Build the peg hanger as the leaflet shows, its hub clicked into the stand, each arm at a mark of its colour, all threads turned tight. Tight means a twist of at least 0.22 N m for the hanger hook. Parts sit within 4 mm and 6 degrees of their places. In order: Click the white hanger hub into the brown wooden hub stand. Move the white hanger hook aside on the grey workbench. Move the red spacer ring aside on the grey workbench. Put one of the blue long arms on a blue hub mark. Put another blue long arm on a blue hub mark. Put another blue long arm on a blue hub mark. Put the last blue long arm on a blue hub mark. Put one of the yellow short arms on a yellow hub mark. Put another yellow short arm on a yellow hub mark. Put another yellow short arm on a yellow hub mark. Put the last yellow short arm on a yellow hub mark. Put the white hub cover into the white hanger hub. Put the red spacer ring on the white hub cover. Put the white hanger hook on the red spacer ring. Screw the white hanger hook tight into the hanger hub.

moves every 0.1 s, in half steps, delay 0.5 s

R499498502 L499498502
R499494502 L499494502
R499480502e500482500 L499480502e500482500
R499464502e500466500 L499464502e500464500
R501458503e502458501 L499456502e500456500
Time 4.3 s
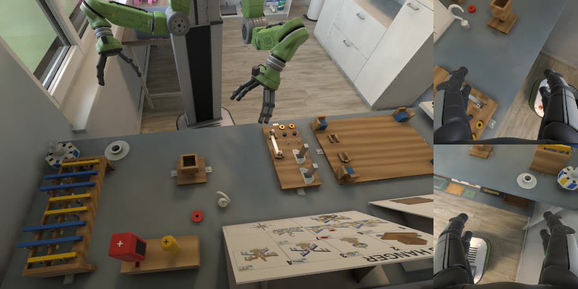C555 R403629427526574438410496457126t518426647i518574647m482574647r482426647e458601486 L529629384456582462441505580126t518574647i518426647m482426647r482574647e539607477

R501462504e502460501 L501462504e499460502
R499474502e500472500 L501474503e499472502
R499490502 L499490502
hold
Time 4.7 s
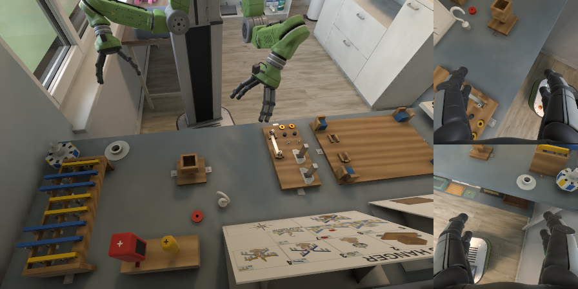C555 R403625426526574438410496457126t518426647i518574647m482574647r482426647e457600486 L529626384456582462441505580126t518574647i518426647m482426647r482574647e539606476

hold
hold
hold
R499474502t500504500i500496500m500496500r500504500 L518498496500486500500
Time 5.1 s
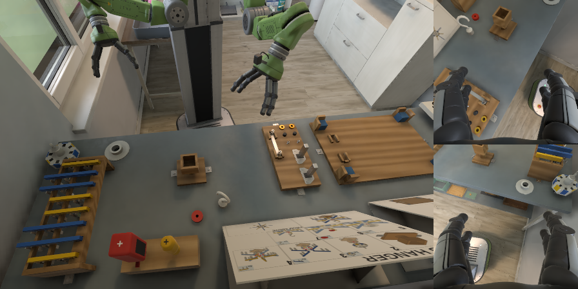C555 R403619427526574438410496457126t518426647i518574647m482574647r482426647e458592486 L529619384456582462441505580126t518574647i518426647m482426647r482574647e539598477

R496452494t500510500i500490500m500490500r500510500 L540498488500472500500
R482454465504504499500t500512500i500489500m500489500r500511500 L567498488500464500500
R466470432508510501500t500506500i500498500m500498500r500502500 L589498493500462500500
R454496411510512501500t500507502i500488503m500488503r500512503 L599498501498466499500
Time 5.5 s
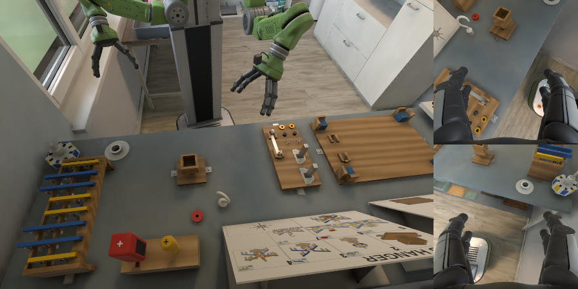C555 R403619426526574438410496457126t518426647i518574647m482574647r482426647e458592486 L529619384456582463441505580126t518574647i518426647m482426647r482574647e539598477

R448518401510512501500t500496500i500499500m500499500r500501500 L600500510498470499500
R448528396510514501500t500499499i500498499m500498499r500502499 L601500519501476498500
R448530396510514501500t500501499i500501498m500501498r500499498 L601498527501480498500
R448528396509514503500t500511501i500487501m500487501r500513501 L599498533500480500500
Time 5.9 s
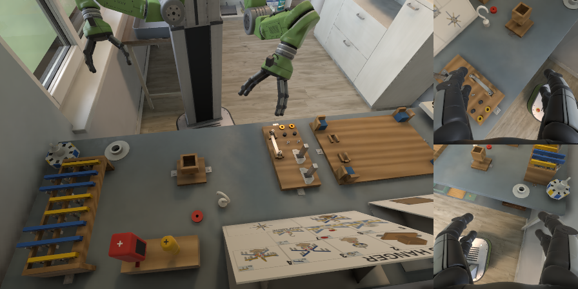C555 R401612423526575439409497458113t518436647i518564647m482564647r482436647e453590486 L537619381463582456428505569126t518574647i518426647m482426647r482574647e541598477

R448528396509516505500t500525501i500465500m500465500r500535500 L598500536500482500500
R448528396509516505500t500499499i500503499m500503499r500497499e441498424 L598498541501484498500e515496505
R447530398509514503500r500487498e443492418 L596498546501484498500
R447530398509514505500i500520498m500520498 L591500551500486500500
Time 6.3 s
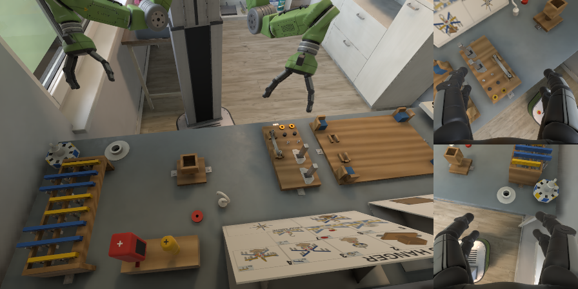C555 R390614402520580444406501466107t518437647i518560648m482560648r482440648e435593479 L560619383474582449414505551126t518574647i518426647m482426647r482574647e546598479

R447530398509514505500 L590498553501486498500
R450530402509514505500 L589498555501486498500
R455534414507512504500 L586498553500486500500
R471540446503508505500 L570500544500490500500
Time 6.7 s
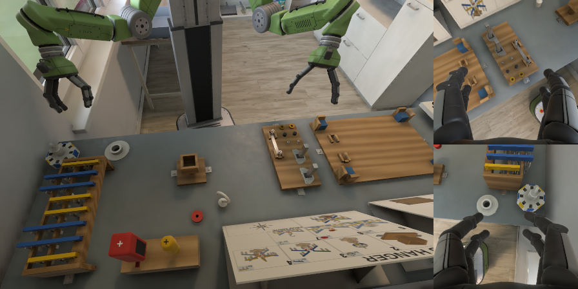C555 R378622376513585450403502477081t518449648i518546648m482546648r482454648e421593464 L584619391482582445408505538126t518574647i518426647m482426647r482574647e551597482

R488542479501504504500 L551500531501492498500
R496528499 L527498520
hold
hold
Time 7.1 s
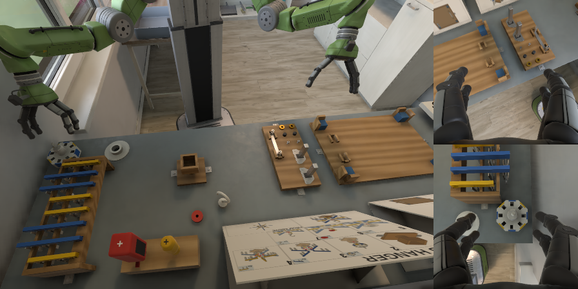C555 R368628357508589455401502486103t518440646i518559647m482559647r482441647e409587445 L601619401487582444404505529126t518574647i518426647m482426647r482574647e557596485

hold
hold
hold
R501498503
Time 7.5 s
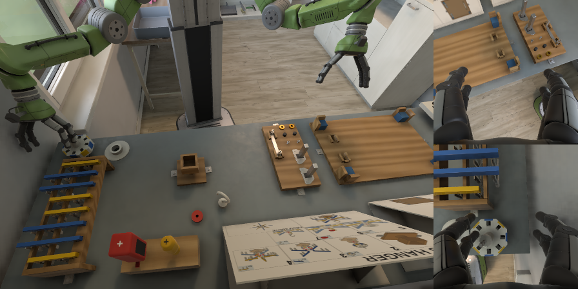C555 R364636349505590457401500489103t518440646i518560647m482560647r482441647e406584439 L613619408491582443403505523126t518574647i518426647m482426647r482574647e561595487

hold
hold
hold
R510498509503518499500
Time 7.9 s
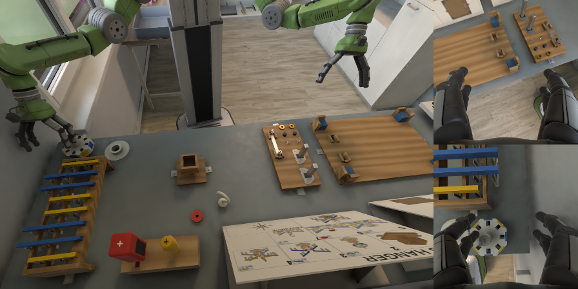C555 R364636350505590457401500489103t518440646i518560647m482560647r482441647e406584439 L613619407491582443403505523126t518574647i518426647m482426647r482574647e561595487

R520498517504538499500
R529498522504552499500 L501500503
R532496525502560501500
R534496526499562502500
R534498526499562502500
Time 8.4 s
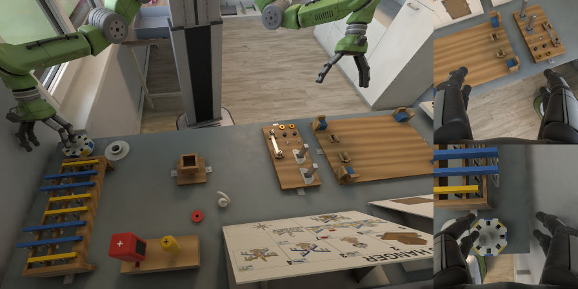C555 R364636350504590457400500491103t518440646i518560647m482560647r482441647e407584439 L613619407491582443403505523126t518574647i518426647m482426647r482574647e561595487

R527500521497552501500
R518500516496540501500
R510500509497522501500
hold
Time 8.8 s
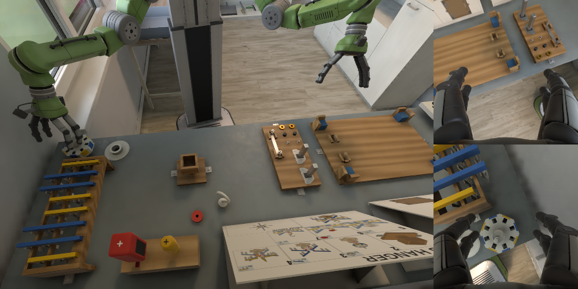C555 R369636354487591460405500531103t518440646i518560647m482560647r482441647e415589444 L613619407491582443403505523126t518574647i518426647m482426647r482574647e561595487

hold
hold
R499514502
R499528502
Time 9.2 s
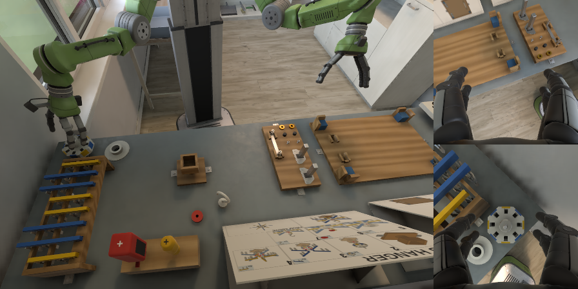C555 R374636358474590465420500560103t518440646i518560647m482560647r482441647e422591449 L613619407491582443403505523126t518574647i518426647m482426647r482574647e561595487

R499534502
R501536503
R501536503
R499534502
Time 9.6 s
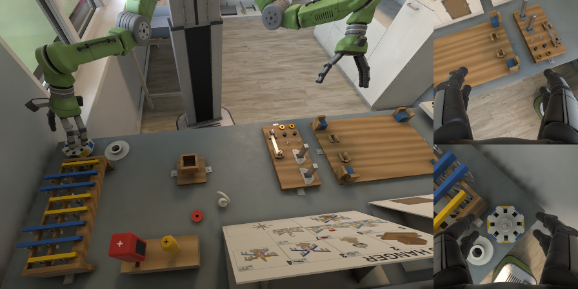C555 R374636359472590466422500562103t518440646i518560647m482560647r482441647e423592450 L613619407491582443403505523126t518574647i518426647m482426647r482574647e561595487

R499532502498500499500
R499530502
R499516502
hold
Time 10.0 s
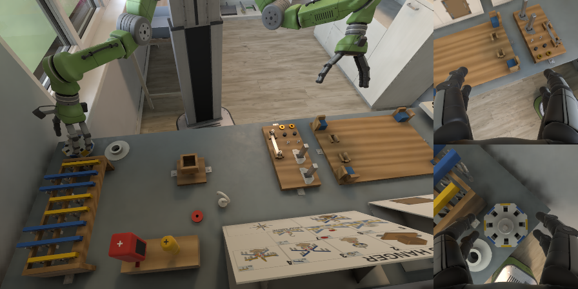C555 R374643358473590466422500562103t518440646i518560647m482560647r482441647e423593450 L613619407491582443403505523126t518574647i518426647m482426647r482574647e561595487

hold
Rt500505500i500497500m500497500r500503500
Rt500507500i500492500m500492500r500509500
Rt500507500i500489500m500489500r500511500
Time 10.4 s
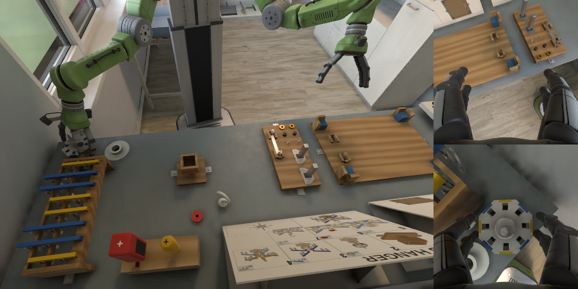C555 R374651358473590466422500562103t518440646i518560647m482560647r482441647e423594450 L613619407491582443403505523126t518574647i518426647m482426647r482574647e561595487

Rt500508500i500495500m500495500r500505500
Rt500504500i500499500m500499500r500501500
Rt500508501i500480500m500480500r500520500
Rt500522499i500459494m500459494r500540494
Rt500533496i500446487m500446487r500553487
Ri500449488m500449488
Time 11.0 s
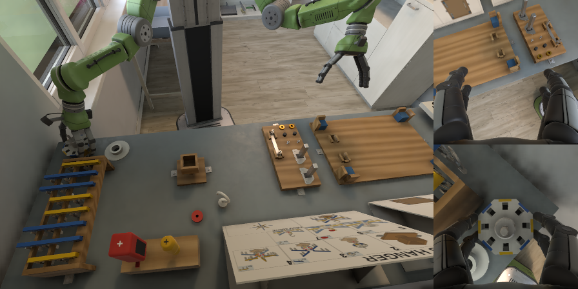C555 R374651359473590465422500562091t518446646i518553647m482553647r482447646e423594451 L613619407491582443403505523126t518574647i518426647m482426647r482574647e561595487

Rt500531497i500453490m500453490r500550489
Rt500528498i500457492m500457492r500546491
R502494501t500524498i500462494m500462494r500541493
R502486501t500520499i500467496m500467496r500536495
R504468501500496500500t500518500i500470497m500470497r500533497
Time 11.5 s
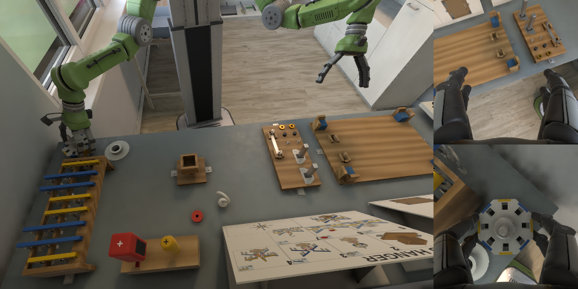C555 R374651359473590465422500562085t518448647i518549647m482550647r482449646e423594451 L613619407491582443403505523126t518574647i518426647m482426647r482574647e561595487

R514456502503490499500t500516500i500473498m500473498r500531498
R551452500509472499500t500515500i500474498m500474498r500529498
R592456497513450498500i500475498m500475498
R613460495514438496500t500517500i500473498m500473498r500531497
R621466496514432496500m500472498r500532497e518494491
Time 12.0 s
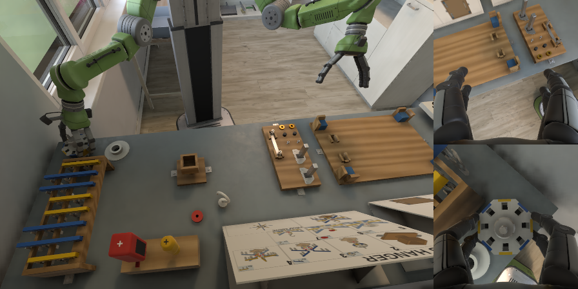C555 R375649358473590465422500562086t518448647i518550647m482550647r482448646e423594451 L613619407491582443403505523126t518574647i518426647m482426647r482574647e561595487

R624466494510430495500t500518499i500472497m500471497r500533496e518494491
R622468494506430494500e516492489
R622466494503430492500t500519500i500470497m500470497r500534496e517490487
R624468494501432492500
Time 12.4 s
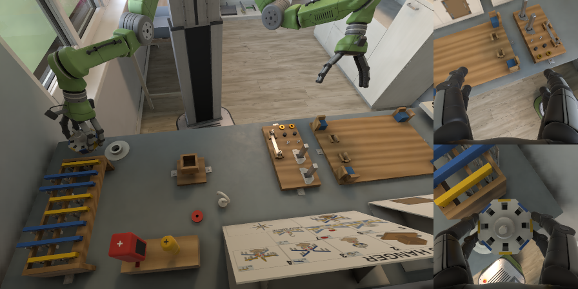C555 R389640358483592466408498539086t518448647i518550647m482550647r482448647e425593451 L613619407491582443403505523126t518574647i518426647m482426647r482574647e561595487

R624466494494430492500
R622468494490430491500
R618470495489434490500t500519499i500469497m500469497r500535496
R609474496488440492500i500469496
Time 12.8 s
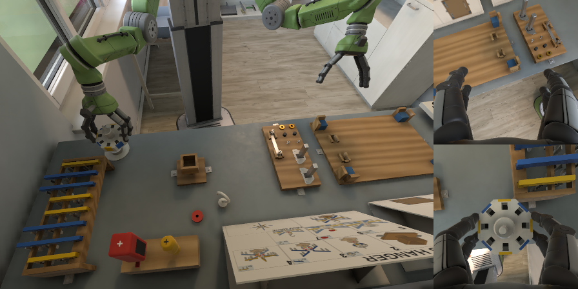C555 R416633356503595468401499489086t518448647i518550647m482550647r482448647e430591450 L613619407491582443403505523126t518574647i518426647m482426647r482574647e561595486

R578494498489456494500
R542514499493474496500
R516514501
R504504501
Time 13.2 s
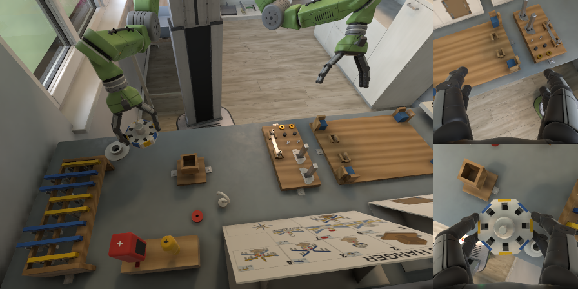C555 R443626355523593471419502442086t518448647i518550647m482550647r482448647e434589448 L613619407491582443403505523126t518574647i518426647m482426647r482574647e561595487

hold
hold
hold
hold
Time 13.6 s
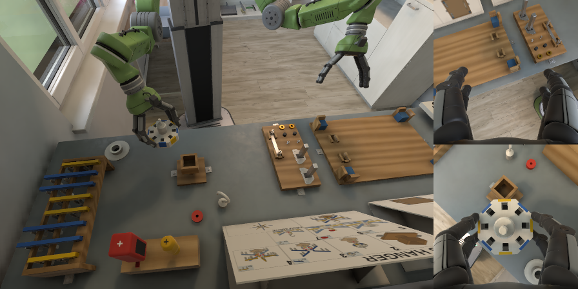C555 R457626354534590473438500422086t518448647i518550647m482550647r482448647e437589446 L613619407491582443403505523126t518574647i518426647m482426647r482574647e561595487

R516498489
R534498473501498498500
R549498461
R557498456499500497500
R561498455
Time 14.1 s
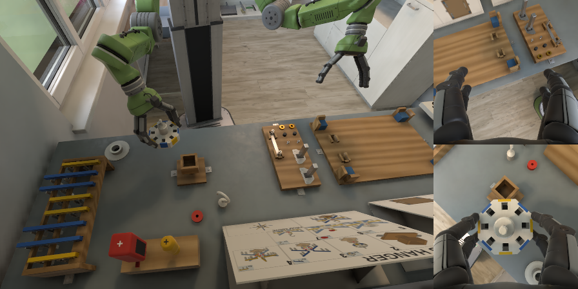C555 R458627354535590473438500421086t518448647i518550647m482550647r482448647e437589446 L613619407491582443403505523126t518574647i518426647m482426647r482574647e561595487

R557500460
R538510473
R519522487
R505524497
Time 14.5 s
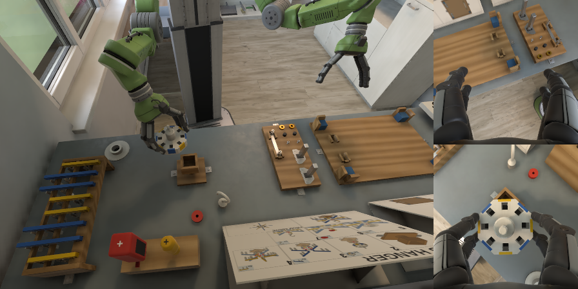C555 R466627347536590474439501421086t518448647i518550647m482550647r482448647e439587440 L613619407491582443403505523126t518574647i518426647m482426647r482574647e561595487

R499522502
hold
hold
hold
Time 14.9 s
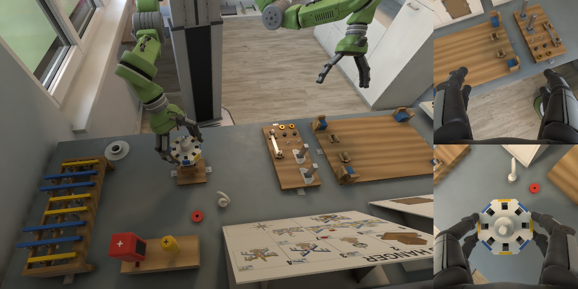C555 R477629339536589474439501421086t518448647i518550647m482550647r482448647e443584432 L613619407491582443403505523126t518574647i518426647m482426647r482574647e561595487

R499516502
R499532502
R499536502
R499532502
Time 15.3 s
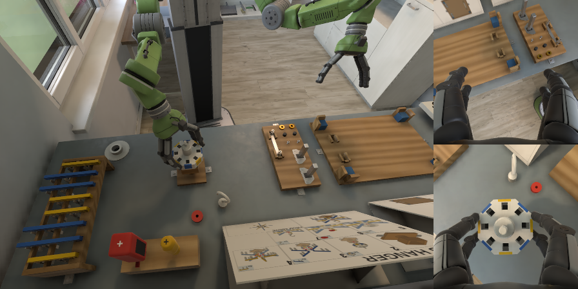C555 R477633339536589473439501421086t518448647i518550647m482550647r482448647e444584432 L613619408491582443403505523126t518574647i518426647m482426647r482574647e561595487

R499530502
R499536504
R499538504r500534497
hold
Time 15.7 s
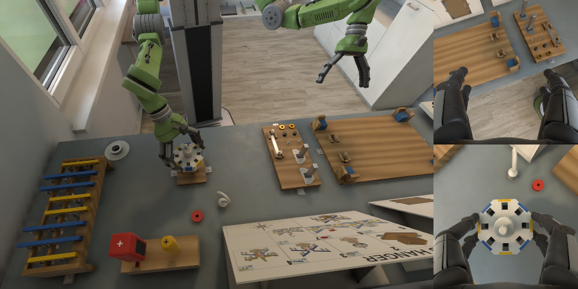C555 R477637339536589473439501421086t518448647i518550647m482550647r482448647e444585432 L613619407491582443403505523126t518574647i518426647m482426647r482574647e561595487

Rt500517500i500470497m500470497r500532497 L498502493500500500500
hold
R501534504t500517500i500472498m500472498r500531498
R501522504t500517500i500473498m500473498r500531498
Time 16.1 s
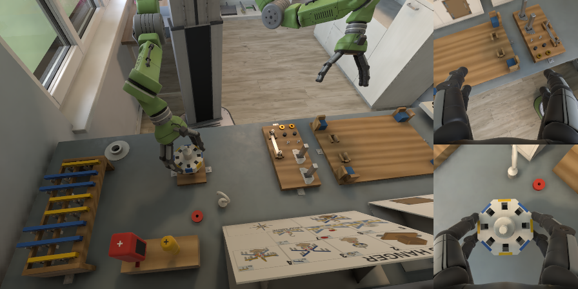C555 R477639339537588472439500421086t519448647i518550647m482550647r482448646e443586432 L613619409491582443403506523126t518574647i518426647m482426647r482574647e561595487

R501510504t500516500i500474498m500474498r500530498
R501498504
R501490504e501504503
R501488504e500504500
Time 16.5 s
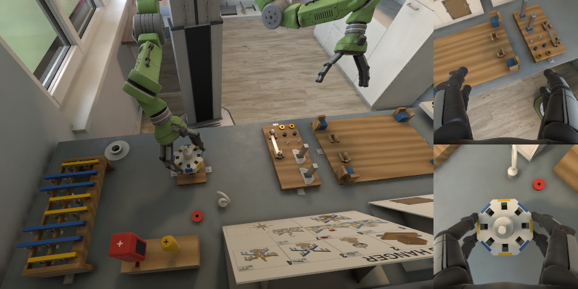C555 R477640339537589472439501421086t519447647i518549647m482549646r482447646e443586432 L613619408491582443403506523126t518574647i518426647m482426647r482574647e561595486

Re501500498
Rt500517500i500472498m500472498r500531498
Ri500471497m500471497r500531497
Rt500513500i500477499m500477499r500524499
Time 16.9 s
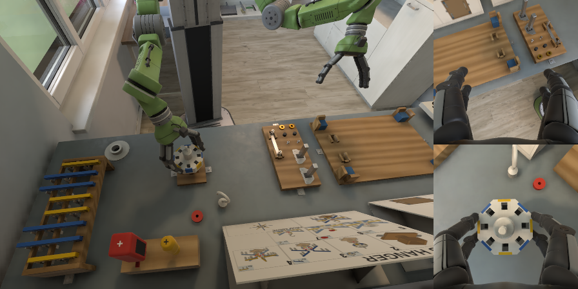C555 R477639339536589473439501421086t519447647i518550647m482550647r482448646e444586432 L613620407491582443403505523126t518574647i518426647m482426647r482574647e561595486

R499490502t500504500i500492500m500492500r500508500
Rt500499500i500501500m500501500r500499500
Rt500498500r500498500
Rt500498500i500501500m500501500r500498500
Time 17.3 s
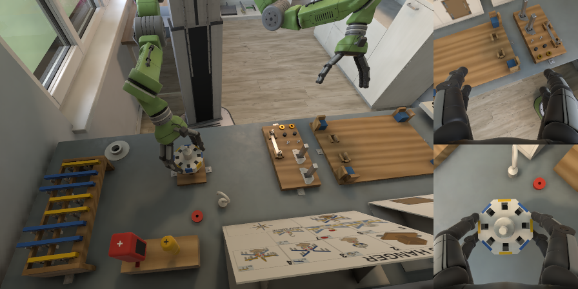C555 R477639339536589473439501421086t518448647i518550647m482550647r482448647e444587433 L613619407491582443403505523126t518574647i518426647m482426647r482574647e561596487

Rt500498500i500502500m500502500r500498500
Rt500495500i500505500m500505500r500495500
Rt500494500i500507500m500508500r500494500
Rm500506500
Rt500498500m500503500r500498500 L499498502
hold
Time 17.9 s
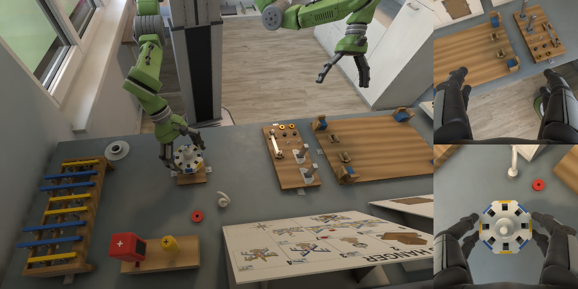C555 R477638339536589473439501421091t518446647i518552647m482553647r482446647e444586433 L613619408491582443403505523126t518574647i518426647m482426647r482574647e561596487

hold
R499496502
R499482502t500501500
R499464502
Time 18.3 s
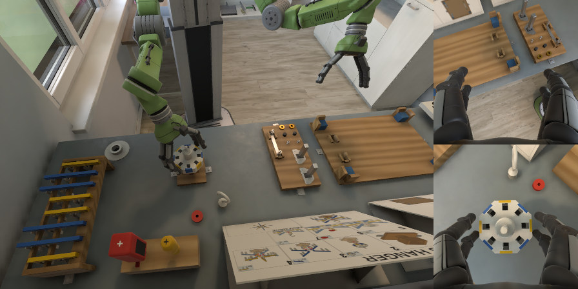C555 R477638339536589473439501421103t518440647i518559647m482560647r482440647e444586432 L613619407491582443403505523126t518574647i518426647m482426647r482574647e561596487

R497458501
R497464503
R499478504
hold
hold
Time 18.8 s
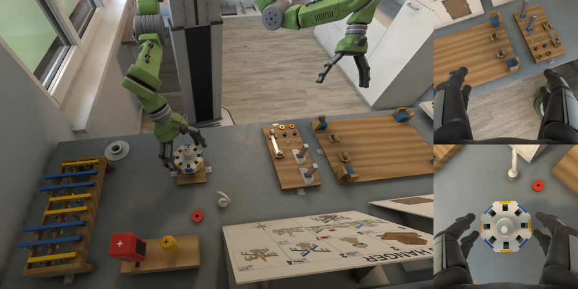C555 R477635339536589473439501421104t518440647i518559647m482560647r482440647e444586432 L613619407491582443403505523126t518574647i518426647m482426647r482574647e561596487

hold
hold
hold
R497500503
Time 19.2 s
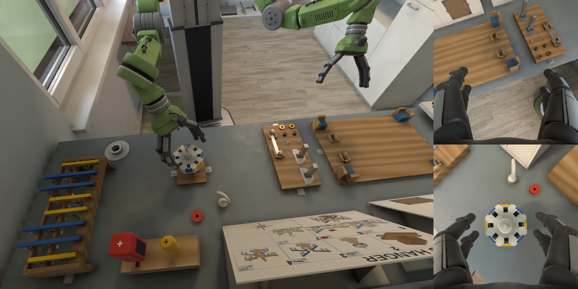C555 R477629339536589473439501421103t518440647i518559647m482560647r482440647e444584432 L613619407491582443403505523126t518574647i518426647m482426647r482574647e561596487

hold
hold
R497498501
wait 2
R499498504
R500498506 B501499500
R502498507 B502498500
R502500507 B502498500
R502500507 B503497500
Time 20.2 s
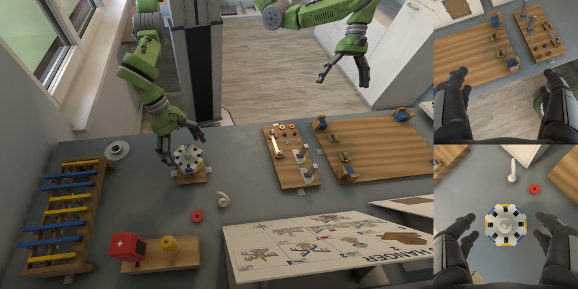C555 R477629339536589473439501421103t518440647i518560647m482560647r482440647e444584432 L613619407491582443403505523126t518574647i518426647m482426647r482574647e561596487

R503498509 B504496500
R503498511 B505495500
R504500514 B505495500
R505498516 B505495500
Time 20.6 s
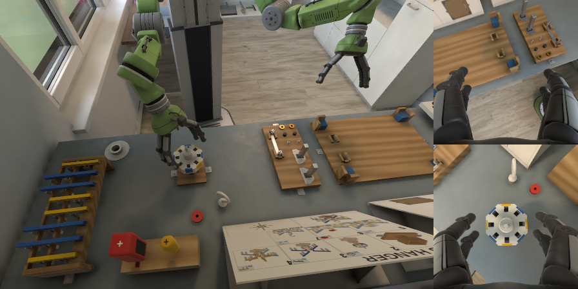C555 R477629339536589473439501421103t518440647i518559647m482560647r482440647e443584432 L613619407491582443403505523126t518574647i518426647m482426647r482574647e561596486

R507498517 B506494500
R508498520 B507493500
R508498520 B507493500
R508500520 B507493500
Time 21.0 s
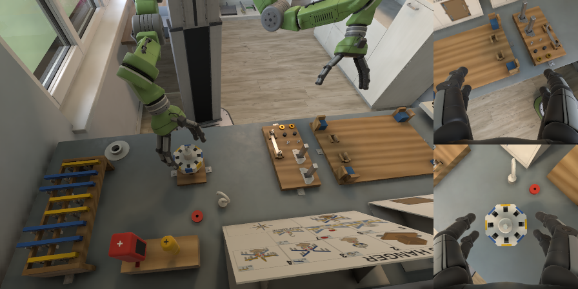C555 R477629339536589473439501421103t518440647i518559647m482560647r482440647e443585432 L612619405491582443403505523126t518574647i518426647m482426647r482574647e560596484

R508500521 B508492500
R509500524 B509491500
R511498525 B510491500
R511500525 B510490500
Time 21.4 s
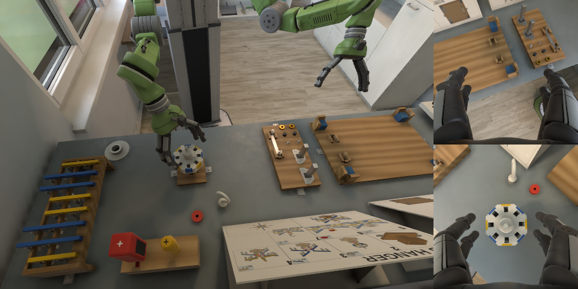C555 R477629339536589473439501421103t518440647i518559647m482560647r482440647e441586431 L610619401491582443403505523126t518574647i518426647m482426647r482574647e558596481

R511500525 B510490500
R512498527 B510490500
R513498530 B511490500
R513498530 B511489501
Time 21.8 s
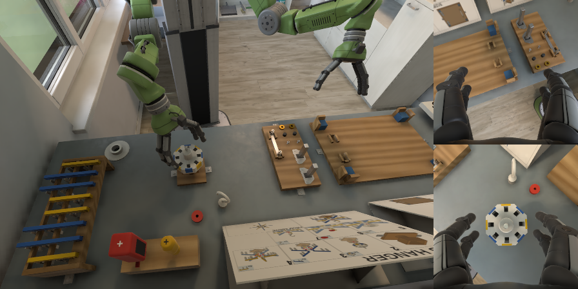C555 R477629339536589473439501421103t518440647i518559647m482560647r482440647e439588431 L608619398491582443403505523126t518574647i518426647m482426647r482574647e556596477

R513500530 B511488501
R513500530 B511488500
R513498530 B512488500
R513500532e500514519 Le501498498 B512488500
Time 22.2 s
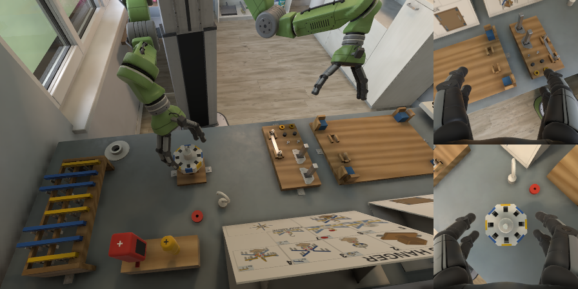C555 R477629339536589473439501421103t518440647i518559647m482560647r482440647e437590430 L605619391491582443403505523126t518574647i518426647m482426647r482574647e553596471

R515500532 B512488500
R515500532 B512488500
R515498532 B513488500
R515498532 B513488500
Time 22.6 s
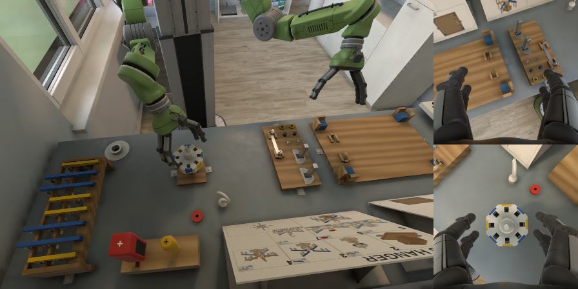C555 R477629339536589473439501421103t518440647i518559647m482560647r482440647e434591429 L602619386491582443403505523126t518574647i518426647m482426647r482574647e550596465

R513498530 B512488500
R515500532 B512488500
R515498532 B512488500
R515498532 B512488500
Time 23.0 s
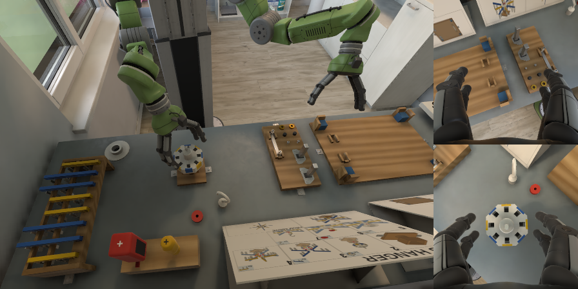C555 R477629339536589473439501421103t518440647i518560647m482560647r482440647e431593427 L598619379491582443403505523126t518574647i518426647m482426647r482574647e546595459

R513500530 B512488500
R513500530 B512488500
R513500530 B511489500
R513500530 B511489500
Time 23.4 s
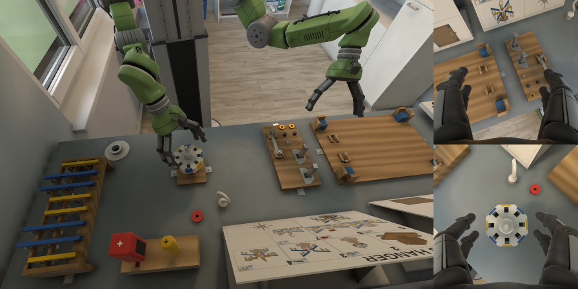C555 R477629339536589473439501421103t518440647i518560647m482560647r482440647e427594425 L594619372491582443403505523126t518574647i518426647m482426647r482574647e543596452

R511498529 B511489500
R512498527 B511489501
R510500527 B510490501
R511498525 B510490500
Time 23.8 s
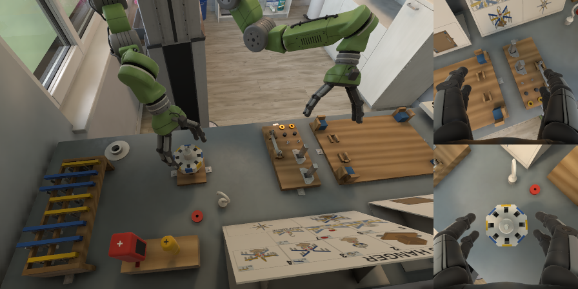C555 R477629339536589473439501421103t518440647i518560647m482560647r482440647e423595423 L591619366491582443403505523126t518574647i518426647m482426647r482574647e539596445

R511500525 B509491499
R509498524 B509491500
R509498524 B508492500
R510500522 B508492500
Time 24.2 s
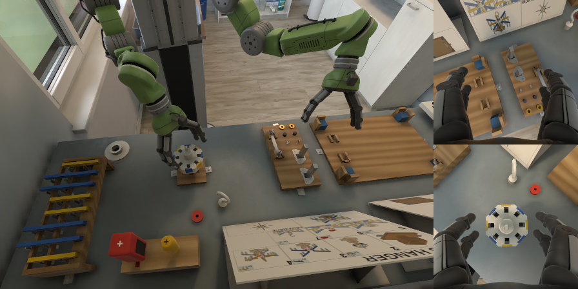C555 R478629339536589473439501421103t518440647i518560647m482560647r482440647e419596421 L588619360491582443403505523126t518574647i518426647m482426647r482574647e536596439

R508500520 B507493500
R507498517 B507493500
R505498516 B507494500
R505498516 B506494500
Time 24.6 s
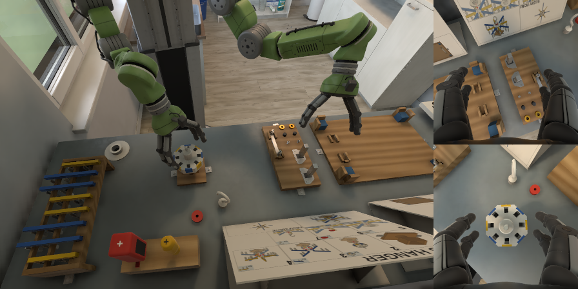C555 R477629339536589473439501421103t518440647i518560647m482560647r482440647e415596418 L586619355491582443403505523126t518574647i518426647m482426647r482574647e533596434

R504500514 B505495500
R504498512 B504496500
R503498511 B504497500
R503498509 B503497500
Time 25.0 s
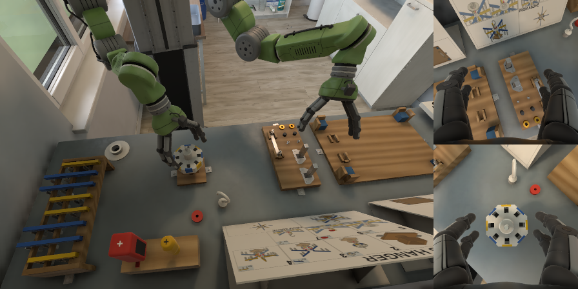C555 R477629339536589473439501421103t518440647i518560647m482560647r482440647e412596416 L583619351491582443403505523126t518574647i518426647m482426647r482574647e531596430

R502500507 B502497500
R500500506 B502498500
hold
hold
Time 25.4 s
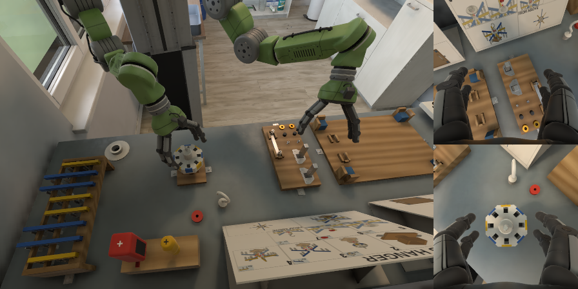C555 R477629339536589473439501421103t518440647i518560647m482560647r482440647e410596415 L582619348491582443403505523126t518574647i518426647m482426647r482574647e530596427

R499498502
hold
hold
hold
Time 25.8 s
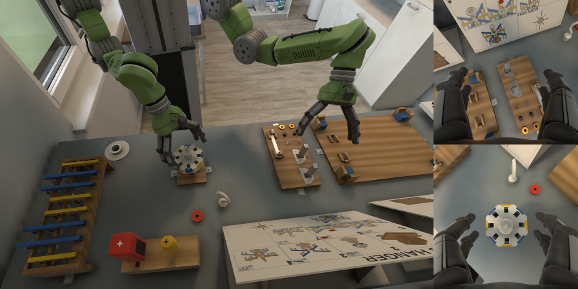C555 R477629339536589473439501421103t518440647i518560647m482560647r482440647e409596414 L581619347491582443403505523126t518574647i518426647m482426647r482574647e529596426

hold
R511498485504500506500t500505500i500496500m500496500r500505500
R530498466509498511500t500510500i500490500m500490500r500510500
R552498445513498519500t500511500i500489500m500489500r500512500
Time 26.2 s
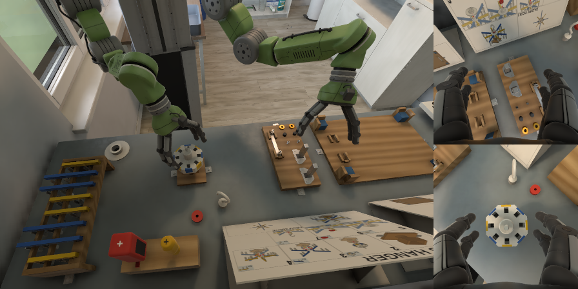C555 R478629339536589473439501421103t518440647i518560647m482560647r482440647e409596414 L581619347491582443403505523126t518574647i518426647m482426647r482574647e529596426

R567498431517498525500t500508500i500489500m500489500r500512500
R568494428518498527500t500505500i500489500m500489500r500512500
R565494431517498525500t500504500i500489500m500489500r500512500
R558496439516498522500t500505500i500488500m500489500r500512500
R549498449513498519500t500507500i500488500m500488500r500512500
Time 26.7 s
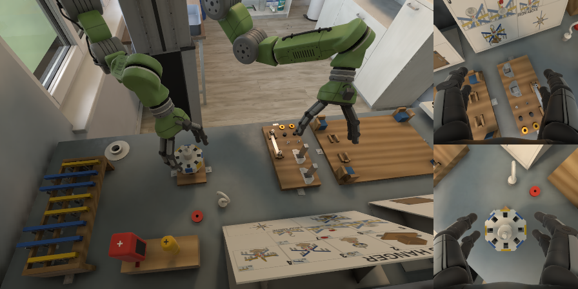C555 R480629336532592476439501420095t518445647i518556647m482556647r482444647e414594408 L581619347491582443403506523126t518574647i518426647m482426647r482574647e529595426

R542502455510498516500t500508500i500488500m500488500r500512500
R533510464509498511500t500511500i500488500m500488500r500512500
R517526480504498506500t500512500i500488500m500487500r500511500
R504532493t500512500i500494500m500494500r500505500
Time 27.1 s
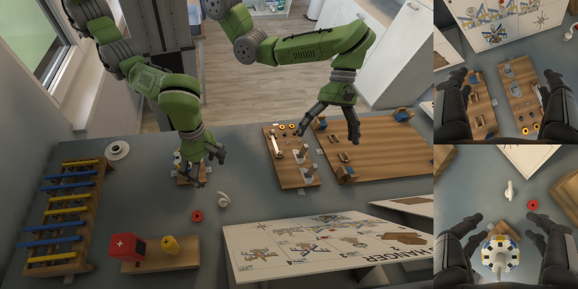C555 R495629320514598490440500420072t518454647i518542647m482542647r482459647e435581384 L581620347491582443403505523126t518574647i518426647m482426647r482574647e529596426

R497520501498500499500t500513500i500495500m500494500r500504500
Rt500507498i500489497m500489497r500511497
R495500503t500502500i500498500m500498500r500502500
Rt500503499i500497499m500497499r500502499
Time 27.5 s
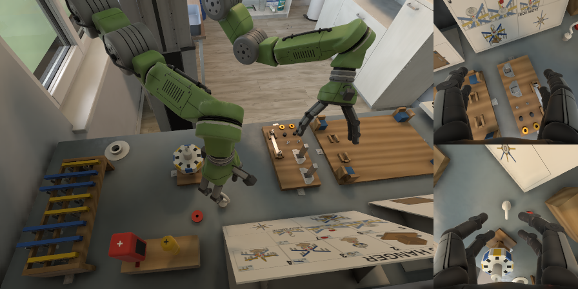C555 R504630311502600499442500419052t518462647i518530647m482530647r482472647e451564368 L581619347491582443403505523126t518574647i518426647m482426647r482574647e529596426

Rt500512497i500486495m500486495r500513495
Rt500501501i500502501m500502501r500498501
R497500503t500498501r500495502
R497510503m500509503
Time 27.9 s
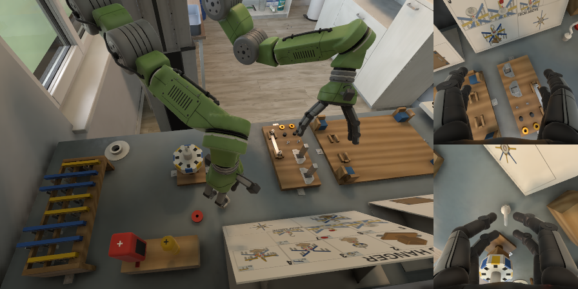C555 R505635309500600500442500419024t518479647i518519647m482519647r482482646e453563366 L581619347491582443403505523126t518574647i518426647m482426647r482574647e529596426

R497522503
R495528503i500502500
R497530503
R497530503500500500500
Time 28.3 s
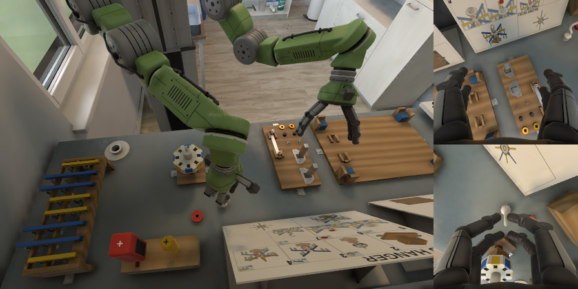C555 R505635309500600500442500419008t518486645i518510644m482510644r482490644e453563366 L581619347491582443403505523126t518574647i518426647m482426647r482574647e529596426

R497526503
R496514501
hold
R497498503
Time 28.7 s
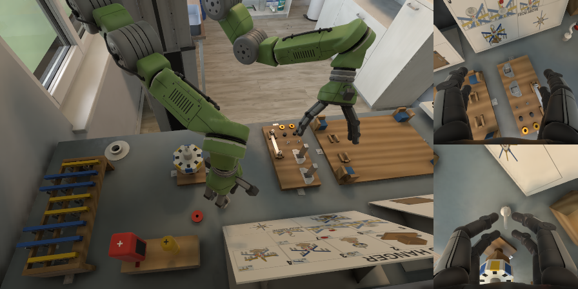C555 R505638309500600500442500419021t518481646i518518647m482518647r482482647e454563366 L581619347491582443403505523126t518574647i518426647m482426647r482574647e529596426

hold
Rt500502500i500497500m500497500r500502500
Rt500505500i500495500m500494500r500505500
Ri500495500
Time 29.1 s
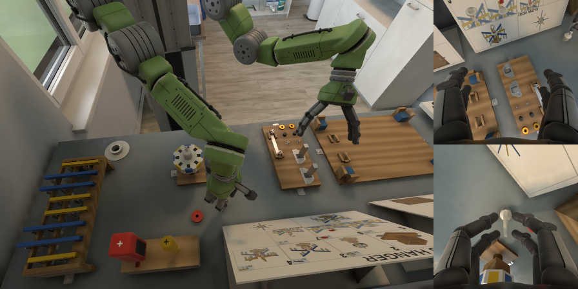C555 R505645309500600500442500419022t518481646i518519647m482518647r482481647e455563365 L581619347491582443403505523126t518574647i518426647m482426647r482574647e529596426

Rt500505500i500494500m500494500r500505500
Rt500504500i500494500m500494500r500505500
Rt500504500i500494500m500494500r500505500
Rt500504500i500494500m500494500r500505500
Rt500501500i500497499m500497499r500503499
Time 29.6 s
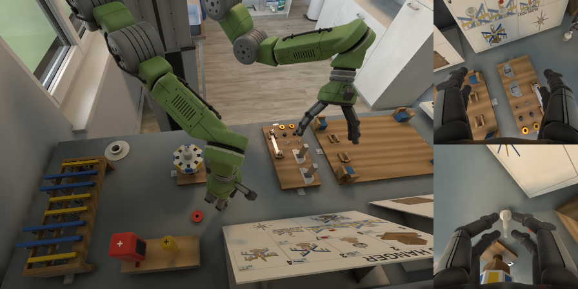C555 R505645309500600500442500419018t518483646i518517647m482516647r482483647e455563365 L581619347491582443403505523126t518574647i518426647m482426647r482574647e529596426

Rt500505498i500491496m500491496r500509496
Rt500509495i500486492m500485492r500515492
Rt500512495i500484492m500483491r500517492
R496492505t500511495
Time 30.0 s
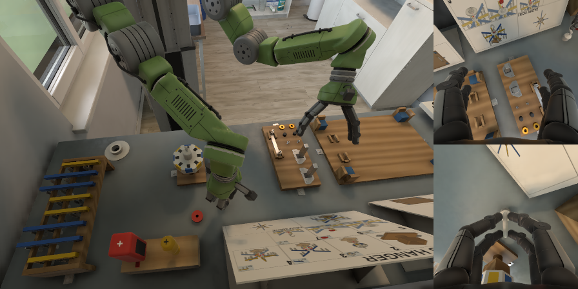C555 R505645309500600500442500419006t518488647i518510647m482510648r482488647e455563365 L581619347491582443403505523126t518574647i518426647m482426647r482574647e529596426

R496484505
R497472509500498500500
R499460516500496500500
R505470554500490500500
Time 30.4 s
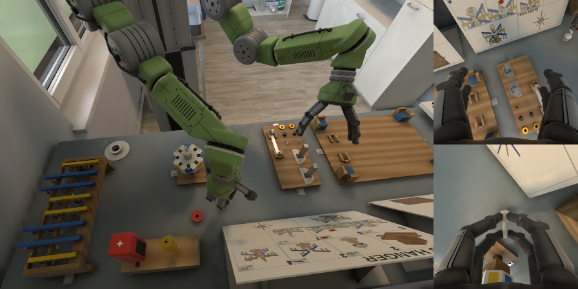C555 R505645309500600500442500419003t518489646i518508646m482508647r482490646e455563365 L581619347491582443403505523126t518574647i518426647m482426647r482574647e529596426

R515486595500482500500
R519498620500478500500
R521502627500476500500
R521506627502474501500
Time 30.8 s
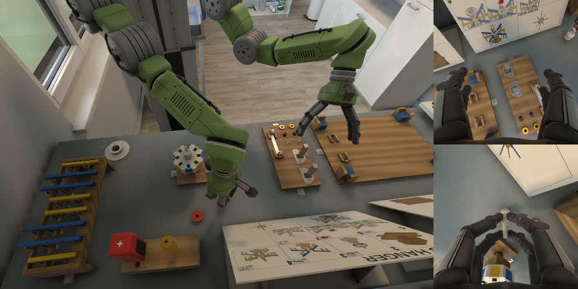C555 R506641310500600500443500418003t518490646i518508646m482508647r482490646e454564366 L581619347491582443403505523126t518574647i518426647m482426647r482574647e529596426

R522508625501474503500
R523508621502476501500
R521508616502478501500e495520553
R515506595502482501500e498516539
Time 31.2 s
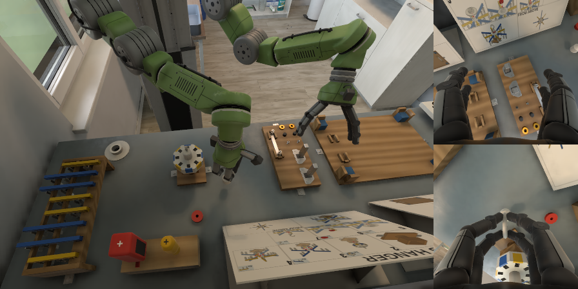C555 R509638330501600499454499411003t518490646i518508646m482508647r482490646e450572379 L581619347491582443403505523126t518574647i518426647m482426647r482574647e529596426

R511504569502486501500e500508525
R505500535e503502511
R500500513
hold
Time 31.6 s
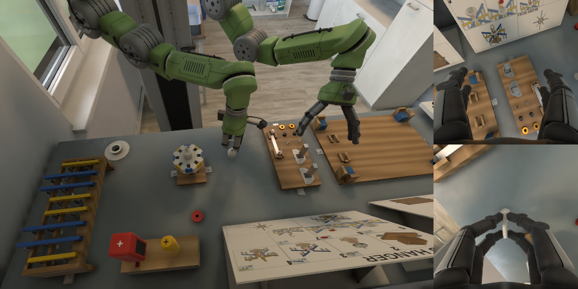C555 R515640356500600499471499404003t518490646i518508646m482508647r482490646e447578394 L581619347491582443403505523126t518574647i518426647m482426647r482574647e529596426

hold
hold
hold
R497508501
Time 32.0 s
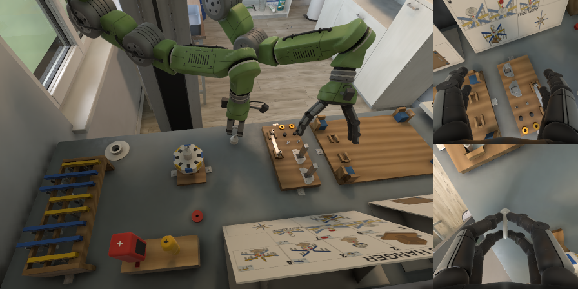C555 R517640369500600499479499402003t518490646i518508646m482508647r482490646e446581401 L581619347491582443403505523126t518574647i518426647m482426647r482574647e529596426

R497518501
R498522499
R498520499501500498500
hold
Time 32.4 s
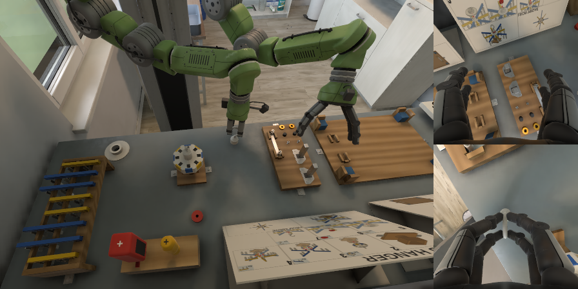C555 R517641369500600500479500402003t518490646i518508646m482508647r482490646e447581401 L581619347491582443403505523126t518574647i518426647m482426647r482574647e529596426

R497502501
hold
hold
Rt500506498i500492497m500492497r500508497
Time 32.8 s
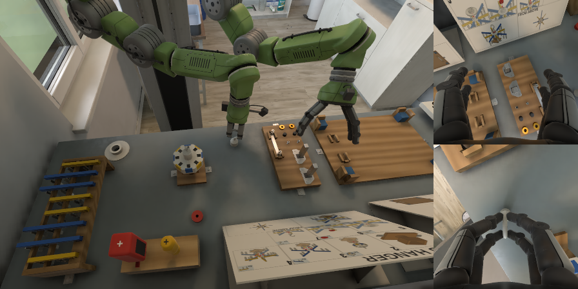C555 R517645368500600500479500402003t518490646i518508646m482508647r482490646e447582400 L581619347491582443403505523126t518574647i518426647m482426647r482574647e529596426

Rt500499500i500499500m500499500r500501500
Ri500501500m500501500r500499500
Rt500498500i500501500m500501500r500499500
Rt500498500i500502500m500502500r500498500
Rt500497500i500503500m500502500r500497500
Rt500492500i500510500m500511500r500492500
Rt500487500i500514500m500515500r500487500
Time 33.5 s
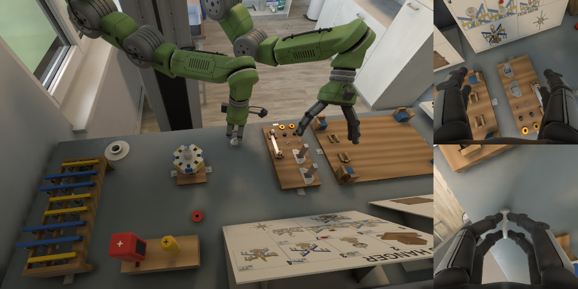C555 R517645368500600500479500402005t518488647i518509647m482509647r482489647e446582400 L581619347491582443403505523126t518574647i518426647m482426647r482574647e529596426

Rt500484500i500517500m500518500r500484500
Rt500490500
hold
hold
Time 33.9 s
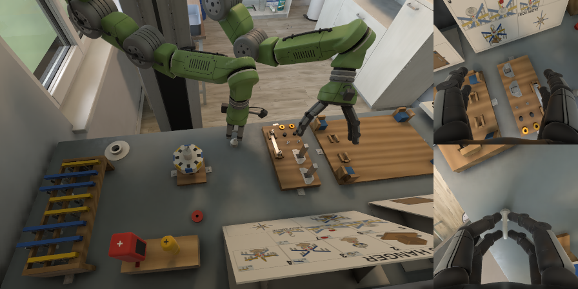C555 R517646368500600500479500402009t518486647i518511647m482511647r482487647e446582400 L581619347491582443403505523126t518574647i518426647m482426647r482574647e529596426

hold
Ri500501500
R497494501
R497488501
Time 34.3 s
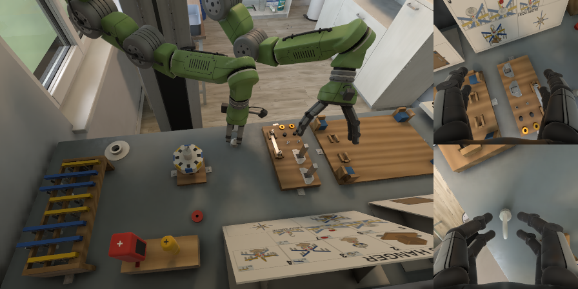C555 R517646368500600500479500402043t518470647i518529647m482529647r482471647e446582400 L581619347491582443403505523126t518574647i518426647m482426647r482574647e529596426

R497476501
R497460501
R494446485
R487436456500504500500
R481452422500508500500
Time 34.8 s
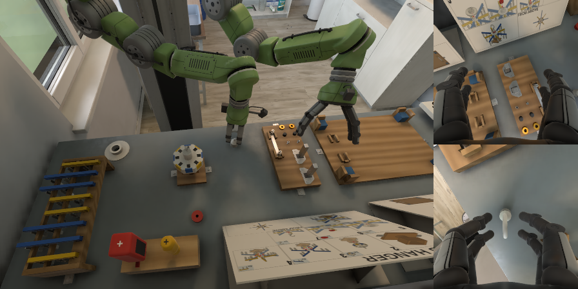C555 R517645368500600500479500402045t518469647i518531647m482531647r482469647e446582400 L581619347491582443403505523126t518574647i518426647m482426647r482574647e529596426

R476490393500510500500
R469516378500510500500
R463524376500510500500
R453526379498512499500e502498435 Le503498499
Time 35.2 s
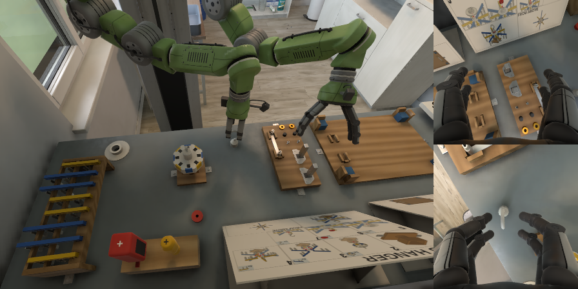C555 R517636366501600500479500402046t518469647i518531647m482531647r482469647e446579400 L581619347491582443403505523126t518574647i518426647m482426647r482574647e529596426

R443528386498512499500
R429528395498512499500
R418526404498512499500
R412530410498512499500
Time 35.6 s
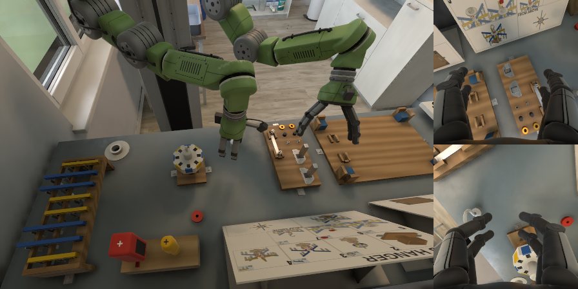C555 R512634346500600501473501404046t518469647i518531647m482531647r482469647e448575389 L581619347491582443403505523126t518574647i518426647m482426647r482574647e529596426

R410532416497512501500
R426538436497510501500
R459546465
R484540491
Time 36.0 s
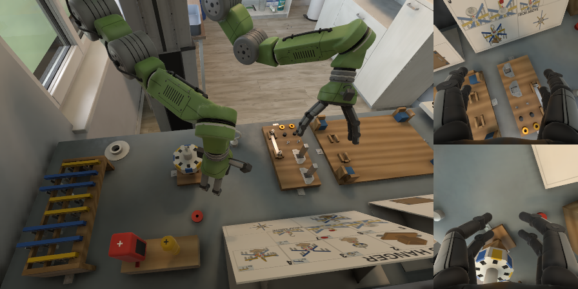C555 R498640318500600501463501407046t518469647i518531647m482531647r482469647e447573376 L581619347491582443403505523126t518574647i518426647m482426647r482574647e529596426

R496518501
hold
hold
hold
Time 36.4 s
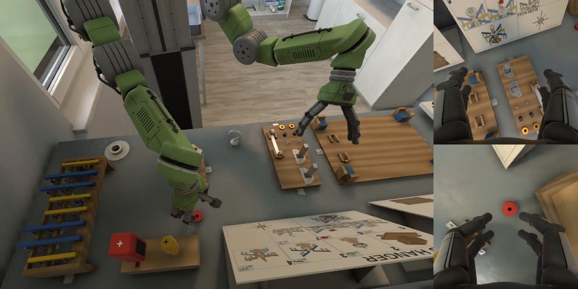C555 R483647303500600501456501410046t518469647i518531647m482531647r482469647e441573366 L581619347491582443403505523126t518574647i518426647m482426647r482574647e529596426

R497510503
R497522501
R497526501
R497524501
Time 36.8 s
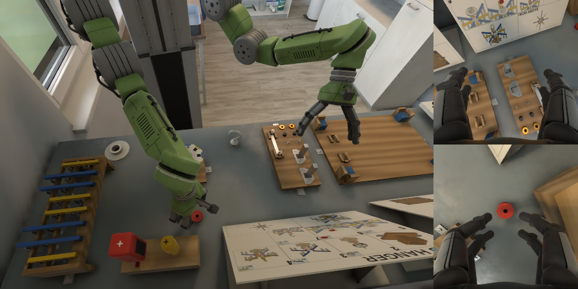C555 R481652301500600500456500410046t518469647i518531647m482531647r482469647e440573365 L581619347491582443403505523126t518574647i518426647m482426647r482574647e529596426

R496524505
R497522503499500497500
hold
R496508505m500501500
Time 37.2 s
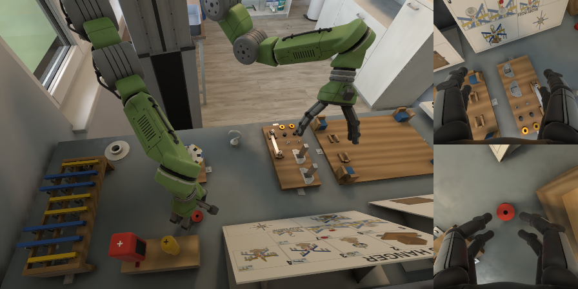C555 R481656301500600500456500410046t518469647i518531647m482531647r482469647e441574364 L581619347491582443403505523126t518574647i518426647m482426647r482574647e529596426

Rm500501500
hold
Rt500503500i500497500m500498500r500502500
Rt500505500i500495500m500496500r500504500
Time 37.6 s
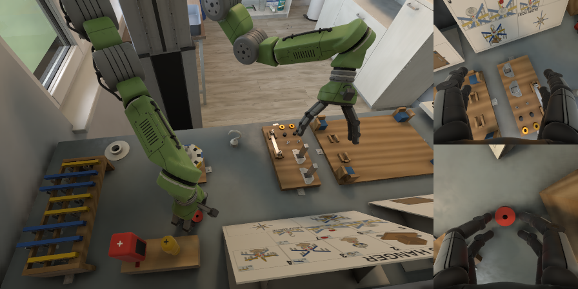C555 R481660301500600500456500410045t518469647i518530647m482530646r482469646e441574363 L581619347491582443403505523126t518574647i518426647m482426647r482574647e529596426

Rt500505500
R496508505500500500500t500505500i500495500m500496500
Rt500505500i500495500m500496500r500504500
Rm500496500
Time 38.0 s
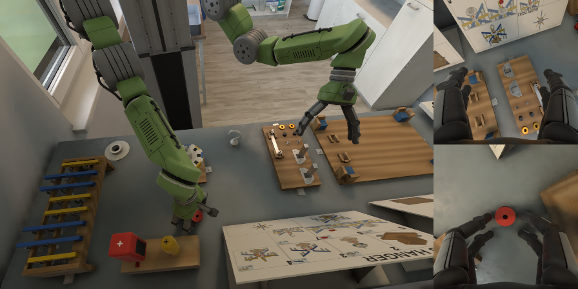C555 R481660301500600500456500410045t518469647i518531646m482530646r482469646e441573363 L581619347491582443403505523126t518574647i518426647m482426647r482574647e529596426

Ri500495500m500496500r500504500
Rt500501500i500500501m500496500r500504500
Rr500504501
Ri500501500r500504501
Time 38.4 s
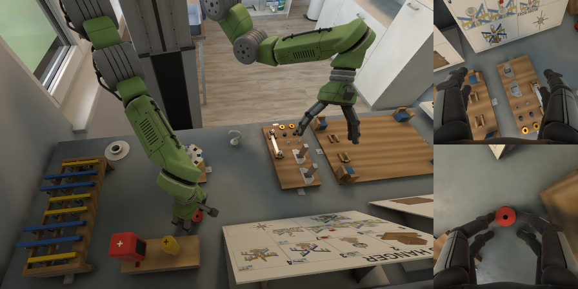C555 R481660301500600500456500410037t518475647i518528646m482528646r482470646e441573363 L581619347491582443403505523126t518574647i518426647m482426647r482574647e529596426

Ri500498499r500501500
Rt500506498i500491498m500494498r500507498
Rt500510496i500484495m500488496r500513496
Rt500513496i500482495m500485495r500515496
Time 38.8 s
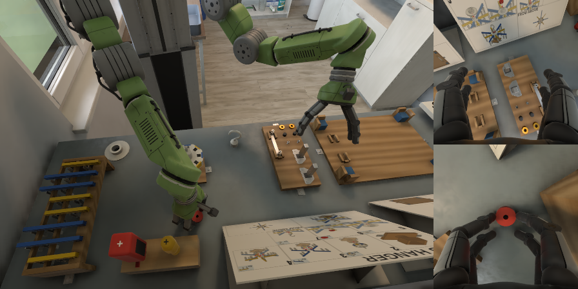C555 R482660301501600499456500410033t518476647i518525647m482522646r482474646e441574363 L581619347491582443403505523126t518574647i518426647m482426647r482574647e529596426

Rm500490497
R494502504m500494498r500506498
R494496504i500485496m500499500r500501500
R492482504t500509498i500488497m500503502r500497501
R486468504500502500500t500506499i500491498m500507503r500493503
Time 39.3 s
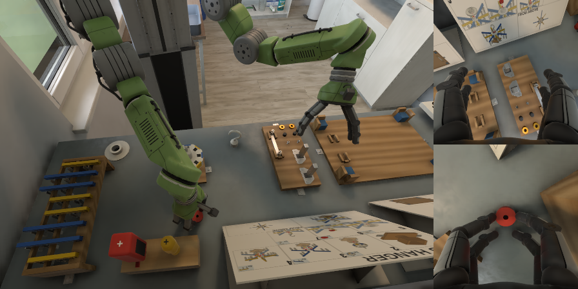C555 R482660301501600500456500410030t518478646i518524646m482516644r482481645e441574363 L581619347491582443403505523126t518574647i518426647m482426647r482574647e529596426

R455468510500508500500t500505499i500493499m500508503r500492503
R419478515500514500500t500504499i500494499m500507502r500492502
R397492519500518500500t500503499i500495499m500506502r500494501e438544541
R391500519500518500500t500502499i500496499m500505501r500495501e441542539
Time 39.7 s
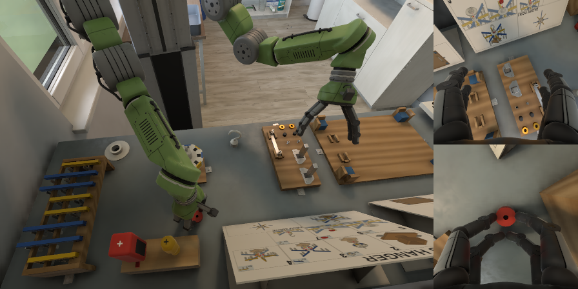C555 R481660301501600500456500410029t518478646i518523646m482507641r482491642e441574363 L581619347491582443403505523126t518574647i518426647m482426647r482574647e529596426

R393506517502518501500e446536535
R405506515502516501500t500504499i500495499m500501500r500499500
R427506512500512500500t500507498i500490498m500495499r500505499
R449504508499508502500t500510497i500486496m500491497r500509497
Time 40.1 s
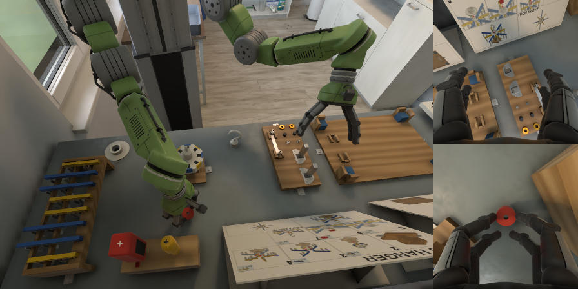C555 R472655302501600499451500413030t518478647i518524647m482514645r482483645e434579369 L581619347491582443403505523126t518574647i518426647m482426647r482574647e529596426

R473500506499504502500
Rt500508498i500488497m500497499r500503499
Rt500506498i500491497m500502501r500498501
Rt500505499i500493498m500505502r500495502
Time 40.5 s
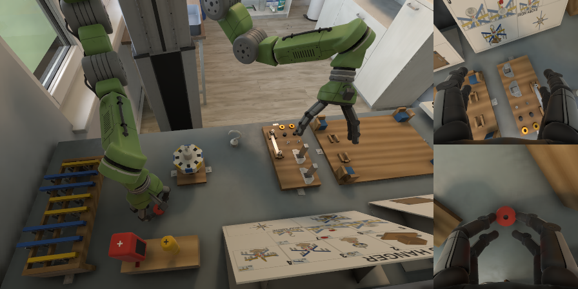C555 R450655306501600500440500420031t518477647i518524647m482519646r482478646e421588378 L581619347491582443403505523126t518574647i518426647m482426647r482574647e529595426

R499502502t500504499i500495499m500506502r500494502
R499510502t500503499i500496499
R499516502m500504501r500496501
R499520502i500496499
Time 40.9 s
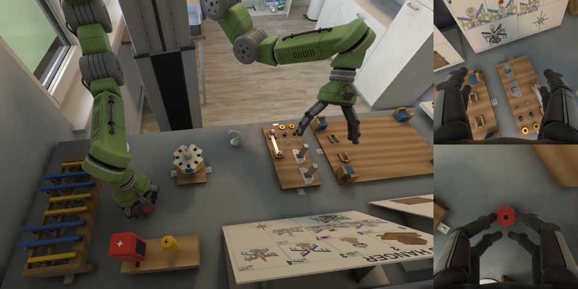C555 R444655307501600499437500422029t518478647i518524647m482511643r482486643e418589381 L581619347491582443403505523126t518574647i518426647m482426647r482574647e529595426

R499518502i500495499m500501500r500499500
R499510502t500505499i500492498m500497500r500503500
Rt500507499i500490498m500495499r500505499
R497504503t500507498i500490497
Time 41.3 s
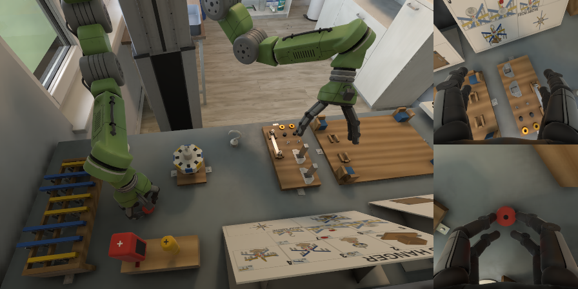C555 R444657307500600499437500422031t518478647i518524647m482516645r482481645e418589381 L581619347491582443403505523126t518574647i518426647m482426647r482574647e529595426

R497504503502500501500t500506498i500491498m500498499r500502499
Rt500504498i500493498m500502500r500498500
Rt500504499i500494499m500503501r500497501
Rt500503500i500496500
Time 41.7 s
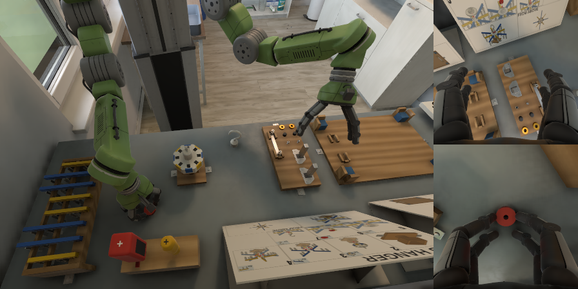C555 R444660307500600499437500422031t518478647i518524647m482518646r482479646e418590380 L581619347491582443403505523126t518574647i518426647m482426647r482574647e529595426

Rt500501500i500499500m500499500r500501500
Rt500499500i500501500
Ri500501500m500499499r500501499
Rt500498500i500502500m500501500r500499500
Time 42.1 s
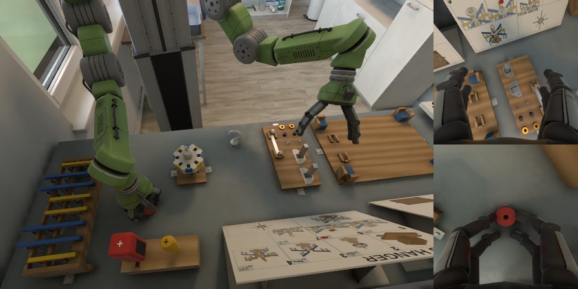C555 R444660307500600499437500422030t518478647i518524647m482514645r482483645e418590380 L581619347491582443403505523126t518574647i518426647m482426647r482574647e529595426

Rt500497500i500503500m500503500r500497500
Rt500494500i500507500m500508500r500493500
Rt500489500i500511500m500514501r500489501
Rt500489500i500512500m500513501r500490501
Rt501491500i500511500m500509501r500493501
R497500503t501495500m500505501r500495501
R497484503t500502500m500504501r500495501
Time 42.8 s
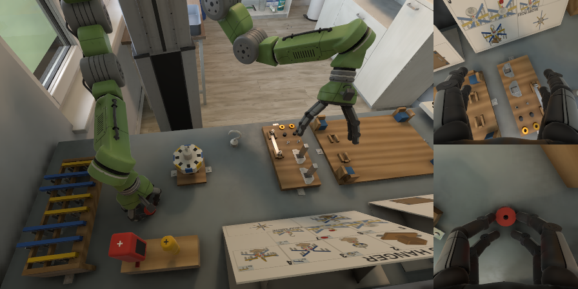C555 R444660307500600499437500422034t518476646i518526646m482517645r482480645e418590380 L581619347491582443403505523126t518574647i518426647m482426647r482574647e529595426

R497470501t500504500i500499501r500495501
R497476501i500494500m500501500r500499500
R499490502t500502500i500493500
hold
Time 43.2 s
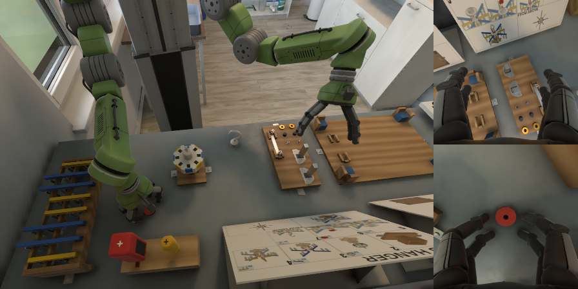C555 R444660307500600499437500422057t518464646i518537646m482529646r482471646e418590380 L581619347491582443403505523126t518574647i518426647m482426647r482574647e529595426

hold
R493474502t500502500i500498500m500497500r500503500
R484446503500494500500t500508500i500493500m500492500r500508500
R453432510500478500500t500512500i500488500m500488500r500512500
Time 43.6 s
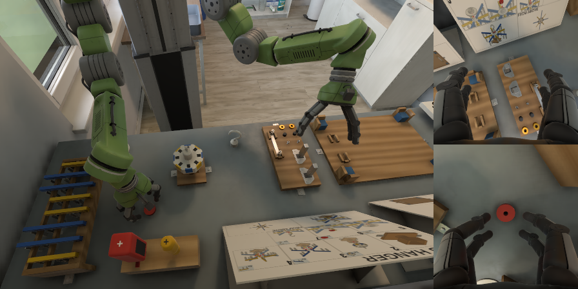C555 R444656307500600500437500422055t519467646i518538647m482532647r482467647e418589380 L581619347491582443403505523126t518574647i518426647m482426647r482574647e529595426

R419430515500462500500t500512500i500488500m500488500r500512500
R399432519500452500500t500505500i500489500m500495500r500510500
R390436521502446501500t500505500i500495500m500495500r500505500
R388438520502444501500t500501500i500499500m500499500r500501500
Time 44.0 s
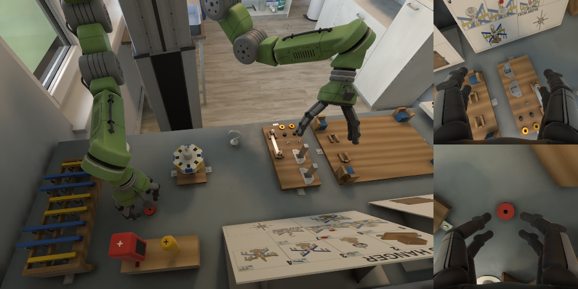C555 R444654307500600500437500422049t519468646i518533646m482532647r482468646e418588381 L581619347491582443403505523126t518574647i518426647m482426647r482574647e529595426

R388440520502444501500t500504499i500496498m500493498r500505498e466490508
R391450519501446503500t500502500i500498500m500498500r500501500e469492505
R400468517501452503500t500503499i500496499m500496499r500504499e473484506 Le501500498
R435502512501468503500t500506498i500491497m500491497r500509497e483492507
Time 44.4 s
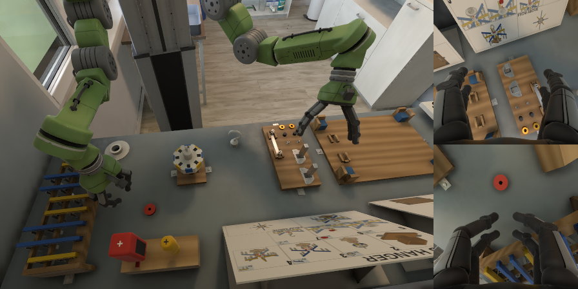C555 R426637310501600499463499407022t519481646i518519646m482520647r482482647e412587385 L581619347491582443403505523126t518574647i518426647m482426647r482574647e529595426

R472532508t500499501i500500501m500501501r500499501
R492530504
Rm500505502
Rt500499500
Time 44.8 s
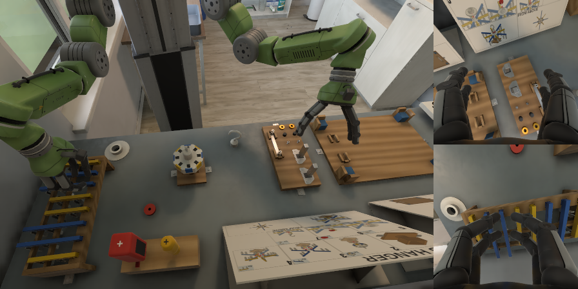C555 R403626314501600499503499400016t519484646i518516646m482516646r482485646e405585389 L581619347491582443403505523126t518574647i518426647m482426647r482574647e529595426

R499500502i500501500
R499502502
R499510502
R499520502500498500500
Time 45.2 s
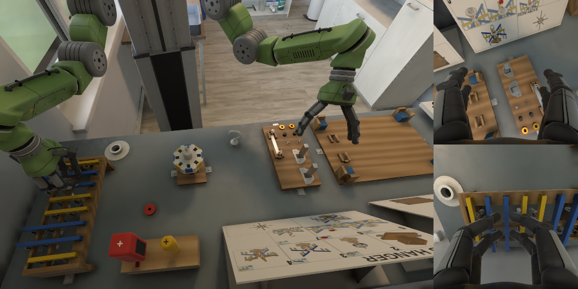C555 R397630315500600500512500401014t519484647i518514646m482515646r482485646e403586390 L581619347491582443403505523126t518574647i518426647m482426647r482574647e529595426

R500528500
R498528499
R498526499
R497524501
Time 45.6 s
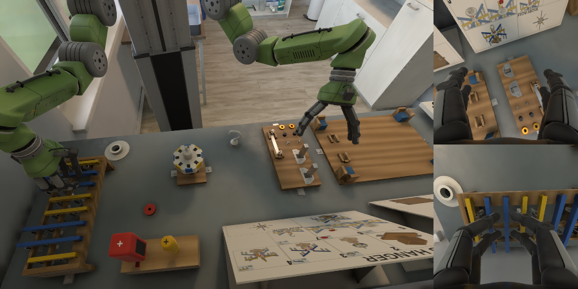C555 R397631315500600500512500401016t519484646i518516647m482516647r482484647e403586390 L581619347491582443403505523126t518574647i518426647m482426647r482574647e529595426

R499514502
hold
hold
Rt500503500i500498500m500497500r500503500
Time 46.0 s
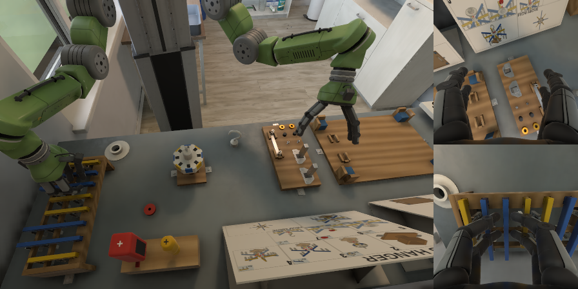C555 R397636315500600500513500401016t519484646i518516647m482516647r482484647e403588390 L581619347491582443403505523126t518574647i518426647m482426647r482574647e529595426

Rt500505500i500495500m500495500r500505500
Rm500495500r500506500
Rt500505500i500495500m500495500r500506500
Rt500501500i500499500m500499500r500501500
Rt500507497i500489495m500488495r500512495
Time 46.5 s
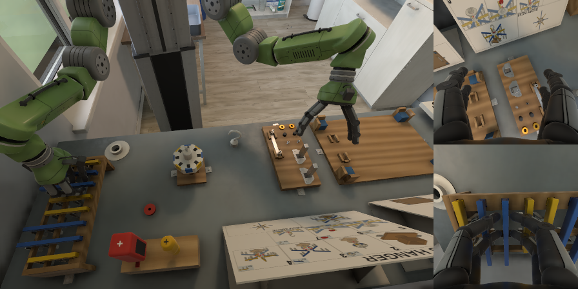C555 R397639315500600500513500401016t519484646i518516646m482516647r482484647e403589391 L581619347491582443403505523126t518574647i518426647m482426647r482574647e529595426

Rt500514492i500478488m500478488r500522488
Rt500520489i500471483m500471483r500529483
Ri500473485
R499492502
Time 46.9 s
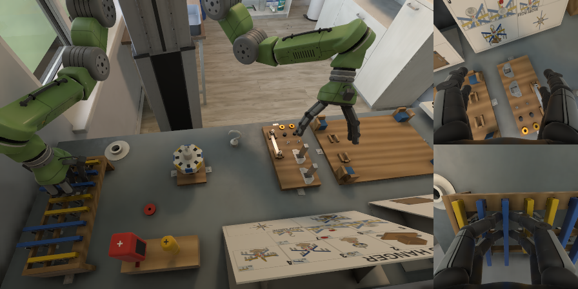C555 R397639315500600500513500401007t519489647i518512647m482512647r482489648e403589391 L581619347491582443403505523126t518574647i518426647m482426647r482574647e529595426

R499484502t500518491m500473485
R499470502
R499450504
R499420502
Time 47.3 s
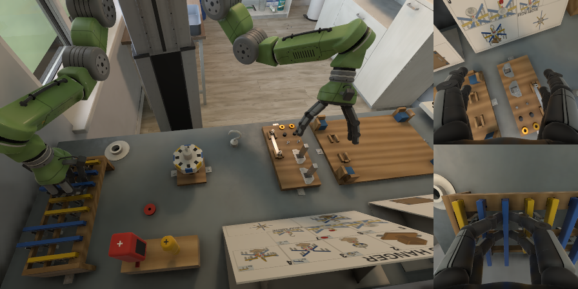C555 R397639315500600500513500401004t519490646i518510646m482510646r482490646e403589391 L581619347491582443403505523126t518574647i518426647m482426647r482574647e529595426

R501398503500494500500
R517412512500466500500e506432500 Le501502498
R538440525502432501500e511446516 Le501504498
R551470531502410501500
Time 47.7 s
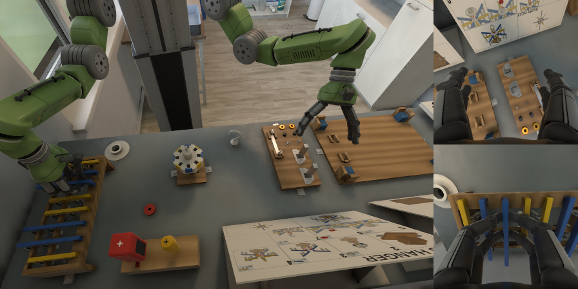C555 R397634315500600500513500401004t519490646i518510646m482510646r482490646e403588391 L581619347491582443403505523126t518574647i518426647m482426647r482574647e529595426

R556490533503402499500
R558498534501398498500
R558498534501396498500
R556498533500398500500
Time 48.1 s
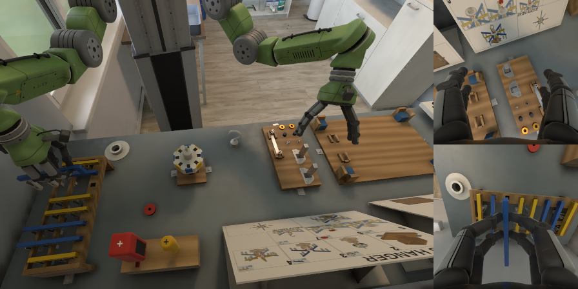C555 R400616316500600499530500405004t519490646i518510646m482510646r482490646e403577390 L581619347491582443403506523126t518574647i518426647m482426647r482574647e529596426

R556498533500398500500e512500521 Le501502498
R556500535502396501500e511496518
R558498536502396501500e510502514
R558498534501398498500e510502514
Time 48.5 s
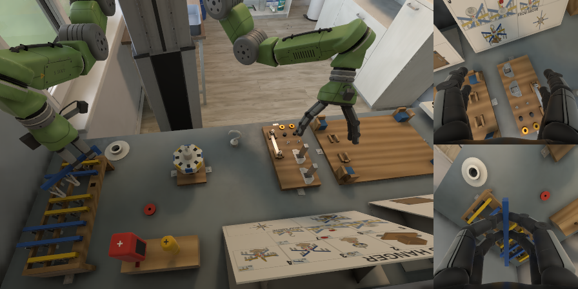C555 R411614322500600500582500442004t519490646i518510646m482510646r482490646e406576396 L581619347491582443403505523126t518574647i518426647m482426647r482574647e529596426

R556498533501398498500e509500511
R556498533501398498500e509498511
R556498533501396498500e510500508
R556498533500396500500e510498508
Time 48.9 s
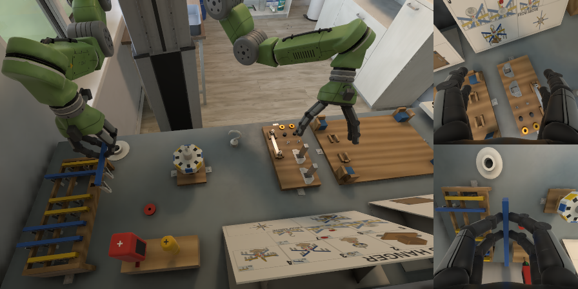C555 R424613330499600500599501517004t519490646i518510646m482510646r482490646e409577401 L581619347491582443403505523126t518574647i518426647m482426647r482574647e529596426

R556498533500398500500e511500506
R556496533501398498500e512500502
R556498533501398498500e512500502
R556498535501396498500e513498500
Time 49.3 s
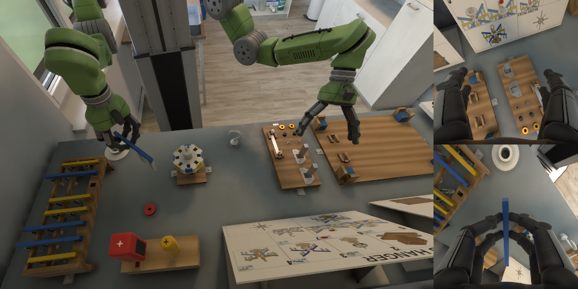C555 R439613337500600500551500586004t519491646i518510646m482510646r482490646e411578404 L581619347491582443403505523126t518574647i518426647m482426647r482574647e529596426

R556498535501396498500e515500499
R556498533500396500500e517498499
R556498533500398500500e518498496
R556498533501398498500e520500498
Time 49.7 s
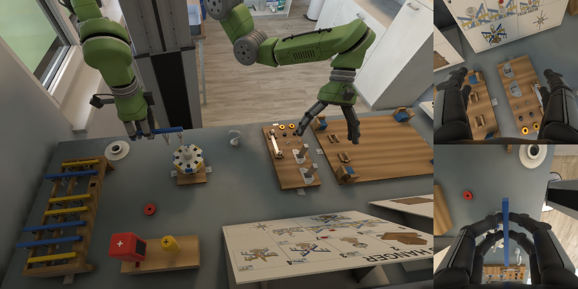C555 R451613344500600500475500597004t519490646i518510646m482510646r482490646e413578406 L581619347491582443403505523126t518574647i518426647m482426647r482574647e529596426

R553508532501402498500e520508498
R539532523501428498500 Le498494499
R520560515501458498500
R506564506501482498500
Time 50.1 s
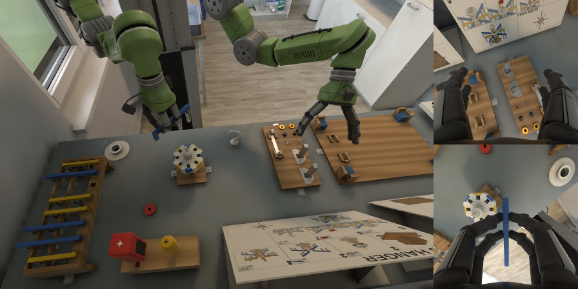C555 R464613352499600500414499551004t519490646i518510646m482510646r482490646e416577406 L581619347491582443403505523126t518574647i518426647m482426647r482574647e529596426

R499554504
R497528501499500497500
R496508501
hold
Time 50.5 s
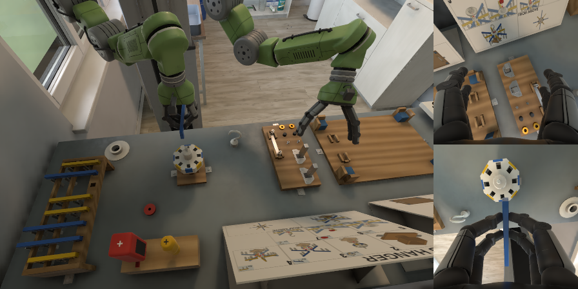C555 R475618357499600500400499492004t519490646i518510646m482510646r482490646e420580405 L581619347491582443403505523126t518574647i518426647m482426647r482574647e529596426

hold
R499506502502500501500
R500514500
R498516499
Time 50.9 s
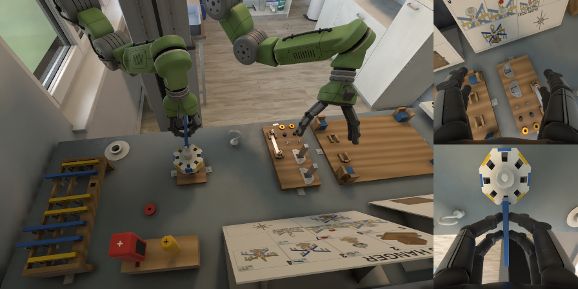C555 R475627358500600500401500487004t519491646i518510646m482510646r482490646e420588406 L581619347491582443403505523126t518574647i518426647m482426647r482574647e529596426

R496512501
R497506501
R497502501
hold
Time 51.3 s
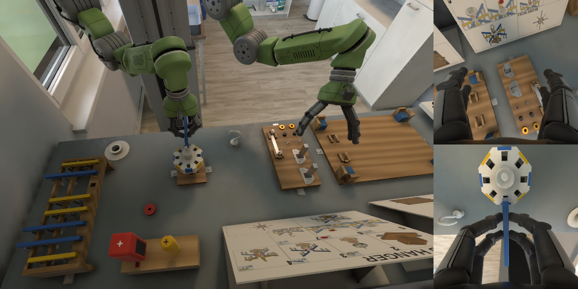C555 R475628358500600500401500487004t519491646i518510646m482510646r482490646e420589406 L581619347491582443403505523126t518574647i518426647m482426647r482574647e529596426

hold
R497506501t500516492i500476488m500475487r500525486
R497514501t500514493i500479490m500478489r500522488
R497516501t500512494i500482492m500481491r500520490
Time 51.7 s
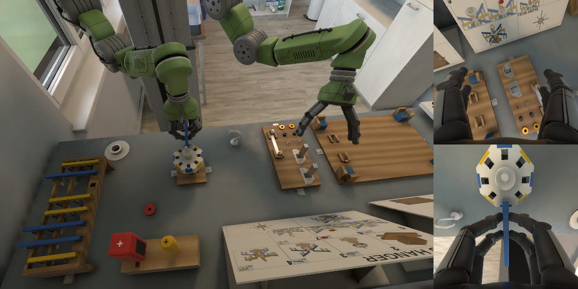C555 R475631357500600501401500487004t519491646i518510646m482510646r482490646e420590406 L581619347491582443403505523126t518574647i518426647m482426647r482574647e529596426

R497514501t500511495i500484493m500483492r500518491
R497508503t500510496i500485494m500484493r500516492
Rt500509496i500486494m500485493r500515493
hold
Rt500508496i500487494m500486493r500514493
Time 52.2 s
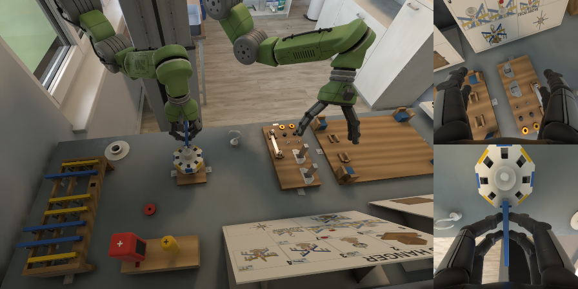C555 R475632357500600501401500487004t519490646i518510646m482510646r482490646e420591406 L581619347491582443403505523126t518574647i518426647m482426647r482574647e529596426

R497500501t500506497i500490496m500489495r500511495
Rt500502499i500497499m500496499r500504499
Rt500499500i500501500m500501500r500499500
Rt500499500i500501500m500501500
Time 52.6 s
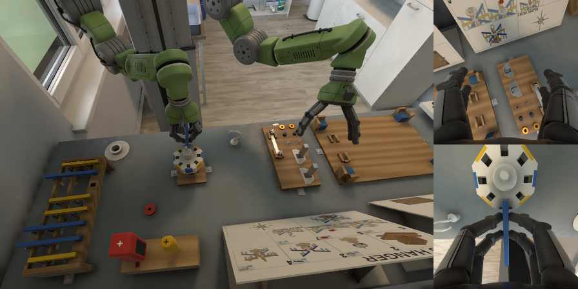C555 R475634357500600501401500487005t519490646i518511646m482511646r482490646e419592406 L581619347491582443403505523126t518574647i518426647m482426647r482574647e529596426

Rt500498500i500502500m500502500r500499500
Rt500498500i500502500m500502500r500498500
Rt500498500i500503500m500502500r500498500
Ri500501500r500497500
Rt500498500i500501500m500502500
R497494501i500501500
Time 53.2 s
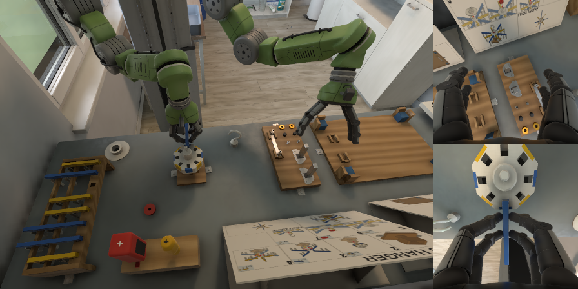C555 R475634357500600501401500487008t519488646i518512646m482512647r482488647e420592406 L581619347491582443403505523126t518574647i518426647m482426647r482574647e529596426

R497484501
R496468501500502500500
R492456497500510500500
R478458484500542500500
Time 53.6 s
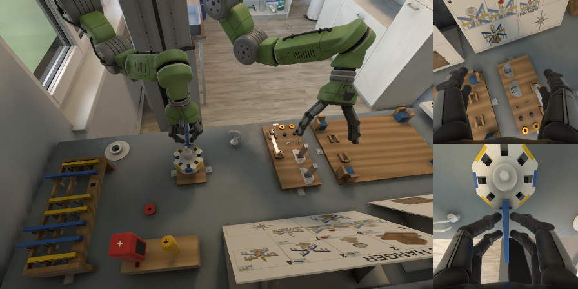C555 R475634357500600501401500487013t519486646i518515646m482515647r482485647e420592406 L581619347491582443403505523126t518574647i518426647m482426647r482574647e529596426

R459466472500576500500
R449480464500594500500
R445494461500600500500
R444502458499602502500
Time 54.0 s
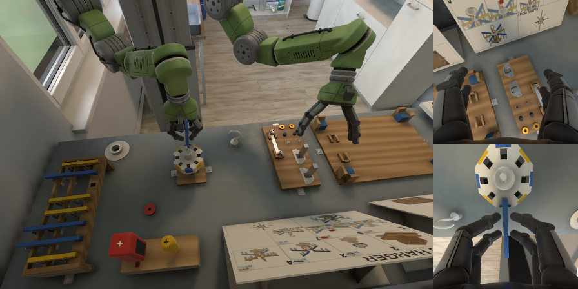C555 R475630357500600501401500489015t519484646i518516646m482516647r482484647e420590406 L581619347491582443403505523126t518574647i518426647m482426647r482574647e529596426

R444504458499602502500
R445502461499602502500
R445502463499602502500
R442502464499602502500
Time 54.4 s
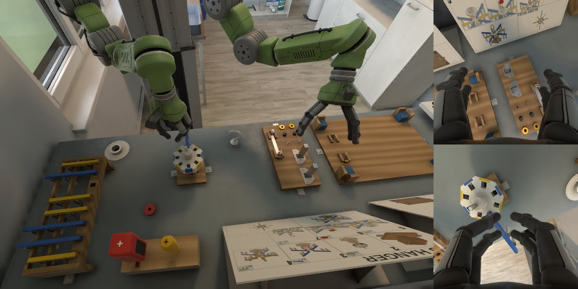C555 R468624352500600501406500535015t519484646i518516646m482516647r482484647e418584405 L581619347491582443403505523126t518574647i518426647m482426647r482574647e529596426

R442502466499602502500
R442502470498602499500
R441502474498602499500e489496496
R439502476499602502500e490502492
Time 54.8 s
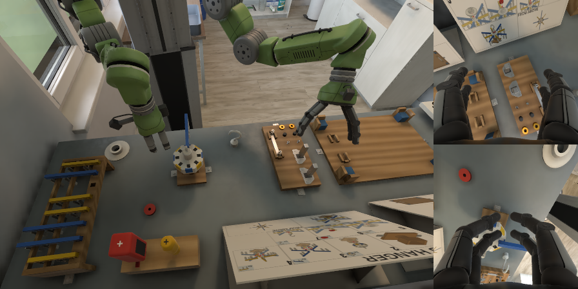C555 R455625341500600501467499594015t519484646i518516646m482516647r482484647e415581404 L581619347491582443403505523126t518574647i518426647m482426647r482574647e529596426

R438502477499602502500e490504491
R437502481499602502500e489502494
R435502485499602502500e489502496
R435502487500602500500e489500496
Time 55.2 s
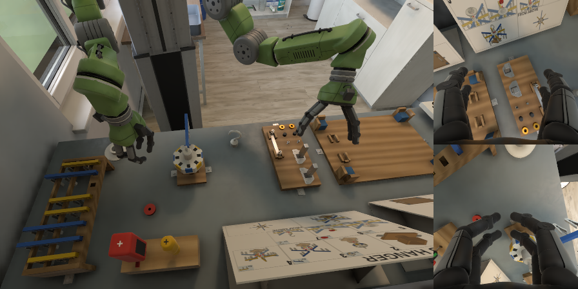C555 R443625334501600501542499591015t519484646i518516646m482516647r482484647e412577403 L581619347491582443403505523126t518574647i518426647m482426647r482574647e529596426

R436502489500602500500e488500498
R435502491499602502500e488502498
R433504493499602502500e488500498
R432502495500602500500e489502496
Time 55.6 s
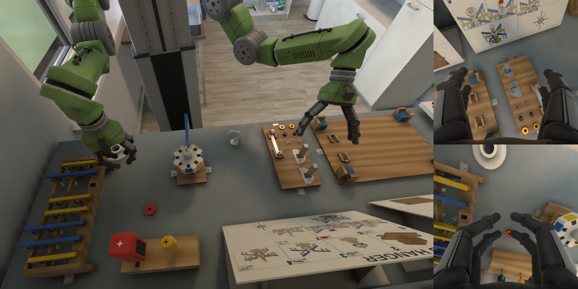C555 R429626329500600500593500536015t519484646i518516646m482516647r482484647e410578402 L581619347491582443403505523126t518574647i518426647m482426647r482574647e529596426

R432502495500602500500e489500496
R432502495499602502500e487498494
R437504494499596502500e490498492
R454520498499570502500
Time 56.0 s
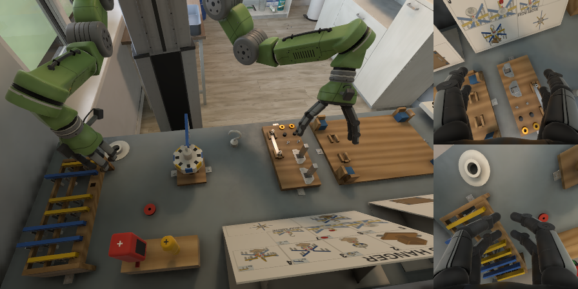C555 R415627327500600500592500460015t519484646i518516646m482516647r482484647e407578402 L581619347491582443403505523126t518574647i518426647m482426647r482574647e529596426

R475534498500538500500
R489526501500516500500
hold
hold
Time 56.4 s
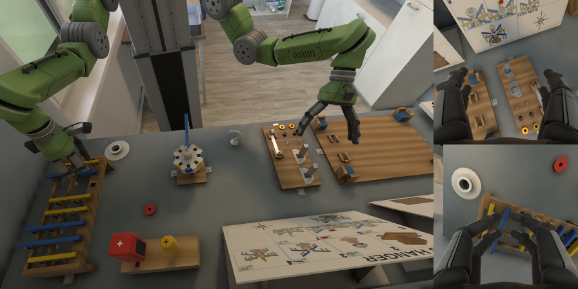C555 R401628325500600500539500408015t519484646i518516646m482516647r482484647e404578401 L581619347491582443403505523126t518574647i518426647m482426647r482574647e529596426

hold
R499512502
R499524502
R497528501497502501500
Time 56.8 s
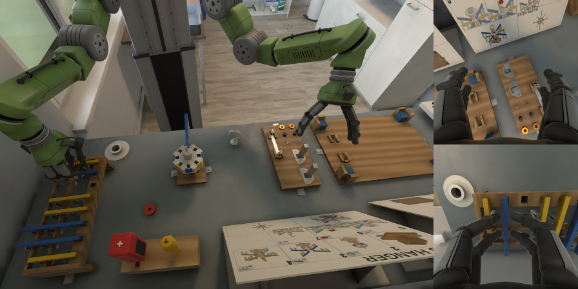C555 R396633324501600501513501401015t519484646i518516646m482516647r482484647e403579400 L581619347491582443403505523126t518574647i518426647m482426647r482574647e529596426

R497524501
R499514502
hold
hold
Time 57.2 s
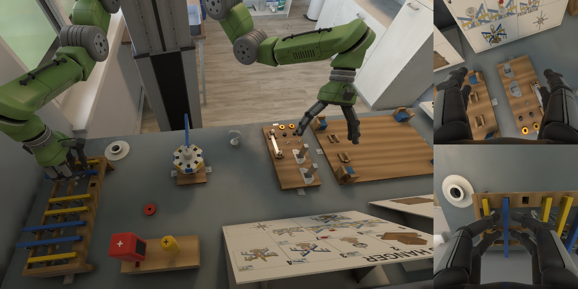C555 R396634325500600501513500401015t519484646i518516646m482516647r482484647e403579401 L581619347491582443403505523126t518574647i518426647m482426647r482574647e529596426

Rt500502500i500498500m500497500r500503500
R497500501t500504500i500496500m500495500r500506500
Ri500496500m500495500
Rt500504500i500495500m500495500r500506500
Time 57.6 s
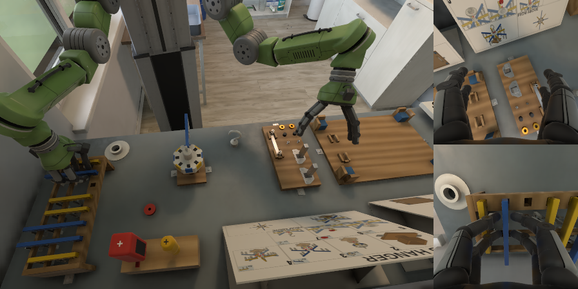C555 R396639325500600500512500401015t519484646i518516646m482516647r482484647e403582402 L581619347491582443403505523126t518574647i518426647m482426647r482574647e529596426

Rt500504500i500495500m500499499r500501499
Rt500501500i500499500m500497499r500503499
Rt500507497i500488495m500486494r500514494
Rt500514492i500478488m500476488r500525487
R499498502t500519489i500472483m500470483r500530482
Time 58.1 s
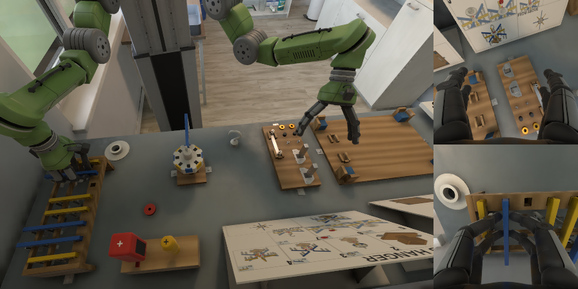C555 R396639325500600500512500401010t519487646i518514646m482513647r482488647e403582402 L581619347491582443403505523126t518574647i518426647m482426647r482574647e529596426

R499492502t500518490i500473484r500529483
R499486502i500474485
R499472502m500472484
R499454502
R499424502e499474489
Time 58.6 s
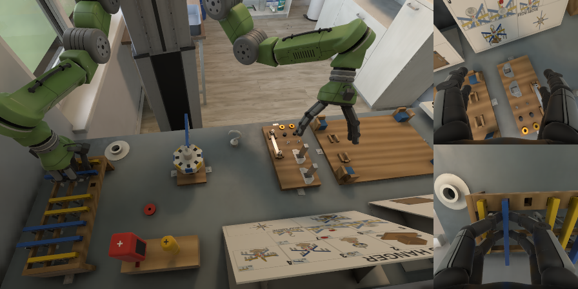C555 R396639325500600500512500401005t519490646i518511646m482511646r482490647e403582402 L581619347491582443403505523126t518574647i518426647m482426647r482574647e529596426

R503402503501494498500e499472483 Le500500500
R530408506500470500500e505480485
R561432512502444501500e514490490
R587460516502422501500
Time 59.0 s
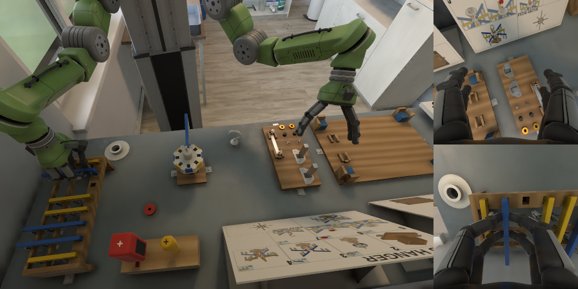C555 R396635325500600499512499401004t519490645i518510646m482510646r482491646e403581402 L581619347491582443403505523126t518574647i518426647m482426647r482574647e529596426

R601482519500408500500
R609492521501400498500
R609494521503400499500
R609494519502400501500
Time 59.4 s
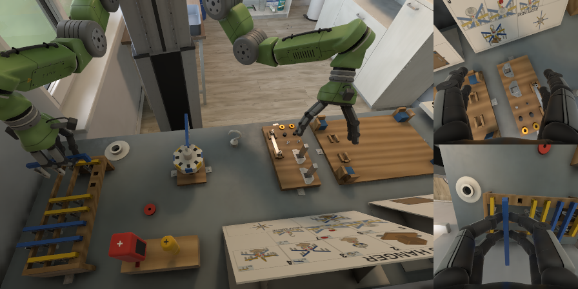C555 R401616325500600499527499404004t519490645i518510646m482510646r482491646e404576400 L581619347491582443403505523126t518574647i518426647m482426647r482574647e529596426

R608494519501400498500
R607492520501402498500
R607492520501402498500e535492482
R607492520501402498500e540486482
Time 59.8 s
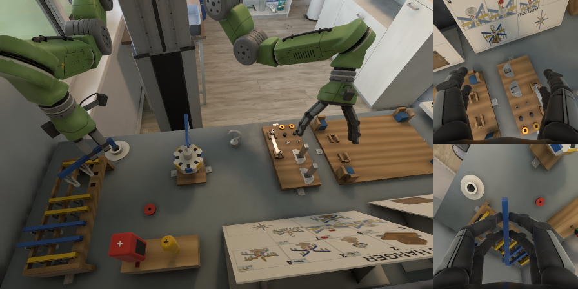C555 R420613329500600499576500435004t519490645i518510646m482510646r482491646e408576401 L581619347491582443403505523126t518574647i518426647m482426647r482574647e529596426

R607492520501402498500e542482482 Le500500500
R607494520501402498500e547482480
R607492520501400498500e551478481 Le501502498
R607492520499400497500e554472482 Le501502498
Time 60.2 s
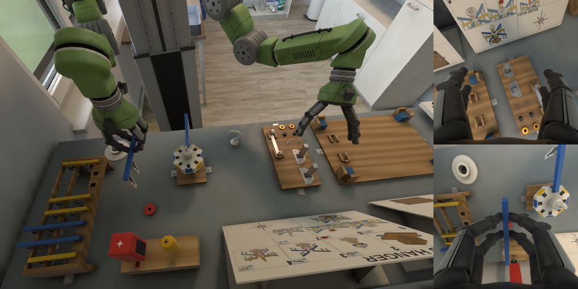C555 R447611333499600500599501514004t519490645i518510646m482510646r482491646e414576399 L581619347491582443403505523126t518574647i518426647m482426647r482574647e529596426

R603496519499404497500e556480483
R591512517499414497500 Le500494500
R575534514499430497500
R542554507499458497500
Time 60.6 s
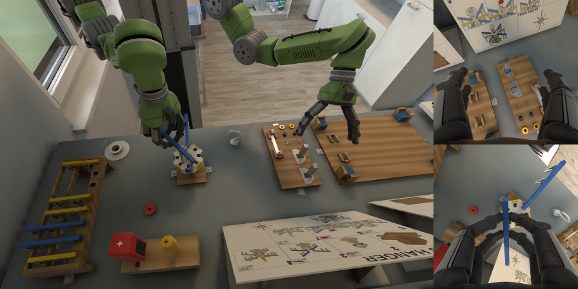C555 R471610337499600500563500578004t519490645i518510646m482510646r482491646e424572395 L581619347491582443403505523126t518574647i518426647m482426647r482574647e529596426

R512566502
R496562499
R494552500
R496528501501500498500
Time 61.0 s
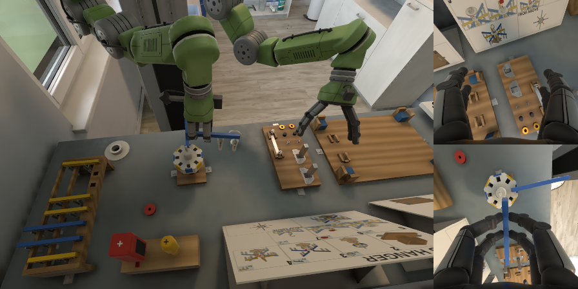C555 R493611341499600500499500600004t519490645i518510646m482510646r482491646e436568391 L581619347491582443403505523126t518574647i518426647m482426647r482574647e529596426

hold
R497498501
R497500501498500499500
hold
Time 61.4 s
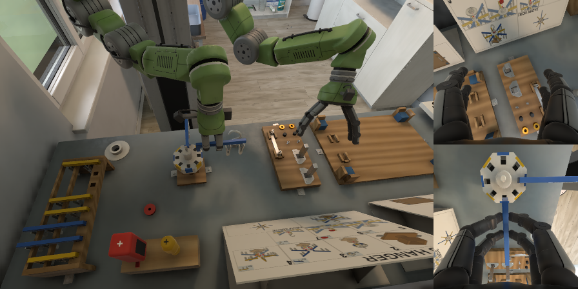C555 R496625341499600500487500599004t519490645i518510646m482510646r482491646e439576391 L581619347491582443403505523126t518574647i518426647m482426647r482574647e529596426

hold
hold
hold
R496504501504502499500
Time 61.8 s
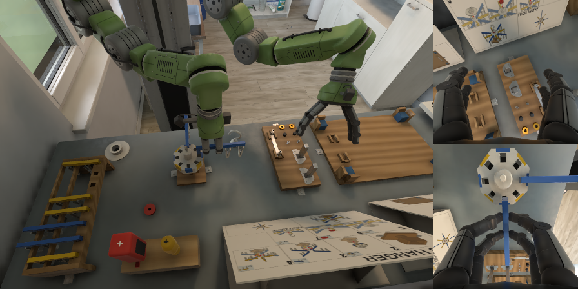C555 R496627341500600500487500599004t519490645i518510646m482510646r482491646e438578391 L581619347491582443403505523126t518574647i518426647m482426647r482574647e529596426

R496508499509502499500
R496512499
R498514499
R497508501
hold
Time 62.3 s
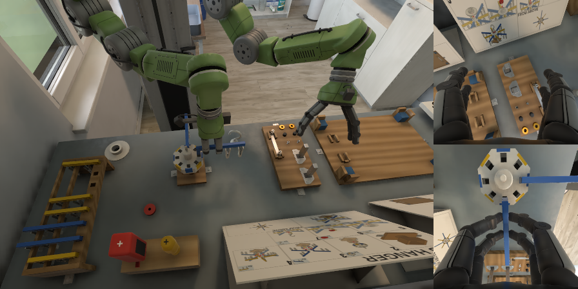C555 R496627341500600500487500599004t519490645i518510646m482510646r482491646e438578391 L581619347491582443403505523126t518574647i518426647m482426647r482574647e529596426

hold
hold
R497506503t500515493i500478488m500476487r500524487
R497514503t500512494i500481490m500479489r500521489
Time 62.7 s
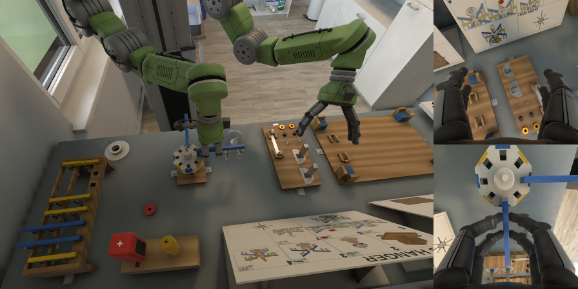C555 R496630341500600504488496599004t519490645i518510646m482510646r482491646e438578390 L581619347491582443403505523126t518574647i518426647m482426647r482574647e529596426

R497516501t500511495i500483492m500481491r500519491
R497514501501502498500t500510496i500485493m500482492r500517492
R497508501t500509496i500486494m500484493r500516493
Ri500487494
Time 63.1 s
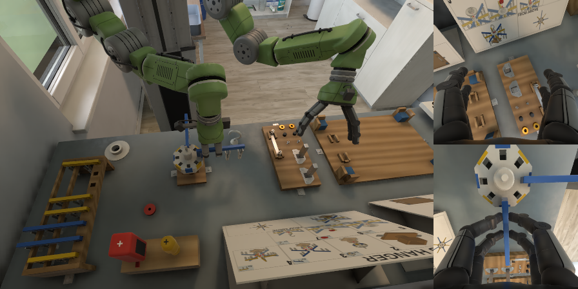C555 R496631341501600503487497599004t519490645i518510646m482510646r482491646e438578390 L581619347491582443403505523126t518574647i518426647m482426647r482574647e529596426

Rt500509496m500485493r500515493
Ri500488495r500515494
Rt500506497i500491496m500489495r500511495
R497500503t500502499i500497499m500496499r500504499
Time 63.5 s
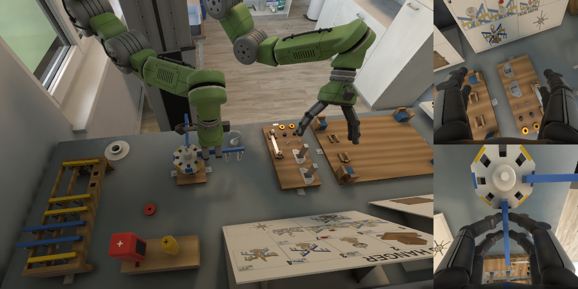C555 R496634341501600504488496599005t519489646i518510646m482511646r482490647e438580390 L581619347491582443403505523126t518574647i518426647m482426647r482574647e529596426

Rt500499500i500501500m500501500r500499500
Rt500499500i500501500m500501500r500499500
Rt500498500i500502500m500501500r500498500
Rt500498500i500502500m500502500r500498500
Rt500498500i500502500
Rt500499500
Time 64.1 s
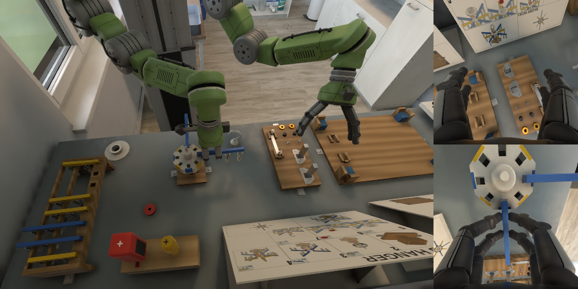C555 R496634341501600504488496599006t519488646i518511646m482512647r482489647e438580390 L581619347491582443403505523126t518574647i518426647m482426647r482574647e529596426

R497496501r500499500
R497492501i500501500m500501499r500497499
R497486501t500499500i500502500
R497472501
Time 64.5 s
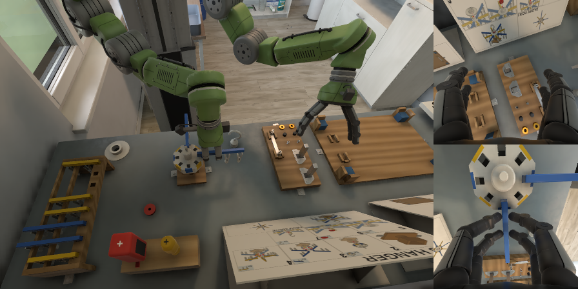C555 R496634341501600504488496599010t519486646i518513646m482513647r482487647e438580390 L581619347491582443403505523126t518574647i518426647m482426647r482574647e529596426

R496454501500502500500m500501500r500499500
R482430492499514502500
R462416481499532502500
R432444465501562503500
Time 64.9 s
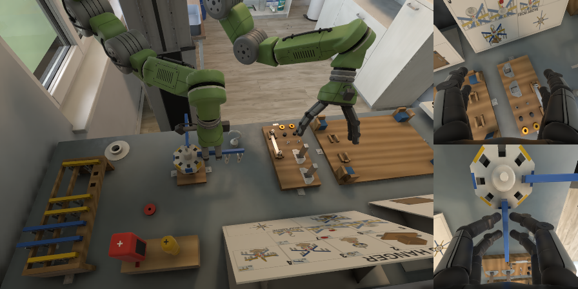C555 R496633341501600504488496599013t519485646i518514646m482515647r482485647e438580390 L581619347491582443403505523126t518574647i518426647m482426647r482574647e529596426

R405482450501586503500
R393504442501598504500
R392510439501600504500e461504485
R394514440499598504500e461506483
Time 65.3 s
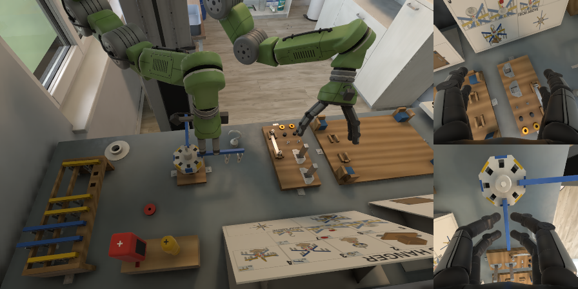C555 R494622340501600503496497600015t519484646i518516646m482516646r482484646e438575389 L581619347491582443403505523126t518574647i518426647m482426647r482574647e529596426

R395514442499598504500
R394510444499598504500
R394512444499598504500
R395512442499598504500
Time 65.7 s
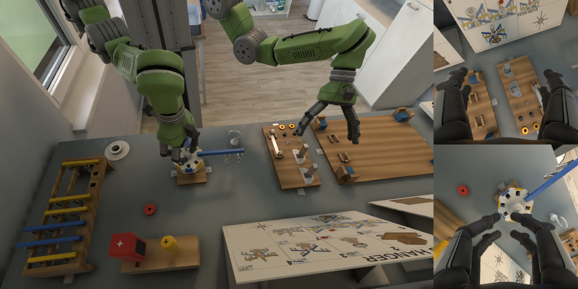C555 R474618328501600503557497582015t519484646i518516646m482516646r482484646e430570388 L581619347491582443403505523126t518574647i518426647m482426647r482574647e529596426

R395512442497598503500
R395512442497598503500
R395512442497598501500
R395512442497598501500
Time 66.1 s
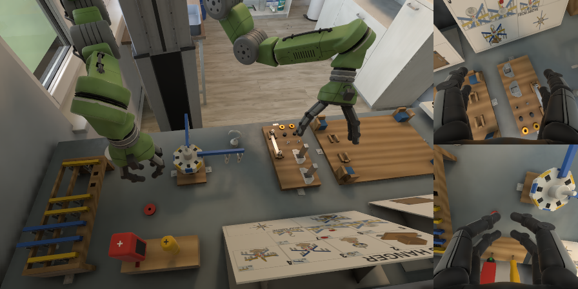C555 R451621315501600503597499522015t519484646i518516646m482516646r482484646e421570385 L581619347491582443403505523126t518574647i518426647m482426647r482574647e529596426

R395512442497598501500
R400512444497594501500e466488449
R411514450497584501500
R441524468497556501500
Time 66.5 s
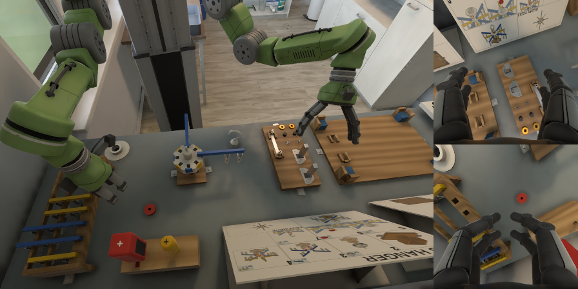C555 R429624302500600502587500450015t519484646i518516646m482516646r482484646e414568378 L581619347491582443403505523126t518574647i518426647m482426647r482574647e529596426

R471532484497528501500
R492524497
hold
hold
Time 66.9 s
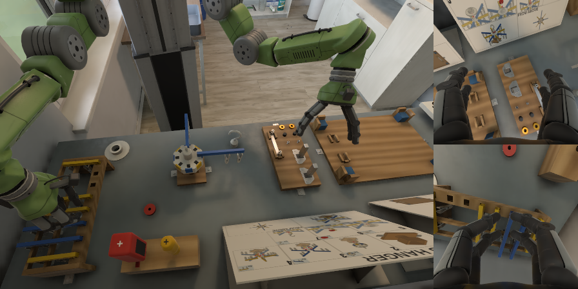C555 R409627291501600501540501408015t519484646i518516646m482516646r482484646e406564368 L581619347491582443403505523126t518574647i518426647m482426647r482574647e529596426

hold
hold
hold
hold
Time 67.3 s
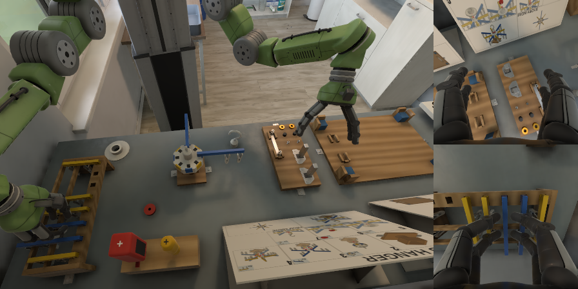C555 R400632286501600500513500401015t519484646i518516646m482516646r482484646e403565364 L581619347491582443403505523126t518574647i518426647m482426647r482574647e529596426

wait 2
R501512503
R499526502
R500530500
R499526502
R499514502
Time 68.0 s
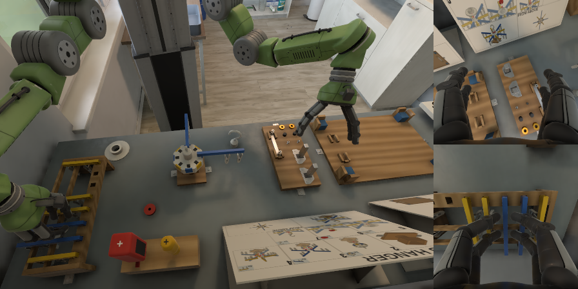C555 R401632286500600500513500401015t519484646i518516646m482516646r482484646e403565364 L581619347491582443403505523126t518574647i518426647m482426647r482574647e529596426

hold
hold
R499500504
hold
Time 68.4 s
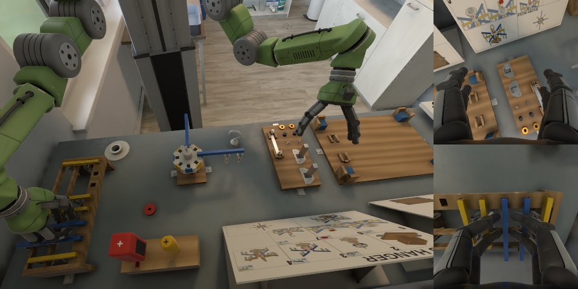C555 R401637286500600500513500401015t519484646i518516646m482516646r482484646e403567363 L581619347491582443403505523126t518574647i518426647m482426647r482574647e529596426

Rt500501500i500498500m500498500r500502500
Rt500504500i500496500m500496500r500505500
hold
R499498502t500504500i500496500m500496500r500505500
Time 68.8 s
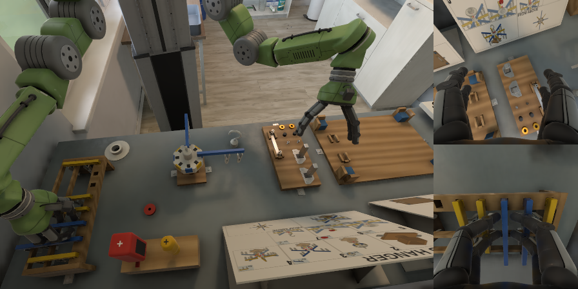C555 R401639286500600500513500401015t519484646i518515646m482516646r482484646e403567363 L581619347491582443403505523126t518574647i518426647m482426647r482574647e529596426

Rt500504500i500496500m500496500r500505500
Rt500499500i500499500m500499500r500501500
Rt500506497i500489495m500489495r500511495
Rt500514493i500478489m500478489r500522489
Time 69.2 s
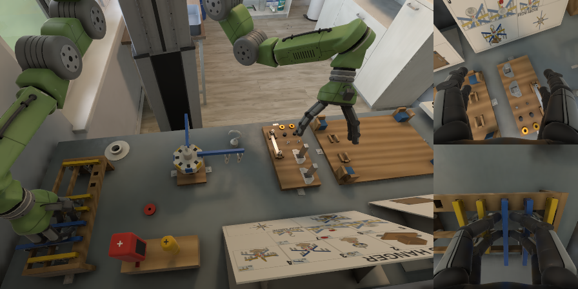C555 R401639286500600500513500401010t519487646i518513646m482513646r482486647e403567363 L581619347491582443403505523126t518574647i518426647m482426647r482574647e529596426

R499498502t500519490i500473485m500472484r500528484
R499492502
R499484502
R499468502
R499448504
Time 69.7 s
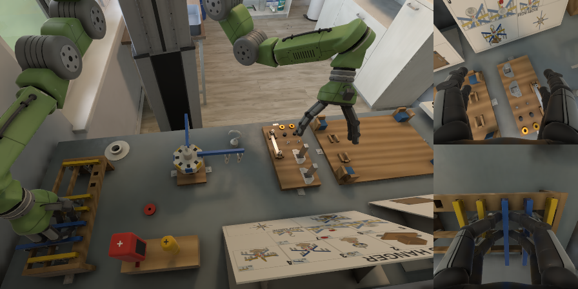C555 R401639286500600500513500401007t519488646i518511646m482511647r482489647e403567363 L581619347491582443403505523126t518574647i518426647m482426647r482574647e529596426

R499416504e501472498
R506396506500498500500e505472497
R541412518500478500500
R579444536502454501500
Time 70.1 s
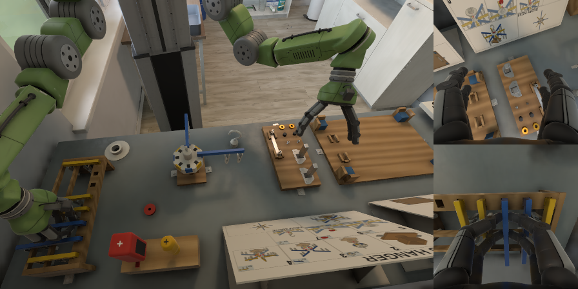C555 R401638286500600500513500401004t519490645i518510646m482510646r482490646e403567364 L581619347491582443403505523126t518574647i518426647m482426647r482574647e529596426

R606470548502440501500
R620488552502434501500
R623496555502430501500
R621498555502428501500
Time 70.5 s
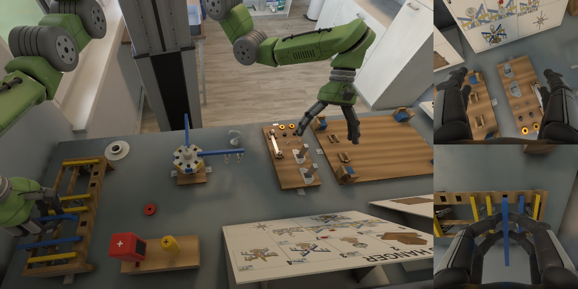C555 R401624286500600499513499401004t519490645i518510646m482510646r482490646e403562365 L581619347491582443403505523126t518574647i518426647m482426647r482574647e529596426

R621498555503430499500
R621498555503430499500
R620496552501430498500
R622496553501430498500
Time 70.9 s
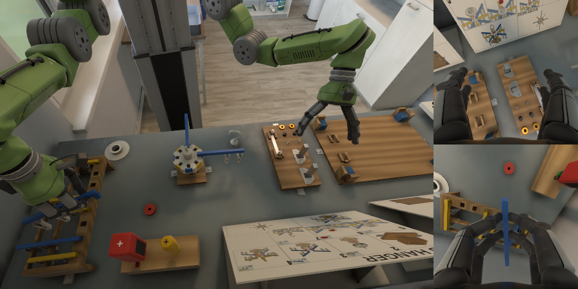C555 R419613294500600499546499411004t519490645i518510646m482510646r482490646e412561372 L581619347491582443403505523126t518574647i518426647m482426647r482574647e529596426

R619498554501432498500
R610506551501436498500
R577532536501454498500
R540560519501476498500
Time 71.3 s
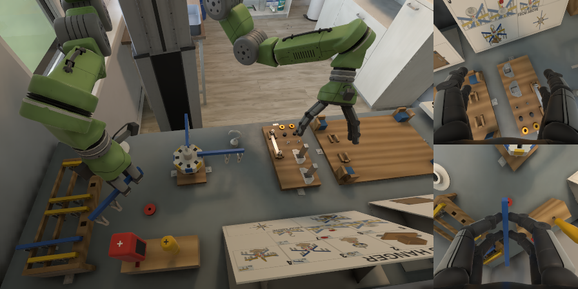C555 R449613307499600500588501452004t519490645i518510646m482510646r482490646e421563378 L581619347491582443403505523126t518574647i518426647m482426647r482574647e529596426

R510566508501492498500
R497556503
R496532501498500499500e500522500
R497508501498500499500e501516498 Le501496498
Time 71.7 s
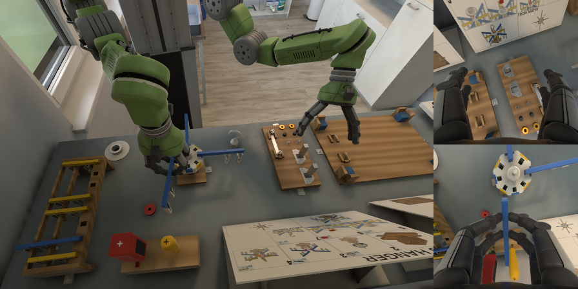C555 R475613317499600500600501501004t519490645i518510646m482510646r482490646e432564381 L581619347491582443403505523126t518574647i518426647m482426647r482574647e529596426

Re501508498
hold
R495502503
R496506501
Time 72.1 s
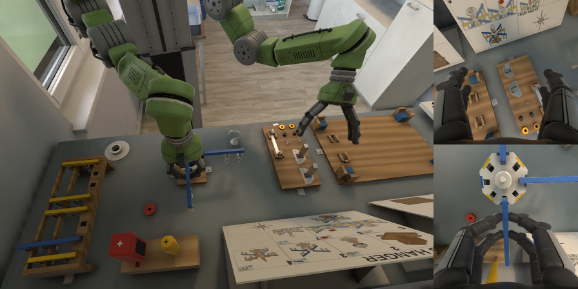C555 R480626320500600501599500512004t519490645i518510646m482510646r482490646e434570381 L581619347491582443403505523126t518574647i518426647m482426647r482574647e529596426

R496510501498502499500
R497512501
R497512501
R497506501
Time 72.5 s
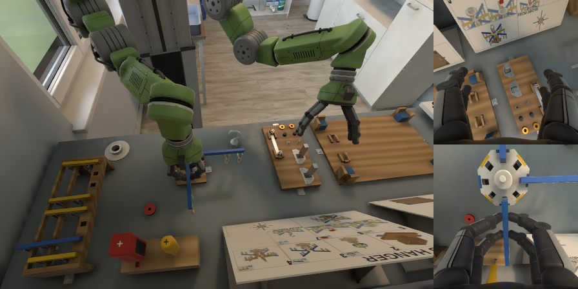C555 R480627320500600500599500513004t519490645i518510646m482510646r482490646e434572381 L581619347491582443403505523126t518574647i518426647m482426647r482574647e529596426

hold
hold
hold
hold
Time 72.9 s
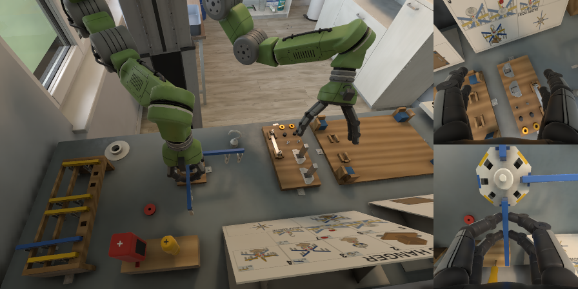C555 R480630320500600499599500512004t519490645i518510646m482510646r482490646e433573382 L581619347491582443403505523126t518574647i518426647m482426647r482574647e529596426

hold
R495496503
hold
R497498501
hold
R497500501t500516493i500477488m500476487r500525486
R497506501t500513494i500480490m500480490r500521489
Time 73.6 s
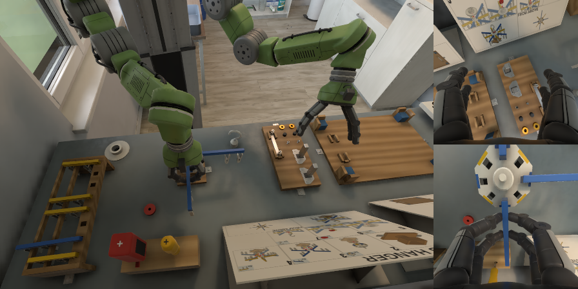C555 R480631320500600499599500512004t519490645i518510646m482510646r482490646e433574382 L581619347491582443403505523126t518574647i518426647m482426647r482574647e529596426

R497512501t500511495i500483492m500482491r500519490
R497516501t500510496i500485493m500484493r500517492
R497516501t500509496i500486494m500485493r500516493
Ri500487494m500486494r500515493
Rt500508496i500488495m500487494r500514493
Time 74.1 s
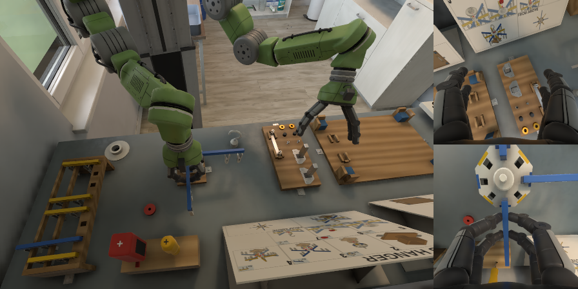C555 R480631320500600499599500512004t519490645i518510646m482510646r482490646e433573382 L581619347491582443403505523126t518574647i518426647m482426647r482574647e529596426

Rr500514494
Rt500508497i500489495r500513494
R497500503t500506498i500492497m500491496r500510496
Rt500502499i500497499m500497499r500503499
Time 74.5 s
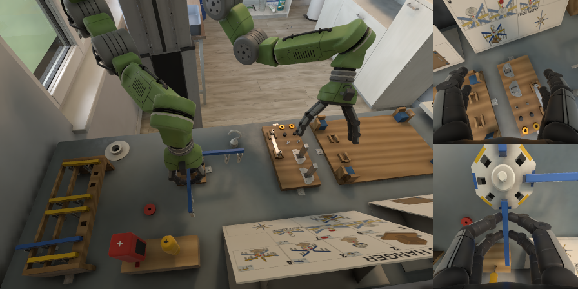C555 R480634320500600499599500512005t519489646i518510646m482510646r482490646e433575382 L581619347491582443403505523126t518574647i518426647m482426647r482574647e529596426

R497498501t500499500i500501500m500501500r500499500
Rt500499500i500501500m500501500r500499500
Rt500498500i500502500m500502500r500499500
Rr500498500
hold
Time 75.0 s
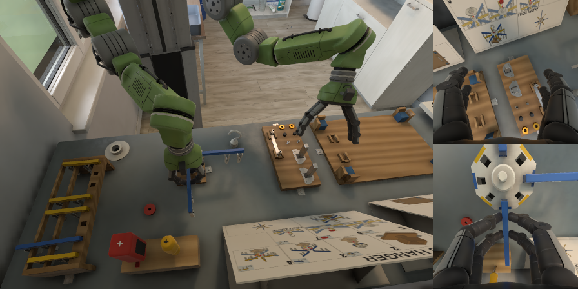C555 R480634320500600499599500512005t519489646i518510646m482511646r482490646e433575382 L581619347491582443403505523126t518574647i518426647m482426647r482574647e529596426

Ri500501500m500501500
Rt500499500i500502500m500502500r500498500
R496494501i500502500
R496486501t500499500i500502500
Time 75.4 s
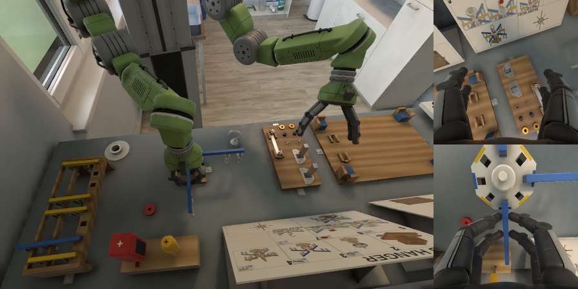C555 R480634320500600499599500512009t519487646i518512646m482513646r482488647e433575382 L581619347491582443403505523126t518574647i518426647m482426647r482574647e529596426

R492474499500502500500t500499500m500501500r500499500
R483464494500508500500
R452468478500526500500
R419480459500546500500
R399490448500556500500
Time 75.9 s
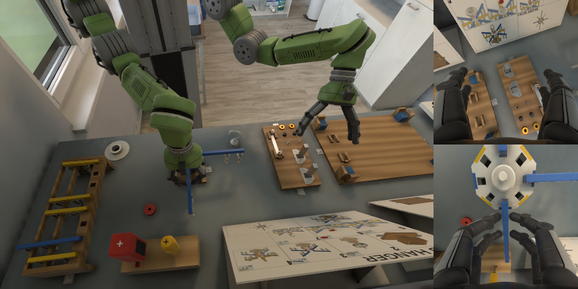C555 R480634320500600499599500512013t519485646i518514646m482515646r482485647e433575382 L581619347491582443403505523126t518574647i518426647m482426647r482574647e529596426

R394492444500560500500
R392494443500560500500
R394494444500560500500
R394494444500560500500
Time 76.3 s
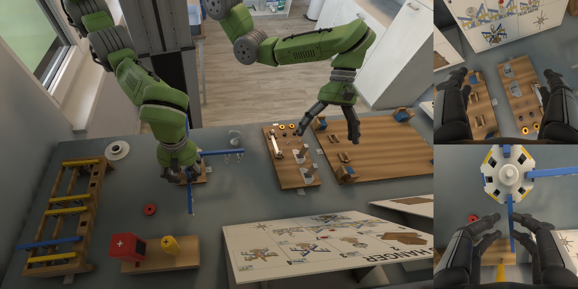C555 R475628317500600499600500503015t519485646i518515646m482516646r482484647e431572381 L581619347491582443403505523126t518574647i518426647m482426647r482574647e529596426

R394494444500560500500
R394492446500560500500
R392492445497560501500
R394494444497560501500
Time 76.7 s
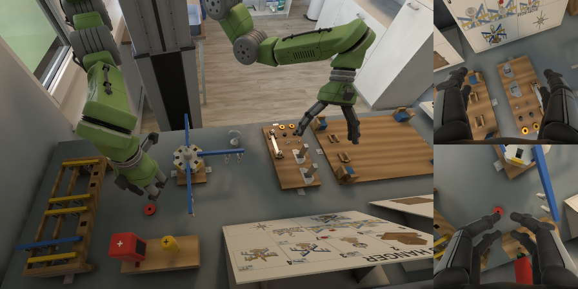C555 R453626305500600500592500460015t519484646i518515646m482516646r482484647e423570377 L581619347491582443403505523126t518574647i518426647m482426647r482574647e529596426

R396496445500560500500
R403508449500554500500e462484450 Le501498498
R419522459497546501500
R451536476497528501500
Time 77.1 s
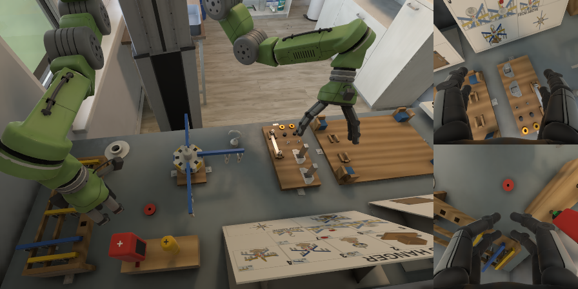C555 R430625293500600501564500423015t519484646i518515646m482516646r482484647e415566368 L581619347491582443403505523126t518574647i518426647m482426647r482574647e529596426

R484540492497510501500
R499526502
hold
hold
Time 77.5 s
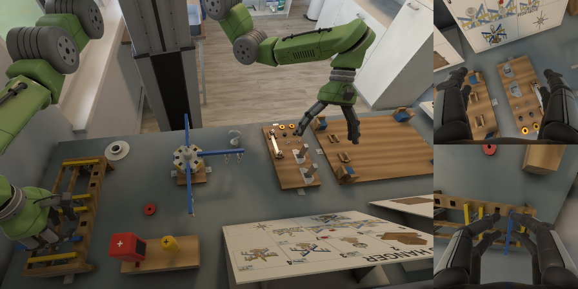C555 R410624282501600501530501404015t519484646i518516646m482516646r482484647e406560358 L581619347491582443403505523126t518574647i518426647m482426647r482574647e529596426

hold
R499500502500500500500
R499500502
R499506502
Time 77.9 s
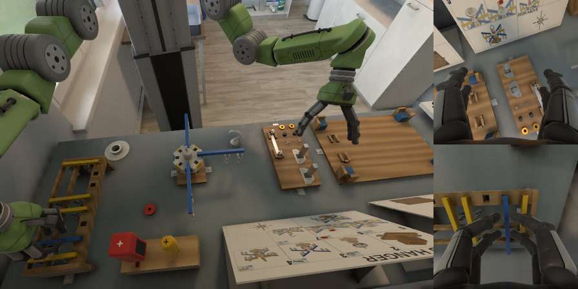C555 R401632277500600500512500401015t519484646i518516646m482516646r482484647e403562354 L581619347491582443403505523126t518574647i518426647m482426647r482574647e529596426

R501518503500496500500
R502526501
R500528500500496500500
R500520500
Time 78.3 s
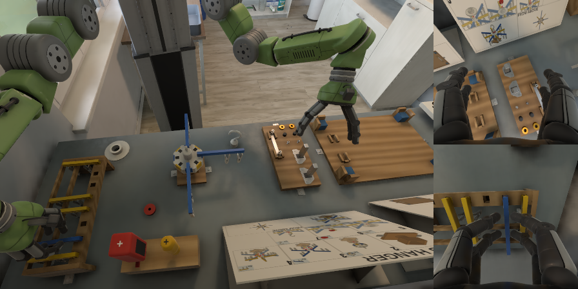C555 R402632277500600500512500401015t519484646i518516646m482516646r482484647e403562354 L581619347491582443403505523126t518574647i518426647m482426647r482574647e529596426

hold
hold
hold
hold
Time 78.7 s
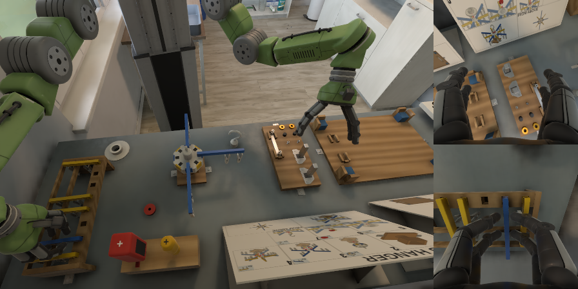C555 R402635277500600500514500401015t519484646i518516646m482516646r482484647e403563354 L581619347491582443403505523126t518574647i518426647m482426647r482574647e529596426

Rt500504500i500496500m500496500r500505500
hold
Ri500496500m500496500r500505500
Rt500504500i500496500m500496500r500505500
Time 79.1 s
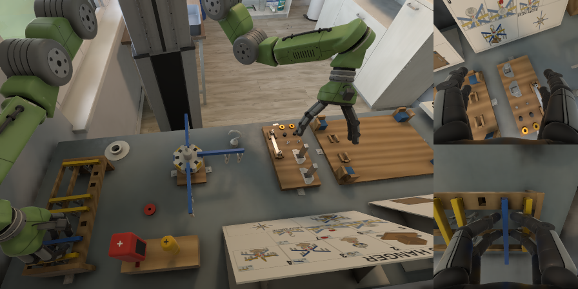C555 R402639276500600500515500401015t519484646i518515646m482516646r482484647e403564353 L581619347491582443403505523126t518574647i518426647m482426647r482574647e529596426

R499502502t500499500i500495500m500495500r500505500
Rt500503498i500494497m500494497r500507497
Rt500511495i500484492m500483492r500517492
Rt500519491i500476486m500475486r500527485
R499498502t500520490i500475486m500473485r500528484
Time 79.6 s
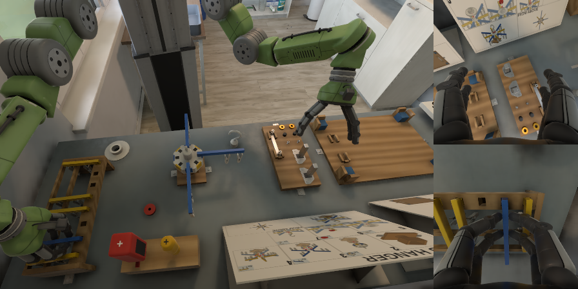C555 R402639277500600500515500401009t519488646i518512646m482513646r482488647e403564353 L581619347491582443403505523126t518574647i518426647m482426647r482574647e529596426

R499492502r500527485
R497476503t500518491
R499460504
R499434504
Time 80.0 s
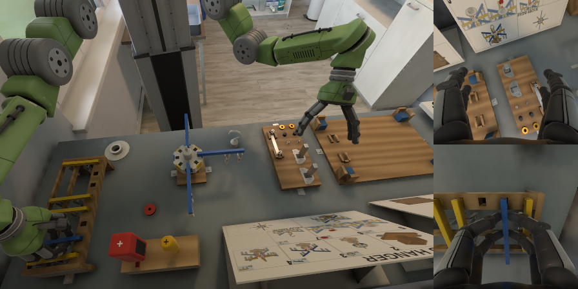C555 R402639277500600500515500401006t519488646i518510646m482511646r482489647e403564353 L581619347491582443403505523126t518574647i518426647m482426647r482574647e529596426

R499404504e500474500
R515400520e507484511
R540424545e520492536 Le501498498
R565454572
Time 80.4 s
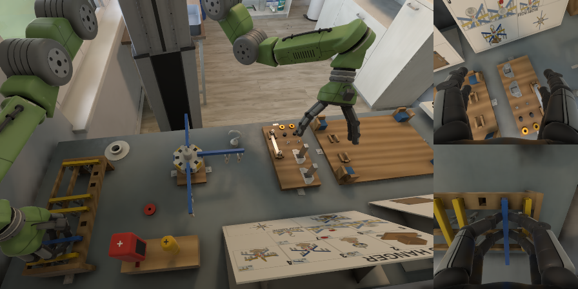C555 R402637276500600500515500401004t519490646i518510646m482510646r482490646e403563353 L581619347491582443403505523126t518574647i518426647m482426647r482574647e529596426

R580480590
R586492596
R588496596503502499500
R588498596e525516571
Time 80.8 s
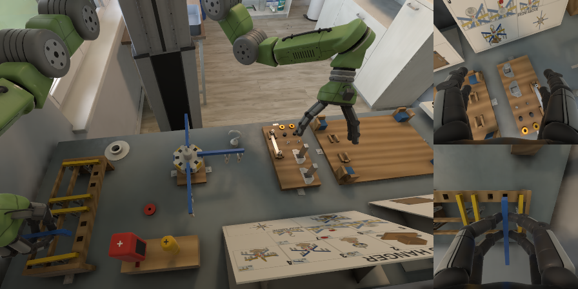C555 R403620278500600500515500401004t519490646i518510646m482510646r482490646e404559356 L581619347491582443403505523126t518574647i518426647m482426647r482574647e529596426

R588498596e522524566
R586498596e520534559 Le503502497
R587498594503502499500e519536552 Le501496498
R588500596e517530550 Le500494500
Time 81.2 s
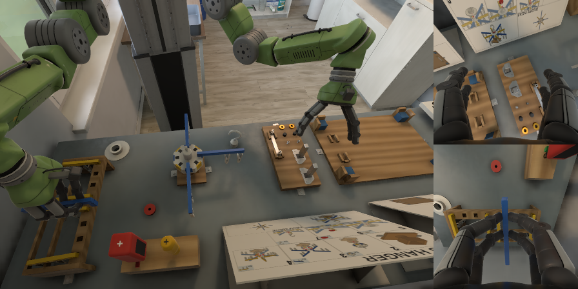C555 R417613292500600499515499401004t519490646i518510646m482510646r482490646e410562372 L581619347491582443403505523126t518574647i518426647m482426647r482574647e529596426

R586504596
R569522578
R539550547
R516566522
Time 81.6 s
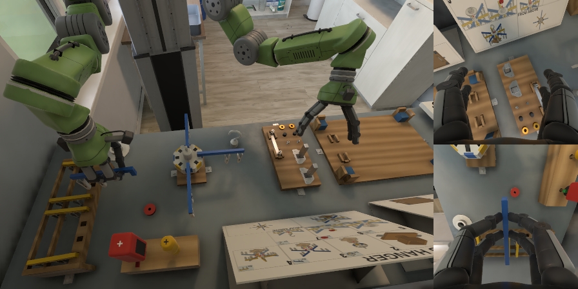C555 R438613315500600499514499401004t519490646i518510646m482510646r482490646e415567388 L581619347491582443403505523126t518574647i518426647m482426647r482574647e529596426

R504562508
R497544501
R497518501
hold
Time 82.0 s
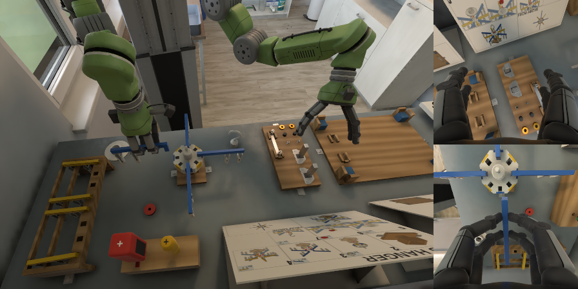C555 R456614334500600499513499401004t519490646i518510646m482510646r482490646e418572398 L581619347491582443403505523126t518574647i518426647m482426647r482574647e529596426

hold
hold
R497506501499502502500
R498514499497504503500
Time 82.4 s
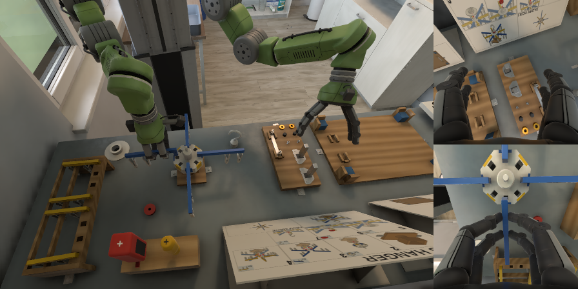C555 R458627336500600500513500401004t519490646i518510646m482510646r482490646e417578400 L581619347491582443403505523126t518574647i518426647m482426647r482574647e529596426

R500514500
R499512502
hold
hold
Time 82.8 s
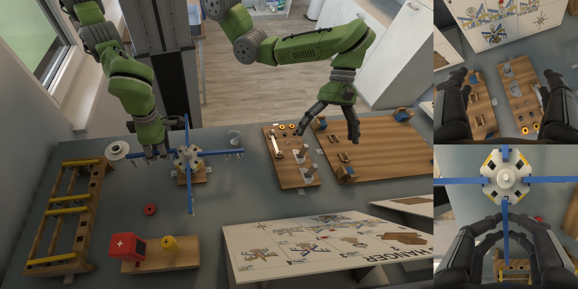C555 R459627337500600500513500401004t519490646i518510646m482510646r482490646e417578400 L581619347491582443403505523126t518574647i518426647m482426647r482574647e529596426

R497498501
hold
R497500501t500516492i500477488m500476487r500524487
R497506501t500514493i500480490m500479489r500521489
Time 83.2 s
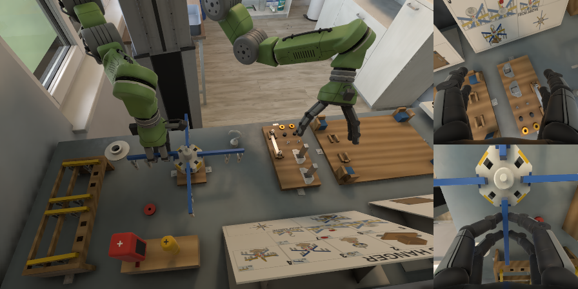C555 R459630336499600499512499401004t519490646i518510646m482510646r482490646e417580401 L581619347491582443403505523126t518574647i518426647m482426647r482574647e529596426

R497512501t500512495i500483492m500482491r500518491
R497516501t500510495i500485493m500484492r500516492
R497516501t500510496i500486494m500485493r500515493
Rt500509496i500487494m500486493r500514494
R499502502500500500500m500487494
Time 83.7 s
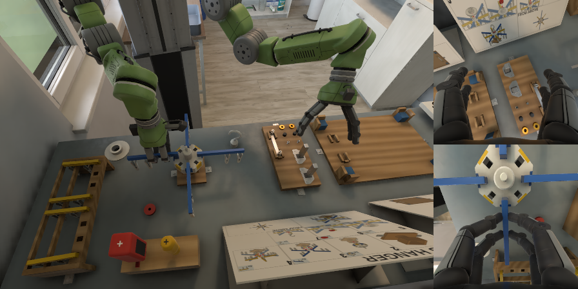C555 R459631336499600499512499401004t519490646i518510646m482510646r482490646e417580401 L581619347491582443403505523126t518574647i518426647m482426647r482574647e529596426

Rt500508496i500488495r500513494
R497500503
Rt500508497i500489495m500487494r500512495
Rt500506498i500491497m500490496r500509496
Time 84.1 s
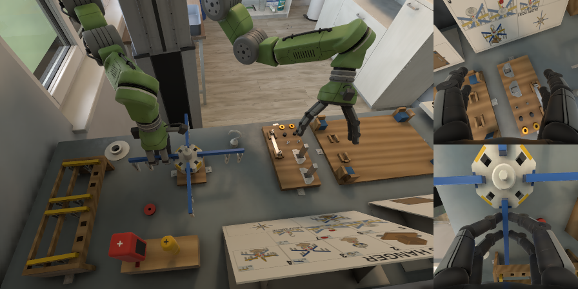C555 R459634336499600499512499401005t519489646i518510646m482510646r482490646e417581401 L581619347491582443403505523126t518574647i518426647m482426647r482574647e529596426

Rt500502499i500497499m500497499r500503499
Rt500499500i500501500m500501500r500499500
Rt500499500m500501500r500499500
Rt500498500i500501500m500502500r500499500
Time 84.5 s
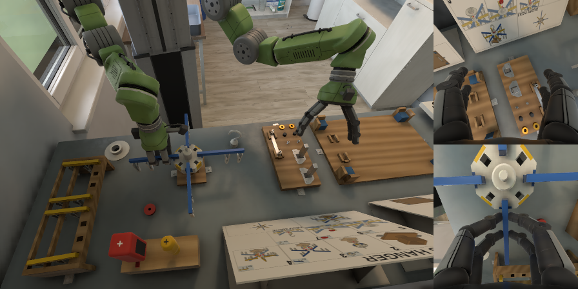C555 R459634336499600499512499401005t519489646i518510646m482511646r482490646e417581401 L581619347491582443403505523126t518574647i518426647m482426647r482574647e529596426

Rt500498500i500501500r500498500
Ri500501500
hold
hold
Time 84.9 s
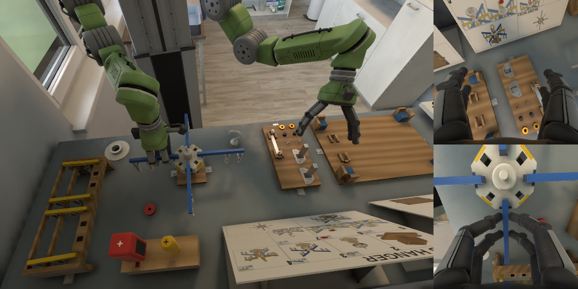C555 R459634336499600499512499401008t519488646i518512646m482512646r482488646e417581401 L581619347491582443403505523126t518574647i518426647m482426647r482574647e529596426

R497494501i500501500m500501500r500499500
R497486501t500499500i500502500m500502500
R498472499r500499500
R494460494r500499500
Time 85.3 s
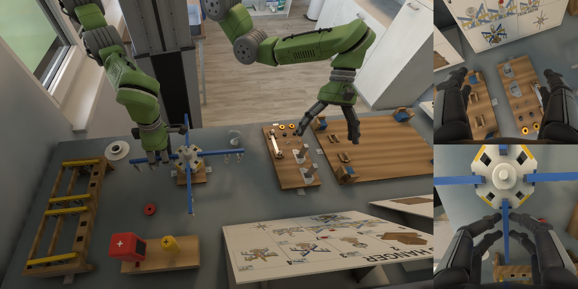C555 R459634336499600499512499401011t519486646i518513646m482513646r482486646e417581401 L581619347491582443403505523126t518574647i518426647m482426647r482574647e529596426

R472458470t500499501i500501500r500499500
R451462444
R435478424e500494449 Le501498498
R426496412e497502440 Le501496498
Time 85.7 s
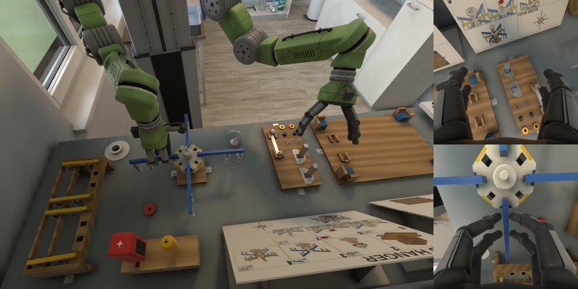C555 R459633336499600499512499401012t519486646i518514646m482514646r482485647e417581401 L581619347491582443403505523126t518574647i518426647m482426647r482574647e529596426

R423504407
R423504407500500500500
R422506411
R422504411498498499500
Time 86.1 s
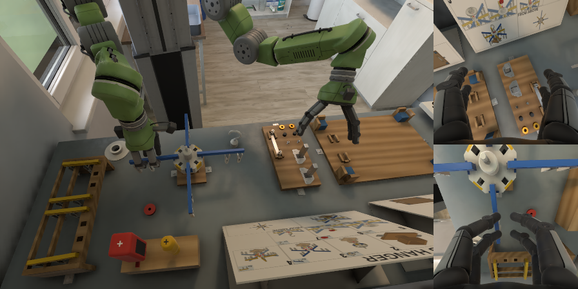C555 R452624328499600499512499401015t519484647i518515646m482515646r482484647e417577397 L581619347491582443403505523126t518574647i518426647m482426647r482574647e529596426

R424504410
R425504408
R424504410
R424504410
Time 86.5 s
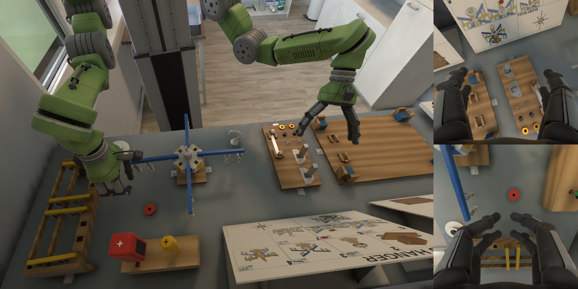C555 R436625307499600501512501401015t519484647i518516646m482515646r482484647e416576383 L581619347491582443403505523126t518574647i518426647m482426647r482574647e529595426

R428506413
R436508420
R456520448496498499500
R480530479
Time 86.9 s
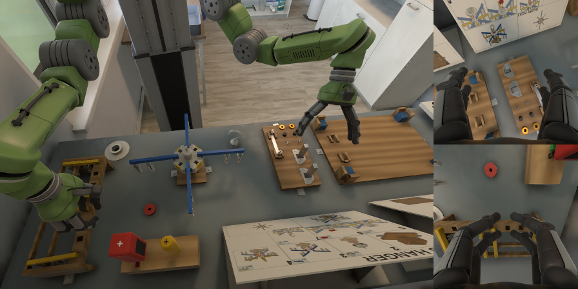C555 R421626290500600501512501401015t519484647i518516646m482516646r482484647e412571366 L581619347491582443403505523126t518574647i518426647m482426647r482574647e529595426

R493524496497500501500
hold
hold
R503500505
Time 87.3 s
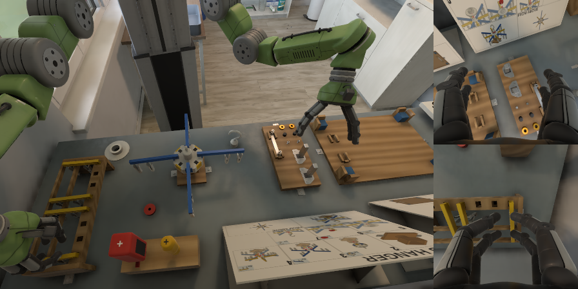C555 R405628269500600501513501401015t519484647i518516646m482516646r482484647e405561348 L581619347491582443403505523126t518574647i518426647m482426647r482574647e529595426

hold
hold
hold
R499498504
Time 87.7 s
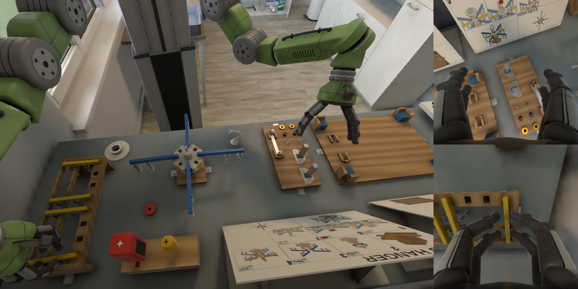C555 R403632268500600500513500401015t519484647i518516646m482516646r482484647e404558344 L581619347491582443403505523126t518574647i518426647m482426647r482574647e529595426

hold
R501498504
hold
R501498504
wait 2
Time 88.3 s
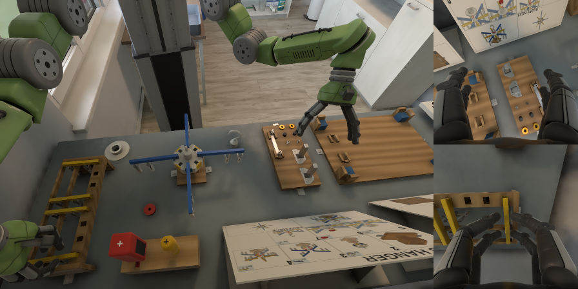C555 R403633268500600500513500401015t519484647i518516646m482516646r482484647e404559345 L581619347491582443403505523126t518574647i518426647m482426647r482574647e529595426

R499510502500498500500
R499524502500496500500
R499528502500494500500
R499524502500494500500
R499514502
hold
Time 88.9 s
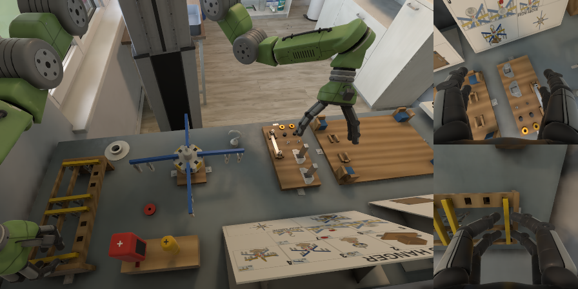C555 R403633268500600500513500401015t519484647i518516646m482516646r482484647e404559345 L581619347491582443403505523126t518574647i518426647m482426647r482574647e529595426

Rm500501501
Rm500502501
Rt500503500i500498501m500499501r500503500
Rt500506500i500496501m500496501r500505500
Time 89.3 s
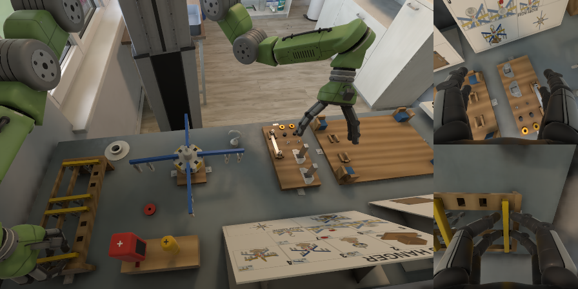C555 R404639267500600500517500401015t519484647i518516646m482515646r482484647e404558343 L581619347491582443403505523126t518574647i518426647m482426647r482574647e529595426

Ri500495500m500496500r500505500
Rt500506500i500494500m500495500r500505500
Rt500500499i500494500m500499500r500505500
Rt500505497i500494497m500494497r500506497
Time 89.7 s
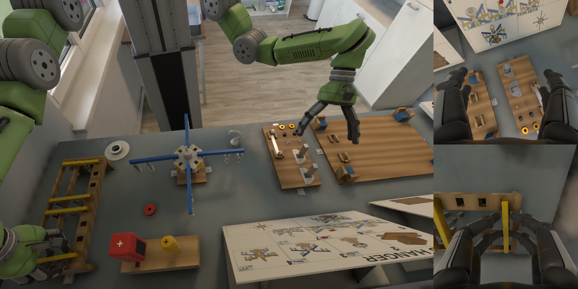C555 R404639267500600500517500401015t519484647i518515646m482515646r482484647e404558342 L581619347491582443403505523126t518574647i518426647m482426647r482574647e529595426

Rt500513494i500483491m500482492r500516492
Rt500521490i500474485m500473486r500525486
R501496504t500522489i500472484m500471484r500527484
R501492504
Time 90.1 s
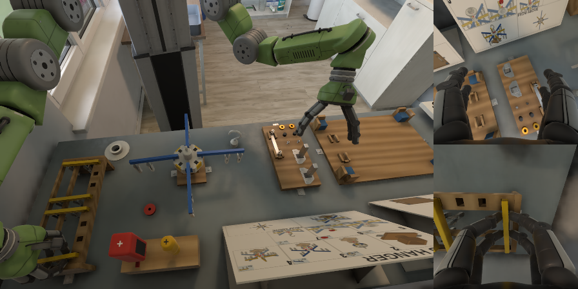C555 R404639267500600500517500401007t519489648i518512647m482512647r482489647e404558343 L581619347491582443403505523126t518574647i518426647m482426647r482574647e529595426

R501484504
R499468504
R499448504i500472484
R498420506e499490508
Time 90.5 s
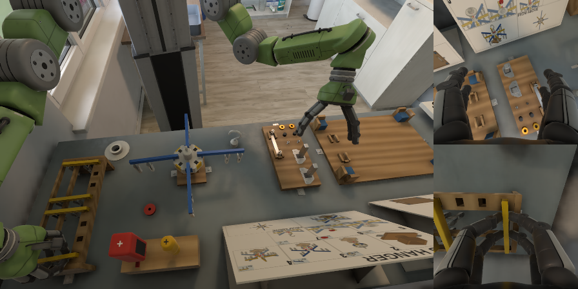C555 R404639267500600500517500401004t519490646i518510646m482511646r482490646e404558342 L581619347491582443403505523126t518574647i518426647m482426647r482574647e529595426

R501396509500498500500
R510396528500482500500
R518412554500464500500
R531450584502442501500
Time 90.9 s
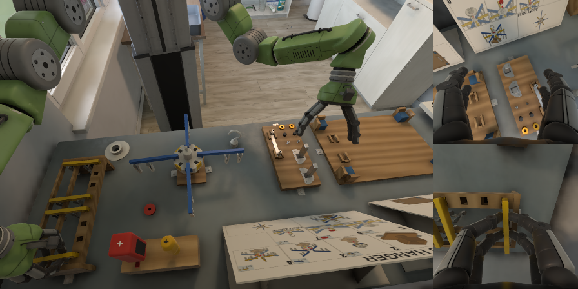C555 R404634267500600500517500401004t519491646i518510646m482510646r482491646e404558343 L581619347491582443403505523126t518574647i518426647m482426647r482574647e529595426

R541482606502426501500
R545500618503416499500
R547504621504412499500
R547504621504412501500e514524597 Le501502498
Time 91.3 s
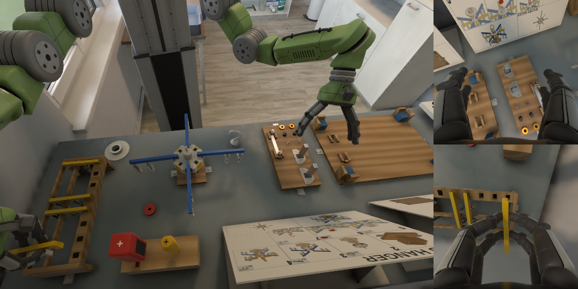C555 R404616269500600499522499403004t519491646i518510646m482510646r482491646e405557347 L581619347491582443403505523126t518574647i518426647m482426647r482574647e529595426

R549504621504410501500e510512602 Le501504498
R554504619504406501500
R559504614504402501500
R566504608504400499500
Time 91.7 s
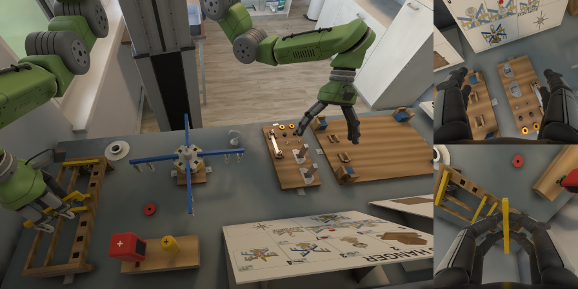C555 R414610293500600498573498431004t519491646i518510646m482510646r482491646e408566366 L581619347491582443403505523126t518574647i518426647m482426647r482574647e529595426

R571504599504398499500
R574504588502396501500
R578506576502396501500
R584506564504396499500
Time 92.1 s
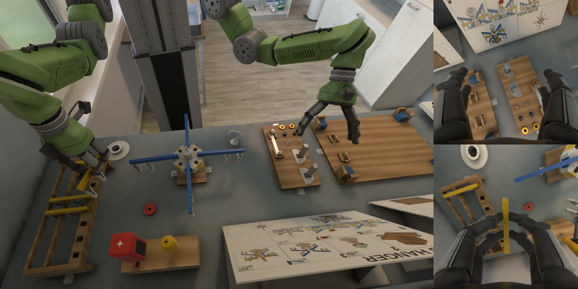C555 R423610315500600498599500484004t519491646i518510646m482510646r482491646e410572389 L581619347491582443403505523126t518574647i518426647m482426647r482574647e529595426

R589504555504396499500
R592502541503398499500
R595502531501398498500
R597502526500398500500
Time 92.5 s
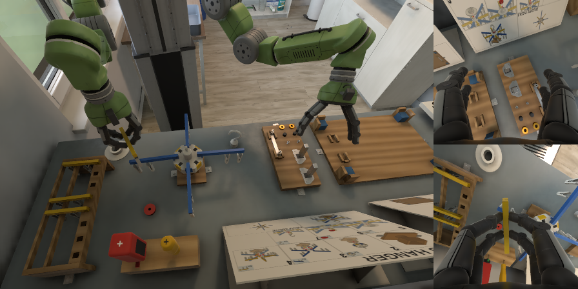C555 R438611336500600498583501556004t519491646i518510646m482510646r482491646e411575404 L581619347491582443403505523126t518574647i518426647m482426647r482574647e529595426

R598502522500398500500e547488478 Le500502500
R598504522501398498500e551482479
R594510521501402498500e551486481
R566534516501430498500t500520490i500471483e535504490
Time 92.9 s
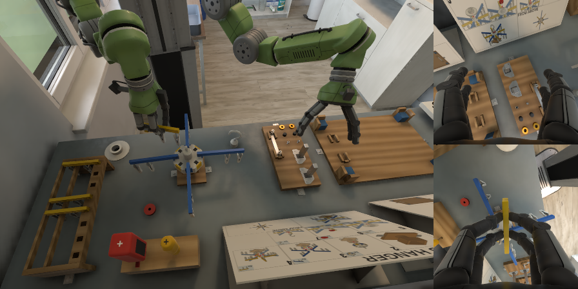C555 R460611348500600500511500599004t519491646i518510646m482510646r482491646e415577406 L581619347491582443403505523126t518574647i518426647m482426647r482574647e529595426

R535558509499464497500e513528498 Le503500499
R511566504499486497500
R500556500
R496534501
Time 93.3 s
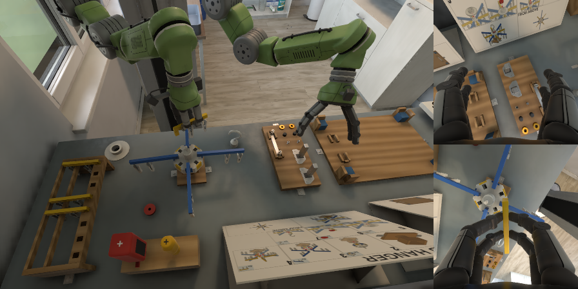C555 R479612352499600500447500585004t519491646i518510646m482510646r482491646e425575401 L581619347491582443403505523126t518574647i518426647m482426647r482574647e529596426

hold
hold
hold
R497506497502500501500
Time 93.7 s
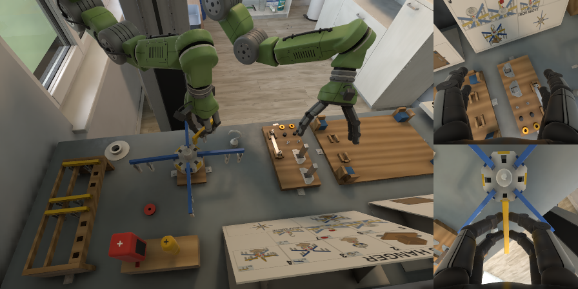C555 R490624354499600500421499561004t519491646i518510646m482510646r482491646e430579400 L581619347491582443403505523126t518574647i518426647m482426647r482574647e529596426

R496512494506500502500
R495514496
R496514499
R497508501
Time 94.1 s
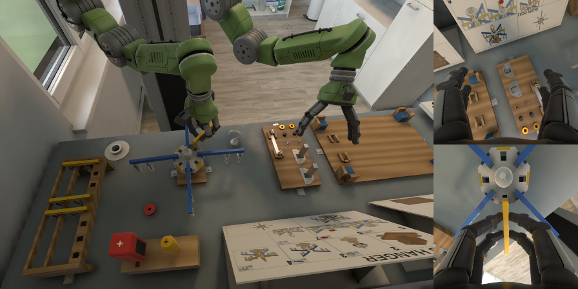C555 R489627354500600500421500561004t519491646i518510646m482510646r482491646e430581400 L581619347491582443403505523126t518574647i518426647m482426647r482574647e529596426

hold
hold
R499506502t499518491i500473485m500475487r500524487
R499514502t499515493i500476488m500478489r500521490
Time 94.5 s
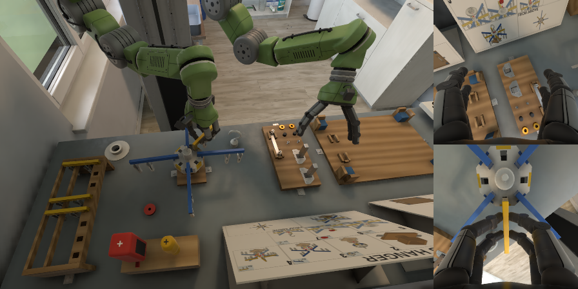C555 R489629353499600502421498561004t519491646i518510646m482510646r482491646e430581399 L581619347491582443403505523126t518574647i518426647m482426647r482574647e529596426

R497518501500500500500t500513494i500479489m500481491r500518491
R497514501t500512495i500481491m500482492r500517493
R497508503t500511495i500482491m500484493r500515493
Ri500483492m500485493
Rt500511495i500484492r500514493
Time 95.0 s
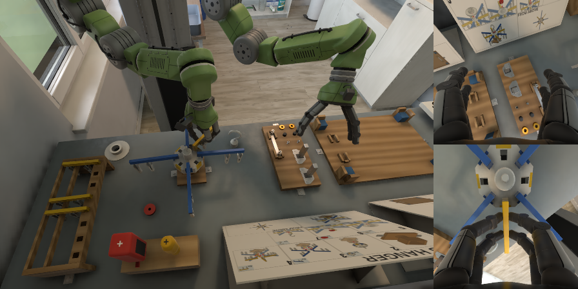C555 R489631353499600502421498561004t519491646i518510646m482510646r482491646e430582399 L581619347491582443403505523126t518574647i518426647m482426647r482574647e529596426

Rt500510496i500485493m500486494r500514494
Rt500508497i500488495m500490496r500510496
Rt500503499i500496499m500496499r500504499
Rt500499500i500501500m500501500r500499500
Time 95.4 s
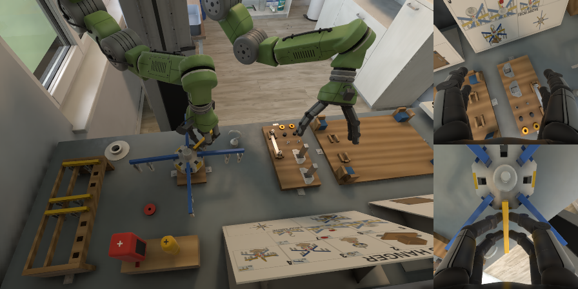C555 R489634353498600502421498561004t519490647i518510646m482511646r482490646e430584399 L581619347491582443403505523126t518574647i518426647m482426647r482574647e529596426

Rt500499500i500501500
Rt500498500i500501500m500501500r500498500
Rt500498500i500502500m500502500r500498500
Rt500496499i500504499m500504499r500497499
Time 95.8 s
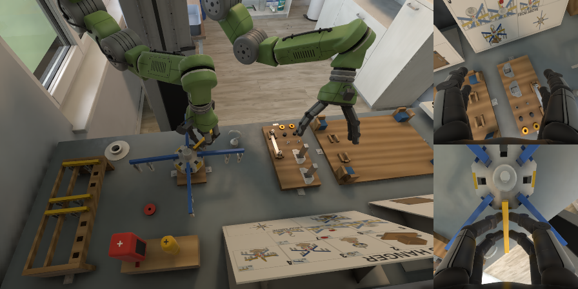C555 R489634353498600502421498561005t519490647i518511646m482511646r482490646e430584400 L581619347491582443403505523126t518574647i518426647m482426647r482574647e529596426

Rm500503499
Rt500498500i500502500r500498500
hold
R497496501
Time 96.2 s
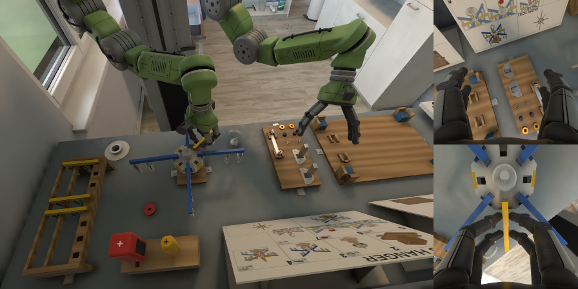C555 R489634353498600502421498561009t519488647i518512647m482513647r482488647e430584400 L581619347491582443403505523126t518574647i518426647m482426647r482574647e529596426

R497478501m500500501
R497458501
R497450501
R497456501
R497472501
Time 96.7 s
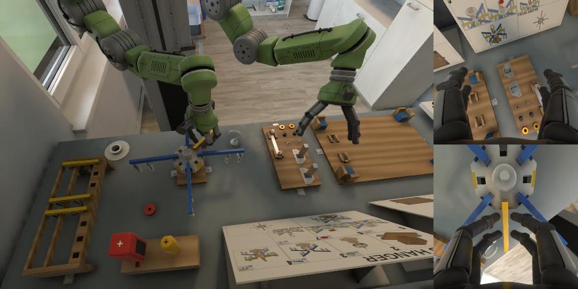C555 R489634353498600502421498561016t519484647i518516646m482516646r482485646e430584400 L581619347491582443403505523126t518574647i518426647m482426647r482574647e529596426

hold
hold
hold
hold
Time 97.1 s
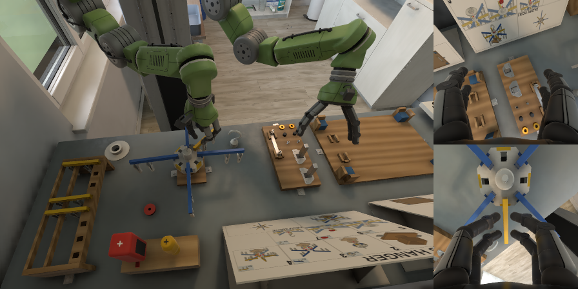C555 R489627353499600502421498561016t519484647i518516647m482516647r482484647e430580399 L581619347491582443403505523126t518574647i518426647m482426647r482574647e529596426

hold
R496500501
hold
hold
hold
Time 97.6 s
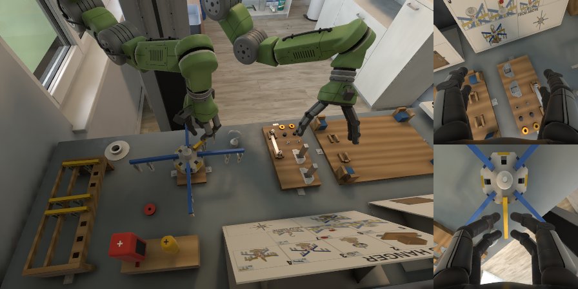C555 R489624353498600502421498561016t519484647i518516647m482516647r482484647e431578399 L581619347491582443403505523126t518574647i518426647m482426647r482574647e529596426

B496499500
B484497500
B470495500
B463494500
B468495500
B481497500
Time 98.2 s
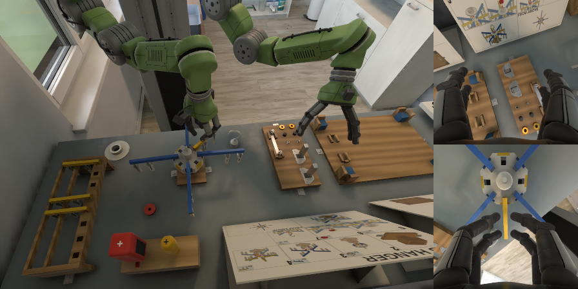C555 R489624353498600502421498561016t519484647i518516647m482516647r482484647e431578399 L581619347491582443403505523126t518574647i518426647m482426647r482574647e529596426

hold
hold
hold
hold
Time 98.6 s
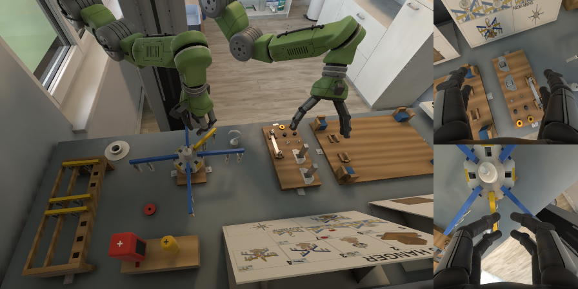C555 R485624362498600502421497561016t519484647i518516647m482516647r482484647e425578409 L577620356491582444403505523126t518574647i518426647m482426647r482574647e524596436

hold
hold
hold
hold
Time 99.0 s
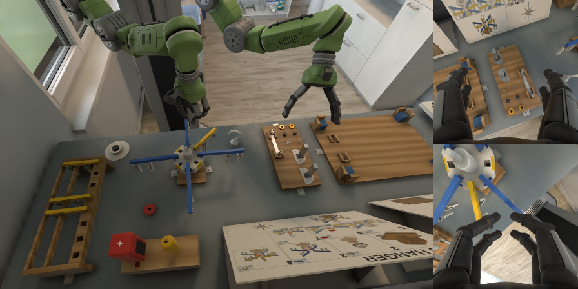C555 R481623370499600501421499561016t519484647i518516647m482516647r482484647e424578413 L573618364491581442403506523126t518574647i518426647m482426647r482574647e522595440

hold
R486504479500522500500 L502504494
R464502469500548500500
R444500458499570502500
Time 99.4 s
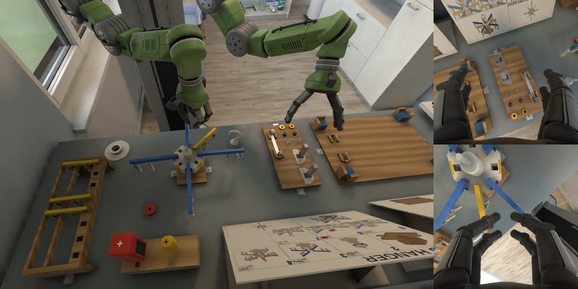C555 R482624367498600502421497561016t519484647i518516647m482516647r482484647e424578413 L575619361491582443403505523126t518574647i518426647m482426647r482574647e522596440

R430500450497588501500
R426502444497596501500
R426502442497596501500
R428502436497596501500
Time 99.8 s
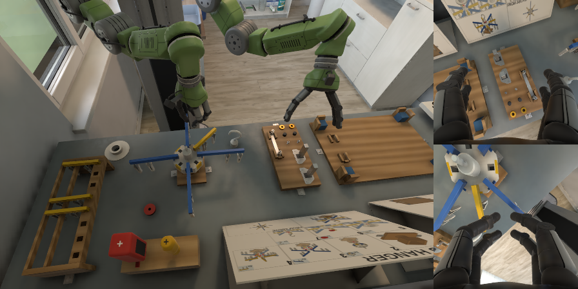C555 R482624367499600502422498563016t519484647i518516647m482516647r482484647e423578412 L574619361491582443403505523126t518574647i518426647m482426647r482574647e522596440

R428504436499598502500
R430502439499598502500
R429502441497598503500
R427502440497598503500
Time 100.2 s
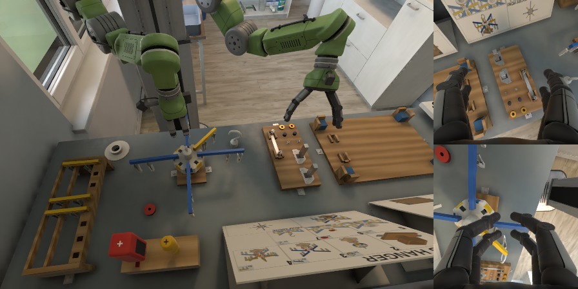C555 R468625355499600502477498597016t519484647i518516647m482516647r482484647e418576411 L574619361491582443403505523126t518574647i518426647m482426647r482574647e522596440

R427502440497596501500
R427502440497596501500
R427502440497598501500
R430502439497598501500e485488457
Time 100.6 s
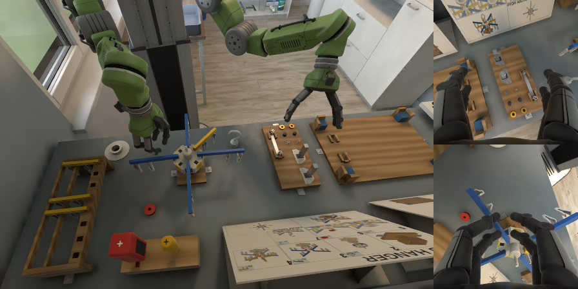C555 R453626341500600502549498587016t519484647i518516647m482516647r482484647e414573406 L574619361491582443403505523126t518574647i518426647m482426647r482574647e522596440

R430502439497596501500e483488455
R429502441497596501500e482484452
R429500441497598501500e480480451
R429502441497598501500e478486446 Le501498498
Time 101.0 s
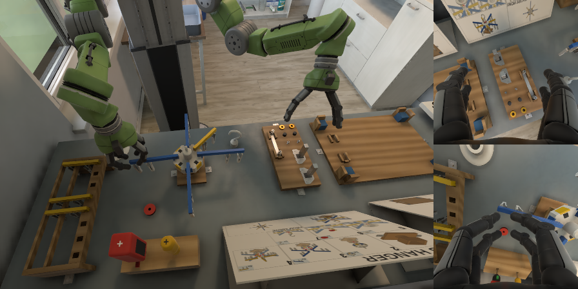C555 R437626328500600502595500532016t519484647i518516647m482516647r482484647e411570399 L574619361491582443403505523126t518574647i518426647m482426647r482574647e522596440

R427502440497598501500e476490444 L497498501e501496498
R429502441497596501500e474492443 Le500498500
R436506445497588501500e475490448 Le501498498
R457520465497560501500e483498463 Le501496498
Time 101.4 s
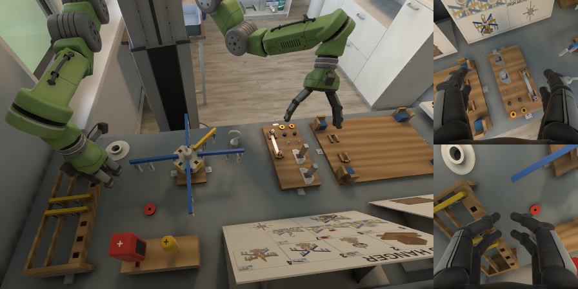C555 R422627314500600501592501460016t519484647i518516647m482516647r482484647e407566389 L574619361491582443403505523126t518574647i518426647m482426647r482574647e522596440

R480530485498530499500
R492522497
R499506502497502501500
hold
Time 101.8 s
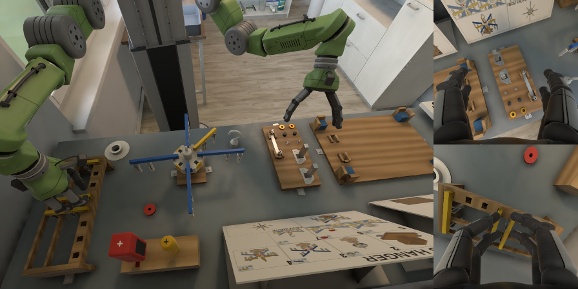C555 R406628300500600501541501409016t519484647i518516647m482516647r482484647e401563377 L574619361491582443403505523126t518574647i518426647m482426647r482574647e522595440

hold
hold
hold
R499500502
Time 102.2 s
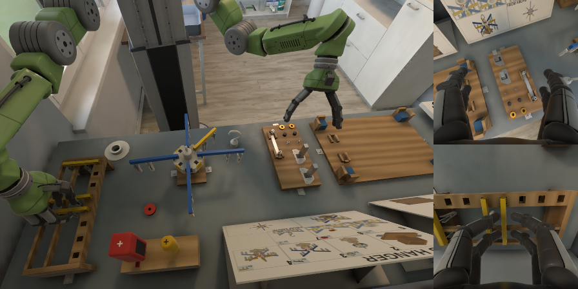C555 R400633295500600501512501401016t519484647i518516647m482516647r482484647e399563372 L574619361491582443403506523126t518574647i518426647m482426647r482574647e522595440

R501500503
R501498503
hold
hold
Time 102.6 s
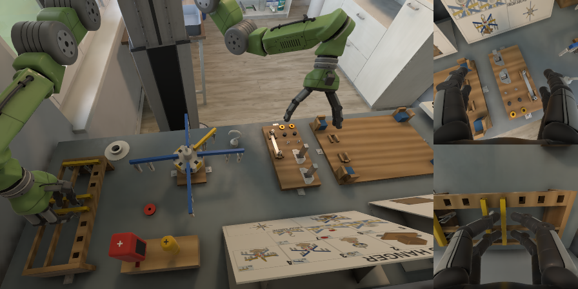C555 R400633295500600500512500401016t519484647i518516647m482516647r482484647e399564372 L574619361491582443403505523126t518574647i518426647m482426647r482574647e522595440

hold
R498510506
R497522508
R496526507
R496524505
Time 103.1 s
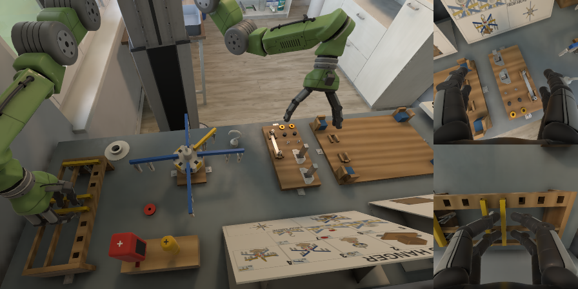C555 R400633295500600500512500401016t519484647i518516647m482516647r482484647e399564372 L574619361491582443403505523126t518574647i518426647m482426647r482574647e522595440

R499516504
hold
hold
Rt500503500i500497500m500497500r500503500
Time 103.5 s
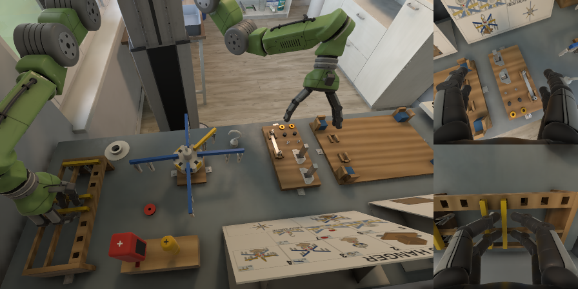C555 R400636296500600500512500401016t519484647i518516647m482516647r482484647e399565372 L574619361491582443403505523126t518574647i518426647m482426647r482574647e522595440

Rt500506500i500495500m500494500r500505500
Ri500495500r500505500
Rt500506500i500495500m500494500r500505500
Rt500502499i500499499m500498499r500501499
Rt500509496i500488495m500487494r500512495
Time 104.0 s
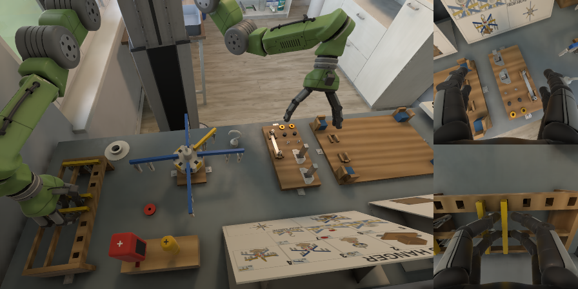C555 R400639296500600500512500401016t519484647i518516647m482516647r482484647e399566372 L574619361491582443403505523126t518574647i518426647m482426647r482574647e522595440

Rt500516491i500478488m500477487r500522488
Rt500520489i500471484m500471483r500529484
hold
R499492502i500473485r500527485
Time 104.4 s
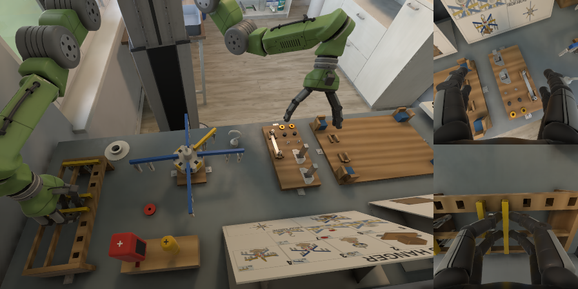C555 R400639296500600500512500401007t519489647i518512647m482512648r482488647e399566373 L574619361491582443403505523126t518574647i518426647m482426647r482574647e522595440

R499484502
R499470502
R499452502
R499424502e500476500
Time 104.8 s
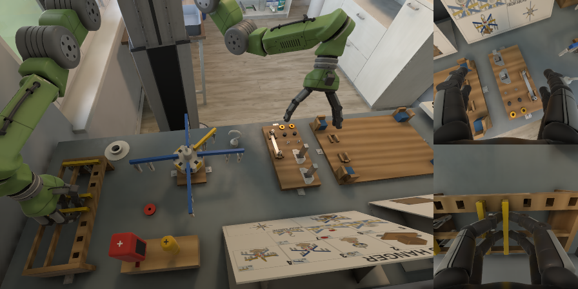C555 R400639296500600500512500401004t519490646i518511646m482510646r482490646e399566373 L574619361491582443403505523126t518574647i518426647m482426647r482574647e522595440

R505402504501496498500e502474501
R529408514501478498500
R561430524500454500500
R590460534500434500500
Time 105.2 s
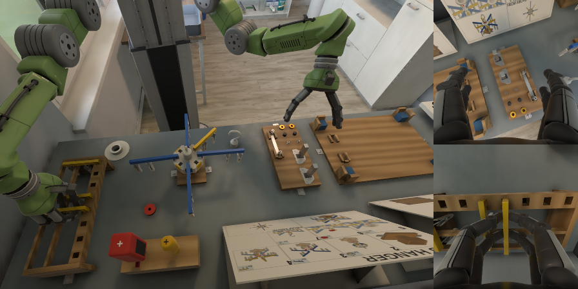C555 R400636296500600500512500401004t519490646i518510646m482510646r482490646e399565373 L574619361491582443403505523126t518574647i518426647m482426647r482574647e522595440

R609482540502420501500
R617492543502414501500
R617492541500414500500
R615492542501414498500
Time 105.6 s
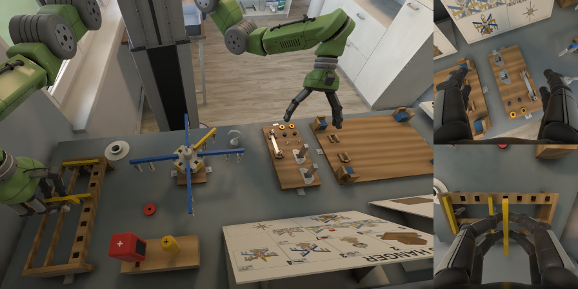C555 R403618297500600500519500402004t519491646i518510646m482510646r482490646e400560374 L574619361491582443403505523126t518574647i518426647m482426647r482574647e522595440

R615492542503414499500
R615490542500414500500
R615490542501416498500
R613492541501416498500
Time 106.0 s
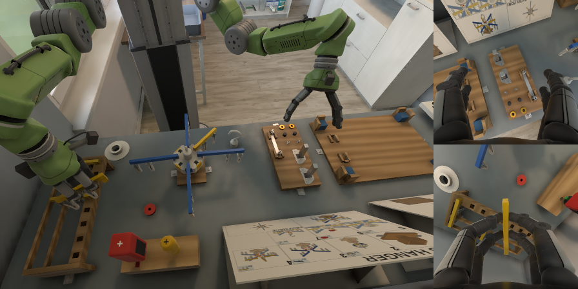C555 R425613304500600500568500427004t519491646i518510646m482510646r482490646e409561380 L574619361491582443403505523126t518574647i518426647m482426647r482574647e522595440

R613490539501416498500
R613490541500416500500
R611494541500416500500
R594514535499428497500
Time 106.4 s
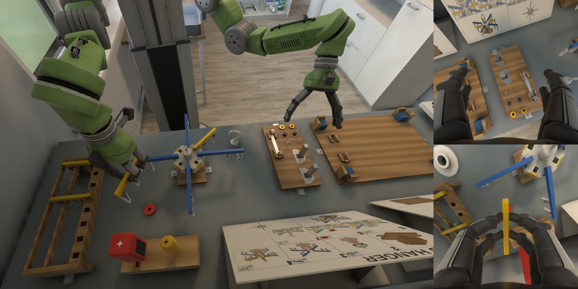C555 R450611313500600499599500484004t519491646i518510646m482510646r482490646e420562383 L574619361491582443403505523126t518574647i518426647m482426647r482574647e522595440

R573536528499444497500
R539556517501468498500
R511564506501488498500e506538500 Le503498499
R497562501
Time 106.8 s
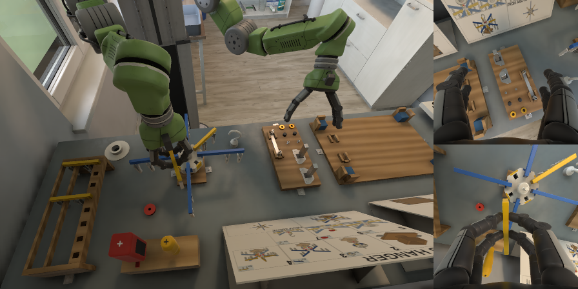C555 R473610320500600500592500539004t519491646i518510646m482510646r482490646e432560384 L574619361491582443403505523126t518574647i518426647m482426647r482574647e522595440

R496550501
R496528501
hold
hold
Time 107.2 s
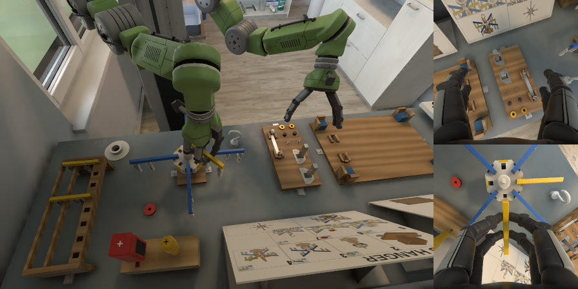C555 R493616327499600500562500579004t519491646i518510646m482510646r482490646e441562385 L575619361491582443403505523126t518574647i518426647m482426647r482574647e522595440

R497496503498500499500
hold
hold
hold
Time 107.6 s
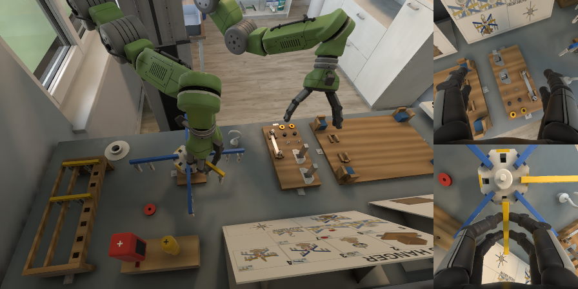C555 R493627327500600501561500579004t519491646i518510646m482510646r482490646e441568385 L574619361491582443403505523126t518574647i518426647m482426647r482574647e522595440

hold
hold
R496498501
hold
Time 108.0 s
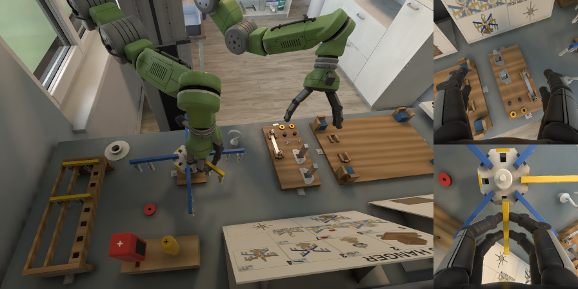C555 R493627327500600500561500579004t519491646i518510646m482510646r482490646e441569385 L574619361491582443403505523126t518574647i518426647m482426647r482574647e522595440

hold
R497498503
hold
R497502503
R495508503501498498500
R493514502
R495516503
R495512503
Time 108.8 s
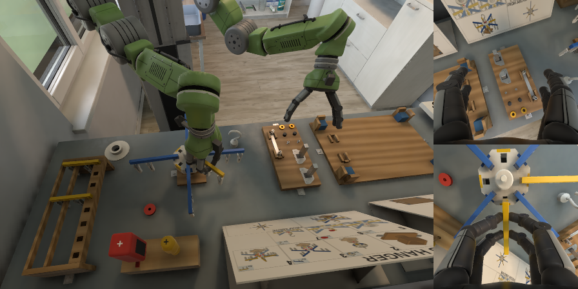C555 R493627327500600500561500579004t519491646i518510646m482510646r482490646e441569385 L574619361491582443403505523126t518574647i518426647m482426647r482574647e522595440

hold
hold
hold
R497506501t500516492i500476488m500477488r500523488
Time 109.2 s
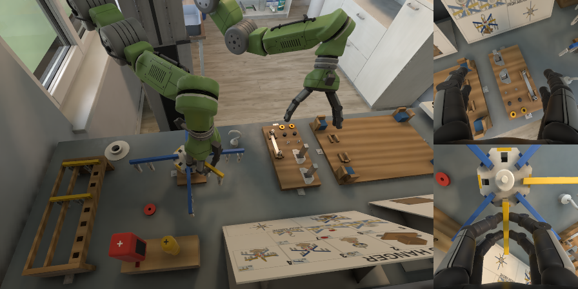C555 R492629327501600500560500580004t519491646i518510646m482510646r482490646e440570385 L574619361491582443403505523126t518574647i518426647m482426647r482574647e522595440

R497512501t500514493i500479490m500480490r500520490
R497516501t500512494i500482491m500482492r500518492
R497514501t500511495i500483492m500483493r500516493
R497508503i500484493m500484493r500515493
Rt500510495i500485493m500485493r500514493
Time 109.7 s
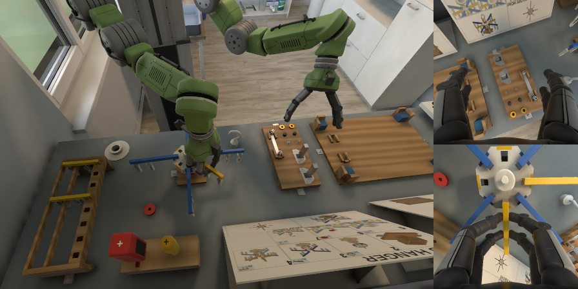C555 R492631327501600500560500580004t519491646i518510646m482510646r482490646e440571386 L574619361491582443403505523126t518574647i518426647m482426647r482574647e522595440

Rt500510496m500485494r500514494
Ri500486494m500486494r500513494
R497498501t500507497i500490496m500489496r500510496
Rt500503499i500496499m500496499r500504499
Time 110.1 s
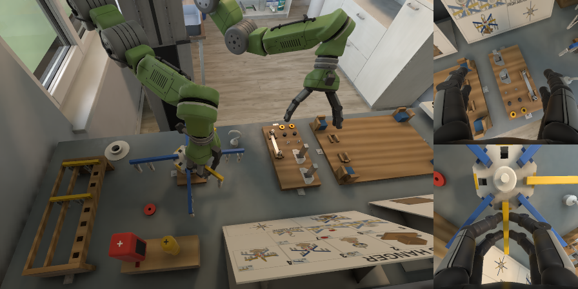C555 R492634327501600500560499580004t519490646i518511646m482510646r482490646e440572385 L574619361491582443403505523126t518574647i518426647m482426647r482574647e522595440

Rt500499500i500501500m500501500r500499500
Rt500499500i500501500
Rt500498499i500502499m500502499r500498499
Rt500498500i500502500m500502500
Rt500497500i500503500m500503500r500497500
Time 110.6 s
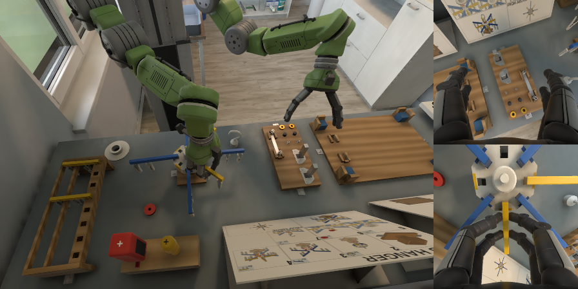C555 R492635327501600500560500580005t519490646i518511646m482511647r482489646e440572385 L574619361491582443403505523126t518574647i518426647m482426647r482574647e522595440

Rt500498500i500502500r500498500
Rm500502500
R497492503t500499500i500501500r500499500
R495484503
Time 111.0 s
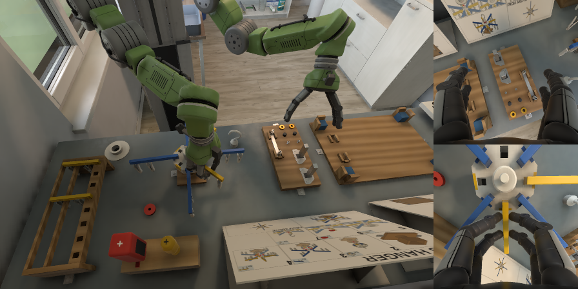C555 R492635327501600500560500580010t519487646i518513646m482513647r482487646e440572385 L574619361491582443403505523126t518574647i518426647m482426647r482574647e522595440

R496468501
R488456498502506501500
R453458491502534501500
R413466482500562500500
R386482475500578500500
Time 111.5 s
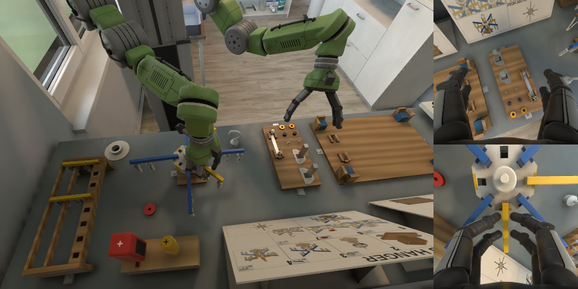C555 R492634327501600500560500580014t519485646i518515646m482516647r482485646e440572386 L574619361491582443403505523126t518574647i518426647m482426647r482574647e522595440

R372496473502588501500
R370504472502592501500
R375504471501590503500
R375506471501590503500
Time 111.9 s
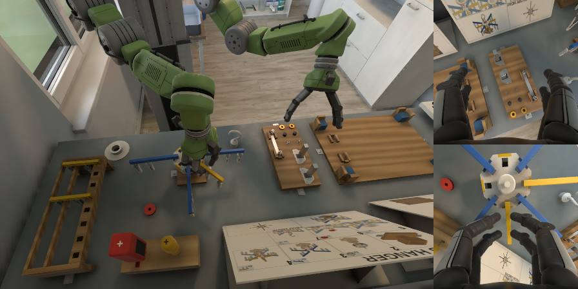C555 R488627326501600500568499573015t519485646i518516646m482516647r482485646e438570385 L575619361491582443403505523126t518574647i518426647m482426647r482574647e522595440

R375504471499590502500e448506498
R374504473500590500500
R374504473500590500500
R373504471499590502500
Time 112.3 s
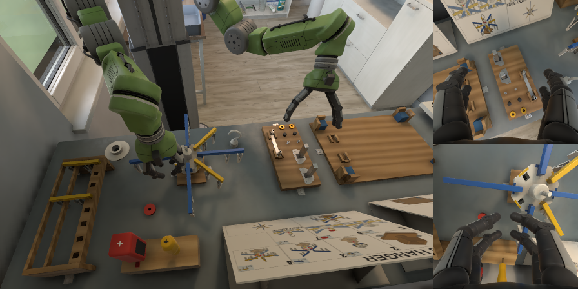C555 R462625320501600500598499518015t519485646i518516646m482516647r482485646e424572387 L574619361491582443403505523126t518574647i518426647m482426647r482574647e522595440

R375506471501588503500
R380504473500586500500
R392506477499578502500
R427520484499552502500
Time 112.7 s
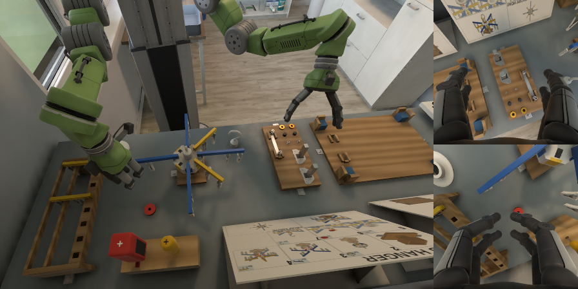C555 R439626315501600500592499460015t519485646i518516646m482516647r482485646e412572387 L574619361491582443403505523126t518574647i518426647m482426647r482574647e522595440

R464532494499526502500
R487524500
R497506501497502501500
hold
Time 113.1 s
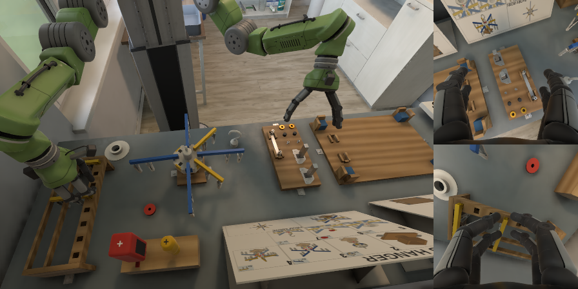C555 R409627307501600500539500408015t519485646i518516646m482516647r482485646e402570384 L574619361491582443403505523126t518574647i518426647m482426647r482574647e522595440

hold
hold
R499500502
hold
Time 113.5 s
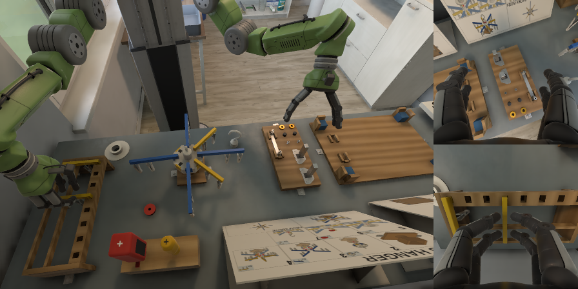C555 R398632305500600501514501401015t519484646i518516646m482516647r482485646e398570382 L574619361491582443403505523126t518574647i518426647m482426647r482574647e522595440

R501500503
R501500503
hold
hold
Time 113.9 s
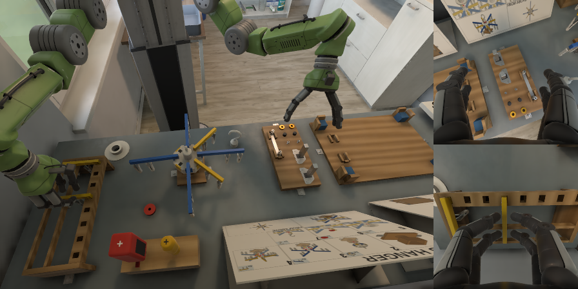C555 R398632305500600500514500401015t519484646i518516646m482516647r482485646e398571383 L574619361491582443403505523126t518574647i518426647m482426647r482574647e522595440

R499512504
R501524504500502500500
R501528504
R501526504500502500500
R499516504
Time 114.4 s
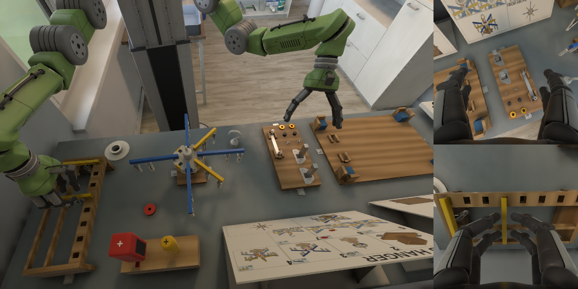C555 R398633305500600500514500401015t519484646i518516646m482516647r482485646e398571383 L574619361491582443403505523126t518574647i518426647m482426647r482574647e522595440

hold
hold
hold
hold
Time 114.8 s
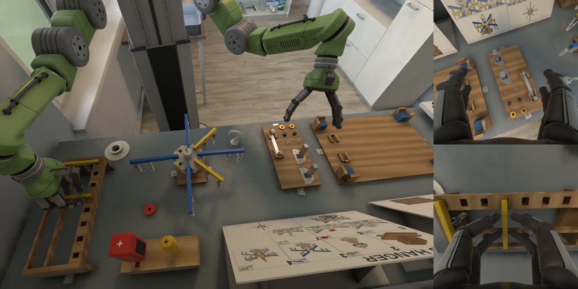C555 R399636305500600500513500401015t519485646i518516646m482516647r482485646e398572383 L574619361491582443403505523126t518574647i518426647m482426647r482574647e522595440

hold
R499498502
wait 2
Rt500504501i500496501m500495500r500504501
Rt500504501
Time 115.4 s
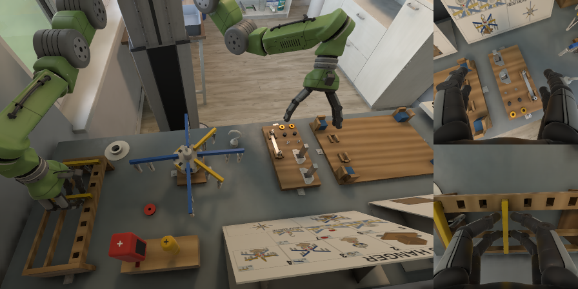C555 R399639306500600500512500401015t519484646i518516646m482516647r482485646e398573383 L574619361491582443403505523126t518574647i518426647m482426647r482574647e522595440

Rt500505500i500495500m500495500r500504500
Rt500506500i500494500m500494500r500506500
Rt500503499i500497499m500498499r500503499
Rt500509496i500487494m500487494r500513494
Rt500516491i500476487m500477487r500523487
R499498502t500521488i500470482m500471483r500529483
R499494502t500520489i500471483r500528484
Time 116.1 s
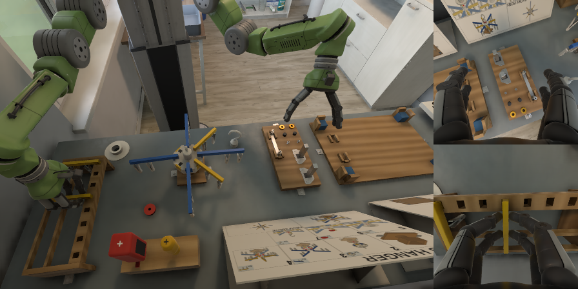C555 R399639306500600500512500401008t519488647i518513647m482512647r482487647e398573383 L574619361491582443403505523126t518574647i518426647m482426647r482574647e522595440

R499488502
R499476504r500527485
R499460504e499492497 Le501498498
R499434502
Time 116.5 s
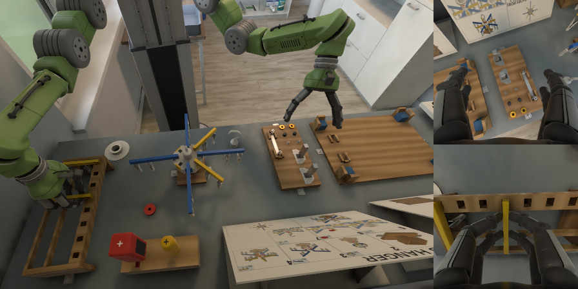C555 R399639306500600500512500401004t519491646i518511647m482510646r482490646e398573383 L574619361491582443403505523126t518574647i518426647m482426647r482574647e522595440

R498404499
R521402507500494500500
R559426519500480500500
R594456529502468501500
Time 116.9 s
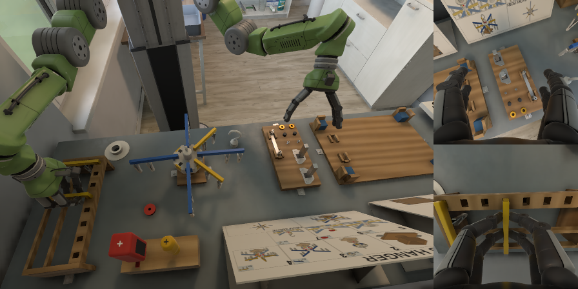C555 R399635306500600500512500401004t519491646i518511646m482510646r482490646e398572383 L574619361491582443403505523126t518574647i518426647m482426647r482574647e522595440

R615478534503462499500
R625492535503458499500
R625496535500456500500
R625496537500458500500
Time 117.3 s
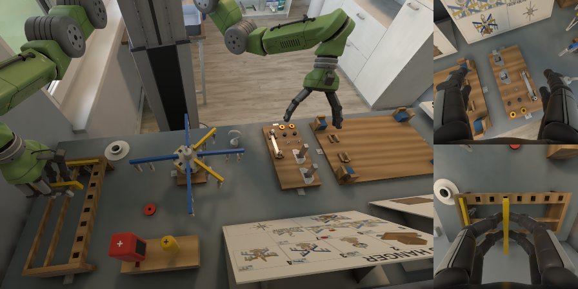C555 R402617306500600499516499401004t519491646i518511646m482510646r482490646e399566383 L574619361491582443403505523126t518574647i518426647m482426647r482574647e522595440

R623496536501458498500
R621496536501458498500
R621498536501458498500
R596518529501466498500
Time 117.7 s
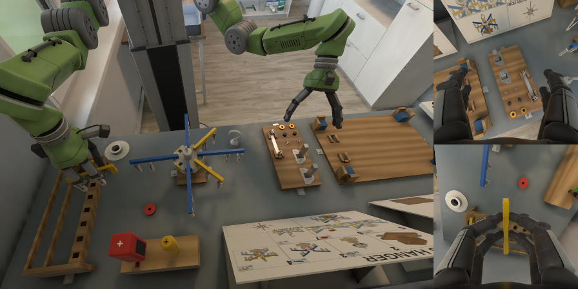C555 R427613313500600500544500410004t519491646i518511646m482510646r482490646e408563387 L574619361491582443403505523126t518574647i518426647m482426647r482574647e522595440

R557548519501480498500
R523564508501492498500
R503562503
R496544501
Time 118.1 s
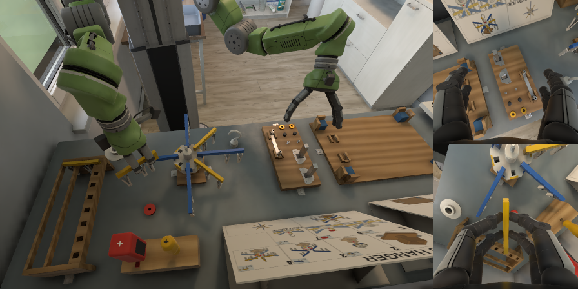C555 R455612321499600500570500429004t519491646i518511646m482510646r482490646e419562389 L574619361491582443403505523126t518574647i518426647m482426647r482574647e522595440

R495520503
hold
hold
hold
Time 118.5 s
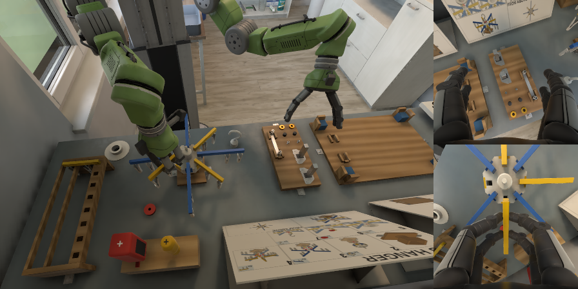C555 R466623324499600501579501439004t519491646i518511646m482510646r482490646e425565389 L574619361491582443403505523126t518574647i518426647m482426647r482574647e522595440

R497506501497496497500
R497512501497494497500
R497516503499496497500
R497514501
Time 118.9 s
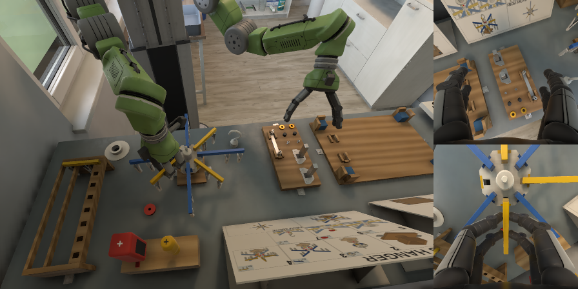C555 R466627324500600500579500439004t519491646i518511646m482510646r482490646e425568389 L574619361491582443403505523126t518574647i518426647m482426647r482574647e522595440

hold
hold
hold
hold
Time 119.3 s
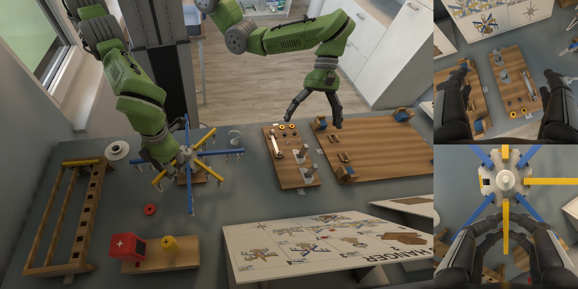C555 R466629324501600499581498441004t519491646i518511646m482510646r482490646e425570390 L574619361491582443403505523126t518574647i518426647m482426647r482574647e522595440

R497506501t500517491i500474486m500474486r500525487
R497514501t500515492i500477488m500478488r500521489
R497516501t500513494i500480490m500480490r500519491
R497514501t500512494i500482491m500482491r500517492
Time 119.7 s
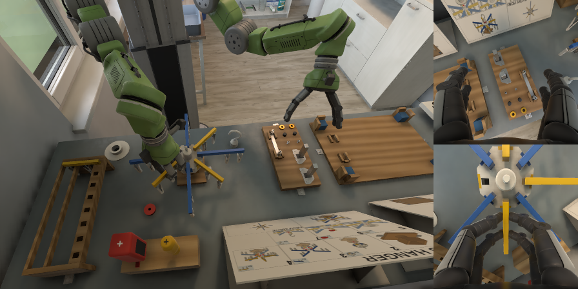C555 R466631324502600499581498441004t519491646i518510646m482510646r482490646e424571390 L574619361491582443403505523126t518574647i518426647m482426647r482574647e522595440

R497508503t500511495i500483492m500483492r500515493
Ri500484493m500484493r500515494
Rt500510495i500485493m500485493r500514494
hold
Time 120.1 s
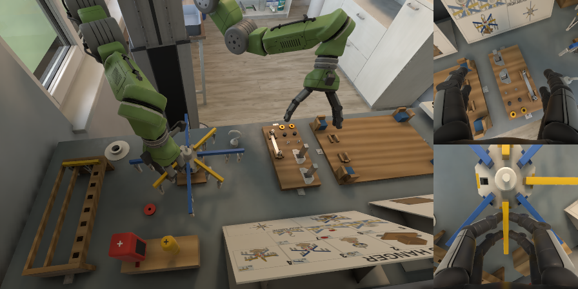C555 R466633324502600499581498441004t519490646i518510646m482510646r482490646e424571390 L574619361491582443403505523126t518574647i518426647m482426647r482574647e522595440

Rt500510496m500486494r500514494
Ri500486494r500513494
hold
Rt500509496m500487494
hold
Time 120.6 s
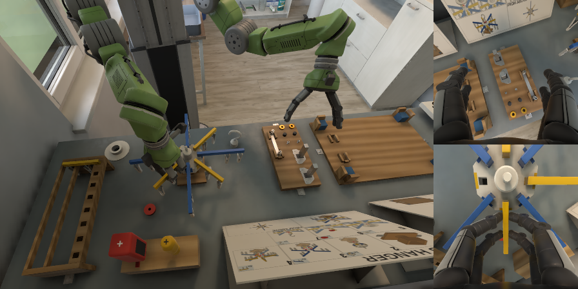C555 R466634324502600499581498441005t519490646i518511646m482510646r482489646e424572391 L574619361491582443403505523126t518574647i518426647m482426647r482574647e522595440

Rr500513495
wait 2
Rt500505498i500493497m500493497r500507497
Rt500501500i500499500m500500501r500501500
Rt500499500i500501500m500501500r500499500
Rt500498500i500501500m500501500r500498500
Rt500498499i500502499m500502499r500498499
Rt500497499i500502499m500503499r500498499
Rt500497500i500503500r500497500
Rm500502500r500498500
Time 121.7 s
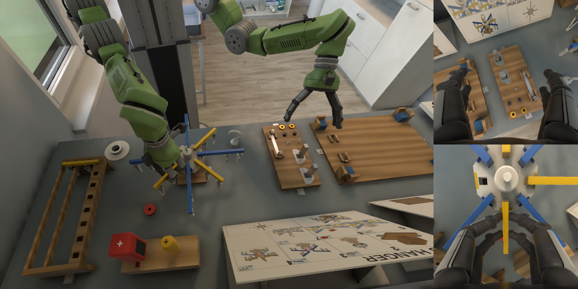C555 R466634324502600499581498441006t519489647i518511647m482511646r482489647e424572391 L574619361491582443403505523126t518574647i518426647m482426647r482574647e522595440

R496496501
R496490501
R495478503m500501500
R495460503500502500500
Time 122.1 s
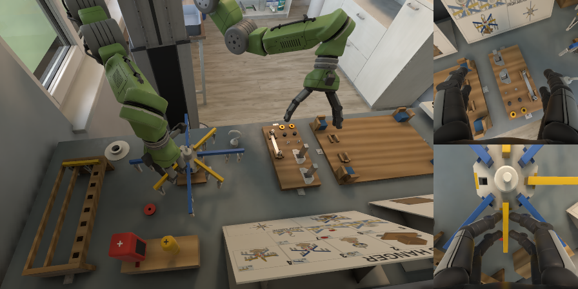C555 R466634324502600499581498441010t519487646i518513646m482513646r482486646e424572391 L574619361491582443403505523126t518574647i518426647m482426647r482574647e522595440

R469454505500510500500
R425462511500524500500
R389478518502536501500
R371494521502542501500
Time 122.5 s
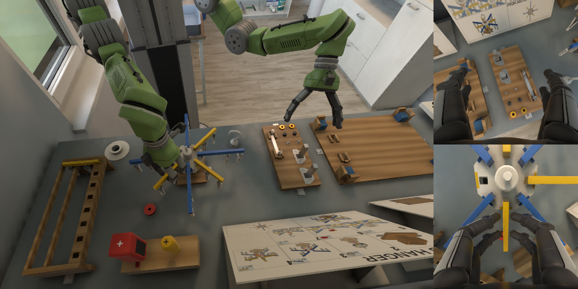C555 R466633324502600499581498441015t519485647i518516647m482515646r482484646e424572391 L574619361491582443403505523126t518574647i518426647m482426647r482574647e522595440

R367504521502544501500
R365508519502544501500
R367508519502544501500
R369510520501544503500
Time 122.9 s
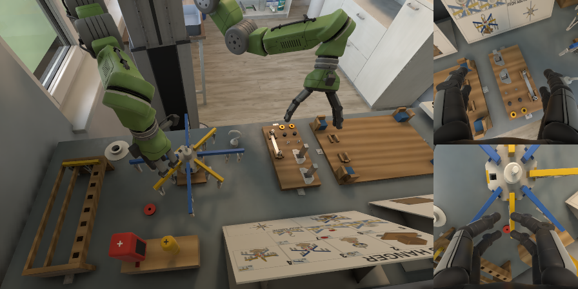C555 R462626324502600498577498437015t519485647i518516647m482516646r482484646e420570393 L574619361491582443403505523126t518574647i518426647m482426647r482574647e522595440

R369508520503544503500
R372508519501542503500
R396516516501534503500
R436532510501522503500
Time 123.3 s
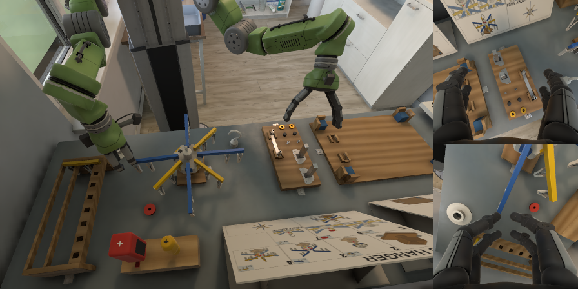C555 R431625329502600499551498414015t519485647i518516647m482516646r482484646e407571403 L574619361491582443403505523126t518574647i518426647m482426647r482574647e522595440

R471534505
R491518501499502502500
hold
hold
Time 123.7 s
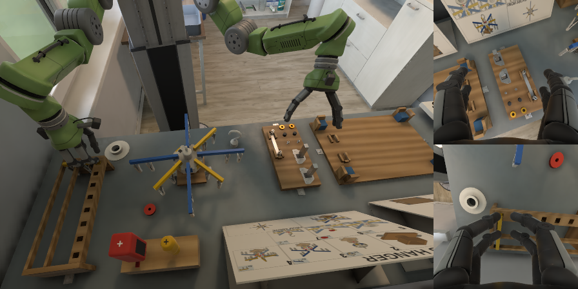C555 R403627333501600499521499402015t519485647i518516647m482516646r482484646e399572410 L574619361491582443403505523126t518574647i518426647m482426647r482574647e522595440

hold
hold
R499512502
R501524503e501524498 Le501498498
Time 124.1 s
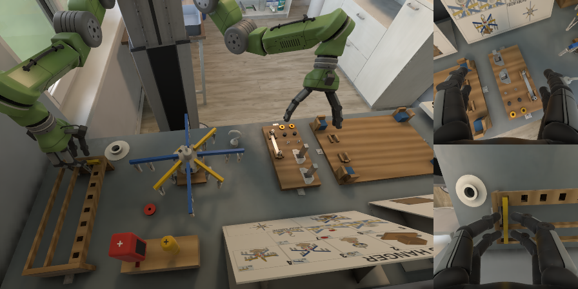C555 R394633334500600500511500401015t519485647i518516647m482516646r482484646e397574411 L574619361491582443403505523126t518574647i518426647m482426647r482574647e522595440

R501528503e501526498
R499526502e500518500 Le501500498
R499516502
hold
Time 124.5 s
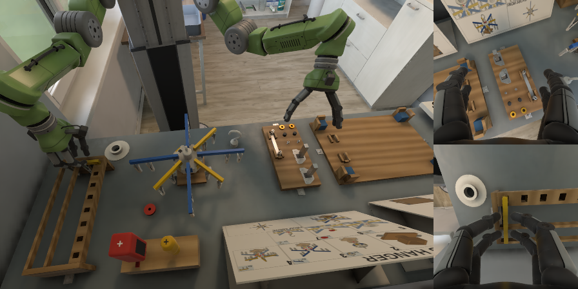C555 R395633334500600500511500401015t519485647i518516647m482516646r482484646e397574411 L574619361491582443403505523126t518574647i518426647m482426647r482574647e522595440

hold
Rt500505500i500495500m500496500r500504500
hold
Rt500505500i500495500r500504500
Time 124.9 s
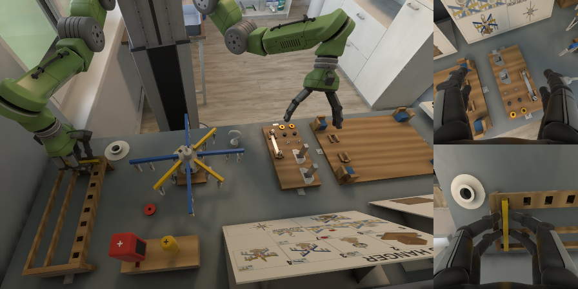C555 R395638334500600500511500401015t519485647i518516647m482516646r482484646e397579411 L574619361491582443403505523126t518574647i518426647m482426647r482574647e522595440

Rm500496500r500504500
Rt499500500i500500499r500504501
Rt500504498i500494497m500496498r500504498
Rt500512494i500483492m500485493r500515492
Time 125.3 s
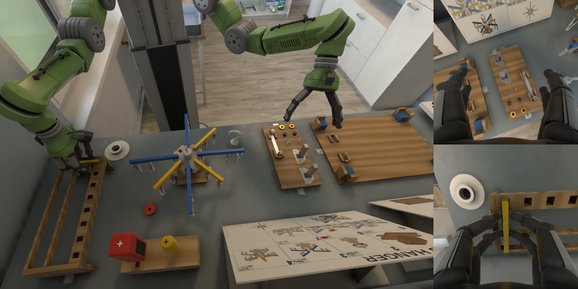C555 R395639334500600500511500401015t519485646i518516647m482516646r482484646e397579411 L574619361491582443403505523126t518574647i518426647m482426647r482574647e522595440

Rt500519491i500473487m500476487r500525486
R497496501t500520490i500471485m500473485r500527485
R499490502
R499476502
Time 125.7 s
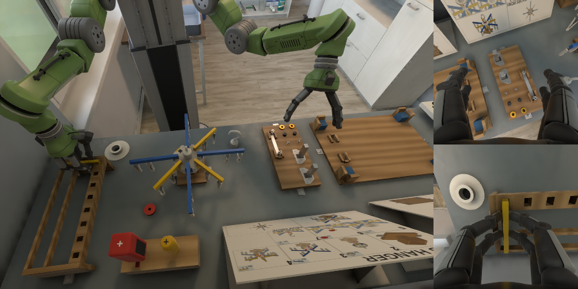C555 R395639334500600500511500401008t519488647i518512647m482512647r482488647e397579411 L574619361491582443403505523126t518574647i518426647m482426647r482574647e522595440

R499460502
R499436502501500498500e499488491 Le501498498
R499406502e499488485 Le501496498
R519402506500508500500e504482489
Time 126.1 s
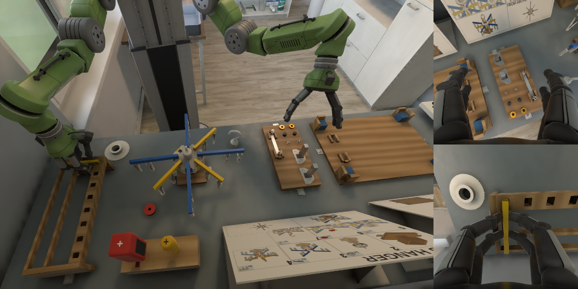C555 R395639334500600500511500401004t518490646i518510646m482510645r482490646e397579411 L574619361491582443403505523126t518574647i518426647m482426647r482574647e522595440

R556424516500520500500e513482498
R593454524502530501500e522492505
R616478530502538501500e528504505 Le501498498
R626492533501542498500e529504507
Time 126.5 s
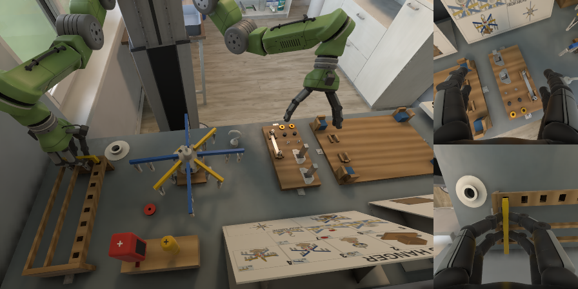C555 R395632334500600500511500401004t518490646i518510646m482510645r482490646e397576411 L574619361491582443403505523126t518574647i518426647m482426647r482574647e522594440

R626496533501542498500e530498504
R624496532501542498500e533496496
R626496533501542498500e537492491
R626498533501540496500e539480490 Le503506499
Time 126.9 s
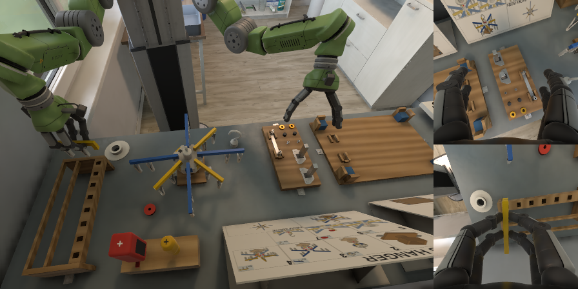C555 R406614337500600499498499400004t518490646i518510646m482510645r482490646e400574411 L574619361491582443403505523126t518574647i518426647m482426647r482574647e522594440

R624498532501540496500e542476488
R601516527501534498500
R560548516499520497500
R525566508499510497500
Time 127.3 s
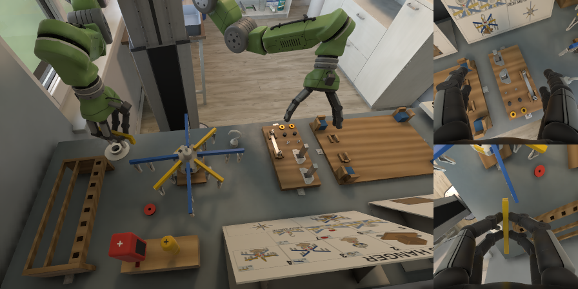C555 R433613343499600499467499405004t518490646i518510646m482510645r482490646e406574412 L574619361491582443403505523126t518574647i518426647m482426647r482574647e522594440

R507562504
R499544502
R497520501
hold
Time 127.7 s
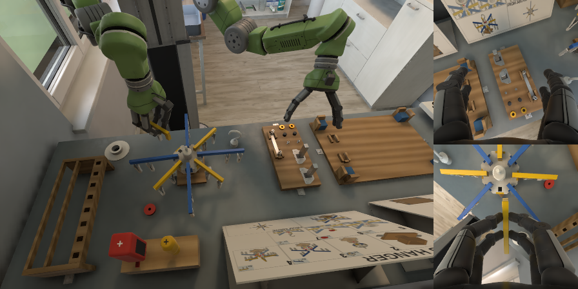C555 R457613349500600500444500417004t518490646i518510646m482510645r482490646e415570410 L574619361491582443403505523126t518574647i518426647m482426647r482574647e522594440

hold
R499506502
R500514500
R500516500
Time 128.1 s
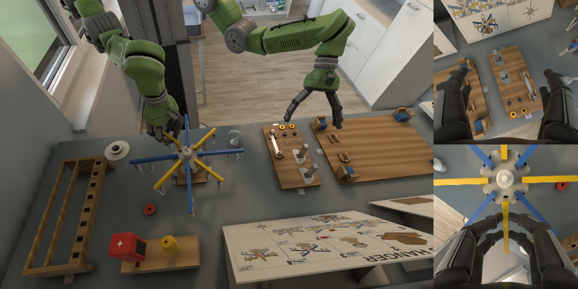C555 R463626350500600500439500421004t518490646i518510646m482510645r482490646e416577411 L574619361491582443403505523126t518574647i518426647m482426647r482574647e522594440

R498514499
hold
hold
hold
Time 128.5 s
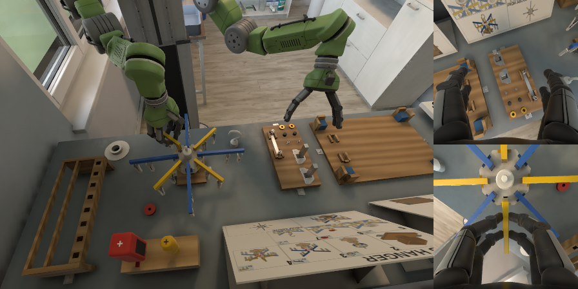C555 R463627350500600500439500421004t518490646i518510646m482510645r482490646e415577411 L574619361491582443403505523126t518574647i518426647m482426647r482574647e522594440

R497506503t500518491i500474486m500476487r500523487
R497514501t500515493i500478489m500480490r500520490
R497518501t500513494i500480491m500482492r500518492
R497516501t500512495i500482492m500484493r500516493
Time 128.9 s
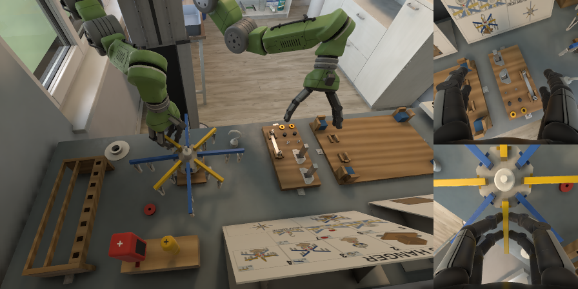C555 R463631350500600500439500421004t518490646i518510646m482510645r482490646e416579411 L574619361491582443403505523126t518574647i518426647m482426647r482574647e522594440

Rt500511495i500484493m500485493r500514493
Rm499486493
Rt500510496i499485494m499487494r499513494
Ri499486494
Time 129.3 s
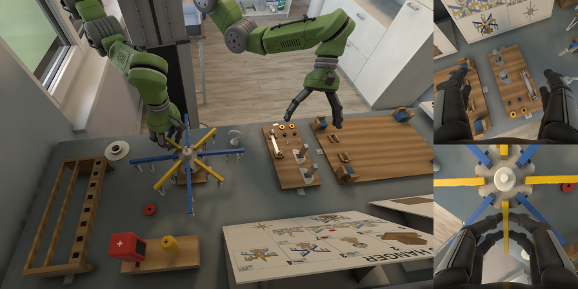C555 R463633350500600500439500421004t518490646i518510646m482510645r482490646e415579411 L574619361491582443403505523126t518574647i518426647m482426647r482574647e522594440

R497500501t500507497i500489496m500491496r500509496
Rt500503499i500496499m500497499r500503499
Rt500499500i500501500m500501500r500499500
Rt500499500m500501500r500499500
Rt500498500i500502500m500501500r500498500
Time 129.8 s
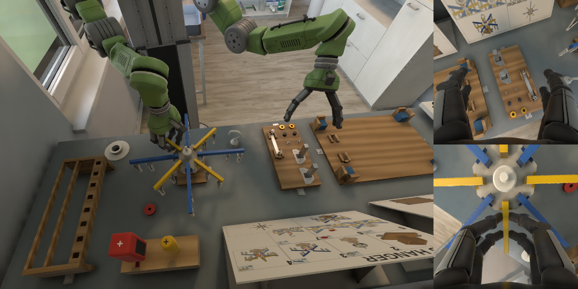C555 R463634350500600499439500421005t518490646i518511646m482511646r482490646e415580411 L574619361491582443403505523126t518574647i518426647m482426647r482574647e522594440

Rt500498500i500502500m500502500r500498500
Rt500497500i500503500m500503500r500498500
Rm500502500
Rr500499500
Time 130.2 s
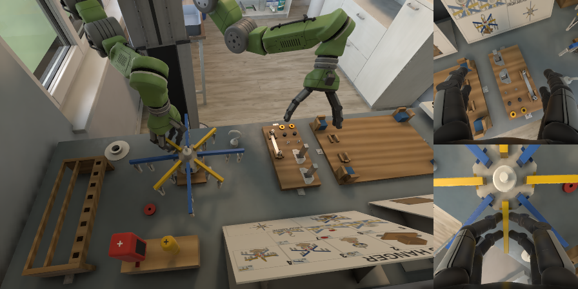C555 R463634350501600499439500421008t518488647i518512647m482512646r482488646e415580411 L574619361491582443403505523126t518574647i518426647m482426647r482574647e522594440

Rt500499500r500499500
R497496501
R497488501m500501501
R497478501
R497474501r500499501
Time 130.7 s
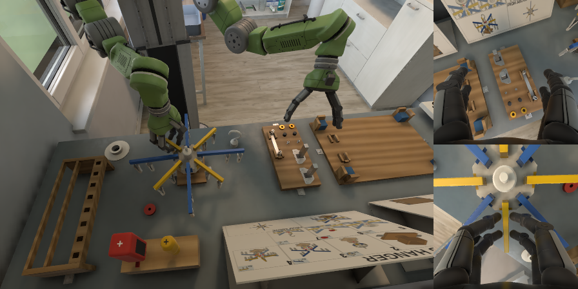C555 R463634350500600500439500421013t518486647i518514647m482514646r482486646e415580411 L574619361491582443403505523126t518574647i518426647m482426647r482574647e522594440

R497476501
R497486503r500499500
hold
R497498501
hold
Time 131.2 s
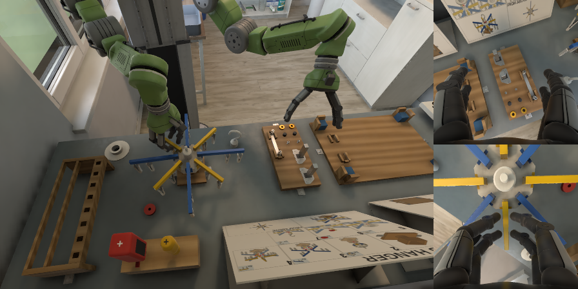C555 R463632350500600500439500421015t518484647i518516647m482516647r482485646e415579411 L574619361491582443403505523126t518574647i518426647m482426647r482574647e522594440

R497494501t500498500i500503500m500502500r500498500
R497470501t500492500i500508500m500508500r500492500e504494495
R497440501t500487500i500513500m500513500r500487500
R496408501501498498500t500484500i500517500m500517500r500483500
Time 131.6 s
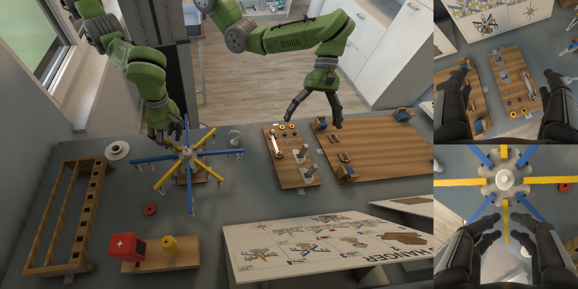C555 R463629350500600499439500421015t518484647i518516647m482516647r482484647e415578411 L574619361491582443403505523126t518574647i518426647m482426647r482574647e522594440

R485398499503494499500t500487500i500514500m500514500r500487500e504456487
R448442491503476492500r500492500e481494494 Le501498498
R411502481506458483500e458528505 Le501496498
R394550484506452477500
R390574489501454473500
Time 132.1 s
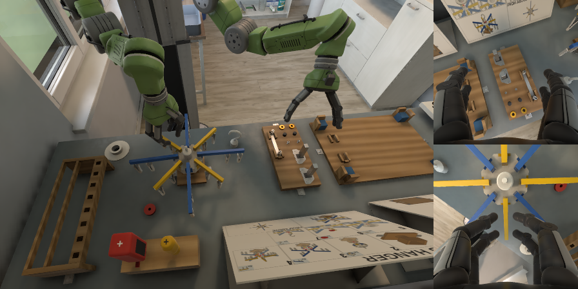C555 R463622350501600499439500421029t518477647i518522647m482522647r482477646e416575410 L574619361491582443403505523126t518574647i518426647m482426647r482574647e522594440

R389582504494464468500
R390580521488472460500
R390572540484482453500
R393566551483490448500
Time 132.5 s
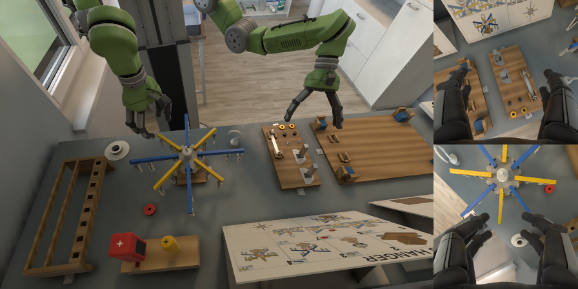C555 R454611348507600502453505412055t518464647i518535647m482536647r482465647e412573410 L575619361491582443403505523126t518574647i518426647m482426647r482574647e522594440

R400562553483494448500e495518540 Le503508497
R412556549484496453500
R440552535487498468500
R469548517492498485500
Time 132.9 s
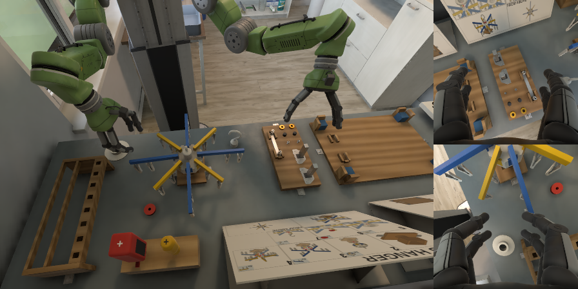C555 R433625347527596504479510403056t518464647i518536647m482536647r482465647e400588420 L574619361491582443403505523126t518574647i518426647m482426647r482574647e522594440

R487530506497498495500
hold
R499500504
hold
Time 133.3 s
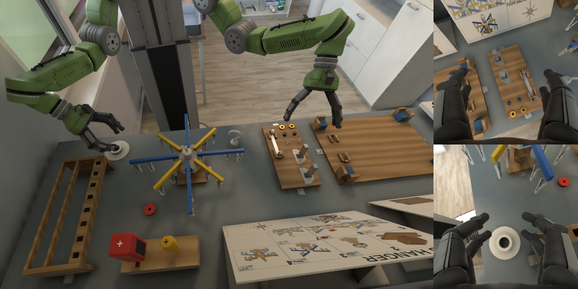C555 R410640359565575495490503401056t518464647i518536647m482536647r482465647e398594433 L574619361491582443403505523126t518574647i518426647m482426647r482574647e522595440

hold
hold
R500500500
hold
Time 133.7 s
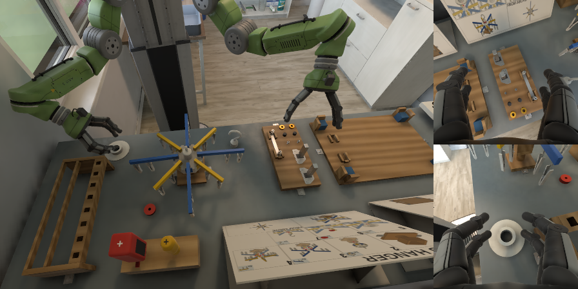C555 R407647361571570493491500400056t518464647i518536647m482536647r482465647e398596433 L574619361491582443403505523126t518574647i518426647m482426647r482574647e522595440

hold
hold
R498512499
R498526499
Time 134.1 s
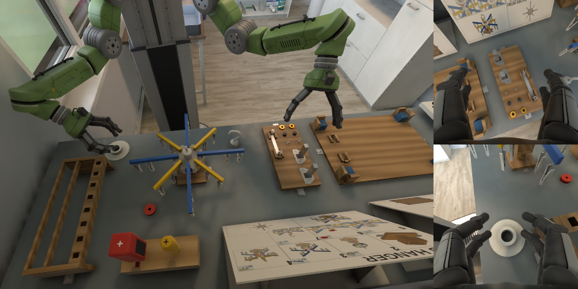C555 R407646361571570493491500400056t518464647i518536647m482536647r482465647e398596433 L574619361491582443403505523126t518574647i518426647m482426647r482574647e522595440

R500530500
R500528500
R498528499500498500500
R499526502
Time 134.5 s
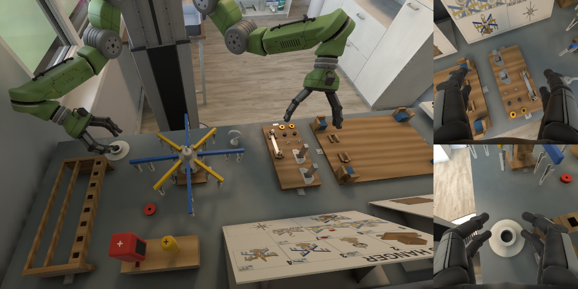C555 R407647361571570493491500400056t518464647i518536647m482536647r482465647e398596433 L574619361491582443403505523126t518574647i518426647m482426647r482574647e522595440

R499516502499500502500
hold
hold
hold
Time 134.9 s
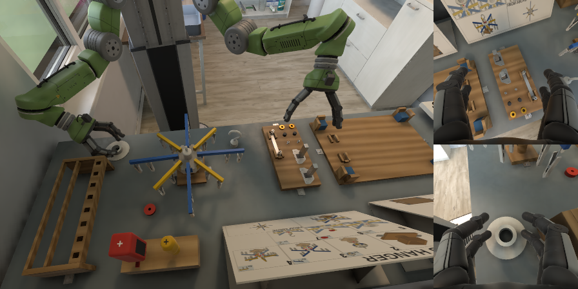C555 R407653360571570494491500400056t518464647i518536647m482536647r482465647e398598432 L574619361491582443403505523126t518574647i518426647m482426647r482574647e522595440

Rt500503500i500497500m500497500r500502500
Rt500505500i500495500m500495500r500505500
Rt500505500i500495500
Rt500506500i500495500m500495500
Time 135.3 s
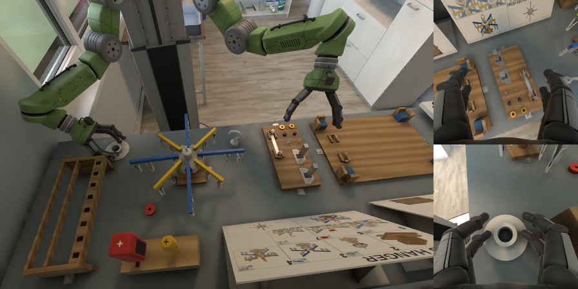C555 R407656360570571494492500400056t518464647i518536647m482536647r482465646e397599432 L574619361491582443403505523126t518574647i518426647m482426647r482574647e522595440

Rt500506500i500494500m500494500r500505500
Rr500505500
Rm500494500r500505500
Rm500494500r500505500
Rt500503499i500495499m500495499r500504499
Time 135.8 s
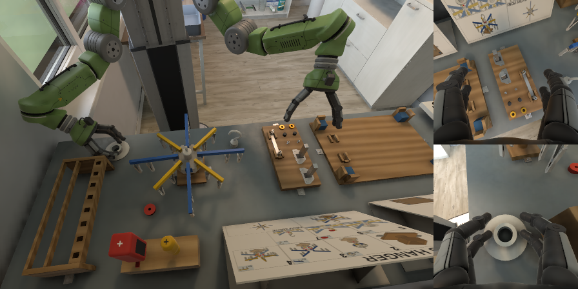C555 R407656360570571494491500400047t518469647i518532647m482534647r482467646e397599432 L574619361491582443403505523126t518574647i518426647m482426647r482574647e522595440

R499498504t500500499i500499500r500504500
R499488502t500499500m500496500r500504500
R499468502i500502500m500497500r500504500
R502450501501500498500
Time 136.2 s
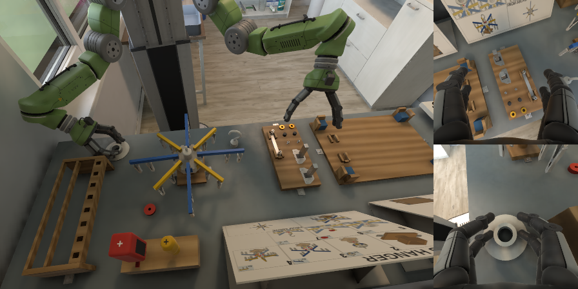C555 R407656360570571494491500400037t518474647i518527647m482530647r482470647e397599432 L574619361491582443403505523126t518574647i518426647m482426647r482574647e522595440

R510422495500498494500m500497499e499482496
R526400485500496487500m500496499e494478487
R552404469500494475500
R576420454500492462500r500504500
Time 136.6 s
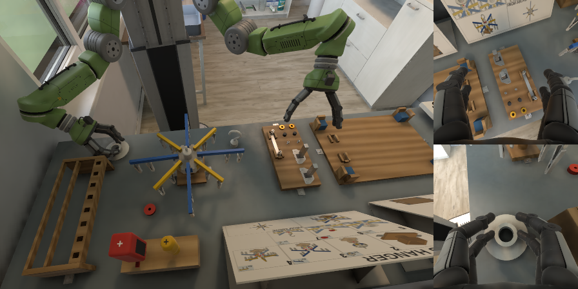C555 R407654360570571494492500400035t518474646i518525647m482527647r482473647e397599432 L574619361491582443403505523126t518574647i518426647m482426647r482574647e522595440

R590434445500492456500
R594438445499494458500
R600438451502500469500m500496499r500504499
R605438457502506482500
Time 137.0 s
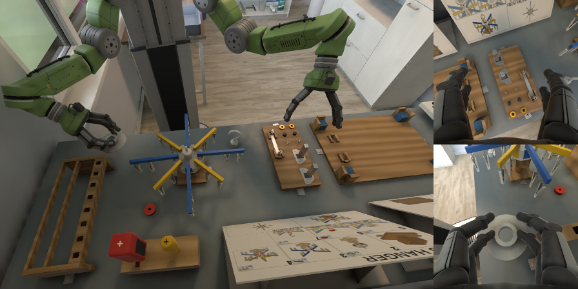C555 R411636358575566495493500400036t518474647i518526646m482527647r482473647e397595432 L574619361491582443403505523126t518574647i518426647m482426647r482574647e522594440

R610438467505516497500m500495499
R612440478508524513500
R611444488508528528500r500505498
R607448493505532535500
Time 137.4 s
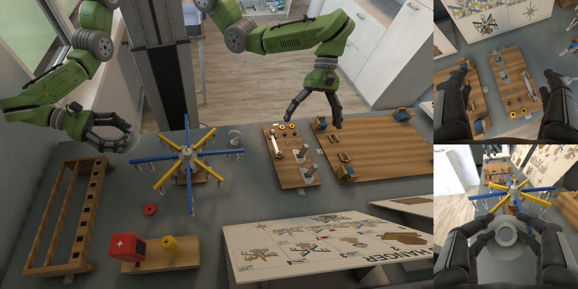C555 R431622346591542499498502400036t518474647i518526646m482527647r482473647e395593422 L574619361491582443403505523126t518574647i518426647m482426647r482574647e522594440

R601458495502534539500
R592474497501534536500
R568510497498526525500
R540544499498516514500m500494499
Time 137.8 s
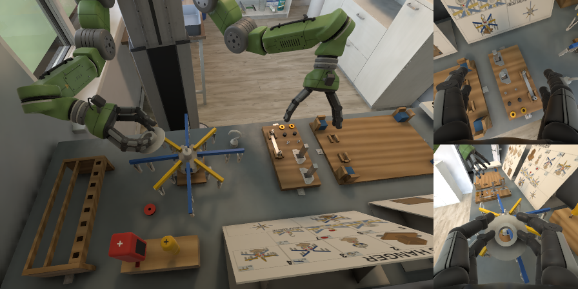C555 R456609339588546491486507401036t518474647i518526646m482527647r482473647e398592421 L574619361491582443403505523126t518574647i518426647m482426647r482574647e522594440

R516560501498508506500r500505499
R502560501
R496554501
R496546501500500500500
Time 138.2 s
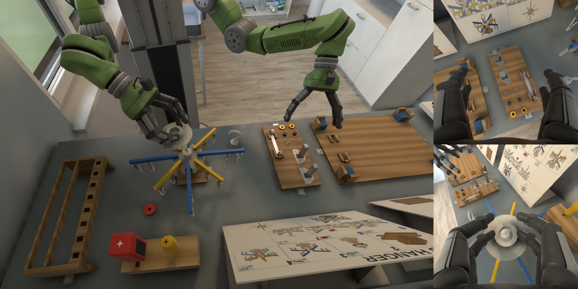C555 R476603338569568474463502407036t518474647i518526646m482527647r482474646e403587421 L574619361491582443403505523126t518574647i518426647m482426647r482574647e522594440

R497526501
Rm500494499
Rr500506499
hold
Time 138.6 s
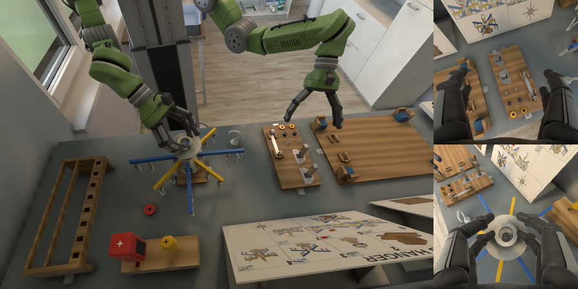C555 R480614337564571470458500409036t518474647i518526646m482527647r482473646e404590422 L574619361491582443403505523126t518574647i518426647m482426647r482574647e522594440

hold
hold
R497498503
Rm500493498
hold
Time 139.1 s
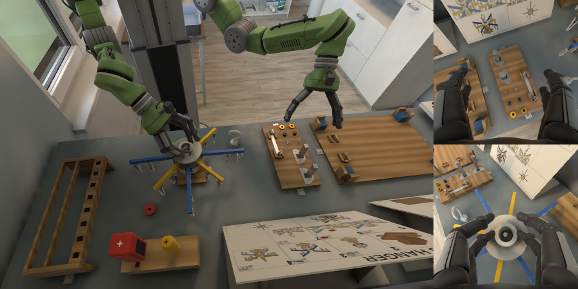C555 R480621337564571470458500409036t518474647i518526646m482527647r482473647e403591423 L574619361491582443403505523126t518574647i518426647m482426647r482574647e522594440

hold
R497506501498500499500
R497512503r500507499
R499514504497500501500
R499514502
R497508501
hold
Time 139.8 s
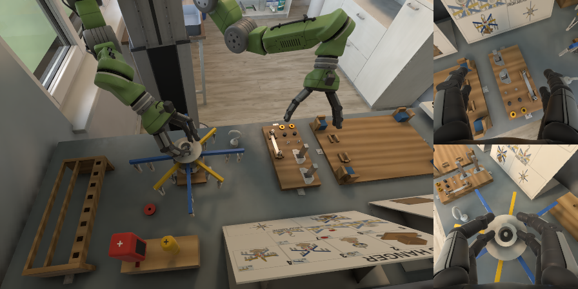C555 R480621337564571470458500409036t518474647i518526646m482526647r482473647e403591423 L574619361491582443403505523126t518574647i518426647m482426647r482574647e522594440

hold
Rr500508498
R497500501
R497508501
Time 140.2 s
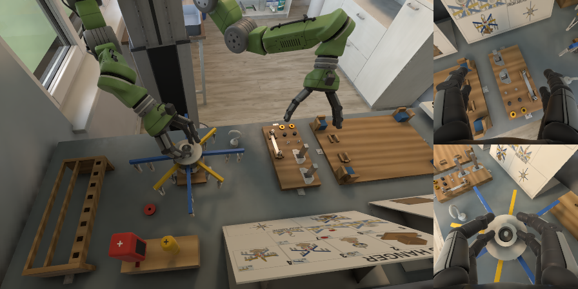C555 R480624338564570469458498409036t518474647i518526646m482526647r482473647e403592424 L574619361491582443403505523126t518574647i518426647m482426647r482574647e522594440

R497514501
hold
Rr500508498
hold
hold
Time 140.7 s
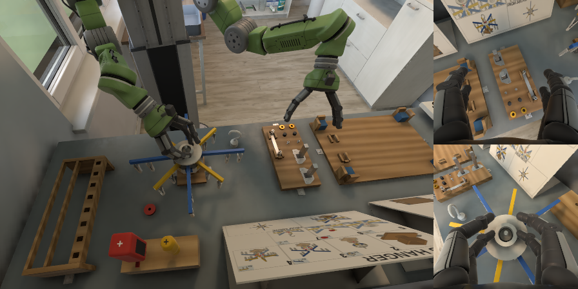C555 R480624338564570469458498409036t518474647i518526646m482526647r482473647e403592424 L574619361491582443403505523126t518574647i518426647m482426647r482574647e522594440

Rt500495500i500506500m500499499r500502498
Rt500490500i500510500m500505499r500496499
Rm500507499r500494499
Rt500495500m500507500r500493500
Rm500506501r500494501
Rr500496501
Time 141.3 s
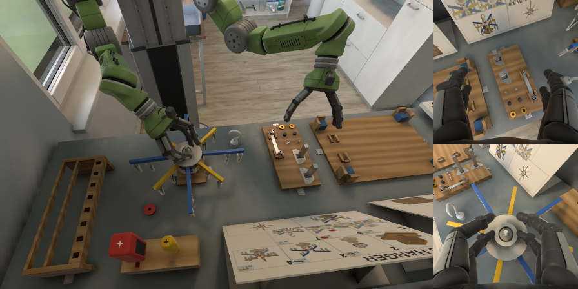C555 R480626338564570469458498409036t518474647i518526646m482526647r482474647e403593424 L574619361491582443403505523126t518574647i518426647m482426647r482574647e522594440

R499494502
R499484502r500498500
R497478501
R497476501r500499500
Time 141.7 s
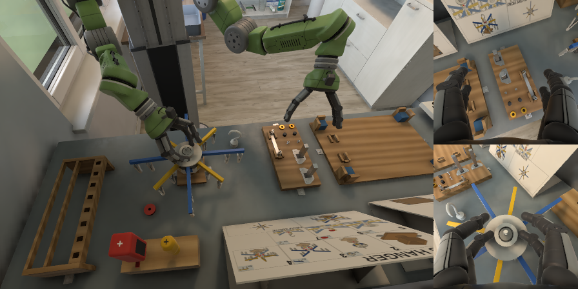C555 R480626338564570469458498409054t518465647i518535646m482531646r482470646e403593424 L574619361491582443403505523126t518574647i518426647m482426647r482574647e522594440

R497482501
hold
hold
R497498501
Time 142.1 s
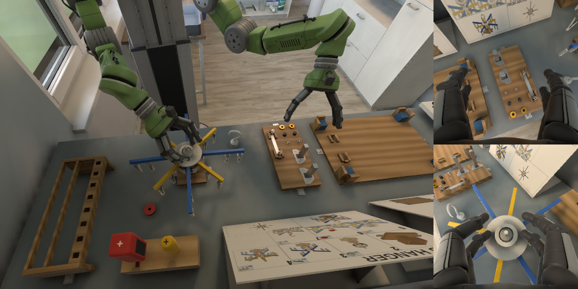C555 R480625338564570469458498409056t518464647i518536646m482536647r482465647e403593424 L574619361491582443403505523126t518574647i518426647m482426647r482574647e522594440

hold
R497484501t500505500i500495500m500495500r500505500
R497460501t500509498i500488498m500488498r500512498
R489450490492486510500t500502500i500498500m500498500r500502500
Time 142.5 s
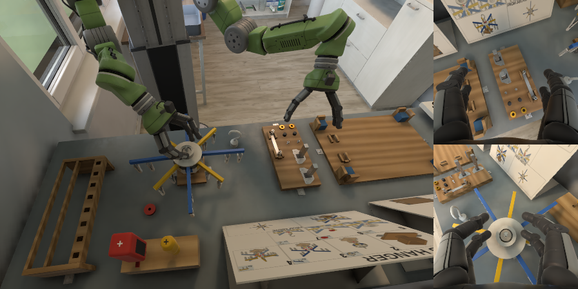C555 R480621338564570469458498409056t518464647i518536646m482536647r482464647e403592424 L574619361491582443403505523126t518574647i518426647m482426647r482574647e522594440

R471460472480460529500t500504499i500494499m500494499r500506499
R461480453471442543500t500499501i500503501m500503501r500498501e528478427
R455502445471434549500e530480421
R453518445473434550500e527478425
R451520444476436547500m500501500e526478428 Le501498498
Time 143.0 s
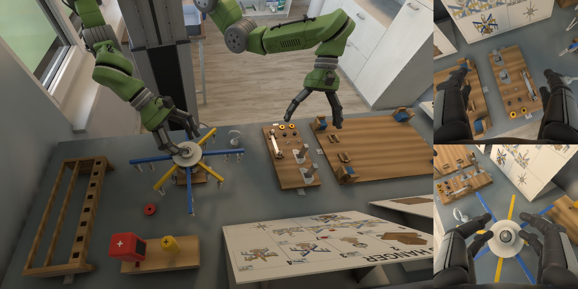C555 R480617337564570469458498409047t518469646i518531646m482531646r482469646e403591423 L574619361491582443403505523126t518574647i518426647m482426647r482574647e522594440

R450520446481438544500
R450518446486436542500
R452520446491434541500
R452520446493432540500
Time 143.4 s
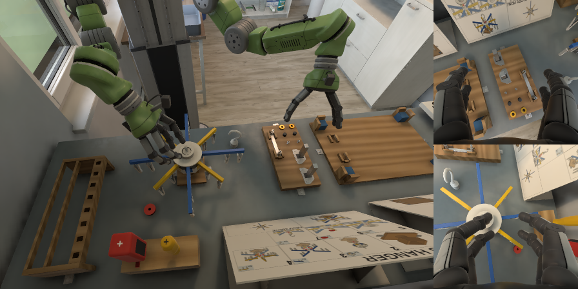C555 R472614329553582478499474403044t518470646i518530646m482530647r482470646e409586410 L574619361491582443403505523126t518574647i518426647m482426647r482574647e522594440

R453526445498428537500
R453534445503424535500
R461550453503434528500
R472572470502454520500
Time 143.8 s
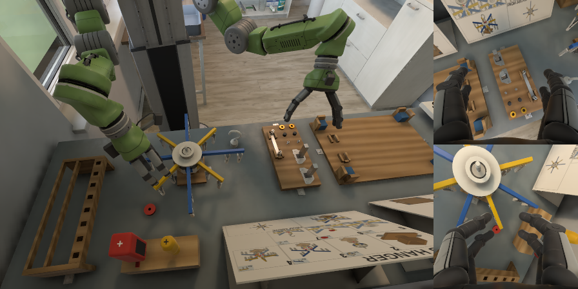C555 R460619315529595487559472424046t518469647i518531647m482531647r482470647e413581394 L574619361491582443403505523126t518574647i518426647m482426647r482574647e522594440

R484584486501474511500
R493586496499490504500
R497578501
R499566504
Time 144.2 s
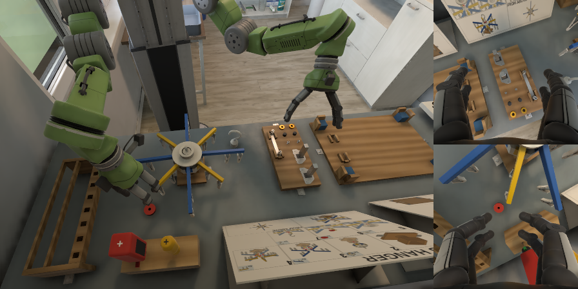C555 R450625304509600497592490462046t518469647i518531647m482531647r482470647e418574378 L574619361491582443403505523126t518574647i518426647m482426647r482574647e522594440

R499546502
hold
R499504504
hold
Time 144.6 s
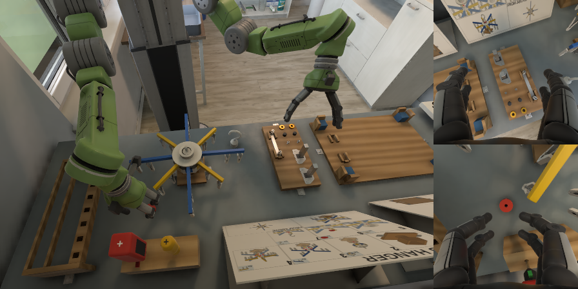C555 R446644300500600501599500485046t518469647i518531647m482531647r482470647e420574372 L574619361491582443403505523126t518574647i518426647m482426647r482574647e522594440

hold
hold
hold
hold
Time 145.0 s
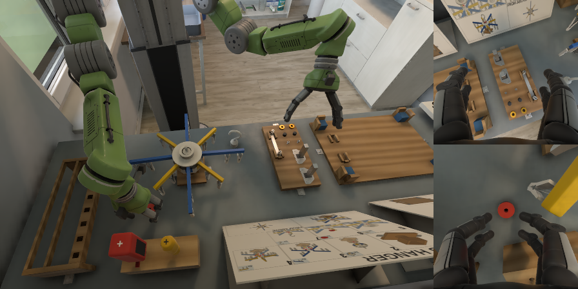C555 R446652299500600500599500484046t518469647i518531647m482531647r482470647e420576371 L574619361491582443403505523126t518574647i518426647m482426647r482574647e522594440

hold
R499510502
R499522504
R499526504
R499524502
R499526502500500500500
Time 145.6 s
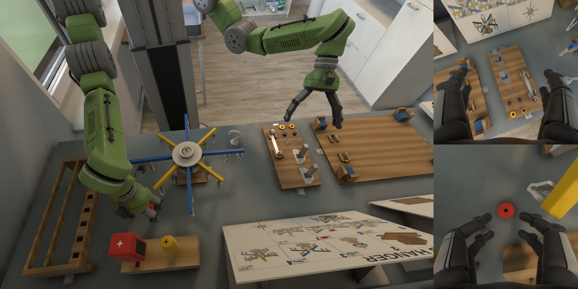C555 R446652300500600500599500484046t518469647i518531647m482531647r482470647e420576372 L574619361491582443403505523126t518574647i518426647m482426647r482574647e522594440

R500522500
R497512501
hold
hold
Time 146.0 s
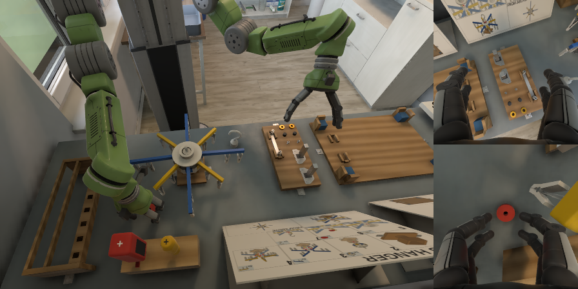C555 R446656300500600500599500484046t518469647i518531647m482531647r482470647e421576371 L574619361491582443403505523126t518574647i518426647m482426647r482574647e522594440

hold
Rt500505500i500496500m500495500r500505500
hold
Rt500505500
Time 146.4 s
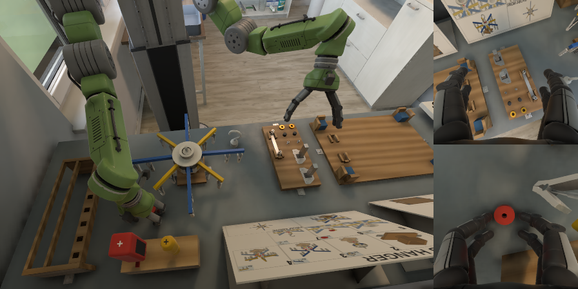C555 R447660299500600499599500484045t518469647i518531646m482530646r482469646e421574369 L574619361491582443403505523126t518574647i518426647m482426647r482574647e522594440

Rt500505500i500496500m500495500r500505500
Rt500505500i500496500r500504500
Rt500506499i500496500m500496500r500504500
Ri500496500
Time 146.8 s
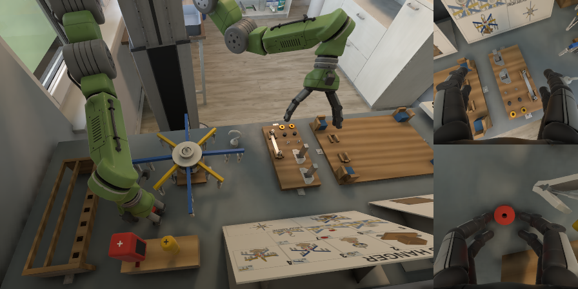C555 R447660299500600499599500484045t518470647i518531646m482530646r482470646e421574369 L574619361491582443403505523126t518574647i518426647m482426647r482574647e522594440

Rt500502499i500499500m500500501r500500501
Rt500504499i500494499m500494499r500507499
Rt500508498i500488497m500488496r500513496
Rt500511496i500484495m500484494r500517494
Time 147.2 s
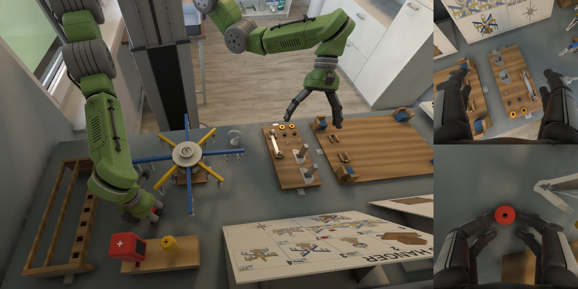C555 R447660299500600500599500484038t518473647i518527646m482525646r482475646e421574369 L574619361491582443403505523126t518574647i518426647m482426647r482574647e522594440

Rt500510497m500488496
R497504508t500511497i500484496r500507498
R496496507t500510498i500486497m500499501r500501501
R496482507t500508498i500488497m500502501r500498501
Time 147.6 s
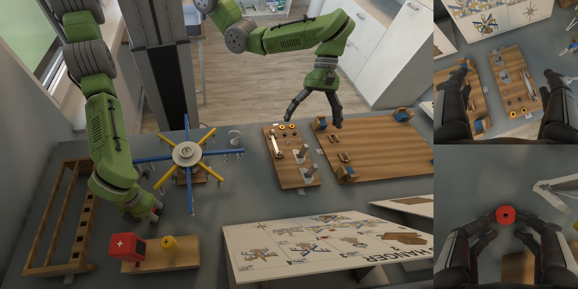C555 R447660299500600499599500484031t518477646i518524646m482522646r482477646e421574369 L574619361491582443403505523126t518574647i518426647m482426647r482574647e522594440

R497462503t500506498i500491498m500504502r500495502
R499434504t500504498i500493498m500506502r500494502
R499406504t500503499i500495499m500507502r500493503
R503388509t500503500i500497499m500506502r500494502
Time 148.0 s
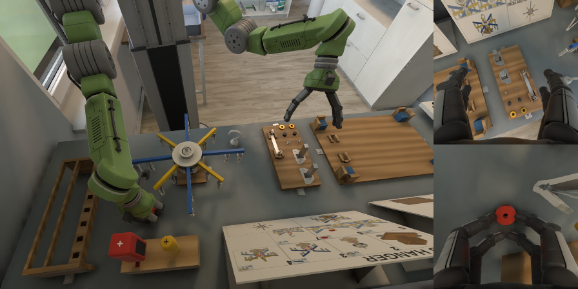C555 R447660299500600500599500484028t518478646i518523645m482507641r482493641e421574369 L574619361491582443403505523126t518574647i518426647m482426647r482574647e522594440

R515384520t500503500m500505502e505480510
R533398540t500504499i500496499m500502501e515488518
R555422564t500503499i500496499m500501500e523492533 Le504506495
R571442584t500502499i500497499m500502500r500498500
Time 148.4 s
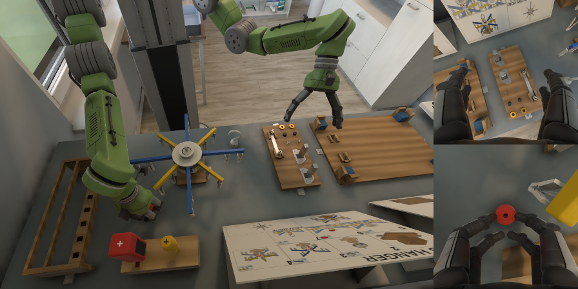C555 R447652300500600500599500484029t518478646i518523646m482511644r482489643e420576372 L574619361491582443403505523126t518574647i518426647m482426647r482574647e522594440

R579456593r500498501
R579460593m500501500r500499500
R577462593t500505499i500493498m500496499r500504499
R564476576t500507498i500490497m500493498r500507498
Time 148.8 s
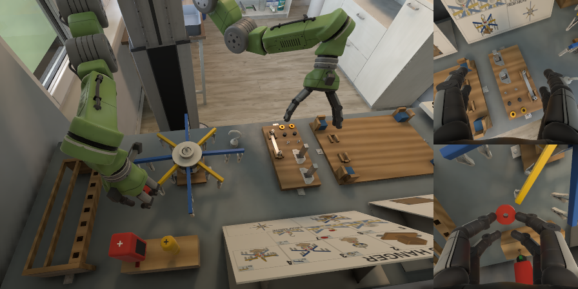C555 R451629304500600499599500484030t518478647i518524646m482517646r482484645e421574376 L574619361491582443403505523126t518574647i518426647m482426647r482574647e521594440

R541502549t500508498i500489497m500493498r500507498
R521514526t500507498r500504499
R505510510t500505499i500492499m500500501r500499501
Rt500504499i500494499m500503501r500496501
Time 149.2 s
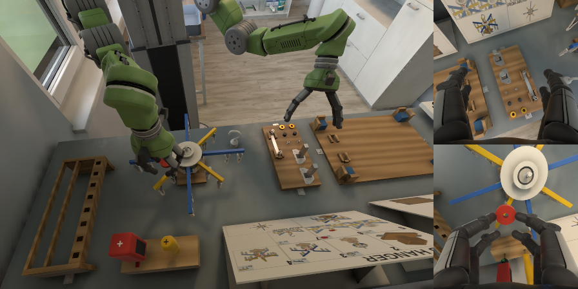C555 R465620320500600499599500484030t518477646i518524646m482518646r482482646e427573387 L574619361491582443403505523126t518574647i518426647m482426647r482574647e522595440

Rt500503499i500495499m500505501r500495501
Rt500503499i500496499m500505501r500496501
Rt500502499i500497499m500504501r500497501
R497500501m500503501r500497501
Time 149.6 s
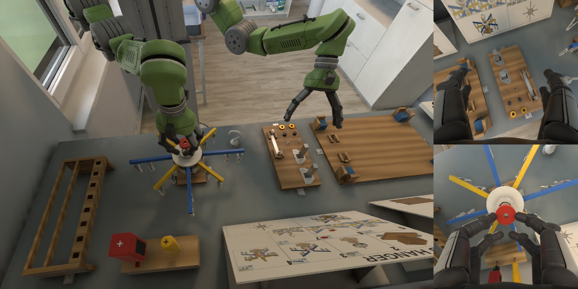C555 R477617334500600499599500484029t518478646i518523646m482512644r482489644e430572393 L574619361491582443403505523126t518574647i518426647m482426647r482574647e522595440

R496506501t500502500
R492514499498498499500t500504500i500495499m500499500r500501500
R492516499t500506499i500492498m500496499r500504499
R496514501t500505498i500493498
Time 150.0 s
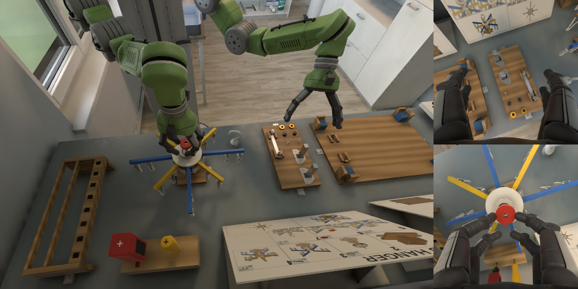C555 R477618334500600500599500484030t518478647i518523647m482516645r482484645e430572393 L574619361491582443403505523126t518574647i518426647m482426647r482574647e522595440

R497508503t500504499i500495499m500499500r500501500
Rt500503499i500496499m500502500r500498500
Rt500502500m500503501r500497501
Ri500497500
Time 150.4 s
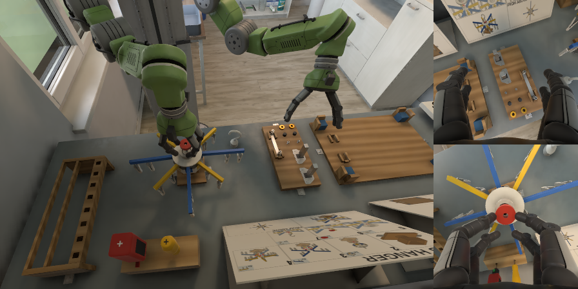C555 R477619334500600499599500485030t518477647i518524646m482518646r482482646e430573393 L574619361491582443403505523126t518574647i518426647m482426647r482574647e522595440

R497500501m500502501r500498501
R497506501t500502499i500498499
R497514501m500502500r500498500
R497518501
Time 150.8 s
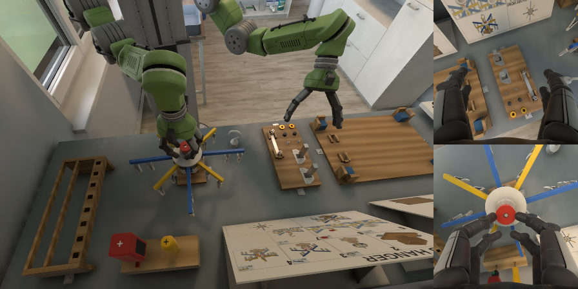C555 R476621334500600499599500485030t518478647i518524647m482516645r482485645e429575394 L574619361491582443403505523126t518574647i518426647m482426647r482574647e522595440

R497518501
Ri500496500m500499500r500501500
R497502503t500504499i500494499m500497499r500503499
Rt500505499i500492499m500495499r500505499
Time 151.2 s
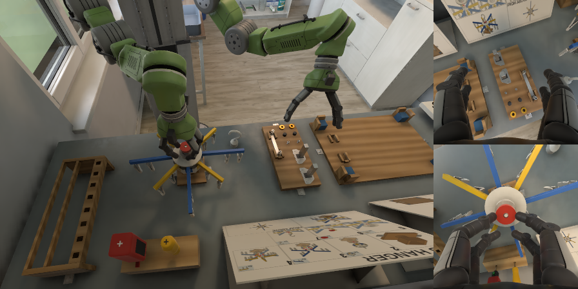C555 R477622334500600499599500485031t518478647i518524647m482518646r482482646e429575394 L574619361491582443403505523126t518574647i518426647m482426647r482574647e522595440

Rt500504499i500494498m500497499r500503499
Rt500503499i500496499m500499500r500501500
Rt500501499i500499499m500501500r500499500
Rt500499500i500501500m500502500r500498500
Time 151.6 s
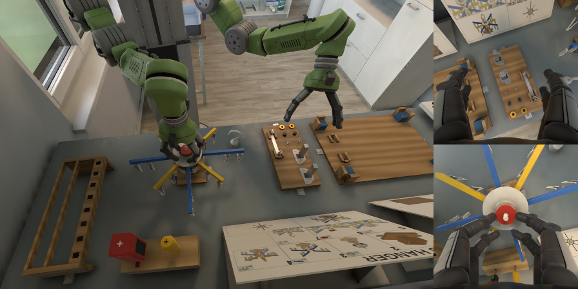C555 R477626334500600499599500485031t518478647i518524646m482520646r482481646e429576394 L574619361491582443403505523126t518574647i518426647m482426647r482574647e522595440

Rt500499500i500501500m500503500r500497500
Rt500498500i500502500m500504500r500496500
Rt500497500i500503500m500504500r500496500
Rt500494500i500506500m500508501r500492501
Rt500493500i500507500m500511501r500489501
Ri500504500m500510501r500490501
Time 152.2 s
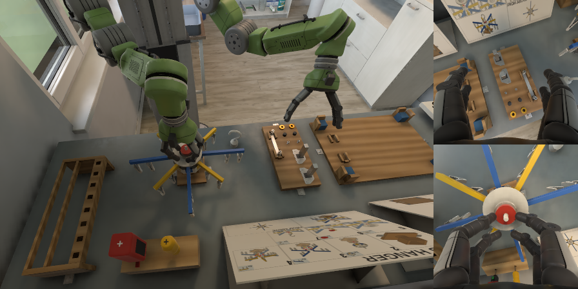C555 R477626334500600499599500485031t518477647i518524646m482517645r482484645e429577394 L574619361491582443403505523126t518574647i518426647m482426647r482574647e522595440

Ri500502500
Rr500496500
hold
R497496501m500501500
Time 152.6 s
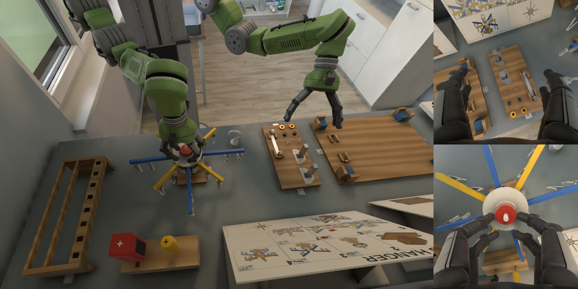C555 R477626334500600499599500485038t518473647i518528647m482522645r482479645e429577394 L574619361491582443403505523126t518574647i518426647m482426647r482574647e522595440

R497484501
R497472501
R497476501
hold
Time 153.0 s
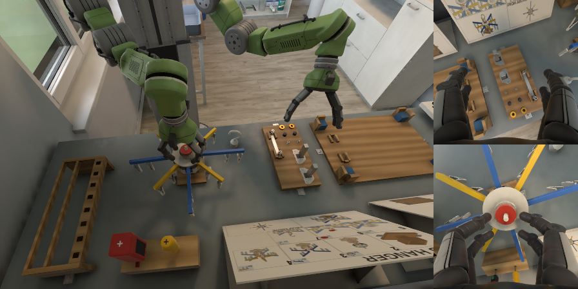C555 R477626334500600499599500485047t518468647i518532647m482531646r482469646e429577394 L574619361491582443403505523126t518574647i518426647m482426647r482574647e522595440

hold
hold
R501474504500496500500t500506500i500494500m500495500r500505500
R508454513500488500500t500511500i500489500m500489500r500511500
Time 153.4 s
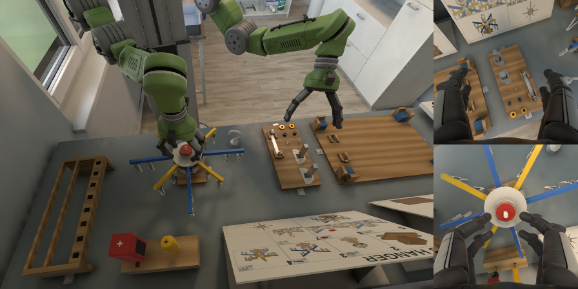C555 R477622334500600499599500485048t518468647i518532647m482532646r482468646e429575394 L574619361491582443403505523126t518574647i518426647m482426647r482574647e522595440

R538470538500456500500t500512500i500488500m500488500r500511500e523496508 Le501498498
R567504564500424500500t500504499i500494499m500495499r500505499
R584524578499406502500t500514495i500480493m500480493r500520493
R589532582501402503500t500501500i500498500m500498500r500503500
R591534583502400501500t500507498i500491497m500491498r500508498
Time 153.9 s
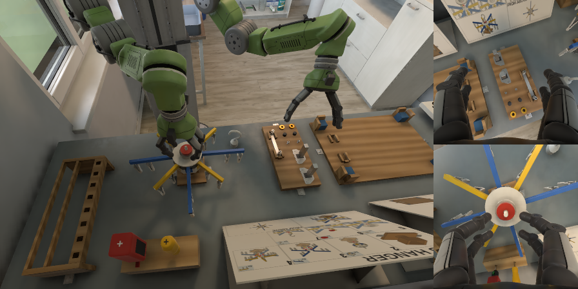C555 R477620334500600499599500486045t518469647i518531647m482531646r482469646e430573394 L574619361491582443403505523126t518574647i518426647m482426647r482574647e522595440

R587534581501400498500t500495502i500507503m500507503r500494503
R582536577501406498500m500505502r500495502
R574538571501416498500
R546542547501446498500i500503501
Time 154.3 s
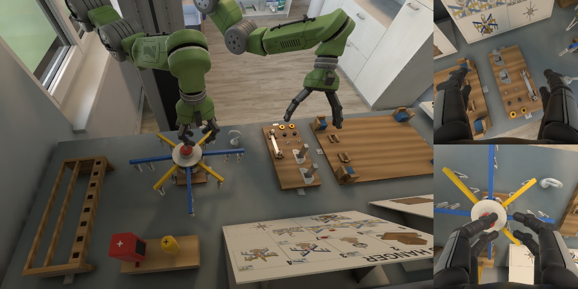C555 R490618345500600499594501534019t518482645i518517645m482518645r482481645e436575398 L574619361491582443403505523126t518574647i518426647m482426647r482574647e522595440

R518544521501476498500
R503528505501492498500
hold
hold
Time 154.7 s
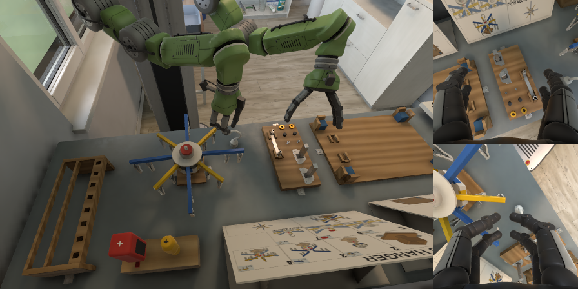C555 R510627363499600499546501589017t518483646i518516646m482516646r482483645e446578404 L574619361491582443403505523126t518574647i518426647m482426647r482574647e522595440

R496498501
hold
hold
R497512501
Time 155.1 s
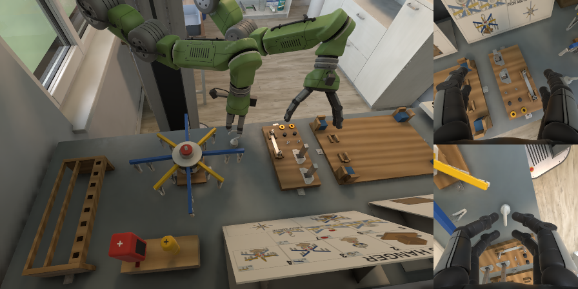C555 R517635369499600500521500598021t518481646i518519646m482519646r482481646e449580406 L574619361491582443403505523126t518574647i518426647m482426647r482574647e522595440

R497524501
R497530501
R497530501500498500500
R497528501
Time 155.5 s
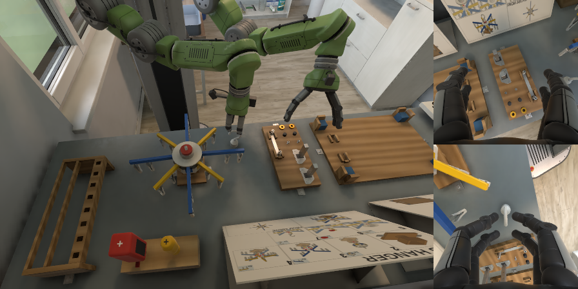C555 R516635369500600500521500598021t518481646i518519646m482519646r482481646e449581406 L574619361491582443403505523126t518574647i518426647m482426647r482574647e522595440

R499524502
R497514501
hold
hold
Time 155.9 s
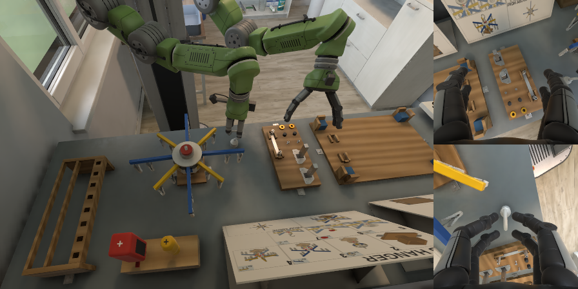C555 R517641369500600500521500598021t518481646i518519646m482519646r482481646e449582406 L574619361491582443403505523126t518574647i518426647m482426647r482574647e522595440

R497498501
Rt500502500i500498500m500498500r500502500
Rt500504500i500495500m500496500r500504500
Rm500496500
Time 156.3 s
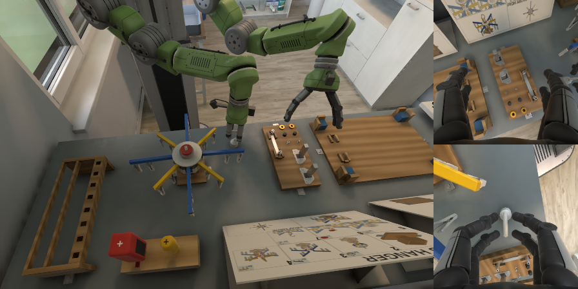C555 R517645369500600500521500598021t518481646i518519646m482519646r482481646e449583406 L574619361491582443403505523126t518574647i518426647m482426647r482574647e522595440

Rt500504500i500495500m500496500r500504500
Rt500504500i500495500m500496500r500504500
Ri500495500m500496500r500504500
Rt500504500i500495500m500496500r500504500
Rt500504500i500495500m500495500r500504500
Rt500499500i500500499m500495500r500504500
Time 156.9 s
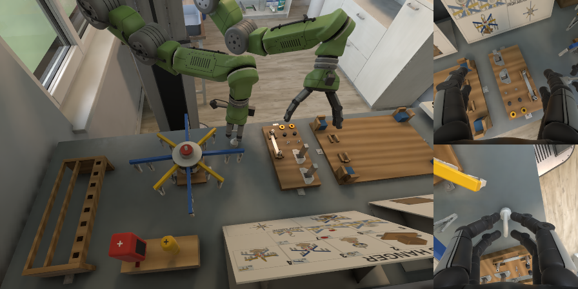C555 R517645369500600500521500598016t518484646i518516646m482516646r482483646e449583406 L574619361491582443403505523126t518574647i518426647m482426647r482574647e522595440

Rt500502499i500496498m500497499r500502499
Rt500506497i500489495m500492496r500509496
Rt500511495i500484493m500486493r500515493
Rt500512495i500483492m500485492r500516492
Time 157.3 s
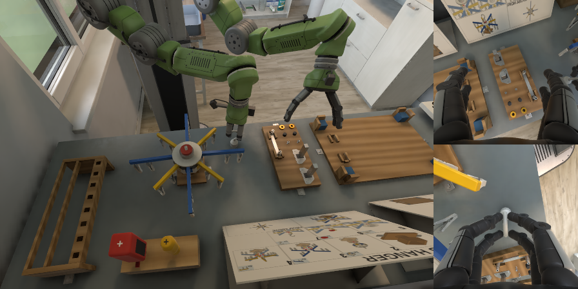C555 R517645369500600500521500598006t518488646i518510647m482511646r482488646e449583406 L574619361491582443403505523126t518574647i518426647m482426647r482574647e522595440

R497492501i500484493
R497484501r500515493
R497468503
R496450501
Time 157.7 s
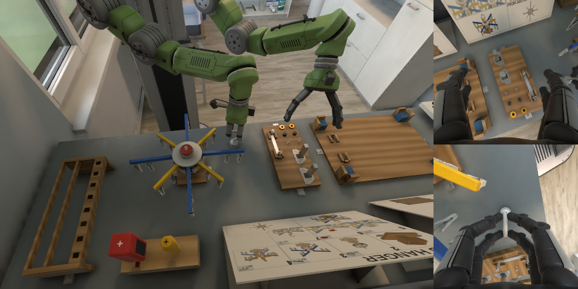C555 R517645369500600500521500598004t518489646i518509646m482510647r482489646e449583406 L574619361491582443403505523126t518574647i518426647m482426647r482574647e522595440

R489422494500502500500
R475398486500506500500
R450400467500514500500e485478482
R427414447500520500500
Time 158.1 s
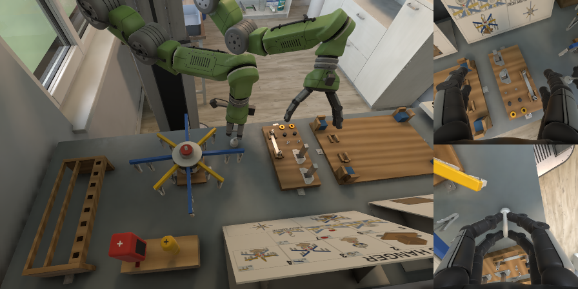C555 R517644369500600500521500598003t518490646i518508646m482509646r482490646e449582406 L574619361491582443403505523126t518574647i518426647m482426647r482574647e522595440

R416424436502522501500
R410430435501524503500e460442474 Le503502499
R408432434501526503500
R410432435499526502500
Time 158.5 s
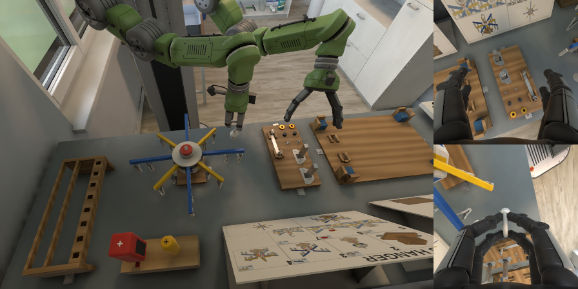C555 R515628367500600500523500597002t518490646i518508646m482509646r482490646e448578405 L574619361491582443403505523126t518574647i518426647m482426647r482574647e522595440

R412442435499524502500
R420454442501522503500
R447494464501514503500
R475526486500506500500
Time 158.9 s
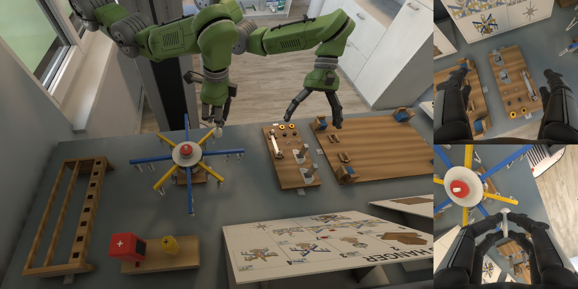C555 R498611355501600500538500593002t518490646i518508646m482509646r482490646e440572400 L574619361491582443403505523126t518574647i518426647m482426647r482574647e522595440

R492528497
hold
hold
hold
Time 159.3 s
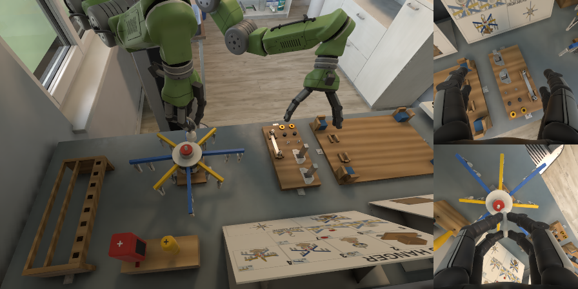C555 R480599341500600500554500584002t518490646i518508646m482509646r482490646e432562395 L574619361491582443403505523126t518574647i518426647m482426647r482574647e522595440

hold
hold
R496498501
R496498501
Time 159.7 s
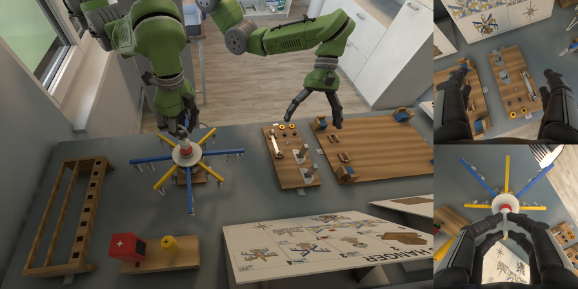C555 R477603339500600500556500583002t518490646i518508646m482509646r482490646e430565395 L574619361491582443403505523126t518574647i518426647m482426647r482574647e522595440

hold
hold
R497506503
R497512503
R497516503
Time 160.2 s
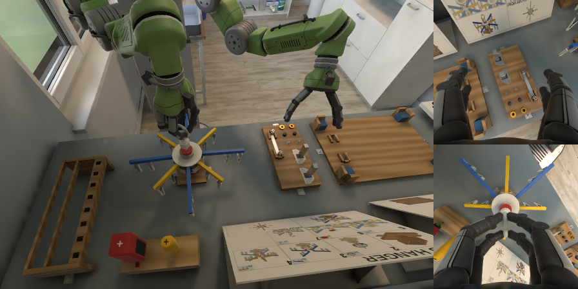C555 R477603339500600500556500583002t518490646i518508646m482509646r482490646e430565395 L574619361491582443403505523126t518574647i518426647m482426647r482574647e522595440

R497514501e497502501
R497508501
hold
hold
hold
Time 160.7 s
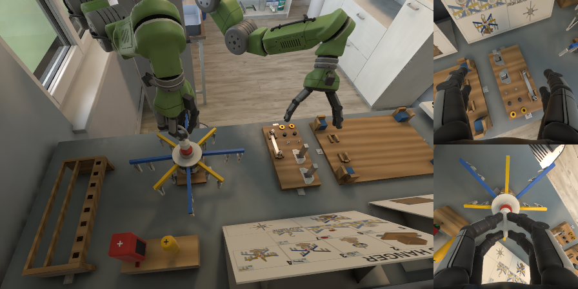C555 R477604339500600500556500583002t518490646i518508646m482509646r482490646e430566395 L574619361491582443403505523126t518574647i518426647m482426647r482574647e522595440

R497502501
R497506501
R497506503e500496500 Le501502498
R497506503500502500500e497494501 Le503504499
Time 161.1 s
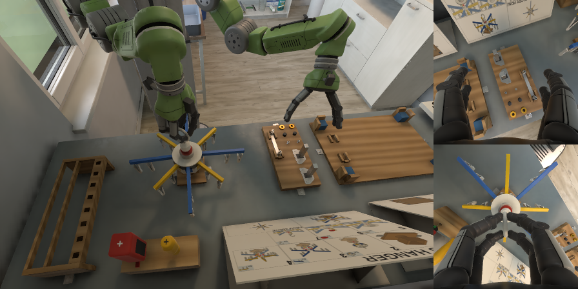C555 R477606339500600500556500583002t518490646i518508646m482509646r482490646e430566395 L574619361491582443403505523126t518574647i518426647m482426647r482574647e522594440

R496504501500506500500
R495502503500516500500
R495504503500552500500
R495504503500592500500
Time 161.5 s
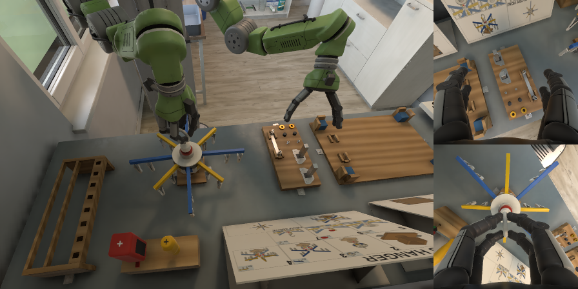C555 R477607339500600500556500583002t518490646i518508646m482509646r482490646e430567395 L574619361491582443403505523126t518574647i518426647m482426647r482574647e522594440

R495504503500614500500
R497504503498618499500
R497504503498618499500
R497504503501618498500
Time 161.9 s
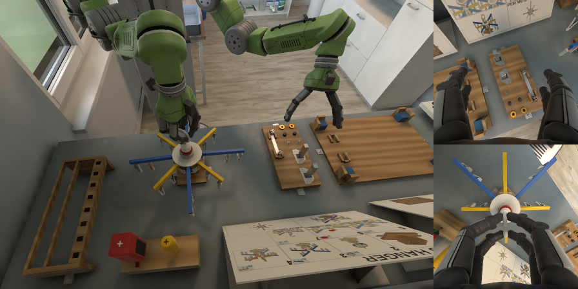C555 R478608339500600500564500577002t518490646i518508646m482509646r482490646e429566396 L574619361491582443403505523126t518574647i518426647m482426647r482574647e522595440

R497504503501618498500e500492500
R497504501500616500500
R497502501500616500500e500494500
R497504501498616499500e500502500
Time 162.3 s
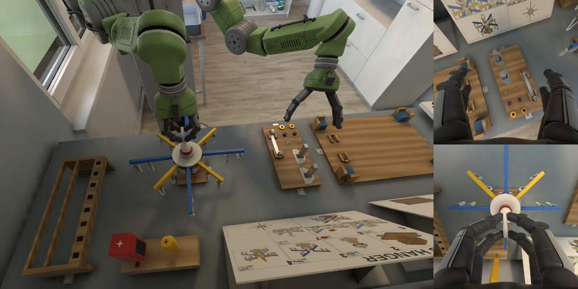C555 R478608339500600499600500505002t518490646i518508646m482509646r482491646e429561397 L574619361491582443403505523126t518574647i518426647m482426647r482574647e522595440

R497504501498618499500e503504499
R497502501500618500500e503500499
R497504501500618500500e503502497
R497504501500616500500e503502497
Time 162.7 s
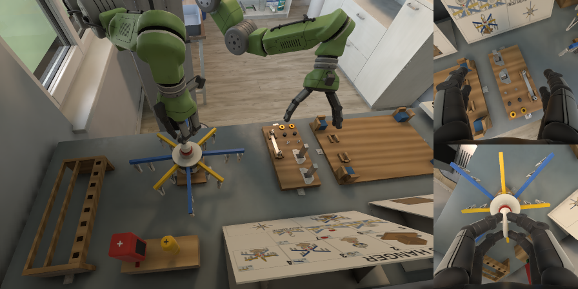C555 R478608338500600499569499427002t518490646i518508646m482509646r482491646e428558397 L574619361491582443403505523126t518574647i518426647m482426647r482574647e522595440

R497502501500616500500e501500496
R496504501500618500500e501500496
R496504501500618500500
R496504501500610500500e501494498
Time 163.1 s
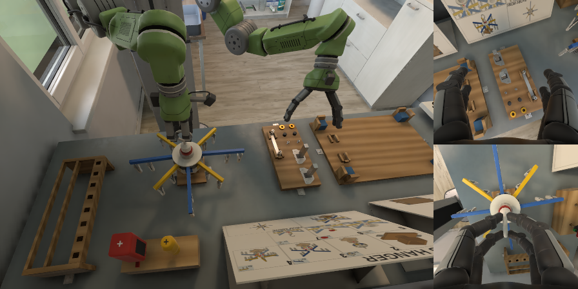C555 R478608338500600499499499400002t518490646i518508646m482509646r482491646e428557397 L574619361491582443403505523126t518574647i518426647m482426647r482574647e522595440

R496502501500570500500
hold
hold
hold
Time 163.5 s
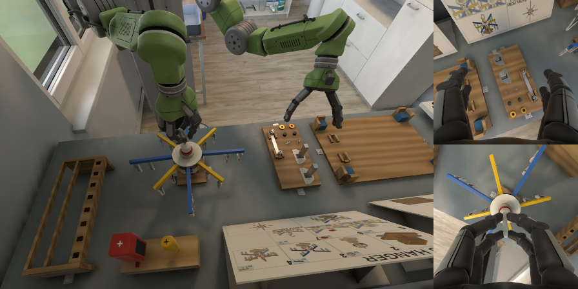C555 R477608338499600499417499444002t518490646i518508646m482509646r482491646e428557397 L574619361491582443403505523126t518574647i518426647m482426647r482574647e522595440

R497500501t500509496i500488495m500489496r500510496
R497498501501500498500t500503499i500496499m500496499r500504499
R497494501t500499500i500501500m500501500r500499500
R497490501500496500500t500499500r500499500
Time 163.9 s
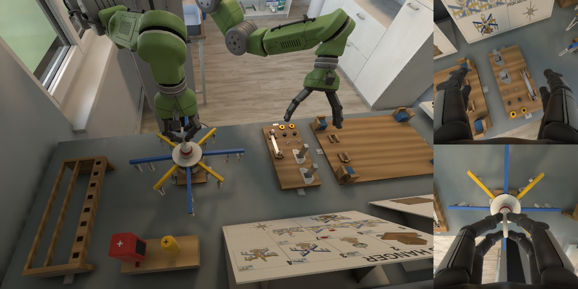C555 R477608338499600499402499482002t518490646i518508646m482509646r482491646e428556397 L574619361491582443403505523126t518574647i518426647m482426647r482574647e522596440

R497484501500488500500t500498499i500501499m500501499r500498499
R497478503500478500500t500498499i500502499m500502499r500498499
R497480503500456500500t500494500i500507500m500506500r500495500
R497484503500434500500t500494501i500510500m500508501r500493501e504510493 Le501498498
R497490501500412500500t500495501i500508500m500507501e504518493 Le501496498
R497496501500396500500i500504500e504520493 Le501496498
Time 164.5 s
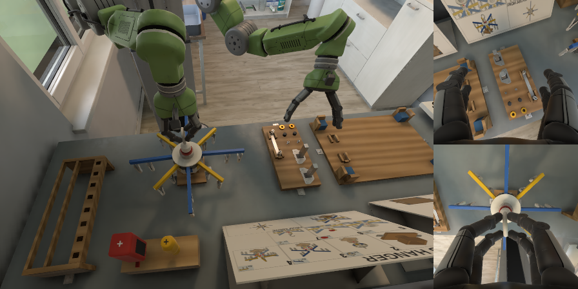C555 R477607338500600500402500481006t518488647i518510647m482511646r482488646e428556397 L574619361491582443403505523126t518574647i518426647m482426647r482574647e522596440

R497498501500388500500r500498500
R496500501500388500500t500499500
R496500501500388500500
R497498503500388500500
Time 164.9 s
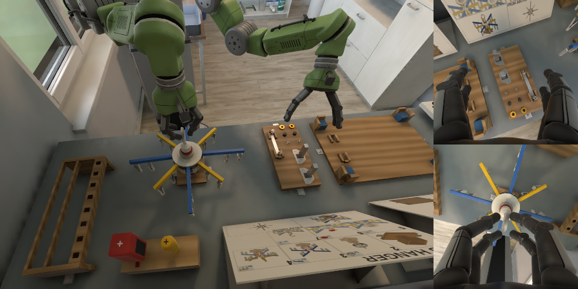C555 R477604339500600500409500458014t518484646i518514646m482514646r482485646e428556397 L574619361491582443403505523126t518574647i518426647m482426647r482574647e522595440

R497498503499388502500e504502495
R497500501499388502500
R497500501500388500500e501494496 Le501500498
R497498501502386501500
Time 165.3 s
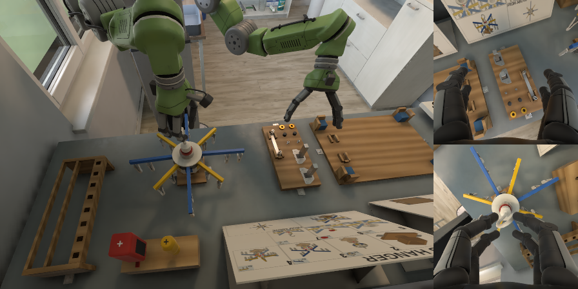C555 R477603338500600499476499403023t518480647i518520646m482519646r482480646e429560396 L574619361491582443403505523126t518574647i518426647m482426647r482574647e522595440

R497498501500386500500e502498494
R497498501500388500500
R497500503500388500500e501498498 Le501500498
R497500503500388500500e501496498
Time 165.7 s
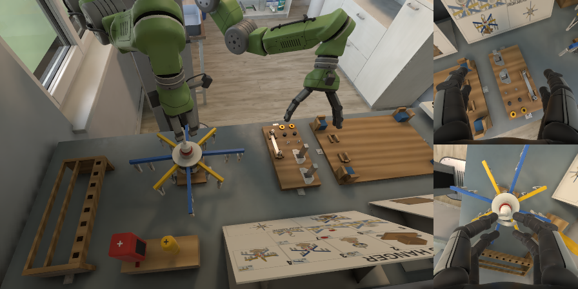C555 R477603338500600499547499412024t518480647i518520646m482520646r482480646e429562396 L574619361491582443403505523126t518574647i518426647m482426647r482574647e522595440

R495500503499386502500e501500496
R497498501499386502500e503500497
R497498501500388500500e503498497
R497498501500388500500e501500496
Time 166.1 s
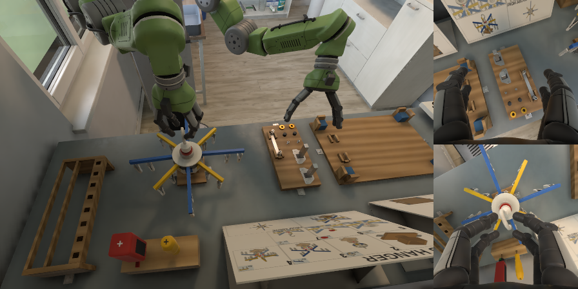C555 R477603338500600500599500488024t518480647i518520646m482520646r482480646e430562396 L574619361491582443403505523126t518574647i518426647m482426647r482574647e522595440

R497498501500388500500e501500498
R497498503500386500500e501500498
R497500503500386500500e501500498
R497500501500388500500e501500498
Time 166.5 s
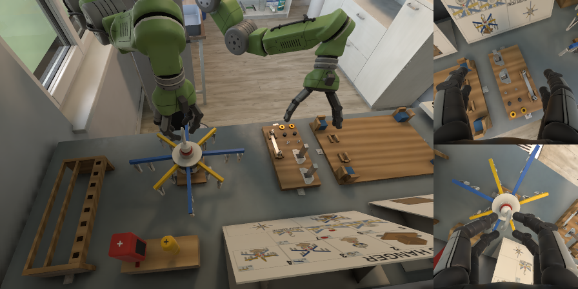C555 R477603339500600500581501558024t518480647i518520646m482520646r482480646e430561396 L574619361491582443403505523126t518574647i518426647m482426647r482574647e522595440

R497498501500388500500e501500496
R497498501500388500500
R497498501500388500500
R497498503500388500500
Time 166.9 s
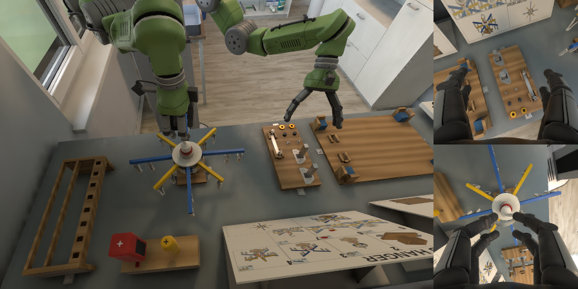C555 R477603338500600500500500600024t518480647i518520646m482520646r482480646e430561396 L574619361491582443403505523126t518574647i518426647m482426647r482574647e522595440

R497498503500386500500
R497498501500394500500
R496498501500436500500
R495500503500476500500
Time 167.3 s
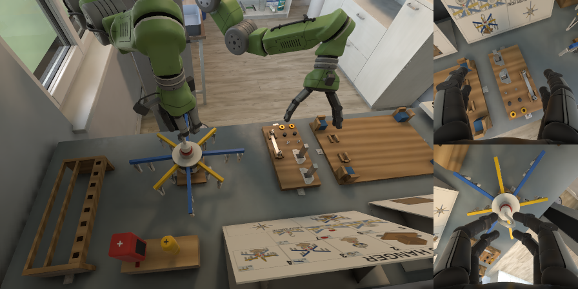C555 R478603338500600500425500566024t518480647i518520646m482520646r482480646e430562395 L574619361491582443403505523126t518574647i518426647m482426647r482574647e522595440

R497500503
hold
R497498501
hold
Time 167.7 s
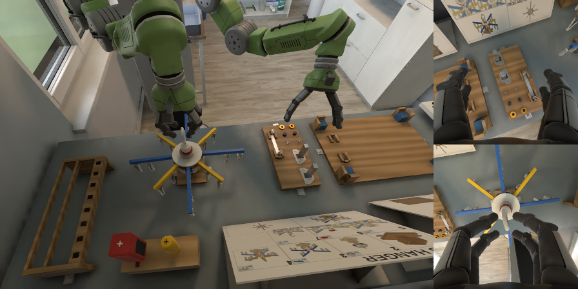C555 R478603338500600500401500490024t518480647i518520646m482520646r482480646e431566394 L574619361491582443403505523126t518574647i518426647m482426647r482574647e522595440

R497504501t500505500i500495500m500495500r500504500
R497516501
R497520503t500505500i500495500m500495500r500504500
R497520503t500505500i500495500m500495500r500505500
R497514501t500505500i500495500m500495500
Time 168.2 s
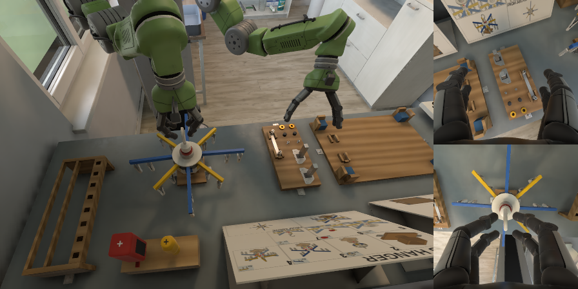C555 R477603338500600500402499479024t518480647i518520646m482520646r482480646e431566394 L574619361491582443403505523126t518574647i518426647m482426647r482574647e522595440

Rt500505500i500495500m500495500r500505500
R497498501501504498500t500505500i500495500m500495500r500505500
R497498501501510498500t501500500i500495500m500495500r500505500
R497500503500534500500t500500499i500500499m500500499r500505500
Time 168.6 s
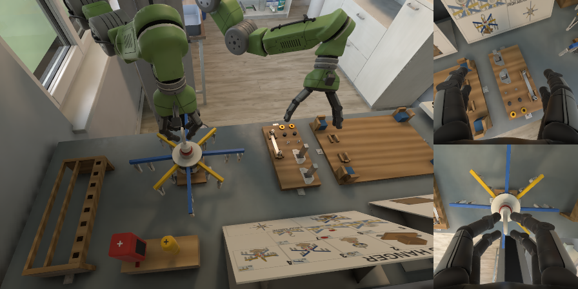C555 R477606338499600500402499479015t518485647i518515646m482515647r482484646e431569395 L574619361491582443403505523126t518574647i518426647m482426647r482574647e522595440

R497500503500574500500t500507497i500493496m500492496r500506497
R497500501498602499500t500517493i500482491m500480490r500517491
R496498501498610499500t500523488i500472484m500469482r500527484
R497498503500610500500t500523487i500469482m500467480r500529482e498488499
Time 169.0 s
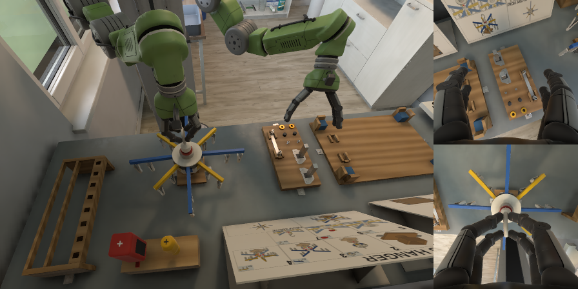C555 R478608338500600500402500481005t518490647i518511647m482511647r482489647e431570394 L574619361491582443403505523126t518574647i518426647m482426647r482574647e522595440

R497498501501612498500m500468481
R497496501501612498500
R497496503500612500500
R497496501500610500500
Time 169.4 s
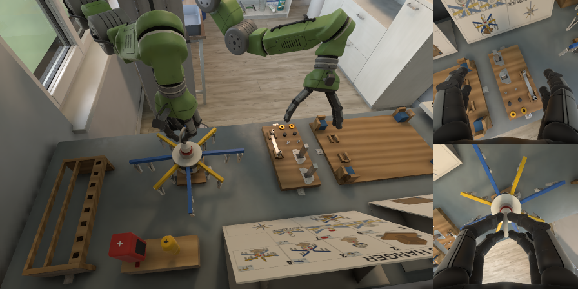C555 R478608338500600500408500538002t518491647i518509646m482510646r482491646e430568395 L574619361491582443403505523126t518574647i518426647m482426647r482574647e522595440

R497496501500610500500
R497496503500610500500
R497496501499612497500
R497496501499612497500
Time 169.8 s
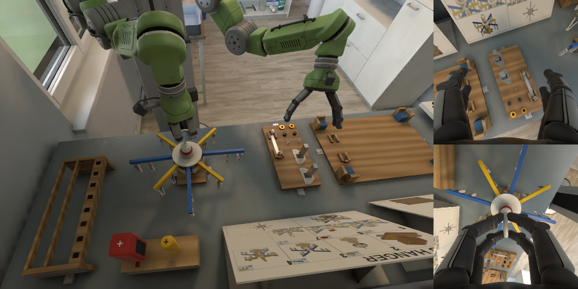C555 R478608338500600500467500594001t518492646i518509646m482509646r482492646e429565396 L574619361491582443403505523126t518574647i518426647m482426647r482574647e522595440

R497496503501612498500e501490498
R497496501500610500500e503498497
R497496501500610500500e503500497
R497496501500612500500e501502496
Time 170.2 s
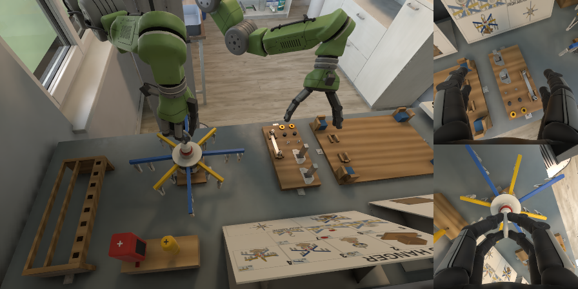C555 R478608338500600500547500588001t518491646i518509646m482509646r482492646e429559397 L574619361491582443403505523126t518574647i518426647m482426647r482574647e522595440

R497496501499612497500e501502498
R497496501499612497500e501498498
R497498501500612500500e501500496
R497498501500612500500e503498497
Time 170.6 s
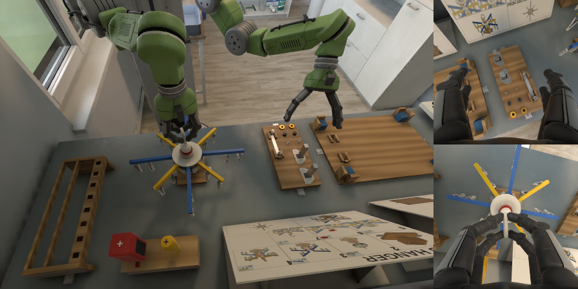C555 R478608338500600500597500525001t518492646i518509646m482509646r482492646e428557397 L574619361491582443403505523126t518574647i518426647m482426647r482574647e522595440

R497496501500612500500e501498498
R497496501500612500500e501498498
R497496501498610499500e501500498
R497496501498610499500e501502498
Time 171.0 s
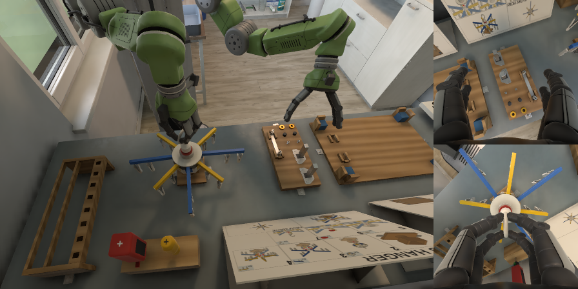C555 R478608338500600500583500444001t518492646i518509646m482509646r482492646e428557397 L574619361491582443403505523126t518574647i518426647m482426647r482574647e522595440

R497496501500612500500e501500498
R496498501501612498500e501498496
R496498501500612500500e501500498
R497496501500612500500
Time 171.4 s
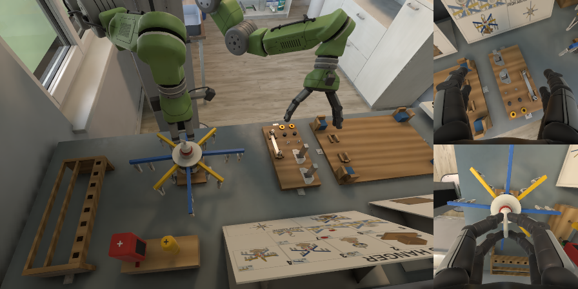C555 R478608338500600500514500401001t518491646i518509646m482509646r482491646e428557397 L574619361491582443403505523126t518574647i518426647m482426647r482574647e522595440

R497496501500612500500e503498499 Le501498498
R497496501500588500500
R497496503500542500500
hold
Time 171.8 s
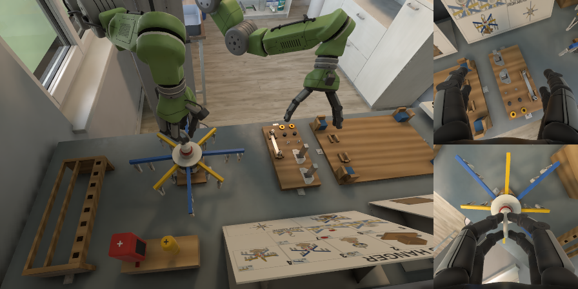C555 R478608338500600500445500416001t518491646i518509646m482509646r482491646e428557397 L574619361491582443403505523126t518574647i518426647m482426647r482574647e522595440

hold
hold
hold
hold
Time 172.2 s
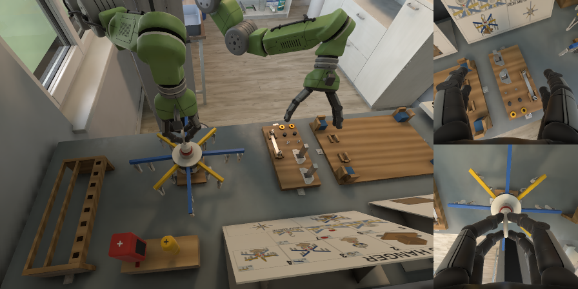C555 R478608338500600500402500478001t518492646i518509646m482509646r482492646e428557397 L574619361491582443403505523126t518574647i518426647m482426647r482574647e522595440

R497494503
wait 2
Rt500512495i500484493m500483492r500516492
R497496503t500499500i500499500m500499500r500501500
R497492503i500501500m500501500r500499500
R497488503500496500500t500499500i500501500m500501500r500499500
R497482501500488500500t500499499i500501499m500501499r500499499
R497480501500476500500t500498499i500502499m500502499r500498499
R495482503500456500500t500492500i500508500m500508500r500492500
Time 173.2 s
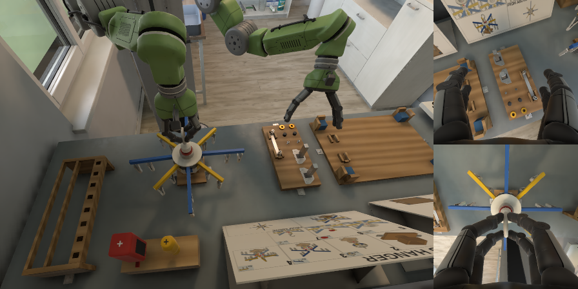C555 R478608339500600500402500483001t518492646i518509646m482509646r482491646e428557398 L574619361491582443403505523126t518574647i518426647m482426647r482574647e522595440

R497484503500434500500t500492500i500508500m500508500e504512495 Le501498498
R497492501500412500500
R497496501500396500500m500503500r500497500
R497498501500390500500
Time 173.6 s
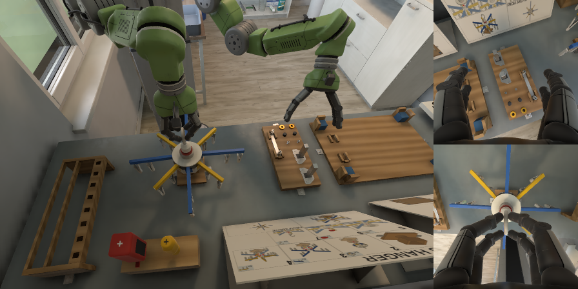C555 R478606339500600500402500479007t518489647i518512647m482511647r482489646e428555397 L574619361491582443403505523126t518574647i518426647m482426647r482574647e522595440

R497500501500388500500r500499500
R496500501500386500500
R495498503500388500500e503506499
R497498503500388500500
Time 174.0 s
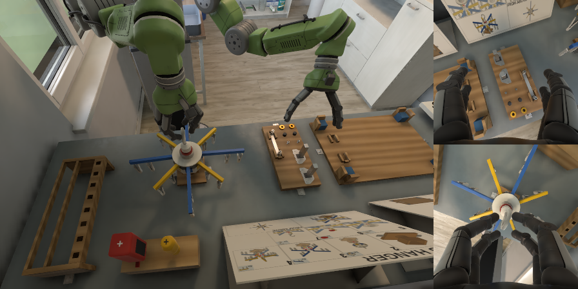C555 R478603339500600500423500436022t518481646i518519646m482518646r482482646e429557397 L574619361491582443403505523126t518574647i518426647m482426647r482574647e522595440

R497498501500386500500e503500497
R497500501500388500500
R497498501500388500500e503500497
R497500501500386500500e500496500 Le501500498
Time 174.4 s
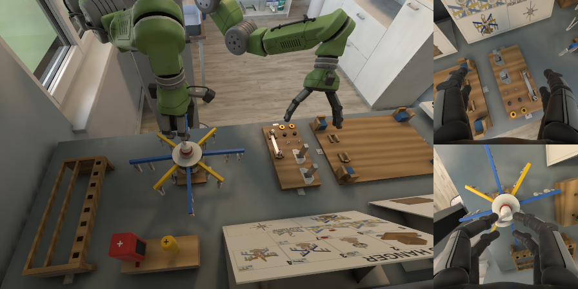C555 R478603339500600500496500400023t518481646i518520646m482519646r482480646e429561396 L574619361491582443403505523126t518574647i518426647m482426647r482574647e522595440

R497498501500386500500
R497500503499388502500e503504499
R497498501498388499500e500496500 Le501500498
R497498503500388500500
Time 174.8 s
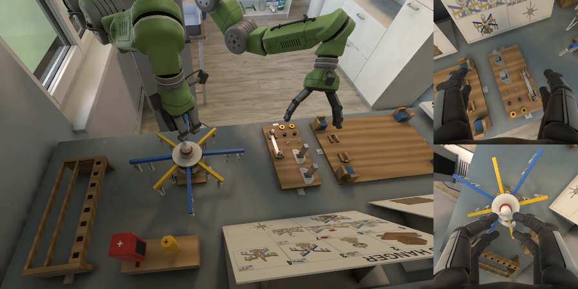C555 R478603339500600500565500424023t518481646i518520646m482519646r482480646e429562396 L574619361491582443403505523126t518574647i518426647m482426647r482574647e522594440

R497498503500388500500e501498498 Le503502499
R497498501500386500500
R496500501500386500500e501500498 Le503502499
R497498501498386499500e501498498
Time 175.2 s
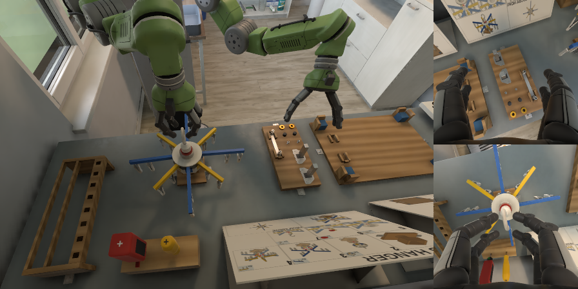C555 R478603339500600500600500508023t518481646i518520646m482519646r482480646e430562396 L574619361491582443403505523126t518574647i518426647m482426647r482574647e522594440

R497498503498388499500e501500498
R497498501500388500500e503500497
R497498501500388500500e503500497
R497498501498386499500e501500498
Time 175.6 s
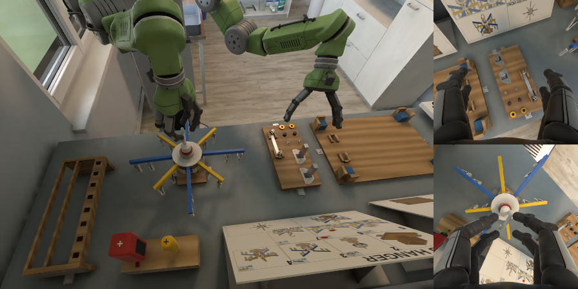C555 R478603339500600500560500580023t518481646i518520646m482519646r482480646e430562396 L574619361491582443403505523126t518574647i518426647m482426647r482574647e522595440

R497500503498386499500e501500498
R497498503499386502500
R497498501499388502500
R497498501500388500500
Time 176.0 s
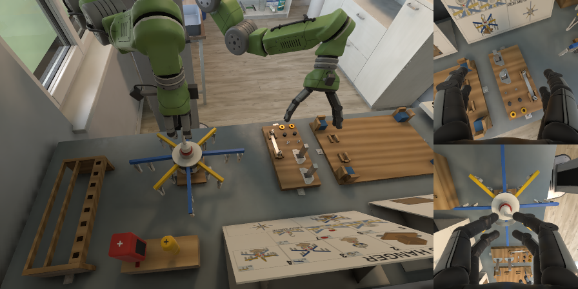C555 R478603339500600500490500599023t518481646i518520646m482519646r482480646e429561396 L574619361491582443403505523126t518574647i518426647m482426647r482574647e522595440

R496500501500396500500
R496500501500434500500
hold
hold
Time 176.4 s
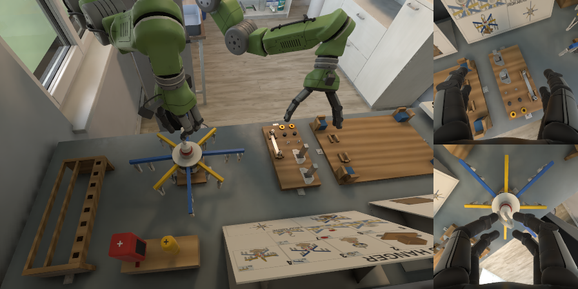C555 R478603339500600500413500549023t518481646i518520646m482519646r482480646e430562396 L574619361491582443403505523126t518574647i518426647m482426647r482574647e522595440

hold
hold
hold
R497500501
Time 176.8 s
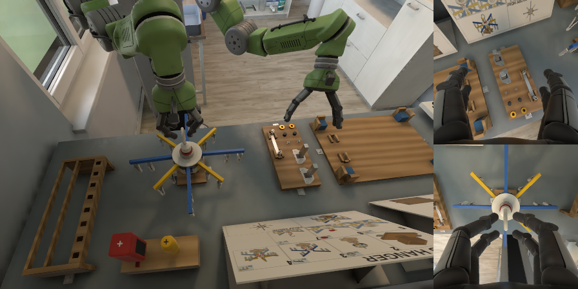C555 R478603339500600500401500484023t518481646i518520646m482519646r482480646e430566395 L574619361491582443403505523126t518574647i518426647m482426647r482574647e522595440

hold
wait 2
R497510503t500504500i500496500m500496500r500504500
R497520503501500498500
R497522503t500504500i500496500m500495500r500505500
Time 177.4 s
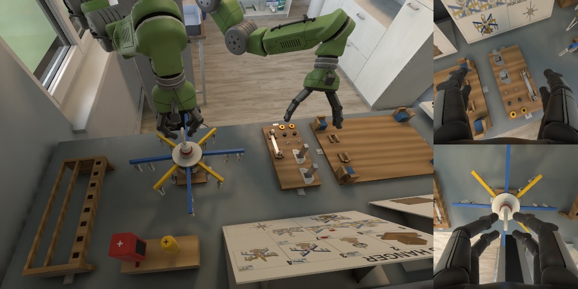C555 R478603339500600500402500480023t518481646i518520646m482519646r482480646e431566395 L574619361491582443403505523126t518574647i518426647m482426647r482574647e522595440

R497516501t500504500i500496500m500495500r500505500
R497508501t500504500i500496500m500495500r500505500
R497502501t500504500i500496500m500495500r500505500
R497500501498506499500t500504500i500496500m500495500r500505500
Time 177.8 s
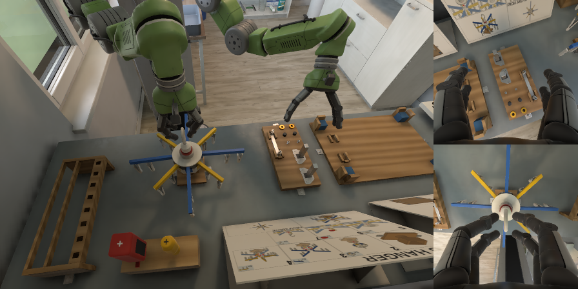C555 R478605339500600500402500480020t518483646i518518646m482518646r482482646e430567395 L574619361491582443403505523126t518574647i518426647m482426647r482574647e522595440

R497498503498518499500t500504500i500496500m500495500r500505500
R497498503500552500500t500502500i500496500m500500499r500499500
R497500501502590501500t500499500i500498500m500500499
R497500501501608498500t500508496i500489495m500486494r500513494
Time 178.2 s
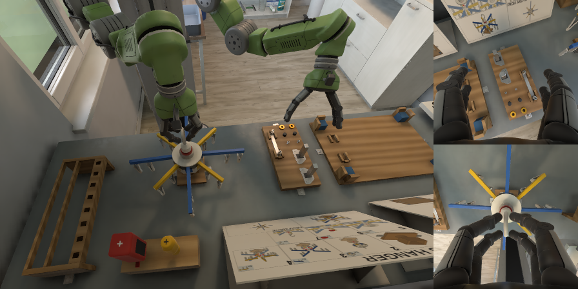C555 R478608339500600500402500480010t518488646i518514646m482512646r482488646e430571395 L574619361491582443403505523126t518574647i518426647m482426647r482574647e522595440

R497500503501610498500t500517491i500479488m500474487r500525487e498490499
R497498503500612500500t500523487i500471482m500466480r500531481
R497498501500612500500t501522488m500468481
R497496501500610500500i500473484
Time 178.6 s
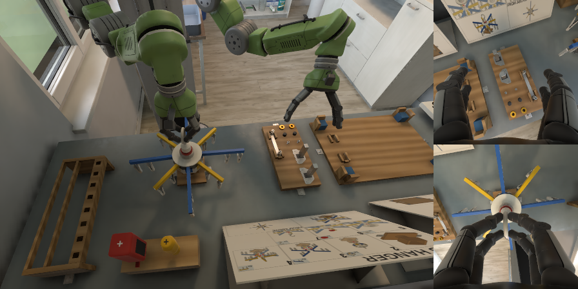C555 R478608339500600500400500508005t518489647i518511647m482512647r482489647e430570395 L574619361491582443403505523126t518574647i518426647m482426647r482574647e522595440

R497496503500612500500
R497496503500612500500t500521489
R497496503501610498500
R497496503501610498500
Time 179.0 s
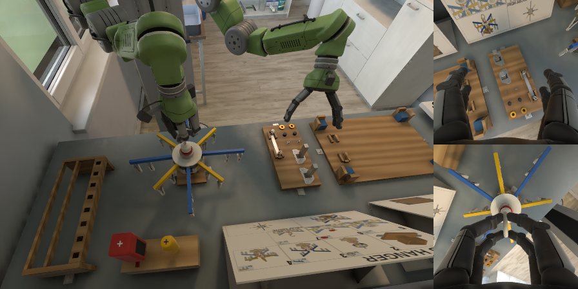C555 R478608339500600500439500579001t518491646i518508645m482509646r482492646e429567396 L574619361491582443403505523126t518574647i518426647m482426647r482574647e522595440

R497496503500610500500
R497496503500612500500e501486498
R497496503500612500500e501496498
R497496503501610498500e503502497
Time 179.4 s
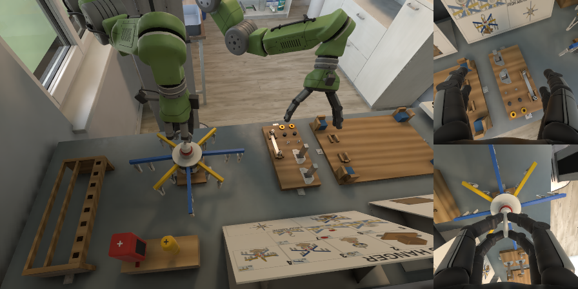C555 R478608338500600500518500598001t518491646i518508645m482509646r482492646e429562397 L574619361491582443403505523126t518574647i518426647m482426647r482574647e522595440

R497496503501610498500
R497496503500612500500e503498497 Le503498499
R499498504500612500500e504504495
R499496504501610498500e501500496
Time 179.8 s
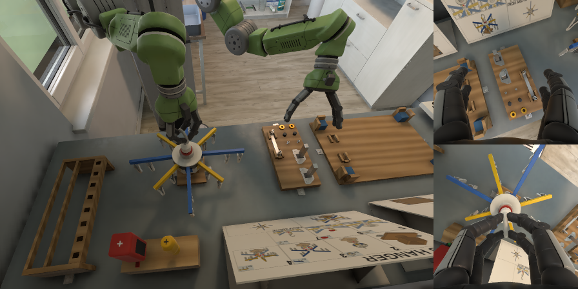C555 R478608338500600500585500553001t518491646i518508645m482509646r482492646e428558398 L574619361491582443403505523126t518574647i518426647m482426647r482574647e522595440

R497496503501610498500e501500496
R497496503500612500500
R499496504500612500500e503498497 Le503498499
R499496504501612498500e503506497
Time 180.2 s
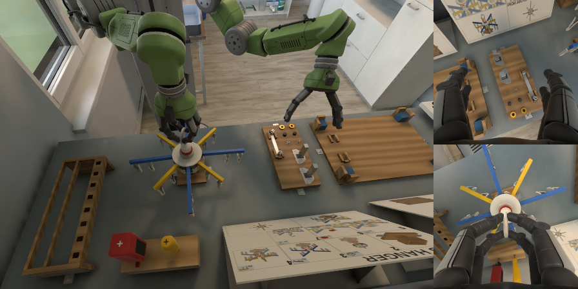C555 R478609338500600500596500472001t518491646i518509645m482509646r482492646e428557398 L574619361491582443403505523126t518574647i518426647m482426647r482574647e522595440

R497496503501612498500e501502496
R497496501500612500500e501498496
R499496502500610500500e503500497
R499496504498610499500e501500498
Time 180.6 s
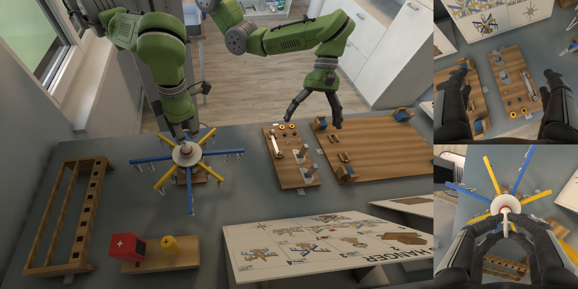C555 R477609339500600500554500416001t518491646i518509645m482509646r482492646e428557398 L574619361491582443403505523126t518574647i518426647m482426647r482574647e522595440

R497496501499612497500e501498498
R497496501501612498500e501496498
R497496501501604498500
R497496501500564500500
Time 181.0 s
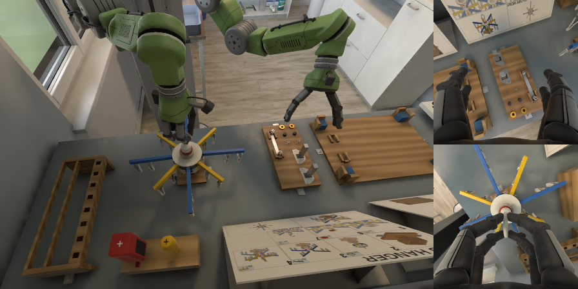C555 R477609339500600500473500404001t518491646i518509645m482509646r482492646e428557397 L574619361491582443403505523126t518574647i518426647m482426647r482574647e522595440

R497496503500524500500e503500499
hold
hold
hold
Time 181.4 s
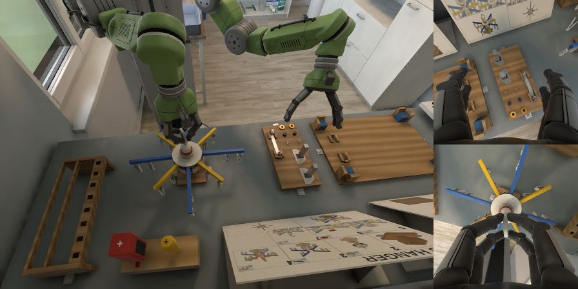C555 R478609339500600500407500464001t518491646i518509645m482509646r482492646e428557397 L574619361491582443403505523126t518574647i518426647m482426647r482574647e522595440

hold
hold
R497494501
Rm500469482r500531481
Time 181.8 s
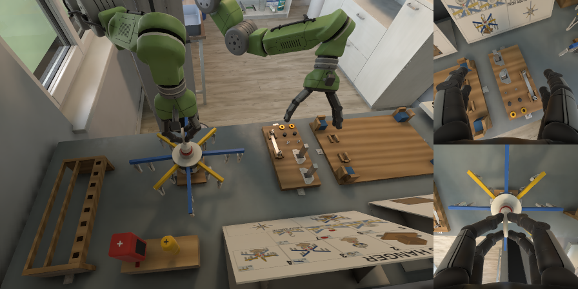C555 R478609339500600500401500483001t518491646i518509645m482509646r482492646e428557398 L574619361491582443403505523126t518574647i518426647m482426647r482574647e522595440

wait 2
Rt500511495i500485493m500483493r500517492
Rt500499500i500499500m500499500r500501500
R497492503498498499500i500501500m500501500r500499500
R497488503498494499500t500499499i500501499m500501499r500499499
R497482503500486500500t500499499i500501499m500501499r500499499
R497480503500476500500t500498499i500501499m500502499r500498499
R497484501500456500500t500492501i500508500m500508500r500492500
R497486501500434500500r500492501
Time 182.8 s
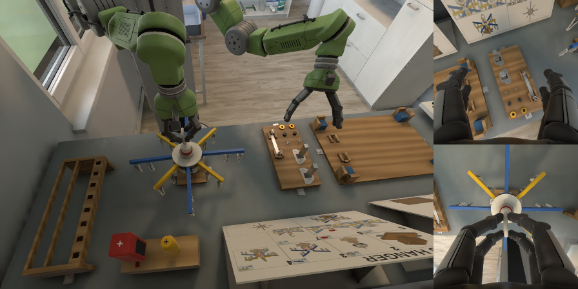C555 R478608339500600500401500483004t518490646i518510646m482511647r482490646e428557397 L574619361491582443403505523126t518574647i518426647m482426647r482574647e522595440

R496490501500412500500t501494501i500506501
R496496501500396500500r500497501e507522492 Le501498498
R497500503499390502500m500502500
R497500503499390502500i500501500r500499500
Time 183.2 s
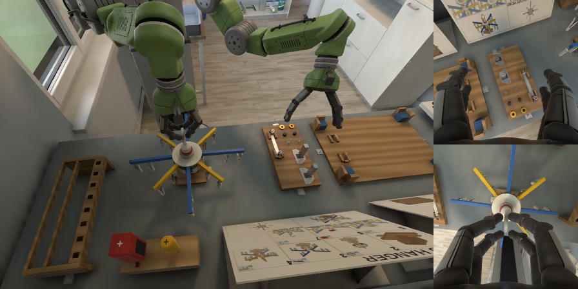C555 R478605339501600499404500473007t518488645i518512646m482512646r482489646e428555398 L574619361491582443403505523126t518574647i518426647m482426647r482574647e522595440

R497498501500388500500
R497498501500388500500
R497498501500388500500e503504499
R497498501500388500500
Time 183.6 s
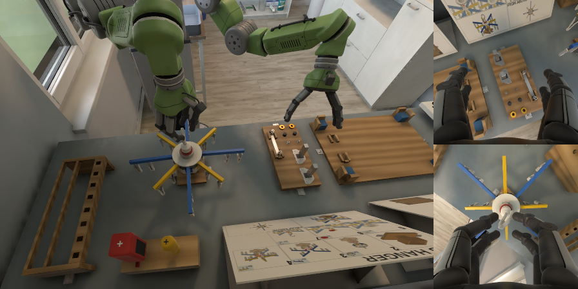C555 R478603339501600500438500421022t518481646i518519646m482519646r482481646e428558397 L574619361491582443403505523126t518574647i518426647m482426647r482574647e522595440

R497500501500388500500e501502496
R497500503500386500500e501500496
R497498503500386500500e501498498
R497498501500388500500e501498498
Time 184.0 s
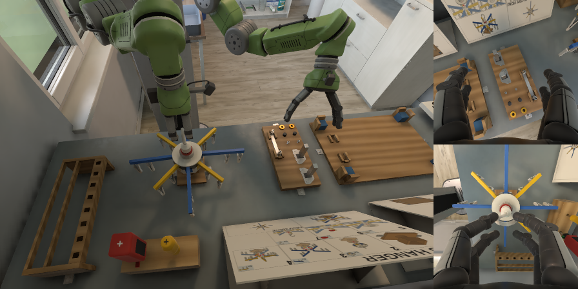C555 R478603339500600500527499404024t519480647i518520646m482520646r482480647e429562396 L574619361491582443403505523126t518574647i518426647m482426647r482574647e522595440

R496498501498388499500e501498496
R496500501498388499500e501500498
R497500501500388500500
R497498503499388502500e503498497 Le501502498
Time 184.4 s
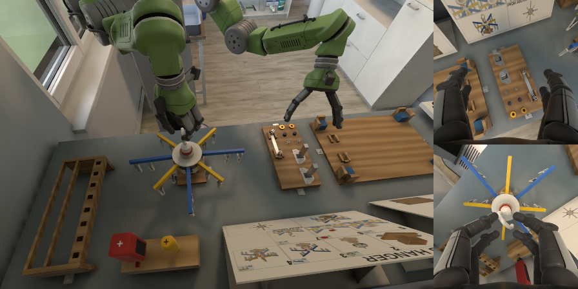C555 R478603339500600500585500448024t519480647i518520646m482520646r482480647e429562396 L574619361491582443403505523126t518574647i518426647m482426647r482574647e522594440

R497498503497388501500e501496498
R497498503500386500500e501498498
R497498501500386500500e501500496
R497498501498388499500e501500498
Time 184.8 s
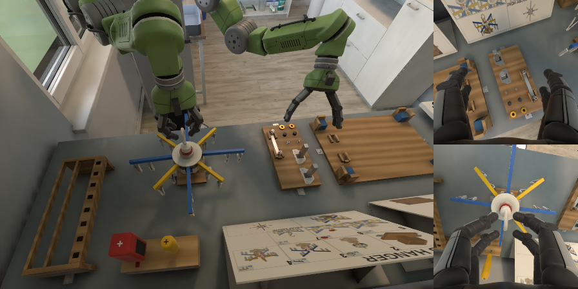C555 R478603339501600500592499539024t519480647i518520646m482520646r482480647e429562396 L574619361491582443403505523126t518574647i518426647m482426647r482574647e522594440

R497500501498388499500e501500498
R497498501500388500500
R497498501500388500500e504500495
R497498503498388499500e501500496
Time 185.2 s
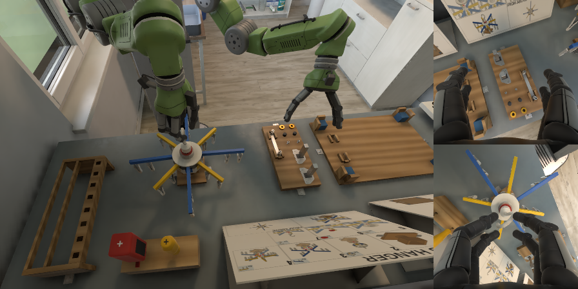C555 R478603339500600500542500591024t519480647i518520646m482520646r482480647e429562396 L574619361491582443403505523126t518574647i518426647m482426647r482574647e522595440

R497498503498386499500
R497500503500386500500
R497498501500388500500
R496500501498396499500
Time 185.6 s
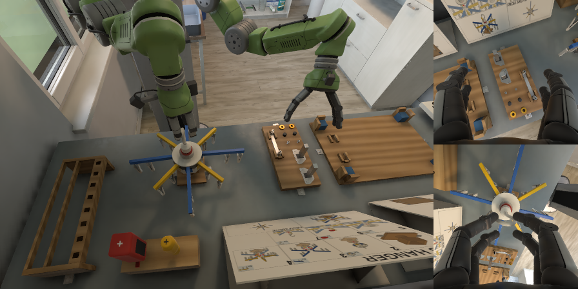C555 R478603339500600500451500587024t519480647i518520646m482520646r482480647e429562396 L574619361491582443403505523126t518574647i518426647m482426647r482574647e522595440

R496498501498436499500
R497498501500478500500
hold
hold
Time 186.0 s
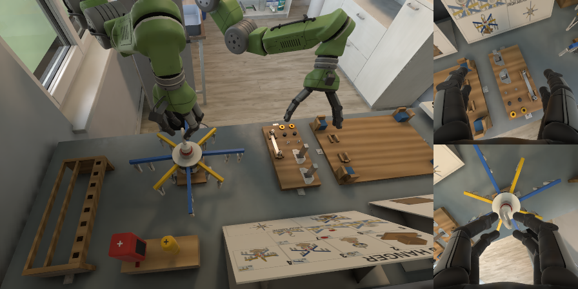C555 R478603339500600500402500520024t519480647i518520646m482520646r482480647e430564395 L574619361491582443403505523126t518574647i518426647m482426647r482574647e522594440

hold
hold
R496500501
R496502501
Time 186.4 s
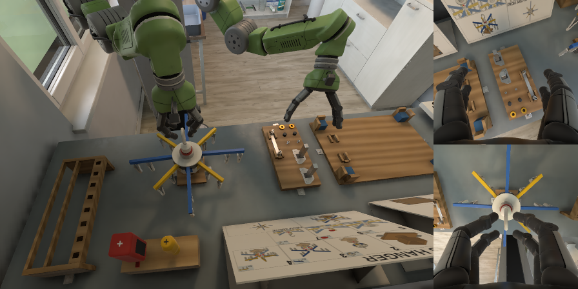C555 R478603339501600500402501481024t519480647i518520646m482520646r482480647e430567395 L574619361491582443403505523126t518574647i518426647m482426647r482574647e522594440

hold
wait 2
R497508503t500505500i500496500m500496500r500505500
R497518503
R497522503t500505500i500496500m500496500r500505500
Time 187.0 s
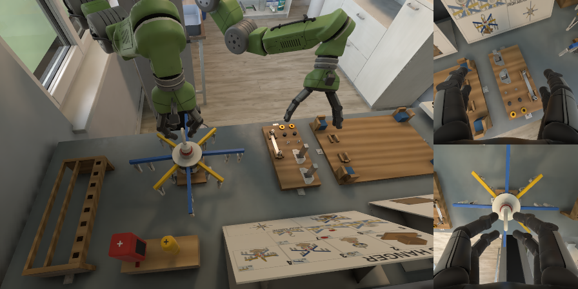C555 R478604338501600500402501481024t519480647i518520646m482520646r482480647e430567395 L574619361491582443403505523126t518574647i518426647m482426647r482574647e522594440

R497516501t500505500i500496500m500496500r500505500
R497508501t500505500i500496500m500496500r500505500
R497502501t500505500i500496500m500496500r500505500
R497500501499506502500t500505500i500495500m500495500r500505500
R497498501499518502500t500499500r500505500
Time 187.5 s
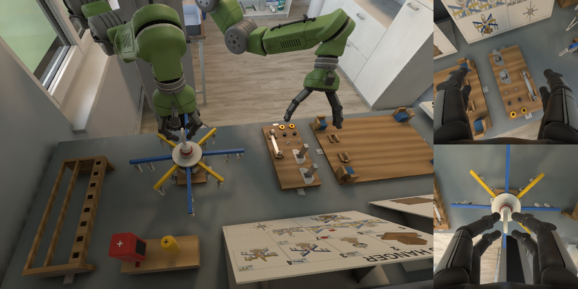C555 R478606339501600500402501481016t519485647i518517646m482517646r482484647e430568395 L574619361491582443403505523126t518574647i518426647m482426647r482574647e522594440

R495498503500554500500t500499500i500495500m500498500r500500499
R495500503501590498500t500506497i500494497m500493497r500507497
R496500501500606500500t500517493i500483491m500481491r500518491
R497500501500610500500t500524488i500474485m500471484r500528484e500488500
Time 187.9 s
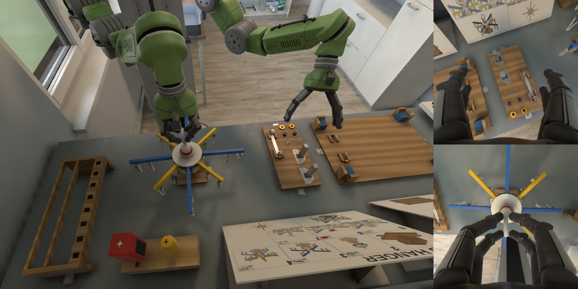C555 R478608339501600500402501482007t519490647i518513646m482513646r482489647e430571395 L574619361491582443403505523126t518574647i518426647m482426647r482574647e522594440

R497498503498612499500t500524487i500472483m500470483r500530482
R495498503500612500500i500471483
R495498503500610500500m500471483
R495498503500610500500
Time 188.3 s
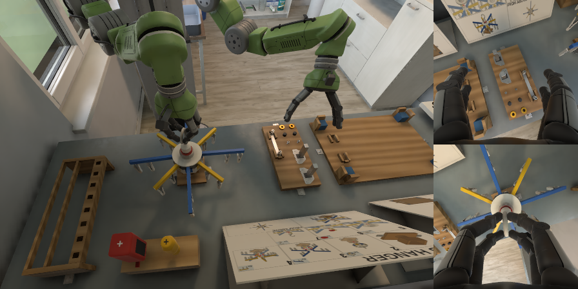C555 R478608339500600500402500520005t519489647i518509646m482512647r482491646e430569395 L574619361491582443403505523126t518574647i518426647m482426647r482574647e522594440

R497498503500610500500
R497498503501610498500
R497498503501612498500
R496498505500612500500
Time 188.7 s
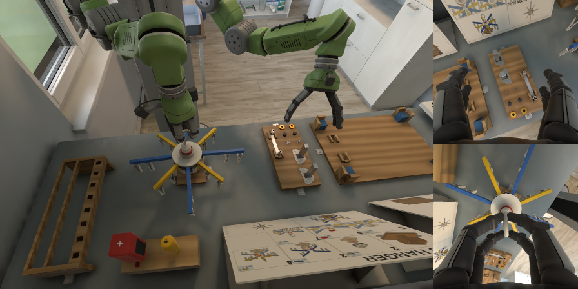C555 R478609338500600500458500591001t518492646i518509646m482510646r482492646e429565396 L574619361491582443403505523126t518574647i518426647m482426647r482574647e522595440

R497498503500610500500e501488498
R497498503501610498500e501498498
R496496505501610498500e501502496
R497498503500612500500
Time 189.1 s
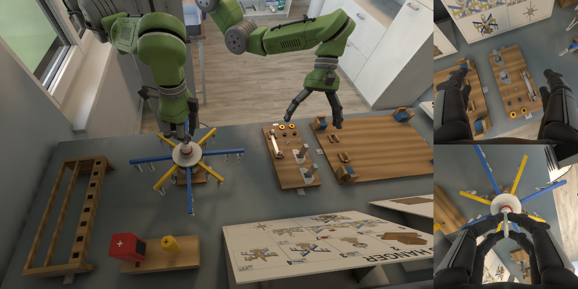C555 R478609338500600500528500596001t518492646i518509646m482510646r482492646e428560397 L574619361491582443403505523126t518574647i518426647m482426647r482574647e522595440

R499498504500612500500e503498497 Le503498499
R499498504501610498500e501504496
R499498504501610498500e501502498
R499498504500612500500e501500498
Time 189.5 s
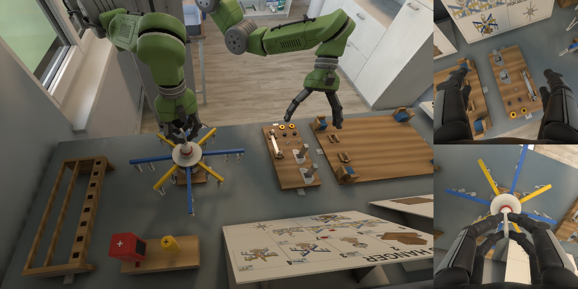C555 R477609338500600500594500534001t518492646i518509646m482510646r482492646e428558398 L574619361491582443403505523126t518574647i518426647m482426647r482574647e522595440

R499498502500612500500e503500499
R499496502499610497500e501500498
R499498502499610497500e501500498
R497498501500612500500e501500498
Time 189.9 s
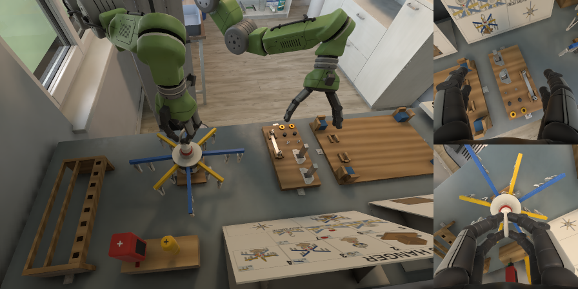C555 R477609338500600500593500463001t518492646i518509646m482510646r482492646e428558397 L574619361491582443403505523126t518574647i518426647m482426647r482574647e522595440

R497496501500612500500e503500497
R497498501500612500500e501500498
R497498501498610499500e500498500
R497498501498610499500e501500498
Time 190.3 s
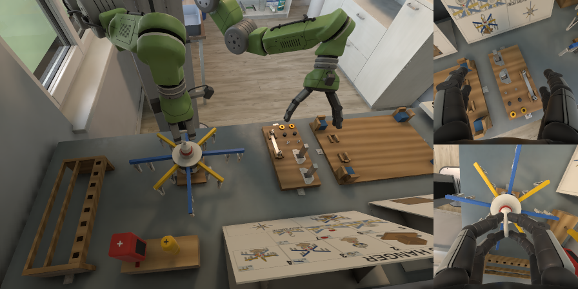C555 R477609339500600500525500403001t518492646i518509646m482510646r482492646e428558397 L574619361491582443403505523126t518574647i518426647m482426647r482574647e522595440

R497498501501612498500
R497496501501604498500e501500496 Le501498498
R497498501500566500500
hold
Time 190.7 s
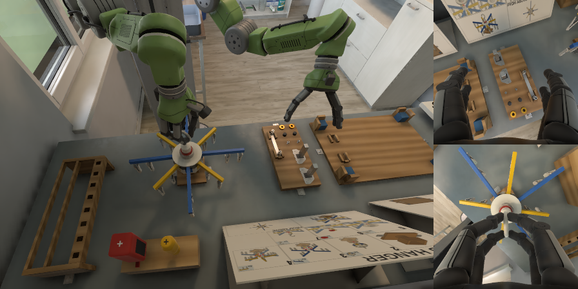C555 R478609339500600500454500411001t518492646i518509646m482510646r482492646e428558397 L574619361491582443403505523126t518574647i518426647m482426647r482574647e522595440

R496496501498504499500
hold
hold
R496498501t500517491i500478488m500477488r500523488
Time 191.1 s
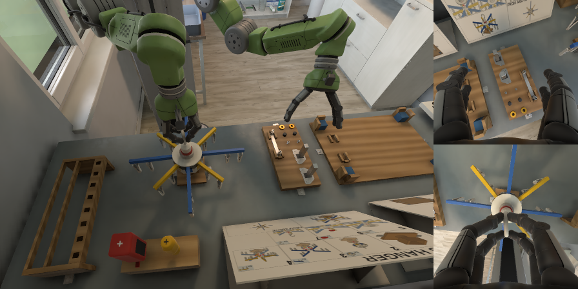C555 R478609339500600500402500478001t518492646i518509646m482510646r482492646e428557397 L574619361491582443403505523126t518574647i518426647m482426647r482574647e522594440

Rt500506498i500492497m500492497r500508497
R497494501500498500500t500499500i500501500m500501500r500499500
R497490501500496500500t500499500i500501500m500501500
R497484501500488500500t500499499i500501499m500501499r500499499
R497478503500476500500t500498499i500501499m500502499r500499499
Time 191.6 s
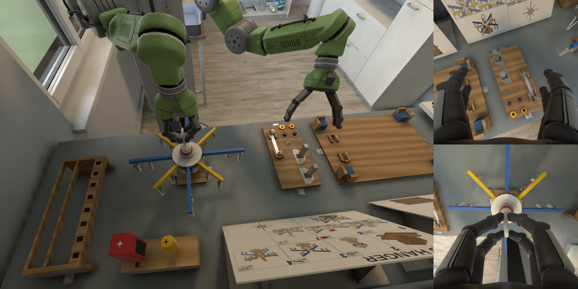C555 R478609339500600499402500482001t518492646i518509646m482510646r482492646e428558398 L574619361491582443403505523126t518574647i518426647m482426647r482574647e522594440

R497480503500456500500t500494499i500505499m500505500r500495499
R497484503500434500500t500491501i500509501m500508501r500490500
R495490503499412502500t500493501i500507501m500506501r500491501e506518494 Le501498498
R497496501500396500500r500495501e507526492 Le501496498
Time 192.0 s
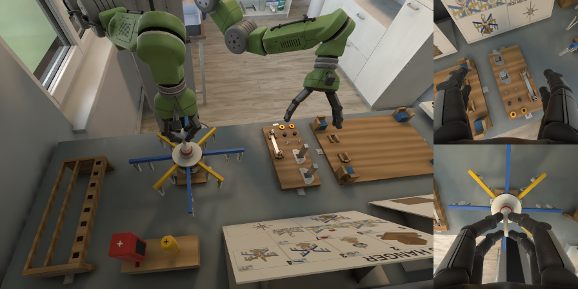C555 R478608339500600500402500480006t518489647i518511646m482512646r482490647e428557398 L574619361491582443403505523126t518574647i518426647m482426647r482574647e522594440

R497500501500388500500t500499500
R497500501500386500500m500501500
R497500501500388500500i500501500
R497498501500388500500e504504495
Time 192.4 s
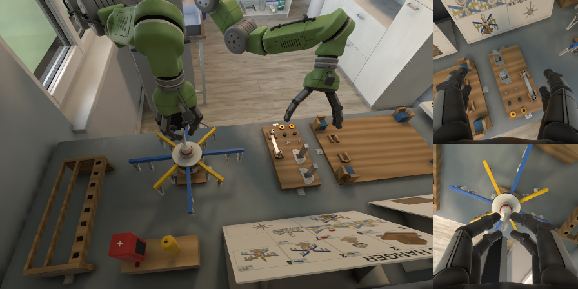C555 R478604339500600500413500451016t518484646i518516646m482516646r482485646e428556397 L574619361491582443403505523126t518574647i518426647m482426647r482574647e522594440

R497498503500388500500
R497498503500388500500e503500499
R497500501500388500500e501498498
R497498501500386500500e501498498
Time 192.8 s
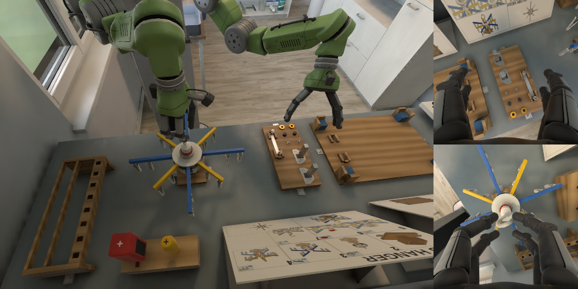C555 R478604339500600500476500403023t518480647i518519646m482519647r482480647e429561396 L574619361491582443403505523126t518574647i518426647m482426647r482574647e522594440

R496500501499386502500e501500498
R497498501498386499500
R497498501500388500500
R497498501499388502500e501490498 Le505512497
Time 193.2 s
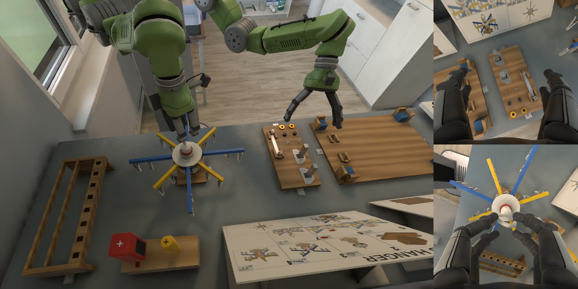C555 R478604339500600500565500424024t518480647i518520646m482520647r482480647e429562396 L574619361491582443403505523126t518574647i518426647m482426647r482574647e521593440

R497498501500388500500
R497500503500386500500e500498500
R497498501500386500500
R497498503500388500500e501502496
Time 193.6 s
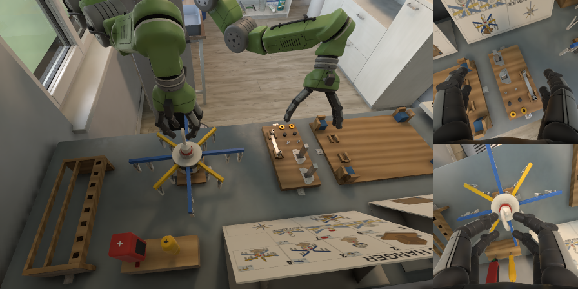C555 R478604339500600499600500499024t518480647i518520646m482520647r482480647e429563396 L574619361491582443403505523126t518574647i518426647m482426647r482574647e521593440

R495498503500388500500e501498498
R495500503498386499500e500498500 Le503504499
R497500501498386499500e500500500
R497498501500388500500e503498497
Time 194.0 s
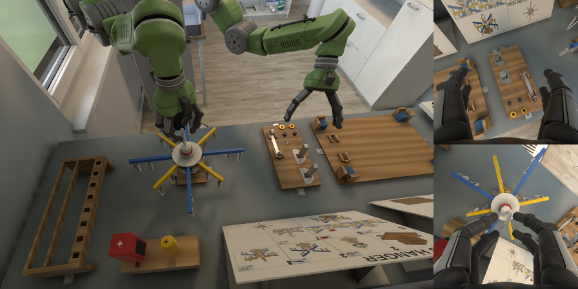C555 R478604339500600500575500566024t518480647i518520646m482520647r482480647e429562396 L574619361491582443403505523126t518574647i518426647m482426647r482574647e522595440

R497496501499388502500e503498497
R497500501500388500500
R497498501500386500500
R497498503498386499500
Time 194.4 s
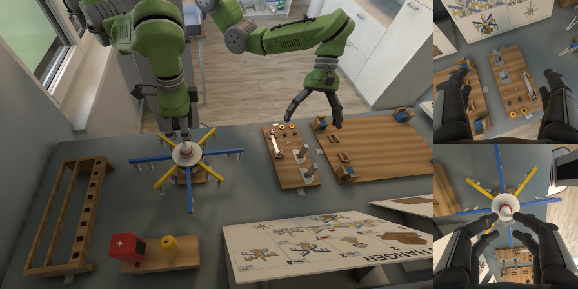C555 R477604339500600500489500599024t518480647i518520646m482520647r482480647e429563396 L574619361491582443403505523126t518574647i518426647m482426647r482574647e522594440

R497498503498388499500
R497500501500396500500
R497498501500434500500
hold
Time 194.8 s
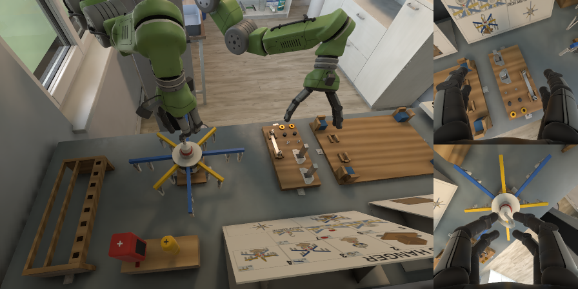C555 R478604339500600500418500558024t518480647i518520646m482520647r482480647e430563395 L574619361491582443403505523126t518574647i518426647m482426647r482574647e522595440

hold
hold
R497510501t500503500i500498500m500497500r500503500
R497520501t500506500i500495500m500495500r500506500
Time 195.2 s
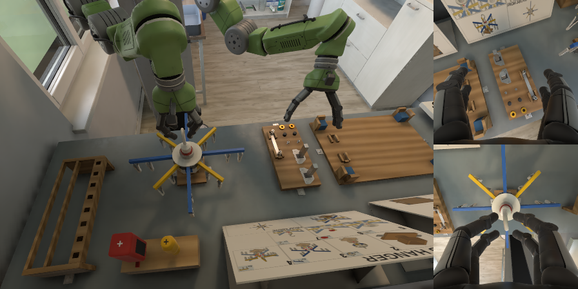C555 R478604339500600500401500483024t518480647i518520646m482520647r482480647e430567395 L574619361491582443403505523126t518574647i518426647m482426647r482574647e522595440

R495522503
R497516503t500506500i500495500m500495500r500506500
R497510501t500506500i500495500m500495500r500506500
Rt500506500i500495500m500495500r500506500
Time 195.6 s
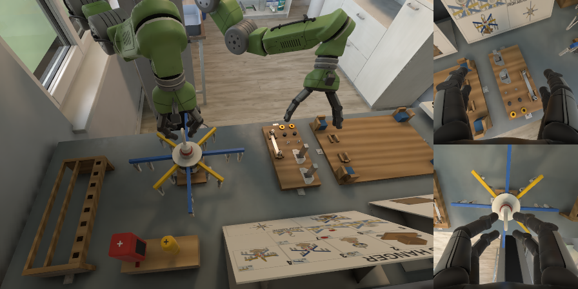C555 R478604339500600499402500479024t518480647i518520646m482520647r482480647e431568395 L574619361491582443403505523126t518574647i518426647m482426647r482574647e522595440

R497498501500506500500t500506500i500495500m500495500r500506500
R495498503500518500500t500500499i500495500m500495500r500503499
R495498503500550500500t500507497i500493497m500492497r500509496
R496500501500584500500t500520490i500477487m500475486r500525486
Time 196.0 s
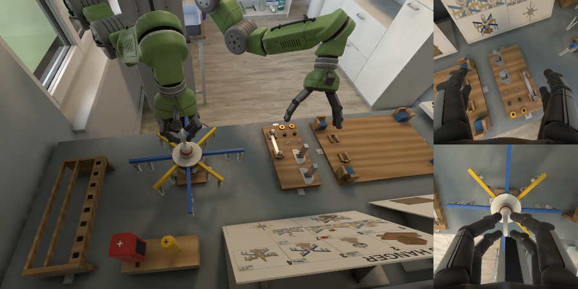C555 R478609339500600500402500479011t518488647i518515646m482514647r482487647e430571395 L574619361491582443403505523126t518574647i518426647m482426647r482574647e522595440

R497500501501600498500t500531481i500465476m500462473r500538474
R497498503501604498500t500533479i500461472m500458469r500541469
R495496503500602500500i500461472e500486500
R496496501500602500500m500459470
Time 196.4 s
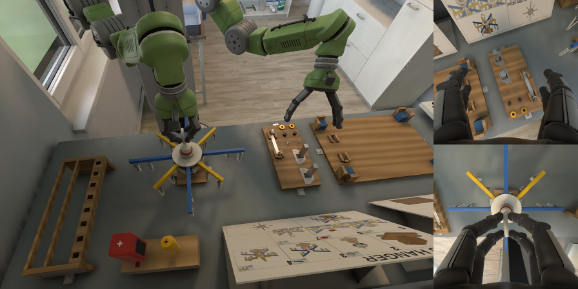C555 R478609339500600500400500490005t518489648i518510647m482512648r482491647e430571395 L574619361491582443403505523126t518574647i518426647m482426647r482574647e522595440

R495496503500604500500i500462472
R495496503500604500500
R495496503500602500500
R495496503500602500500
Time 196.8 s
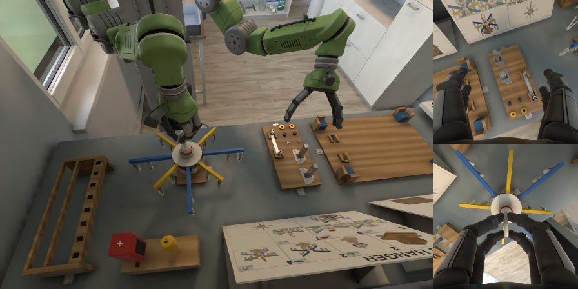C555 R478609339500600500420500560000t518492646i518508645m482509646r482492646e429568396 L574619361491582443403505523126t518574647i518426647m482426647r482574647e522595440

R495496503500604500500
R496496505500600500500
R496496505501584498500
R497496503501562498500
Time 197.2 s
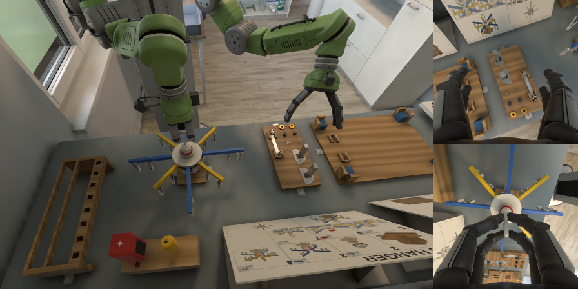C555 R478609338500600500485500599000t517492646i518509645m482510646r482493646e429564396 L574619361491582443403505523126t518574647i518426647m482426647r482574647e522595440

R496496505500534500500
R496496505500512500500
hold
hold
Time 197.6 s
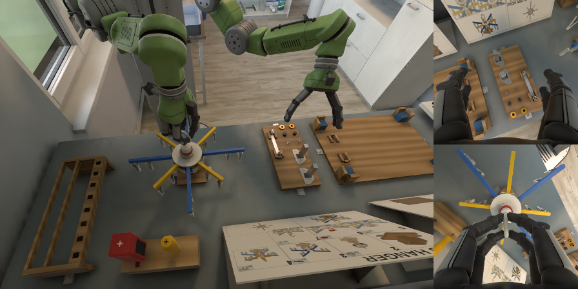C555 R478609338500600500556500583000t517492646i518508645m482510646r482493646e428560397 L574619361491582443403505523126t518574647i518426647m482426647r482574647e522595440

R496496505500536500500
R497496503500566500500e503496499
R497496503501550498500
R496496505501520498500
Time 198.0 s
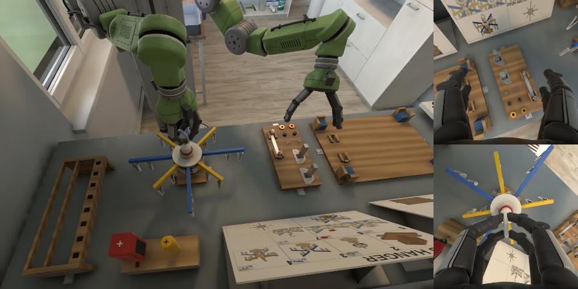C555 R478609338500600500572500569000t517492646i518508645m482510646r482493646e428558397 L574619361491582443403505523126t518574647i518426647m482426647r482574647e522595440

Rt502531480r499539471
hold
R499496504500506500500
R498496506500536500500e503506497 Le501498498
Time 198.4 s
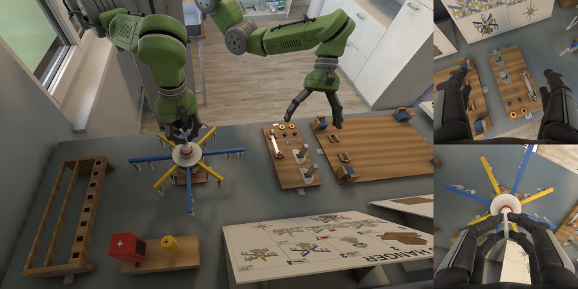C555 R477609338500600500589500545000t517492646i518508645m482510646r482493646e428557397 L574619361491582443403505523126t518574647i518426647m482426647r482574647e522595440

R498496506500564500500
R499496504500548500500
R499496504501518498500
hold
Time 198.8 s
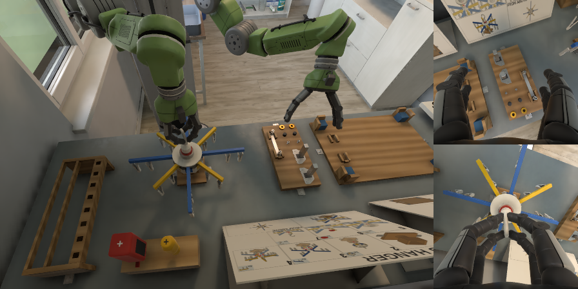C555 R477609338500600500591500541000t518492646i518508645m482510646r482493646e428557398 L574619361491582443403505523126t518574647i518426647m482426647r482574647e522595440

R499496504498502499500
hold
Rt501531479i499462473m499458469r499538472
R499496504501506498500
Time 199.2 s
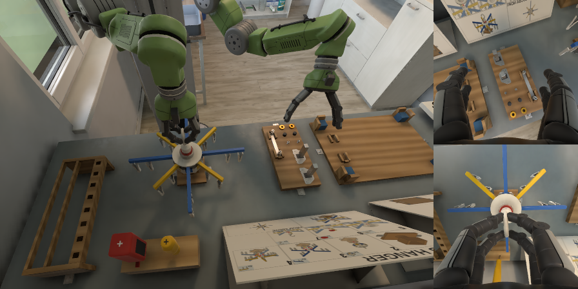C555 R477609338499600500599501511000t518492647i518508645m482510646r482493646e428557397 L574619361491582443403505523126t518574647i518426647m482426647r482574647e522595440

R499496504501538498500e501506496 Le501498498
R499496504501566498500
R499496504500550500500
hold
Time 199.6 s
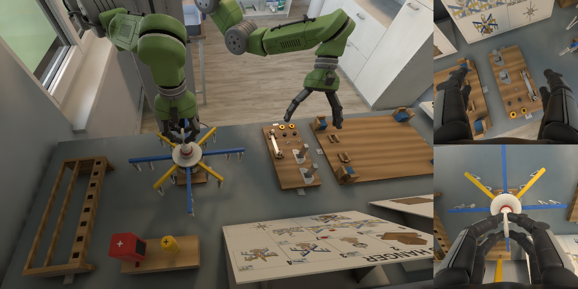C555 R477609338500600499599500510000t518492647i518508645m482510646r482493646e428557398 L574619361491582443403505523126t518574647i518426647m482426647r482574647e522595440

Ri499463474m499457468r499537473
hold
R499496504501508498500
R499496504501540498500e501508496 Le501498498
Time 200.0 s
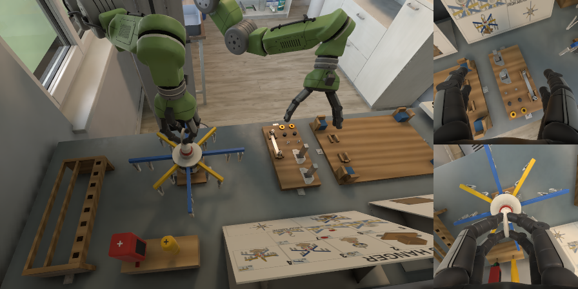C555 R477609338500600500598500481000t518492647i518508645m482511646r482494646e428558398 L574619361491582443403505523126t518574647i518426647m482426647r482574647e522595440

R499496504500566500500
R499496504498550499500
R499496504499522497500i499464474m499456468r499536474
Ri499465475m499456468r499535475
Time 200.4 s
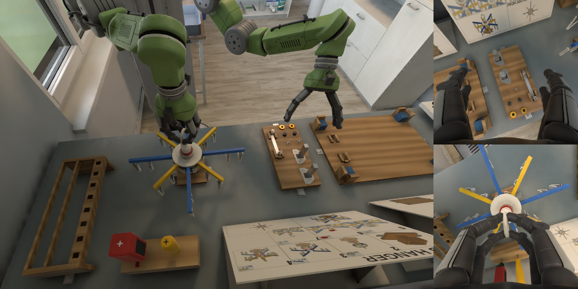C555 R477609338500600500597500477000t518491647i518508645m482511646r482494646e428557397 L574619361491582443403505523126t518574647i518426647m482426647r482574647e522595440

R499496502500504500500
hold
Rt502533478i499465475m499455467r499534475
R499496504501510498500i499465475m499455467r499535475
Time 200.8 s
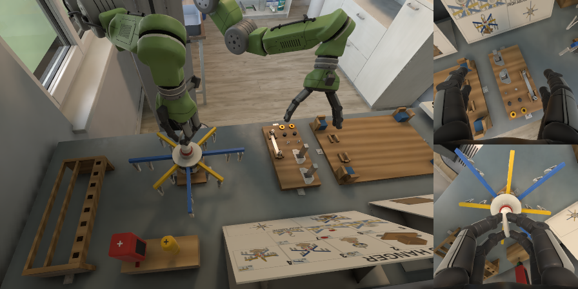C555 R477609338500600500586500448000t518491647i518507645m482512646r482495645e428557398 L574619361491582443403505523126t518574647i518426647m482426647r482574647e522595440

R499496504501540498500i499465475m499455467r499534475
R499496502500566500500i499465475m499455467r499534475
R499496502498552499500i499465475m499455467r499534475
R499496504498524499500i499466476m499455467r499534475
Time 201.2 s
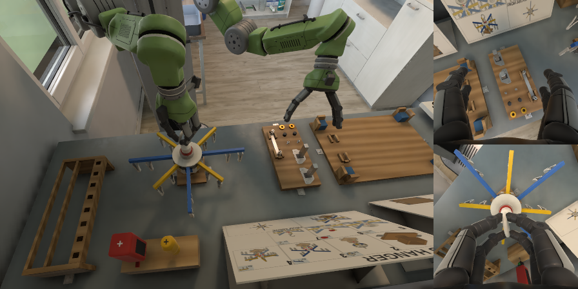C555 R477609338500600500585500448000t517490647i518507645m482512647r482495645e428557397 L574619361491582443403505523126t518574647i518426647m482426647r482574647e522595440

Ri499466476m499455467r499534476
R499496502i499467476m499454466r499533476
R499494502501502498500i498467477m499454467r498533477
R499492502501496498500i498467477m499454467r498533477
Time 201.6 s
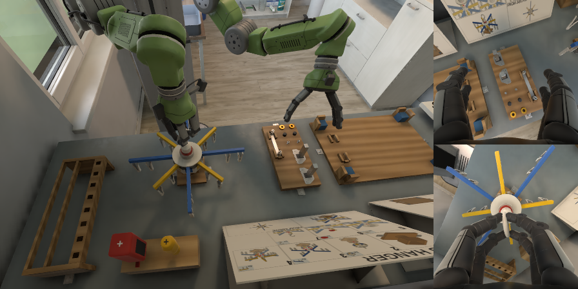C555 R477609338500600500570500429000t518490647i518506645m482512646r482495645e428556398 L574619361491582443403505523126t518574647i518426647m482426647r482574647e522595440

R499490502500492500500i498467476m499454466r498533476
R499490502498496499500i498466476m499455467r498534476e503502497
R499490502498500499500i498466475m499455466r498534475e503506497 Le503500497
Ri498466475m499455466r498534475
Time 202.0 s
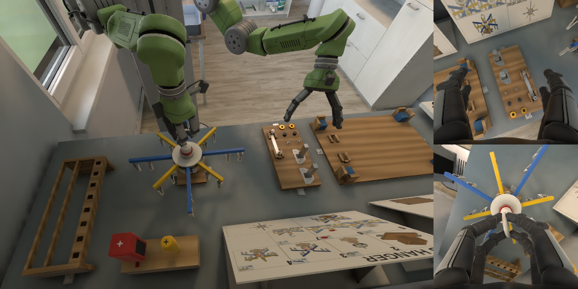C555 R477609339500600500564500423000t518490647i518506645m482513647r482496645e428555398 L574619361491582443403505523126t518574647i518426647m482426647r482574647e522595440

Ri498465475m499455466r498534475
Rt501526485i499473483m499464477r499527483
Rt500509496i499490495m499486494r499510495
Rt500499500i500501500m500500501r500499500
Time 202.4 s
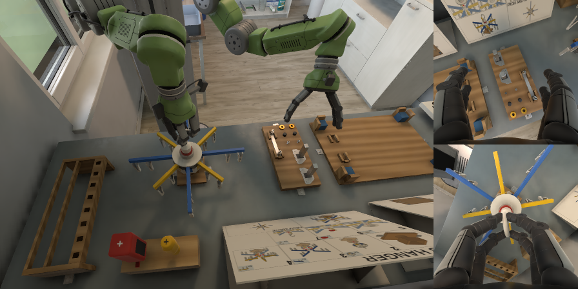C555 R477609338500600500568500427000t518490647i518507645m482512646r482495646e428556398 L574619361491582443403505523126t518574647i518426647m482426647r482574647e522595440

Rt500499500i500501500m500501500
Rt500499500i500501500m500501500r500499500
Rt500500499i500502500m500502499r500499499
Rt501496499i500506500m500505499r500494499
Rt501490498i500512500m500510499r500484499
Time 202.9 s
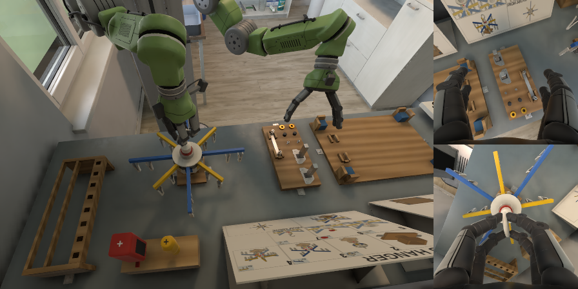C555 R477609339500600500568500427001t518490647i518507646m482513647r482495646e428556398 L574619361491582443403505523126t518574647i518426647m482426647r482574647e522595440

Rt501489499i500513500m500510500r500485500
Rt500493500m500506500
Rt500498501i500505501m500501501
hold
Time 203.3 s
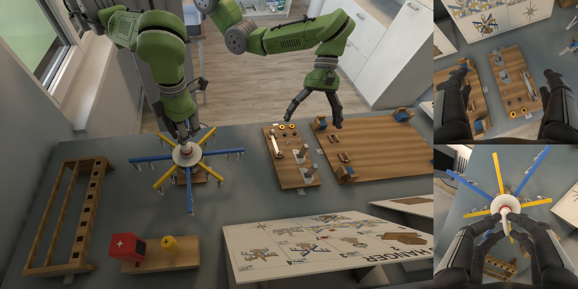C555 R478608339500600499568500426007t518486648i518509646m482515647r482492647e428556398 L574619361491582443403505523126t518574647i518426647m482426647r482574647e522595440

R497494503m500499500
R497474503e504496495 Le501498498
R494454500e503492491
R471452486e494494487 Le501498498
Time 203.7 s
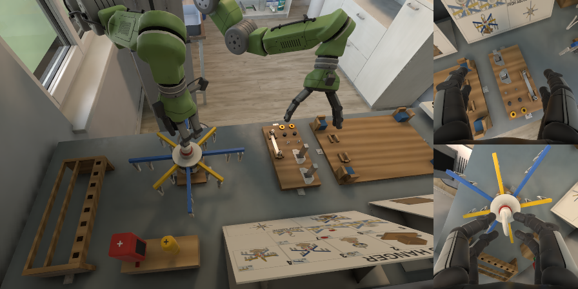C555 R478608338500600500567500426030t519476646i518522646m482524646r482477646e428556397 L574619361491582443403505523126t518574647i518426647m482426647r482574647e522595440

R444460471e483498482
R423472460e476502477 Le503500499
R416482454e472502476 Le503498499
R427488459
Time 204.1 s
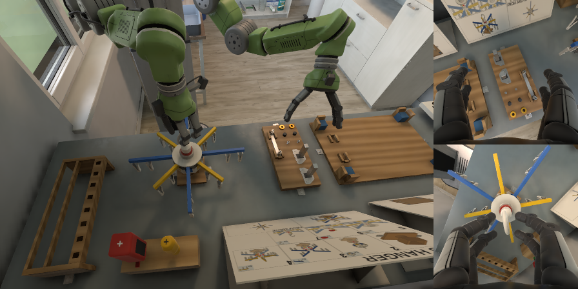C555 R477607339500600500567500426032t518476647i518524647m482524647r482476646e428556397 L574619361491582443403505523126t518574647i518426647m482426647r482574647e522595440

R444490471
R468494487
R490498499
hold
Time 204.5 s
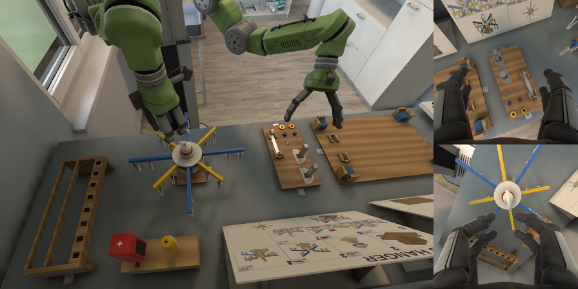C555 R470598334500600499567499426032t518476647i518524647m482523647r482476646e425555395 L574619361491582443403505523126t518574647i518426647m482426647r482574647e522595440

hold
hold
hold
hold
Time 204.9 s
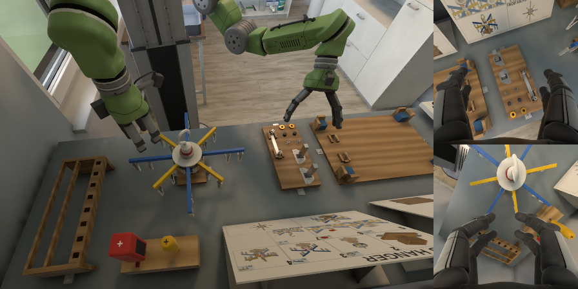C555 R456595326500600500567500426032t518476647i518524647m482523647r482476646e420555392 L574619361491582443403505523126t518574647i518426647m482426647r482574647e522595440

hold
hold
hold
hold
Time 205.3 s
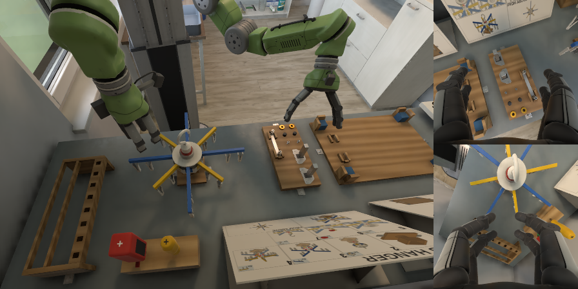C555 R456596326500600500567500426032t518476647i518524647m482523647r482476646e420555392 L574619361491582443403505523126t518574647i518426647m482426647r482574647e522595440

hold
hold
hold
hold
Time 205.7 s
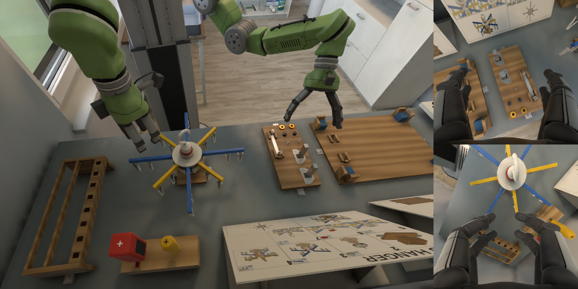C555 R456596326500600500567500426032t518476647i518524647m482523647r482476646e420555392 L574619361491582443403505523126t518574647i518426647m482426647r482574647e522595440

hold
hold
hold
hold
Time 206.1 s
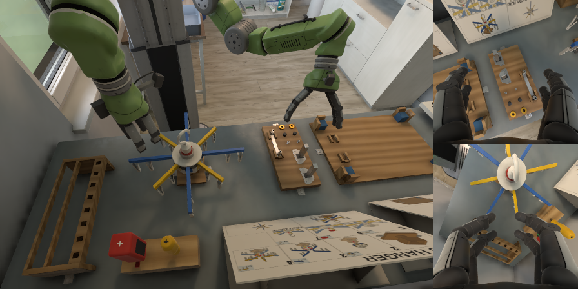C555 R456596326500600500567500426032t518476647i518524647m482523647r482476646e420555392 L574619361491582443403505523126t518574647i518426647m482426647r482574647e522595440

done
